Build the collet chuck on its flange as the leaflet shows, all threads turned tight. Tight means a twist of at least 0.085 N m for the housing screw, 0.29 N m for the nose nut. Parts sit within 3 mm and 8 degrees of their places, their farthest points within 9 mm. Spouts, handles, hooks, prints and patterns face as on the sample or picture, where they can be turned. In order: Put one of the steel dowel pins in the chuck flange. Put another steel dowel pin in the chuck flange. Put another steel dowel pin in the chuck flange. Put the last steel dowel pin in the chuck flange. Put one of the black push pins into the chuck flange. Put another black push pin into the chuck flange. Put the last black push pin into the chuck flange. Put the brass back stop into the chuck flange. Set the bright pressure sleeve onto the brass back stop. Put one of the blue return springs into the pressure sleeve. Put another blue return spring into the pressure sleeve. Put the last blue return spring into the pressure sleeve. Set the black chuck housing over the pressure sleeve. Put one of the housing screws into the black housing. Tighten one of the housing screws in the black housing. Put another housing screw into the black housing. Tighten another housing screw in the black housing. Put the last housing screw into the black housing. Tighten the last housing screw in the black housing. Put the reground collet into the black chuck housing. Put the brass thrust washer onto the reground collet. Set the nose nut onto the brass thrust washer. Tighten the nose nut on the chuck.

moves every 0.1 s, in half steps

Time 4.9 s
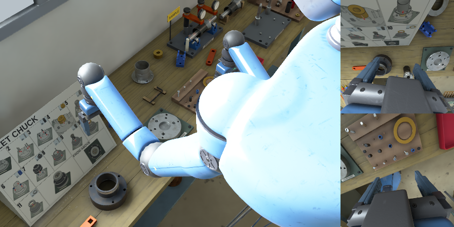C549 R563775524500600500577500564094e601734456 L447756459500600500577500564094e497722402

hold
B500497503
B501491509
B503482518
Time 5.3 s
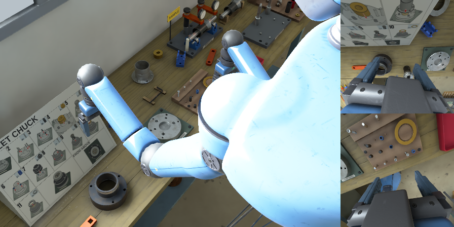C549 R562775525500600500576500565094e601734457 L447756458500600500576500565094e498722402

B505472528
B507464536
B508457543
B509450550
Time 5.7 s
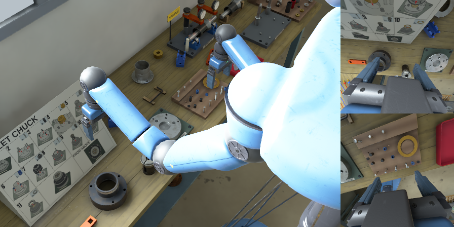C549 R556775535500600500568500574094e603734470 L450756454500600500568500574094e506722404

B510445556
B512442561
B513439564
B513437565
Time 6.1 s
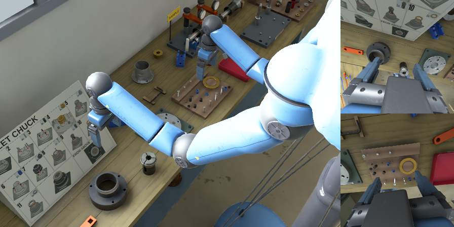C549 R543775548500600500552500585094e602734493 L455756448500600500552500585094e519722410

B513436565
L500500502 B513437564
B512440562
B511443559
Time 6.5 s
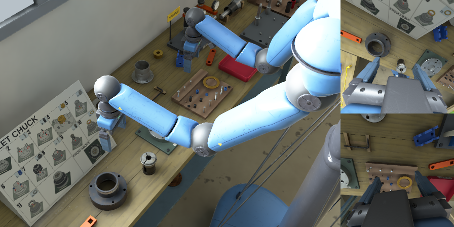C549 R528776560500600500535500594094e596734517 L462756445500600500535500594094e532722419

B510447555
B509453549
B508460541
B506467533
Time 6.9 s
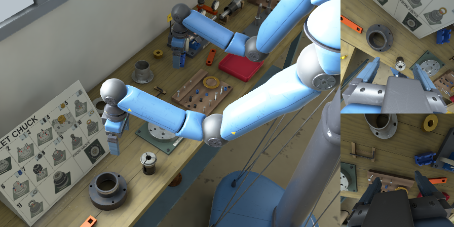C549 R516776566500600500521500598094e589734534 L466756442500600500521500598094e540722427

B504475526
B502484517
B501493507
hold
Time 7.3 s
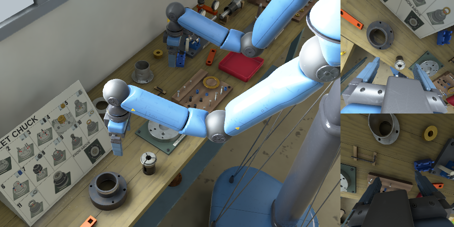C549 R512776567500600500517500599094e585734540 L467756442500600500517500599094e543722431

hold
hold
hold
hold
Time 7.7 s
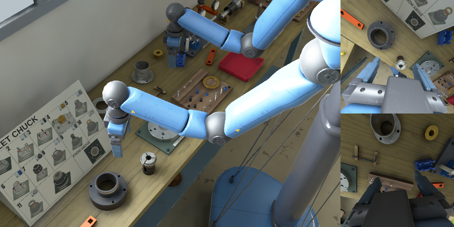C549 R512775566500600500517500599094e585734539 L467756441500600500517500599094e543722430

hold
R500508500e500508500 L500508500e500508500
R500522498e500524500 L500522498e500524500
R500534498e500536500 L500534498e500536500
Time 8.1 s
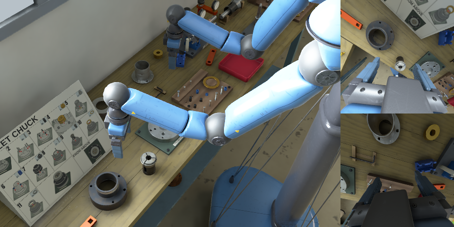C549 R512779566500600500517500599094e585736540 L468760441500600500517500599094e543724431

R500536500e500540500 L500538498e500540500
R500528500e500532500 L500530500e500532500
R500514500
L502500502
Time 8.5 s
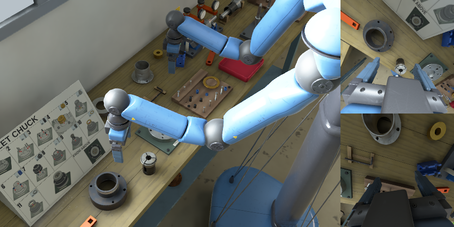C549 R512784566500600500517500599094e585742540 L467765441500600500517500599094e543731431

hold
hold
hold
R513494493498490502460 L509496519501504510460
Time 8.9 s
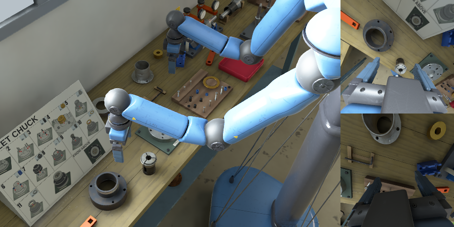C549 R512784566500600500516500599094e585742540 L468764442499600500517500599094e543730431

R527490484494476506460 L521490542505508520460
R540496475489452511460 L537494567505516516460
R546502469487430519460 L548502586506522506500
R542506471486420523460 L552510594506532500460
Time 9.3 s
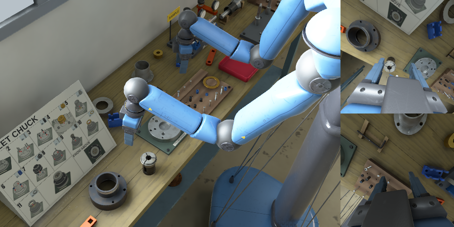C549 R521784560491599490474508596055e595745537 L476764458490599505531498595062e553736434

R534510472486418527460 L552516594504542496460
R534514472490420529469 L550518596504554494462
R538520471494428530500 L548520596507564492500
R534524476496452522500 L550520596509574493500
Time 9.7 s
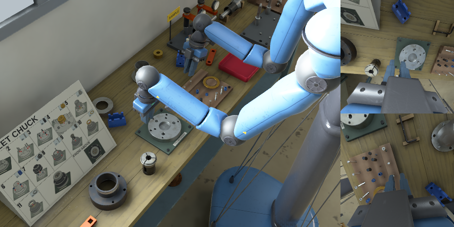C549 R529787554480595475425502566017e608747532 L488769479498599512569493572017e557737440

R523522484497476510500 L552520594509582493500
R511514493500490504500 L552520594511586493500
L552522596513588493500
L550522596518586499500
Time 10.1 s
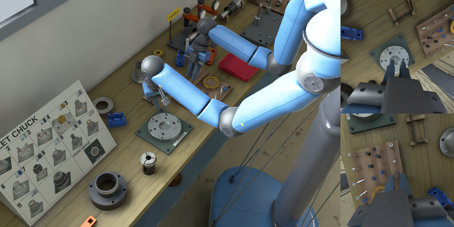C549 R531790552479594473421499561017e612747530 L500773500513598516598485513017e557735447

R500500500 L550524596522582506500
L550524594522572508500
L550524592522562508500
L550526592518550507500
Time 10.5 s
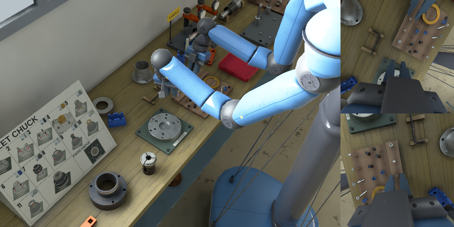C549 R531790552479594473421499561017e612747530 L511779521519595523591492460017e559734454

L548530592516540507500
L546532589512530505500
L543534581508522505500
L532534558506514502500
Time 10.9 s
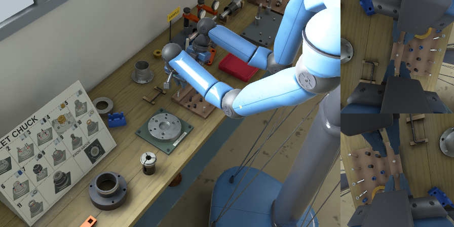C549 R531790552479594473421500561017e612747530 L521787539521594526580499440017e561731462

L518530533504506502500
L505516514
L500504504502500500500
hold
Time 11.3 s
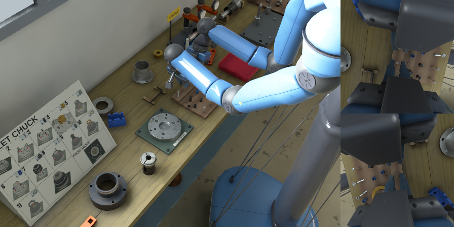C549 R531790552479594473421500561017e612747530 L523790542521594527579500439017e561729465

L500500498
hold
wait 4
L500498498
R500500498
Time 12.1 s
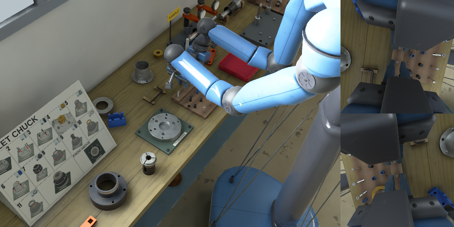C549 R531790552479594473421500561017e612747530 L523790542521594527579500439017e561730465

hold
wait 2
R502510498 L500512500
R502522498498498500500 L500524500500498500500
R502526498 L502526498
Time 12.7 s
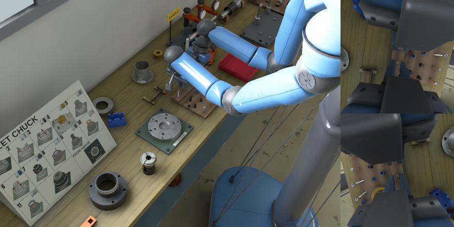C549 R531792552479594472420500561017e613747530 L523792542521594527580500439017e561730465

R500524500500500500500 L502522498
R500522500 L500522500
R502518500 L500518500
R502510500 L500510500
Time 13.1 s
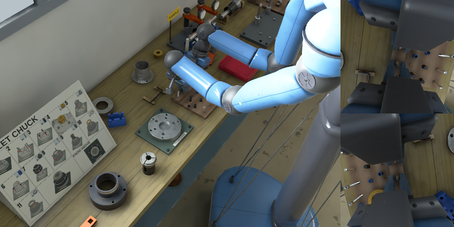C549 R531797552479594472420500561017e613747529 L523797542521594527580500440017e561729465

R500504500
R500500500 L500500500
R500498500500500500483 L500500500500500500483
hold
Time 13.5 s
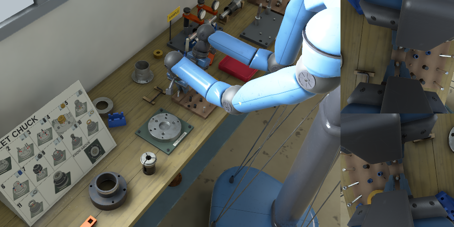C549 R531798552479594472420500561017e613747529 L523798542521594527580500440017e561729465

hold
hold
hold
hold
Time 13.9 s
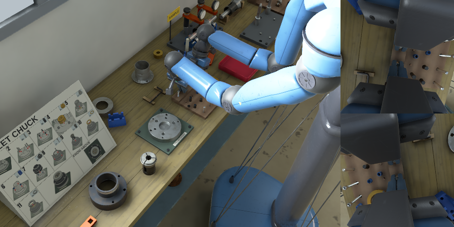C549 R531798552479594473421500561007e613747530 L523798542521594527580500440007e561729465

hold
hold
R500498498 L500496500
R500496498 L500494500
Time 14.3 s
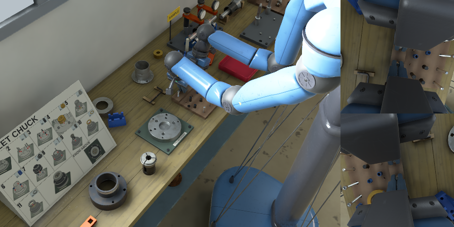C549 R531798552479594472420500561007e613747530 L523798542521594527580500440007e561729465

R500494498 L500492500
R500490498 L500490502
R500488498 L500488502
R500486498 L500486502
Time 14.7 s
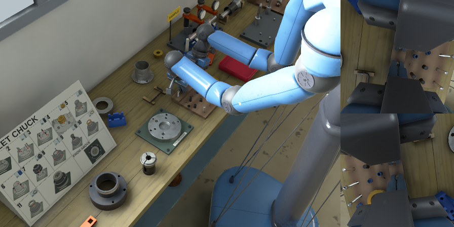C549 R531798552480594473420500561007e613747529 L523798542521594526580499440006e561730465

R500484498 L500482502
R498480498 L500480502
R498478498500500502500 L500478502
R498476498 L500476502
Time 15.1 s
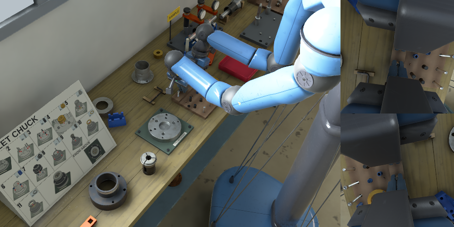C549 R531798552481594473420501560007e613747529 L523798542521594526580499440006e561730465

hold
hold
hold
hold
hold
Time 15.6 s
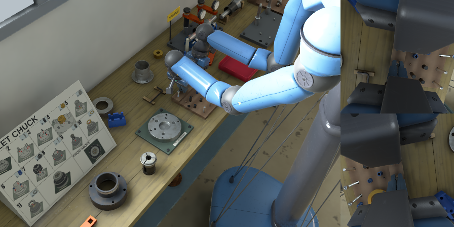C549 R531797552481594473420501560007e613747529 L523798542521594525580499440006e561730465

hold
hold
hold
hold
hold
hold
L500476502
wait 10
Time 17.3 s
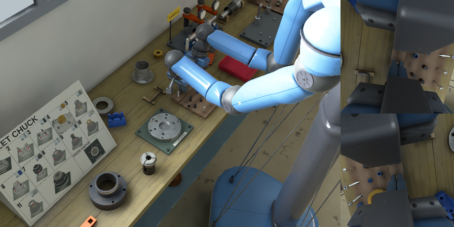C549 R531797552481594473420501560007e613747530 L523797542521594526580499440006e561730465

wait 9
L500476502
hold
hold
hold
hold
hold
hold
hold
R500478500
hold
hold
R500476498
hold
L500474500
hold
hold
hold
hold
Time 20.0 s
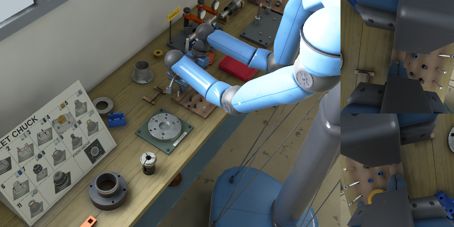C549 R531797552481594473420501560007e613747529 L523797542521594526580499440006e561730465

hold
hold
hold
R500476500
hold
hold
hold
hold
hold
hold
hold
hold
hold
hold
hold
hold
hold
hold
hold
hold
L500476502
hold
hold
hold
hold
hold
hold
hold
hold
hold
hold
hold
hold
hold
hold
hold
hold
hold
hold
R500478498 L500476500
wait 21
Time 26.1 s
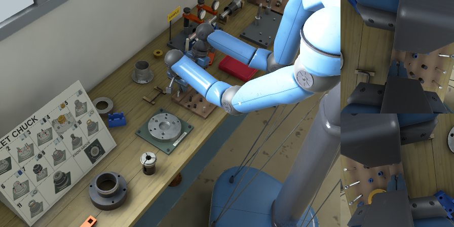C549 R531797552481594473420501560007e613747529 L523797542521594526580499440006e561730465

hold
R500478498
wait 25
R502478498
L500478498
hold
hold
hold
hold
hold
hold
hold
hold
hold
hold
hold
hold
hold
hold
hold
hold
hold
R502478498
L500478498
hold
hold
hold
hold
hold
hold
hold
hold
hold
hold
hold
hold
hold
hold
hold
hold
hold
hold
hold
L500478498
hold
hold
hold
hold
hold
hold
hold
hold
hold
hold
hold
hold
hold
hold
hold
hold
hold
hold
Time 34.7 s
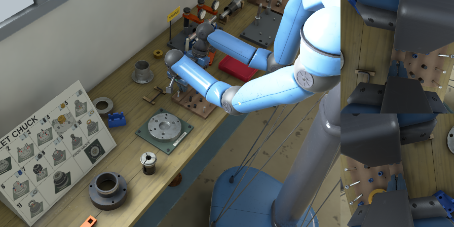C549 R531796552480594473420501560007e613747529 L523796542521594526580499440006e562730465

hold
hold
hold
hold
L500478498
hold
hold
hold
R502480496
hold
hold
hold
hold
hold
hold
hold
hold
hold
hold
hold
hold
hold
hold
hold
hold
R502478496
hold
L500478498
hold
hold
hold
hold
hold
hold
hold
hold
hold
hold
hold
hold
hold
hold
hold
hold
hold
hold
hold
hold
hold
hold
L502478498
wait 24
L502478498
hold
hold
hold
hold
hold
hold
hold
hold
hold
hold
hold
hold
R504480498 L500478498
hold
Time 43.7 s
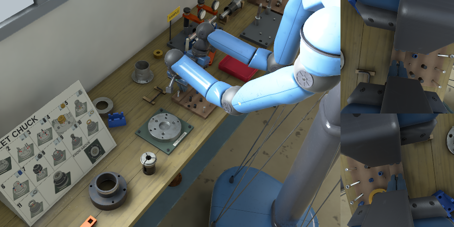C549 R531796552480594473420501560007e613747529 L523796542521594526580499440006e562730464

hold
hold
hold
hold
hold
hold
hold
hold
hold
hold
hold
hold
hold
hold
hold
hold
hold
hold
hold
hold
hold
L500478498
hold
hold
hold
hold
hold
hold
hold
hold
hold
hold
hold
hold
hold
hold
hold
hold
hold
hold
hold
hold
hold
hold
hold
hold
hold
hold
hold
hold
hold
hold
R504480498 L500478498
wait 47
L500478498
R504480496
hold
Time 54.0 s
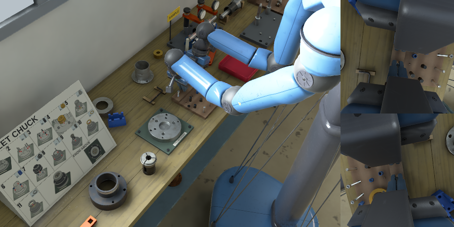C549 R531795552480594473420500560007e613747529 L523796542521594526580499440006e562730464

hold
hold
hold
hold
hold
hold
hold
hold
hold
hold
hold
hold
hold
hold
hold
hold
hold
hold
hold
hold
hold
hold
hold
hold
hold
hold
hold
hold
hold
hold
hold
L502478500
hold
hold
hold
hold
hold
hold
hold
hold
hold
hold
L500478498
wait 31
R504482496
hold
hold
hold
hold
hold
hold
hold
hold
hold
hold
hold
hold
hold
hold
hold
hold
hold
hold
hold
hold
hold
R504482496 L500478498
hold
hold
hold
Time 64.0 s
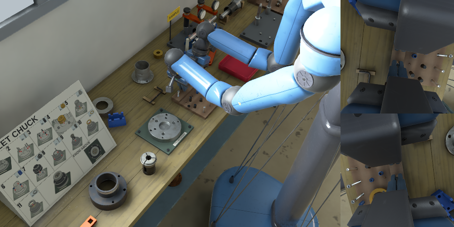C549 R531795552480594473420500560007e613747529 L523795542521594526580499440006e562730464

hold
hold
hold
hold
hold
hold
hold
hold
hold
hold
hold
hold
hold
hold
hold
hold
hold
R504482496
hold
hold
hold
hold
hold
hold
hold
hold
hold
hold
hold
hold
hold
hold
hold
hold
hold
hold
hold
hold
hold
hold
R504482496
hold
hold
hold
hold
hold
L500478498
hold
hold
hold
hold
hold
hold
hold
hold
hold
hold
hold
hold
hold
hold
R504480496
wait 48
L500478498
hold
hold
hold
hold
hold
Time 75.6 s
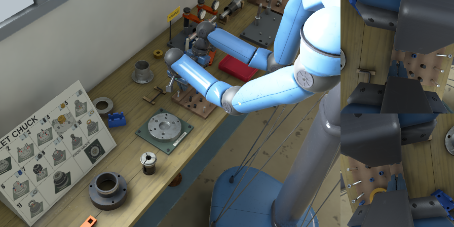C549 R531794552480594473420500560007e613747529 L523795542521594526580499440006e562730464

hold
hold
hold
hold
hold
hold
hold
hold
hold
hold
hold
hold
hold
hold
hold
hold
hold
hold
hold
hold
hold
hold
hold
hold
hold
hold
R504482496
hold
hold
hold
hold
hold
hold
hold
hold
hold
hold
hold
hold
hold
hold
hold
hold
hold
hold
hold
hold
hold
hold
hold
hold
hold
hold
hold
hold
hold
hold
hold
hold
hold
R504482496
hold
hold
hold
hold
hold
hold
hold
hold
hold
hold
hold
hold
hold
hold
hold
L500478500
hold
hold
hold
hold
hold
hold
hold
hold
hold
hold
hold
hold
hold
R502482496
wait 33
R504482496
hold
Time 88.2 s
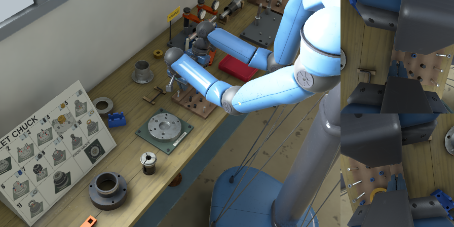C549 R531794552480594473420500560007e613747529 L523794542521594526580499439006e562730465

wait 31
L500478498
R502482496
hold
hold
hold
hold
hold
hold
hold
hold
hold
hold
hold
hold
hold
hold
hold
hold
hold
hold
hold
hold
hold
hold
hold
hold
hold
hold
hold
hold
hold
hold
R504482496
hold
hold
hold
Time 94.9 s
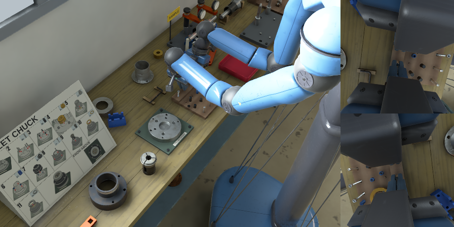C549 R531794552480594473420501560007e613747529 L523794542521594526580499439006e562730464

hold
hold
hold
hold
hold
hold
hold
hold
hold
hold
hold
hold
hold
hold
hold
R502482496
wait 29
R502482496 L500480500
hold
hold
hold
hold
hold
hold
hold
hold
hold
hold
hold
hold
hold
hold
hold
hold
hold
hold
hold
hold
hold
hold
hold
hold
hold
hold
hold
hold
L500480498
hold
hold
hold
R504482496
hold
hold
hold
hold
hold
hold
hold
hold
hold
hold
hold
hold
hold
hold
R502482496
hold
hold
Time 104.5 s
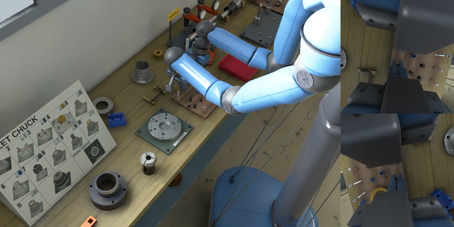C549 R531793552480594473420501560007e613747530 L523794542521594526580499440006e562730464

hold
hold
hold
hold
hold
hold
hold
hold
hold
hold
hold
L500480498
hold
hold
hold
hold
hold
hold
hold
hold
hold
hold
hold
hold
hold
hold
hold
hold
hold
hold
hold
hold
R502482496
hold
hold
hold
hold
L500480498
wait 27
R502482496 L500480500
hold
hold
hold
hold
hold
hold
hold
hold
hold
hold
hold
L500480498
hold
hold
hold
hold
hold
hold
hold
hold
hold
hold
hold
hold
hold
hold
hold
hold
hold
R502482496
hold
hold
hold
hold
hold
hold
hold
hold
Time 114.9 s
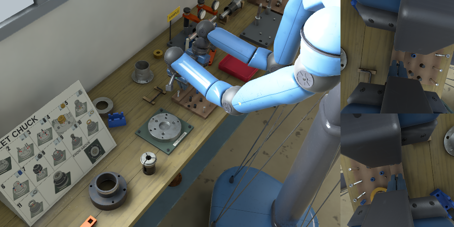C549 R531793552480594473420501560007e613747530 L523793542521594526580499440006e562730464

hold
L500480498
hold
hold
hold
hold
hold
hold
hold
hold
hold
hold
hold
hold
hold
hold
hold
hold
hold
hold
hold
hold
hold
hold
hold
R502482496
L500480498
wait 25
L500480498
hold
hold
hold
hold
hold
hold
R504482496
hold
hold
hold
hold
hold
hold
hold
hold
hold
hold
hold
hold
hold
hold
L502480498
R502482496
hold
hold
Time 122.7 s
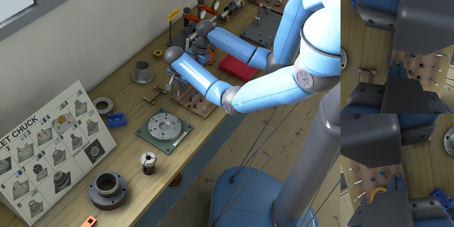C549 R531793552481594473420501560007e613747530 L523793542521594526580499440006e562730464

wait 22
L500480498
hold
hold
hold
hold
R504482496
hold
hold
hold
hold
hold
hold
hold
hold
hold
hold
hold
hold
L502480498
hold
hold
hold
hold
hold
hold
hold
hold
hold
hold
hold
hold
hold
hold
hold
hold
hold
hold
hold
hold
hold
R502490496 L502488500
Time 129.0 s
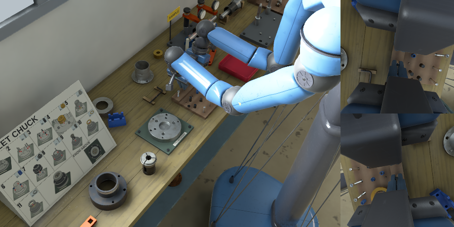C549 R531793552480594473420501560007e613747530 L523793542521594526580499440006e562730464

R500496496498500502510 L502494502504500500510
R500500496 L502498502
R500504498 L502500502
L502502502
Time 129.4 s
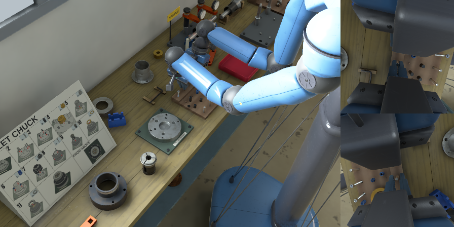C549 R530792551479594473420500560017e612747530 L523793542520594527580500440009e561729465

hold
hold
hold
hold
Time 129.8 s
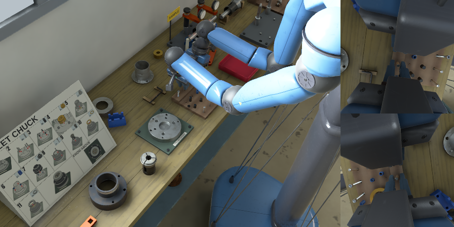C549 R531793552479594472420500560017e612747530 L523793543521594527580500440016e561730465

hold
hold
hold
hold
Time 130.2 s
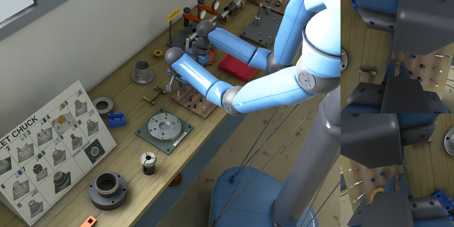C549 R531793552480594472420500560017e612747530 L523793542521594527580500440016e561730465

R500500498508500495500 L500476498
R500502498517500489500 L497456492500498500540
R500504498523500484500 L484454469498496500540
R500504498525500480500 L472464444496494498540
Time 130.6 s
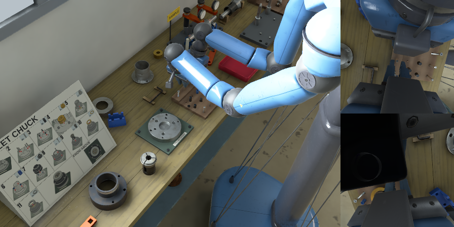C549 R531794552487598483420500561017e611747530 L522786540520594527581500441016e562731463

R498502498525500482500 L459472425494490498540
R498502500523500486500 L454480417494486498540
R500504500515500489500 L452486410492482497540
R502506500506502494483 L452488408490478499540
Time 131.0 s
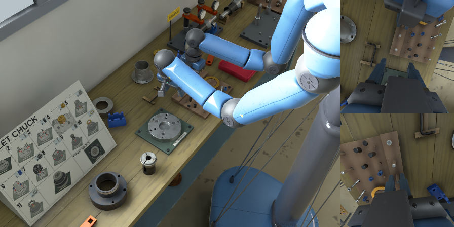C549 R530795551499600499420500561017e608747531 L512782522519595525586496450068e560734454

R502504500502500498500 L452490408488472499500
L452490408486466497500
R500498500500500500500 L452492408484462497500
L450494408482458499500
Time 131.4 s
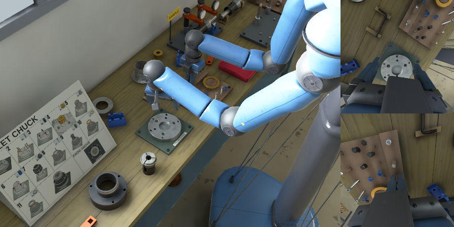C549 R531796552500600500421500561007e607747531 L501780501515597520596491474094e558736447

L448496408482454499500
L450496406484452501500
L450496408484452503500
L450496408484452503500
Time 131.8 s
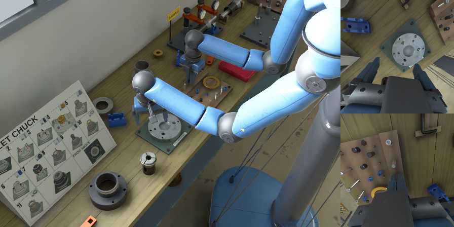C549 R531796552500600500421500561007e607747531 L489779481509599512599490511094e555736441

L450496408486456503500
L450498406488460503500
L450498406490464503500
L450498408492468503500
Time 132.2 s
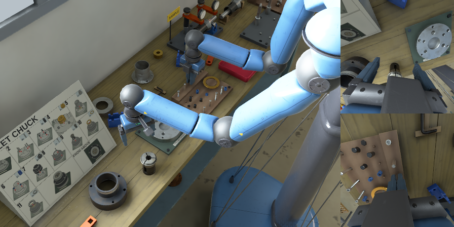C549 R531796552500600500421500561007e607747531 L477779460504600505590494542094e551735436

L450498408494474504500
L452498408494478504500
L454498411496484504500
L456498415496488504500
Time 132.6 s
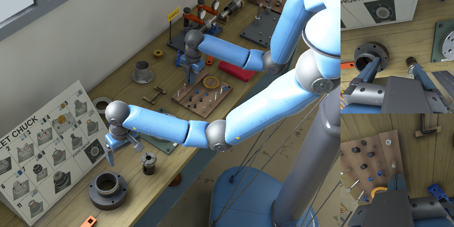C549 R531796552500600500421500561007e607747531 L466778440501600501582498558094e544731430

L463498431496492502500
L475500454498496502500
L488500477
hold
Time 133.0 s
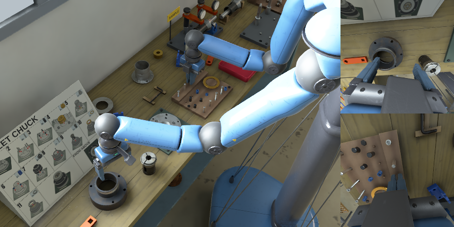C549 R531796552500600500421500561007e607747531 L460779429500600500579500561094e540728426

hold
L502498500
hold
R500498498
R500496498
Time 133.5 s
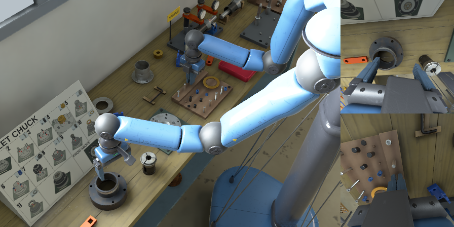C549 R531796552500600500421500561007e607747531 L460778429500600499579501561094e540728426

R500494498
R500492498
R500490498
R500488498
R500486498
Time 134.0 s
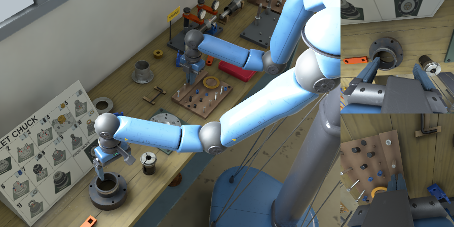C549 R531796552500600500421500561007e607747531 L460779429500600499579500561094e540728426

R500484498
R500482498
R500480498
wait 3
R500480498
hold
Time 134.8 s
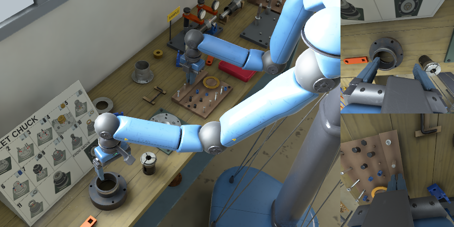C549 R531796552500600500421500561007e607747531 L460778429500600499579500561094e540728426

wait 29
R500482498
hold
hold
hold
hold
hold
hold
R502482498
hold
hold
hold
hold
hold
hold
hold
hold
hold
hold
hold
hold
R502484498
hold
hold
hold
hold
hold
hold
hold
hold
hold
hold
hold
hold
hold
hold
hold
hold
hold
hold
hold
hold
hold
hold
hold
hold
hold
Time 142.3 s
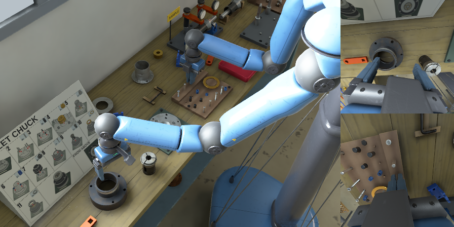C549 R531795552500600500421500561007e607747531 L460779429500600499579500561094e540728426

R502484498
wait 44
R502484498
hold
hold
hold
hold
hold
hold
hold
hold
hold
hold
hold
hold
hold
hold
hold
hold
hold
hold
hold
hold
hold
hold
hold
R504486496
hold
hold
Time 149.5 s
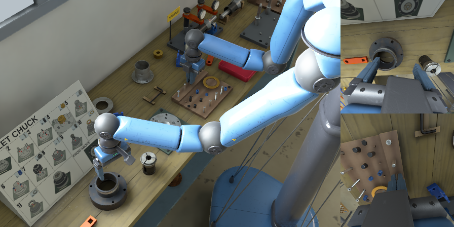C549 R531795552500600500421500561007e608747531 L460779429500600499579500561094e540728426

hold
hold
hold
hold
hold
hold
hold
hold
hold
hold
hold
hold
hold
hold
R504486498
hold
hold
hold
hold
hold
hold
R502484498
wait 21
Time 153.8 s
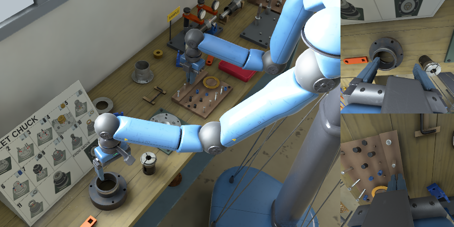C549 R531795552500600500421500561007e607747531 L460779429500600499579500561094e540728426

hold
hold
hold
hold
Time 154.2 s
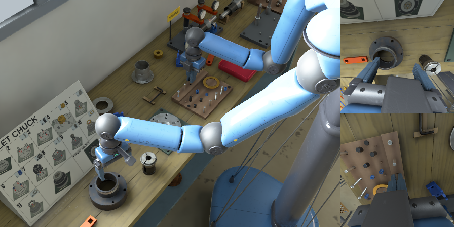C549 R531793551499600500421499561007e607747531 L460778429500600500579500561094e540728426

hold
hold
L500498500
hold
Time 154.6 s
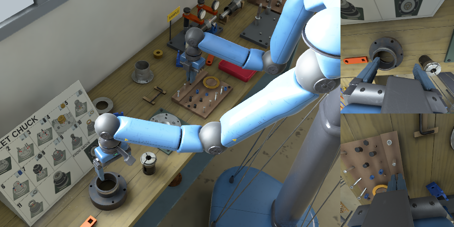C549 R531793551500600500421500561007e607747531 L460779429500600499579500561094e540728426

hold
R502498498
hold
hold
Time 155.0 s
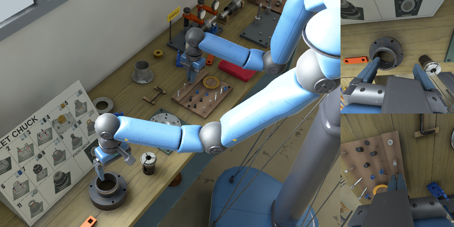C549 R531793551500600500421500561007e607747531 L460778429500600499579500561094e540728426

hold
R497470492
R491442481
R477436456502500504500
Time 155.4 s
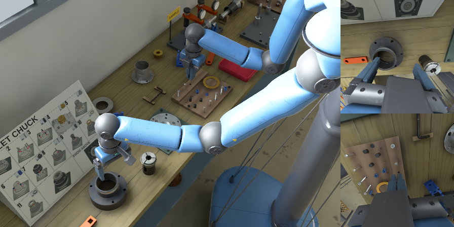C549 R529785548499600500421499561007e606747531 L460778429500600499579501561094e540728426

R463444431501500508500
R452460414499500508500
R448476408498500506500
R446488406498500502500
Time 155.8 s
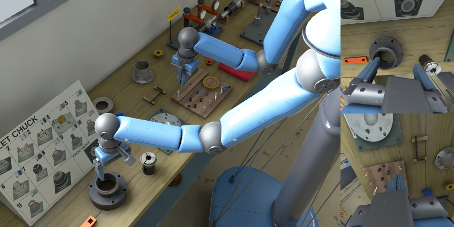C549 R519777529494600501421495561007e599746530 L460778429500600499579501561094e540728426

R443496404496500498500
R443504404499500492500
R444510404501498490500
R444516406
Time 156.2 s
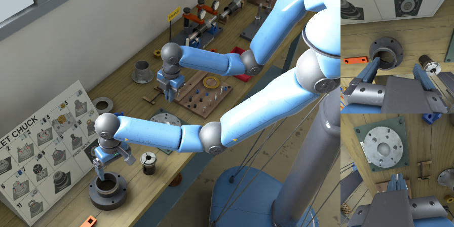C549 R506779508500600501420499560007e583742524 L460778429500600499579501561094e540728426

R446522406498500498500
R448532410
R452540418
R466544444
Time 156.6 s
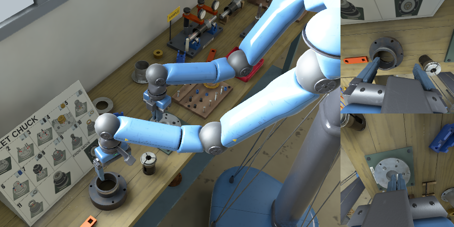C549 R495786489501600501420500560007e571735515 L460778429500600499579501561094e540728426

R482542469
R493526487
hold
R500500502
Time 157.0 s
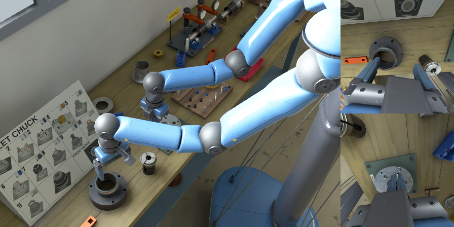C549 R493791487500600500420500560007e568734513 L460778429500600499579500561094e540728426

hold
hold
hold
hold
hold
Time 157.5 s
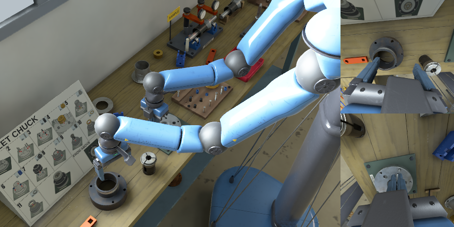C549 R493791487500600500420500561007e568734514 L460778429500600499579500561094e540728426

hold
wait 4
R500502502500500502500
R498504502
R500508502498500502500
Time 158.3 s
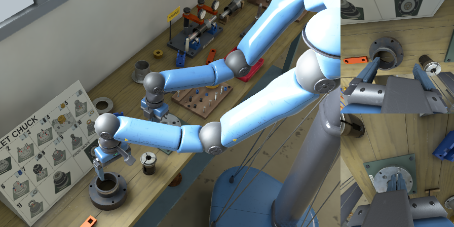C549 R493792487500600500420500561007e568734514 L460778429500600499579500561094e540728426

R500510502
R502516500
R500524500
R502534502
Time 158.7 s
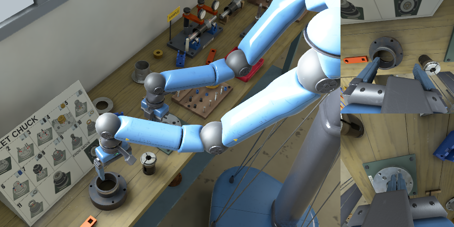C549 R493793487499600499420499561007e569734514 L461778429500600499579501561094e540728426

R504542504
R506548506
R510550507
R509552509
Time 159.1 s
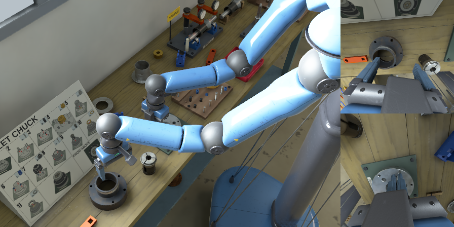C549 R493795487497600499420499561007e569734514 L461778429499600500579501561094e540728426

R509550509
R509546509
R509546509
hold
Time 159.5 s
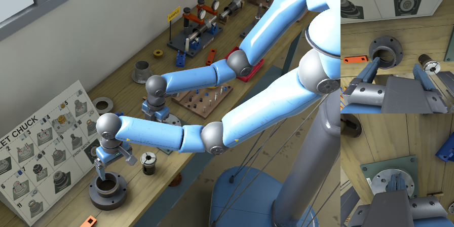C549 R493796487497600498420499560007e569734514 L461778429499600500579501561094e540728426

hold
R511550509
hold
hold
hold
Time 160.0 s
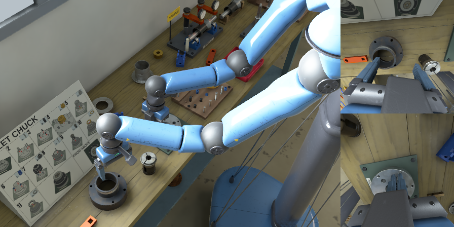C549 R493797487498600498420499561007e569734514 L461778429499600500579501561094e540728426

R506526504
R502508502
R502504502
hold
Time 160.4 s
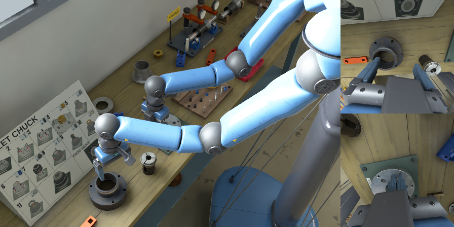C549 R493797487499600499420500561007e569735514 L460779429500600499579500561094e540729426

R502504502
hold
R502504502502500498510
R500502502502500498509
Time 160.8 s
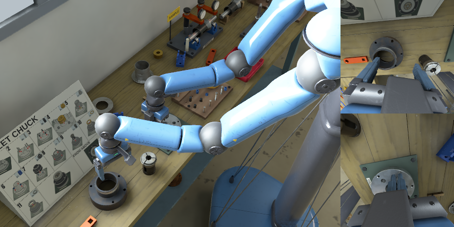C549 R493797487499600499420500561007e569734514 L460778429500600499579501561094e540728426

R498500500
hold
R498498500
R500494500
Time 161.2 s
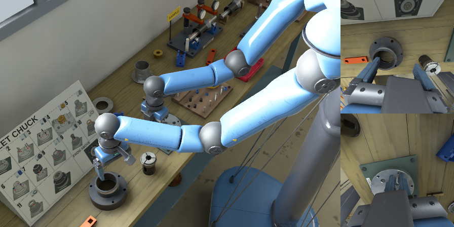C549 R493797487500600500420500561016e568734514 L460778429500600499579500561094e540728426

R502492500
hold
R500498500
hold
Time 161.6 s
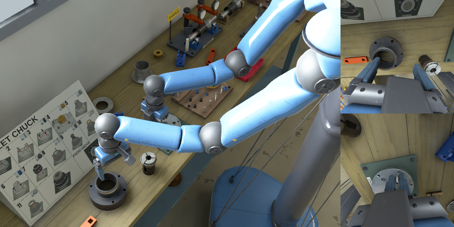C549 R493795487500600500420500561016e568734514 L460778429500600499579500561094e540728426

R500500500
hold
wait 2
R502496500
R502494498500500500484
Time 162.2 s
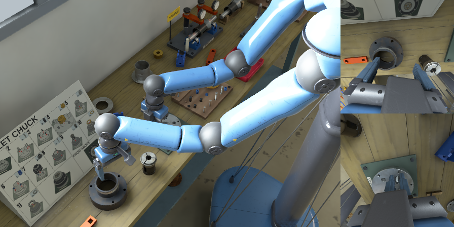C549 R493795487499600500420500561016e569734514 L460778429500600499579500561094e540728426

hold
hold
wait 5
R502500502
hold
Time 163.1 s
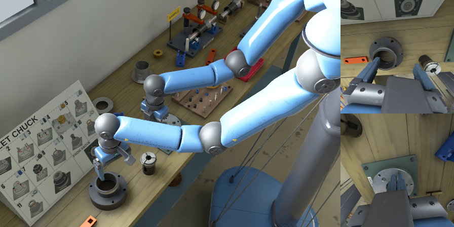C549 R493795487499600500420500561007e569734514 L460778429500600499579500561094e540728426

R504500502
R504500502500500500511
hold
hold
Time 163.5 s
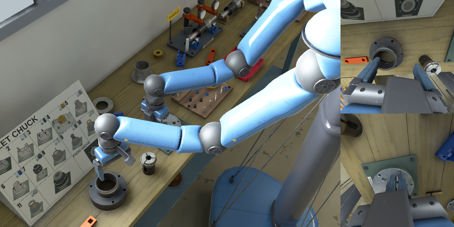C549 R493795487500600500420500561017e569734514 L460778429500600499579500561094e540728426

hold
hold
hold
hold
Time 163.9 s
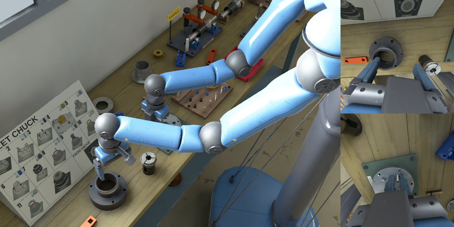C549 R493795487500600500420500561018e569734514 L460778429500600499579500561094e540728426

hold
R500476500
R502452504500500500503
R511448521500502500500
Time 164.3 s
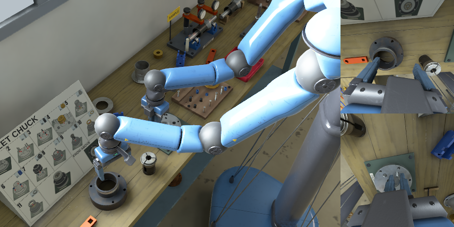C549 R494788488499600500421500561018e569734514 L460778429500600499579500561094e540728426

R523456542500504500500
R534466562500508500500
R541476579500512498500
R544484585500516498500
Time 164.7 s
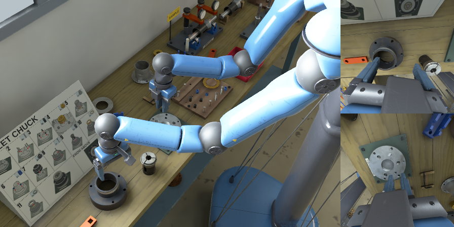C549 R501781503500600499425500566021e576739520 L460778429500600500579500561094e540728426

R546490587500520500500
R546496587502524500500
R544500587502524498500
R546506587500522498500
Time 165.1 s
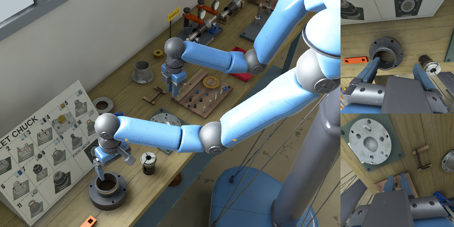C549 R512780522500600500438500578021e587743527 L460778429500600500579500561094e540728426

R544510585500518500500
R542514583502512500500
R539520577502508498500
R528524554502506498500
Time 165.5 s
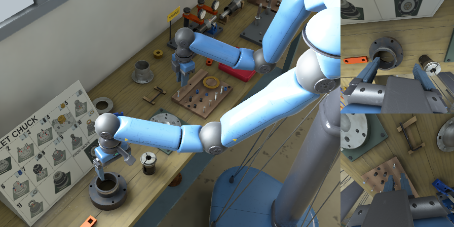C549 R521784539500600500445500584021e597746531 L460778429500600499579500561094e540728426

R516526529
R507516511
hold
hold
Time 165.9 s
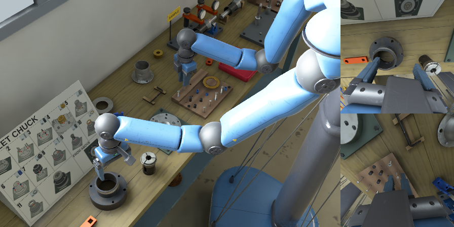C549 R522787542500600500446500584021e600746531 L460778429500600499579500561094e540728426

R500500500
hold
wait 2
R500512500
R500524502
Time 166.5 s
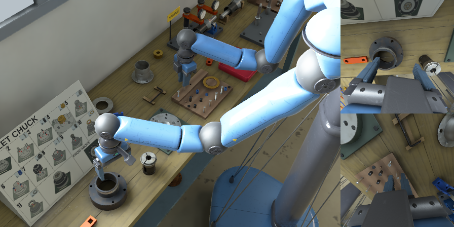C549 R522788542500600500446500584021e600746531 L460778429500600499579500561094e540728426

R502528502
R502526500
R500524500500500502500
R500520500
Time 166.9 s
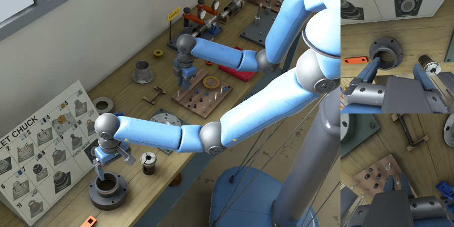C549 R522794542500600500446500584021e601746531 L460778429500600499579500561094e540728426

R500512500
hold
hold
R500498500500500500479
hold
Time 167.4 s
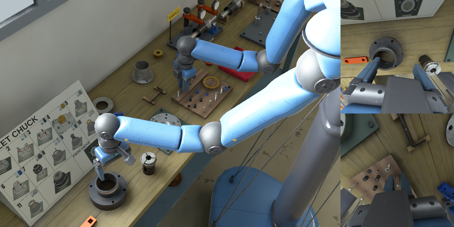C549 R522796542500600500446500584021e601746531 L460778429500600499579500561094e540728426

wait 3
R500500502
hold
hold
R500498502
R500496502
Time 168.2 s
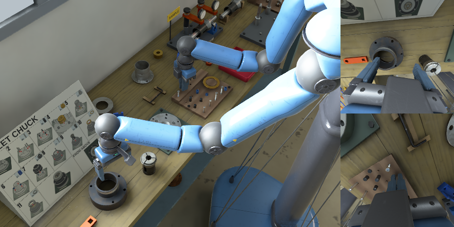C549 R523796542500600500446500584007e601746531 L460778429500600499579500561094e540728426

R500494502
R500492502
R500490502
R498488502
R498486502
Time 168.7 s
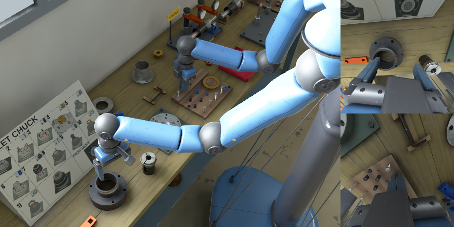C549 R523796542500600500446500584007e601746531 L460778429500600499579500561094e540728426

R498484502
R498482502
R498480502
hold
hold
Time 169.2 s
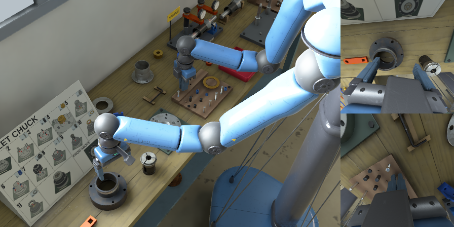C549 R523796542500600499446501584007e601746531 L460778429500600499579500561094e540728426

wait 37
R498480502
hold
hold
hold
hold
hold
hold
hold
hold
hold
hold
hold
hold
hold
hold
hold
hold
hold
hold
hold
hold
hold
R498480502
hold
hold
hold
hold
hold
hold
hold
hold
hold
hold
hold
hold
hold
hold
hold
hold
hold
hold
hold
hold
hold
hold
hold
R498480502
hold
hold
hold
hold
R498480500
hold
hold
hold
hold
hold
R498478502
hold
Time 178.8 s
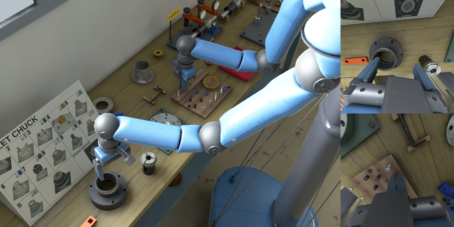C549 R523795542500600499446501584007e601746531 L460779429500600499579500561094e540728426

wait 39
R498478500
hold
hold
R498480500
hold
hold
hold
hold
hold
hold
hold
hold
hold
hold
hold
hold
hold
hold
hold
hold
hold
hold
hold
hold
hold
hold
hold
hold
hold
hold
hold
hold
hold
R500480500
hold
hold
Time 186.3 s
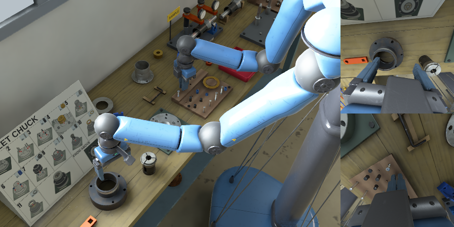C549 R523795542500600500446500584007e601746531 L460779429500600499579500561094e540728426

hold
hold
hold
hold
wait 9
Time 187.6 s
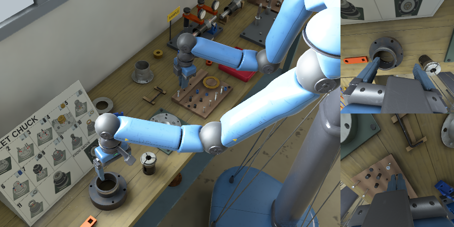C549 R522792542499600500446499584007e601746531 L460778429500600499579501561094e540728426

hold
hold
hold
hold
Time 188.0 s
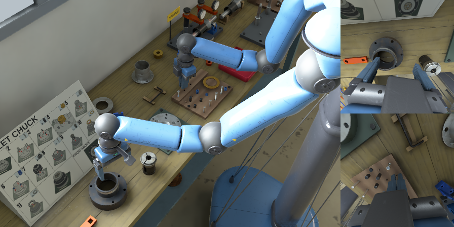C549 R522793542500600500446500584007e601746531 L460779429500600499579500561094e540728426

hold
hold
R493474487
R484448471
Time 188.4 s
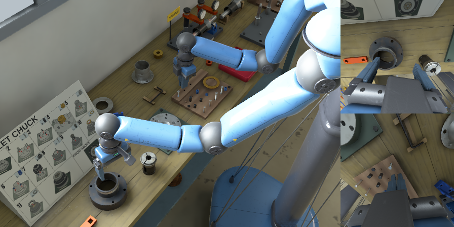C549 R521789540499600500446499584007e600746531 L460778429500600499579501561094e540728426

R469438450500500502500
R459442429498500504500
R454450419498500506500
R452458414497500508500
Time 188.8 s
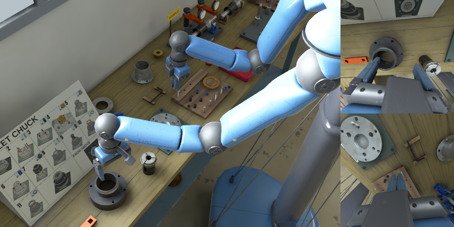C549 R512777524496600500446498584007e591744529 L460778429500600499579501561094e540728426

R450466410
R448474410
R444484410498500496500
R444494408501500490500
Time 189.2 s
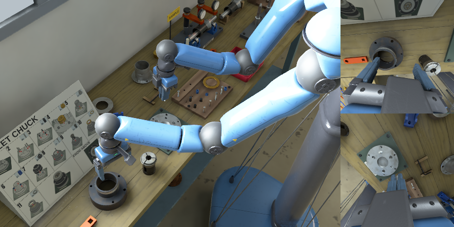C549 R500773504497600500446499584007e578740522 L460778429500600499579501561094e540728426

R446510410501500492500
R448526414
R459552429
R472570448
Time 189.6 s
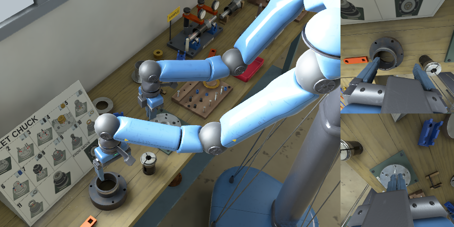C549 R489781487501600500446500584007e565732513 L460779429500600499579500561094e540728426

R484568473
R495554492
R500530500
R502510502
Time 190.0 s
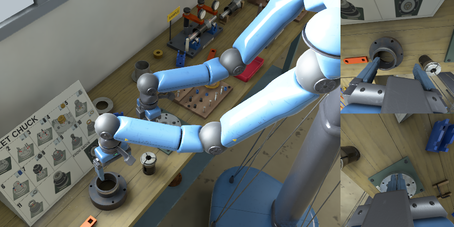C549 R488791484500600500446500584007e563730512 L460778429500600499579500561094e540728426

hold
hold
hold
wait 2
R500502502
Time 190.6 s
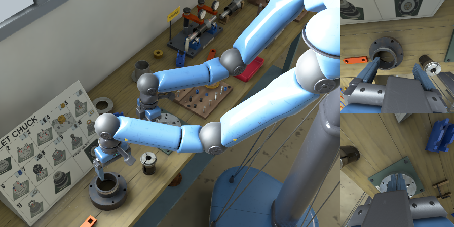C549 R488791485500600500446500584007e563730512 L460778429500600499579500561094e540728426

R498506502
R498508502
R500510500
R502516500
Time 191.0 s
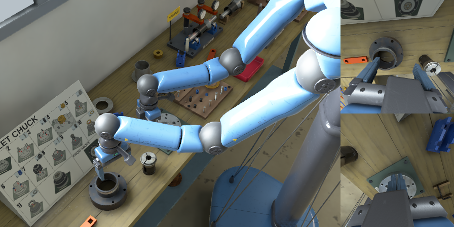C549 R488793485500600500446500584007e563730512 L460778429500600499579501561094e540728426

R500524500500500500500
R502534502
R504546504
R506544504
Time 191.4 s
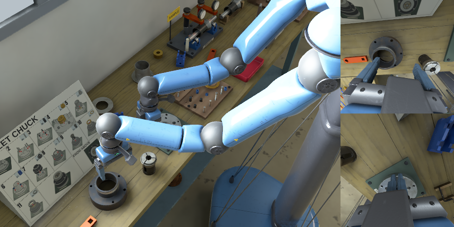C549 R488795485499600499446500584007e562729512 L461778429499600499579501561094e540728426

R510548507
R510546507
R510544507
R510546507
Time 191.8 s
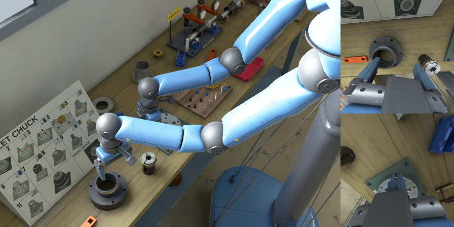C549 R488796485499600499446500584007e562729512 L461778429499600500579501561094e540728426

hold
R511548509
hold
hold
hold
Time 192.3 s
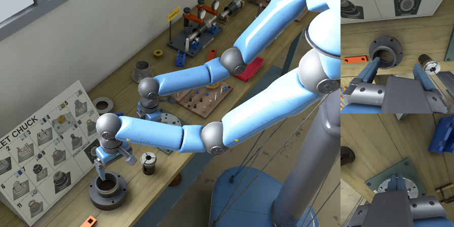C549 R488796485499600499446500584007e563730512 L461778429499600500579501561094e540728426

R508530505
R504514502502500496510
R502504502
R500498502
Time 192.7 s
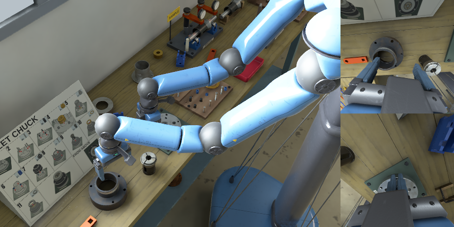C549 R488797485500600500446500584015e563730512 L460779429500600499579500561094e540729426

R500494500
hold
hold
hold
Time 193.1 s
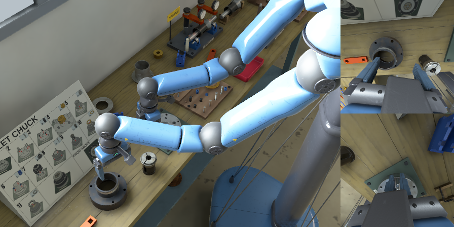C549 R488796485500600500446500584017e562730511 L460778429500600499579501561094e540728426

hold
hold
hold
hold
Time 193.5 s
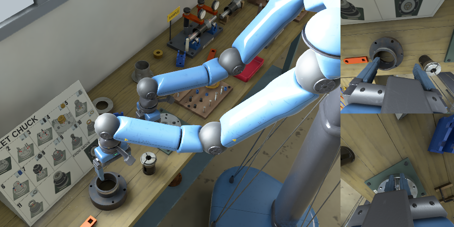C549 R488796485500600500446500584017e562730511 L460778429500600499579500561094e540728426

R502474500
R504450500500500500503
R517446509
R535454518
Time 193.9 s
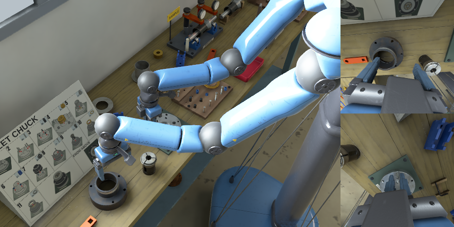C549 R489788486500600500446500584017e565731512 L460778429500600500579500561094e540728426

R560468532
R581478544
R589488548
R591496548
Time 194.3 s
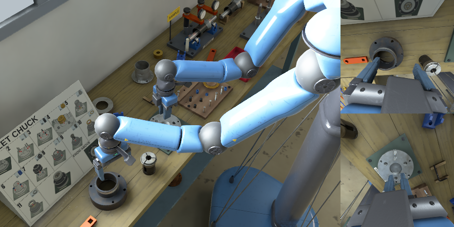C549 R505782494500600500446500584020e579740518 L460778429500600500579500561094e540728426

R591504548
R591508546
R589512546
R587516546500500500500
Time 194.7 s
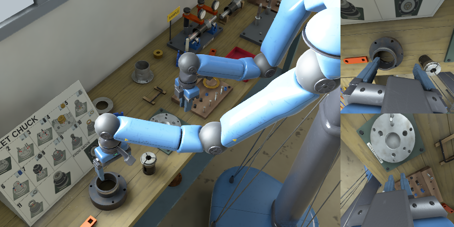C549 R525783504500600500446500584020e599746525 L460778429500600500579500561094e540728426

R585520546
R579526542
R556530530
R531528516
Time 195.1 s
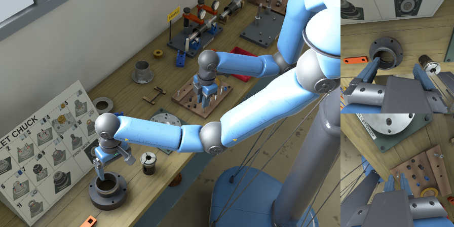C549 R542789513500600500446500584020e618747531 L460778429500600499579501561094e540728426

R514518507
hold
hold
hold
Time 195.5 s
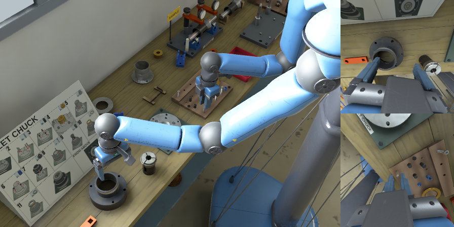C549 R543791514500600500446500584020e620747531 L460778429500600499579500561094e540728426

hold
R500512500
R498524500
R498528500
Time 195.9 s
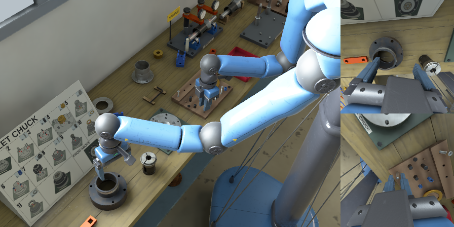C549 R543794514500600500446500584020e620747531 L460778429500600499579501561094e540728426

R500526500
R502524500
R502522500
hold
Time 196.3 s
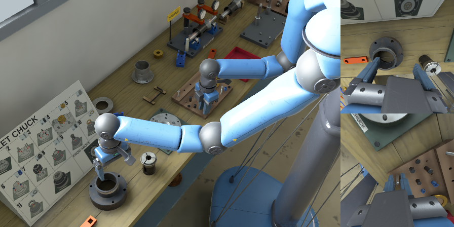C549 R543800514500600500446500584020e621747531 L460778429500600499579500561094e540728426

R500502500
hold
R500500500500500500480
hold
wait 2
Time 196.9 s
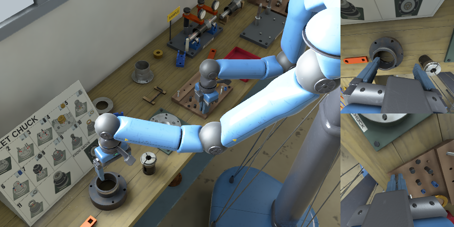C549 R543800514500600500446500584007e621747531 L460778429500600499579500561094e540728426

hold
hold
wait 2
R498478500
R494456500
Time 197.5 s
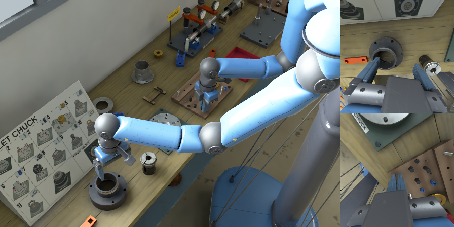C549 R543796514500600500446500584006e621747531 L460778429500600499579500561094e540728426

R476440492
R455434485
R429442477
R412460470500500500500
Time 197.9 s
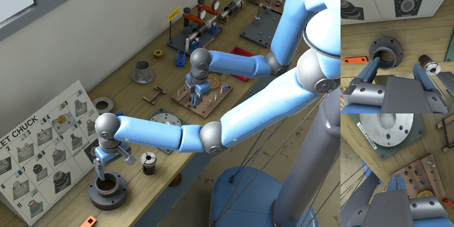C549 R531784510500600500446500584006e608747528 L460778429500600499579501561094e540728426

R402480467
R402496467
R408514470
R418530472
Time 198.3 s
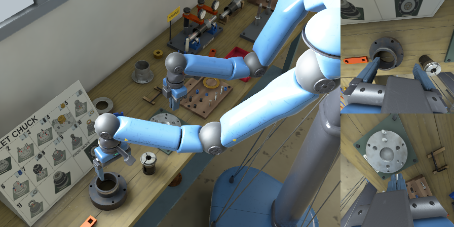C549 R510785503500600500446500584006e587743523 L460778429500600499579501561094e540728426

R445538482
R472540492
R492526497
hold
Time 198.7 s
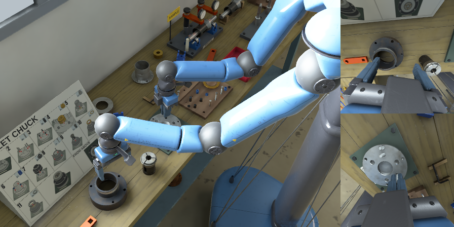C549 R504791501500600500446500584006e581741521 L460778429500600499579500561094e540728426

R502500500500500500500
hold
hold
hold
hold
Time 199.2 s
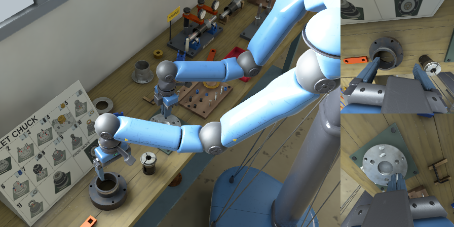C549 R504791501500600500446500584006e581741521 L460778429500600499579500561094e540728426

hold
R502502500
R500504500
R500508500
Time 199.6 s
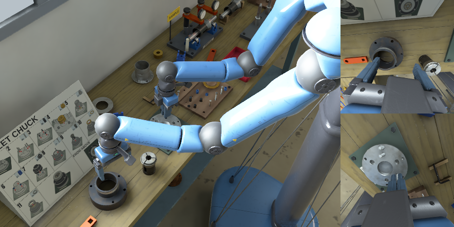C549 R504792501500600500446500584006e581741521 L460778429500600499579500561094e540728426

R500512500
R502518500
R502520500
R504530502
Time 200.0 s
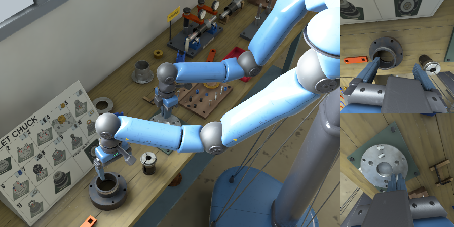C549 R504794501499600500446499584006e581741521 L461778429500600499579501561094e540728426

R506540502
R508544505
R510546505
R512546505
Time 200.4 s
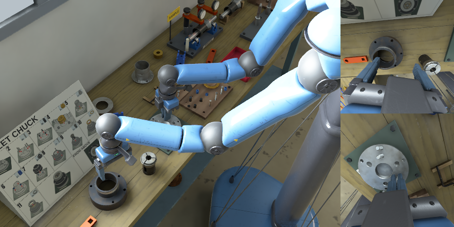C549 R504796501498600500446499584006e582741521 L461778429500600500579501561094e540728426

R512544505
R512546505
R514548505
hold
hold
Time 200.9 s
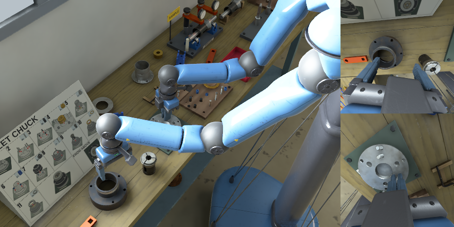C549 R504796501497600500446499584006e582741521 L461778429499600500579501561094e540728426

R508530505
R504516502500500494510
R502506502
R502500500
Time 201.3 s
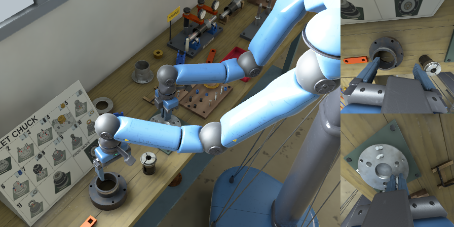C549 R504797502500600500446500584016e582741521 L460779429500600499579500561094e540729426

R500498500
hold
hold
hold
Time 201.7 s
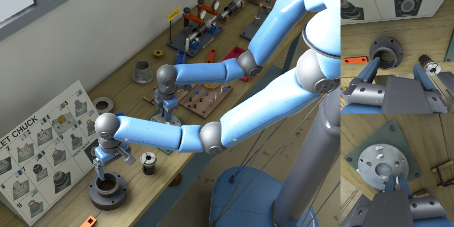C549 R504796501500600500446500584016e581741521 L460778429500600499579501561094e540728426

hold
hold
hold
R500472500
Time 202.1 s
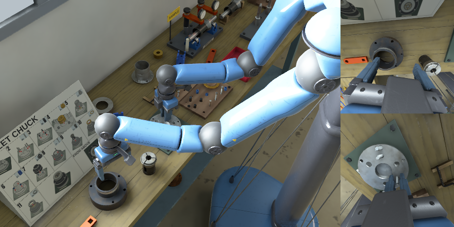C549 R504796502500600500446500584016e581741521 L460778429500600499579500561094e540728426

R504446500500500500504
R520444507
R539454519500498500500
R564466532500494500500
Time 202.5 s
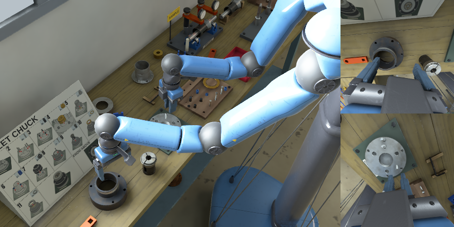C549 R510784504499600500445500583020e584742522 L460778429500600500579500561094e540728426

R583480540500492500500
R593492545500490500500
R595502547500486500500
R593508545500486498500
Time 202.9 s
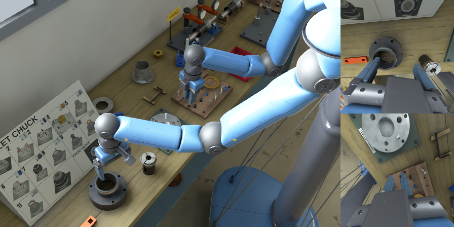C549 R530783514499600499438500578020e603747528 L460778429500600499579500561094e540728426

R591514542502488498500
R589522542502490498500
R581528540500492498500
R558530528
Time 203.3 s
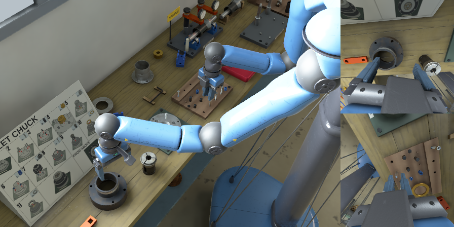C549 R548788522500600499432500574020e624746531 L460778429500600500579500561094e540728426

R533530516
R514520507
hold
hold
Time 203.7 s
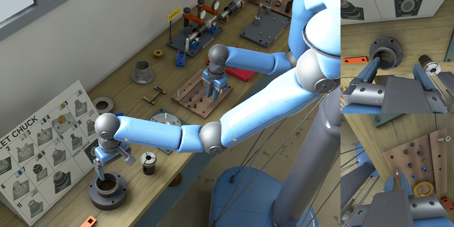C549 R551791524500600500432500574020e630746531 L460778429500600499579500561094e540728426

hold
hold
R500512500
R500526500
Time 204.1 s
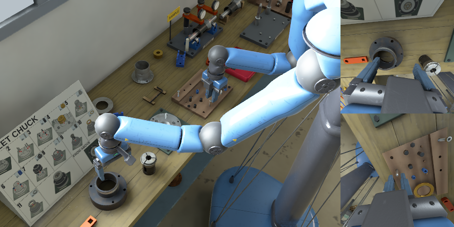C549 R551793524500600500432500574020e630746531 L460778429500600499579501561094e540728426

R500530500
R498526500
R500524500
R502520500
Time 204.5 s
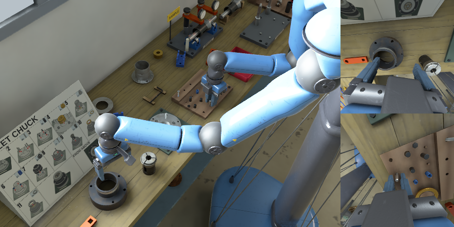C549 R551799524500600500432500574020e630745531 L460778429500600499579500561094e540728426

R502512500
hold
hold
R500498500500500500480
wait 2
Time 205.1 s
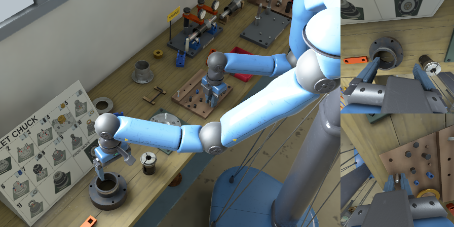C549 R551800524500600500432500574020e631745531 L460778429500600499579500561094e540728426

R500500500
hold
hold
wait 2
R498482500500498500500
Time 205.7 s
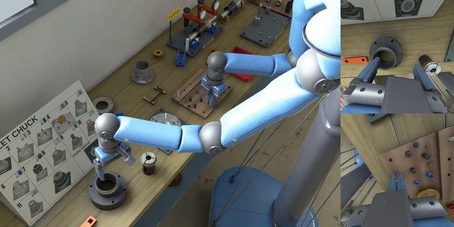C549 R551800524500600500432500574007e630745531 L460778429500600499579500561094e540728426

R494460498
R479444491500494500500
R461438485500490500500
R437446478500482500500
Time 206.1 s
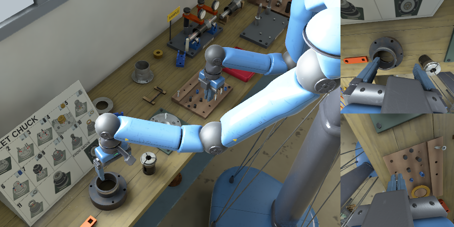C549 R546788522500600500429500570007e624746531 L460778429500600499579501561094e540728426

R420460470500474502500
R410474466500466502500
R408484466500460502500
R408496466500462500500
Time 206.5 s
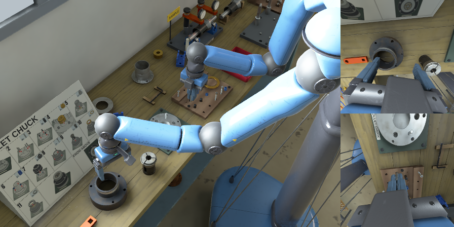C549 R527782515499600500414499550007e603747528 L460778429500600499579501561094e540728426

R410506466500466498500
R414518468500474500500
R424530471500482502500
R449538480500490502500
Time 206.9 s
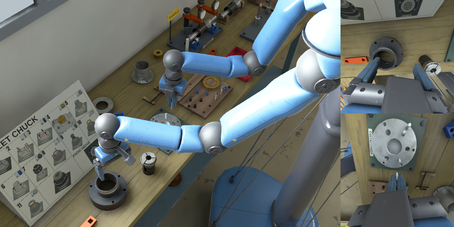C549 R508786508501600500405501531007e585742524 L460778429500600499579501561094e540728426

R476536492
R494522498
hold
R502500500500500500500
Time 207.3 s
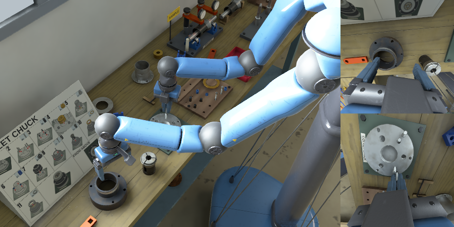C549 R505791507500600500405500530007e583742523 L460778429500600499579500561094e540728426

hold
hold
hold
hold
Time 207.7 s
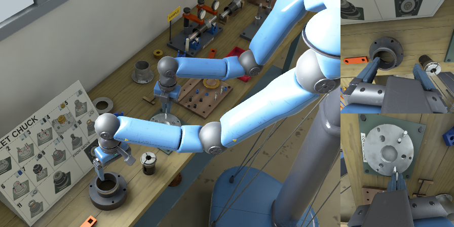C549 R505791507500600500405500530007e583742523 L460778429500600499579500561094e540728426

hold
R502502502
R502504502
R500508500
R500512500
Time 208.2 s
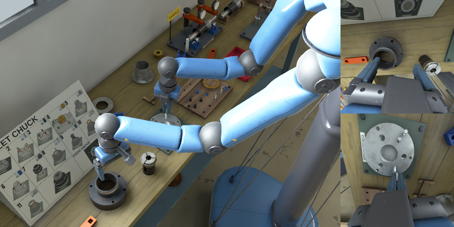C549 R505792507500600500405500530007e583742523 L460778429500600499579500561094e540728426

R500516500
R502522500
R504532502
R506540504
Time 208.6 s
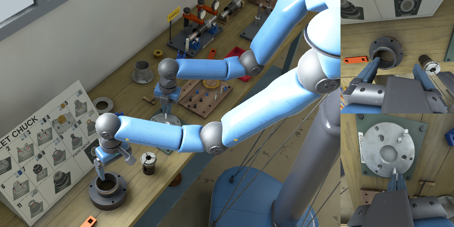C549 R505794507499600500405499530007e583742523 L461778429500600500579501561094e540728426

R508544505
R510548507
R510546507
R510544507
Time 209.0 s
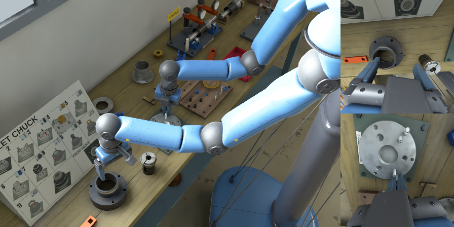C549 R505796507498600499405498530007e584742524 L461778429499600500579501561094e540728426

R512546507
R512548507
hold
hold
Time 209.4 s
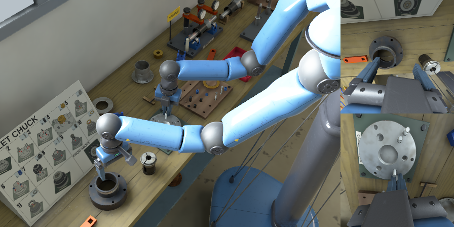C549 R505797507497600499405498530007e584742524 L461778429499600500579501561094e540728426

R508528505
R504512502502500496510
R502502502502500496509
R500496500
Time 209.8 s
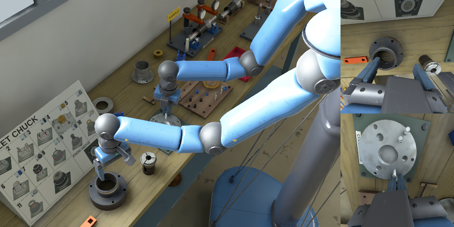C549 R505797507500600499405500530007e583742523 L460779429500600499579500561094e540729426

hold
hold
hold
hold
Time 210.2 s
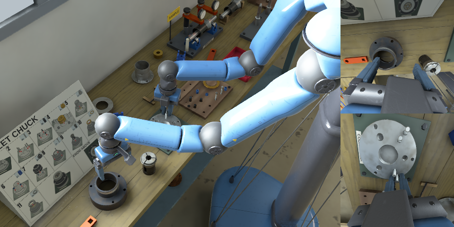C549 R505796507500600500405500530016e583742523 L460778429500600499579501561094e540728426

hold
hold
hold
hold
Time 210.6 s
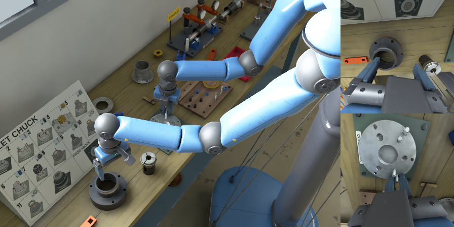C549 R505796507500600500405500530016e583742523 L460778429500600499579500561094e540728426

R500472500
R504448502500500500508
R519448517500502500500
R540464535500508500500
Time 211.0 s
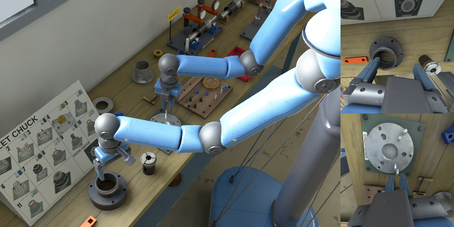C549 R507788509500600500405500531019e584742524 L460778429500600500579500561094e540728426

R558482554500518500500
R575498569500526500500
R581512574500528500500
R574524567500524500500
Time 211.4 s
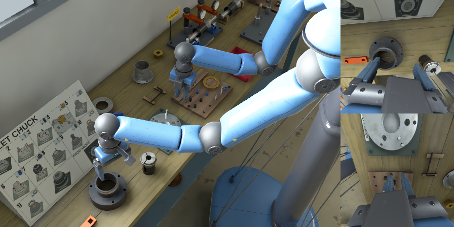C549 R522787522499600500411500546024e600746528 L460778429500600499579500561094e540728426

R553534546500516498500
R528536524500508498500
R511524511
R502508504502500500500
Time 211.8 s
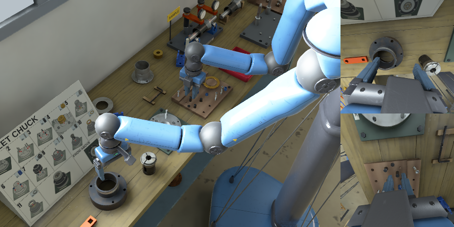C549 R530793529500600499415500553024e609747529 L460778429500600499579500561094e540728426

R500500500
hold
hold
hold
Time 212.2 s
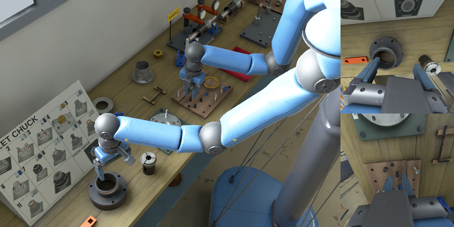C549 R530793529500600500415500553024e609747529 L460778429500600499579500561094e540728426

hold
R500512500
R500522500
R500522500
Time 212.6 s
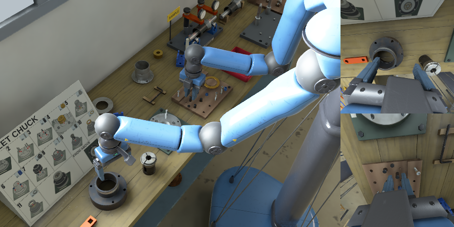C549 R530796529500600500415500553024e609747529 L460778429500600499579500561094e540728426

R500518500
hold
hold
R502500500500500500476
hold
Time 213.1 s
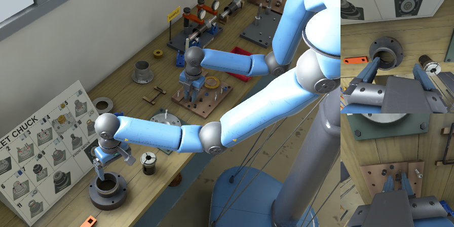C549 R530798529500600500415500553024e609747529 L460778429500600499579500561094e540728426

R500500500
hold
hold
hold
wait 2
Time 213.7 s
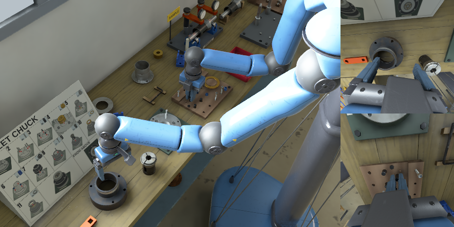C549 R530798529500600500415500553010e609747529 L460778429500600499579500561094e540728426

R498472494
R493444485
R480434467
R468436444
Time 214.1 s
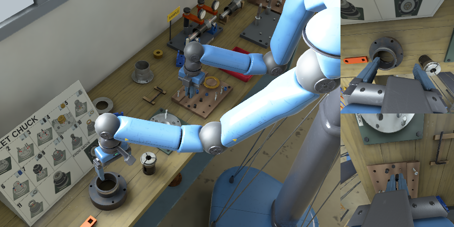C549 R528788526500600500415500553010e606747529 L460778429500600499579501561094e540728426

R457448427498500502500
R452466416
R450482412500500500500
R448494410500500498500
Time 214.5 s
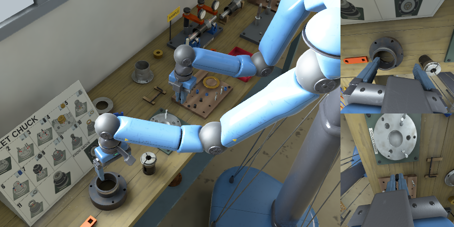C549 R517780508499600500415499553010e592744525 L460778429500600499579501561094e540728426

R448506412
R450514412
R454526417
R457538425
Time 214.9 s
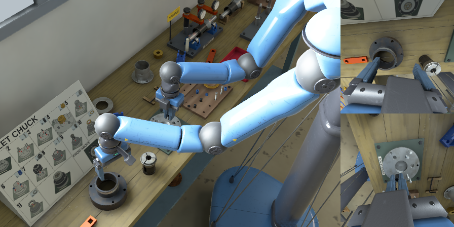C549 R506784489500600500415500553010e579739516 L460778429500600499579501561094e540728426

R469542450
R486540475
R495526492
hold
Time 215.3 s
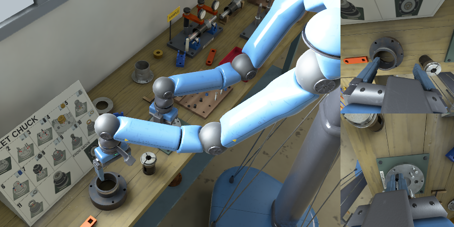C549 R501792481500600500415500553010e575737513 L460778429500600499579500561094e540728426

hold
hold
hold
hold
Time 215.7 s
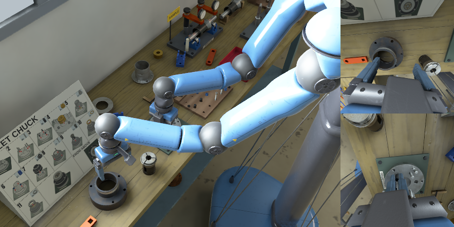C549 R501792481500600500415500553010e575737513 L460778429500600499579500561094e540728426

hold
hold
R502504502
R502508502
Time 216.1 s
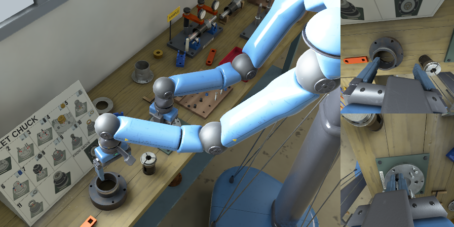C549 R501792481500600500415500553010e575737513 L460778429500600499579500561094e540728426

R502512502
R502512500
R500516500
R500520500
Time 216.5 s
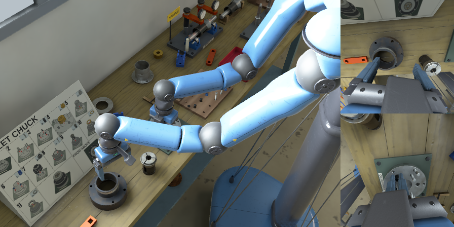C549 R501796482500600500415500553010e575737513 L460778429500600499579500561094e540728426

R500512500
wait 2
R502500500500500500510
hold
R500500500
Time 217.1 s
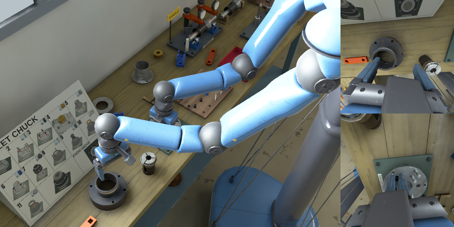C549 R501797481500600500415500553010e575737513 L460778429500600499579500561094e540728426

hold
hold
hold
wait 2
R506478506
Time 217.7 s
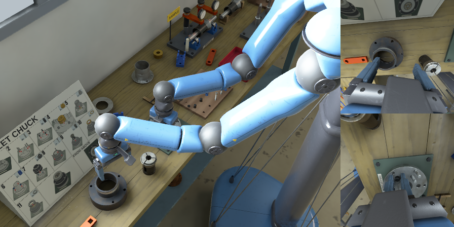C549 R502796482500600500415500553020e575737513 L460778429500600499579500561094e540728426

R513460515500500500503
R533460540500504500500
R554468566500506500500
R567478581500508500500
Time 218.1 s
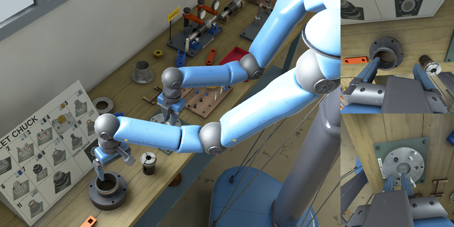C549 R510788492499600500417500556023e583741518 L460779429500600500579500561094e540728426

R570486585500512498500
R572496587500516498500
R572504587502516500500
R568516583502512500500
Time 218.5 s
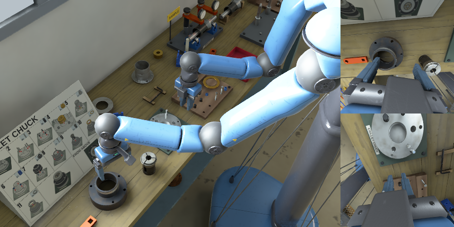C549 R526788511499600500424500565023e600746527 L460778429500600500579500561094e540728426

R563526575502508498500
R544536553
R522540528500502500500
R507526511
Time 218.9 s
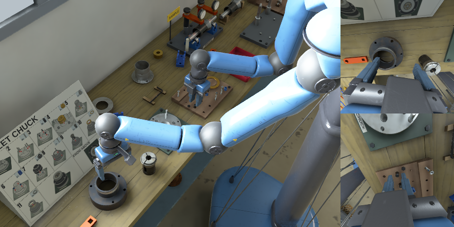C549 R534795521500600499426500567023e613747529 L460778429500600499579501561094e540728426

hold
hold
hold
R502498500
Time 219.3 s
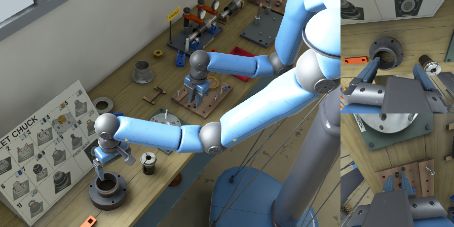C549 R534795521500600500426500567023e613747529 L460778429500600499579500561094e540728426

hold
hold
hold
R500510498
R500522498
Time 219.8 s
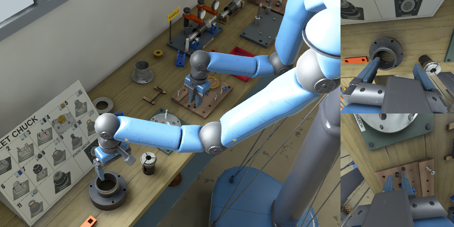C549 R534796521500600500426500567023e613747529 L460778429500600499579500561094e540728426

R502522500
R502518500
R500510500
hold
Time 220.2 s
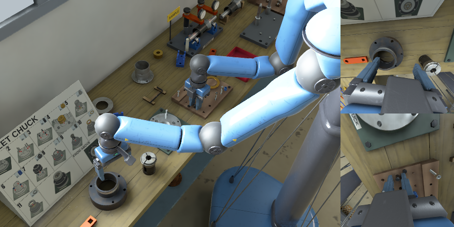C549 R535800521500600500426500567023e614747530 L460778429500600499579500561094e540728426

hold
R500498500500500500477
hold
hold
hold
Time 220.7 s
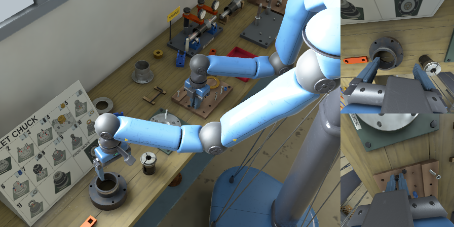C549 R534800521500600500426500567011e614747530 L460778429500600499579500561094e540728426

hold
hold
hold
hold
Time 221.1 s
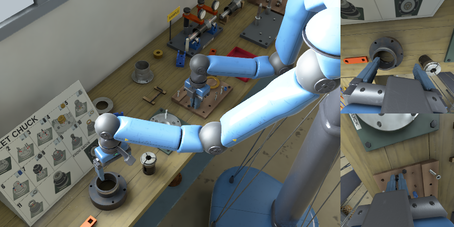C549 R534800521500600500426500567010e614747530 L460778429500600499579500561094e540728426

R500480498
R496460498
R481442489
R463432477
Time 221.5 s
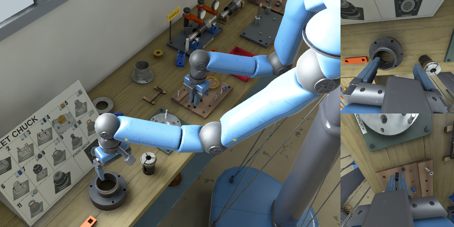C549 R533792520499600500426500567010e611747529 L460778429500600499579501561094e540728426

R444436466
R429450457
R421466452
R417478450
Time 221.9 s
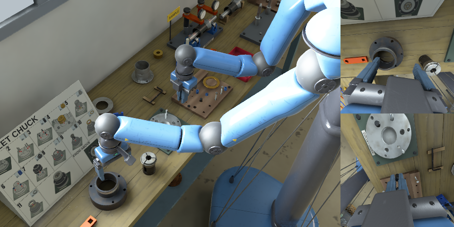C549 R518781511500600500426500567010e593745526 L460778429500600499579501561094e540728426

R415492450
R417506450
R427526457
R440544464
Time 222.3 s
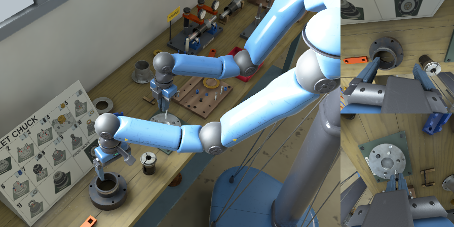C549 R500783500501600500426500567010e575738520 L460778429500600499579501561094e540728426

R463548477
R485542491
R498526500
hold
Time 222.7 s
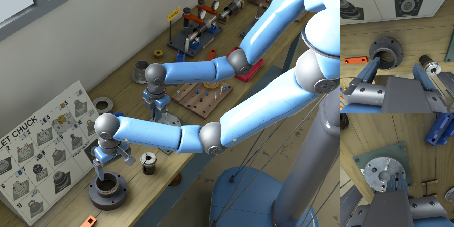C549 R494791497500600500426500567010e571736518 L460778429500600499579500561094e540728426

hold
hold
hold
hold
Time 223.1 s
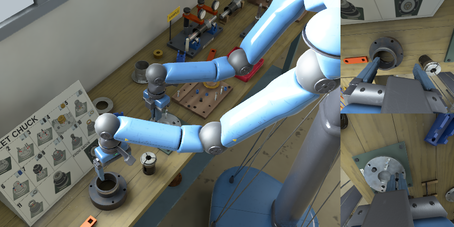C549 R495791497500600500426500567010e572736518 L460778429500600499579500561094e540728426

R500500500
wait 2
R502504500
R502510498
R502514498
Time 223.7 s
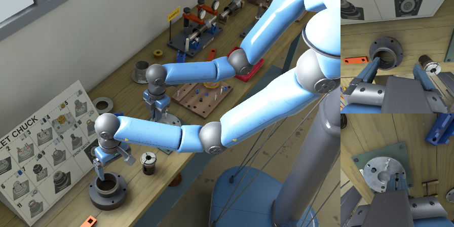C549 R495793497500600500426500567010e572736518 L460778429500600499579500561094e540728426

R502514500
R500516500
R500518500
R500512500
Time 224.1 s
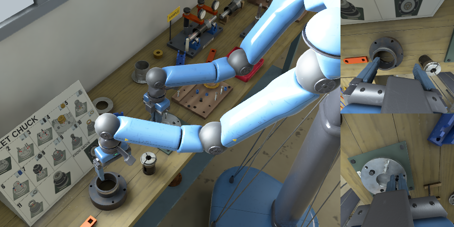C549 R495796497500600500426500567010e572736518 L460778429500600499579500561094e540728426

hold
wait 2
R500502500500500500510
hold
hold
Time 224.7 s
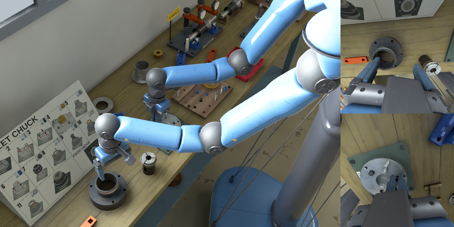C549 R495797497500600500426500567010e572736518 L460778429500600499579500561094e540728426

hold
hold
hold
hold
hold
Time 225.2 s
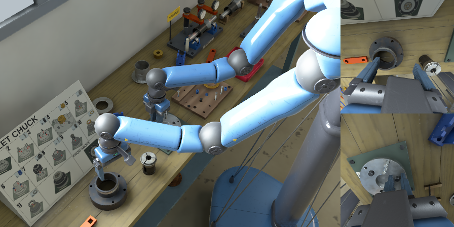C549 R495797497500600500426500567020e572736518 L460778429500600499579500561094e540728426

R504472502
R511446509500502500504
R532442524
R557450540500502498500
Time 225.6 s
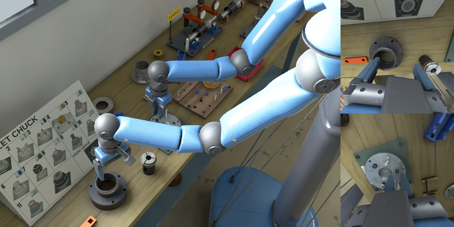C549 R498788500500600500426500568020e575738520 L460779429500600500579500561094e540728426

R575464551500504498500
R584480558500504500500
R586494562502506500500
R586504562502506498500
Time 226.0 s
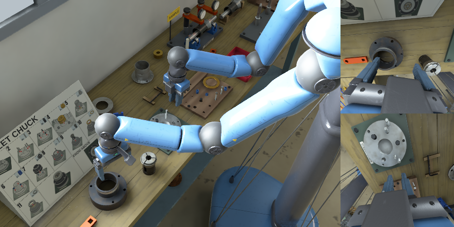C549 R515783512499600500429500570024e592744526 L460778429500600500579500561094e540728426

R586514560500506498500
R586522560500506498500
R580532558
R573540551502504500500
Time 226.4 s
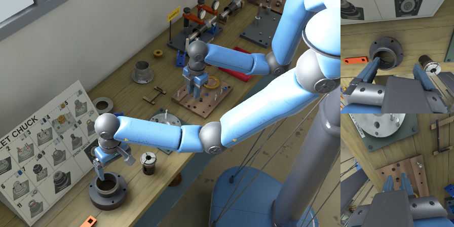C549 R534787525500600500431500573024e611747529 L460778429500600500579500561094e540728426

R550544534
R525540516
R510524507
R500508502
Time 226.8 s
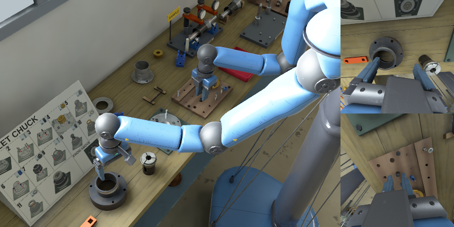C549 R541795529500600500432500574024e621747529 L460778429500600499579501561094e540728426

hold
hold
hold
R500510500
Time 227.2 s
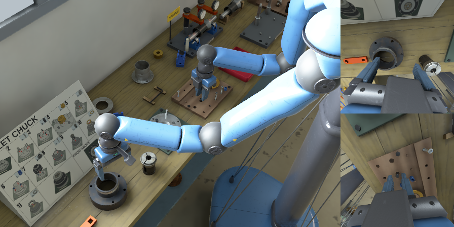C549 R541795529500600501432500574024e620747529 L460778429500600499579500561094e540728426

R500522500
R498522500
R500518500
R500510500
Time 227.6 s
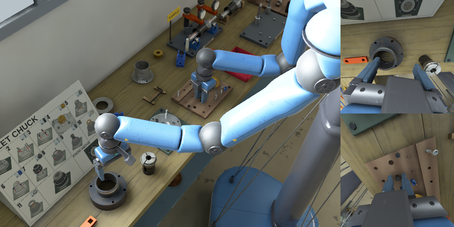C549 R541800529500600501432500574024e621747529 L460778429500600499579500561094e540728426

hold
hold
R500500500498500500476
R500500500
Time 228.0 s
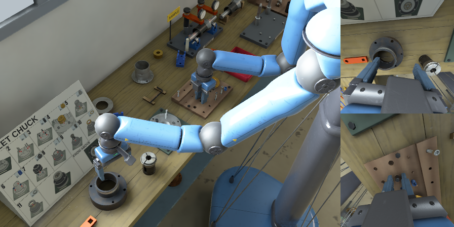C549 R541801529500600500432500574024e621747529 L460778429500600499579500561094e540728426

hold
hold
hold
hold
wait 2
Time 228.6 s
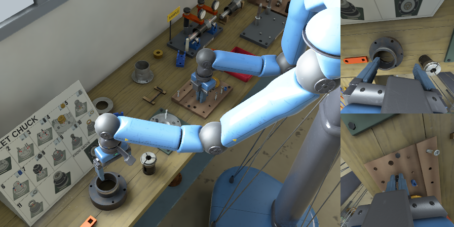C549 R541801529500600500432500574011e621747529 L460778429500600499579500561094e540728426

R500476498
R496452494
R480438477
R463432457
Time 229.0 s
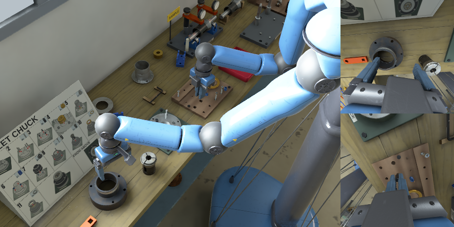C549 R538790526500600500432500574011e618747530 L460778429500600499579501561094e540728426

R448444436
R437462423
R432480417
R430494415
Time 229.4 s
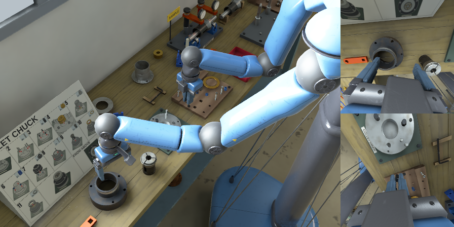C549 R524783509500600500432500574011e601746527 L460778429500600499579501561094e540728426

R434512417
R441528426
R459540451
R480542475
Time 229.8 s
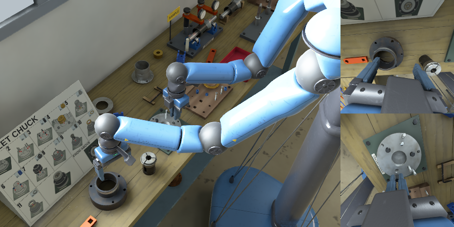C549 R512789496501600500432500574011e587743521 L460778429500600499579500561094e540728426

R493526491
hold
R502500502
hold
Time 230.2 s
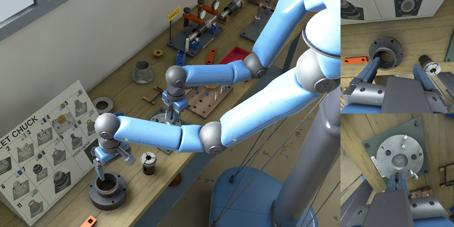C549 R512792495500600500432500574011e587743521 L460778429500600499579501561094e540728426

hold
hold
hold
hold
R500504500
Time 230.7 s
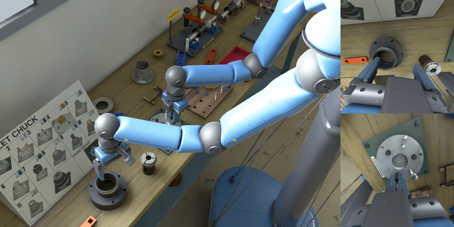C549 R512792495500600500432500574011e587743521 L460778429500600499579500561094e540728426

R498510500
R498512500
R500512500
R500516500
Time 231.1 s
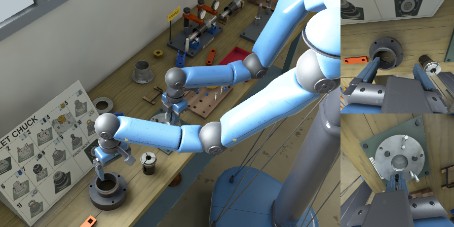C549 R512794495500600500432500574011e587743521 L460778429500600499579500561094e540728426

R500518500
R502512500
hold
hold
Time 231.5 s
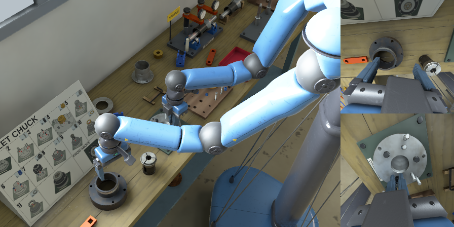C549 R512797495500600500432500574010e587743521 L460778429500600499579500561094e540728426

R500498500500500500510
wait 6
R500500500
hold
hold
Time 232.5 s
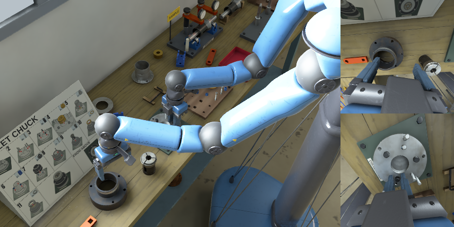C549 R512797495500600500432500574021e587743521 L460778429500600499579500561094e540728426

R500472500
R500446504500500500539
R497444520
R493454540
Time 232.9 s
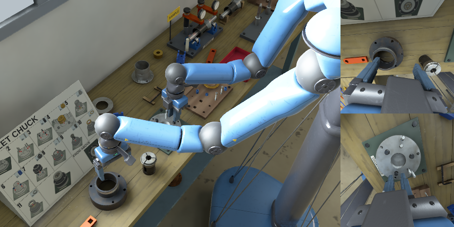C549 R511788497500600500432500574021e587743521 L460778429500600499579500561094e540728426

R489466569500502500500
R486476593502504500500
R483484603502506498500
R481488603500508500500
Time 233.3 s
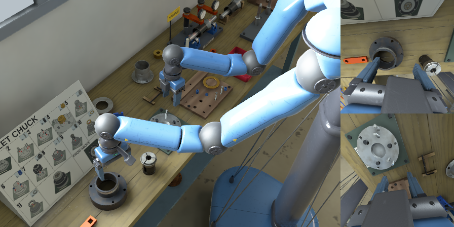C549 R508782515500600500434500576059e585743526 L460778429500600500579500561094e540728426

R483492603500510500500
R483494603502510500500
R483498605502512500500
R483500605502514500500
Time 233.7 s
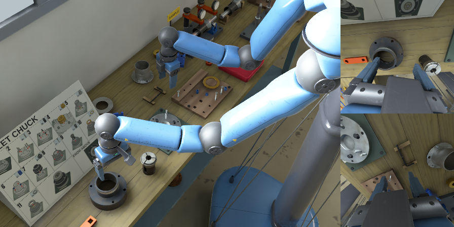C549 R505781539500600500441500581060e582741532 L460778429500600500579500561094e540728426

R483502605500514500500
R481504603500514500500
R481506603502516500500
R483508603502514500500
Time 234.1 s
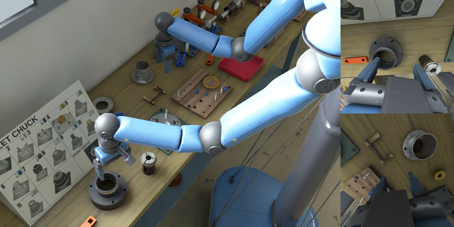C549 R501782562500600499451501587060e576738540 L460778429500600499579500561094e540728426

R483512603502512500500
R483514603502510500500
R483518601502508500500
R483524599500508502500
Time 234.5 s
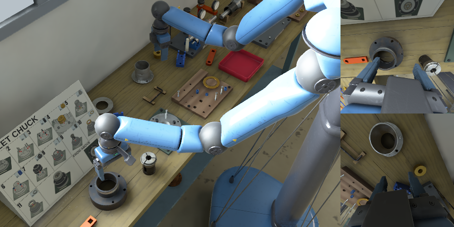C549 R497785585501600500458500591060e569733551 L460778429500600500579500561094e540728426

R483532597500506502500
R484540587502504500500
R490544557
R496540528
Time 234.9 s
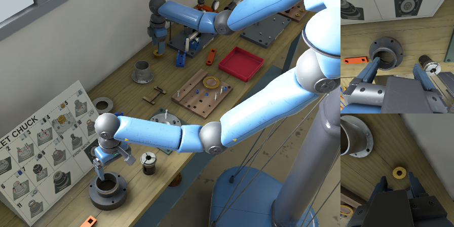C549 R495794604501600500461501592060e561724562 L460778429500600499579501561094e540728426

R497524508
R498506500
hold
hold
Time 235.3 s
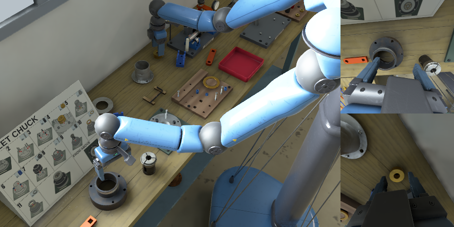C549 R494797605500600500461500592060e560722563 L460778429500600499579500561094e540728426

hold
hold
hold
R502510498500502500500
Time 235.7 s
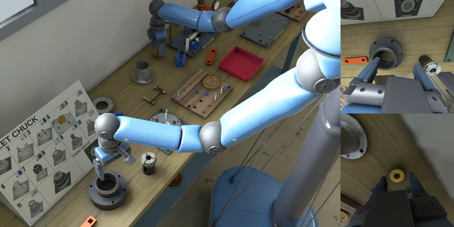C549 R494798605500600500461500592060e560722563 L460778429500600499579500561094e540728426

R502520498
R500520500
R500514500
R500508500
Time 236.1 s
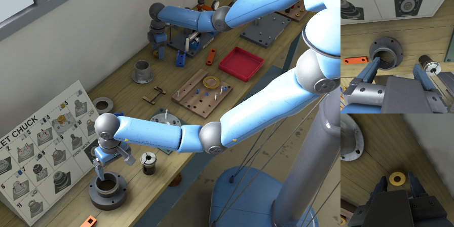C549 R494802604501600500461500592060e559721563 L460778429500600499579500561094e540728426

R500502500
hold
R502498500500500500460
R500500500500500500460
R500500500500500500460
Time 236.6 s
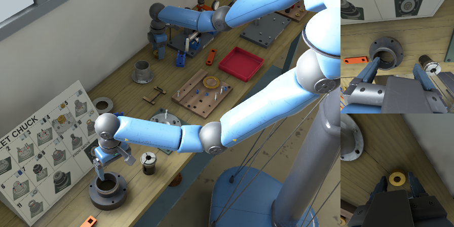C549 R494802604500600500461500592058e559721563 L460778429500600499579500561094e540728426

R500498500500500500460
R500498500500500500460
R500498500500500502490
R500498500500500502490
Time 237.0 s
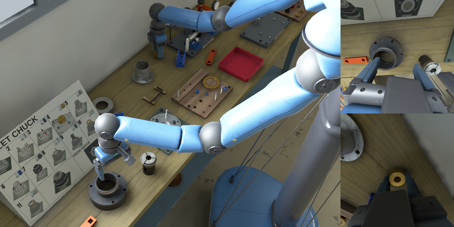C549 R494802604500600500461500592044e560722563 L460778429500600499579500561094e540728426

R502500500500500500490
hold
hold
hold
hold
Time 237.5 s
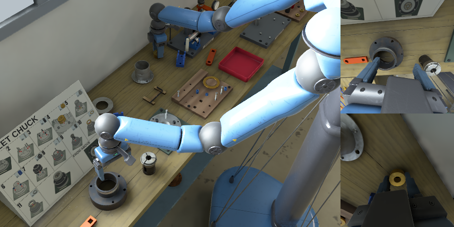C549 R494802604500600500461500592044e560721563 L460778429500600499579500561094e540728426

R500470494
R501442484
R503426460
R506422436
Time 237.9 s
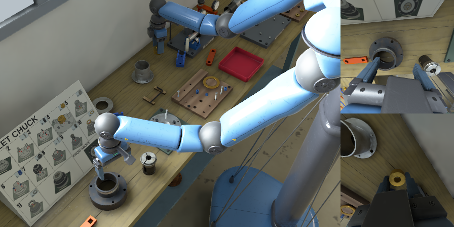C549 R495790598500600500461500592044e563726559 L460778429500600499579500561094e540728426

R508432418
R508448406
R509460400
R507468398
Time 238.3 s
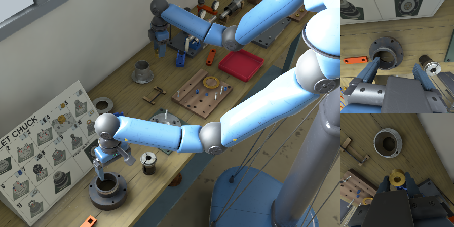C549 R496779578500600501461499592044e569733549 L460778429500600499579500561094e540728426

R507476396
R509480396
R509484394
R509490392
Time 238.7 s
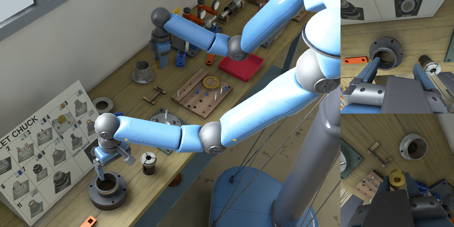C549 R498775555500600501462499592044e573737539 L460778429500600499579500561094e540728426

R509494392498500502500
R509496394
R509500394500500502500
R509502394
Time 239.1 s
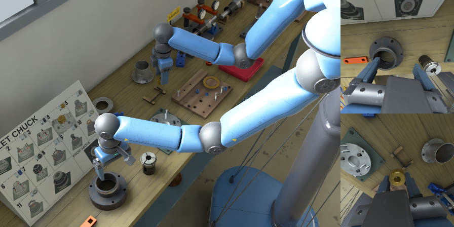C549 R500775531498600501462499592044e577739531 L460778429500600499579500561094e540728426

R509506394498500498500
R509510396498500496500
R509516396
R509522398
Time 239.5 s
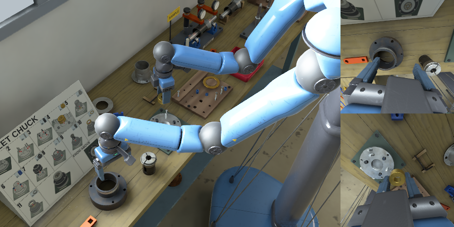C549 R501778508500600500462500592044e577739523 L460778429500600499579500561094e540728426

R509532404
R508540412
R506542440
R502538472
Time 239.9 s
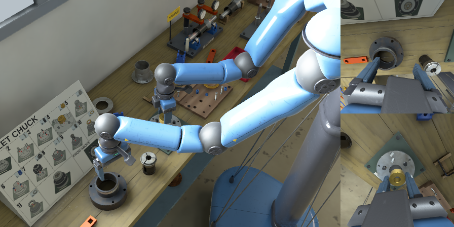C549 R503787492500600500461500592044e577739517 L460778429500600499579500561094e540728426

R501524492
R500506498
hold
hold
hold
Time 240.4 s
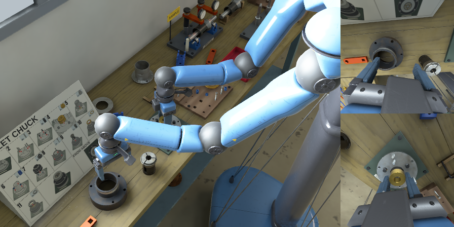C549 R503789491500600500462500592044e578739517 L460778429500600499579500561094e540728426

hold
hold
R502504500
R502512500
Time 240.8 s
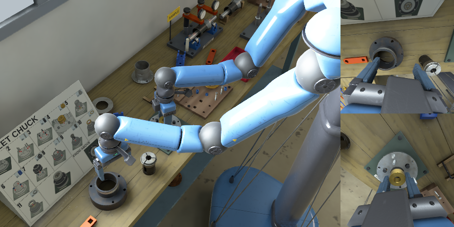C549 R503790491500600500462500592044e578739517 L460778429500600499579500561094e540728426

R502514500
R502512500
R502510500
R502508500
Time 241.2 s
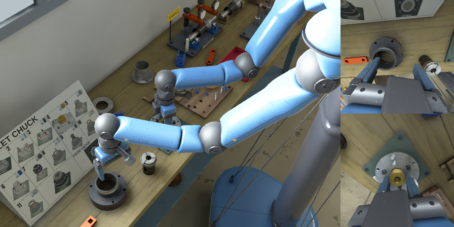C549 R503793491500600500462500592044e578739517 L460778429500600499579500561094e540728426

R500506500
R500506500
hold
hold
hold
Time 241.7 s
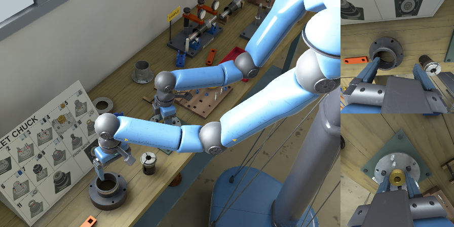C549 R503795491500600500462500592044e578739517 L460778429500600499579500561094e540728426

R500508500
R500514500
R502510500
hold
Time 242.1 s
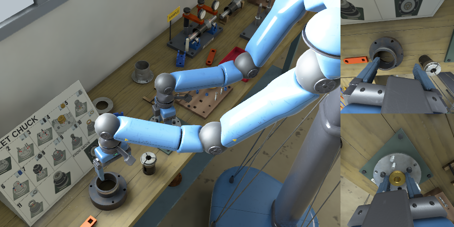C549 R503797491500600500462500592044e578739517 L460778429500600499579500561094e540728426

hold
R500500500500500500510
R500500500500500500505
hold
hold
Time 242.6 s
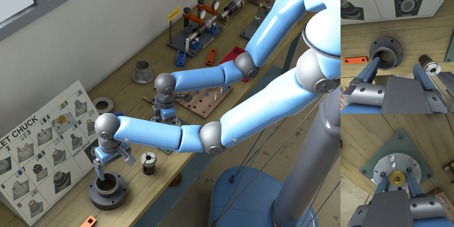C549 R503797491500600500461500592049e578739517 L460778429500600499579500561094e540728426

hold
hold
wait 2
R500472502
R497444508500500500532
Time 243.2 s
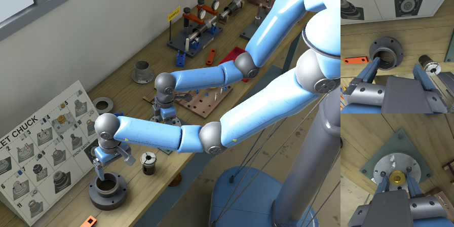C549 R503794491500600500461500592049e578739517 L460778429500600499579500561094e540728426

R490438531500504500500
R482444557500508500500
R472454580500512500500
R467468594500516500500
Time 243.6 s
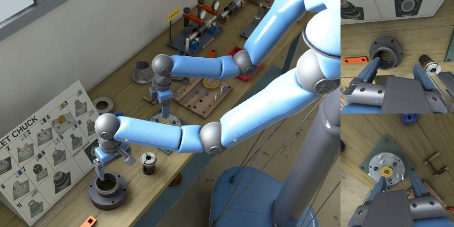C549 R499782503500600500467500594073e575738521 L460778429500600500579500561094e540728426

R465478600500520500500
R465486600500526500500
R465490600502530500500
R467494600502532500500
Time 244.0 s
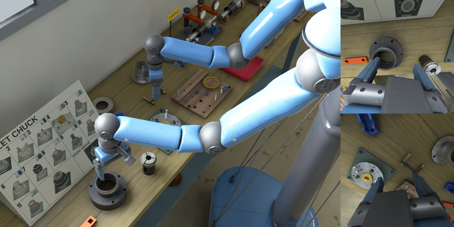C549 R491779525500600500485500599080e570736528 L460778429500600499579500561094e540728426

R467498600500532500500
R467502600500530500500
R465504602502526500500
R465508602502520500500
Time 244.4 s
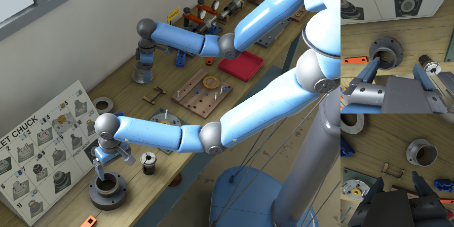C549 R484779548500600500508500600080e562731537 L460778429500600499579500561094e540728426

R465512598500514500500
R470518590500510500500
R477522565502508502500
R487524537
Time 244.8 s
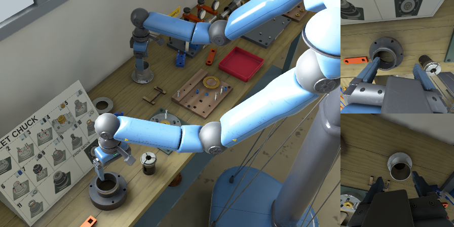C549 R478783567500600499517500598080e555724546 L460778429500600499579501561094e540728426

R495516516
hold
hold
R500498498500500500500
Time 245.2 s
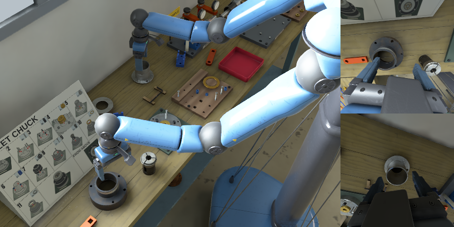C549 R477785569500600500517500598080e554723547 L460778429500600499579500561094e540728426

hold
R500500500
hold
hold
R502514498
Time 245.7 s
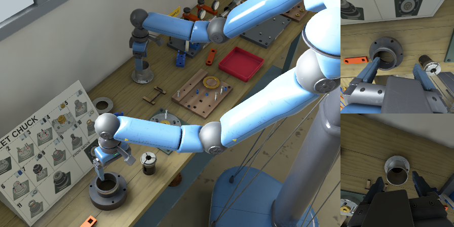C549 R477786569500600500517500598080e554723547 L460778429500600499579500561094e540728426

R504530498
R504534498
R500528500
R500514500
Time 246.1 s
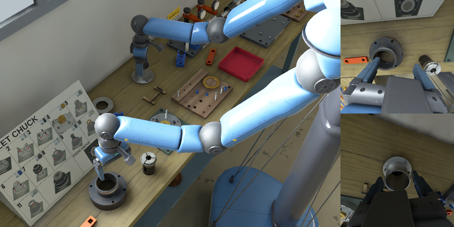C549 R477792569500600500517500598080e553723547 L460778429500600499579500561094e540728426

hold
R502500500500500500460
R500500500500500500460
R500500500500500500460
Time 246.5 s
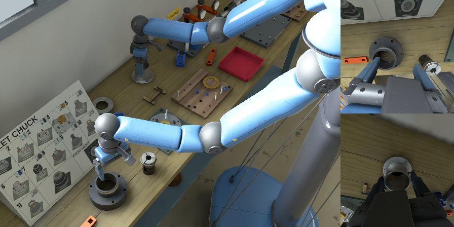C549 R477793569500600500517500598066e553722547 L460778429500600499579500561094e540728426

R500498500500500500460
R500498500500500500490
R500498500500500500490
R500498500500500500490
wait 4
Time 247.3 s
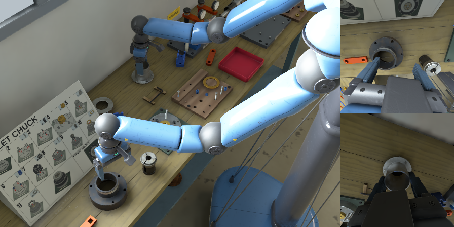C549 R477793569500600500517500598065e553722547 L460778429500600499579500561094e540728426

R502470496500494500500
R505438486500486500500
R508414466500472502500
R518406443500458502500
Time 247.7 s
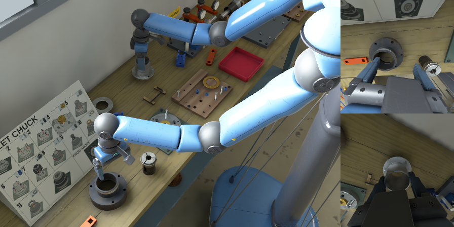C549 R479781564500600499502501600065e556725545 L460779429500600499579500561094e540728426

R525416424502440500500
R530436412502422500500
R530458412500412500500
R528470418500406502500
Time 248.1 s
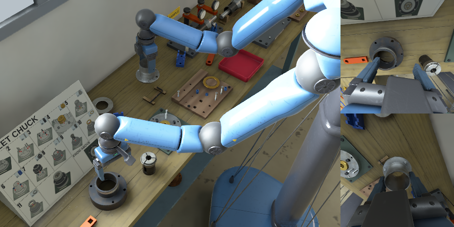C549 R485770546500600500445500583065e561730537 L460778429500600499579500561094e540728426

R527476424502404506500
R531482426501404510500
R533486426503404510500
R531488426505404508500
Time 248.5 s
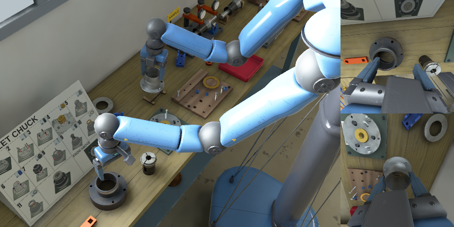C549 R491768529493600500403493524065e569736530 L460778429500600499579500561094e540728426

R532492420506404506500
R532496414506406504500
R532502408504414502500
R533506404504426498500
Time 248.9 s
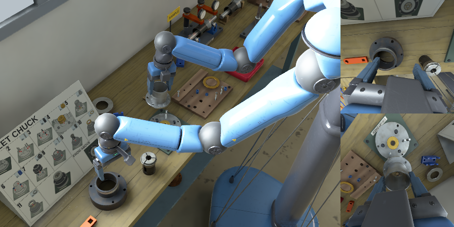C549 R498769510491600498410492456065e576739524 L460779429500600499579500561094e540728426

R531510404504442494500
R528516408503458490500
R519520433503476490500
R509520461503488492500
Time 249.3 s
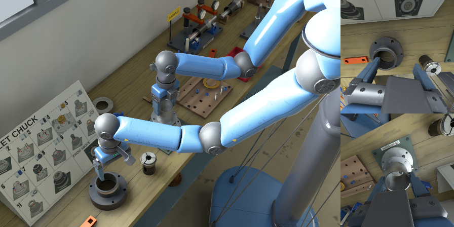C549 R502774492499600500426499433065e576738517 L460778429500600499579500561094e540728426

R503510484
R502498496500498498500
R502492502500500500500
hold
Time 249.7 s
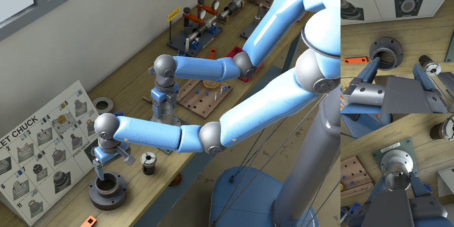C549 R502776491500600500427500432065e575738516 L460779429500600499579500561094e540728426

hold
hold
hold
R502498498
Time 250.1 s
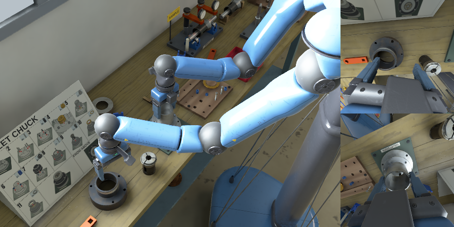C549 R502776491500600500427500432065e575738516 L460779429500600499579500561094e540728426

R502502498
R502502500
R502502500
R504506500
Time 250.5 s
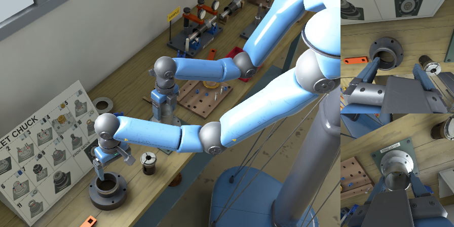C549 R502778491500600500427500432065e576738516 L460778429500600499579500561094e540728426

R502512500
R502520500
R502524502
hold
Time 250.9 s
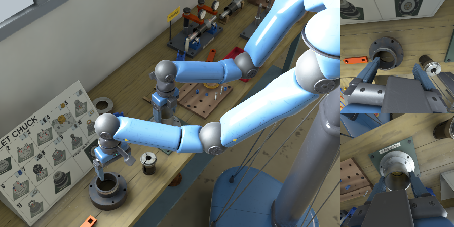C549 R503782491500600500427500432066e577739517 L460779429500600499579500561094e540728426

R500494500
R502494500
R502494500500500500500
hold
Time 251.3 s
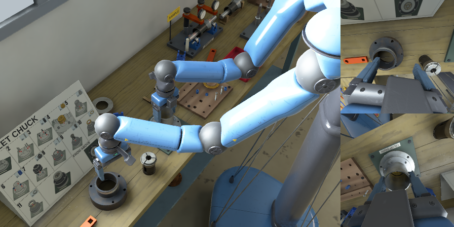C549 R503782491500600500427500432065e577738517 L460778429500600499579500561094e540728426

hold
R502500500500500500513
hold
R502500500
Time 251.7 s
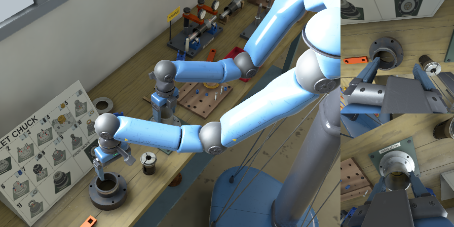C549 R502782491500600500427500432065e577738517 L460778429500600499579500561094e540728426

hold
hold
hold
hold
hold
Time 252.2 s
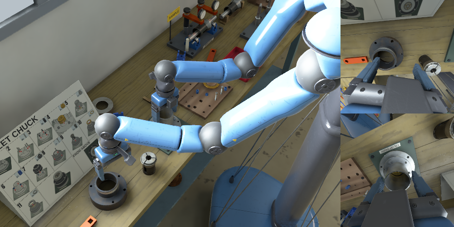C549 R503782491500600500427500432078e577738517 L460778429500600499579500561094e540728426

R500474500
R502452500
R502450500500500506500
R502462500497500508500
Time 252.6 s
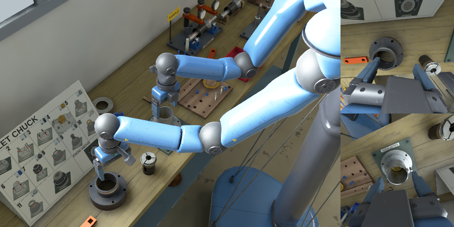C549 R503773491497600499427497432078e576738517 L460778429500600499579500561094e540728426

R502480500498500506500
R500494500
hold
hold
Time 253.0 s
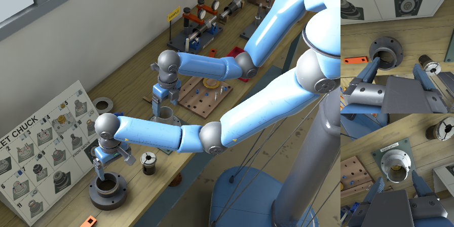C549 R503771491495600498427496432078e577739517 L460778429500600499579500561094e540728426

hold
hold
B499503499
B497508495
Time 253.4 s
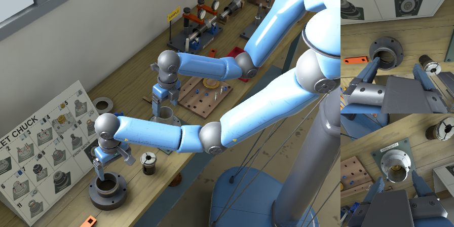C549 R503771491496600498427496432078e577738516 L460778429500600499580501561094e540728425

B494515489
B491523484
B488530479
B486536475
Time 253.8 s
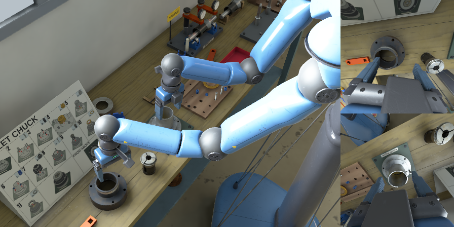C549 R506771486496600499423496436078e581738509 L460778427500600499583501556094e540728420

B485540472
B484543469
B483545468
B483545468
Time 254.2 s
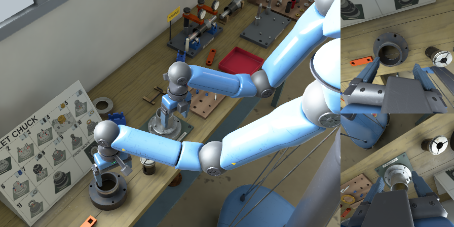C549 R512771476495600499417496444078e588738493 L460778421500600499588501548094e539728408

B484543469
B485540471
B486536474
B488531477
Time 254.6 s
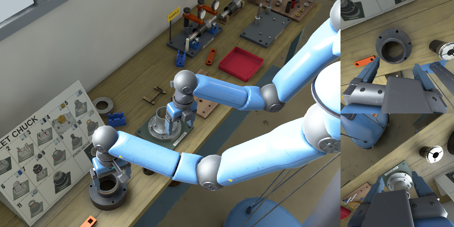C549 R516771467495600500413496451078e593738476 L460778417500600500592500540094e536728396

B490525482
B493518487
B496510493
hold
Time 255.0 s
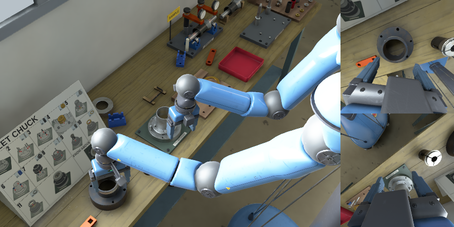C549 R517771464495600500411496454078e595738469 L459778415500600500593500537094e535728391

hold
R508486523499502508460 B500500500
R515470539499504516460
R526466558501506518460
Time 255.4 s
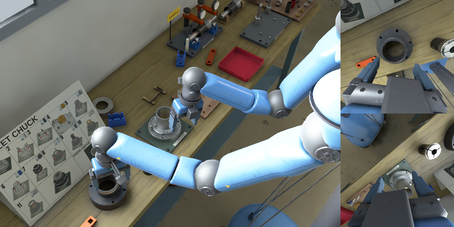C549 R519767470487599500411489456078e599740470 L459779416500600499593500537094e535728391

R533470576501508516500
R536478589501510512460
R538484595503514508465
R538492595504520506500
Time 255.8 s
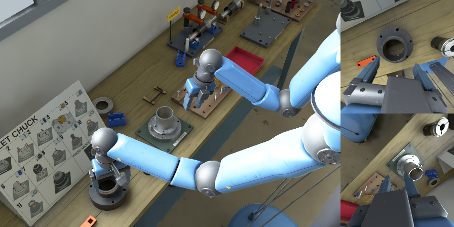C549 R528763490479598503408481465038e608743475 L459778416500600500593500537094e535728391

R538498593502524504500
R538502593500526500500
R538508591500528496500
R536516591498528494500
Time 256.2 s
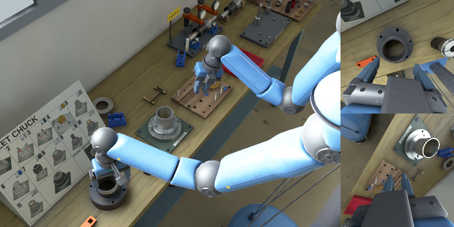C549 R536764510480598506403481484024e613744479 L459778416500600500593500537094e535728391

R536526589497528490500
R534536587495526486500
R533548580493522483500
R527560570491518479500
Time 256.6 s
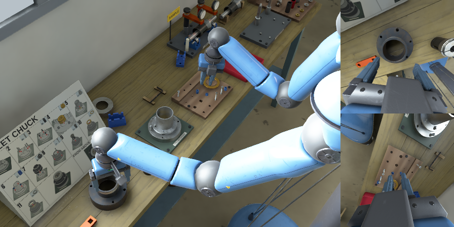C549 R544773529492600503400492503024e612743485 L459778416500600500593500537094e535728391

R524572558489516479500
R517580543495512488500
R512584527498508496500
R507570513500504500500
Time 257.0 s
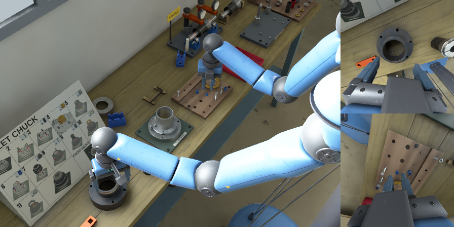C549 R548791537501600499401501511024e610742489 L459778416500600500593500537094e535728391

R504550504502502500500
R500524500
hold
hold
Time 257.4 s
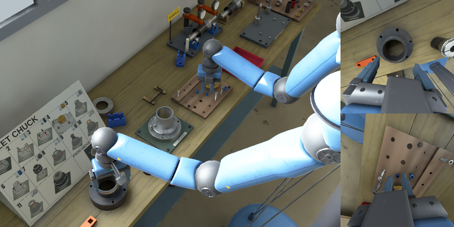C549 R548796537501600500401501512024e610742489 L459778416500600500593500537094e535728391

hold
hold
R500512496500502502500
R500524494
R500524496
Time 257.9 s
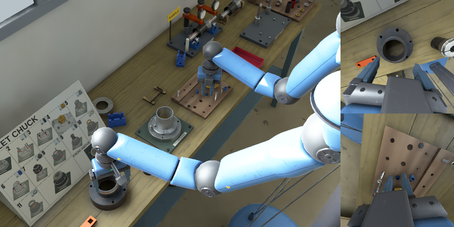C549 R548799537500600500401500513024e611742488 L459778416500600500593500537094e535728391

R500518498
R500512500
hold
hold
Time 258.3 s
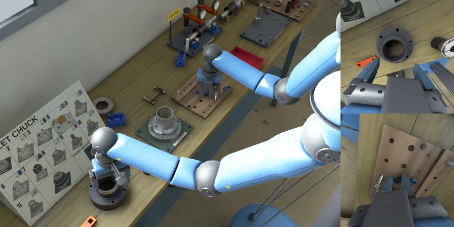C549 R547801537500600500401500513024e611743488 L459778416500600500593500537094e535728391

R500498500500500500477
hold
hold
hold
hold
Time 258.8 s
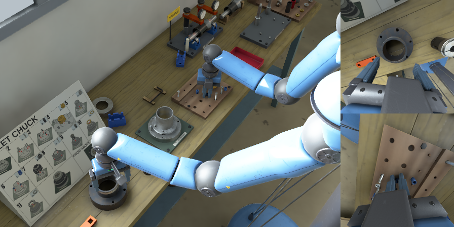C549 R548801536500600500401500513012e611742488 L459778416500600500593500537094e535728391

hold
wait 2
R500480498
R496458494
R483442479
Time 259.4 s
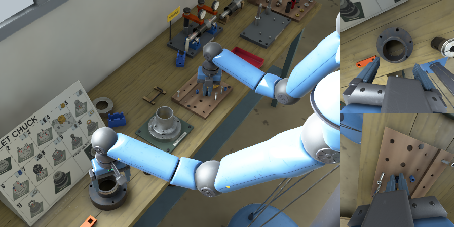C549 R547797536500600500401500513012e611743488 L459778416500600499593500537094e535728391

R469434460
R456436443
R448446434
R443454430
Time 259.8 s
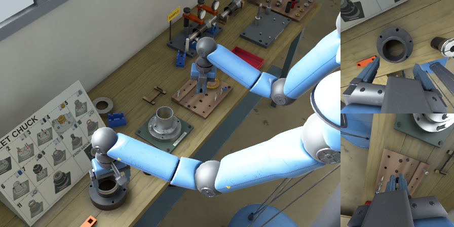C549 R538783525500600500401500513012e606741486 L459778416500600500593501537094e535728391

R441460426
R441464424
R441468424
R439472424
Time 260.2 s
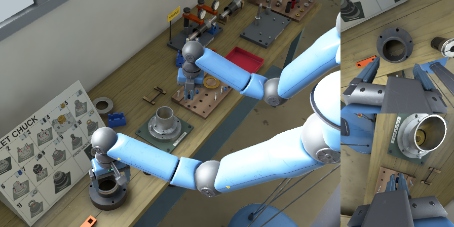C549 R524775508500600500401500513012e597738483 L459778416500600499593501537094e535728391

R439474422
R439478422
R439482422
R439488424
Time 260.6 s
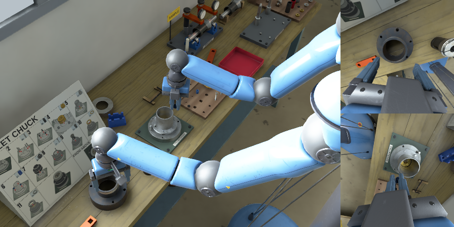C549 R510771491500600500401500513012e586733479 L459778416500600499593501537094e535728391

R445496428500500502500
R459508449
R478516470
R491510489
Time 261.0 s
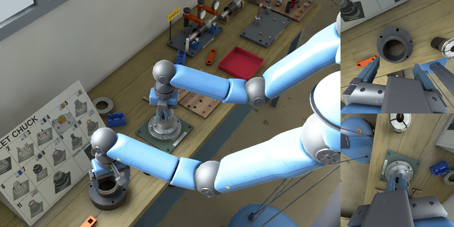C549 R501772479500600500401500513012e579729474 L459778416500600500593500537094e535728391

R498502498
R502500502
hold
hold
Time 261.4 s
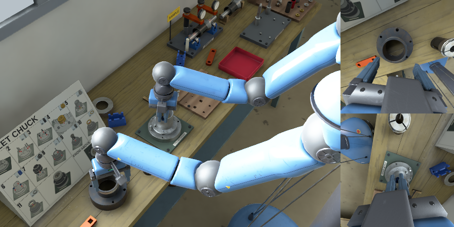C549 R501772479499600500401499513012e579729474 L459778416500600500593501537094e535728391

hold
hold
hold
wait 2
R502500502
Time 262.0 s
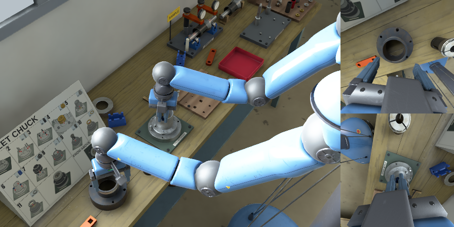C549 R501772479499600500401499513012e579729474 L459778416500600500593500537094e535728391

hold
hold
hold
R500518498
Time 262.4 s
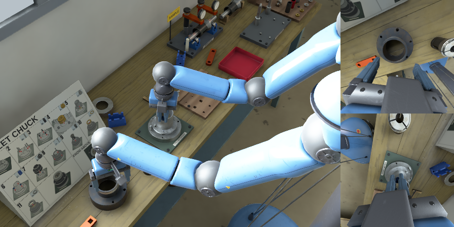C549 R501773479499600500401499513012e580729474 L459778416500600500593500537094e535728391

R500538498
R502550498
R502552500500500500500
R500544500
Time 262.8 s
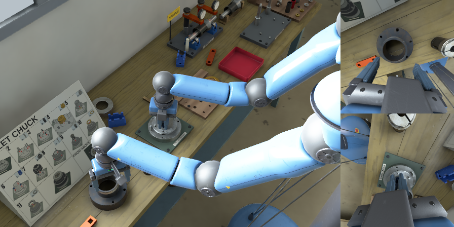C549 R501784479500600500401500513012e581730474 L459778416500600500593500537094e535728391

R500532500
R500520500
R500514500
R500512500
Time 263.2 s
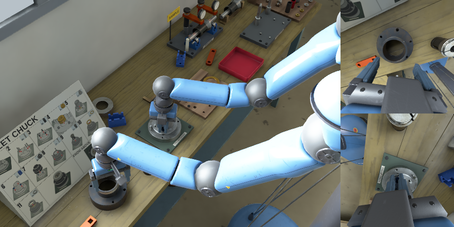C549 R501789479500600500401500513012e581730474 L459778416500600500593500537094e535728391

R500510500
R500506500
R500502500
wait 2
R500498500500500500510
R500498500500500500509
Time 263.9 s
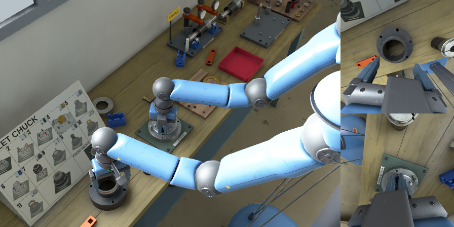C549 R501790479500600500401500513011e581730474 L459778416500600500593500537094e535728391

hold
hold
hold
hold
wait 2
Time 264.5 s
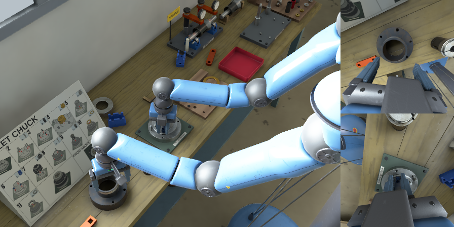C549 R501790479500600500401500513020e581730474 L459778416500600500593500537094e535728391

R502468500
R502434500
R502424502
R505430508500504498503
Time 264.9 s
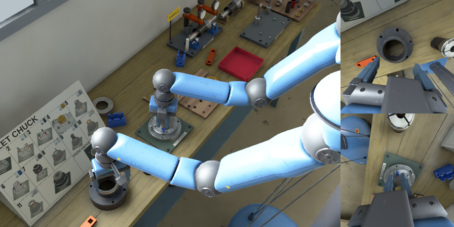C549 R501779479499600500401499513020e581730474 L459778416500600500593500537094e535728391

R518452533500510498500
R534476560500516500500
R546500581500530500500
R552512592500544500500
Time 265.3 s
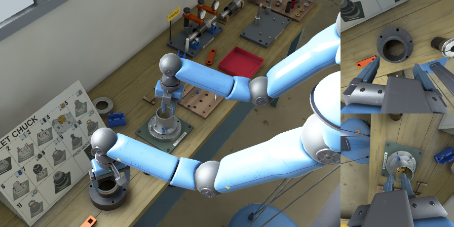C549 R508772491500600500404500527023e585732479 L459778416500600500593500537094e535728391

R554522596500560500500
R552526594500574498500
R550530592500582498500
R550532590500584500500
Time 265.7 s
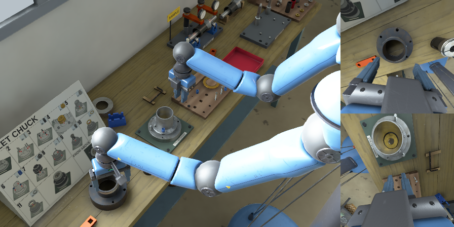C549 R519778512500600500431500573024e593736486 L459778416500600500593500537094e535728391

R552536590500578500500
R550540590502568500500
R548544588502550500500
R544546581500534500500
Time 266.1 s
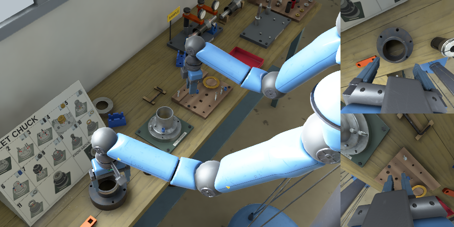C549 R531787532500600500476500597023e599738491 L459778416500600500593500537094e535728391

R534544558500522498500
R520538533502512498500
R507520515
R502506502
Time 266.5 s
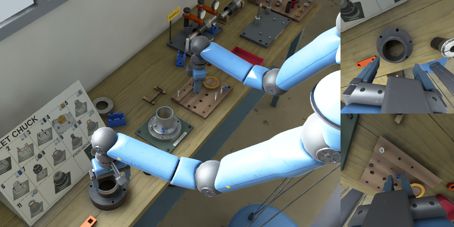C549 R536795541500600500487500599023e601738494 L459778416500600500593500537094e535728391

hold
hold
R500498500
hold
hold
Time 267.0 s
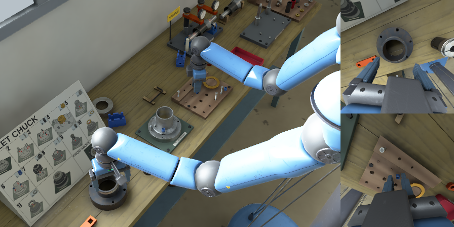C549 R536795540500600500487500599023e601738494 L459778416500600500593500537094e535728391

R500508500
R500518500
R500520500
R500516500
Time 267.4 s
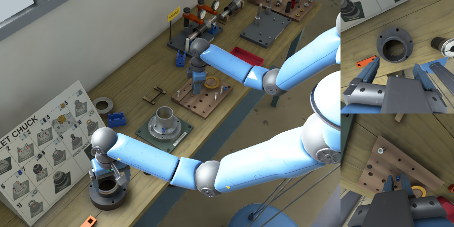C549 R536798540501600500487500599023e601738494 L459778416500600500593500537094e535728391

R500508502500500502500
hold
hold
R500500498500500500477
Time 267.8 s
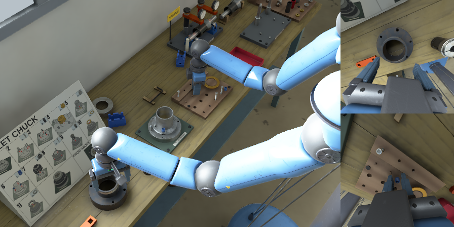C549 R536799541500600500486500599023e601738494 L459778416500600500593500537094e535728391

hold
hold
hold
hold
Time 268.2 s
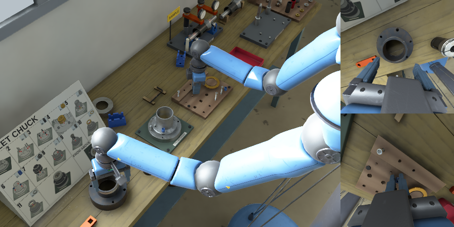C549 R536799541500600500486500599012e601738494 L459778416500600500593500537094e535728391

hold
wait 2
R494470494500502500500
R485440483500508500500
R466430466500516500500
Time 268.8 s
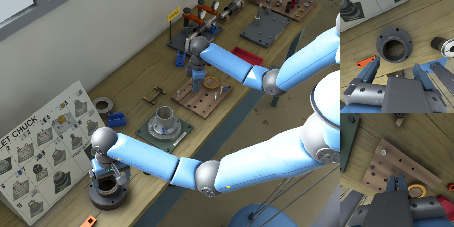C549 R534793539499600500489500599012e600738494 L459778416500600499593500537094e535728391

R447430448498524500500
R436438437498534500500
R433448431500544500500
R431456429500552500500
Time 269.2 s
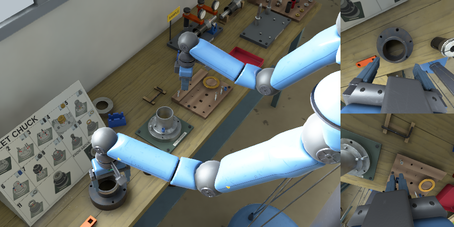C549 R521779526500600500515500599012e592734491 L459778416500600499593501537094e535728391

R429460429498554500500
R427466427498550500500
R427472425500544500500
R427480427500534502500
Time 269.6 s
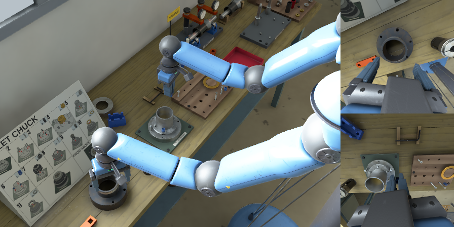C549 R504772510500600500551499586012e579727487 L459778416500600499593501537094e535728391

R433488431500522502500
R451502451498512500500
R472514472498506500500
R489514489
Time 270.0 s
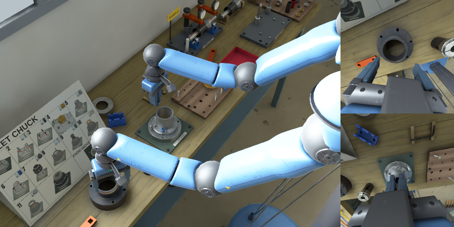C549 R493772499501600500560500580012e571721484 L459778416500600500593500537094e535728391

R498504498
hold
hold
hold
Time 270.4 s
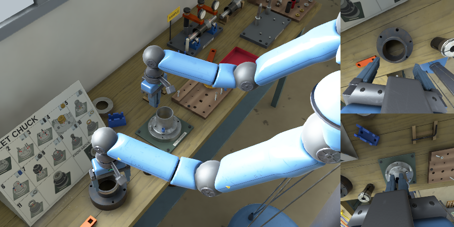C549 R493772499500600499560500580012e571721483 L459778416500600499593501537094e535728391

hold
hold
hold
R500518500
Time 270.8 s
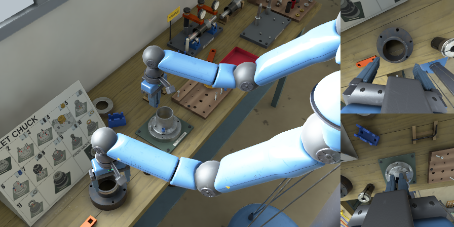C549 R493773499500600500560500580012e571721483 L459778416500600500593500537094e535728391

R500538500
R500550500
R500552500
R500544500
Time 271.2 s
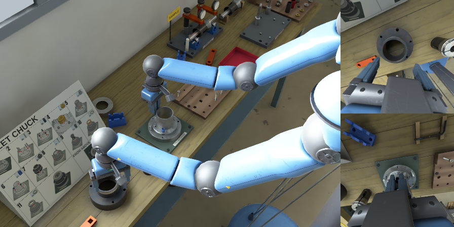C549 R493784499501600499560500580012e571721483 L459778416500600500593500537094e535728391

R500532500
R500520500
R500514500
R500512500
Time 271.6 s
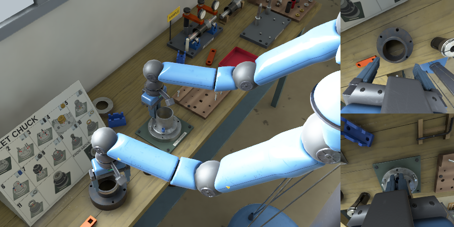C549 R493789499500600500560500580012e570720484 L459778416500600500593500537094e535728391

R500510500
R502506500
hold
hold
R500500500502500500510
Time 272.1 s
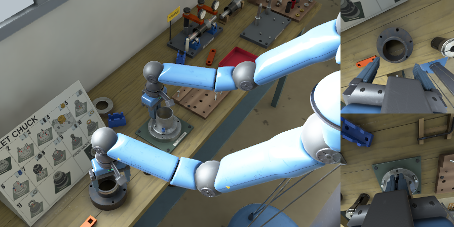C549 R493790499500600500560500580012e570720484 L459778416500600500593500537094e535728391

R500500500502500500509
hold
hold
hold
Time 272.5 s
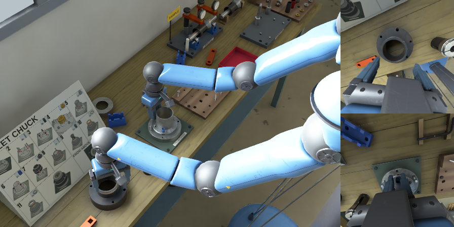C549 R493790499500600500560500580021e570720483 L459778416500600500593500537094e535728391

hold
hold
hold
R500470500
R500438500
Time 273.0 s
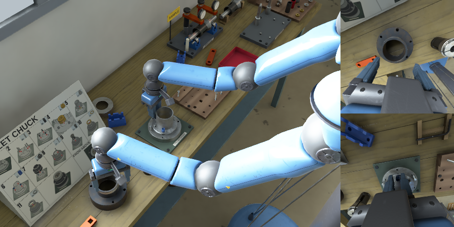C549 R492785499500600500560500580021e571720483 L459778416500600500593500537094e535728391

R500414500
R502402500
R504398500
R508400505500498502503
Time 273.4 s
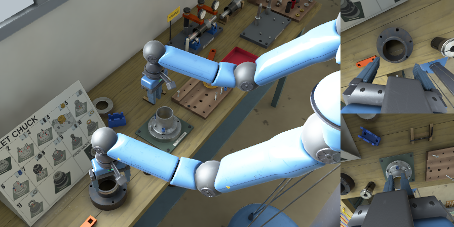C549 R493764499499600501560500580021e571720483 L459778416500600500593500537094e535728391

R519410513503496514500
R533420520506494528500
R552434532510492533500
R571450543512492533500
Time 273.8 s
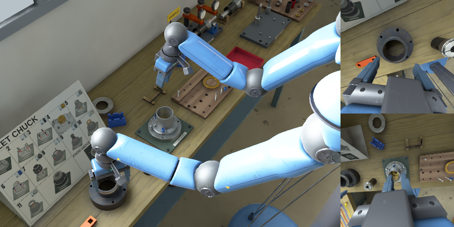C549 R502747504479597506555507583024e580728484 L459778416500600500593500537094e535728391

R583470550514490527500
R588490554515486517500
R586506556514484507500
R586518556514482499500
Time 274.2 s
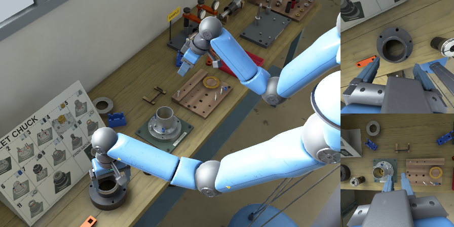C549 R521746516466593513545504589024e598739485 L459778416500600500593500537094e535728391

R584528554515480493500
R583534552513480489500
R583540552511480487500
R581544550509478483500
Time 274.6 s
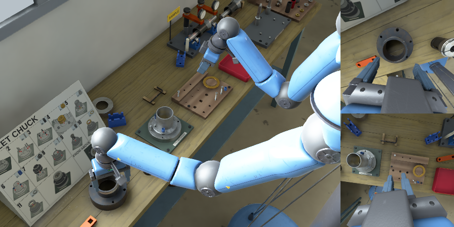C549 R540754527472595516530493595024e611743484 L459778416500600500593500537094e535728391

R577548547505480480500
R573554545501482480500
R571562543496482478500
R567566541492484477500
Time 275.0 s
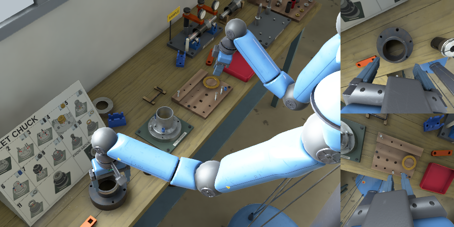C549 R556766537485598511514491599024e618745484 L459778416500600500593500537094e535728391

R563570538490488477500
R558576536486490477500
R548580531487492483500
R538584525493494489500
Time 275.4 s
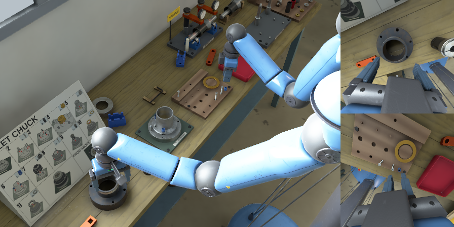C549 R568784544499600501506499600024e620745486 L459778416500600500593500537094e535728391

R525576514496496496500
R512558505500498500500
R504532500502498500500
R500510500
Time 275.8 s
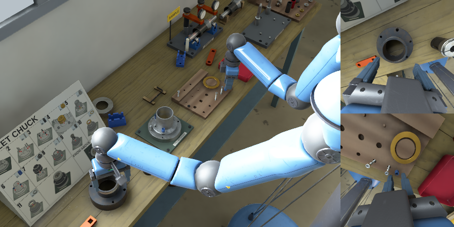C549 R570795545500600500504500600024e622745485 L459778416500600500593500537094e535728391

hold
hold
hold
hold
R500508500
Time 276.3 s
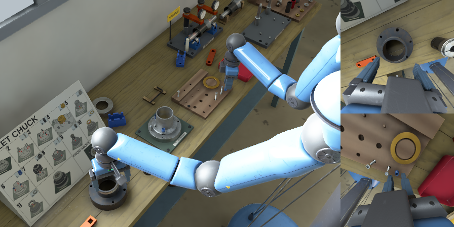C549 R570795545500600500504500600024e622745485 L459778416500600500593500537094e535728391

R500518500
R500520500
R500516500
R500508500
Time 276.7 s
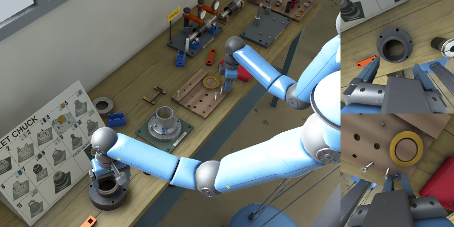C549 R570799546500600500504500600024e622745485 L459778416500600500593500537094e535728391

hold
hold
R500500500500500500477
hold
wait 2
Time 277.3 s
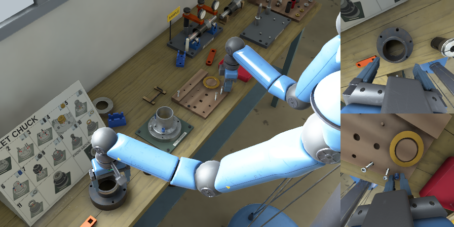C549 R570799546500600500504500600012e622745485 L459778416500600500593500537094e535728391

hold
hold
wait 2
R500472498
R496444496
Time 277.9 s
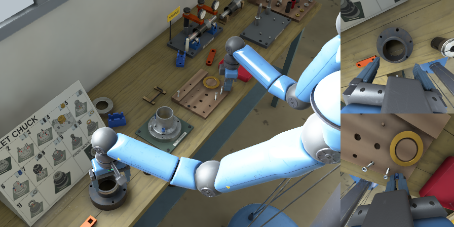C549 R570797545500600500504500600011e622745485 L459778416500600500593500537094e535728391

R481432483500498500500
R464430467500494500500
R447438452502490502500
R438450442502488504500
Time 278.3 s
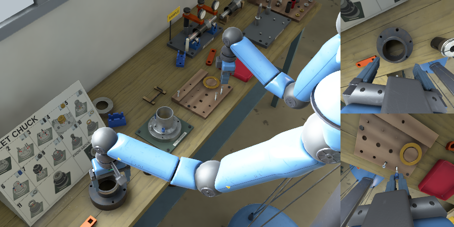C549 R563782539499600501500499600011e619745485 L459778416500600499593501537094e535728391

R432460437504484506500
R428466435505480508500
R428470433503478508500
R428474433501476508500
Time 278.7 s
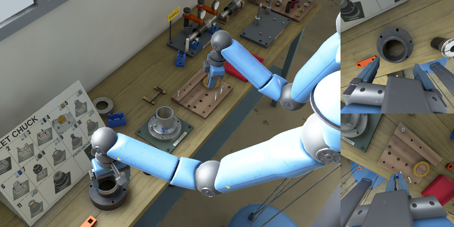C549 R547774525494600504485495599011e614744483 L459778416500600499593501537094e535728391

R426478433502474506500
R424482433500476502500
R424486433498480500500
R424490433498484498500
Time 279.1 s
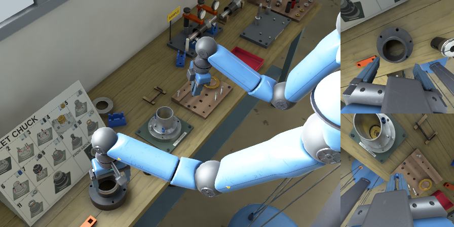C549 R530770510491600503468494595011e605742482 L459778416500600499593501537094e535728391

R424494433496488494500
R430502439495492490500
R451512457497496490500
R472518476499498492500
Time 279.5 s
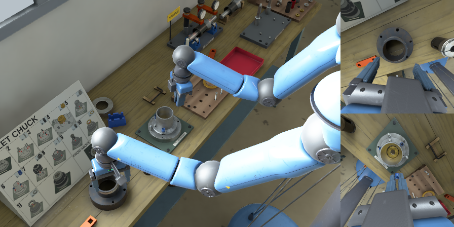C549 R515771497498600501462499592011e591736480 L459778416500600500593500537094e535728391

R489512489
R500502498498500500500
hold
hold
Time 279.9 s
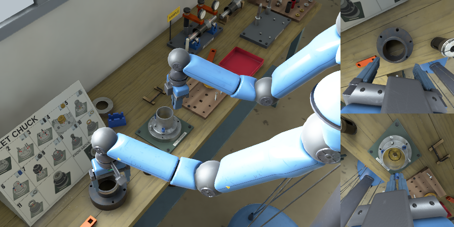C549 R514773496500600500461500592011e589735480 L459778416500600500593501537094e535728391

R500500500
hold
hold
hold
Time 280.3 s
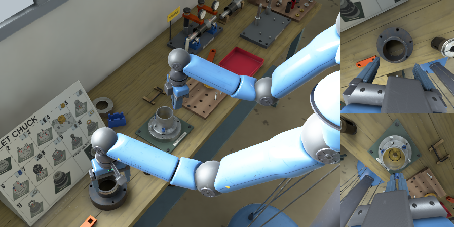C549 R514773496500600500461500592011e589735480 L459778416500600500593500537094e535728391

R500518500
R500538500
R500550500
R500552500
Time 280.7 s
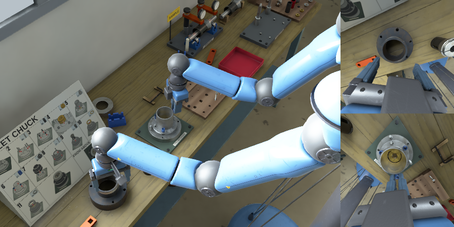C549 R513780496500600500461500592011e590736480 L459778416500600500593501537094e535728391

R500544500
R502532500
R502520500
R500514500
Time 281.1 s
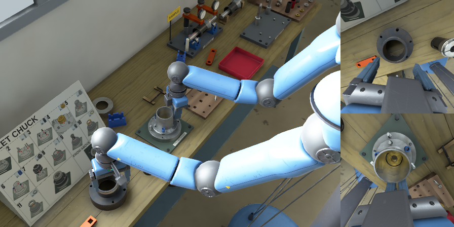C549 R514788496500600500461500592011e592736480 L459778416500600500593500537094e535728391

R500512500
R500510500
R500506500
R500502500
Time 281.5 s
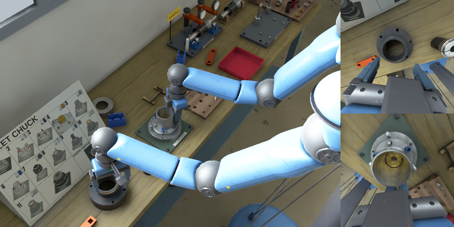C549 R513790496500600500461500592011e592736480 L459778416500600500593500537094e535728391

hold
hold
R500500500500500500510
R500500500500500500509
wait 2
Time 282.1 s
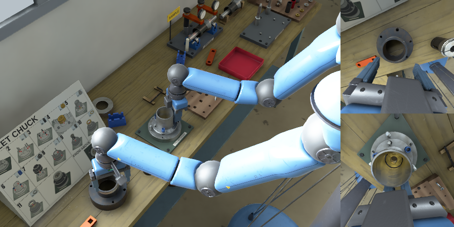C549 R513790496500600500461500592021e592736480 L459778416500600500593500537094e535728391

hold
R500498500
hold
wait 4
R502466500 L487502511500504500500
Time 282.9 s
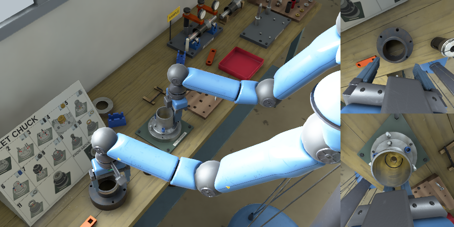C549 R513790496500600500461500592020e592736480 L459778416500600500593500537094e535728391

R502434500 L473504520500506500500
R501426510 L473514520500506500500
R504432524500502500500 L479526517502506500500
R510454555500504500500 L487518511502504500500
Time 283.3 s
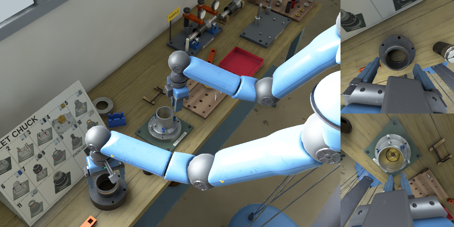C549 R514775499499600500462500592020e590735481 L454782420500600500595500533094e529723394

R516480583500504498500 L496504504500502500500
R521502600500508498500
R523518606500510500500
R523528606500512500500
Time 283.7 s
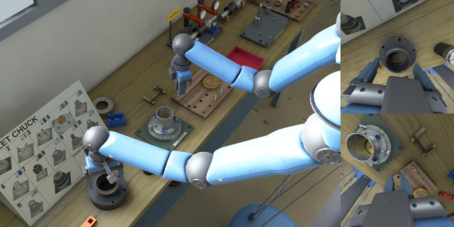C549 R518774519500600499467501594020e590734489 L453783421500600500595500532094e529722394

R519532604502512500500
R519536600502510500500
R519538596
R515532577502504500500
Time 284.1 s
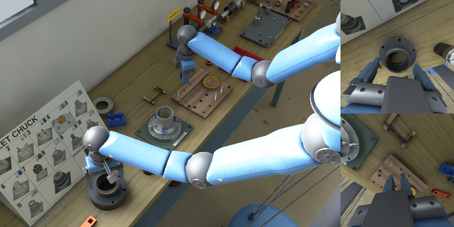C549 R523783542500600499474501596020e590731499 L453783420500600500595500532094e529723394

R510522553
R506510526
R502502506
hold
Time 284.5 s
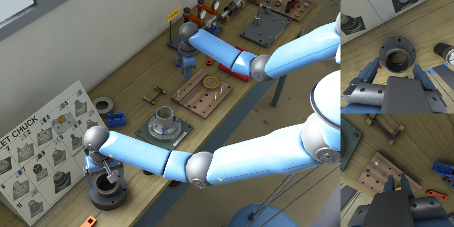C549 R525786549500600500475500597020e590729503 L453783421500600500595500532094e529723394

hold
hold
hold
L502500502
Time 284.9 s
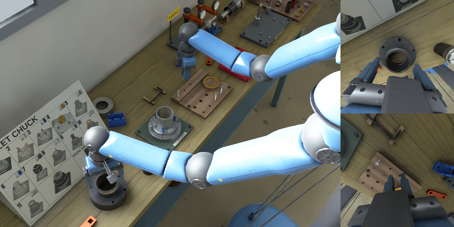C549 R524786549500600500475500597020e590729502 L453783420500600500595500532094e529723394

hold
L500500502
hold
L500498500
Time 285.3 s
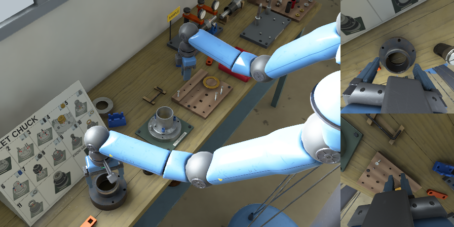C549 R524786549500600500475500597020e590729502 L453783421500600500595500532094e529722394

hold
L502508500
L502524500
L500534500
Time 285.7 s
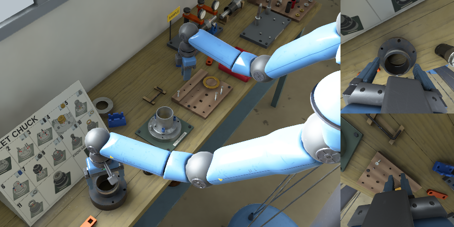C549 R524786549500600500475500597020e590729502 L454786421500600500595500532094e529722394

L500532500
L500524500
hold
hold
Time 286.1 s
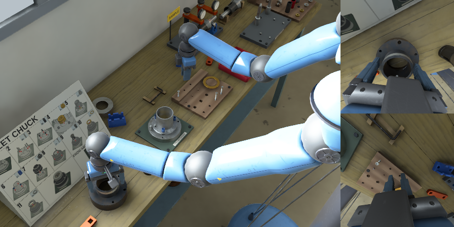C549 R524786549500600500475500597020e590729502 L453790421500600500595500532094e528722395

L502498498500500500460
L502500498500500500460
L500500500500500500460
L500500500500500500460
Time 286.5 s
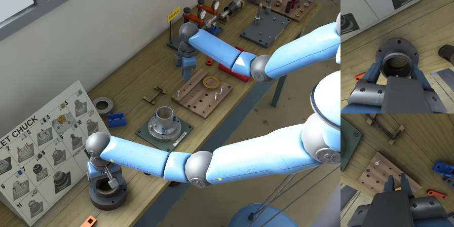C549 R524786549500600500475500597020e590729502 L453790421500600500595500532078e528722395

L500498500500500500490
L500498500500500500490
L500498500500500500490
hold
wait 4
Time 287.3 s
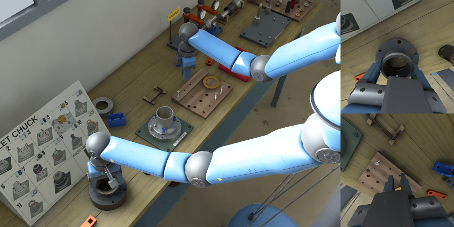C549 R524786549500600500475500597020e590729502 L453790421500600500595500532079e528722395

L504476504500498500500
L507452511500494500500
L510422525502490502500
R506496500 L519406539502484504500
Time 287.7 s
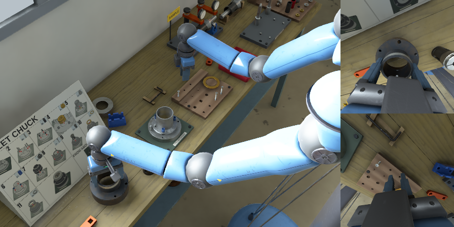C549 R523786549501600500475500597020e589729502 L455783424501600500593499538078e530724395

L535396551500480504500
L540404555500476502500
L538422557502470502500
L536438557502464502500
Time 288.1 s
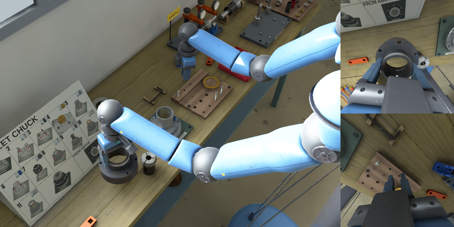C549 R524786549500600500475500597020e590729502 L464768436501600500582499557078e534725400

L532446552500464502500
L531448546500464502500
L531452542502464504500
R506496498500500502500 L533454540504464506500
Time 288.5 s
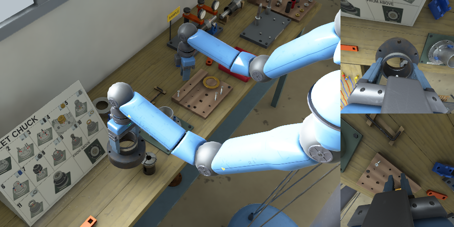C549 R524786549500600500475500597020e589729502 L471761446499600500563500578078e536725405

L537460539507464509500
L538462537509464511500
L536464535509466509500
L534464534510466507500
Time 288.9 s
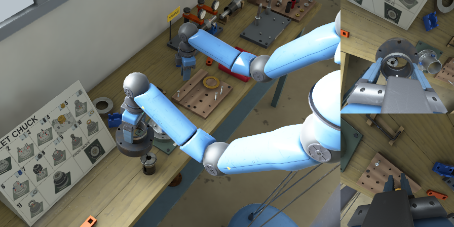C549 R524786549500600500475500597020e590729502 L478756454493600506538498592078e542728407

L536468537510464507500
L535468539510464505500
L537466543512466503500
L539468545512466501500
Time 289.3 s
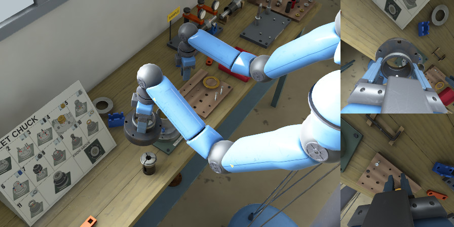C549 R524786549500600500475500597020e590729502 L485753463489599510510491599078e546729409

L543470549510466499500
L544470555508466499500
L546474563504468496500
L547480569501472492500
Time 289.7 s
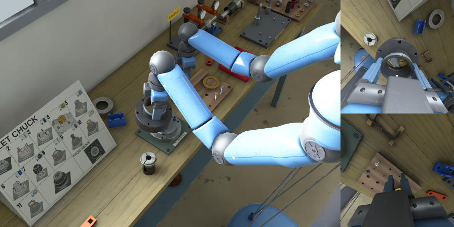C549 R524786549500600500475500597020e590729502 L495751477490599511484488598078e549728415

L543490573493478485500
L535500571485484483500
L526514552487488487500
L518526531492492495500
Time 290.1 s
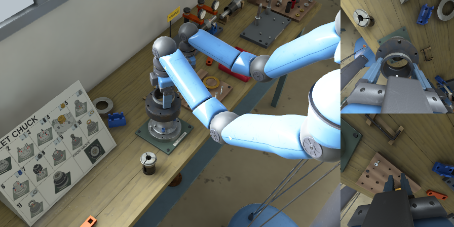C549 R524786549500600500475500597020e590729502 L501756491500600501471499596078e548718427

L511538511496496498500
L506542498500498500500
L503534492
L502520494
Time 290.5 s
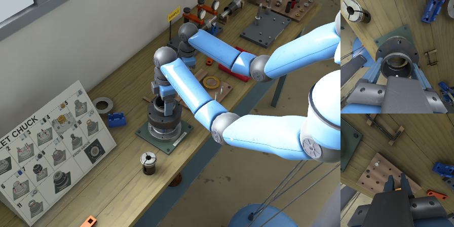C549 R524786549500600500475500597020e590729502 L502768491500600500469500595078e549719427

L502500498
hold
hold
hold
hold
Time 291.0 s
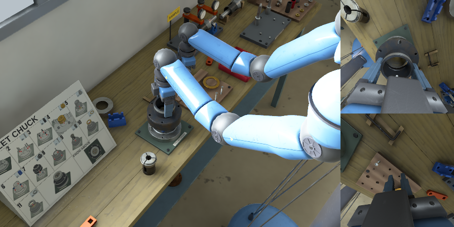C549 R524786549500600500475500597020e590729502 L502769492500600500469500595078e549719427

hold
hold
hold
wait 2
R504496498 L504482496
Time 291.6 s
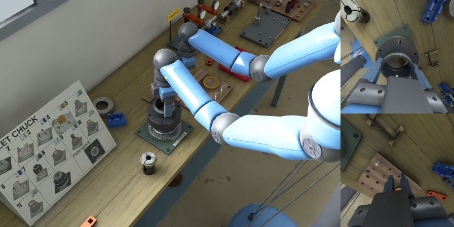C549 R524786549500600500475500597020e590729502 L502769492500600500469500595078e549719427

L506480494
hold
L506482498
hold
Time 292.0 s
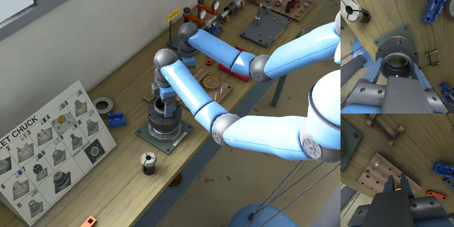C549 R524786549500600500475500597020e590729502 L502769491500600500469500595078e549720426

hold
L504488498
L506492498500502500500
L506494498
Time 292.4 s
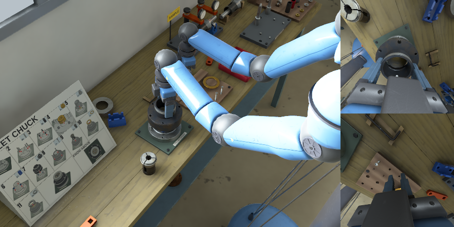C549 R524786549500600500475500597020e590729502 L503770491500600500470500595078e550720426

L504494498
L502496498
L504502498
L506502498
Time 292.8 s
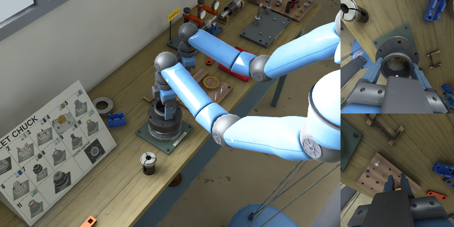C549 R524786549500600500475500597020e590729502 L503773491500600500470500595078e550720426

L504496498
L504494498
L504496498
L504498498
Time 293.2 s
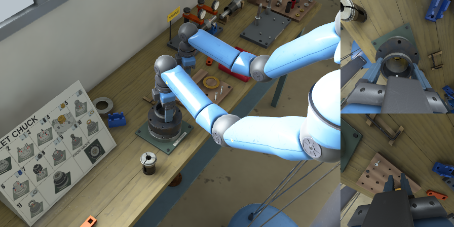C549 R524786549500600500475500597020e590729502 L503776491500600500470500595078e550720426

L506500498
L506502498
L506502498
L506500498
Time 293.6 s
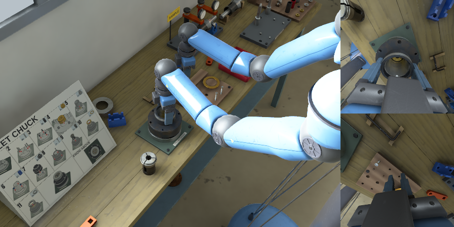C549 R524786549500600500475500597020e590729502 L503781491500600500470500595078e550721426

L504494500
L504488500
hold
hold
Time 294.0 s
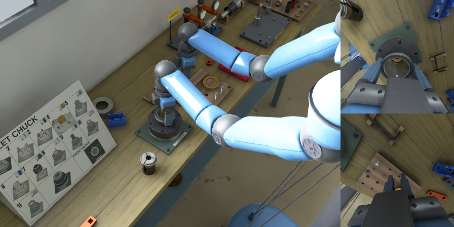C549 R524786549500600500475500597020e590729502 L503782491500600500470500595078e550720426

L506498498500500500513
hold
hold
hold
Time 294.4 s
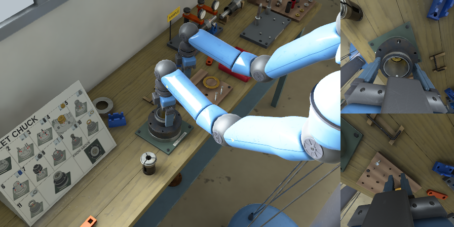C549 R524786549500600500475500597020e590729502 L503781492500600501470499595091e550720426

L504504496
hold
hold
hold
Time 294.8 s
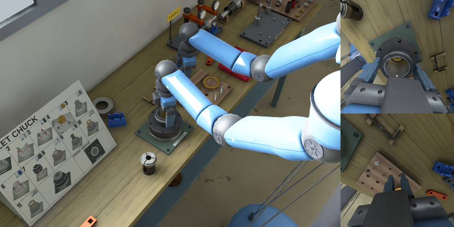C549 R524786549500600500475500597020e590729502 L503782491500600500470500595091e550720426

hold
hold
hold
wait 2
L498500500
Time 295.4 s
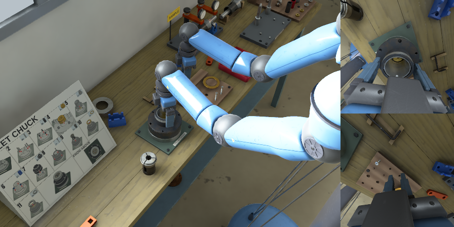C549 R524786549500600500475500597020e590729502 L503782491500600500470500595091e550720426

L498502500
L498500500
hold
hold
R520484495 L500474500
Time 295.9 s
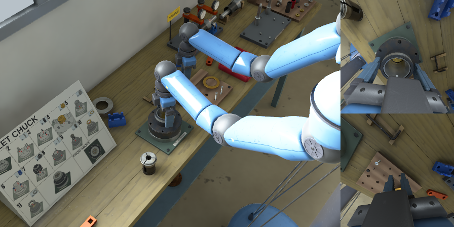C549 R524786549500600500475500597020e590729502 L503782491500600500470500595091e549720426

R543472491 L500450496500500500478
R571476487500502500500 L496448476
R593486484 L489460451
R604498481500502500500 L481476427
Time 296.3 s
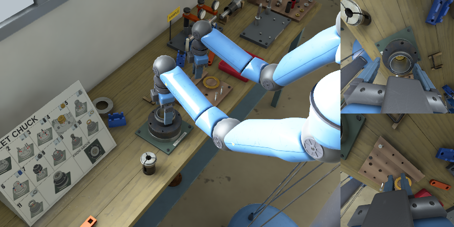C549 R539781546500600500476500597020e601737497 L501772486500600500470500595091e550723423

R604508481500504500500 L474490408
R602518481 L471502400
R593524482 L471508400
R567530489 L473512402
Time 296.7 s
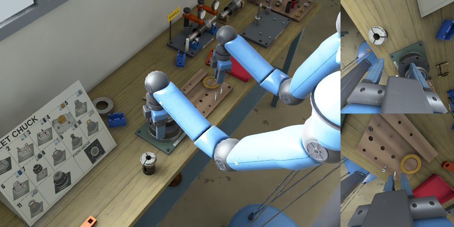C549 R561784542499600500477499597020e617744487 L495772465500600501470499595069e550731410

R536532495 L473516402
R516520497 L471520402
L471522402
L473526404
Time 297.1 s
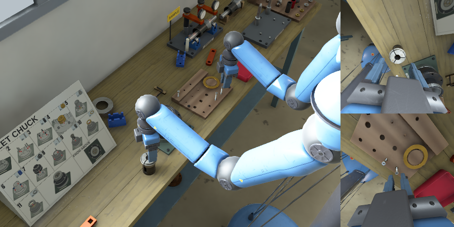C549 R566789541499600500477500597020e621745484 L488776443500600500470500595069e552736398

L474532406
R500500500 L474538408
L478542416
L484542441
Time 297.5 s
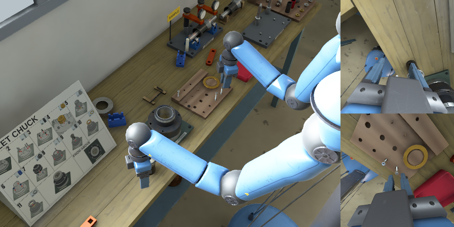C549 R566789541500600500477500597020e621745484 L482784423500600500470500595069e554739389

L490536467
L497520486
L500506498
hold
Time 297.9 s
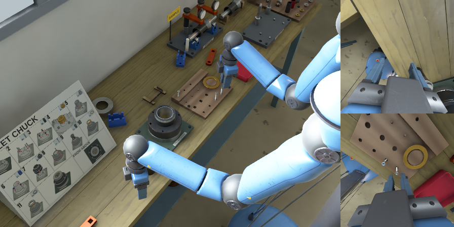C549 R566789541500600500477500597020e621745484 L481790418500600500470500595069e554740388

hold
hold
hold
R500508500
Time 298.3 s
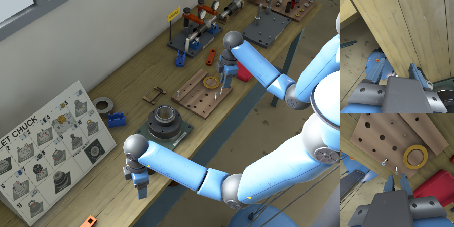C549 R566789541499600500477500597020e621745484 L481790419500600500470500595069e554740388

R500518500
R500518500500502500500
R500514500
R500508500
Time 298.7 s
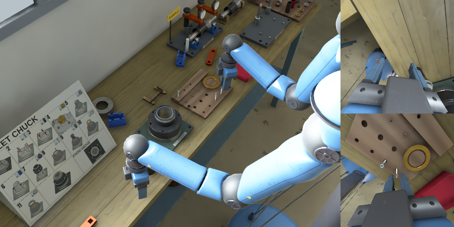C549 R566793541500600500478500598020e621745484 L481789419500600500470500595069e554740388

hold
hold
R500500500500500500480
hold
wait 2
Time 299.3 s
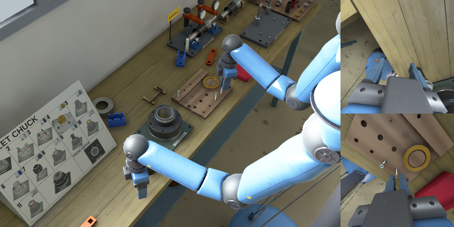C549 R566793541500600500478500598009e621745484 L481789419500600500470500595069e554740388

hold
hold
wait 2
R500478498
R498456496
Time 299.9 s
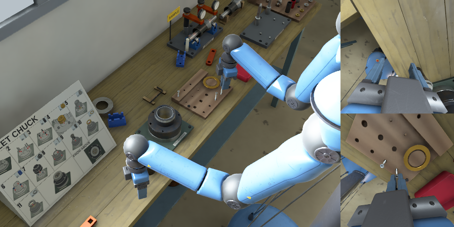C549 R566791541500600500478500598008e621745484 L481789419500600500470500595069e554740388

R485436483502498502500
R470426468504496506500
R455434451507494511500
R444446438509494513500
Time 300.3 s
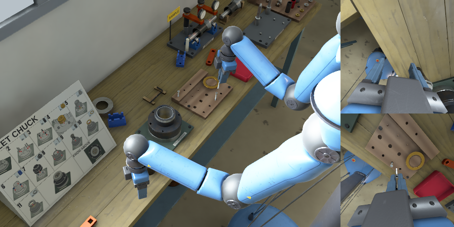C549 R560777535495600504476495597008e620745483 L481789419500600500470500595069e554740388

R437460431507492513500
R431472431503490510500
R427480431500488506500
R425486431498488502500
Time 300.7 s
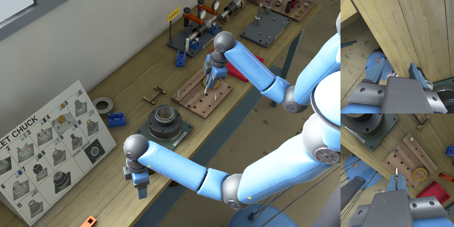C549 R544770519488599507469489595008e616745481 L481789419500600500470500595069e554740388

R423494430496490500500
R422500432494492498500
R422506432495494492500
R426512437493496487500
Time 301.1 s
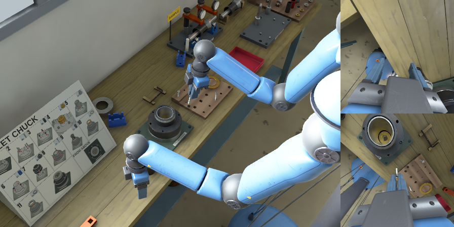C549 R527770504491600503463493593008e603741480 L481789419500600500470500595069e554740388

R445520456493496485500
R465524478495498488500
R485516491498500494500
hold
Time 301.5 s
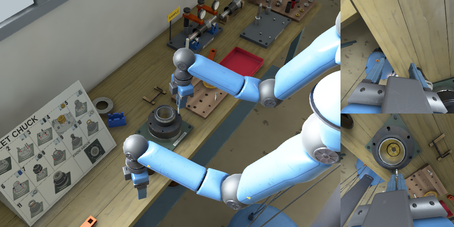C549 R518774498500600500461500592008e593737480 L481790419500600500470500595069e554740388

R504500500500500500500
hold
hold
hold
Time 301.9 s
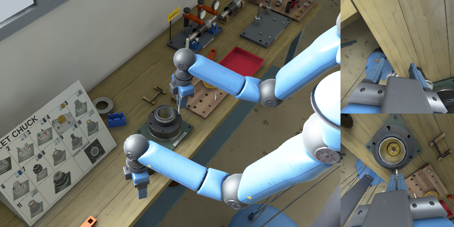C549 R518774498500600500462500592008e593737480 L481789419500600500470500595069e554740388

hold
hold
R502502500502500496500
R502506500505500492500
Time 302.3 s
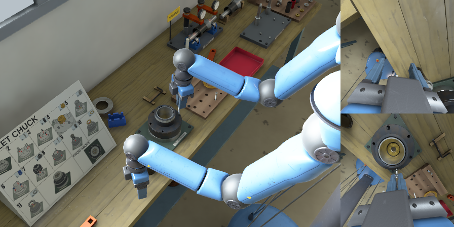C549 R518774498501600501461500592008e593737480 L481789419500600500470500595069e554740388

R500508500
R500510500502498498500
R500514502500486500500
R500520502500470500500
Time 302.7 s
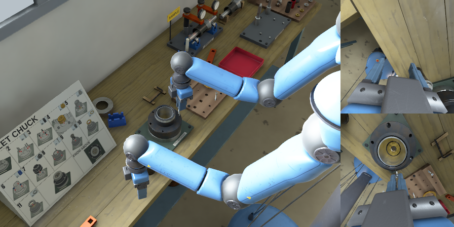C549 R518777498504600502457499590008e592737480 L481790419500600500470500595069e554740388

R498526504500448500500
R496532506500428500500
R496528506500424500500
R496522504500430500500
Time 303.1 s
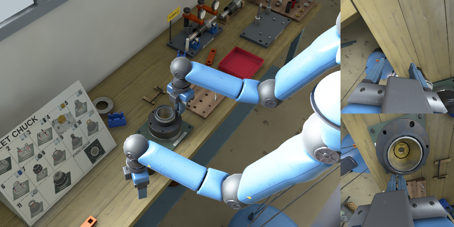C549 R517783499503600503420500560008e593737480 L481789419500600500470500595069e554740388

R496514502500448500500
R498510502500470502500
R500504500500488502500
hold
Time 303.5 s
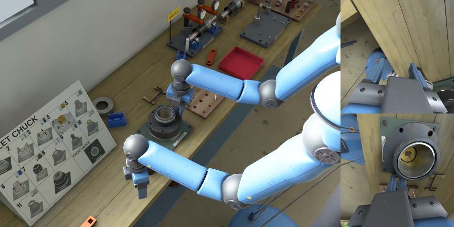C549 R517786499501600504407499537008e594737480 L481789418500600500470500595069e554740388

hold
R502500498502540500500
R506502496500580500500
R506502494500600500500
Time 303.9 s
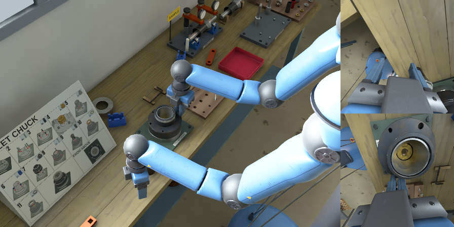C549 R518786499502600504422499562008e594737480 L481789419500600500470500595069e554740388

R507502492500608500500
R505502492500610500500
R503502490500610500500
R501502492498602500500
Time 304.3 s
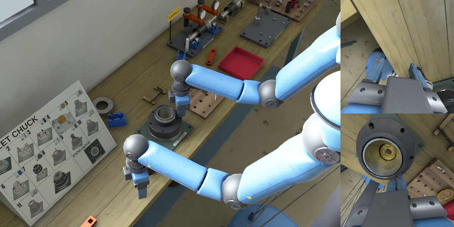C549 R518786497504600501494499600008e594737480 L481789419500600500470500595069e554740388

R499502492498588500510
R498502494500558500505
R500502496500528500500
R500502498
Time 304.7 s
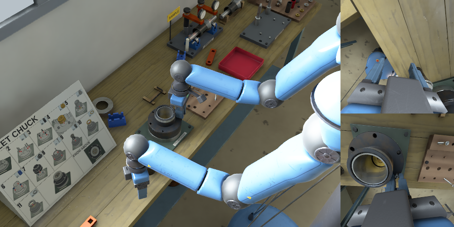C549 R518786496504600499539499592013e593737480 L481789419500600500470500595069e554740388

hold
hold
hold
hold
R498500504500460504500
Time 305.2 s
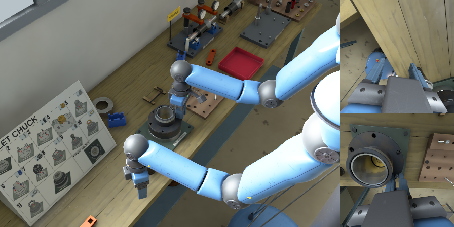C549 R518786496503600499535500594013e594737480 L481789419500600500470500595069e554740388

R497502508501420508500
R499502508500400506500
R499500508500392502500
R499500508500390500500
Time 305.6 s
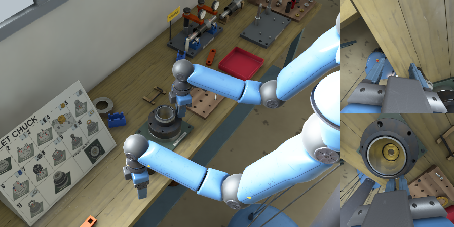C549 R518786498500600500460500592013e595738480 L481789419500600500470500595069e554740388

R497500508500392500500
R494498506500398500500
R494498504500410500487
R496500502500442500500
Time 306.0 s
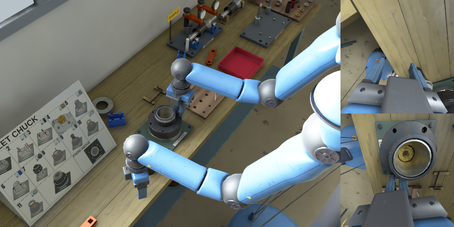C549 R517786499500600500410500543013e594737481 L481789419500600500470500595069e554740388

hold
R504498498500530500500
R504498498502576502500
R504498496500600502500
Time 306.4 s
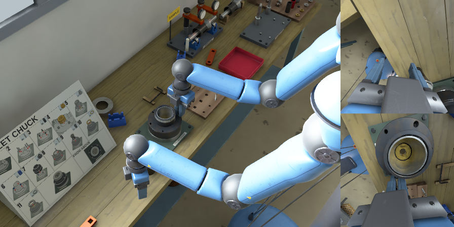C549 R518787498500600500428500570009e594738480 L481789419500600500470500595069e554740388

R504498494500608500500
R503498492500610500500
R501498492500610500500
R499498492500602500500
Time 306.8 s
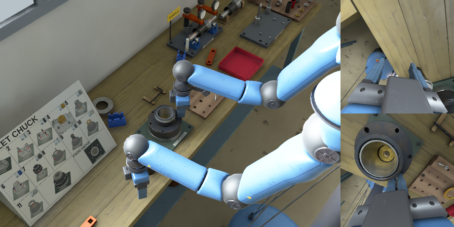C549 R518787497500600500503500600009e595738480 L481789419500600500470500595069e554740388

R498498494500588500510
R498498496500558502504
hold
R500498502500470500500
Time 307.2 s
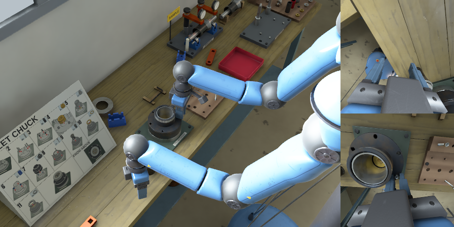C549 R518786496500600500534500594013e596738479 L481789419500600500470500595069e554740388

R500500506500424500500
R501500508500402500500
R499500508500392500500
R497500508500388500500
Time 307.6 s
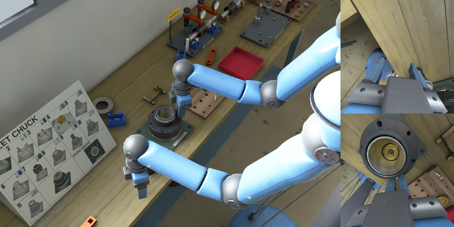C549 R518786498500600500460500591013e595738480 L481790419500600500470500595069e554740388

R497500508500390500500
R496500506502398500500
R494498504502412500487
R496498502500442500500
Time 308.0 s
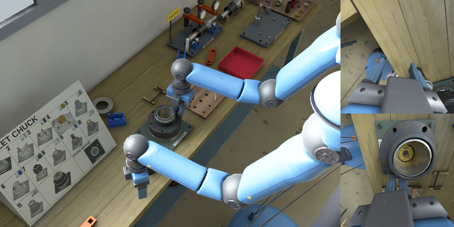C549 R517786499500600500410500543013e594737481 L481789419500600500470500595069e554740388

R500500500500480500500
R502500498500532500500
R502498498500576500500
R504498496500598500500
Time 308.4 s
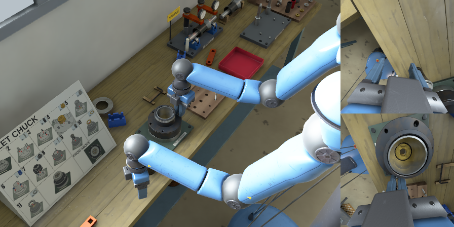C549 R518787499501600500428501569009e594737480 L481789419500600500470500595069e554740388

R504498494500608502500
R503498492500612502500
R501498492500612500500
R499498492500604500500
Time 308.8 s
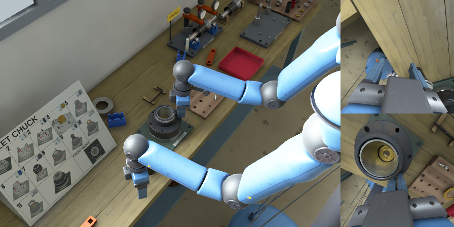C549 R518787497500600500503500600009e596738480 L481789419500600500470500595069e554740388

R496498494500590500510
R496498496500558500504
R498498498500528500500
hold
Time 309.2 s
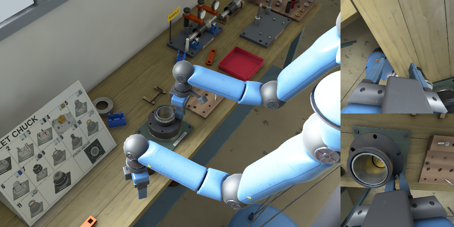C549 R518786496500600500539500592018e595738479 L481789419500600500470500595069e554740388

hold
hold
hold
hold
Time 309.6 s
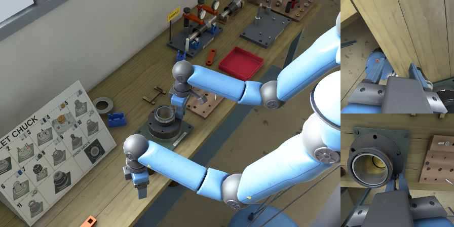C549 R518786496500600500539500592012e595738479 L481790419500600500470500595069e554740388

hold
hold
R502500504500462500500
R502500506500420500500
R501500508500400500500
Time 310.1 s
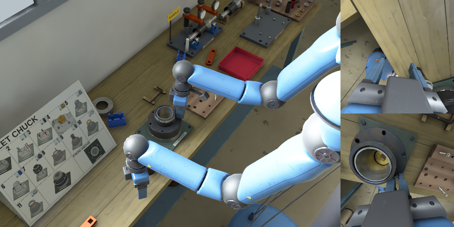C549 R518786497500600500510500599013e595738480 L481789419500600500470500595069e554740388

R499500508500392500500
R497500508500390500500
R495498508500390500500
R496498506500398500500
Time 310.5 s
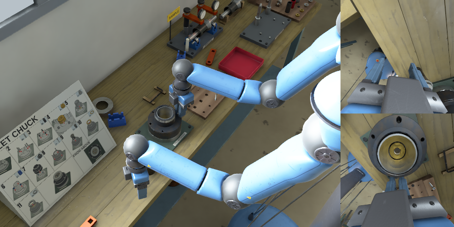C549 R518787499500600500433501574013e594738480 L481789419500600500470500595069e554740388

R494500504500412502487
R496500502500442502500
hold
R502498498502530500500
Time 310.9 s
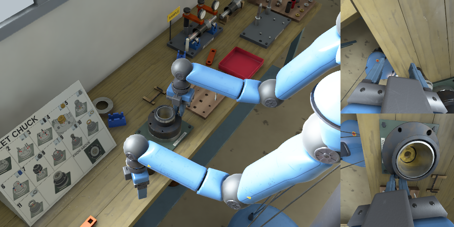C549 R517787499500600499408500539009e594737481 L481789419500600500470500595069e554740388

R504498496502576500500
R504498494500600500500
R504498494500608500500
R503498492500610500500
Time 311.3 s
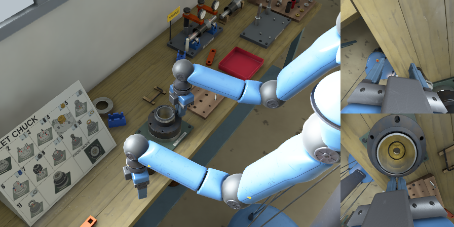C549 R518787498500600500453500588009e595738480 L481789419500600500470500595069e554740388

R501498492500610500500
R499498492500602502500
R498498494500588502510
R498498496500558500504
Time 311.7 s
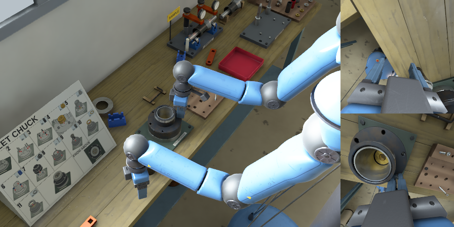C549 R518787496500600500527500596009e596738479 L481789419500600500470500595069e554740388

hold
R500498502500470502500
R502500506500426500500
R501500508500402500500
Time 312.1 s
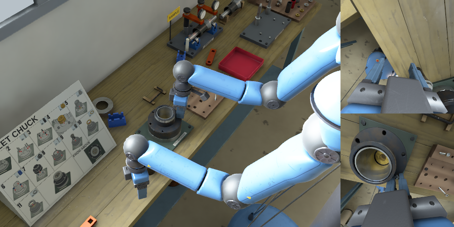C549 R518786497500600500511500599013e595738480 L481789419500600500470500595069e554740388

R499500508500392500500
R497500508500390500500
R495500508500390500500
R496500506500398500500
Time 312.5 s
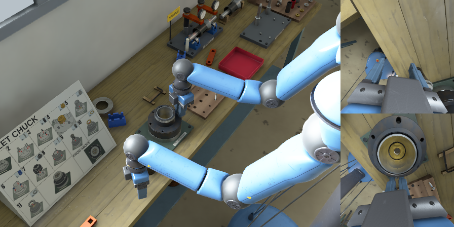C549 R517787499500600500434500575013e595738480 L481789419500600500470500595069e554740388

R496498504502412500487
R496498502502442500500
hold
R502500498500530500500
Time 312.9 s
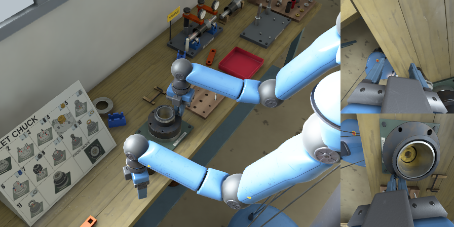C549 R517786499500600500408500539009e594737481 L481789419500600500470500595069e554740388

R504500496500576502500
R504500494500598502500
R504500494500606500500
R503500492500610500500
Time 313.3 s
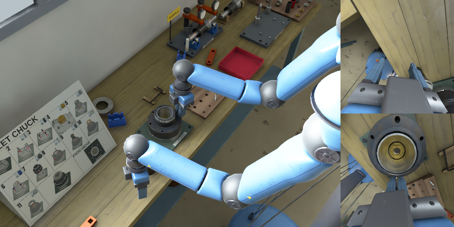C549 R518786498500600500453500588009e595738480 L481789419500600500470500595069e554740388

R501500492500610500500
R499500492498602500500
R498500494500588500510
R498498496500558500504
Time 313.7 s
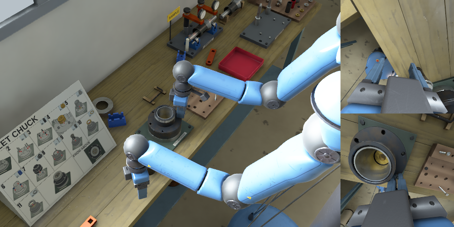C549 R518787496500600500528500596009e595738479 L481789419500600500470500595069e554740388

R498498498500528502500
hold
hold
hold
hold
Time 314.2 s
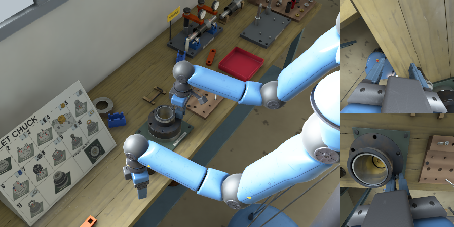C549 R518786496500600500539500592013e596738479 L481789419500600500470500595069e554740388

hold
R502500502500460500500
R504500506500420500500
R501500508500400500500
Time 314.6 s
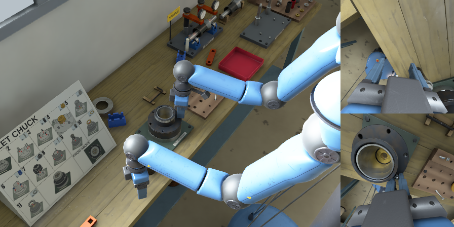C549 R518786497500600500501500600013e596738479 L481789419500600500470500595069e554740388

R499500508500392500500
R497500508500390500500
R495500508500392500500
R496500506502398500500
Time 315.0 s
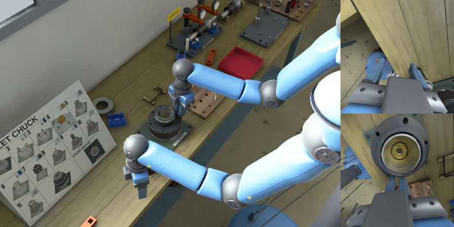C549 R517787499500600500427500568013e595738480 L481789419500600500470500595069e554740388

R496498504502410500487
R496498502500442500500
hold
R502500498500530500500
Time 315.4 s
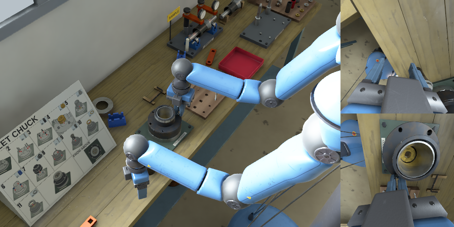C549 R517786499500600500409500542009e594737481 L481789419500600500470500595069e554740388

R504500496500574500500
R506500494500600500500
R505500492500608500500
R505500492500610500500
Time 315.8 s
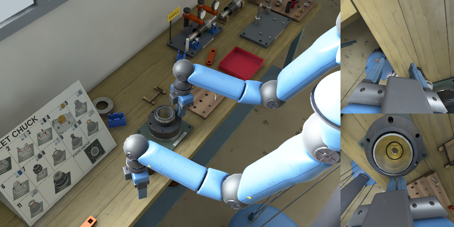C549 R518787498500600500463500593008e595738480 L481789419500600500470500595069e554740388

R503498492500610500500
R501498492500602500500
R499498492500588500510
R498498494500558500505
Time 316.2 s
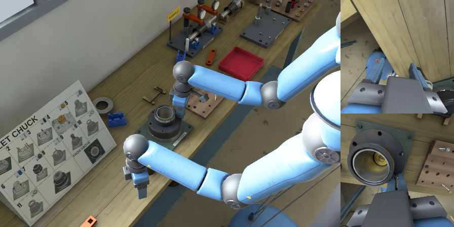C549 R518787496500600500533500595008e596738479 L481789419500600500470500595069e554740388

hold
R500498502500470500500
R502498506500424500500 L500500498
R501500508500402500500
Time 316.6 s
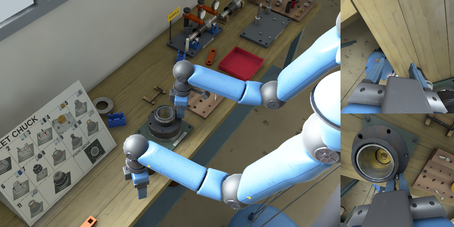C549 R518786497500600500501500600013e596738479 L481790418500600500470500595069e554740388

R499500508500392500500
R497500508500388500500
R497500508500390500500
R496500506500398500500
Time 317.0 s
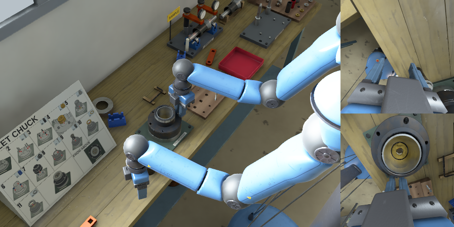C549 R518786499500600500426500568013e595738480 L481790418500600500470500595069e554740388

R494500504500412500487
R496500502500444500500
hold
R502498498500530500500
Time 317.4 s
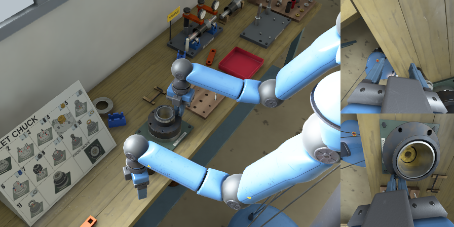C549 R517787499500600500409500542009e594737481 L481790418500600500470500595069e554740388

R504498498500574500500
R506498494500598500500
R506498494500608500500
R505498492500612500500
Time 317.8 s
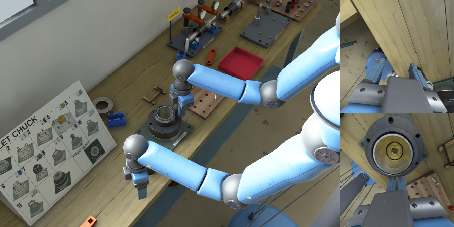C549 R518787498500600500463500593009e595738480 L481790418500600500470500595069e554740388

R503498492500610500500
R501498492500602500500
R501498492500588500510
R500498494500558500504
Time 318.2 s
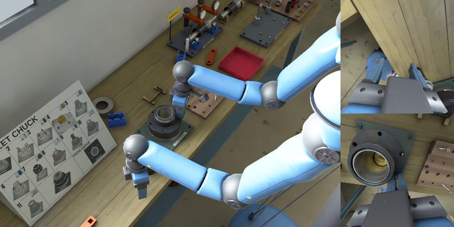C549 R518787496500600500533500595009e596738479 L481790419500600500470500595069e554740388

R500498498500528500500
hold
hold
R500500498500500500500
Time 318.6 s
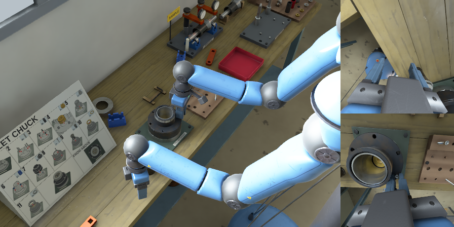C549 R518786496500600500540500592013e596738479 L481789418500600500470500595069e554740388

hold
R500500500
hold
hold
hold
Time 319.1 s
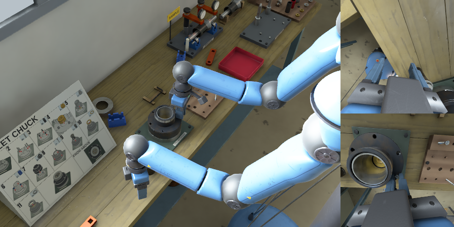C549 R518786496500600500540500592013e595738479 L481790418500600500470500595069e554740388

R502500504500460500500
R501500508500418500500
R499500510500400500500
R499498508500394500500
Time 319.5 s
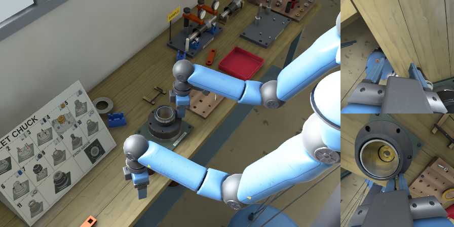C549 R518787498500600500480500598013e595738480 L481790418500600500470500595069e554740388

R497498508500390500500
R495500508500390500500
R496500506500398500500
R496498504500412500487
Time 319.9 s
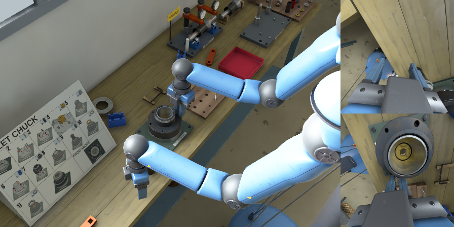C549 R517787499500600500416500554013e594738481 L481790418500600500470500595069e554740388

R496498502500442500500
hold
R502500498500530502500
R504500496502574502500
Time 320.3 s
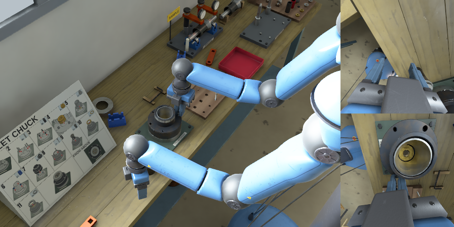C549 R517786499500600500416500555008e594737481 L481789418500600500470500595069e554740388

R504500494500600500500
R504500494500608500500
R503500492500610500500
R501500492500610500500
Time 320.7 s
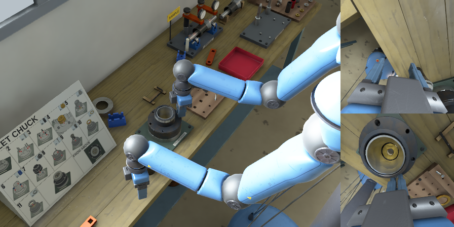C549 R518786497500600500483500599008e595738480 L481789418500600500470500595069e554740388

R499500492500602500500
R498500494500588500510
R498500496500558500505
R498500500500520500500
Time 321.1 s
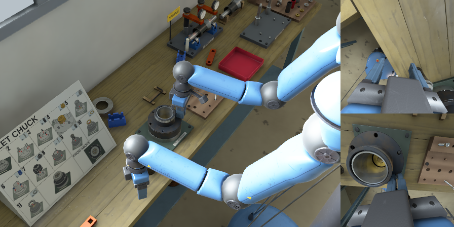C549 R518786496500600500537500593008e596738479 L481790418500600500470500595069e554740388

R500500504500470500500
R499500508500426502500
R499500508500402500500
R499500508500392500500
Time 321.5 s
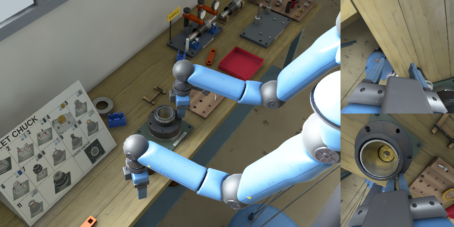C549 R518786498500600500480500598013e595738480 L481790418500600500470500595069e554740388

R497498508500388500500
R498498506500390500500
R496500506500398500500
R496500504500412500487
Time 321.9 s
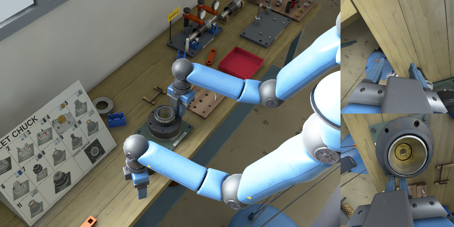C549 R517787499500600499416500554013e594738481 L481790418500600500470500595069e554740388

R496498502502442500500
hold
R502500498500530500500
R506500496500574500500
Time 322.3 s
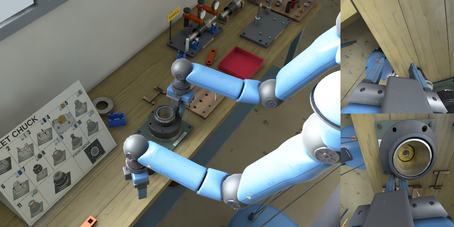C549 R517787499500600500417500555013e594737480 L481790418500600500470500595069e554740388

R506500494500598500500
R507498492500608500500
R503498492500612502500
R501498492500610502500
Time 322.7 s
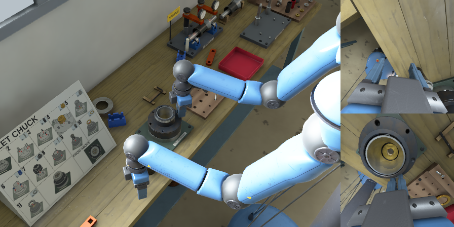C549 R518787497500600500484500599009e595738480 L481790418500600500470500595069e554740388

R501498492500602500500
R498498494500588500510
R498498496500558500504
R498498498500528502500
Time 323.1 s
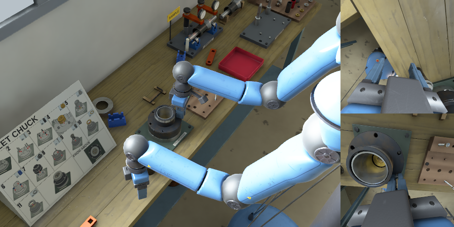C549 R518787496500600500538500593009e595738479 L481790418500600500470500595069e554740388

hold
hold
hold
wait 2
R502500504500460500500
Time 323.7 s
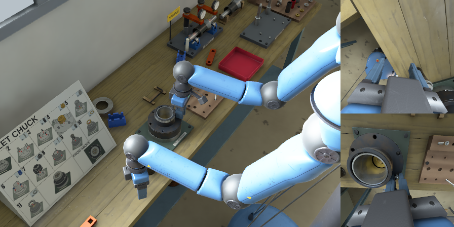C549 R518786496500600500539500592013e596738479 L481790418500600500470500595069e554740388

R504500506500420500500
R503500508500400500500
R499500508500392500500
R495500508500390500500
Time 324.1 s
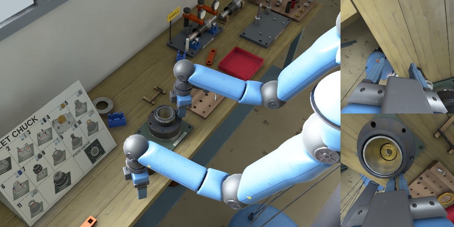C549 R518787498500600500470500595013e596738480 L481790418500600500470500595069e554740388

R495498508502390500500
R496498506502398500500
R496500504500412500487
R496500502500442500500
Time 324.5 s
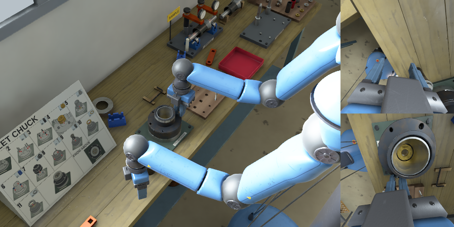C549 R517787499500600500412500547013e594738481 L481790418500600500470500595069e554740388

R498498502500480500500
R502498498500532500500
R506500496500574500500
R506500494500598500500
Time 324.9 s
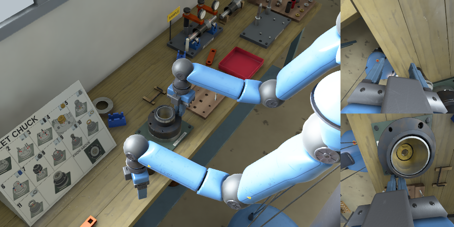C549 R518786499500600500422500562009e595738480 L481790418500600500470500595069e554740388

R505500492500608500500
R503500492500610500500
R501500492500610500500
R501500492500602500500
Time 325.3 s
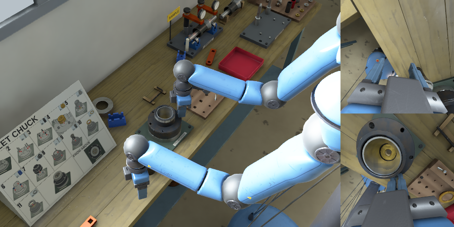C549 R519786497500600500494500600009e596738480 L481789418500600500470500595069e554740388

R498500494500588500510
R498500496500558500504
R498500500500520500500
R500500504500470500500
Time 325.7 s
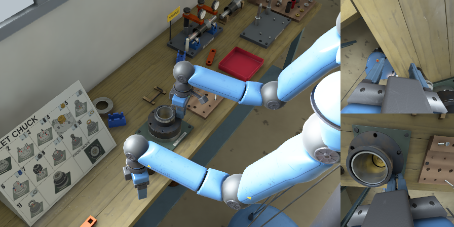C549 R518786496500600500537500593014e596738479 L481789418500600500470500595069e554740388

R502500506500426500500
R501500508500402500500
R499498508500392500500
R497498508500388500500
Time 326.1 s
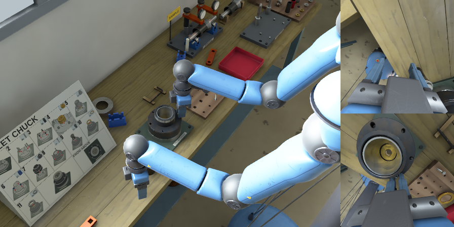C549 R518786498500600500470500595013e595738480 L481790418500600500470500595069e554740388

R495500508500390500500
R494500506500398500500
R496500504500412500487
R498498502500442500500
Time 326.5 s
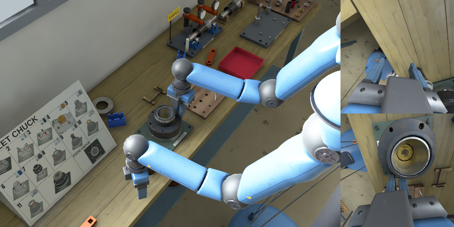C549 R517787499500600500412500548013e594737481 L481790418500600500470500595069e554740388

hold
R502500498500530500500
R504500496500576500500
R506500494500600500500
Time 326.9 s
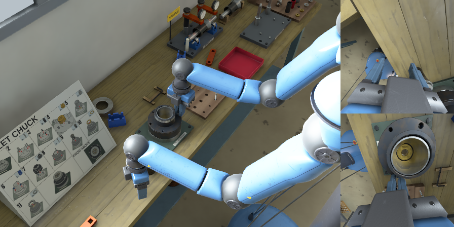C549 R518786499500600500422500563009e595738480 L481789418500600500470500595069e554740388

R504500494500608500500
R503500492500610500500
R503500492500610500500
R501500492500602500500
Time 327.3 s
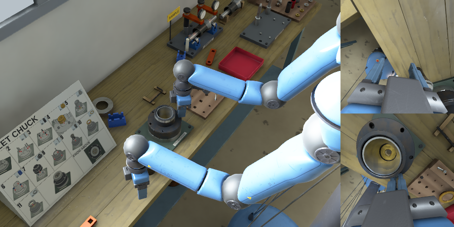C549 R519786497500600500494500600009e596738480 L481789418500600500470500595069e554740388

R498500494500588500510
R498500496500558500504
R498500500500528500500
hold
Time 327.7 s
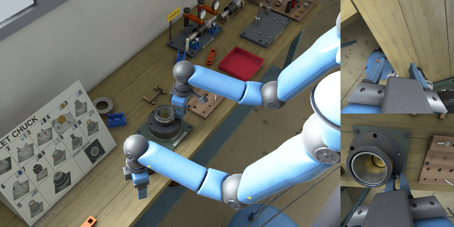C549 R518786496500600500539500592019e596738479 L481790418500600500470500595069e554740388

hold
hold
hold
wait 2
R502500502500460500500
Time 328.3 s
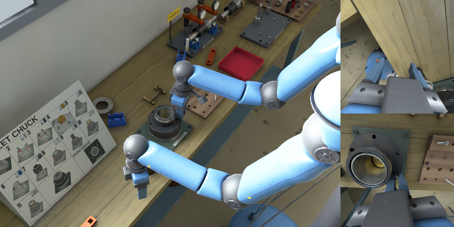C549 R518787496500600500539500592013e596738479 L481790418500600500470500595069e554740388

R502500504500420500500
R502498506500400500500
R499498508500392500500
R497500508500390500500
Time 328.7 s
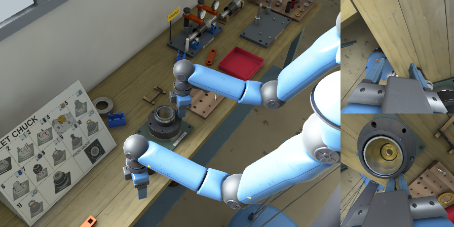C549 R518786498500600500470500595013e595738480 L481790418500600500470500595069e554740388

R495500508500390500500
R494500506500398500500
R494498504500412500487
R496498502500442502500
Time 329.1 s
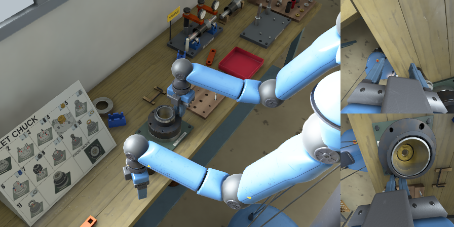C549 R517786499500600500412501547013e594737481 L481790418500600500470500595069e554740388

R500500502502480502500
R504500498502532500500
R504498496500574500500
R504498494498598500500
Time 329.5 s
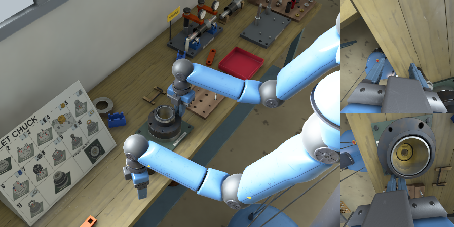C549 R518787499500600500422500562009e595738480 L481790418500600500470500595069e554740388

R505498492500608500500
R503498492500610500500
R503498492500610500500
R501498492500602500500
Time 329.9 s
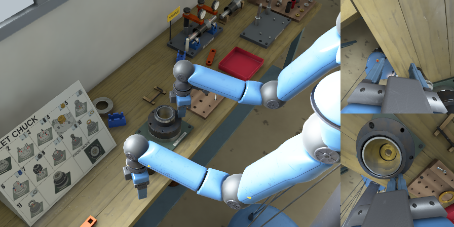C549 R519787497500600500494500600009e596738480 L481790418500600500470500595069e554740388

R498498494500588500510
R498498496500558502504
hold
R500498502500470500500
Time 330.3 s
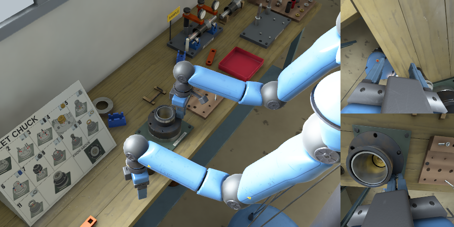C549 R518787496500600500537500593011e596738479 L481790418500600500470500595069e554740388

R500498506500426500500
R501500508500402500500
R501500508500392500500
R497500508500388500500
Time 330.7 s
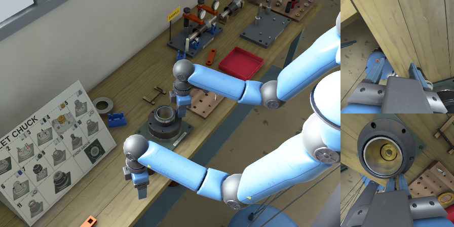C549 R518786498500600500470500595013e595738480 L481790418500600500470500595069e554740388

R495500508500390500500
R496500506500398500500
R496500504502412500487
R496498502502442500500
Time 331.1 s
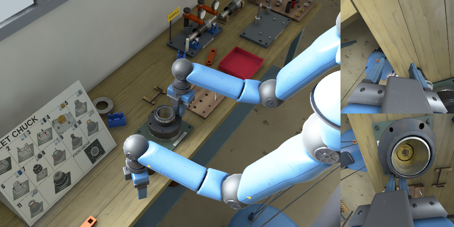C549 R517787499500600500412500548013e594738481 L481790418500600500470500595069e554740388

R498498500500480500500
R502500498500530500500
R506500496500574500500
R506500494500598502500
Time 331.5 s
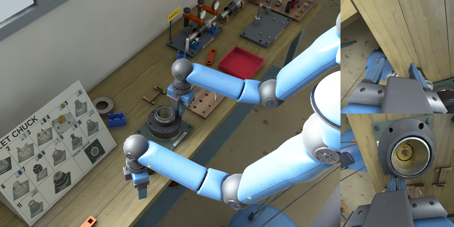C549 R517786499500600500422500562009e594738480 L481790418500600500470500595069e554740388

R506500494500608500500
R505500492500612500500
R503500492500610500500
R501500492500602500500
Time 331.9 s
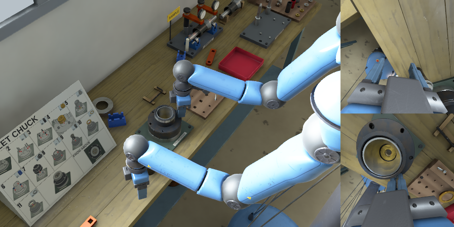C549 R518786497500600500494500600008e596738480 L481790418500600500470500595069e554740388

R500500494500588500510
R500500496500558500505
R500500498500528500500
hold
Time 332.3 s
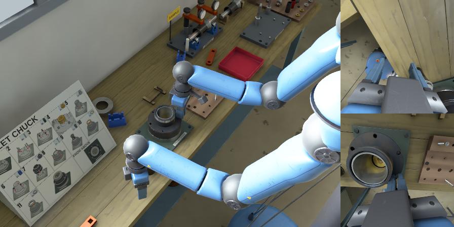C549 R518786496500600500539500592008e596738479 L481790418500600500470500595069e554740388

hold
hold
hold
hold
R500498502500460500500
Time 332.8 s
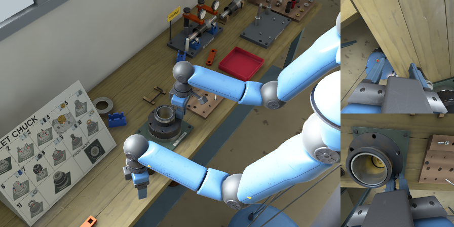C549 R518787496500600500539500592013e596738479 L481790418500600500470500595069e554740388

R502498506500420500500
R501500510500400500500
R499500510500392500500
R495498508500390500500
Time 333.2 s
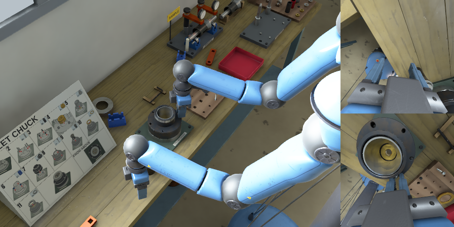C549 R518787498500600500470500595013e595738480 L481790418500600500470500595069e554740388

R496500506500390500500
R496500506500398500500
R496498504500412500487
R496498502500442500500
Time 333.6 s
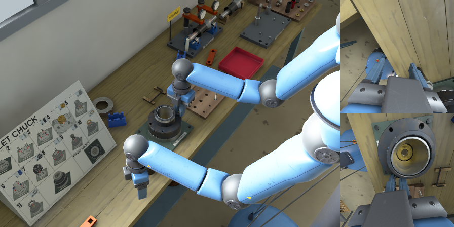C549 R517786499500600500412500548013e594737481 L481790418500600500470500595069e554740388

hold
R502500500500530500500
R504500496500576500500
R504500494500600500500
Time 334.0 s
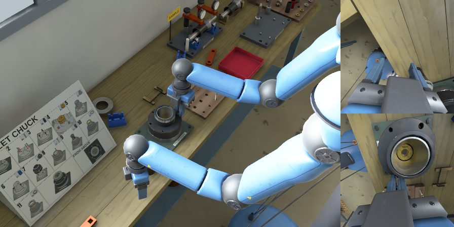C549 R518786499500600500422500563009e594738480 L481789418500600500470500595069e554740388

R504500494500608500500
R503500492500610500500
R501500492500610500500
R501500492500602500500
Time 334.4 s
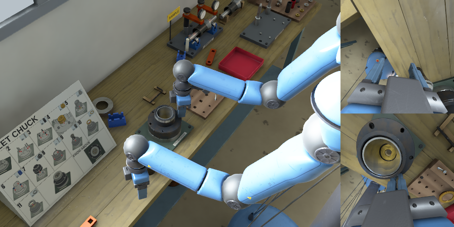C549 R518786497500600500494500600009e595738480 L481789418500600500470500595069e554740388

R498500494500588500510
R498500496500558500504
R498500500500520500500
R500500504500470500500
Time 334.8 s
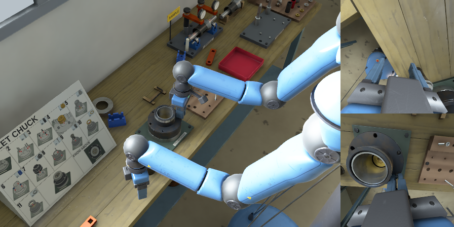C549 R518786496500600500537500593014e595738479 L481789418500600500470500595069e554740388

R502500506500426500500
R501500508500400500500
R499498508500392502500
R497498508500390502500
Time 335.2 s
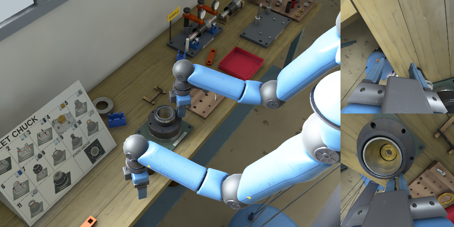C549 R518786498500600500470500595013e595738480 L481790418500600500470500595069e554740388

R498500506502390500500
R496500506502398500500
R494500504500412500487
R496500502500442500500
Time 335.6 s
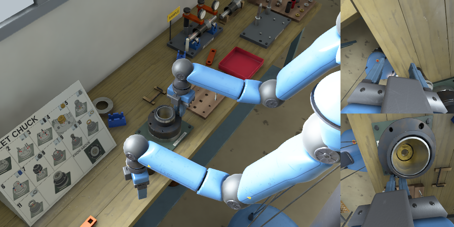C549 R517787499500600500412500548013e594738481 L481790418500600500470500595069e554740388

hold
R502498498500530500500
R504498496500576500500
R504498494500600500500
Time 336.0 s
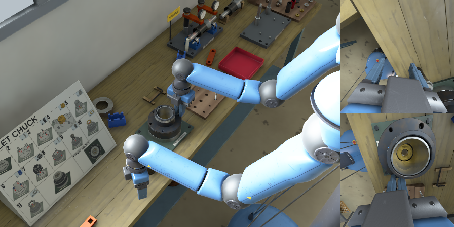C549 R518787499500600500422500562008e595738480 L481790418500600500470500595069e554740388

R504498494500608500500
R503498492500610500500
R503498492500610500500
R501498492500602500500
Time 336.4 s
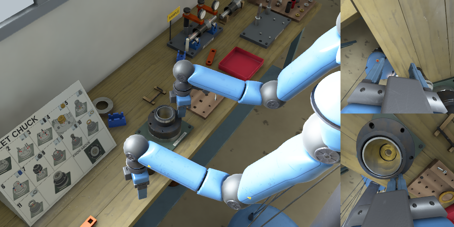C549 R518787497500600500493500600008e596738480 L481790418500600500470500595069e554740388

R498498494500588500510
R498498496500558500505
R498498498500528502500
hold
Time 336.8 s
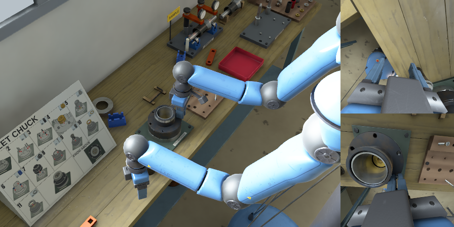C549 R518787496500600500539500592008e596738479 L481790418500600500470500595069e554740388

R500498500500502500500
hold
hold
R500500500
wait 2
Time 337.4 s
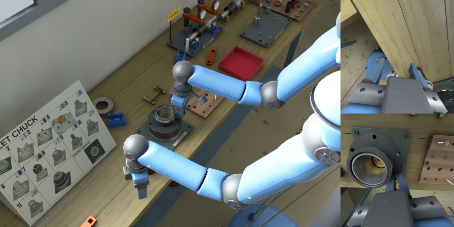C549 R518786496500600500540500592013e595738479 L481790418500600500470500595069e554740388

R502500504500460500500
R504500506500418500500
R501500508500400500500
R499500508500394500500
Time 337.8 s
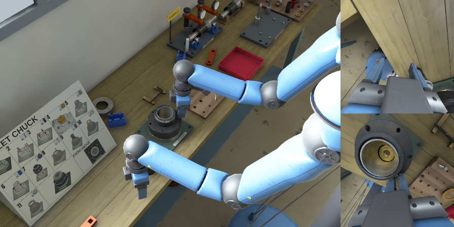C549 R518787498500600500480500598013e596738480 L481790418500600500470500595069e554740388

R497498508500390500500
R495498508500390500500
R494500506500398500500
R494500504500410500487
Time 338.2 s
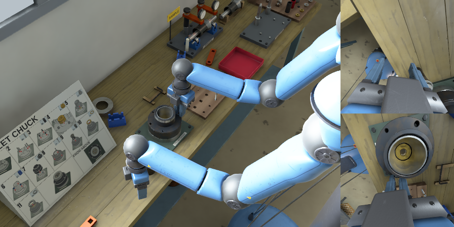C549 R517787499500600500416501554013e594738481 L481790418500600500470500595069e554740388

R496498502502442500500
hold
R502500500500530502500
R504500498500576502500
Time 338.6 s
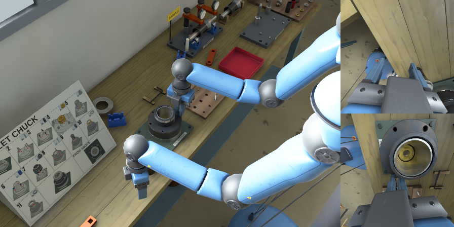C549 R517786499500600500416500555009e594737481 L481789418500600500470500595069e554740388

R506500496500600500500
R504500494500608500500
R503500492500610500500
R503498492500610500500
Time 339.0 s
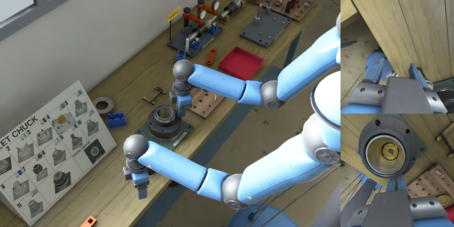C549 R518787497500600500483500599009e595738480 L481789418500600500470500595069e554740388

R501498492500602500500
R498498494500588500510
R498498496500558500504
hold
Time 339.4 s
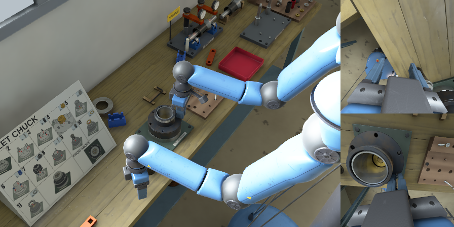C549 R518786496500600500537500593016e596738479 L481790418500600500470500595069e554740388

R500498504500470500500
R502500506500424500500
R501500508500402500500
R499500508500394500500
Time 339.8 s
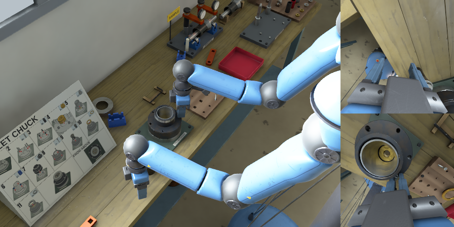C549 R518786498500600500480500598013e595738480 L481790418500600500470500595069e554740388

R497500508500390500500
R497500508500390500500
R496500506500398500500
R494500504500410500487
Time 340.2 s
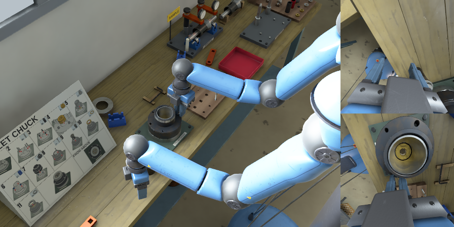C549 R517787499500600500416500554013e594738480 L481790418500600500470500595069e554740388

R496498502500442500500
hold
R502500498500530500500
R504500496500574502500
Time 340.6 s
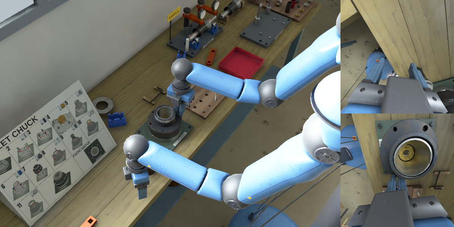C549 R517786499500600500416500555008e594737481 L481789418500600500470500595069e554740388

R506500494500600502500
R504500494500608500500
R503500492500610500500
R501500492500612500500
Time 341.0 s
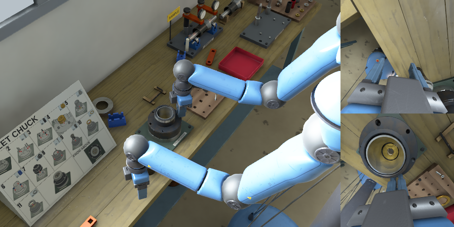C549 R518786497500600500483500598008e596738480 L481789418500600500470500595069e554740388

R501500492500610500500
R500500494500598500510
R500500496498560500504
R500500498498522500500
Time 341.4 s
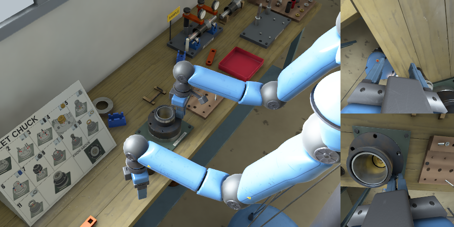C549 R518786496500600500539500592009e596738479 L481790418500600500470500595069e554740388

hold
hold
hold
R500498500
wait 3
R502500504500462500500
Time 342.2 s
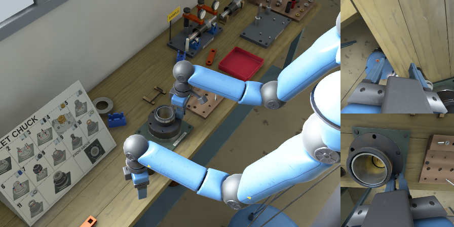C549 R518786496500600500540500592013e596738479 L481790418500600500470500595069e554740388

R502500506502424500500
R500500506502414500500
R500500506500422500487
R500498504500452500500
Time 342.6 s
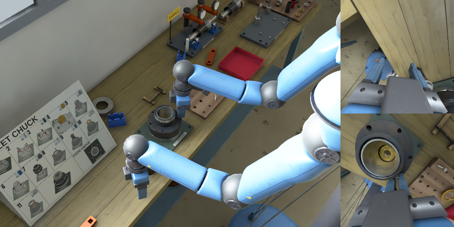C549 R518787498500600500482500598013e596738480 L481790418500600500470500595069e554740388

hold
R500500500500498500500
hold
hold
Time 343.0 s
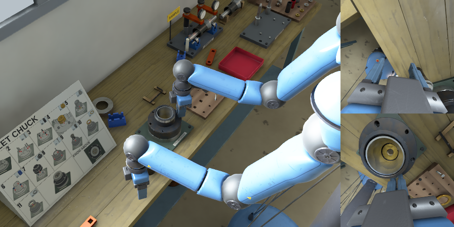C549 R518786497500600500474500597008e595738480 L481789418500600500470500595069e554740388

R500500502500504500500
R500500500500522500500
R500500498500542500500
R500500496500556500500
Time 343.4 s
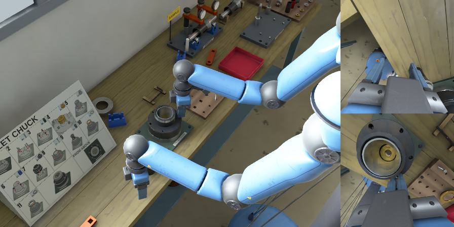C549 R518786497500600500490500599008e595738480 L481790418500600500470500595069e554740388

R500500496500562500500
R500500496500562500500
R500500496500558500510
R500500498500536500504
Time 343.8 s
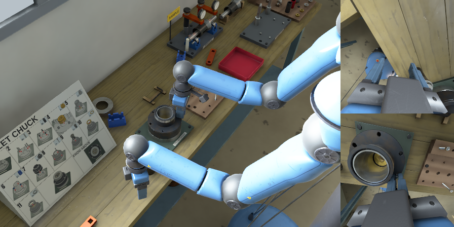C549 R518786496500600500535500594009e596738479 L481790418500600500470500595069e554740388

hold
hold
hold
hold
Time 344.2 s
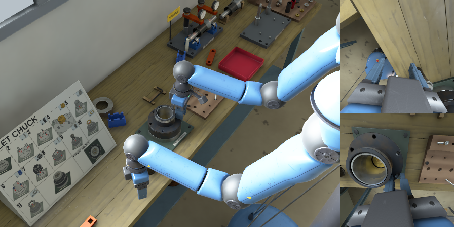C549 R518786496500600500539500592019e596738479 L481790419500600500470500595069e554740388

hold
hold
hold
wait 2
R508482507
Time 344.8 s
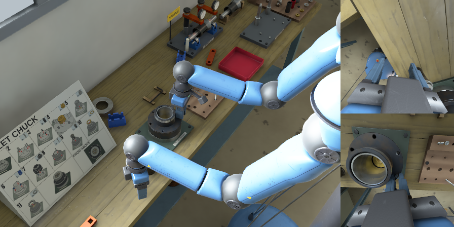C549 R518786496500600500539500592013e596738479 L481790418500600500470500595069e554740388

R517466517500502500507
R539468543500504500500
R562482562500506500500
R573494573500508500500
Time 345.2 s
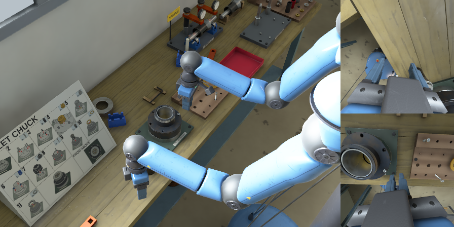C549 R526781504500600500542500591016e601740481 L481790418500600500470500595069e554740388

R575500577500510500500
R575506577500514498500
R573512575502514498500
R571518573502510498500
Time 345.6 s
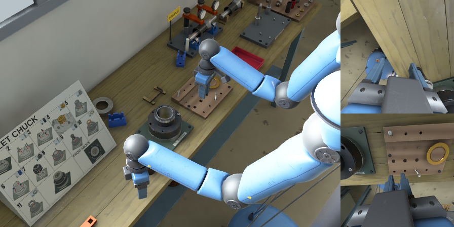C549 R543782521500600500550501587020e611743484 L481790419500600500470500595069e554740388

R567524569500508500500
R549530549
R528530528
R513520513502500498500
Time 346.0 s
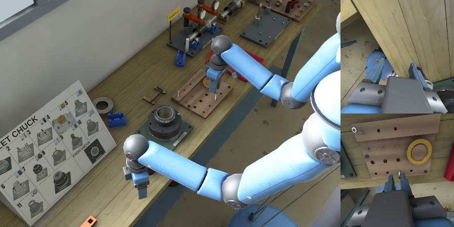C549 R554788532499600499553501585020e616744485 L481789419500600500470500595069e554740388

hold
hold
hold
hold
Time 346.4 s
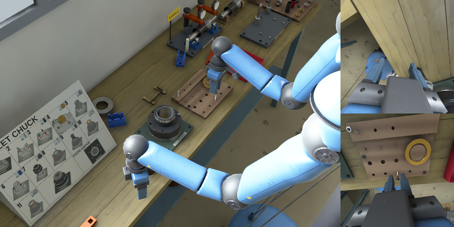C549 R555789533500600500553500585020e617744484 L481790418500600500470500595069e554740388

hold
R498508500
R496516500
R498518500
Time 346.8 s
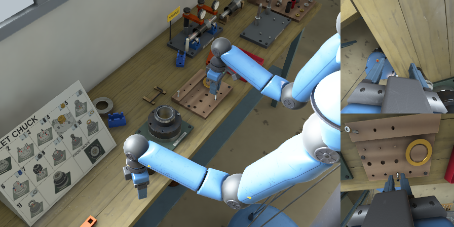C549 R554791533500600500553500585020e617744484 L481790418500600500470500595069e554740388

R500514500
R500508500
hold
hold
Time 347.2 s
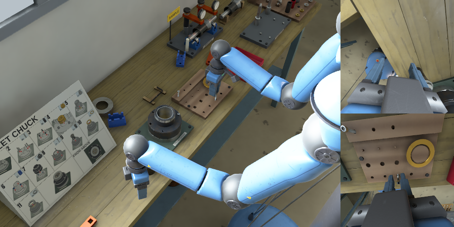C549 R554793533500600500553500585020e617744484 L481790418500600500470500595069e554740388

R500498500500500500480
hold
hold
hold
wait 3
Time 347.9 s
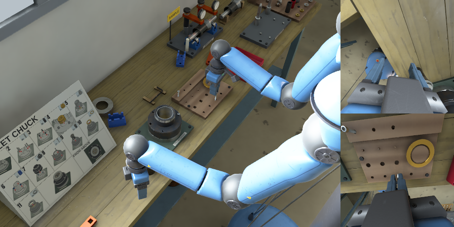C549 R554793533500600500553500585008e617744484 L481790418500600500470500595069e554740388

hold
R500480498
R496458498
R481440491
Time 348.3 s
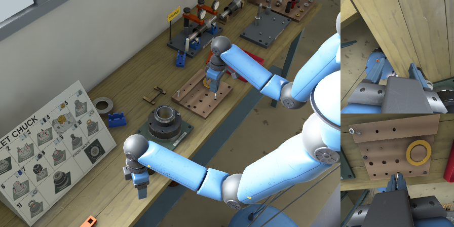C549 R553787533500600500553500585008e616744485 L481790418500600500470500595069e554740388

R463430479500502502500
R448430470505502508500
R440436464509502515500
R435444459507502517500
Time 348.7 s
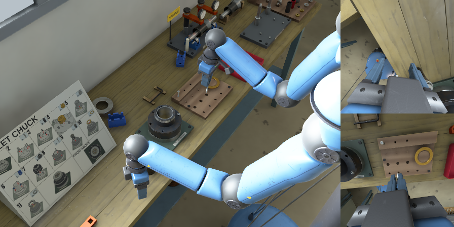C549 R541772526492600505555500584008e611743485 L481790418500600500470500595069e554740388

R429448459505502514500
R425452459501504512500
R421460460499504510500
R417466460498504504500
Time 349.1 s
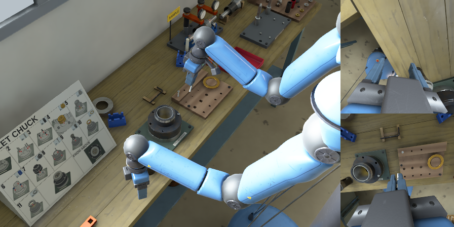C549 R524762517485599507557503582008e601740485 L481789418500600500470500595069e554740388

R415472458496504500500
R409478458494504494500
R405488459493504485500
R408502462493502483500
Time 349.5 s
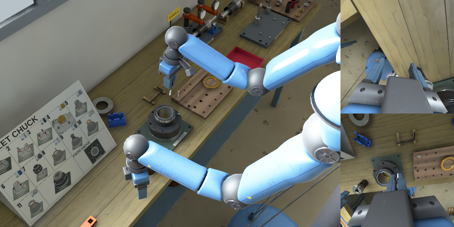C549 R503759508493600503560502580008e582729486 L481789418500600500470500595069e554740388

R414518464493502483500
R432540469495502488500
R451558477
R473562486500500502500
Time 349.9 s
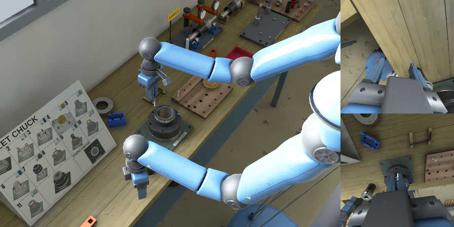C549 R489768502501600500560500580008e567717486 L481790418500600500470500595069e554740388

R490552495
R498532500
hold
hold
hold
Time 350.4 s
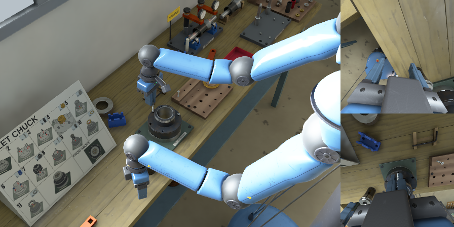C549 R489774502500600500560500580008e567716485 L481790418500600500470500595069e554740388

hold
hold
hold
R502502502502500504500
R502506502504500506500
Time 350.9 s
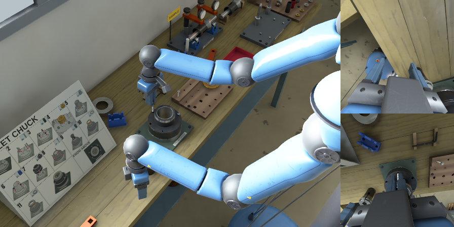C549 R489775502498600501560501580008e568717485 L481790418500600500470500595069e554740388

R502508502
R500508500502498502500
R500514500500488502500
R498522498500472500500
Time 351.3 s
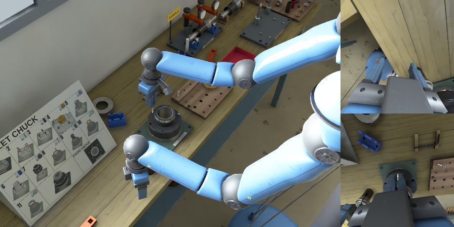C549 R489777502496600501555501584008e569719485 L481790418500600500470500595069e554740388

R498528496500446500500
R497530492500426500500
R499528492500424500500
R499520492500430500500
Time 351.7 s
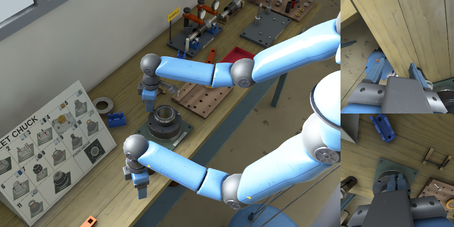C549 R488784500496600499505501600008e568718485 L481790418500600500470500595069e554740388

R500514494500450500500
R502510498500470500500
R502504500500486500500
hold
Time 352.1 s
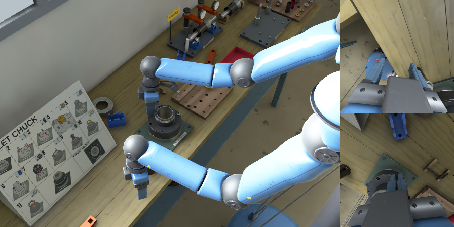C549 R488785500497600498485501599008e568717485 L481790418500600500470500595069e554740388

hold
R502502504500540500500
R501502508502582500500
R503502510500600500500
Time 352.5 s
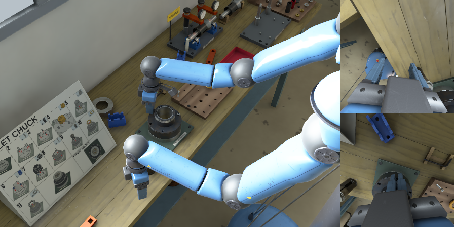C549 R488786501496600500524501597008e568717485 L481790418500600500470500595069e554740388

R505502510500608500500
R507502511500612500500
R509502509500610500500
R510502507500602500500
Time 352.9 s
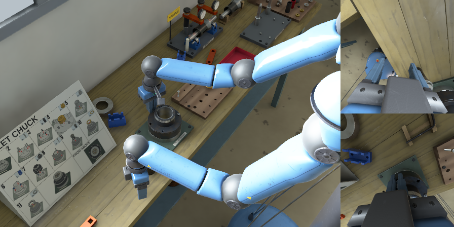C549 R490786503497600503588501548008e569718485 L481790418500600500470500595069e554740388

R510502505500590500510
R508502503500560500505
R504502502500528500500
hold
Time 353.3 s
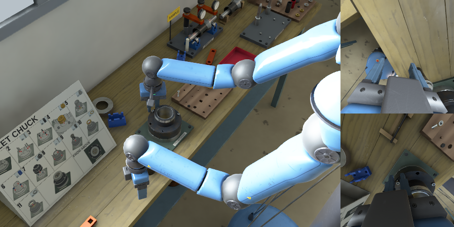C549 R491786503499600503599501512018e569719485 L481790418500600500470500595069e554740388

R500498500500502500500
hold
hold
hold
hold
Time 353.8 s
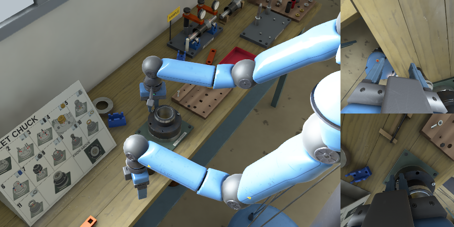C549 R491786503499600503599501511013e569719485 L481790418500600500470500595069e554740388

R496502498496460498500
R494502494494418496500
R494502494496400498500
R494500494498392500500
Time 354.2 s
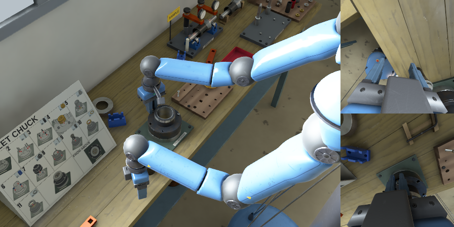C549 R490786502500600500575500566013e567717485 L481790418500600500470500595069e554740388

R495498492500390500500
R497498492500392500500
R499500492500398500500
R499500492500410500487
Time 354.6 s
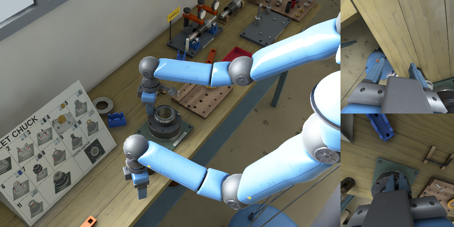C549 R489786500500600500505500600013e566716485 L481790418500600500470500595069e554740388

R500500496500442500500
hold
R502500502500530500500
R502500506502576500500
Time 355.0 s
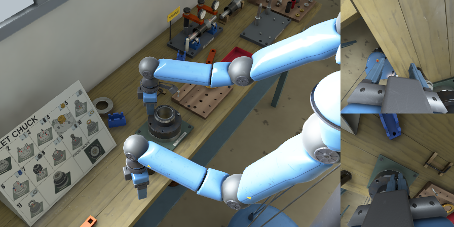C549 R489786500500600500506500600009e566716485 L481790418500600500470500595069e554740388

R503500508500600500500
R503500508500608500500
R505500508500610500500
R508500507500608500500
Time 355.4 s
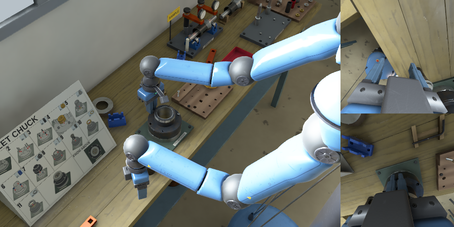C549 R489786502500600500577500564009e567716485 L481790418500600500470500595069e554740388

R508500505500602500500
R508500503500588500510
R506500502500558500504
hold
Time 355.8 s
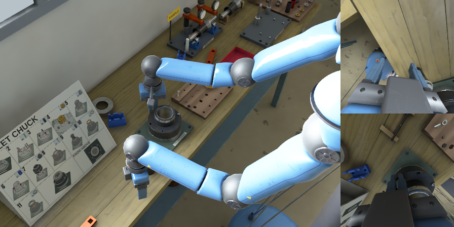C549 R491786502500600500599500514016e568718485 L481790418500600500470500595069e554740388

R498500500500470500500
R494498498500424500500
R492498495500400500500
R492498493500392500500
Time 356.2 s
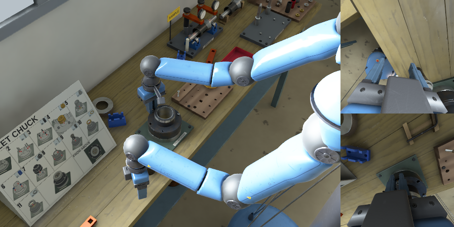C549 R489786502500600500575500566013e567717485 L481790418500600500470500595069e554740388

R495498492500390500500
R497500492500390500500
R499500492500398500500
R500498494500412500487
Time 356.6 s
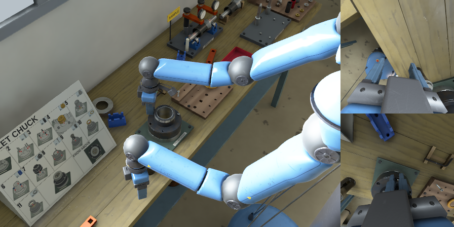C549 R489786500500600500505500600013e566715485 L481790418500600500470500595069e554740388

R500498496502442500500
R500500498502480500500
R500500502500530500500
R502500506498574500500
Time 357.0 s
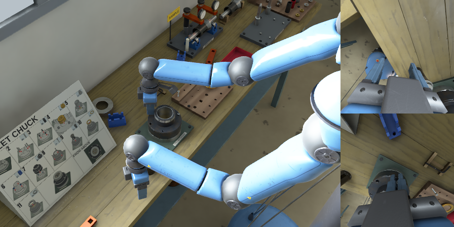C549 R489786500500600500506500600008e566715484 L481790418500600500470500595069e554740388

R501500508500600500500
R503500508500608500500
R505500508500610500500
R508500507500610500500
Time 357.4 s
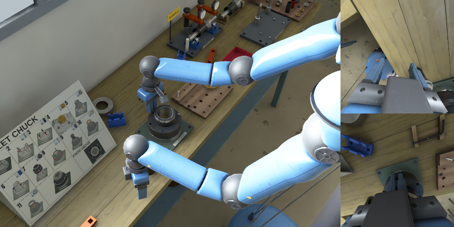C549 R489786502500600500577500564008e567716485 L481790418500600500470500595069e554740388

R508498505500602500500
R508498505500588500510
R506498502500558500505
R502498502500528500500
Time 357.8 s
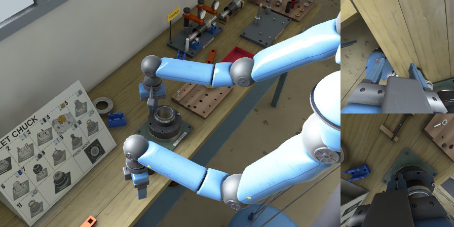C549 R491786502500600500599500514008e568717485 L481790418500600500470500595069e554740388

hold
hold
hold
hold
R502500498
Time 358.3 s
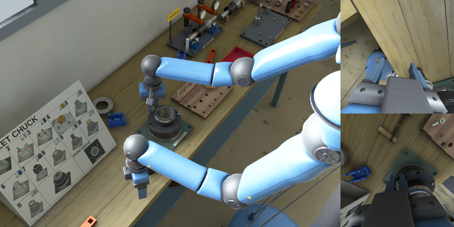C549 R491786503500600500599500512013e568717486 L481790419500600500470500595069e554740388

hold
hold
R500500500
hold
hold
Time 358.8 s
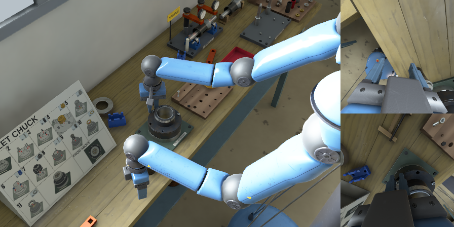C549 R491786503500600500599500512013e568717486 L481790418500600500470500595069e554740388

R496498498500460500500
R494498498500420500500
R492498495500400500500
R492500493500392500500
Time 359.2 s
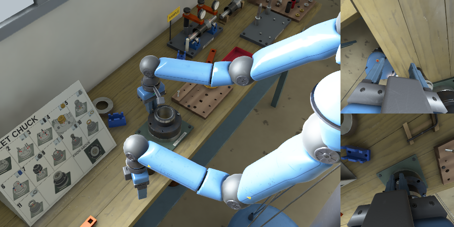C549 R489786502500600500575500567013e567716485 L481790418500600500470500595069e554740388

R494500494500390500500
R496500494500390500500
R499498492500398500500
R501498492500412500487
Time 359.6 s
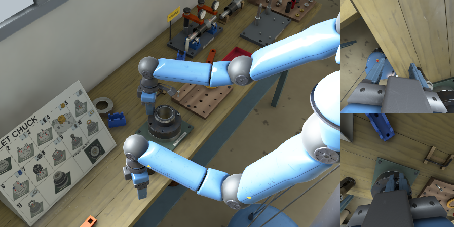C549 R488786500500600500505500600013e566715485 L481790418500600500470500595069e554740388

R500500494500444500500
R500500498
R500498502500530500500
R502498506500574502500
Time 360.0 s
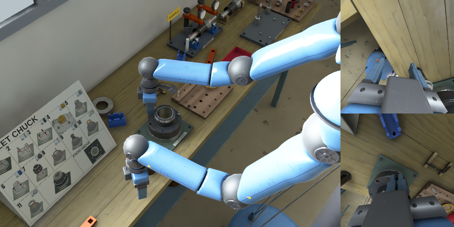C549 R489786500500600500506500600009e566715485 L481790418500600500470500595069e554740388

R503498508500598502500
R503498508500608500500
R506498506500612500500
R508498507500610500500
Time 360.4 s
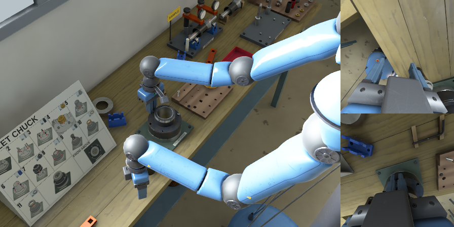C549 R489786502500600500577500564009e567716485 L481790419500600500470500595069e554740388

R508498505500602500500
R508498503500588500510
R506498500500558500504
R502498500500520500500
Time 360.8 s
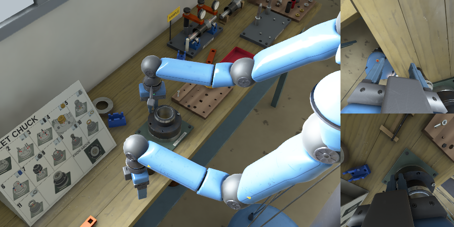C549 R491786502500600500599500514017e568718485 L481790418500600500470500595069e554740388

R498498498500468500500
R496500498500426500500
R494500496500402500500
R492498495500392500500
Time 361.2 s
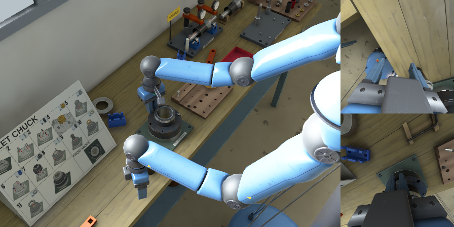C549 R490786502500600500575500566013e567717485 L481790418500600500470500595069e554740388

R492498493500390500500
R497500492500390500500
R499500492500398500500
R501500492500412500487
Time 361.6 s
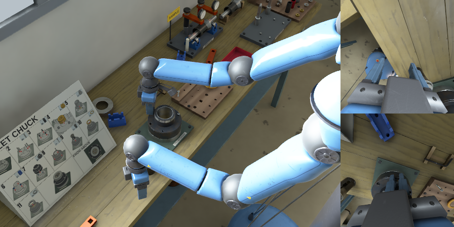C549 R488786500500600500505500600013e566715485 L481790418500600500470500595069e554740388

R500500494500442500500
hold
R500498502500530500500
R502498506500576500500
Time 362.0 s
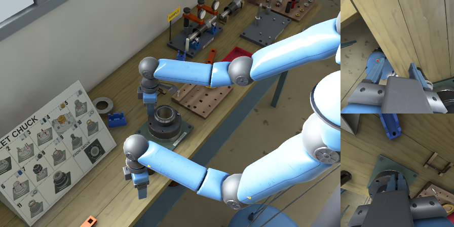C549 R489786500500600500506500600008e566715485 L481790419500600500470500595069e554740388

R503498508500600500500
R503498508500608500500
R506498506500610500500
R508498507500608500500
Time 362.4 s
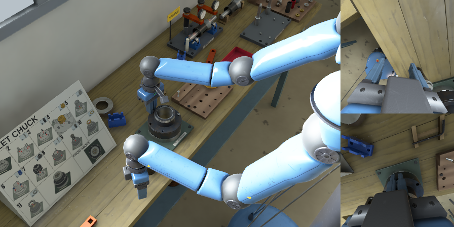C549 R489786502500600500577500564008e567716485 L481790419500600500470500595069e554740388

R508498505500602500500
R508498503500590500510
R506498500500558500505
R502498500500526500500
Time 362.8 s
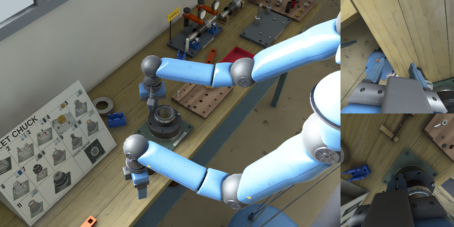C549 R491786502500600500599500514008e568718485 L481790418500600500470500595069e554740388

R502498500500510500500
hold
hold
R500500500
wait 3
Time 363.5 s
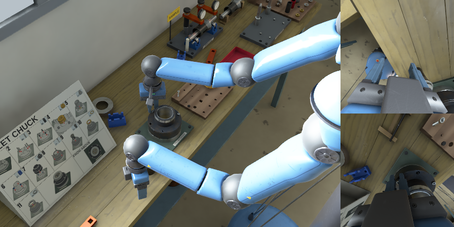C549 R491786503500600500599500511013e568718485 L481790418500600500470500595069e554740388

R498498498500460500500
R494498498500418500500
R492500495500400500500
R492500493500392500500
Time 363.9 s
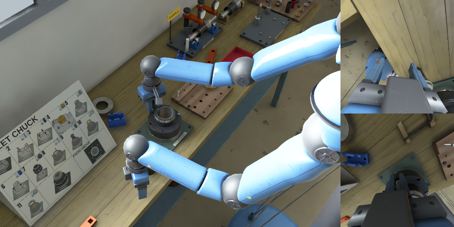C549 R490786502500600500581500558013e567716485 L481790418500600500470500595069e554740388

R494498494500390500500
R497498492500390500500
R499500492500398500500
R499500492500412500487
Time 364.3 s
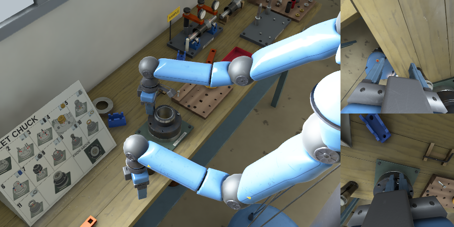C549 R489786500500600500513500599013e566715485 L481790418500600500470500595069e554740388

R500500494500442500500
hold
R502500504500530500500
R502498506500576500500
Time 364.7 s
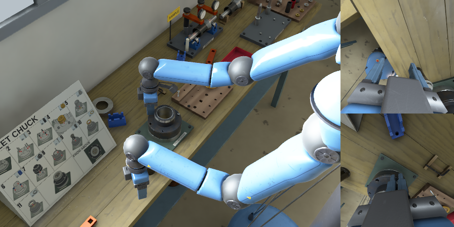C549 R488786500500600500498500600009e566715485 L481790418500600500470500595069e554740388

R501498508500600500500
R503498508500608500500
R506498506500610500500
R508498507500608500500
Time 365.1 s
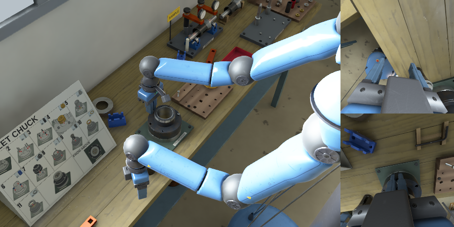C549 R489786502500600500570500571009e567716485 L481790419500600500470500595069e554740388

R508498505500602500500
R508498503500590500510
R504498500500558500504
hold
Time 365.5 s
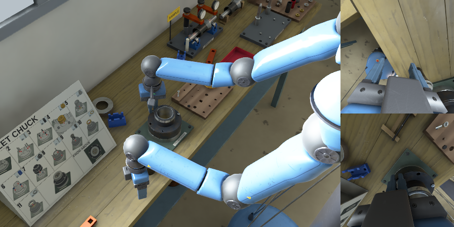C549 R491786502500600500599500516009e568717485 L481790418500600500470500595069e554740388

R498498498500470500500
R494498498500424500500
R494500496500400500500
R492498493500392500500
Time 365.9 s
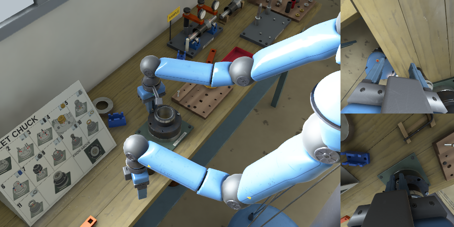C549 R490786502500600500581500558013e567716485 L481790418500600500470500595069e554740388

R494500494500390500500
R496500494500392500500
R501500492500398500500
R501498492500410500487
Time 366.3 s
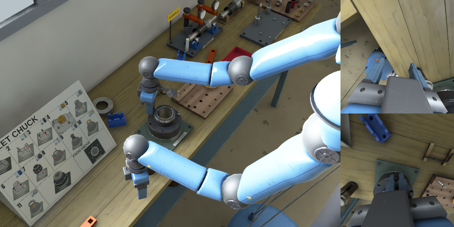C549 R489786500500600500513500599013e566715485 L481790418500600500470500595069e554740388

R500500494500442500500
hold
R500500502500530500500
R502498506500576500500
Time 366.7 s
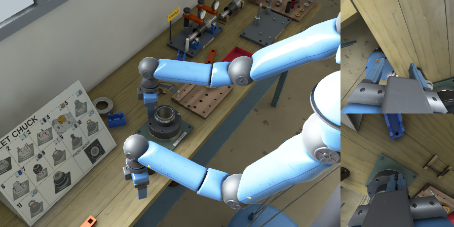C549 R488786500500600500498500600008e566715485 L481790418500600500470500595069e554740388

R501498508500600500500
R503498508500608500500
R506498506500610500500
R508498507500610500500
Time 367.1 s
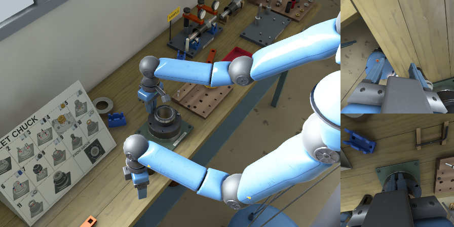C549 R489786502500600500570500571008e567716485 L481790419500600500470500595069e554740388

R508498505500602500500
R508498503500588500510
R504498500500558500505
R502498500500528500500
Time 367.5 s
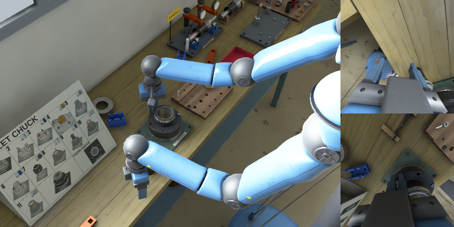C549 R490786502500600500599500516015e568717485 L481790418500600500470500595069e554740388

hold
hold
hold
hold
hold
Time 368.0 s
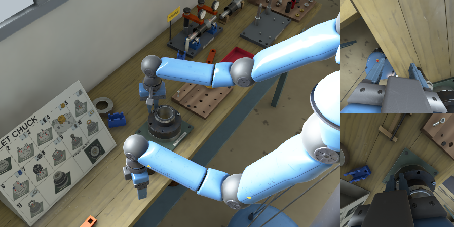C549 R490786502500600500599500512013e568717485 L481790418500600500470500595069e554740388

R498500498500460500500
R496500496500420500500
R494498496500400500500
R492498495500392500500
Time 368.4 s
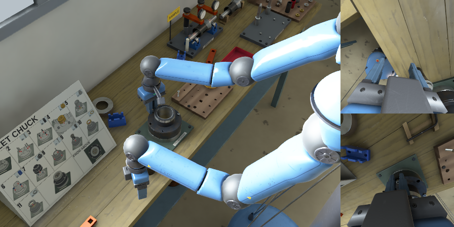C549 R490786502500600500575500566013e567717485 L481790418500600500470500595069e554740388

R492498493500390500500
R497500492500390500500
R499500492500398500500
R501500492500412500487
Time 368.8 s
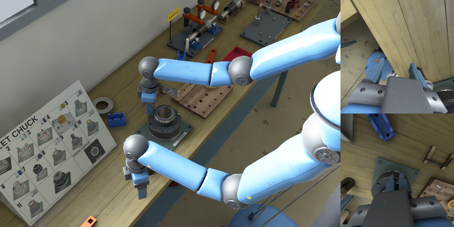C549 R489786500500600500505500600013e566715485 L481790418500600500470500595069e554740388

R500498494500442500500
hold
R500500502500530500500
R502500506500576500500
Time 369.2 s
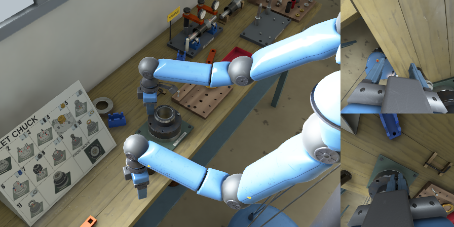C549 R489786500500600500506500600009e566715485 L481790419500600500470500595069e554740388

R503500508500600500500
R503500508500608500500
R506500506500610500500
R508500507500610500500
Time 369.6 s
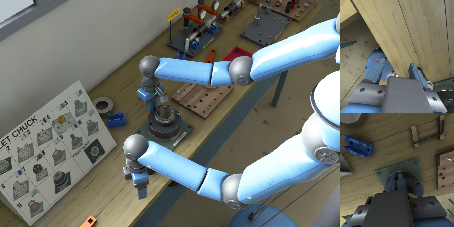C549 R489786502500600500577500564009e567716485 L481790418500600500470500595069e554740388

R508500505500602500500
R508500503500588500510
R506500500500558500504
R502500500500520500500
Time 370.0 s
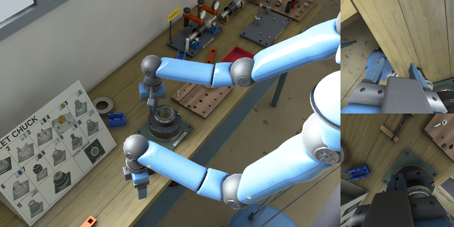C549 R491786502500600500599500515009e568718485 L481790418500600500470500595069e554740388

R498500498500470500500
R494498498500426500500
R492498495500402500500
R492498495500392500500
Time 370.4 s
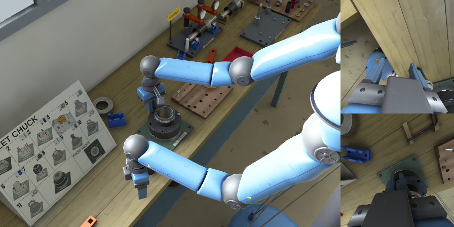C549 R489786502500600500575500566013e567716485 L481790418500600500470500595069e554740388

R494500494500388500500
R497500492500390500500
R499498492500398500500
R500498494500412500487
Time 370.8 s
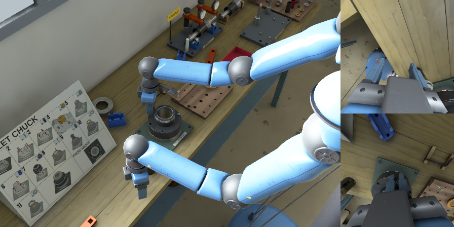C549 R489786500500600500505500600013e566715485 L481790418500600500470500595069e554740388

R500500494500442500500
R500500498500480500500
R500500502500532500500
R502498506500574500500
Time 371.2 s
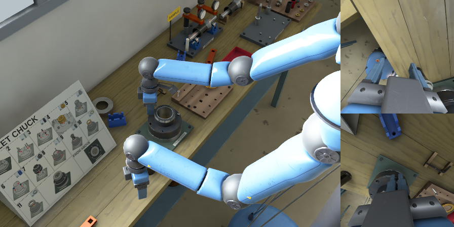C549 R489786500500600500506500600009e566715485 L481790418500600500470500595069e554740388

R503498508500598500500
R503498508500608500500
R506498506500610500500
R508498507500610500500
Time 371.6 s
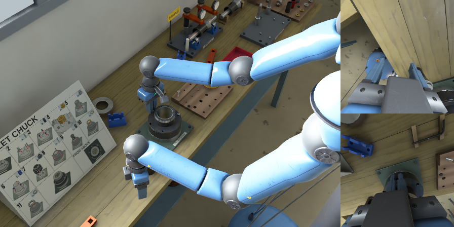C549 R489786502500600500577500564009e567716485 L481790419500600500470500595069e554740388

R508498505500602500500
R508498503500588500510
R506498500500558500504
R502498500500526500500
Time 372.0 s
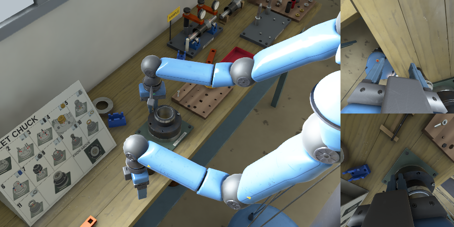C549 R491786502500600500599500514016e568717485 L481790418500600500470500595069e554740388

R502498500500510500500
hold
hold
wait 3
R496500498500460500500
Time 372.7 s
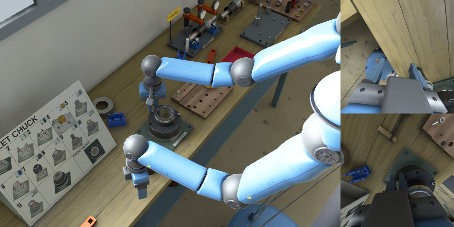C549 R491786502500600500599500511013e568718485 L481790418500600500470500595069e554740388

R494500498500418500500
R492498495500400500500
R492498493500392500500
R494498494500390500500
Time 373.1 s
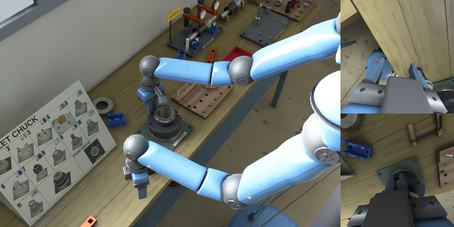C549 R489786501500600500567500574013e566716485 L481790418500600500470500595069e554740388

R496500494500390500500
R499500492500398500500
R501498492500412500488
R500498494500442500500
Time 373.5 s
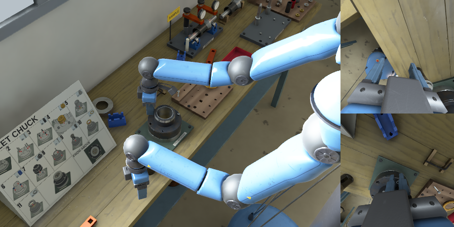C549 R489786500500600500497500600013e566715485 L481790418500600500470500595069e554740388

hold
R500500502500530502500
R502500506500576502500
R501500508500600500500
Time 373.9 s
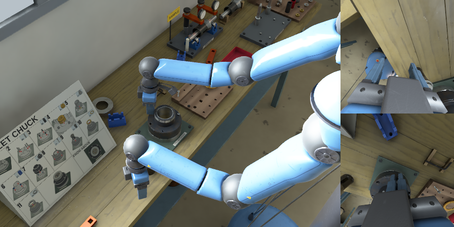C549 R489786500500600500515500599009e566716485 L481790418500600500470500595069e554740388

R503500508500608500500
R506500506500610500500
R508500507500610500500
R508500505500602500500
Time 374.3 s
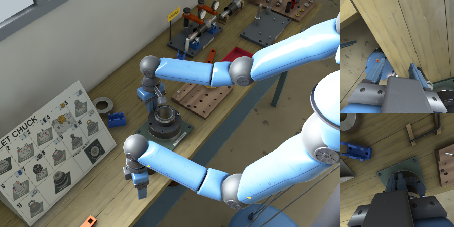C549 R490786502500600500583500555008e567717485 L481790419500600500470500595069e554740388

R508500503500588500510
R504500500500558500504
R502500500500520500500
R498500498500468500500
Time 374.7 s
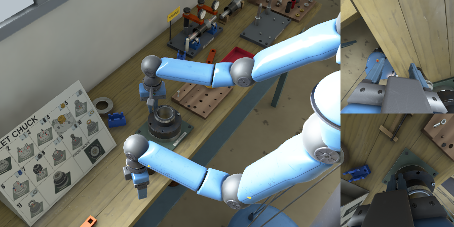C549 R491786502500600500599500515008e568717485 L481789418500600500470500595069e554740388

R494500498500426500500
R492498495500402500500
R492498495500392500500
R494498494500390500500
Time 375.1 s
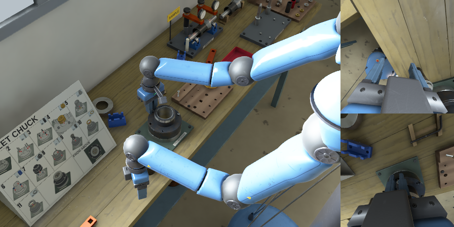C549 R489786502500600500567500574012e567716485 L481790418500600500470500595069e554740388

R497500492500390500500
R499500492500398500500
R501498492500412500488
R500498494500442500500
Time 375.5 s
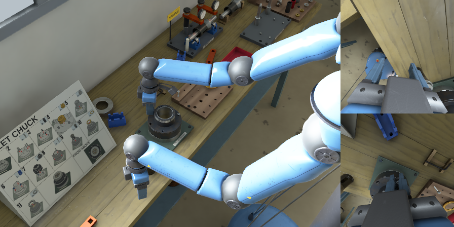C549 R489786500500600500497500600012e566716485 L481790418500600500470500595069e554740388

R500500498500480500500
R500500502500530500500
R502500506500574500500
R503500508500600500500
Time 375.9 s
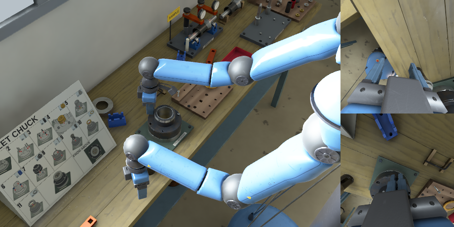C549 R489786500500600500515500599009e566715485 L481790419500600500470500595069e554740388

R505500508500608500500
R506500506500610500500
R508500505500610500500
R508500503500602500500
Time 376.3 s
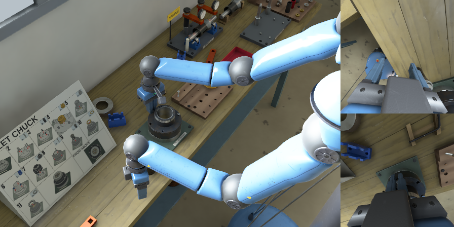C549 R490786502500600500583500555009e567716485 L481790419500600500470500595069e554740388

R508500503500588500510
R506500500500558500504
R502500500500526500500
R500500500500508500500
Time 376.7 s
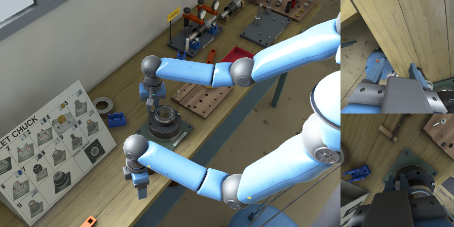C549 R491786502500600500599500513019e568717485 L481790418500600500470500595069e554740388

R500498500
hold
hold
hold
hold
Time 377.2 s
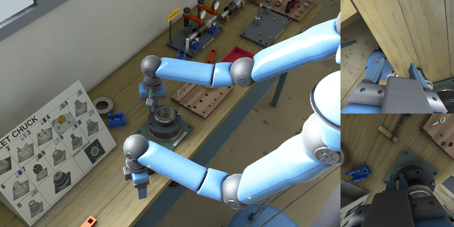C549 R491786502500600500599500512013e568717485 L481790418500600500470500595069e554740388

R498500500500460500500
R496500498500420500500
R492498495500400500500
R492498495500392500500
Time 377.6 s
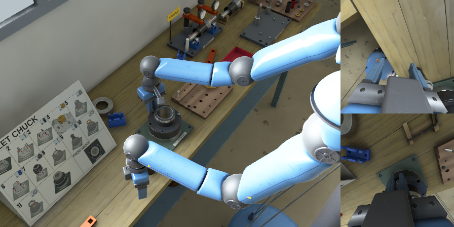C549 R489786502500600500575500567013e567716485 L481790418500600500470500595069e554740388

R494500494500390500500
R497500492500392500500
R499498492500398500500
R501498492500410500487
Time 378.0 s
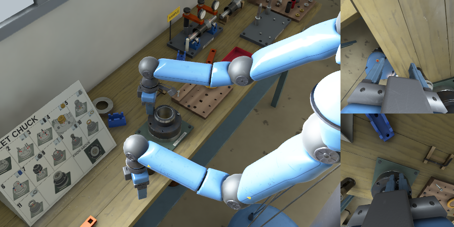C549 R489786500500600500505500600013e566715485 L481790418500600500470500595069e554740388

R500500494500442500500
R500500498500480500500
R500500502500532500500
R502500506500574500500
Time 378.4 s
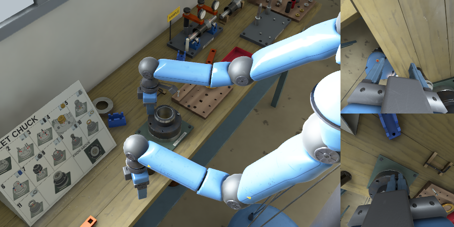C549 R489786500500600500506500600008e566715485 L481790418500600500470500595069e554740388

R503500508500598500500
R503500508500608500500
R506500506500610500500
R508500507500610500500
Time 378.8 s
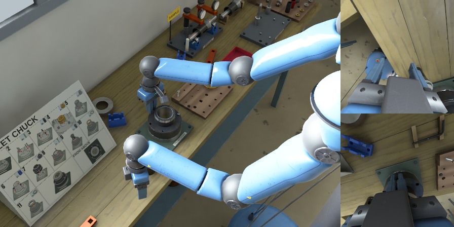C549 R489786502500600500577500564008e567716485 L481790418500600500470500595069e554740388

R508500505500602500500
R508500503500588500510
R506498500500558500505
R502498500
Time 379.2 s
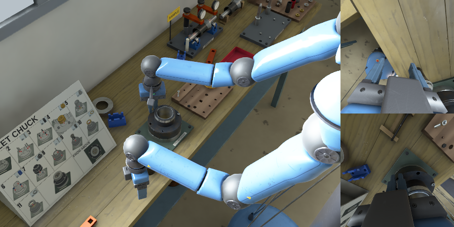C549 R491786502500600500599500515008e568717485 L481790418500600500470500595069e554740388

R498498498500470500500
R494498498500424500500
R494500496500402500500
R492500495500392500500
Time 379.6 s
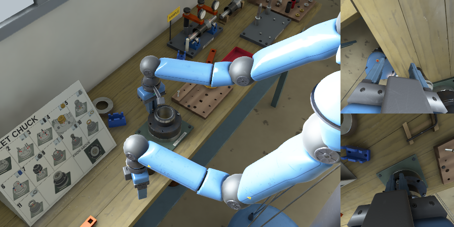C549 R490786502500600500575500566013e567716485 L481790418500600500470500595069e554740388

R494500494500390500500
R497498492500390500500
R499500492500398500500
R499498492500412500487
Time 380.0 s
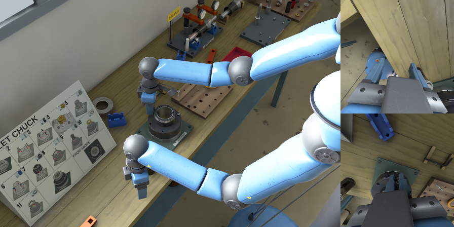C549 R489786500500600500505500600013e566715485 L481790418500600500470500595069e554740388

R500498494500442500500
hold
R502500502500530500500
R502500506500576500500
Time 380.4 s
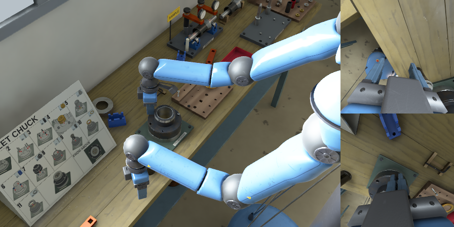C549 R489786500500600500506500600009e566716484 L481790419500600500470500595069e554740388

R503500508500598500500
R503500508500608500500
R506500506500610500500
R508500507500610500500
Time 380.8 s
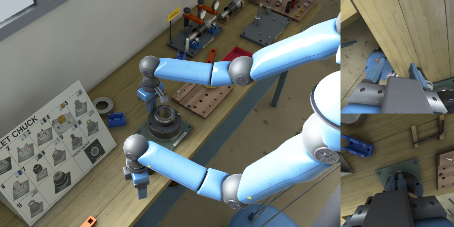C549 R489786502500600500577500564009e567716485 L481790418500600500470500595069e554740388

R508500505500602500500
R508500503500588500510
R506500500500558500504
R502500500500528500500
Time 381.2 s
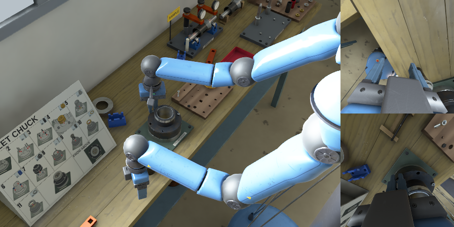C549 R491786502500600500599500514009e568717485 L481790418500600500470500595069e554740388

hold
hold
R500498500
hold
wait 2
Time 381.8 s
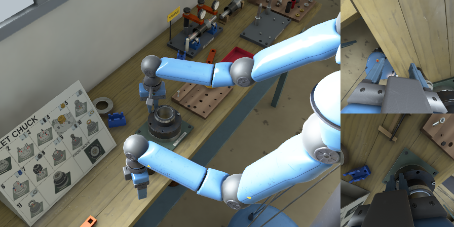C549 R491786502500600500599500512013e568717485 L481790418500600500470500595069e554740388

R498500500500460500500
R494500498500420500500
R492498495500400500500
R492498495500392500500
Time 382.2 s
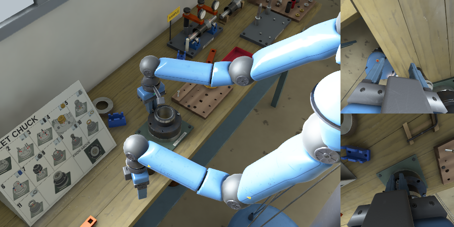C549 R489786502500600500575500567013e567716485 L481790418500600500470500595069e554740388

R494500494500390500500
R497500492500392500500
R499500492500398500500
R501498492500412500487
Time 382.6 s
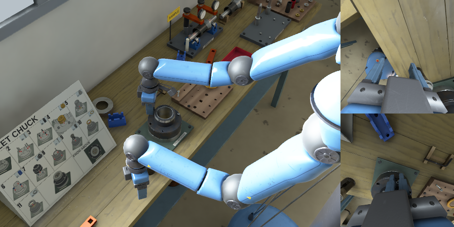C549 R489786500500600500505500600013e566715485 L481790418500600500470500595069e554740388

R500498494500442500500
R500500498
R502500504500530500500
R502500506500576500500
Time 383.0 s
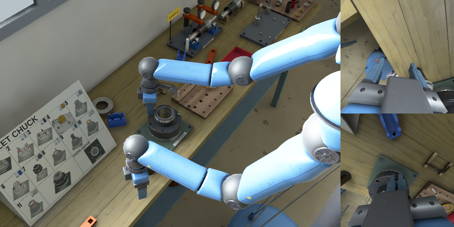C549 R489786500500600500506500600008e566715485 L481790418500600500470500595069e554740388

R503500508500600500500
R503498508500608500500
R505498508500610500500
R508498507500608500500
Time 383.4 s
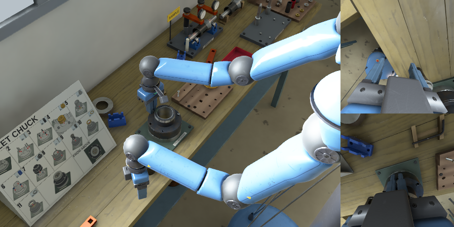C549 R489786502500600500577500564008e566716485 L481790418500600500470500595069e554740388

R508498505500602500500
R508498503500588500510
R506498502500558500505
R502498500
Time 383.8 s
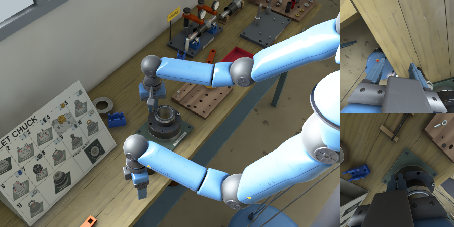C549 R491786502500600500599500514009e568717485 L481790418500600500470500595069e554740388

R498498500500470500500
R494500498500424500500
R494500496500400500500
R494498494500392500500
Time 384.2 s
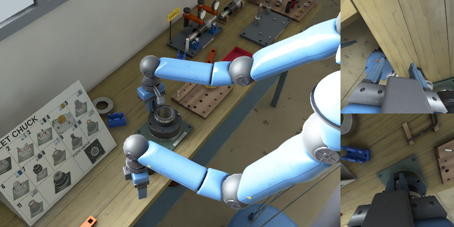C549 R490786502500600500575500567013e567716485 L481790418500600500470500595069e554740388

R494500494500390500500
R495500492500390500500
R499500492500398500500
R501498492500412500487
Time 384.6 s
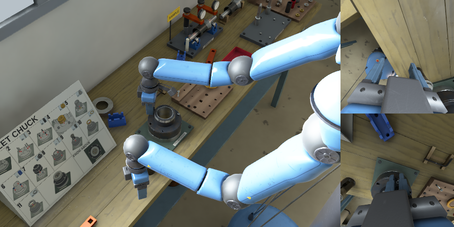C549 R489786500500600500505500600013e566715485 L481790418500600500470500595069e554740388

R500498494500442500500
R500500498500480500500
R502500502500532500500
R502500506500576500500
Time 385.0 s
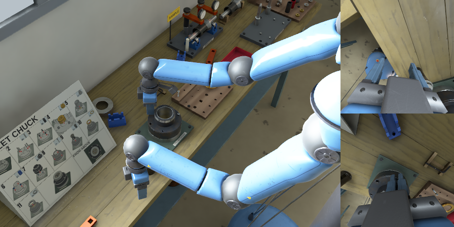C549 R489786500500600500506500600009e566715485 L481790418500600500470500595069e554740388

R503500508500598500500
R503500508500606500500
R505500508500610500500
R508498507500610500500
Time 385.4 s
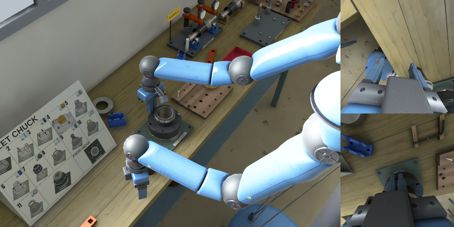C549 R489786502500600500577500564009e566716485 L481790418500600500470500595069e554740388

R508498505500602500500
R508498503500588500510
R506498502500558500504
R502498500500528500500
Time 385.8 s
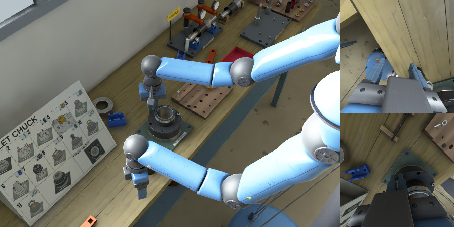C549 R491786502500600500599500514009e568717485 L481790418500600500470500595069e554740388

hold
R500498500
hold
hold
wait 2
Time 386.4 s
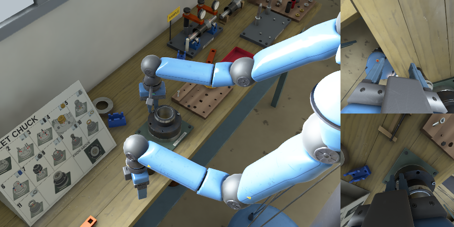C549 R491786502500600500599500512013e568717486 L481790418500600500470500595069e554740388

R498500498500460500500
R496500498500420500500
R494498496500400500500
R492498495500392500500
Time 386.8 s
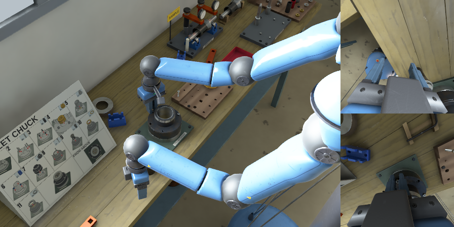C549 R490786502500600500575500567013e567716485 L481790418500600500470500595069e554740388

R494500494500390500500
R497500492500390500500
R499500492500398500500
R499500492500412500487
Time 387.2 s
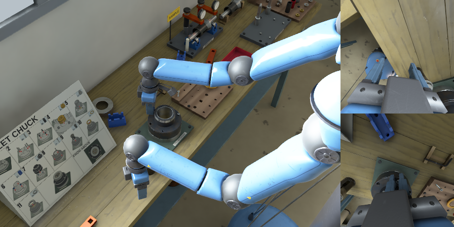C549 R489786500500600500505500600013e566715485 L481790418500600500470500595069e554740388

R500500494500442500500
R500498498500480500500
R502498502500532500500
R502500506500574500500
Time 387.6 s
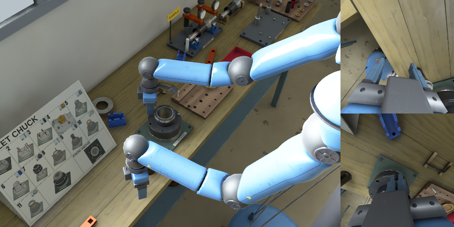C549 R489786500500600500506500600008e566715485 L481790418500600500470500595069e554740388

R503500508500598500500
R503500508500608500500
R506500506500610500500
R508500507500610500500
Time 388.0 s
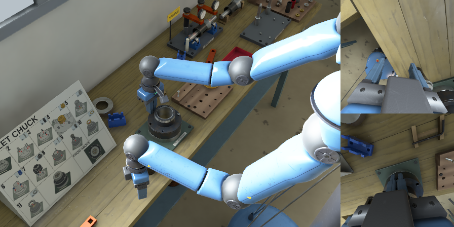C549 R489786502500600500577500564008e566716485 L481790418500600500470500595069e554740388

R508500505500602500500
R508500503500588500510
R506500502500558500505
hold
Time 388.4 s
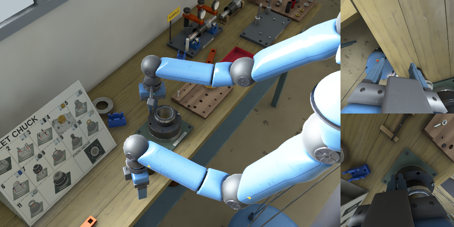C549 R491786502500600500599500514008e568717486 L481790418500600500470500595069e554740388

R498500500500470500500
R494498498500424500500
R492498495500400500500
R494498494500392500500
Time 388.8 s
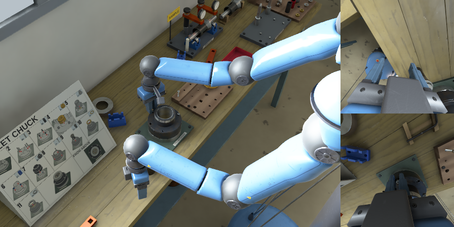C549 R490786502501600500575500567013e567716485 L481790418500600500470500595069e554740388

R494498494500390502500
R495500492500392502500
R499500492500398500500
R501498492500412500487
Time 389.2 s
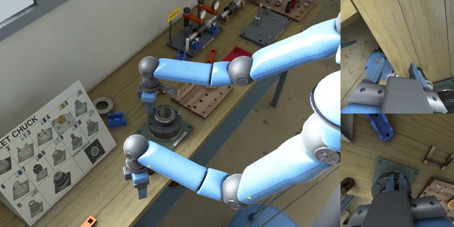C549 R489786500500600500505500600013e566715485 L481790418500600500470500595069e554740388

R500500494500442500500
R500500498
R500498504502530500500
R502500506500576500500
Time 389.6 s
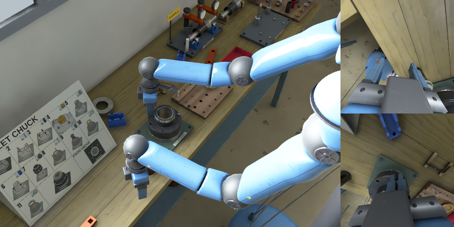C549 R489786500500600500506500600009e566716485 L481790418500600500470500595069e554740388

R503500508500598500500
R503500508500608500500
R505500508500610500500
R508500507500610500500
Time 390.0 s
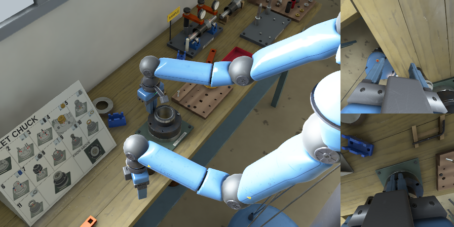C549 R489786502500600500577500564008e567716485 L481790418500600500470500595069e554740388

R508500505500608500500
R508500505500598500510
R506498502500562500504
hold
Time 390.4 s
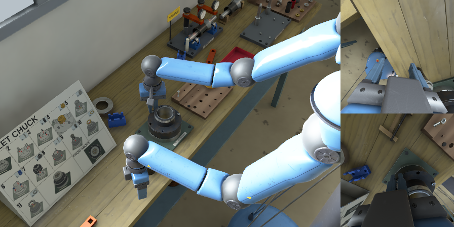C549 R491786502500600500599500512009e568718485 L481790418500600500470500595069e554740388

hold
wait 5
R500500500
hold
hold
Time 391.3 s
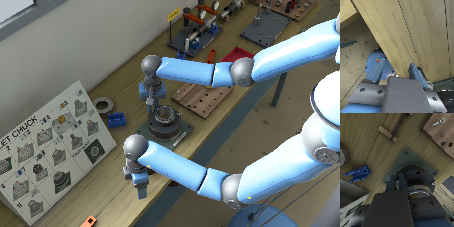C549 R491786503500600500599500512013e568718485 L481790418500600500470500595069e554740388

R498500498500462500500
R494500498500424500500
R492498495500414500500
R494498496500422500487
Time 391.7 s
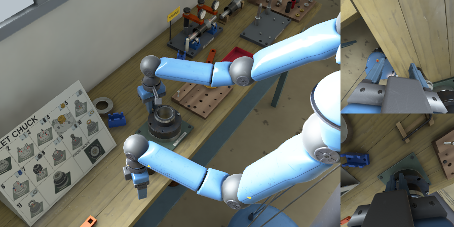C549 R490786502500600500584500554013e567716485 L481790418500600500470500595069e554740388

R498500498500454500500
R500500500500486500500
R500498500
hold
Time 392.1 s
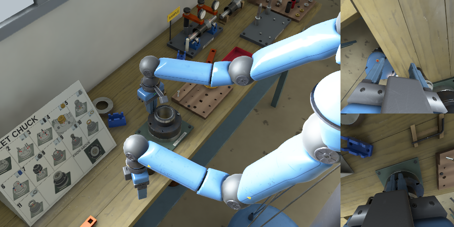C549 R489786502500600500571500570008e567716485 L481790418500600500470500595069e554740388

hold
R500498500500502500500
R502498500500520500500
R502498502500542500500
R504498502500556500500
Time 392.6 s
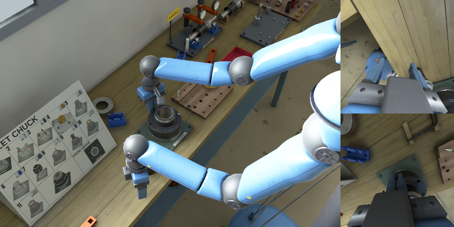C549 R490786502500600500584500554008e567716485 L481790418500600500470500595069e554740388

R506498502500562500500
R506498502500562500500
R504498500500556500510
R504498500500534500504
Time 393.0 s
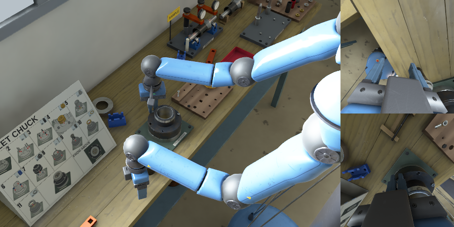C549 R491786502500600500599500514009e568717486 L481790418500600500470500595069e554740388

R502498500500512500500
hold
hold
hold
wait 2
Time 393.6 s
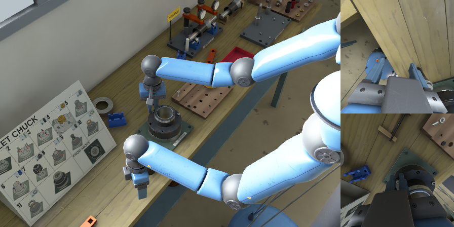C549 R491786502500600500599500512013e568717486 L481790418500600500470500595069e554740388

R500470500
R502440502500500500507
R513434513
R528444528
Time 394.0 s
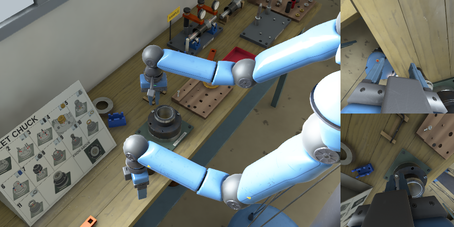C549 R493775504500600500599500512020e570719486 L481790418500600500470500595069e554740388

R547470549
R561498568
R567522577500498500500
R567538575
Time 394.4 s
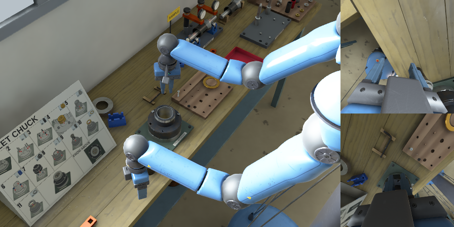C549 R506776519499600500599501513020e579726491 L481790419500600500470500595069e554740388

R563550569
R556556562502498498500
R539552543
R522542524
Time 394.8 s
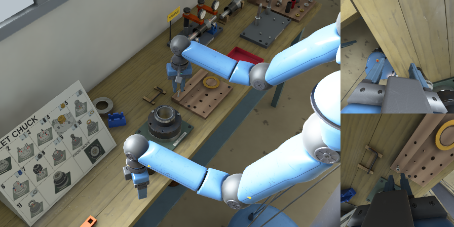C549 R517787530500600500599500514020e587731494 L481789418500600500470500595069e554740388

R509524511
hold
hold
hold
hold
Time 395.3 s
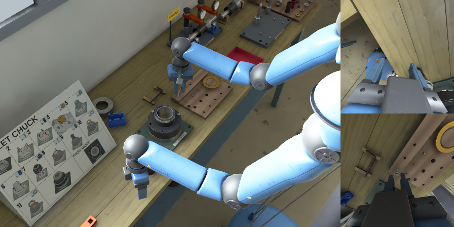C549 R517789531500600500599500514020e588731495 L481790418500600500470500595069e554740388

R500508498
R500518498
R500520500
R500514500
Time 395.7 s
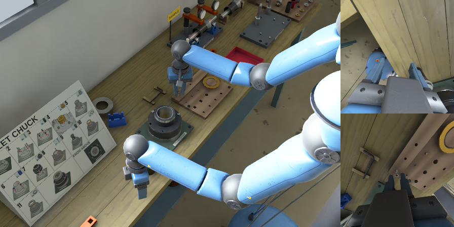C549 R517793531500600500599500514020e588731494 L481790418500600500470500595069e554740388

R500506500
hold
hold
R500500500500500500480
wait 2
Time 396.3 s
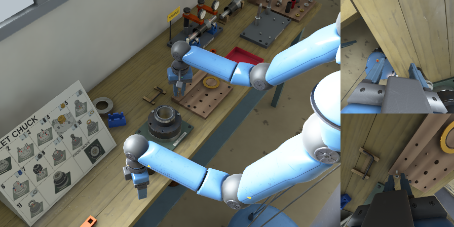C549 R517793531500600500599500514020e588731495 L481790418500600500470500595069e554740388

hold
hold
hold
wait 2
R500482500
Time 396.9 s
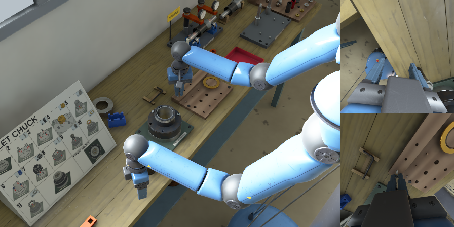C549 R517793531500600500599500514009e588731495 L481790418500600500470500595069e554740388

R500464498
R499452490
R496448478500502500500
R489438459500504500500
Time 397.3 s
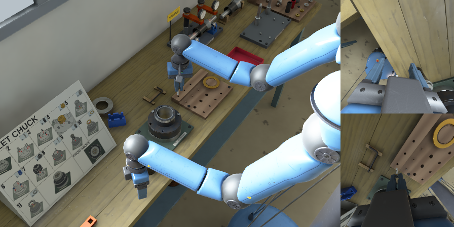C549 R516782528500600501599500512009e588732493 L481790419500600500470500595069e554740388

R484430443498504500500
R481430433498506500500
R481434427500508502500
R483438423503510512500
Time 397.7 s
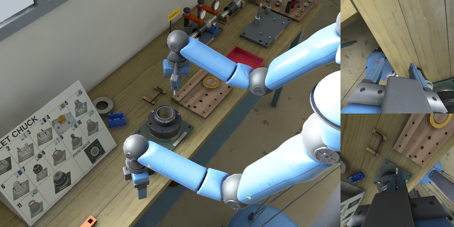C549 R512767513498600501600502507009e585731488 L481790418500600500470500595069e554740388

R488444419504512522500
R490450415502514524500
R486456413499514520500
R480468412495514514500
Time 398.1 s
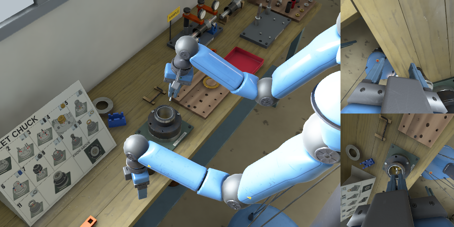C549 R509756494482598504598519497009e589735480 L481789418500600500470500595069e554740388

R476484412494512506500
R471510420495508492500
R471536432495506480500
R475562452496506476500
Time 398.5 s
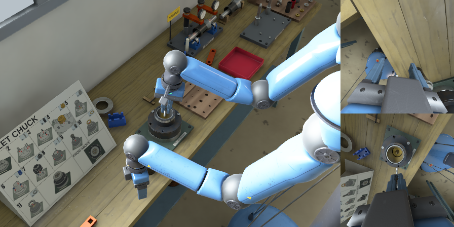C549 R502761477491600501599509490009e583732474 L481790418500600500470500595069e554740388

R482578471498504476500
R491568485499502486500
R498548496498502496500
R502524500
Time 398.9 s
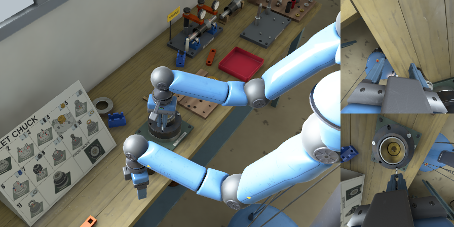C549 R500774474500600500599500487009e579729472 L481790418500600500470500595069e554740388

hold
R500500500
hold
hold
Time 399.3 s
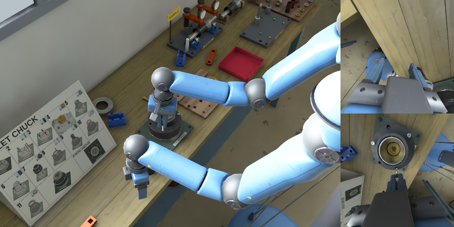C549 R500774474500600500599500487009e579729472 L481790418500600500470500595069e554740388

hold
hold
R500502502502500500500
R500506502504500500500
R500508500
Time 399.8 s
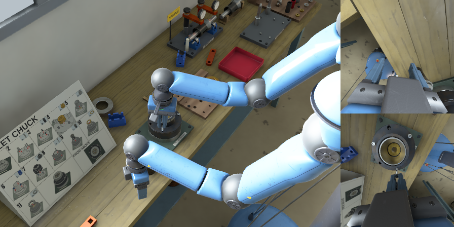C549 R500775474500600501599500487009e579729472 L481790418500600500470500595069e554740388

R500510498502498500500
R502514500500486500500
R504520500500472500500
R504526500500448500500
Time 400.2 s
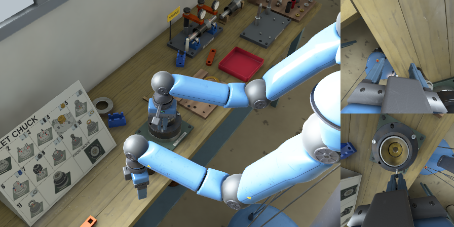C549 R500778474500600502600500498009e580729472 L481790418500600500470500595069e554740388

R506532500500428500500
R508528503500424500500
R506520502500428500500
R504514502500448500500
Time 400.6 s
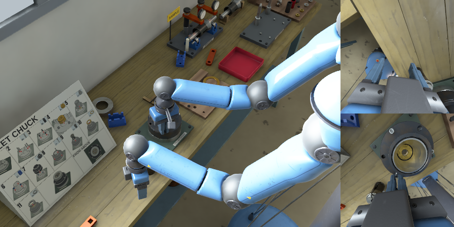C549 R502784475499600501586500551009e582731472 L481790418500600500470500595069e554740388

R504510502500470500500
hold
R500500500
R500500498500500500500
hold
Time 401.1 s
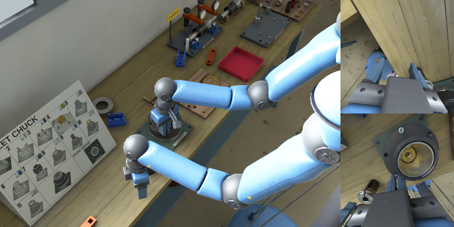C549 R502786475499600501578500562008e583731472 L481789418500600500470500595069e554740388

R498500498500506500500
R496500498500540500500
R494502496500576500500
R490502497500598500500
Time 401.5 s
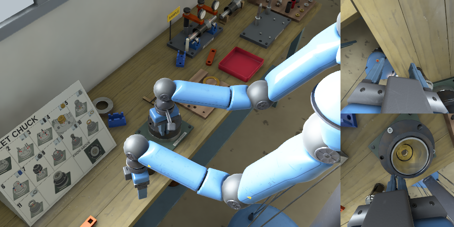C549 R502786475499600502593500536008e582731472 L481789418500600500470500595069e554740388

R490502497500606502500
R488502499500610502500
R488502501500610500500
R490502503500602502500
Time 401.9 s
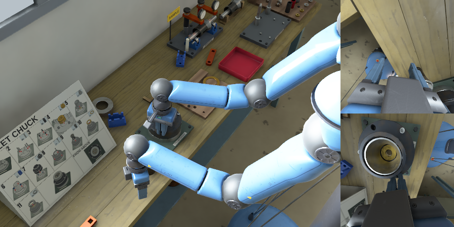C549 R500786475501600502590500456008e579729472 L481789419500600500470500595069e554740388

R492500503500588502510 L498500500
R494500502500558502505
R494500502500528502500
hold
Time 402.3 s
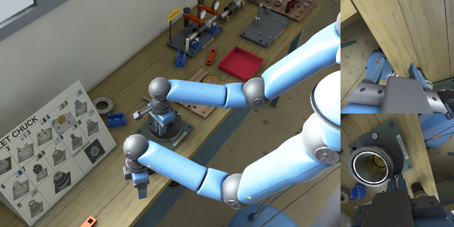C549 R499786475501600501560500420013e578728472 L481789419500600500470500595069e554740388

hold
hold
R502500500500500500500
hold
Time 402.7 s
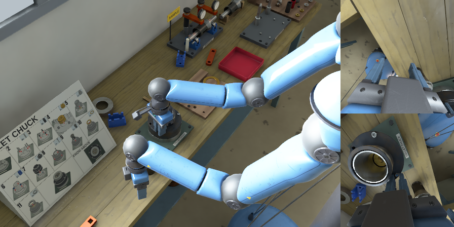C549 R498786475501600501560501420013e578728472 L481790418500600500470500595069e554740388

hold
hold
hold
R504500498498460502500
R508502497498418502500
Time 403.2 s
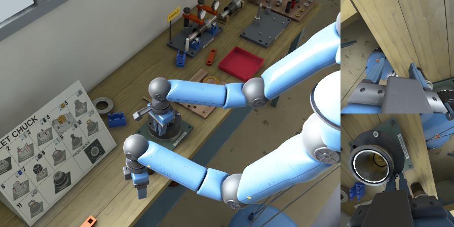C549 R499786475500600501569500428013e579728473 L481790418500600500470500595069e554740388

R508502495498400500500
R508498495498394500500
R510498499500390500500
R510500501500390500500
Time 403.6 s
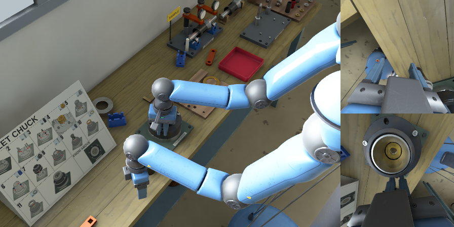C549 R501786475500600500600500500013e581730472 L481789418500600500470500595069e554740388

R508500501500398500500
R506500502500412500487
R504500502500442500500
hold
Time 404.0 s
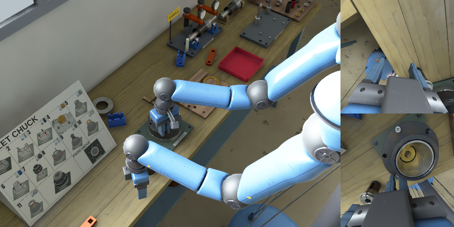C549 R502786475500600500581501559013e582731473 L481789418500600500470500595069e554740388

R498500500500530500500
R496500498500576500500
R492498497500598500500
R492498497500608500500
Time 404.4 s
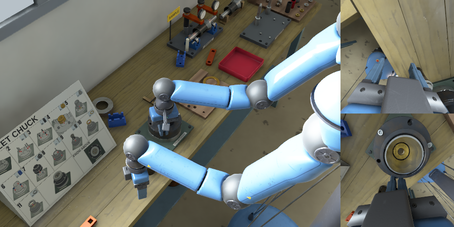C549 R501786475500600500598500517009e581730472 L481789418500600500470500595069e554740388

R490498499500610500500
R492498501500608500500
R492498503500602502500
R494498504500590500510
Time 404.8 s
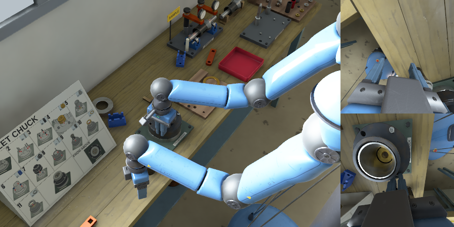C549 R499786475500600500580500440009e579729473 L481789419500600500470500595069e554740388

R496498504500558500504
hold
R502498498500468502500
R504500496500424500500
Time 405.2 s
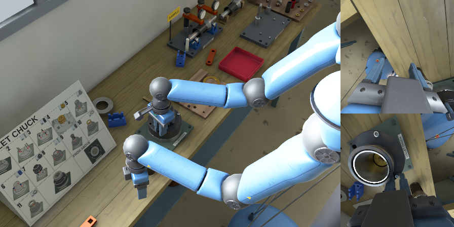C549 R499786475500600500570500428013e579729473 L481790418500600500470500595069e554740388

R508500495500402500500
R508500497500392500500
R510500499500390500500
R510500501500390500500
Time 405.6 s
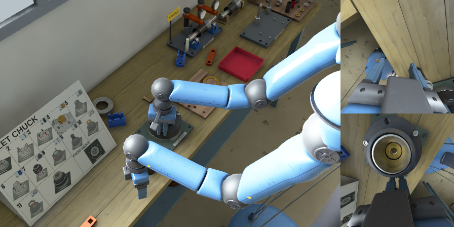C549 R501786474500600500600500500013e581730472 L481789418500600500470500595069e554740388

R510500503500398500500
R508500503500412500487
R504500502500442500500
hold
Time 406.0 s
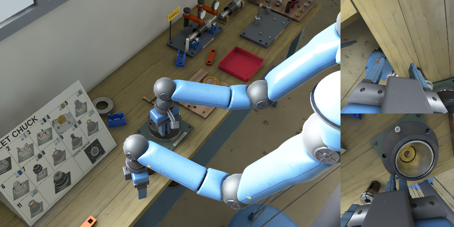C549 R502786475500600500580500559013e582731473 L481789418500600500470500595069e554740388

R498498498500530500500
R496500496500576500500
R492500495500598500500
R492500497500608500500
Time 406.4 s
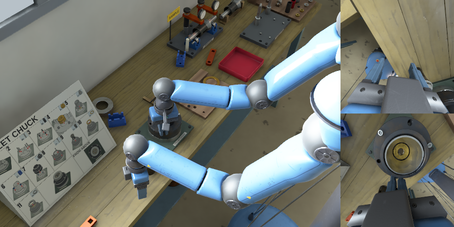C549 R501786475500600500598500517008e581730472 L481789419500600500470500595069e554740388

R492498499500610500500
R492498501500610500500
R492498503500602500500
R494498504500588500510
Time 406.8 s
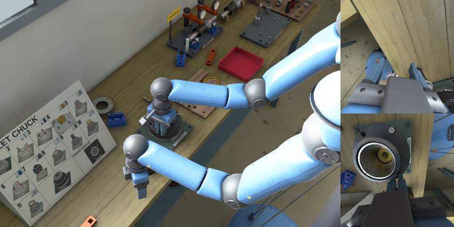C549 R499786475500600500580500440008e579729473 L481790419500600500470500595069e554740388

R496498502500558500505
R496498500500526500500
R498500500500508500500
hold
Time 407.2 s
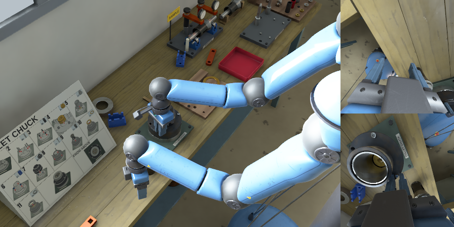C549 R499786475500600500560500420013e578728473 L481790418500600500470500595069e554740388

hold
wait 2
R504500498500460500500
R506500496500420500500
R508498497500400500500
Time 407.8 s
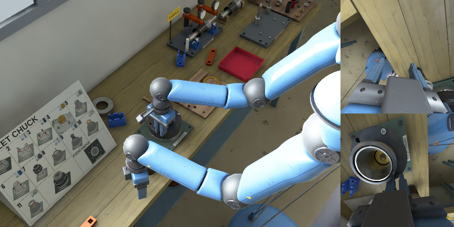C549 R499786475500600500581500441013e579729473 L481790418500600500470500595069e554740388

R510498497500392500500
R510500499500390500500
R510500501500390500500
R508500503500398500500
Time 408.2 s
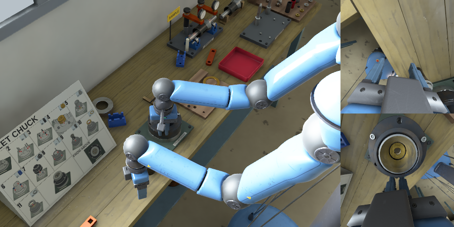C549 R501786475500600500598500521013e581730472 L481789418500600500470500595069e554740388

R506500502500412500487
R504500502500442500500
R502498500500480500500
R498498498500532500500
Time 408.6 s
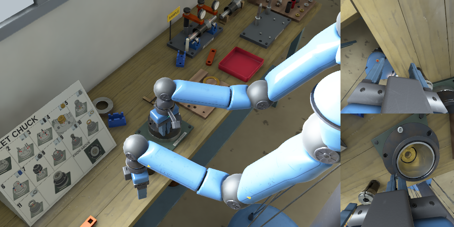C549 R502786475500600500580500560009e582731473 L481790418500600500470500595069e554740388

R496498498500574500500
R494498498500598500500
R492498497500608500500
R492498499500610500500
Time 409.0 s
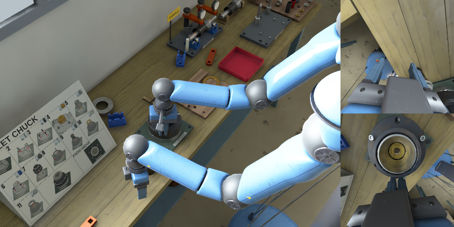C549 R501786475500600500600500496009e581730472 L481789418500600500470500595069e554740388

R492498501500610500500
R494498504500602500500
R494498504500588500510
R496498504500558500504
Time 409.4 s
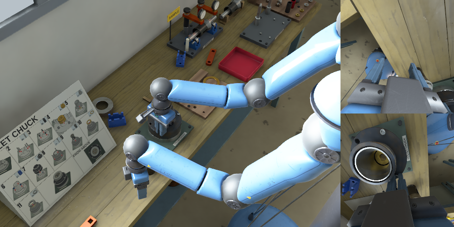C549 R499786475500600500569500428009e579729473 L481789418500600500470500595069e554740388

R498498502500520502500
R502498498500470502500
R506500496500426500500
R508500495500400498500
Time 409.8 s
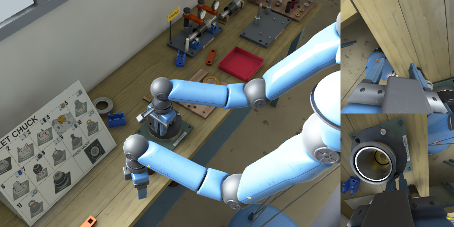C549 R499786475500600500581500441013e580729473 L481789418500600500470500595069e554740388

R508500497500392500500
R510500499500390500500
R510500501500390500500
R508498501500398500500
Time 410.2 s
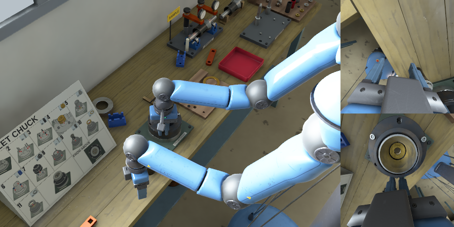C549 R501786475500600500598500521013e581730472 L481789418500600500470500595069e554740388

R508500503500412500487
R504500502500442500500
hold
R498500498500530500500
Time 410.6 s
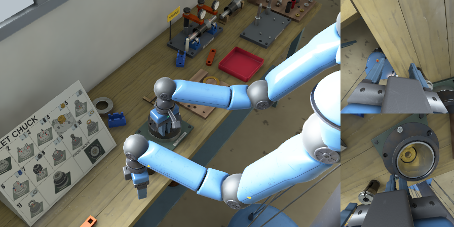C549 R502786475500600500580501560009e582731473 L481789418500600500470500595069e554740388

R496500498500576500500
R494500498500598500500
R492500499500608500500
R492500501500610500500
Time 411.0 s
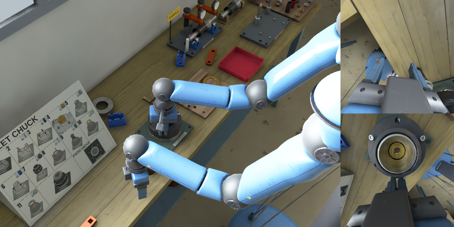C549 R501786474500600500600500496008e581730472 L481789418500600500470500595069e554740388

R492500501500608500500
R494500504500602500500
R494500504500590500510
R498500504500558500505
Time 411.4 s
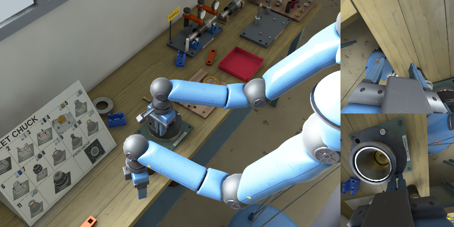C549 R499786475500600500569500428008e579729473 L481789419500600500470500595069e554740388

R498500502500526500500
R500498500500510500500
R500498500
hold
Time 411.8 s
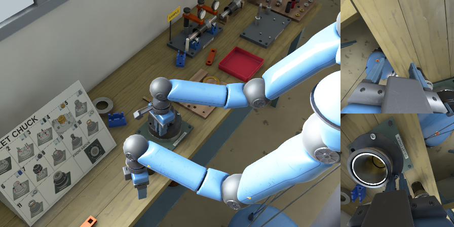C549 R499786475500600500559500420013e579729473 L481790418500600500470500595069e554740388

hold
hold
hold
R502500498500460500500
R504500496500418500500
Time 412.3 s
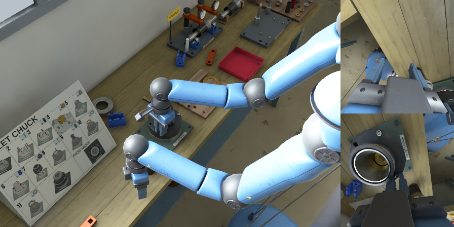C549 R499786475500600500575500434013e579729473 L481789418500600500470500595069e554740388

R506500496500400500500
R508498497500392500500
R510500499500390500500
R510500499500390500500
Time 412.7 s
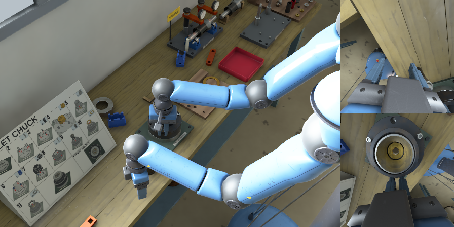C549 R501786475500600500599500510013e581730472 L481789418500600500470500595069e554740388

R508498501500398500500
R508500503500412498487
R506500504500442498500
R502500502500480500500
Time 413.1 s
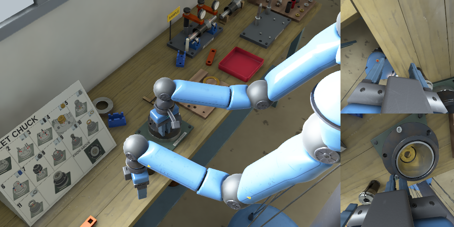C549 R502786475500600500580500560013e582731473 L481789418500600500470500595069e554740388

R498500498500530500500
R494500496500574500500
R492500497500598500500
R492498497500608500500
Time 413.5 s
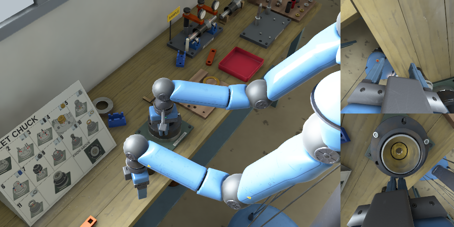C549 R501786475500600500600500507009e581730472 L481789418500600500470500595069e554740388

R492498499500610500500
R492498501500610500500
R492498503500602500500
R494498504500588502510
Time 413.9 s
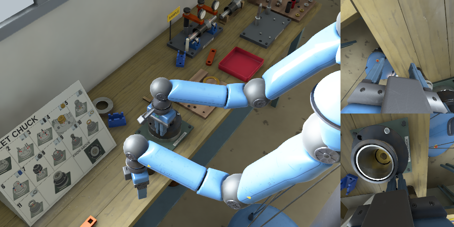C549 R499786475500600500575500434009e579729473 L481789419500600500470500595069e554740388

R496498504500558502504
hold
R500498498500470500500
R504500496502424500500
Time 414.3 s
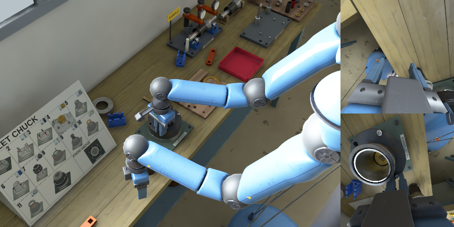C549 R499786475500600500575500434013e579729473 L481789418500600500470500595069e554740388

R508500495502400500500
R510500497500392500500
R510500499500390500500
R510500501500390498500
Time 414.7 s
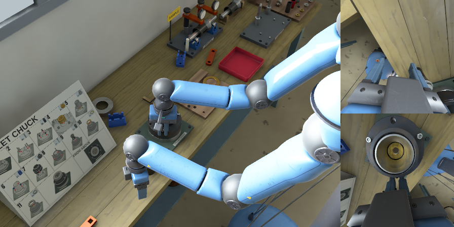C549 R501786474499600500599501510013e581730472 L481789418500600500470500595069e554740388

R508498503500398498500
R506500502500412500487
R504500502500442500500
R502500500500480500500
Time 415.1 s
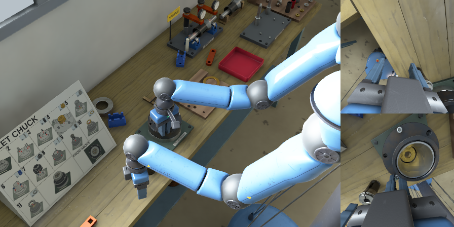C549 R502786475500600500580500560009e582731473 L481789418500600500470500595069e554740388

R498500498500532500500
R496500496500574500500
R494500498500598500500
R492500497500608500500
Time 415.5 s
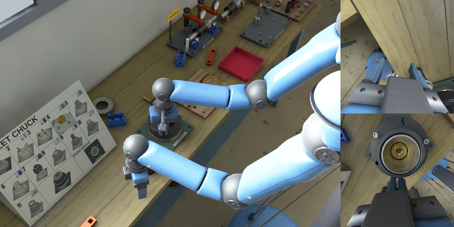C549 R501786475500600500600500507008e581730472 L481789419500600500470500595069e554740388

R492500499500610500500
R492500501500608502500
R492500503500602502500
R494498504500590500510
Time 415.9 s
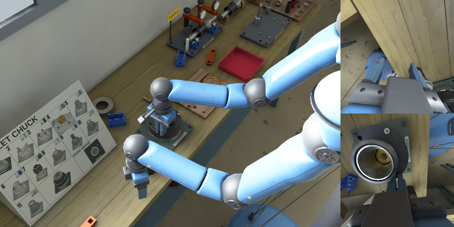C549 R499786475500600500574500433008e579729473 L481789419500600500470500595069e554740388

R496498502500558500505
R498498502500526502500
R498498500500508502500
R500500500500502500500
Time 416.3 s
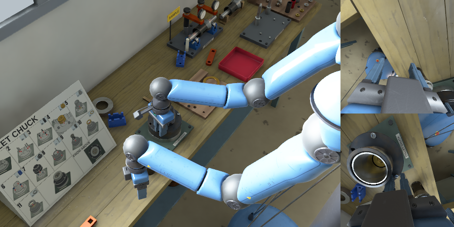C549 R499786475500600500560500420014e579729473 L481790418500600500470500595069e554740388

hold
hold
hold
hold
R504500498500460500500
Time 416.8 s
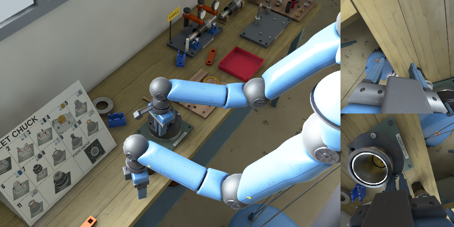C549 R499786475500600500563500422013e579729473 L481790418500600500470500595069e554740388

R506500496500418500500
R508498497500400500500
R510498497500394500500
R510500499500390500500
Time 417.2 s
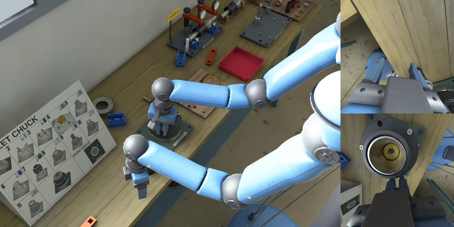C549 R501786475500600500599500489013e580730472 L481789418500600500470500595069e554740388

R510500501500390500500
R508500503500398500500
R506500502502412500487
R504500502502442500500
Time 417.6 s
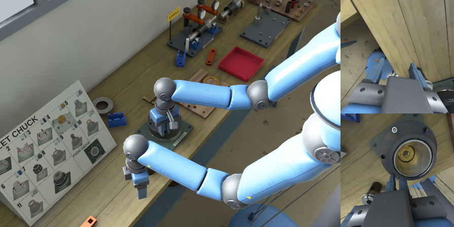C549 R502786475499600500582500557013e582731473 L481789418500600500470500595069e554740388

hold
R498498498500530500500
R496498498498574500500
R492500497498598500500
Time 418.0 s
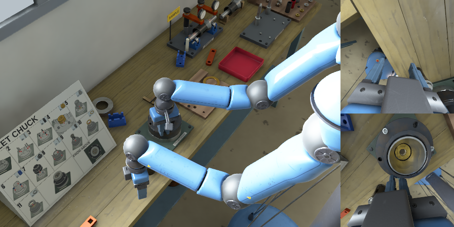C549 R502786475500600500596500527013e582731472 L481789418500600500470500595069e554740388

R492500499500608500500
R492498499500610500500
R492498501500610500500
R494498504500602500500
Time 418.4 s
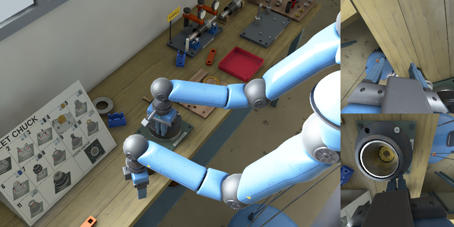C549 R500786475500600500585500447009e580729473 L481790419500600500470500595069e554740388

R494498504500588500504
R496498502500558500500
R498498500500520502500
R502498498500468500500
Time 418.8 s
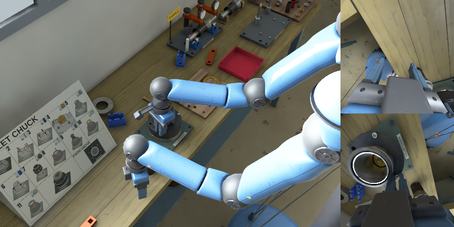C549 R499786475500600500565500424013e579729473 L481789418500600500470500595069e554740388

R506500496500426500500
R506500496500402500500
R508500497500392500500
R510500499500390500500
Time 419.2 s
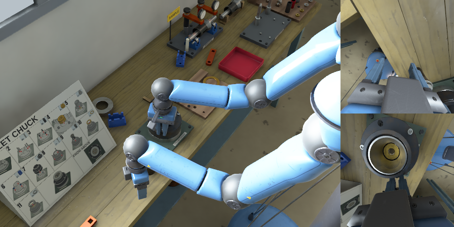C549 R500786475500600500599500489013e580730473 L481789418500600500470500595069e554740388

R510500501500390500500
R508498503502398500500
R508498503502412500487
R506500500500442500500
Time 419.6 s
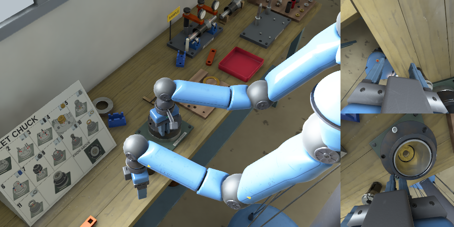C549 R502786475500600500582500557013e582731472 L481789418500600500470500595069e554740388

hold
R498500500500530498500
R496500498500576500500
R494500498500600500500
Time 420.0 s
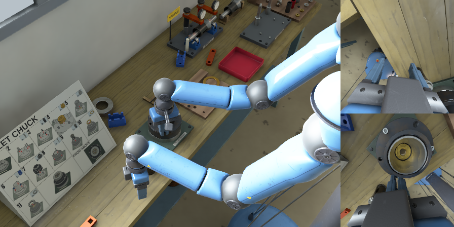C549 R501786474500600500596500527008e582731472 L481789418500600500470500595069e554740388

R492500499500608500500
R492500501500610500500
R492500503500610500500
R494500506500602500500
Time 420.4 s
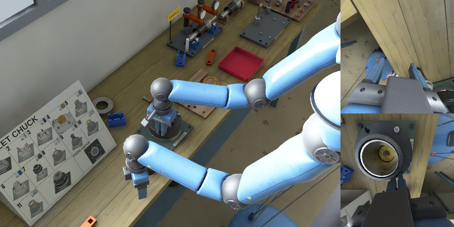C549 R499786475500600500585500447008e579729472 L481789418500600500470500595069e554740388

R496500506500588500510
R498500504500558500505
R500500502500526502500
R500500502500508500500
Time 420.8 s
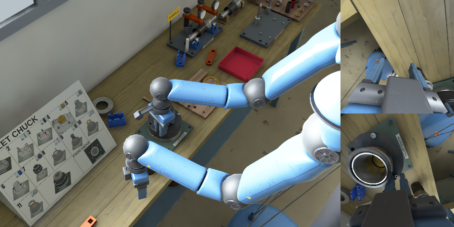C549 R499786475500600500560500420013e579729473 L481790418500600500470500595069e554740388

R500500502500502500500
hold
hold
hold
hold
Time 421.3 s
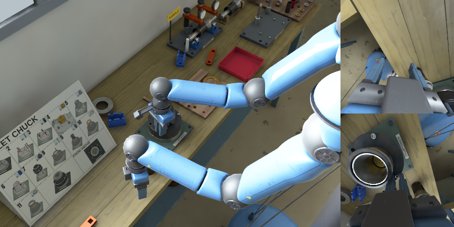C549 R499786476500600500560500420013e579729473 L481790418500600500470500595069e554740388

R502498496500460500500
R506498494500418500500
R508500495500400500500
R508500497500394500500
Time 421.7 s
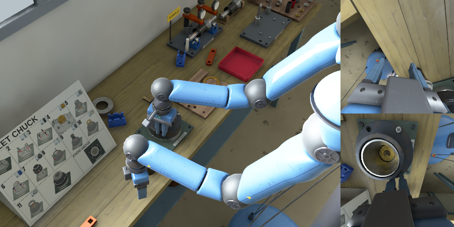C549 R500786475500600500595500468013e580729472 L481789418500600500470500595069e554740388

R510500499500390500500
R510500501500390500500
R508498503500398500500
R506498502500410500487
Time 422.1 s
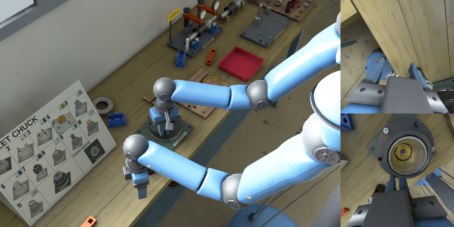C549 R502786475500600500589500546013e582731473 L481789418500600500470500595069e554740388

R504500502500442500500
hold
R498500498500530500500
R496500498500574500500
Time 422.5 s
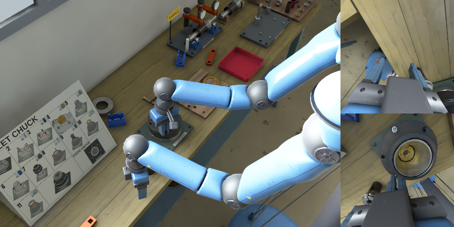C549 R502786475500600500589501545009e582731473 L481789418500600500470500595069e554740388

R494500498500598500500
R492500499500608500500
R492500501500612500500
R492500501500610500500
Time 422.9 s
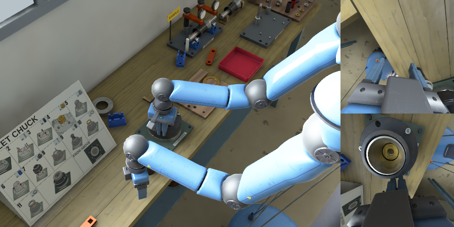C549 R500786475500600500594501465009e580730472 L481789418500600500470500595069e554740388

R494500504500602500500
R496498504500588500510
R498498504500558500504
hold
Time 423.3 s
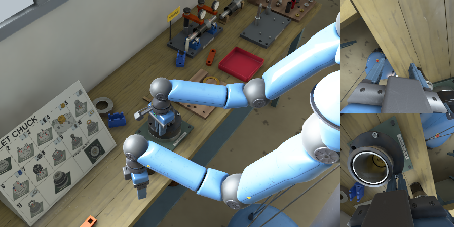C549 R499786475500600500562500422011e579729473 L481790418500600500470500595069e554740388

R502498498500470500500
R504500496500424500500
R506500496500400500500
R508500497500392500500
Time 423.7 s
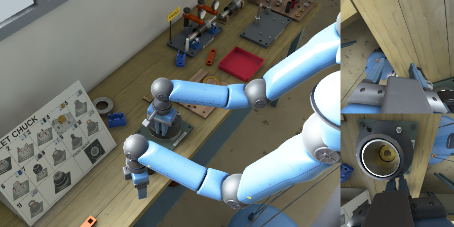C549 R500786475500600500595501469013e580729472 L481789419500600500470500595069e554740388

R510500499500390500500
R510500499500392500500
R508498501500398500500
R508498503500410498487
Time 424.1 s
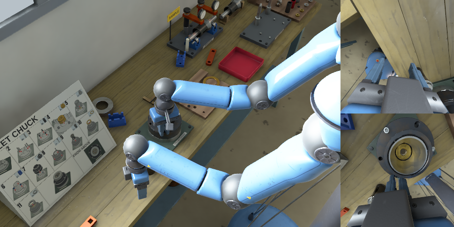C549 R502786475500600500589500546013e582731472 L481789418500600500470500595069e554740388

R504500502500442498500
R500500502500480500500
R498500500500532500500
R496500498500574500500
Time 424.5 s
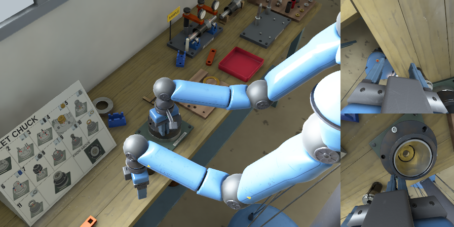C549 R502786475500600500590500544009e582731473 L481790418500600500470500595069e554740388

R494500498500598500500
R492500497500608500500
R492500499500610500500
R492500501500610500500
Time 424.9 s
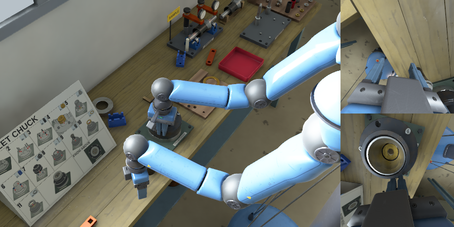C549 R500786475500600500594500465008e580730472 L481789419500600500470500595069e554740388

R494500504500602500500
R494500504500588500510
R496500504500558500505
R498498502500526500500
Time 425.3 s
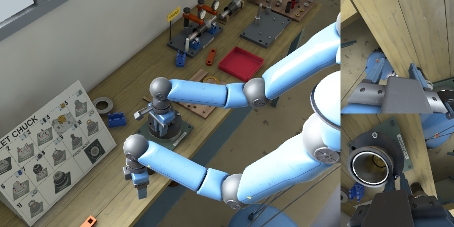C549 R499786475500600500561500421018e579729473 L481789418500600500470500595069e554740388

R500498500500508500500
hold
hold
hold
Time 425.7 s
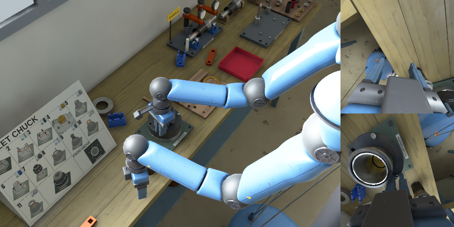C549 R499786475500600500560500420013e579729473 L481789419500600500470500595069e554740388

hold
hold
R502500498500460500500
R506500496500420500500
R508500495500400500500
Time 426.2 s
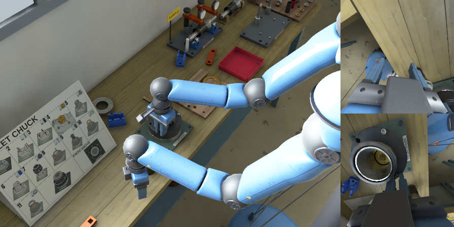C549 R499786475500600500581500441013e579729473 L481790418500600500470500595069e554740388

R508498497500392500500
R510500499500390500500
R510500501500392500500
R508500503500398500500
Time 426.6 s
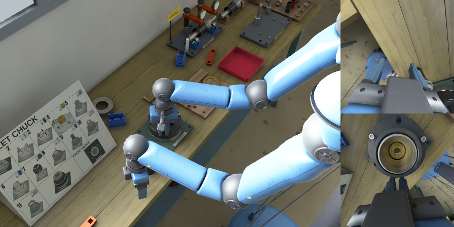C549 R501786474500600500598500520013e581730472 L481789418500600500470500595069e554740388

R506500502500410500487
R504500502500442500500
hold
R498498500500530500500
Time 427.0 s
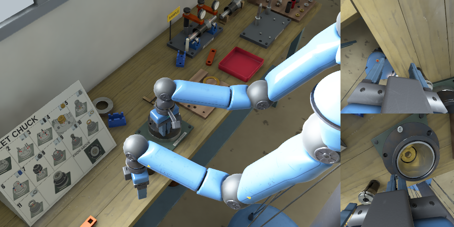C549 R502786475500600500580500561009e582731473 L481789418500600500470500595069e554740388

R496498498500576500500
R494498498500600500500
R492498499500608500500
R492498501500610500500
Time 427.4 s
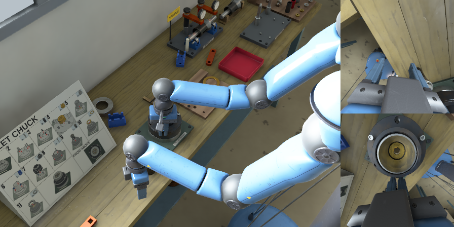C549 R501786474500600500600500496009e581730472 L481790418500600500470500595069e554740388

R492498503500608500500
R494498504500602500500
R496498506500588500510
R498498504500558500504
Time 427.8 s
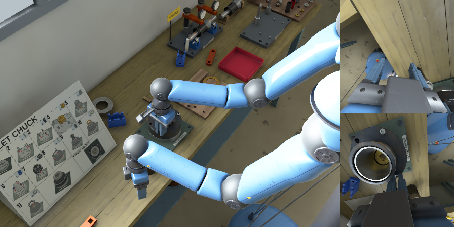C549 R499786475500600500569500428009e579729473 L481790418500600500470500595069e554740388

hold
R502498498500470500500
R504498496500424500500
R508500497500400500500
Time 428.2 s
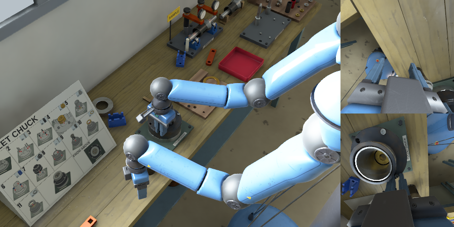C549 R499786475500600500581500441013e579729473 L481789418500600500470500595069e554740388

R508500497500392500500
R510500499500390500500
R510500499500390500500
R508500501500398500500
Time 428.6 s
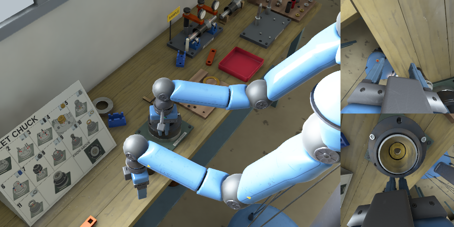C549 R501786475500600500598500521013e581730472 L481790418500600500470500595069e554740388

R508500503500412500487
R506500504500442500500
R502500502500480500500
R498498498500532500500
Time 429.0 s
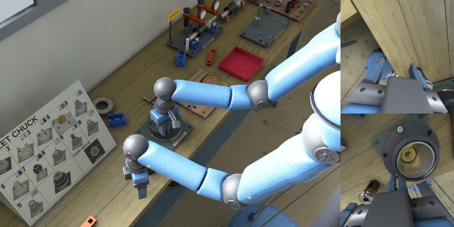C549 R502786475500600499580501560009e582731473 L481790418500600500470500595069e554740388

R496498498502574500500
R494498498500598500500
R492498499500608500500
R492498501500610500500
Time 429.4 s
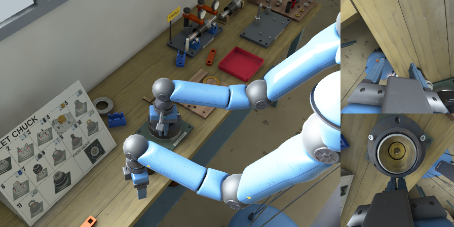C549 R501786474500600500600500496008e581730472 L481789418500600500470500595069e554740388

R492498503500610500500
R494498504500602500500
R496498504500588500510
R498498504500558500505
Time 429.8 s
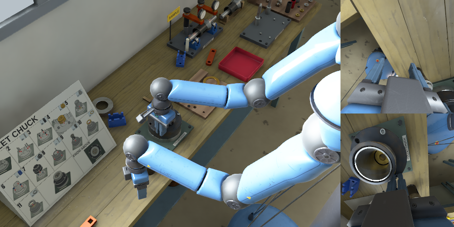C549 R499786475500600500569500428008e579729473 L481790418500600500470500595069e554740388

R500498502500528500500
hold
hold
R500500500500500500500
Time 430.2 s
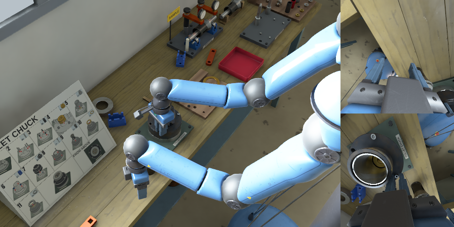C549 R499786475500600500560500420013e579729473 L481789418500600500470500595069e554740388

hold
hold
hold
R502498498500460500500
R504498494500418500500
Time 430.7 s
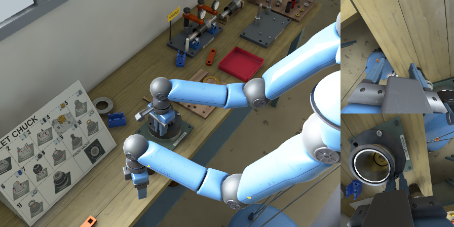C549 R499786475500600500575500434013e579729473 L481790418500600500470500595069e554740388

R506500494500400500500
R508500497500392500500
R510500499500390500500
R510500501500392500500
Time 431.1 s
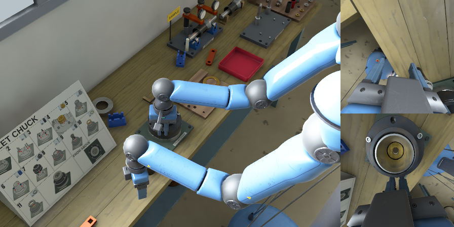C549 R501786474500600500600500510013e581730472 L481790418500600500470500595069e554740388

R508500503500398500500
R508500503500410500487
R506500502500442500500
hold
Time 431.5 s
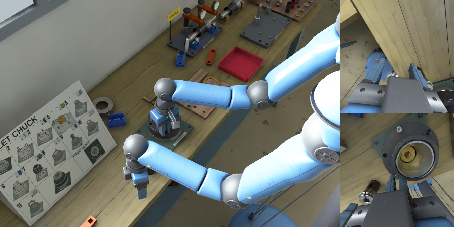C549 R502786475500600500580500560013e582731473 L481789418500600500470500595069e554740388

R498498498500530500500
R494498498500574500500
R492498497500598500500
R492498499500608500500
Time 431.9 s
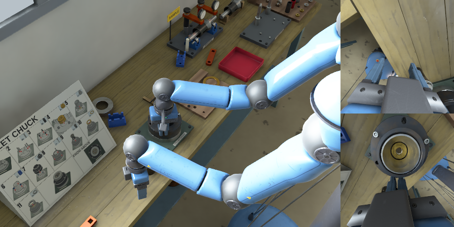C549 R501786474500600500600500507009e581730472 L481789418500600500470500595069e554740388

R492498501500610500500
R492498501500610500500
R492498503500602500500
R494498504500588500510
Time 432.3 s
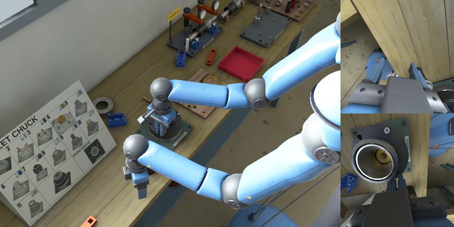C549 R499786475500600500575500434009e579729473 L481789419500600500470500595069e554740388

R496498504500558500504
hold
R502498498500470500500
R506500496500426500500
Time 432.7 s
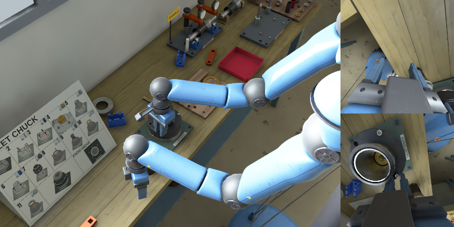C549 R499786475500600500575500434014e579729473 L481790418500600500470500595069e554740388

R508500495500402500500
R508500497500392500500
R510500499500388500500
R510500501500390500500
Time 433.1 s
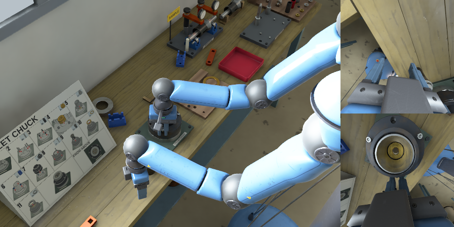C549 R501786474500600500599500510013e581730472 L481789418500600500470500595069e554740388

R508500503500398500500
R508500503500412500487
R506500502500442500500
R502498500502480500500
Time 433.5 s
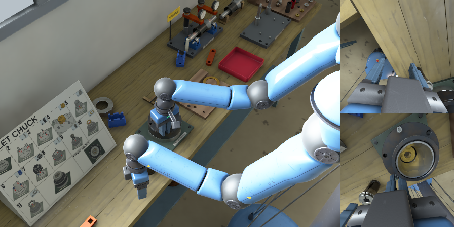C549 R502786475500600500580501561009e582731473 L481789418500600500470500595069e554740388

R498498498500530500500
R494498498500574500500
R492498497500600500500
R492498497500608500500
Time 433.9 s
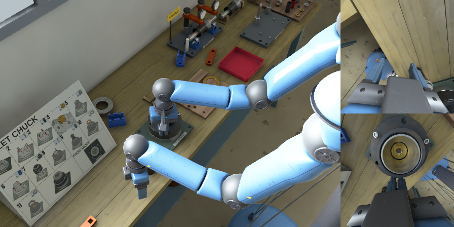C549 R501786474500600500600500507008e581730472 L481789418500600500470500595069e554740388

R492498499500610500500
R492498501500610500500
R494498504500602500500
R494498504500588502510
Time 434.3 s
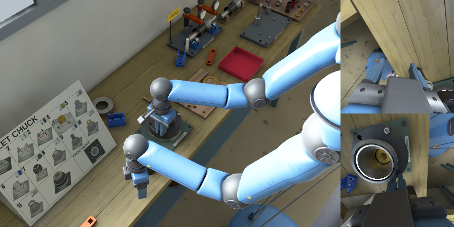C549 R499786475500600500574500433008e579729473 L481790419500600500470500595069e554740388

R496498504500558502505
R498498502500526500500
R500498500500508500500
R500500500500502500500
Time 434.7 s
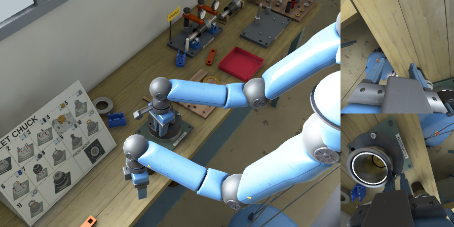C549 R499786475500600500560500420015e579728473 L481789418500600500470500595069e554740388

hold
hold
hold
hold
R504498498500460500500
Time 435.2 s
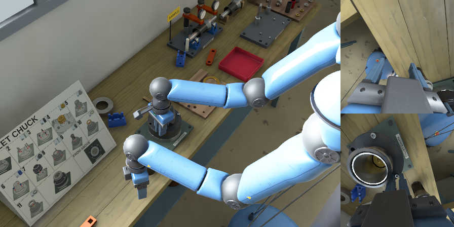C549 R499786475500600500563500422013e579728473 L481789418500600500470500595069e554740388

R506498496500418500500
R508500495500400500500
R508500497500394500500
R510500499500390500500
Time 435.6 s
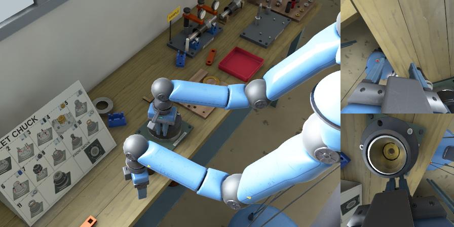C549 R500786474500600500599500489013e580730472 L481789418500600500470500595069e554740388

R510500501500390500500
R508500503500398500500
R506500502500412500487
R506500502500442500500
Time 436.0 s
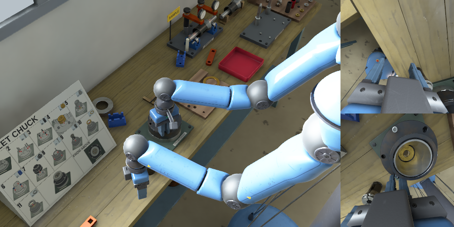C549 R502786475500600500582500557013e582731473 L481789418500600500470500595069e554740388

hold
R498498498500530500500
R496498498500574498500
R492498497500598500500
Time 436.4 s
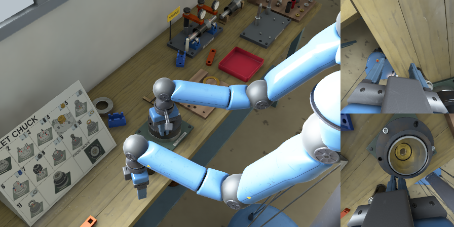C549 R501786474500600500596500528009e582731473 L481790418500600500470500595069e554740388

R492498499500608500500
R492498501500612500500
R492498503500610500500
R494498504500602500500
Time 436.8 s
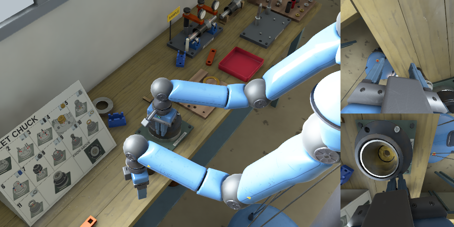C549 R499786475500600500585500447009e580729473 L481790418500600500470500595069e554740388

R496498506500588500510
R498498504500558500504
hold
R502498498502470500500
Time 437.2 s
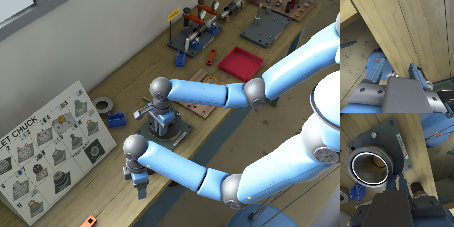C549 R499786475500600500564500424013e579729473 L481790418500600500470500595069e554740388

R504498496502424500500
R508500495500400500500
R508500497500392500500
R510500499500390500500
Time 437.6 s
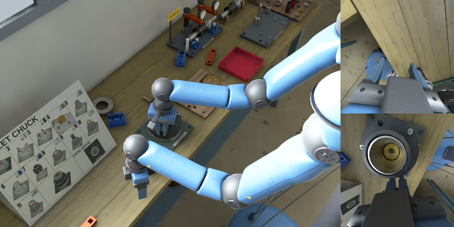C549 R500786475500600500599500489013e580730472 L481789418500600500470500595069e554740388

R510500501500390500500
R508500503500398500500
R508500503500412498487
R506500502502442500500
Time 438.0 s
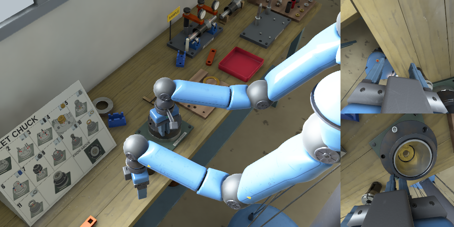C549 R502786475500600500582500557013e582731473 L481789418500600500470500595069e554740388

R502498500500480500500
R498498498500532500500
R494500498500574500500
R492500497500598500500
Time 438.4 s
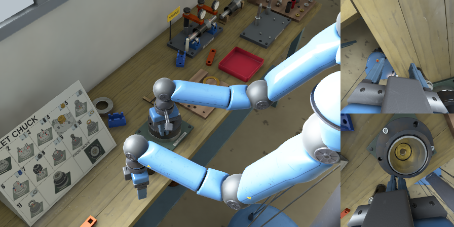C549 R501786474500600500596500527009e582731472 L481789418500600500470500595069e554740388

R492500499500608500500
R492500501500610500500
R492500503500610500500
R494500506500608500500
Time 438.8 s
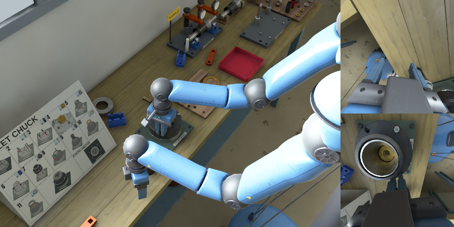C549 R499786475500600500585500447008e580729472 L481790418500600500470500595069e554740388

R494500506500598500510
R498500504500560500505
hold
hold
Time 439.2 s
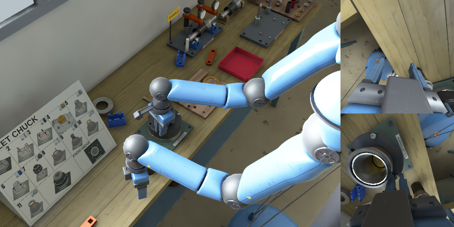C549 R499786475500600500560500420013e579729473 L481790418500600500470500595069e554740388

hold
hold
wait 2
R502498498500462500500
R504500496500424500500
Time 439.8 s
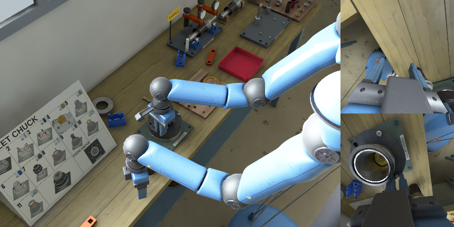C549 R499786475500600500575500434013e579729473 L481789418500600500470500595069e554740388

R506500494500414500500
R506498496500422500487
R504498498500454500500
R502500500500484500500
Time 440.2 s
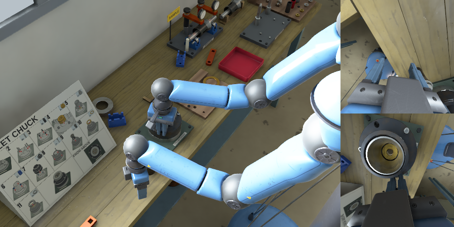C549 R500786474500600500596500473009e580729472 L481789418500600500470500595069e554740388

hold
R500502500500504500500
R498502500500522500500
R498502502500542500500
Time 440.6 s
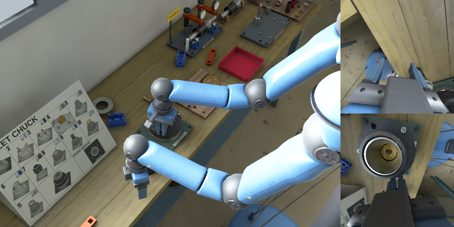C549 R500786475500600500593500463008e580729472 L481789418500600500470500595069e554740388

R496502502500554500500
R496502504500560500500
R496502504500562500500
R496502504500558502510
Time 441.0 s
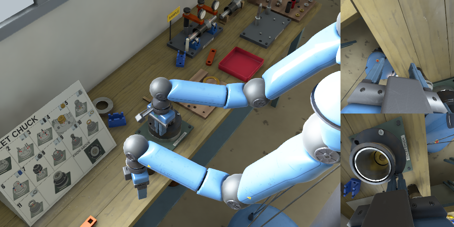C549 R499786475500600500569500427008e579729473 L481789418500600500470500595069e554740388

R498502502500538502505
hold
hold
hold
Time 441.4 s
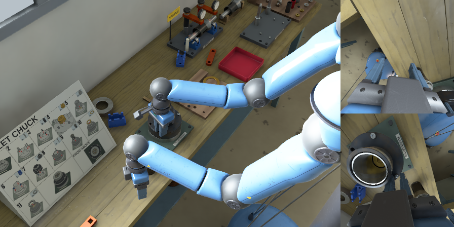C549 R499786475500600500560500420013e579729473 L481790418500600500470500595069e554740388

hold
hold
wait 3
R502498498500460500500
R506498496500418500500
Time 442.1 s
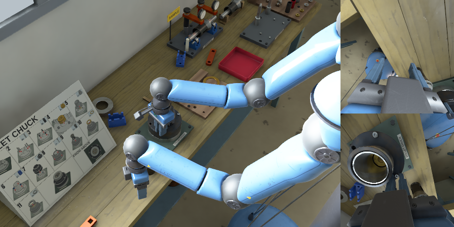C549 R499786475500600500569500428013e579729473 L481790418500600500470500595069e554740388

R508500497500400500500
R508500497500394500500
R510500497500390498500
R510500499500390500500
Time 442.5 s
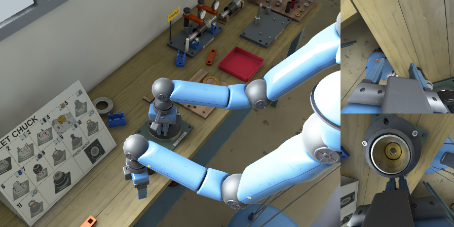C549 R501786474500600500600500500013e581730472 L481789418500600500470500595069e554740388

R508498503500392500500
R508498505502402500487
R506500502500440500500
hold
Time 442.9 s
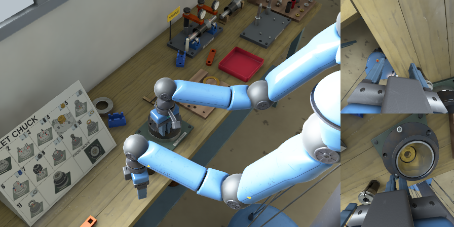C549 R502786475500600500579500562013e582731473 L481789418500600500470500595069e554740388

hold
hold
hold
R500500500500506500500
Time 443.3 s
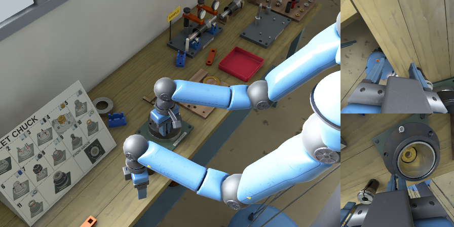C549 R502786475500600500578500563009e582731473 L481790418500600500470500595069e554740388

R498500500500540500500
R494500498500578500500
R492500497500600500500
R492500499500608500500
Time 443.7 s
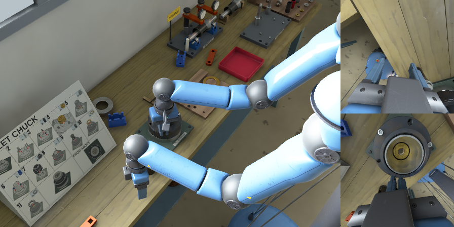C549 R501786474500600500599500517009e581730472 L481789418500600500470500595069e554740388

R492500501500610500500
R492500503500612500500
R494500504500608500500
R494498504500598502510
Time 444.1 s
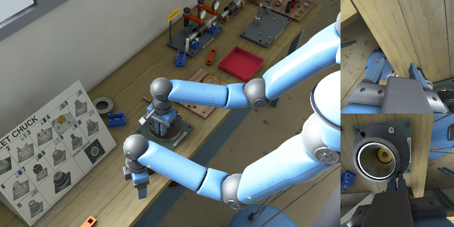C549 R499786475500600500579500439009e579729473 L481789418500600500470500595069e554740388

R496498502500560502504
R500498502500520500500
hold
R500500502
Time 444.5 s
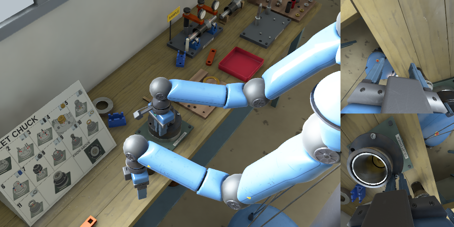C549 R499786475500600500560500420013e579729473 L481790418500600500470500595069e554740388

R500500500
hold
hold
hold
hold
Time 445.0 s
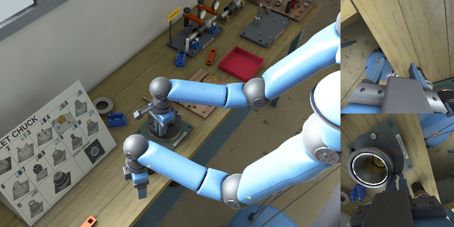C549 R499786475500600500560500420013e579729473 L481789418500600500470500595069e554740388

R500470500
R502440500 L502496502500502500500
R506430506 L505476518500510500500
R513438517500496500540 L509456537500522500500
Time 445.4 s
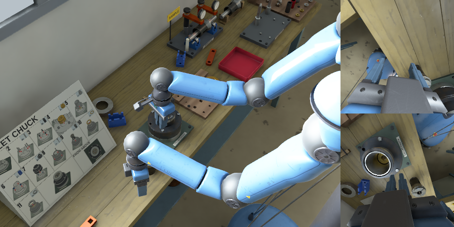C549 R500774476500600500560500420013e579728473 L482786421500600500475500597069e554739388

R527458542500492500540 L516454561500550500500
R543480567500488500540 L522464582500574500500
R554496584500480500540 L524476590500578500500
R556508588500472500540 L522490586500566500500
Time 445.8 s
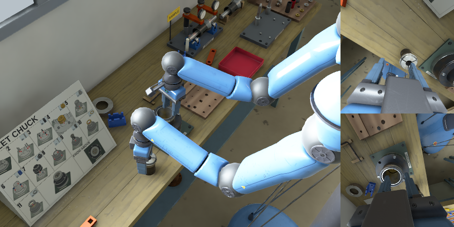C549 R510770491499600500570501429047e585732478 L487779439500600500527500596069e553737395

R556518586500466498540 L516508561500540500500
R556520586500458498536 L510522533500518500500
R554524584502452500500 L503518510
R554526582502450500500
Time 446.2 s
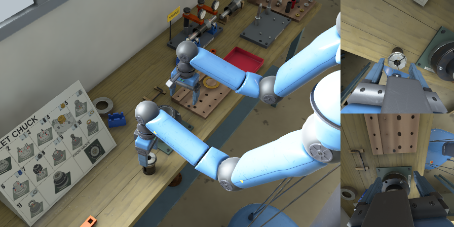C549 R522776510499600500590501455088e594737484 L488783445500600500540500592069e552736399

R554528584502452498500 L500498500502500500500
R556530584500454498500 L500498500
R556532584500460500500
R554532584502468500500
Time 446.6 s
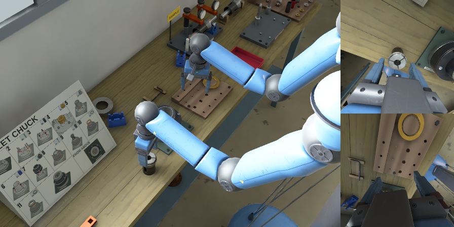C549 R535782529500600500599500486088e602739489 L488782445500600500540500592069e552736399

R552532582502476500500
R549530576500482500500
R540524561500488500500
R529518544502494500500
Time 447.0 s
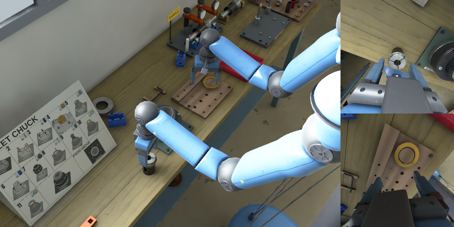C549 R545789544499600499600501499088e606740494 L488782445500600500540500592069e552736399

R514510523
hold
hold
hold
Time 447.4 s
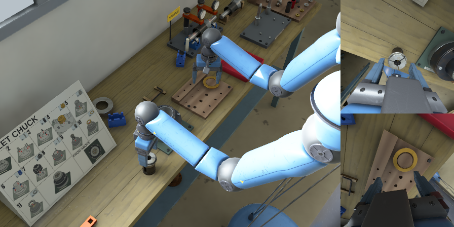C549 R546789546499600500600501499088e607740494 L488782445500600500540500592069e552736399

hold
L500508500
L500518502
L500520500
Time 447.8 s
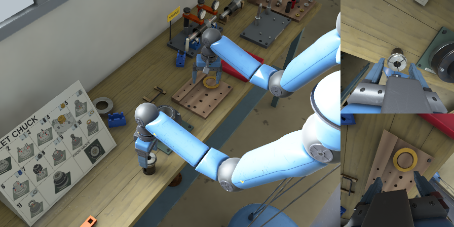C549 R546789546500600500600500499088e607740494 L488785446500600500540500592069e552736399

L500516500
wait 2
L500500500500500500460
L500500500500500500460
L500498500500500500460
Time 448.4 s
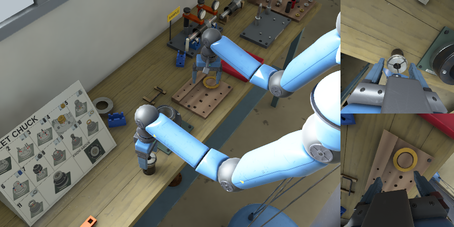C549 R546789546500600500600500499088e607740494 L488787445500600500540500592069e553736399

hold
L500500500500500500460
L500500500500500500460
L500500500500500500490
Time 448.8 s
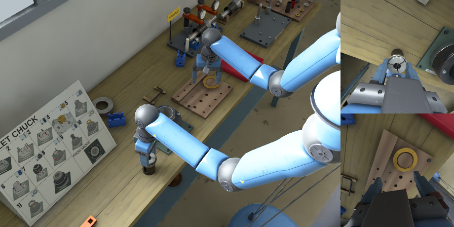C549 R546789546500600500600501499088e607740494 L488786446500600500540500592049e553736399

L500500500500500500490
L500500500500500500490
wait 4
L502470502500494500500
L504438506500484500500
L509412521504468504500
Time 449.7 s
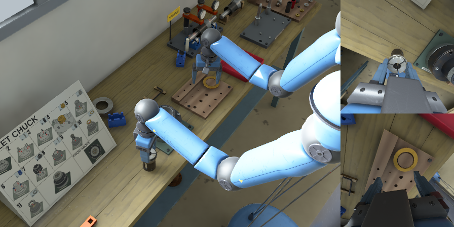C549 R546790546500600500600500499088e607740494 L489778447500600500531500595049e552736400

L516400533507452509500
L527408544515432511500
L534424554523416512500
L534442560522408506500
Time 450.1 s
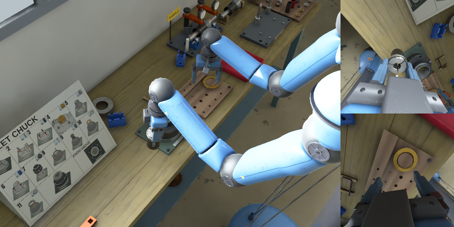C549 R546789546500600500600500499088e607740494 L495760457489599510477488597049e555736402

L527452568520406497500
L524462582517410491500
L524472594511416487500
L519484598497436482500
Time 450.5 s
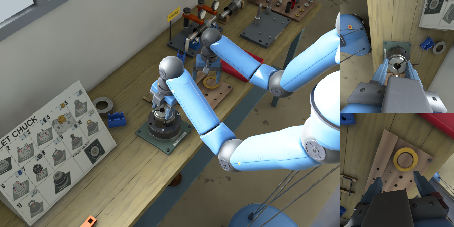C549 R546789546500600500600500499088e607740494 L500754476490599511422485561049e554731412

L513492595487456479500
L511504579485472483500
L509516551489484489500
L504516522494492496500
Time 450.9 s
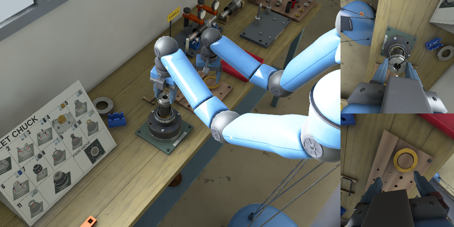C549 R546790546500600500600500499088e607740494 L503756491500600500411500546049e548718428

hold
L500498496
hold
hold
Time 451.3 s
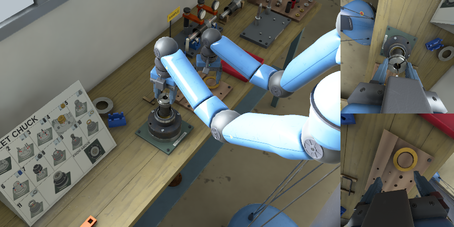C549 R546789546500600500600500499088e607740494 L502757491500600500411500545049e548717428

hold
hold
hold
hold
L502506498500502500500
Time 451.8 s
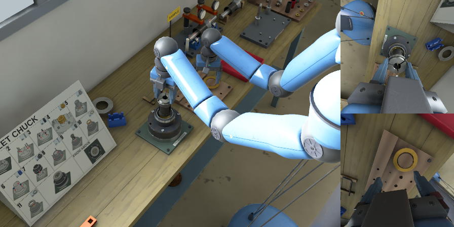C549 R546790546500600500600500499088e607740494 L502757491500600500411500546049e548717428

L502518500
L502526500
L500528500
L500532500
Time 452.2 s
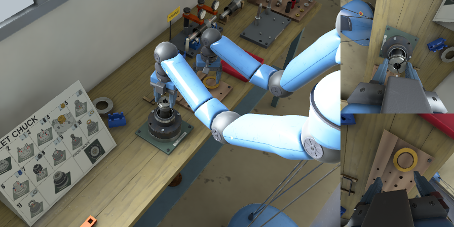C549 R546790546500600500600500499088e607740494 L502763491500600500411500546049e549718428

L502534498
L502534498
L500532500
L500526500
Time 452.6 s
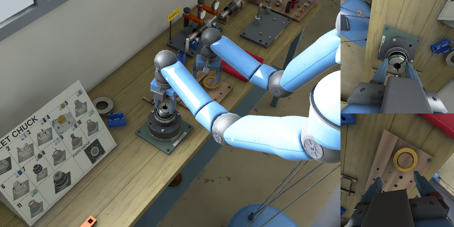C549 R546789546500600500600500499088e607740494 L502772491500600500411500546049e549719427

L502518500
L502512500
L502508500
L500504500500502500500
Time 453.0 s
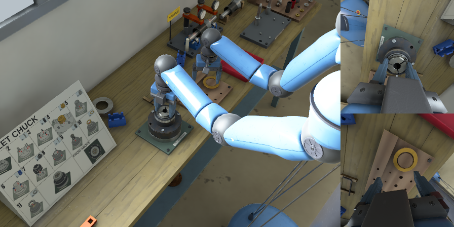C549 R546789546500600500600500499088e607740494 L502776491500600499411500546049e549720427

hold
hold
hold
L500496500
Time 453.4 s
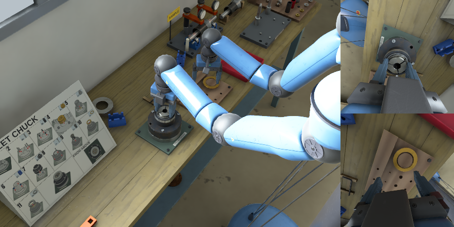C549 R546789546500600500600500499088e607740494 L502776491500600500412500547049e549719427

hold
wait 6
L502500500500500500513
hold
L502502500
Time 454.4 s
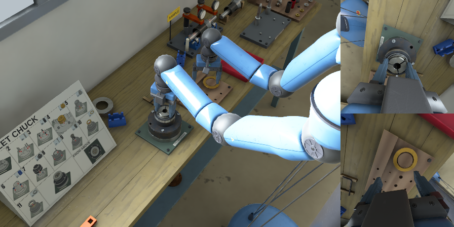C549 R546789546500600500600500499088e607740494 L502776491500600499412500547053e549719427

hold
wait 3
L500500498
hold
hold
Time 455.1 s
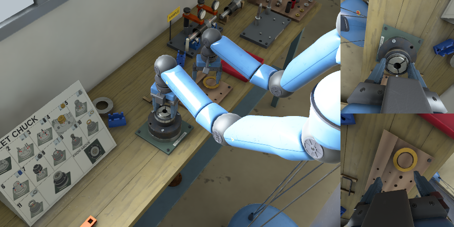C549 R546789546500600500600500499088e607740494 L503776491500600499412500547062e549719427

R511494511500492500500 L497482492
R522492524500480500500 L489466481500500500532
R532506534500458500500 L473474454
R535522539500440500500 L459494429
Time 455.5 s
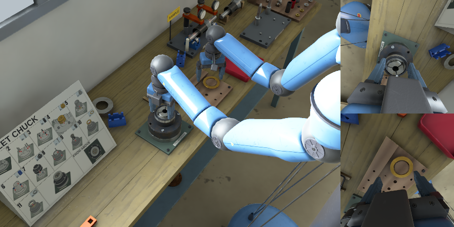C549 R551790552499600500597501522088e608740496 L498771484500600500412500547062e548721424

R526532528500454498500 L448512414
R511532511500476498500 L446524408
R502518502 L446530408
R500506500 L446532410
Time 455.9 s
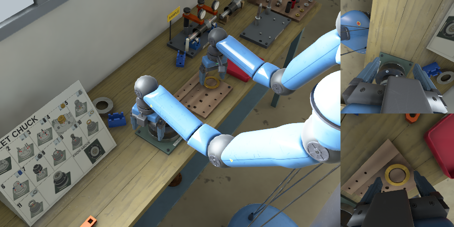C549 R554796554500600500592500539088e609740497 L486777464500600500412500547094e546727413

L448534412
L450536412
L450536412
L450538416
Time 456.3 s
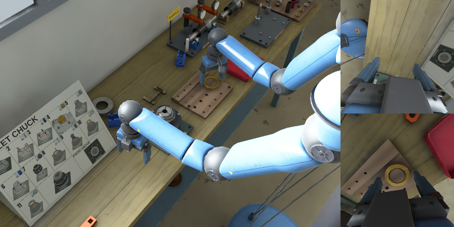C549 R554796554500600500592500538088e609740497 L474785445500600500412500547094e542729403

L461532433
L473520454
L486510477
L496502494
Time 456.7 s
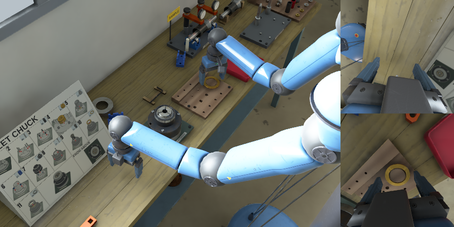C549 R554796554500600500592500538088e609740497 L469789436500600500412500547094e539729399

hold
hold
R502514500
R502526500502498500460
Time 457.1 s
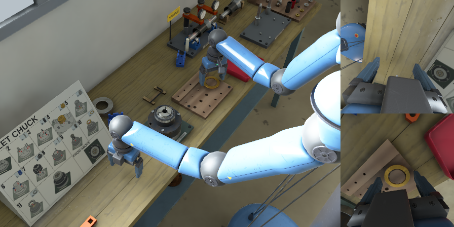C549 R554798554500600500592500538088e609740497 L469789436500600499412500547094e539729399

R500518500500498500460 L500500500502500500500
R500504500500500500460
hold
hold
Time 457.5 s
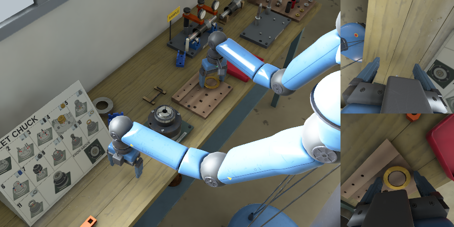C549 R554799555500600500592500539088e609740497 L469789436500600500412500547094e540729399

hold
R500500500500500500460
R500500500500500500460
R500500500500500502490
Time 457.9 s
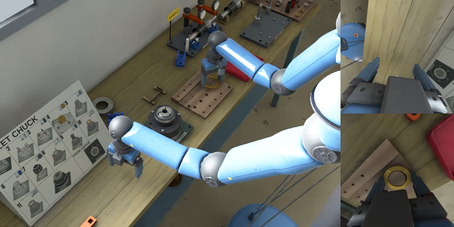C549 R554799555500600500592500539073e609740497 L469789436500600500412500547094e540729399

R500500500500500502490
R500500500500500500490
hold
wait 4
R496476494
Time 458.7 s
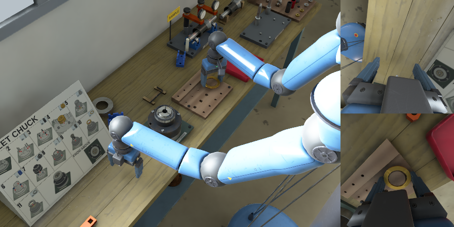C549 R554799555500600500592500539073e609740497 L469789436500600500412500547094e540729399

R489450485
R472438464
R456436443
R447444432
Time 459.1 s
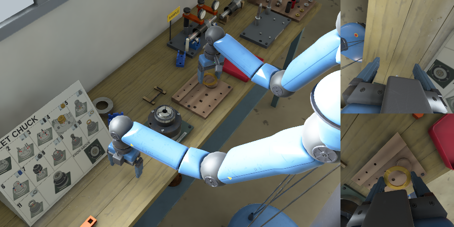C549 R548787547500600501592500539073e607740494 L469789437500600500412500547094e540729399

R441454426
R439460424
R439464422
R439470420
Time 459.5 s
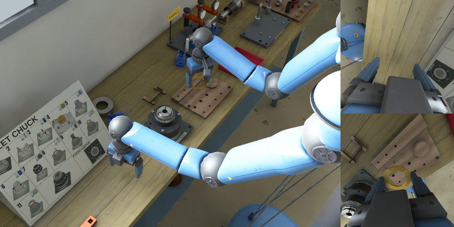C549 R534778530500600501592500539073e601739490 L469789436500600500412500547094e540729399

R437472419
R437476419
R435478419
R435482419
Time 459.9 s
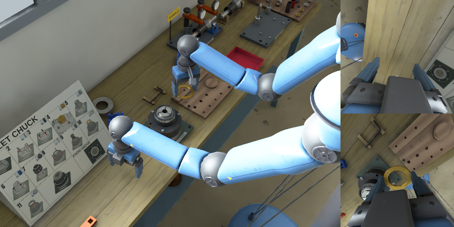C549 R520773513500600501592500539073e592736486 L469789436500600500412500547094e540729399

R435484419
R437490419
R443498426
R460508447
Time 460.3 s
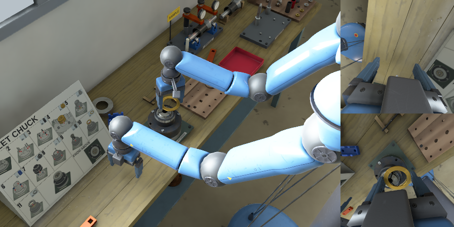C549 R506771495500600501592500539073e582730481 L469789436500600500412500547094e540729399

R476516468
R491512487
L502498500
hold
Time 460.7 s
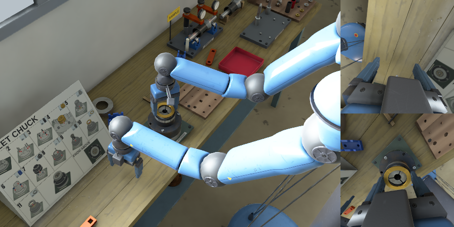C549 R502773491500600500592500539073e580729479 L469789436500600500412500547094e540729399

hold
hold
hold
hold
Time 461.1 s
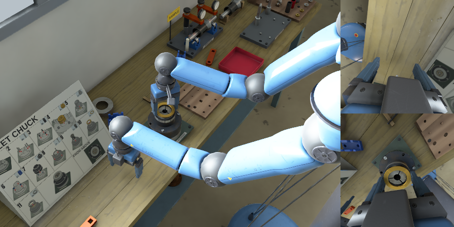C549 R503773491500600500592500539073e580729479 L469789436500600500412500547094e540729399

hold
R500502500
R500506498
R500508498
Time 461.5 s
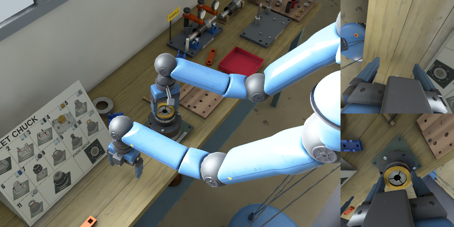C549 R503774491500600500592500539073e580729479 L469789436500600500412500547094e540729399

R500508500
R500508500
R500508500
hold
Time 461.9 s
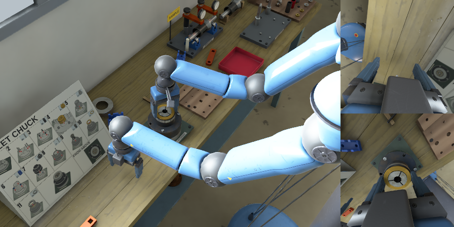C549 R502776491500600500592500539073e581730479 L469789436500600500412500547094e540729399

hold
R500500500500500500512
hold
hold
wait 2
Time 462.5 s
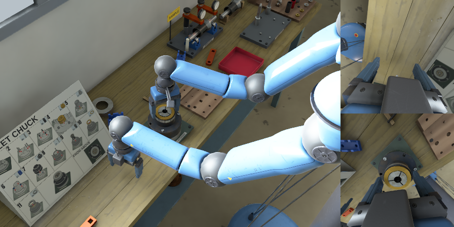C549 R502776491500600500592500539085e581729479 L469789436500600500412500547094e540729399

hold
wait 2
R502482500 L500478500
R502468500 L500458500
R500468500 L500458500
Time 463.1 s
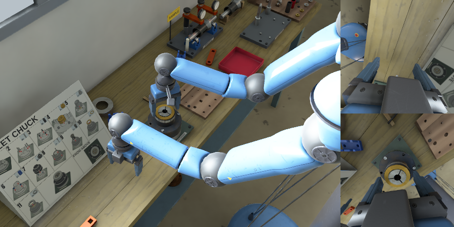C549 R502773491500600500592500539085e580729479 L469785436500600500412500547094e540729399

R500476498 L502468500
R500486498 L500482500
R500494500
hold
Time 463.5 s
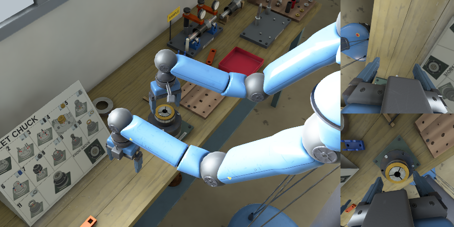C549 R503769491500600500592500539085e580729479 L469780436500600500412500547094e539729399

hold
hold
B502500494
B504501484
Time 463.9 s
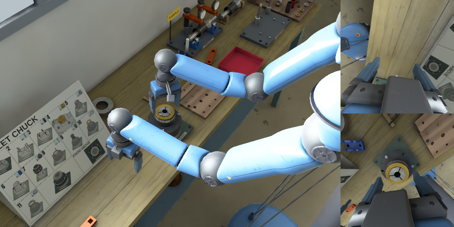C549 R503769492500600500592500538085e580729480 L469780437500600500412500548094e539729400

B507502473
B510502464
B514502454
B516502445
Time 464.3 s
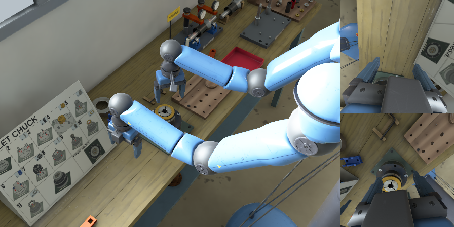C549 R508769506500600501596500528085e583729486 L468780456500600501418500557094e534729411

B518503438
B519503432
B520503428
B521503425
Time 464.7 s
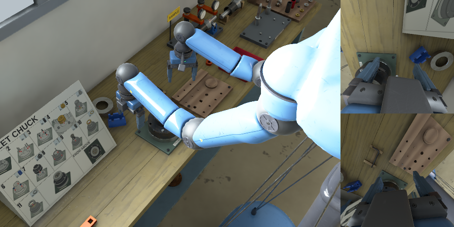C549 R521769532500600500600500508085e591729496 L472781491500600500431500573094e527729433

B522503423
B521503423
B521503425
B520503429
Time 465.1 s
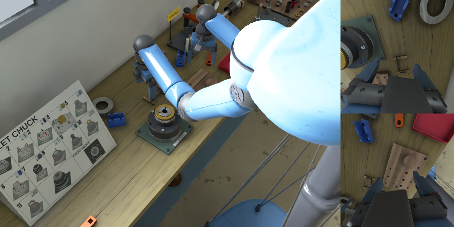C549 R543770558500600500599500484085e602729506 L485781529500600500450500587094e525729460

B519503434
B516502441
B514502449
B512502457
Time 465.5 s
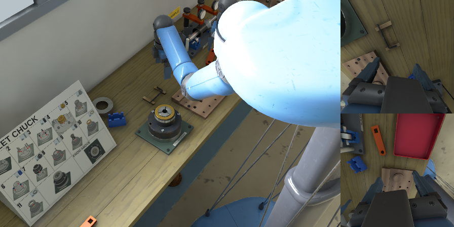C549 R564770574500600500594500466085e613729512 L502781556500600500467500595094e529729481

B509502466
B506501477
B503501488
R500498496 L500498496
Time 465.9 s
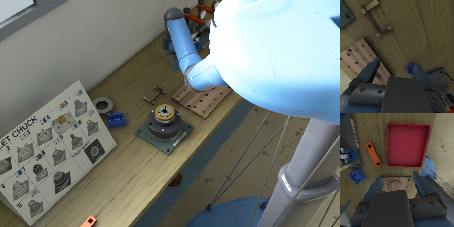C549 R574770579500600500591500459085e617729514 L511781566500600500475500597094e531729489

hold
hold
hold
hold
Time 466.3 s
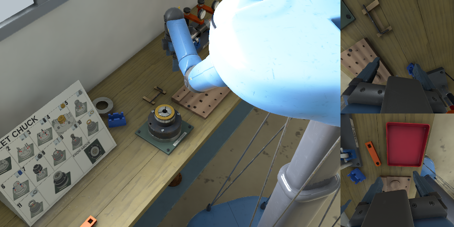C549 R573769578500600500591500459085e617729514 L511780566500600500475500597094e531729489

hold
L483490489
L462480473500498500500
L439484458500494500500
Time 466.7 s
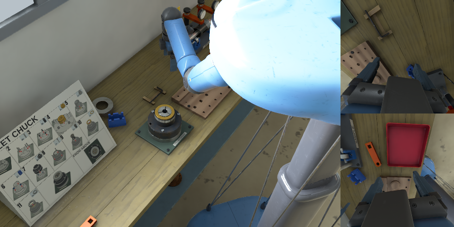C549 R574770579500600500591500459085e617729514 L507778563500600500474500597094e530730487

L422494446500492500500
L412502442500488500500
L412506442500484500500
L412508444500480500500
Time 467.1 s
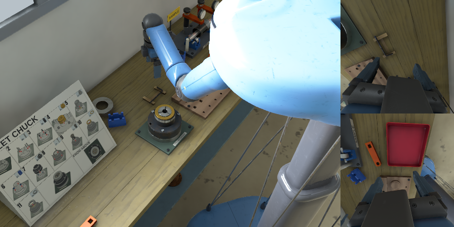C549 R573769578500600500591500459085e617729514 L488778551501600501465500594094e523732480

L414510442498476500500
L414512442498474502500
L414514442500474502500
L414516442500474502500
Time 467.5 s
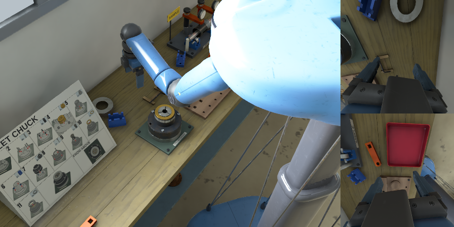C549 R574769578500600500591500459085e617729514 L468781539500600500448500585094e516733475

L414518444500476500500
L414522444500480500500
L416526444500484502500
L418532446500488502500
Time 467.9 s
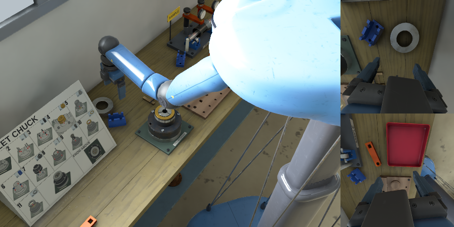C549 R574769578500600500591500459085e617729514 L449786526500600500435500576094e507731472

L425538451500492502500
L448538466500494502500
L471536480
L488520493
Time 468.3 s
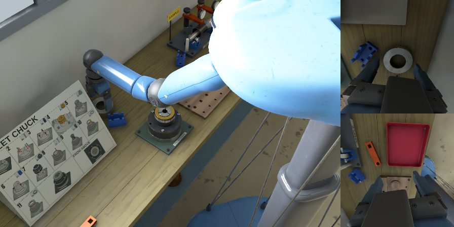C549 R573769578500600500591500459085e617729514 L436795518500600500431500573094e500727470

hold
L502500500500500500500
hold
hold
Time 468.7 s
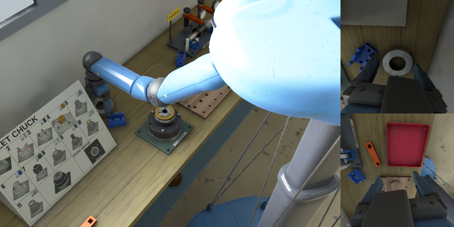C549 R574769578500600500591500459085e617729514 L436796518500600500431500573094e500727470

hold
hold
L504510506
L507520513
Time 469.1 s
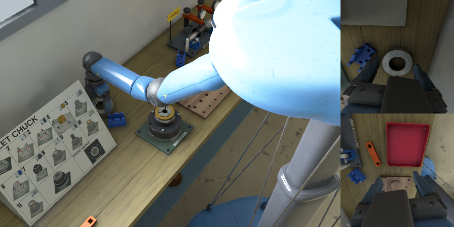C549 R573769578500600500591500459085e617729514 L436797519500600500431500573094e500727471

L505524510
L502522504
L500520500500500500500
L502518500
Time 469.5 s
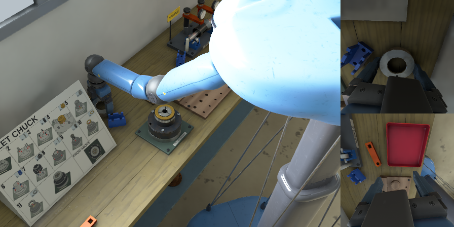C549 R574769578500600500591500459085e617729514 L437802520500600500431500573094e499726472

L502512500
hold
hold
L500498498500500500460
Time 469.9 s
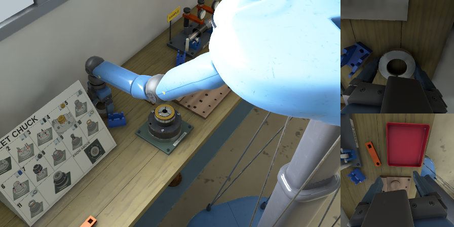C549 R574769578500600500591500459085e617729514 L437804520500600500431500573094e498725473

L500498498500500500460
L500500500500500500460
L500500500500500500460
L500500500500500500490
L500500500500500500490
L500500500500500500490
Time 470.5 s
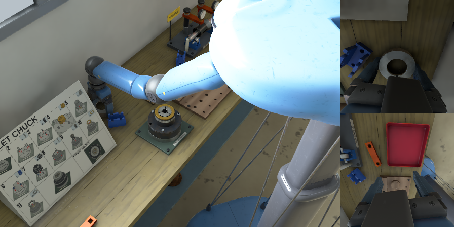C549 R574769578500600500591500459085e617729514 L437803520500600500431500573091e498725473

hold
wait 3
L500486500
L500474500
L500476500
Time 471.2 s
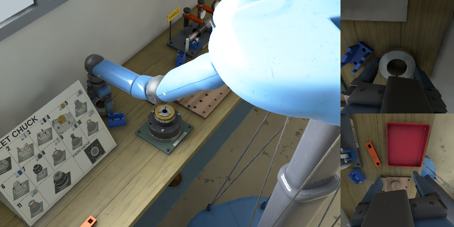C549 R573770578500600500591500459085e617729514 L437801520500600500431500573091e499726472

L500486500
hold
L500494500
hold
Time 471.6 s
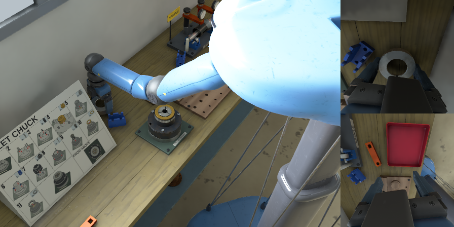C549 R573769578500600500591500459085e617729514 L437800520500600500431500573091e499726472

R500490500e500490500 L500486500e500490500
R500472498e500474500 L500470500e500472500
R502456498e500460500 L500454500e500460500
R502452498e500458500 L502448498e500458500
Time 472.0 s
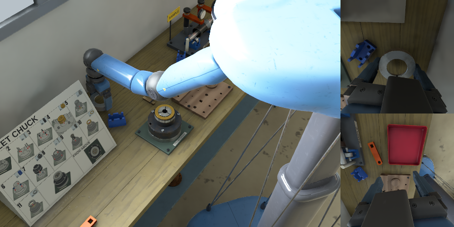C549 R573763578500600500591500459085e617724514 L437793520500600500431500573091e499721472

R502452498e500458502 L502448498e502460500
R502460500e500460500 L502458498e500460500
R500474500e502466498 L500474500e498462502
L500488500
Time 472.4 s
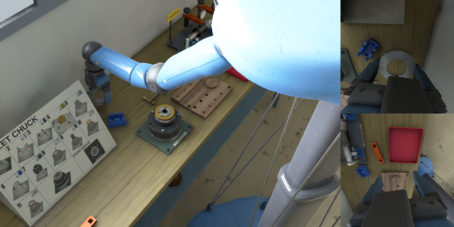C549 R573755578500600500591500459085e617715514 L437786520500600500431500573091e499712472

hold
hold
hold
hold
L515480493500496500500
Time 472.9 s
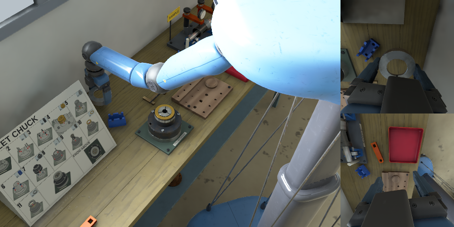C549 R573755578500600500591500459085e617715514 L437786520500600500431500573091e499712472

L531464486500492500500
L558460476500484500500
L578460467500476500500
L589464462500462500500
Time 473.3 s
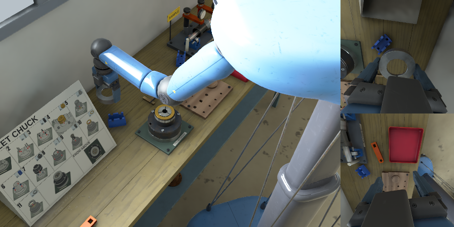C549 R573755578500600500591500459085e617715514 L448778515500600500423500564091e511721464

L591468460500448500500
L593474460498438498500
L591476460498430498500
L591480460500426500500
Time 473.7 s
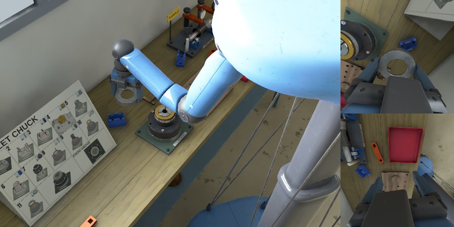C549 R573755578500600500591500459085e617715514 L469772506500600500403500523091e526729453

L591482460500426500500
L593482460500436500500
L593484460502448500500
L591492460502462500500
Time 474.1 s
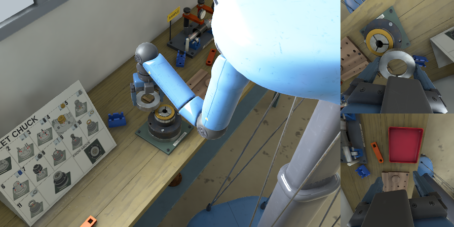C549 R573755578500600500591500459085e617715514 L489769497499600501403499475091e541733440

L585498464500474498500
L560508474498486498500
L533516486498494498500
L514514495
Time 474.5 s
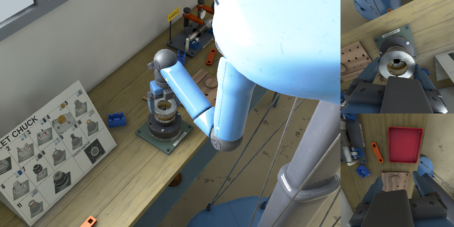C549 R574755578500600500591500459085e617715514 L502770491500600500407500463091e550733430

L504504500500498500500
L500498500
hold
hold
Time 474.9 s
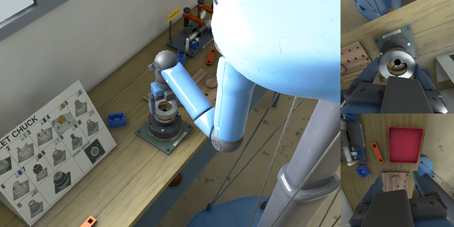C549 R573755578500600500591500459085e617715514 L503771491500600500408500462091e550733430

hold
hold
hold
L500508500
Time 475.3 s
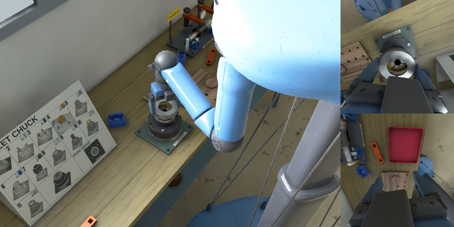C549 R573755578500600500591500459085e617715514 L503771491500600500408500462091e550733430

L498516500
L500516498
L500510498500500500500
L500510498
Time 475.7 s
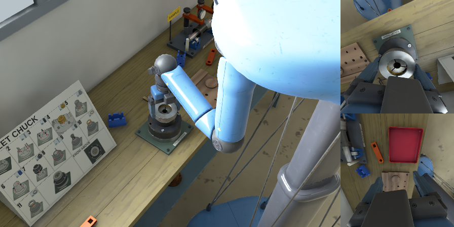C549 R573755578500600500591500459085e617715514 L502775491500600500408500462091e551732429

L500510500
L502506500
hold
hold
L500500500500530500500
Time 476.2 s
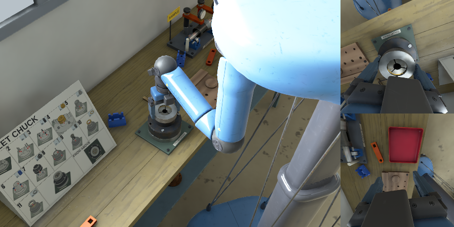C549 R573755578500600500591500459085e617715514 L502777491500600500408500462091e551732429

L500500500500562500500
L500500500500586500500
L500500500500604500500
L502500500500610500500
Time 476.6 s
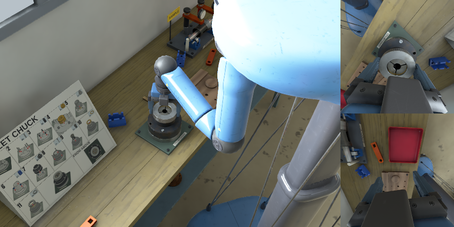C549 R573755578500600500591500459085e617715514 L502777491500600500403500523091e551732429

L502500500500612500500
L502500500500614500500
L502500500500614500500
R502500500 L502500500500612500500
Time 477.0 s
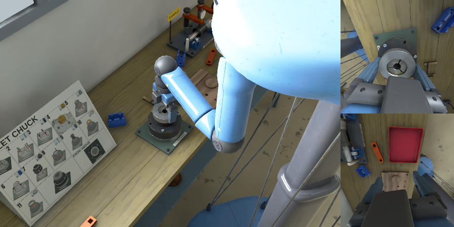C549 R573755578500600500591500459085e617715514 L502777491500600500455500589091e551732429

L502500500500612500500
L502500500500614500500
L502500500500614500500
L502500500500612500500
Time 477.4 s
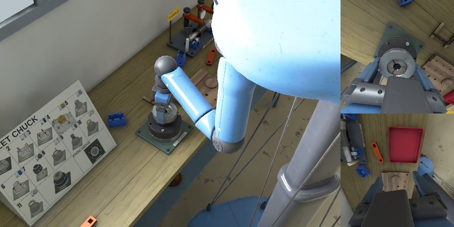C549 R573755578500600500591500459085e617715514 L502777491500600500539500592091e551732429

L502500500500612500500
L502500500500612500500
L502500500500614500500
L502500500500614500500
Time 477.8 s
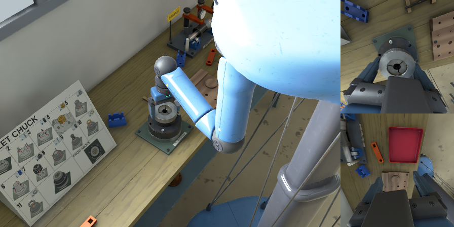C549 R573755578500600500591500459085e617715514 L502777491500600500596500529091e551732429

L502500500500612500500
L502500500500612500500
L502500500500612500500
L502500500500614500500
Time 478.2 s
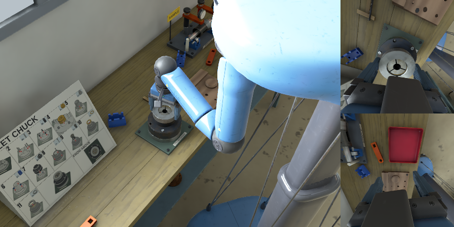C549 R573755578500600500591500459085e617715514 L502777491500600500584500446091e551732429

L500500500500614500500
L500500500500612500500
L500500500500612500500
L500500500500614500500
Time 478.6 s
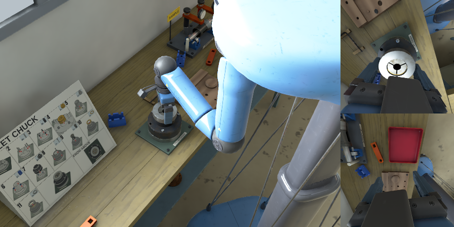C549 R574755578500600500591500459085e617715514 L502777491500600500513500401091e551732429

L500500500500610500500
L500500500500592500500
L500502500500572500510
L500502500500542500500
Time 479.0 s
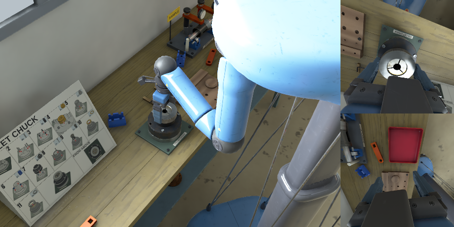C549 R574755578500600500591500459085e617715514 L502777491500600500445500416091e551732429

L500502500500516500500
L500500500
hold
L502498500500500500500
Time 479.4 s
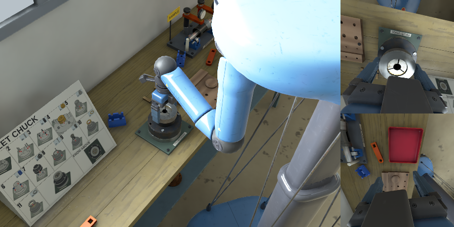C549 R573755578500600500591500459085e617715514 L503777491500600500439500421094e551732429

hold
L500500498
hold
L500500500
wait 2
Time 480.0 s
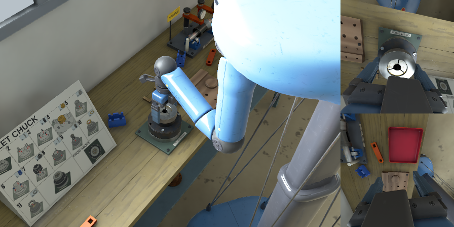C549 R573755578500600500591500459085e617715514 L503777491500600500439500421094e551732429

L500498500500472500500
L500498500500438500500
L500500500500412500500
L500500500500396502500
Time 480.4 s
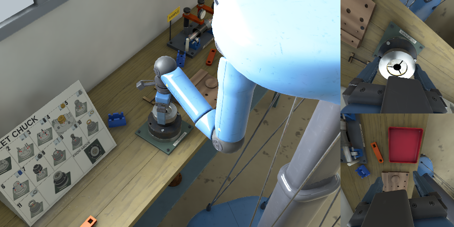C549 R574755578500600500591500459085e617715514 L503777491500600500486500401094e551732429

L500500500500390502500
L500498500500388500500
L500498500500386500500
L500500500500386500500
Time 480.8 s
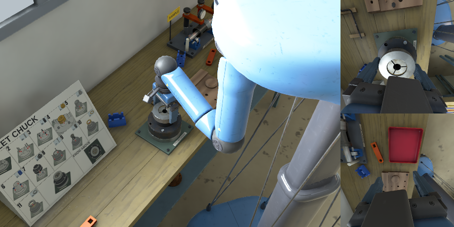C549 R574755578500600500591500459085e617715514 L503777491500600500567500425094e551732429

L500500500500386500500
L500500500500386500500
L500500500500388500500
L500500498500388500500
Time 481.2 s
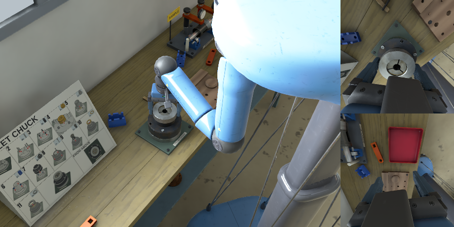C549 R574755578500600500591500459085e617715514 L502777491500600500600500502094e551732429

L500498498500386500500
L500498500500386500500
L500500500500386500500
L500500500500388500500
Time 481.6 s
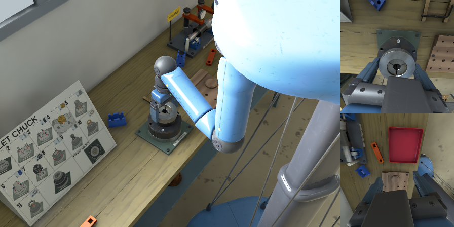C549 R574755578500600500591500459085e617715514 L502777491500600500562500578094e551732429

L500500500500388500500
L500500500500386500500
L500500500500386500500
L500498500500386500500
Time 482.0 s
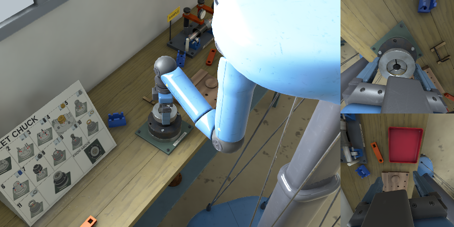C549 R574755578500600500591500459085e617715514 L502777491500600500480500598094e551732429

L500498500500386500500
L500500500500388500500
L502500500500388500500
L502500500500386502500
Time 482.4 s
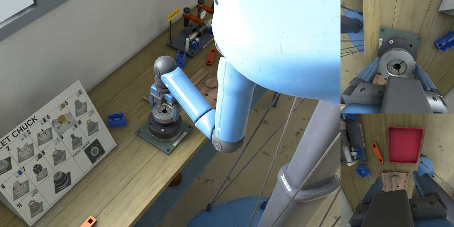C549 R574755578500600500591500459085e617715514 L503777491500600500413500548094e550732429

L500500498500386502500
L500498498500390500500
L500498500500406500500
L500500500500428500493
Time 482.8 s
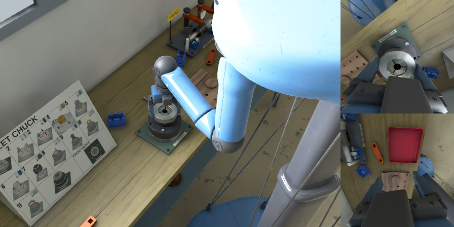C549 R574755578500600500591500459085e617715514 L502777491500600500403500474094e551732429

L500500500500458500500
L500500500500484500500
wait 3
L500500500500500500493
L500500500500500500504
hold
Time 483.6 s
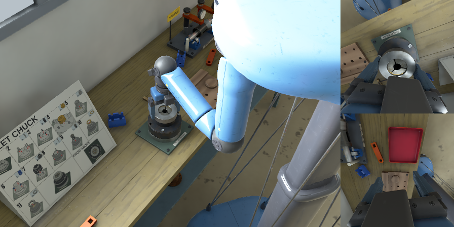C549 R574755578500600500591500459085e617715514 L502777491500600500407500462092e551732429

hold
L500500500500528500500
L500500500500560500500
L500500500500586500500
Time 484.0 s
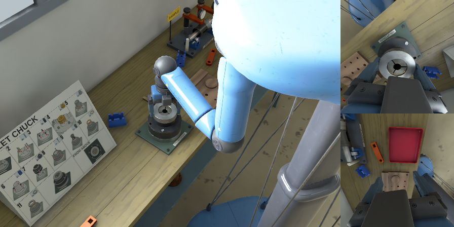C549 R574755578500600500591500459085e617715514 L502777491500600500400500492092e551732429

L500500500500604500500
L500500500500612500500
L500500500500614500500
L500500500500614500500
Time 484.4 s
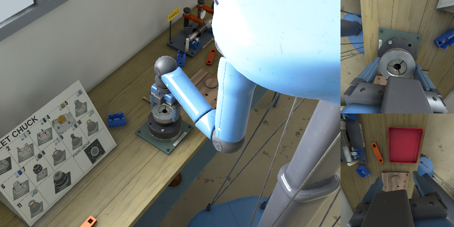C549 R574755578500600500591500459085e617715514 L502777491500600500429500570092e551732429

L500500500500612498500
L500500500500612498500
L500500500500612500500
L500500500500614500500
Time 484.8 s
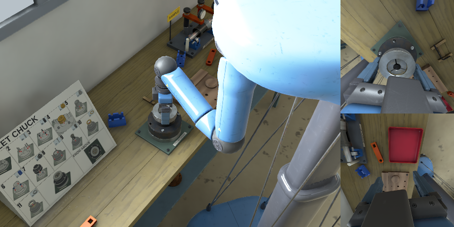C549 R574755578500600500591500459085e617715514 L503777491500600500507500600092e551732429

L500500500500614500500
L500500500500612500500
L500500500500612500500
L500500500500614500500
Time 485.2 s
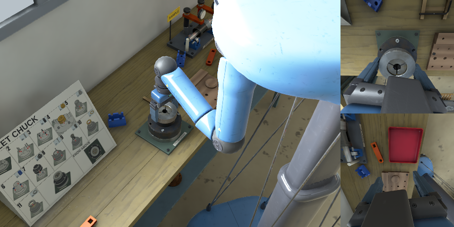C549 R574755578500600500591500459085e617715514 L502777491500600500581500559092e551732429

L500500500500614500500
L500500500500612500500
L500500500500612500500
L500500500500612500500
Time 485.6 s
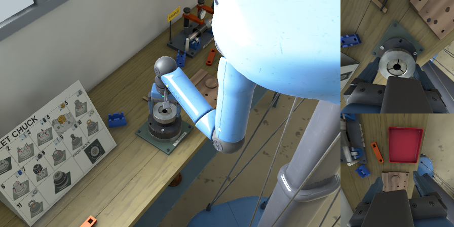C549 R574755578500600500591500459085e617715514 L502777491500600500597500476092e551732429

L500500500500614500500
L500500500500614500500
L500500500500612500500
L500500500500612500500
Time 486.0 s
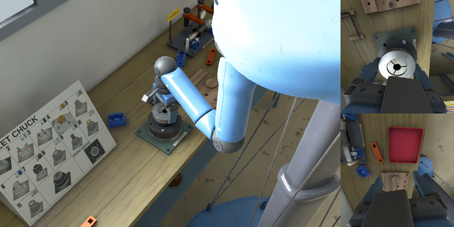C549 R574755578500600500591500459085e617715514 L502777491500600500544500410092e551732429

L502500500500612500500
L502500500500614500500
L502500500500610500500
L500500500500594500500
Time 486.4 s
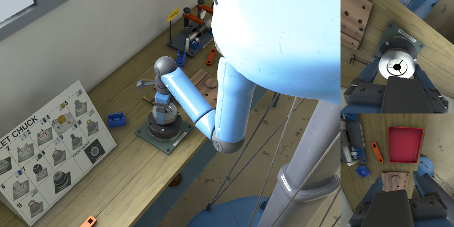C549 R573755578500600500591500459085e617715514 L502777491500600500463500407092e551732429

L500500500500572500510
L500500500500542500500
L500500500500516500500
hold
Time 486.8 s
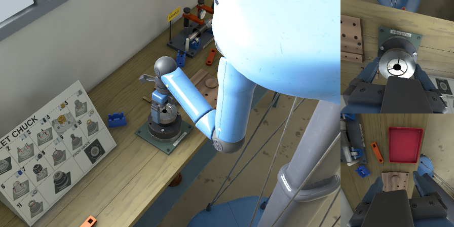C549 R574755578500600500591500459085e617715514 L502777491500600500439500421094e551732429

hold
L502498500500500500500
hold
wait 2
L500500498500472500500
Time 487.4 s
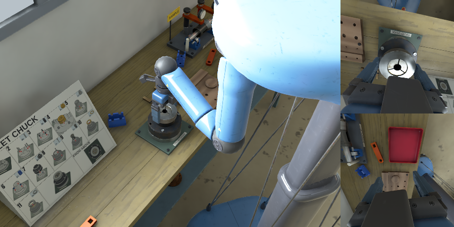C549 R574755578500600500591500459085e617715514 L503777491500600500441500419094e551732429

L500500498500438500500
L500500500500412500500
L500500500500396500500
L500500500500390500500
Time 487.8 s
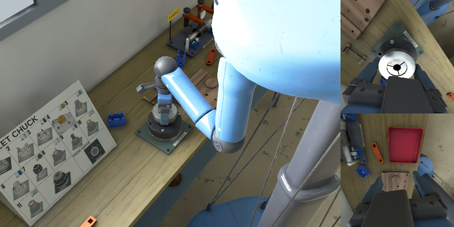C549 R574755578500600500591500459085e617715514 L503777491500600500508500400094e551732429

L500498500500388500500
L500498500500386500500
L500500500500386500500
L500500500500386500500
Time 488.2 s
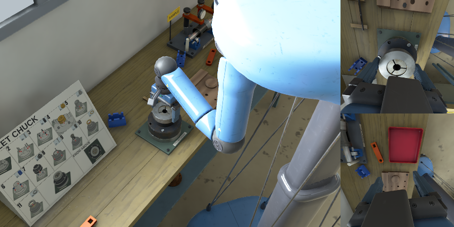C549 R574755578500600500591500459085e617715514 L503777491500600500581500441094e551732429

L500500500500386500500
L500500500500388500500
L500500500500388500500
L500498500500386500500
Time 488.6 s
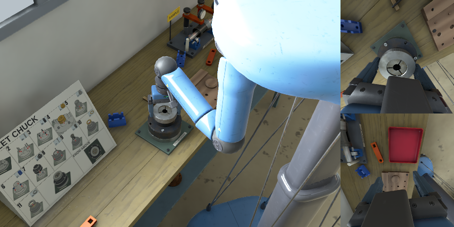C549 R574755578500600500591500459085e617715514 L502777491500600500597500524094e551732429

L500498500500386500500
L500500500500388500500
L500500498500388500500
L500500498500386500500
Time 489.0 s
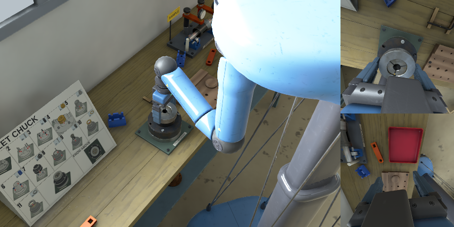C549 R574755578500600500591500459085e617715514 L502777491500600500544500590094e551732429

L500500500500386500500
L500500500500386500500
L502498500500388500500
L502498500500388500500
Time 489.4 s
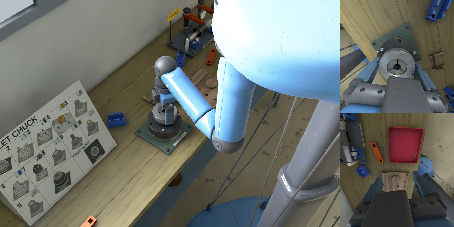C549 R574755578500600500591500459085e617715514 L503777491500600499460501592094e551732429

L500500500500386500500
L500500500500386500500
L500500500500386500500
L500498500500386502500
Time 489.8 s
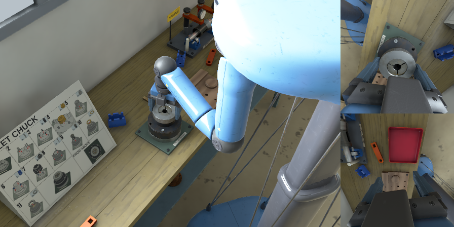C549 R574755578500600500591500459085e617715514 L503777491501600500404501528094e551732429

L500498500500390502500
L500500498500408500500
L500500498500428500493
L500500500500458500500
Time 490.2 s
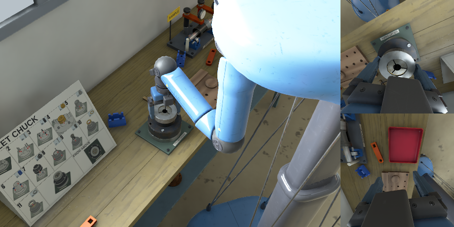C549 R574755578500600500591500459085e617715514 L502777491500600500406500465093e551732429

L500500500500484500500
hold
hold
L500500500500500500493
L500500500500500500504
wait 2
L500500500500530500500
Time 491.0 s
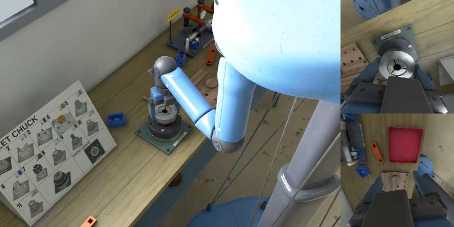C549 R574755578500600500591500459085e617715514 L502777491500600500408500462092e551732429

L500500500500562500500
L500500500500586500500
L500500500500604500500
L500500500500610500500
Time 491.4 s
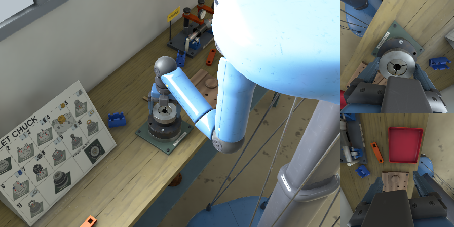C549 R574755578500600500591500459085e617715514 L502777491500600500403500524092e551732429

L502500500500612500500
L502500500500614500500
L502500500500614498500
L502500500500612498500
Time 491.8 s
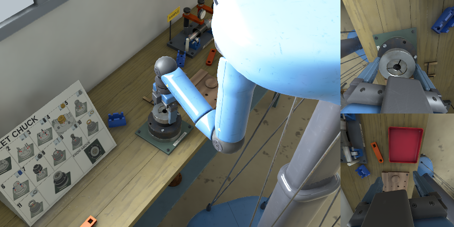C549 R573755578500600500591500459085e617715514 L502777491500600500455500589092e551732429

L502500500500612498500
L502500500500612500500
L502500500500612500500
L502500500500614500500
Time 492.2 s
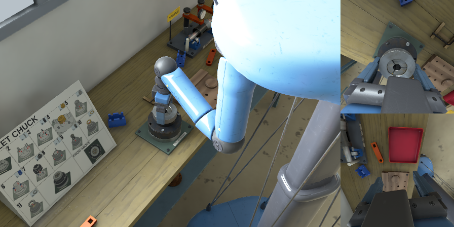C549 R573755578500600500591500459085e617715514 L502777491500600500539500592092e551732429

L502500500500614500500
L502500500500612500500
L502500500500612500500
L502500500498612500500
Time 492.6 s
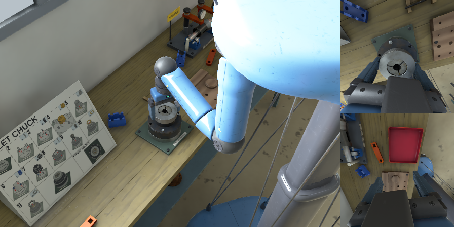C549 R573755578500600500591500459085e617715514 L502777491500600500596500530092e551732429

L502500500498614500500
L500500500500614500500
L500500500500614500500
L500500500500612500500
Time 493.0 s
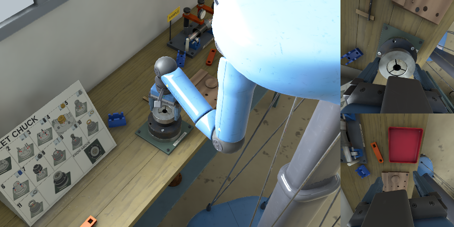C549 R574755578500600500591500459085e617715514 L502778491500600500584500445092e551732429

L500500500500612500500
L500500500500614500500
L500500500500614500500
L500500500500612500500
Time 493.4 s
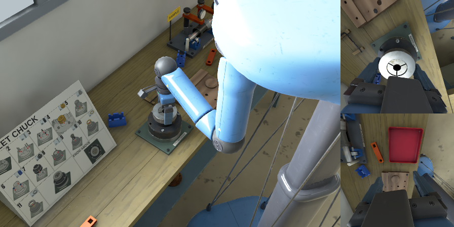C549 R574755578500600500591500459085e617715514 L502778491500600500512500401092e551732429

L500500500500608500500
L500500500500594500500
L500500500500572500510
L500500500500542500500
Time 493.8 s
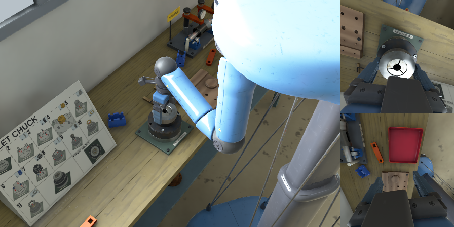C549 R574755578500600500591500459085e617715514 L502778491500600500445500417092e551732429

L500500500500516500500
hold
hold
hold
hold
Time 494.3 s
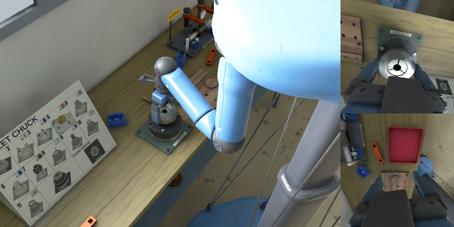C549 R574755578500600500591500459085e617715514 L502778491500600500439500421094e551732429

L500498500500472500500
L500498500500442500500
L500500500500416500500
L500500500500398500500
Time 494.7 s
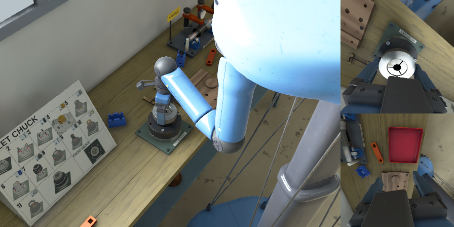C549 R574755578500600500591500459085e617715514 L502778491500600500485500401094e551732429

L500500500500392500500
L500500500500390500500
L502500500500390500500
L502498500500390500500
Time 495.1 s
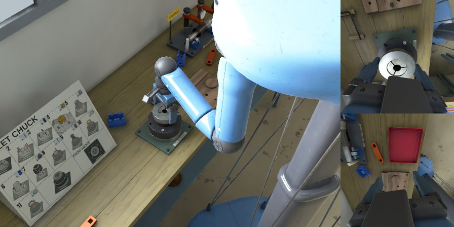C549 R574755578500600500591500459085e617715514 L503778491500600500564500423094e551732429

L500498498500390500500
L500500498500390500500
L500500500500390500500
L500500500500390500500
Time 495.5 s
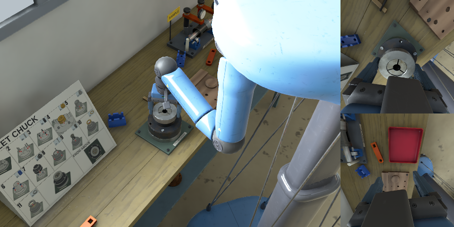C549 R574755578500600500591500459085e617715514 L503778491500600500600500497094e551732429

L500500500500390500500
L500500500500390500500
L500498500500390500500
L500498500500392500500
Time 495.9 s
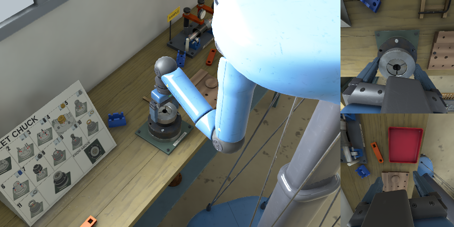C549 R574755578500600500591500459085e617715514 L503778491500600500569500572094e551732429

L500500500500408500500
L500500500500430500493
L500500500500460500500
L500500500500484500500
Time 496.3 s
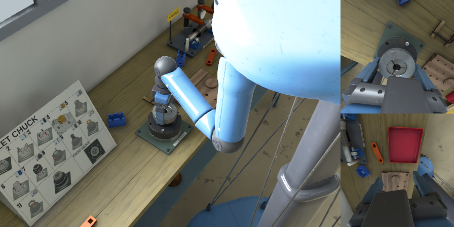C549 R574755578500600500591500459085e617715514 L502778491500600499531501595094e551732429

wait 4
L500498500502500500493
L500498500502500500504
hold
hold
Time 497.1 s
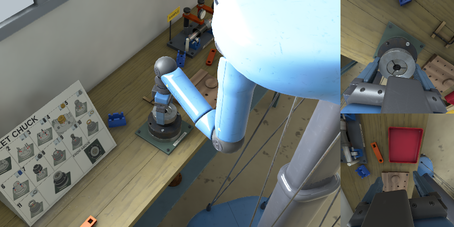C549 R574755578500600500591500459085e617715514 L502778491500600499530501595092e551732429

L502498500502516500500
L502498500502534500500
L502498500502550500500
L502498500502560498500
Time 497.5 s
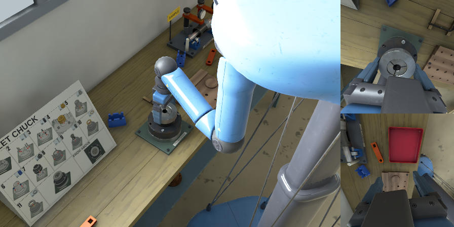C549 R573755578500600500591500459085e617715514 L502778491500600499557501582092e551732429

L500498500500562498500
L500498500500562498500
L500498500502562498500
L502498500502564498500
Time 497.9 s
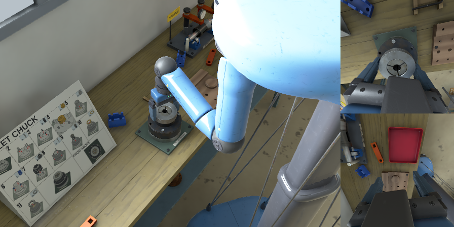C549 R574755578500600500591500459085e617715514 L502778491500600499589501547092e551732429

L502498500502564498500
L502498500500562498500
L502498500500562498500
L500498500500564498500
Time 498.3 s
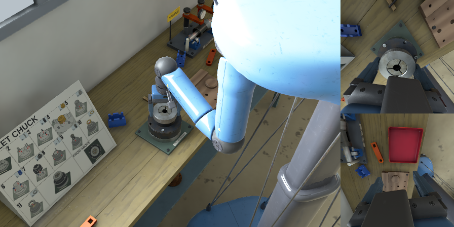C549 R573755578500600500591500459085e617715514 L502778491499600500600501499092e551732429

L500498500500564498500
L500498500500562498500
L500498500500562498500
L500498500500562498500
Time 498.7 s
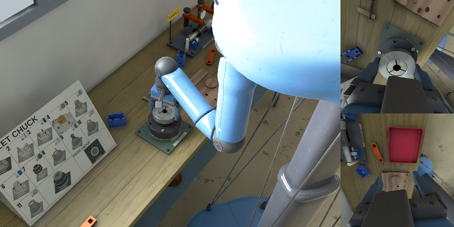C549 R574755578500600500591500459085e617715514 L502778491499600500588501453092e551732429

L500498500500564498500
L500498500500566498500
L500500500500500500500
hold
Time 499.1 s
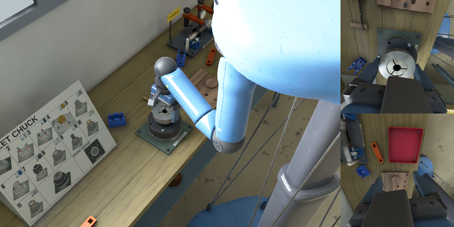C549 R573755578500600500591500459085e617715514 L502778491500600500577500436092e551732429

hold
hold
hold
hold
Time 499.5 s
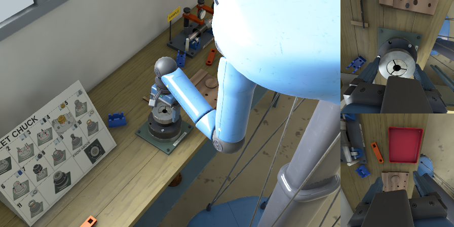C549 R574755578500600500591500459085e617715514 L503778491500600500578500437092e551732429

L500500500500502500500
L500500500500510500510
L500500500500512500500
hold
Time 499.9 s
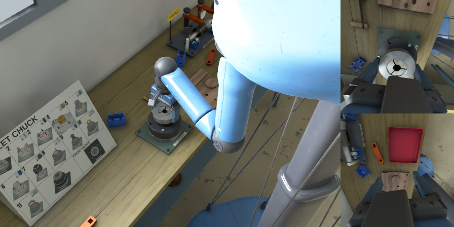C549 R573755578500600500591500459085e617715514 L502778491500600500576500435092e551732429

hold
L500500500
L500500500500504500500
hold
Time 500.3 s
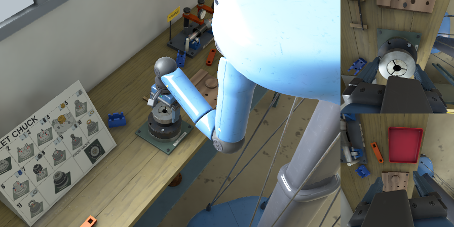C549 R574755578500600500591500459085e617715514 L502778491500600500574500433094e551732429

L500498498
hold
hold
L500484500
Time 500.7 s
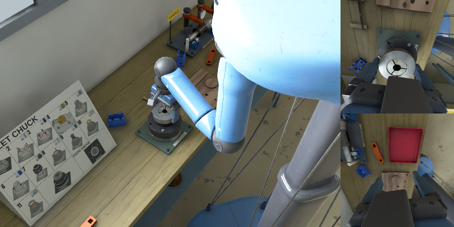C549 R574755578500600500591500459085e617715514 L502777491500600500574500433094e551732429

L500468498
L499462488
L494466472
L490472445502500502500
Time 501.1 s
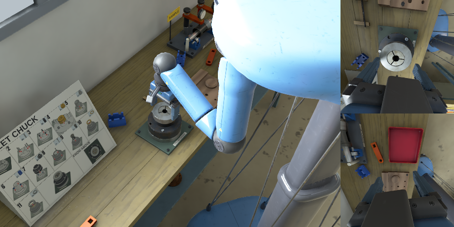C549 R574755578500600500591500459085e617715514 L501770487500600501574501433094e551732429

L485478423
L487486427
L493494459
hold
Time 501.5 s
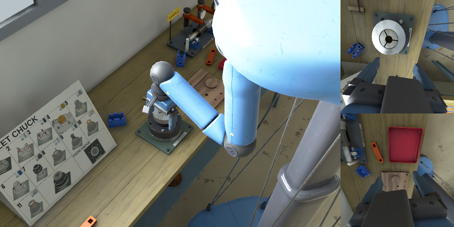C549 R574755578500600500591500459085e617715514 L499767474499600501574502433094e559731425

hold
hold
hold
L481500491
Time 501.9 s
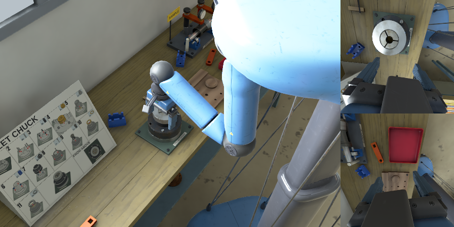C549 R573755578500600500591500459085e617715514 L498767475499600501574501433094e558731425

L457500483
L437498478
L426498475
L426500475
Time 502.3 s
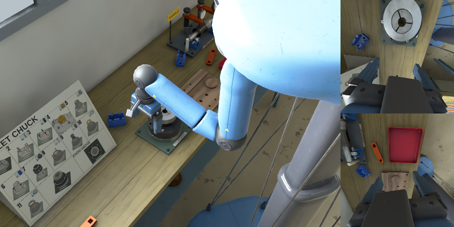C549 R574755578500600500591500459085e617715514 L484767470499600501574501433094e553732432

L434500475
L451498481
L469498488
L486498493
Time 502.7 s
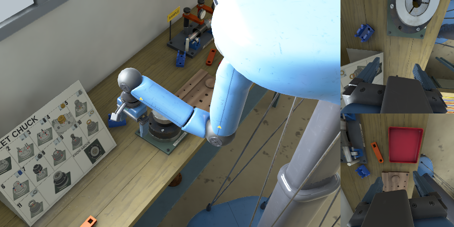C549 R573755578500600500591500459085e617715514 L474767466499600501574501433094e545733436

L496498498
hold
hold
hold
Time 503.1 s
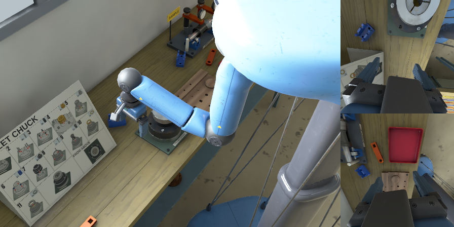C549 R574755578500600500591500459085e617715514 L474767466499600501574501433094e545733436

hold
hold
hold
hold
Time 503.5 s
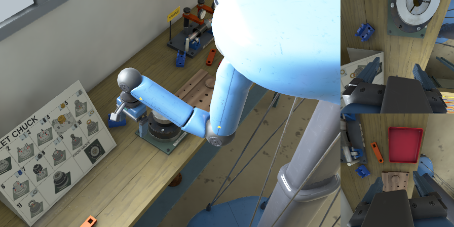C549 R574755578500600500591500459085e617715514 L474767466499600501574501433094e545733436

hold
hold
hold
hold
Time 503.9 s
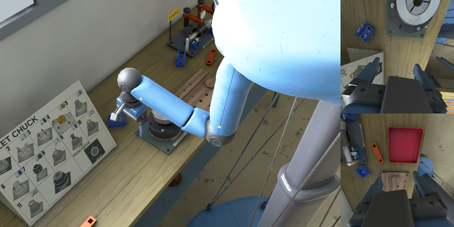C549 R574755578500600500591500459085e617715514 L474767466499600501574501433094e545733436

done
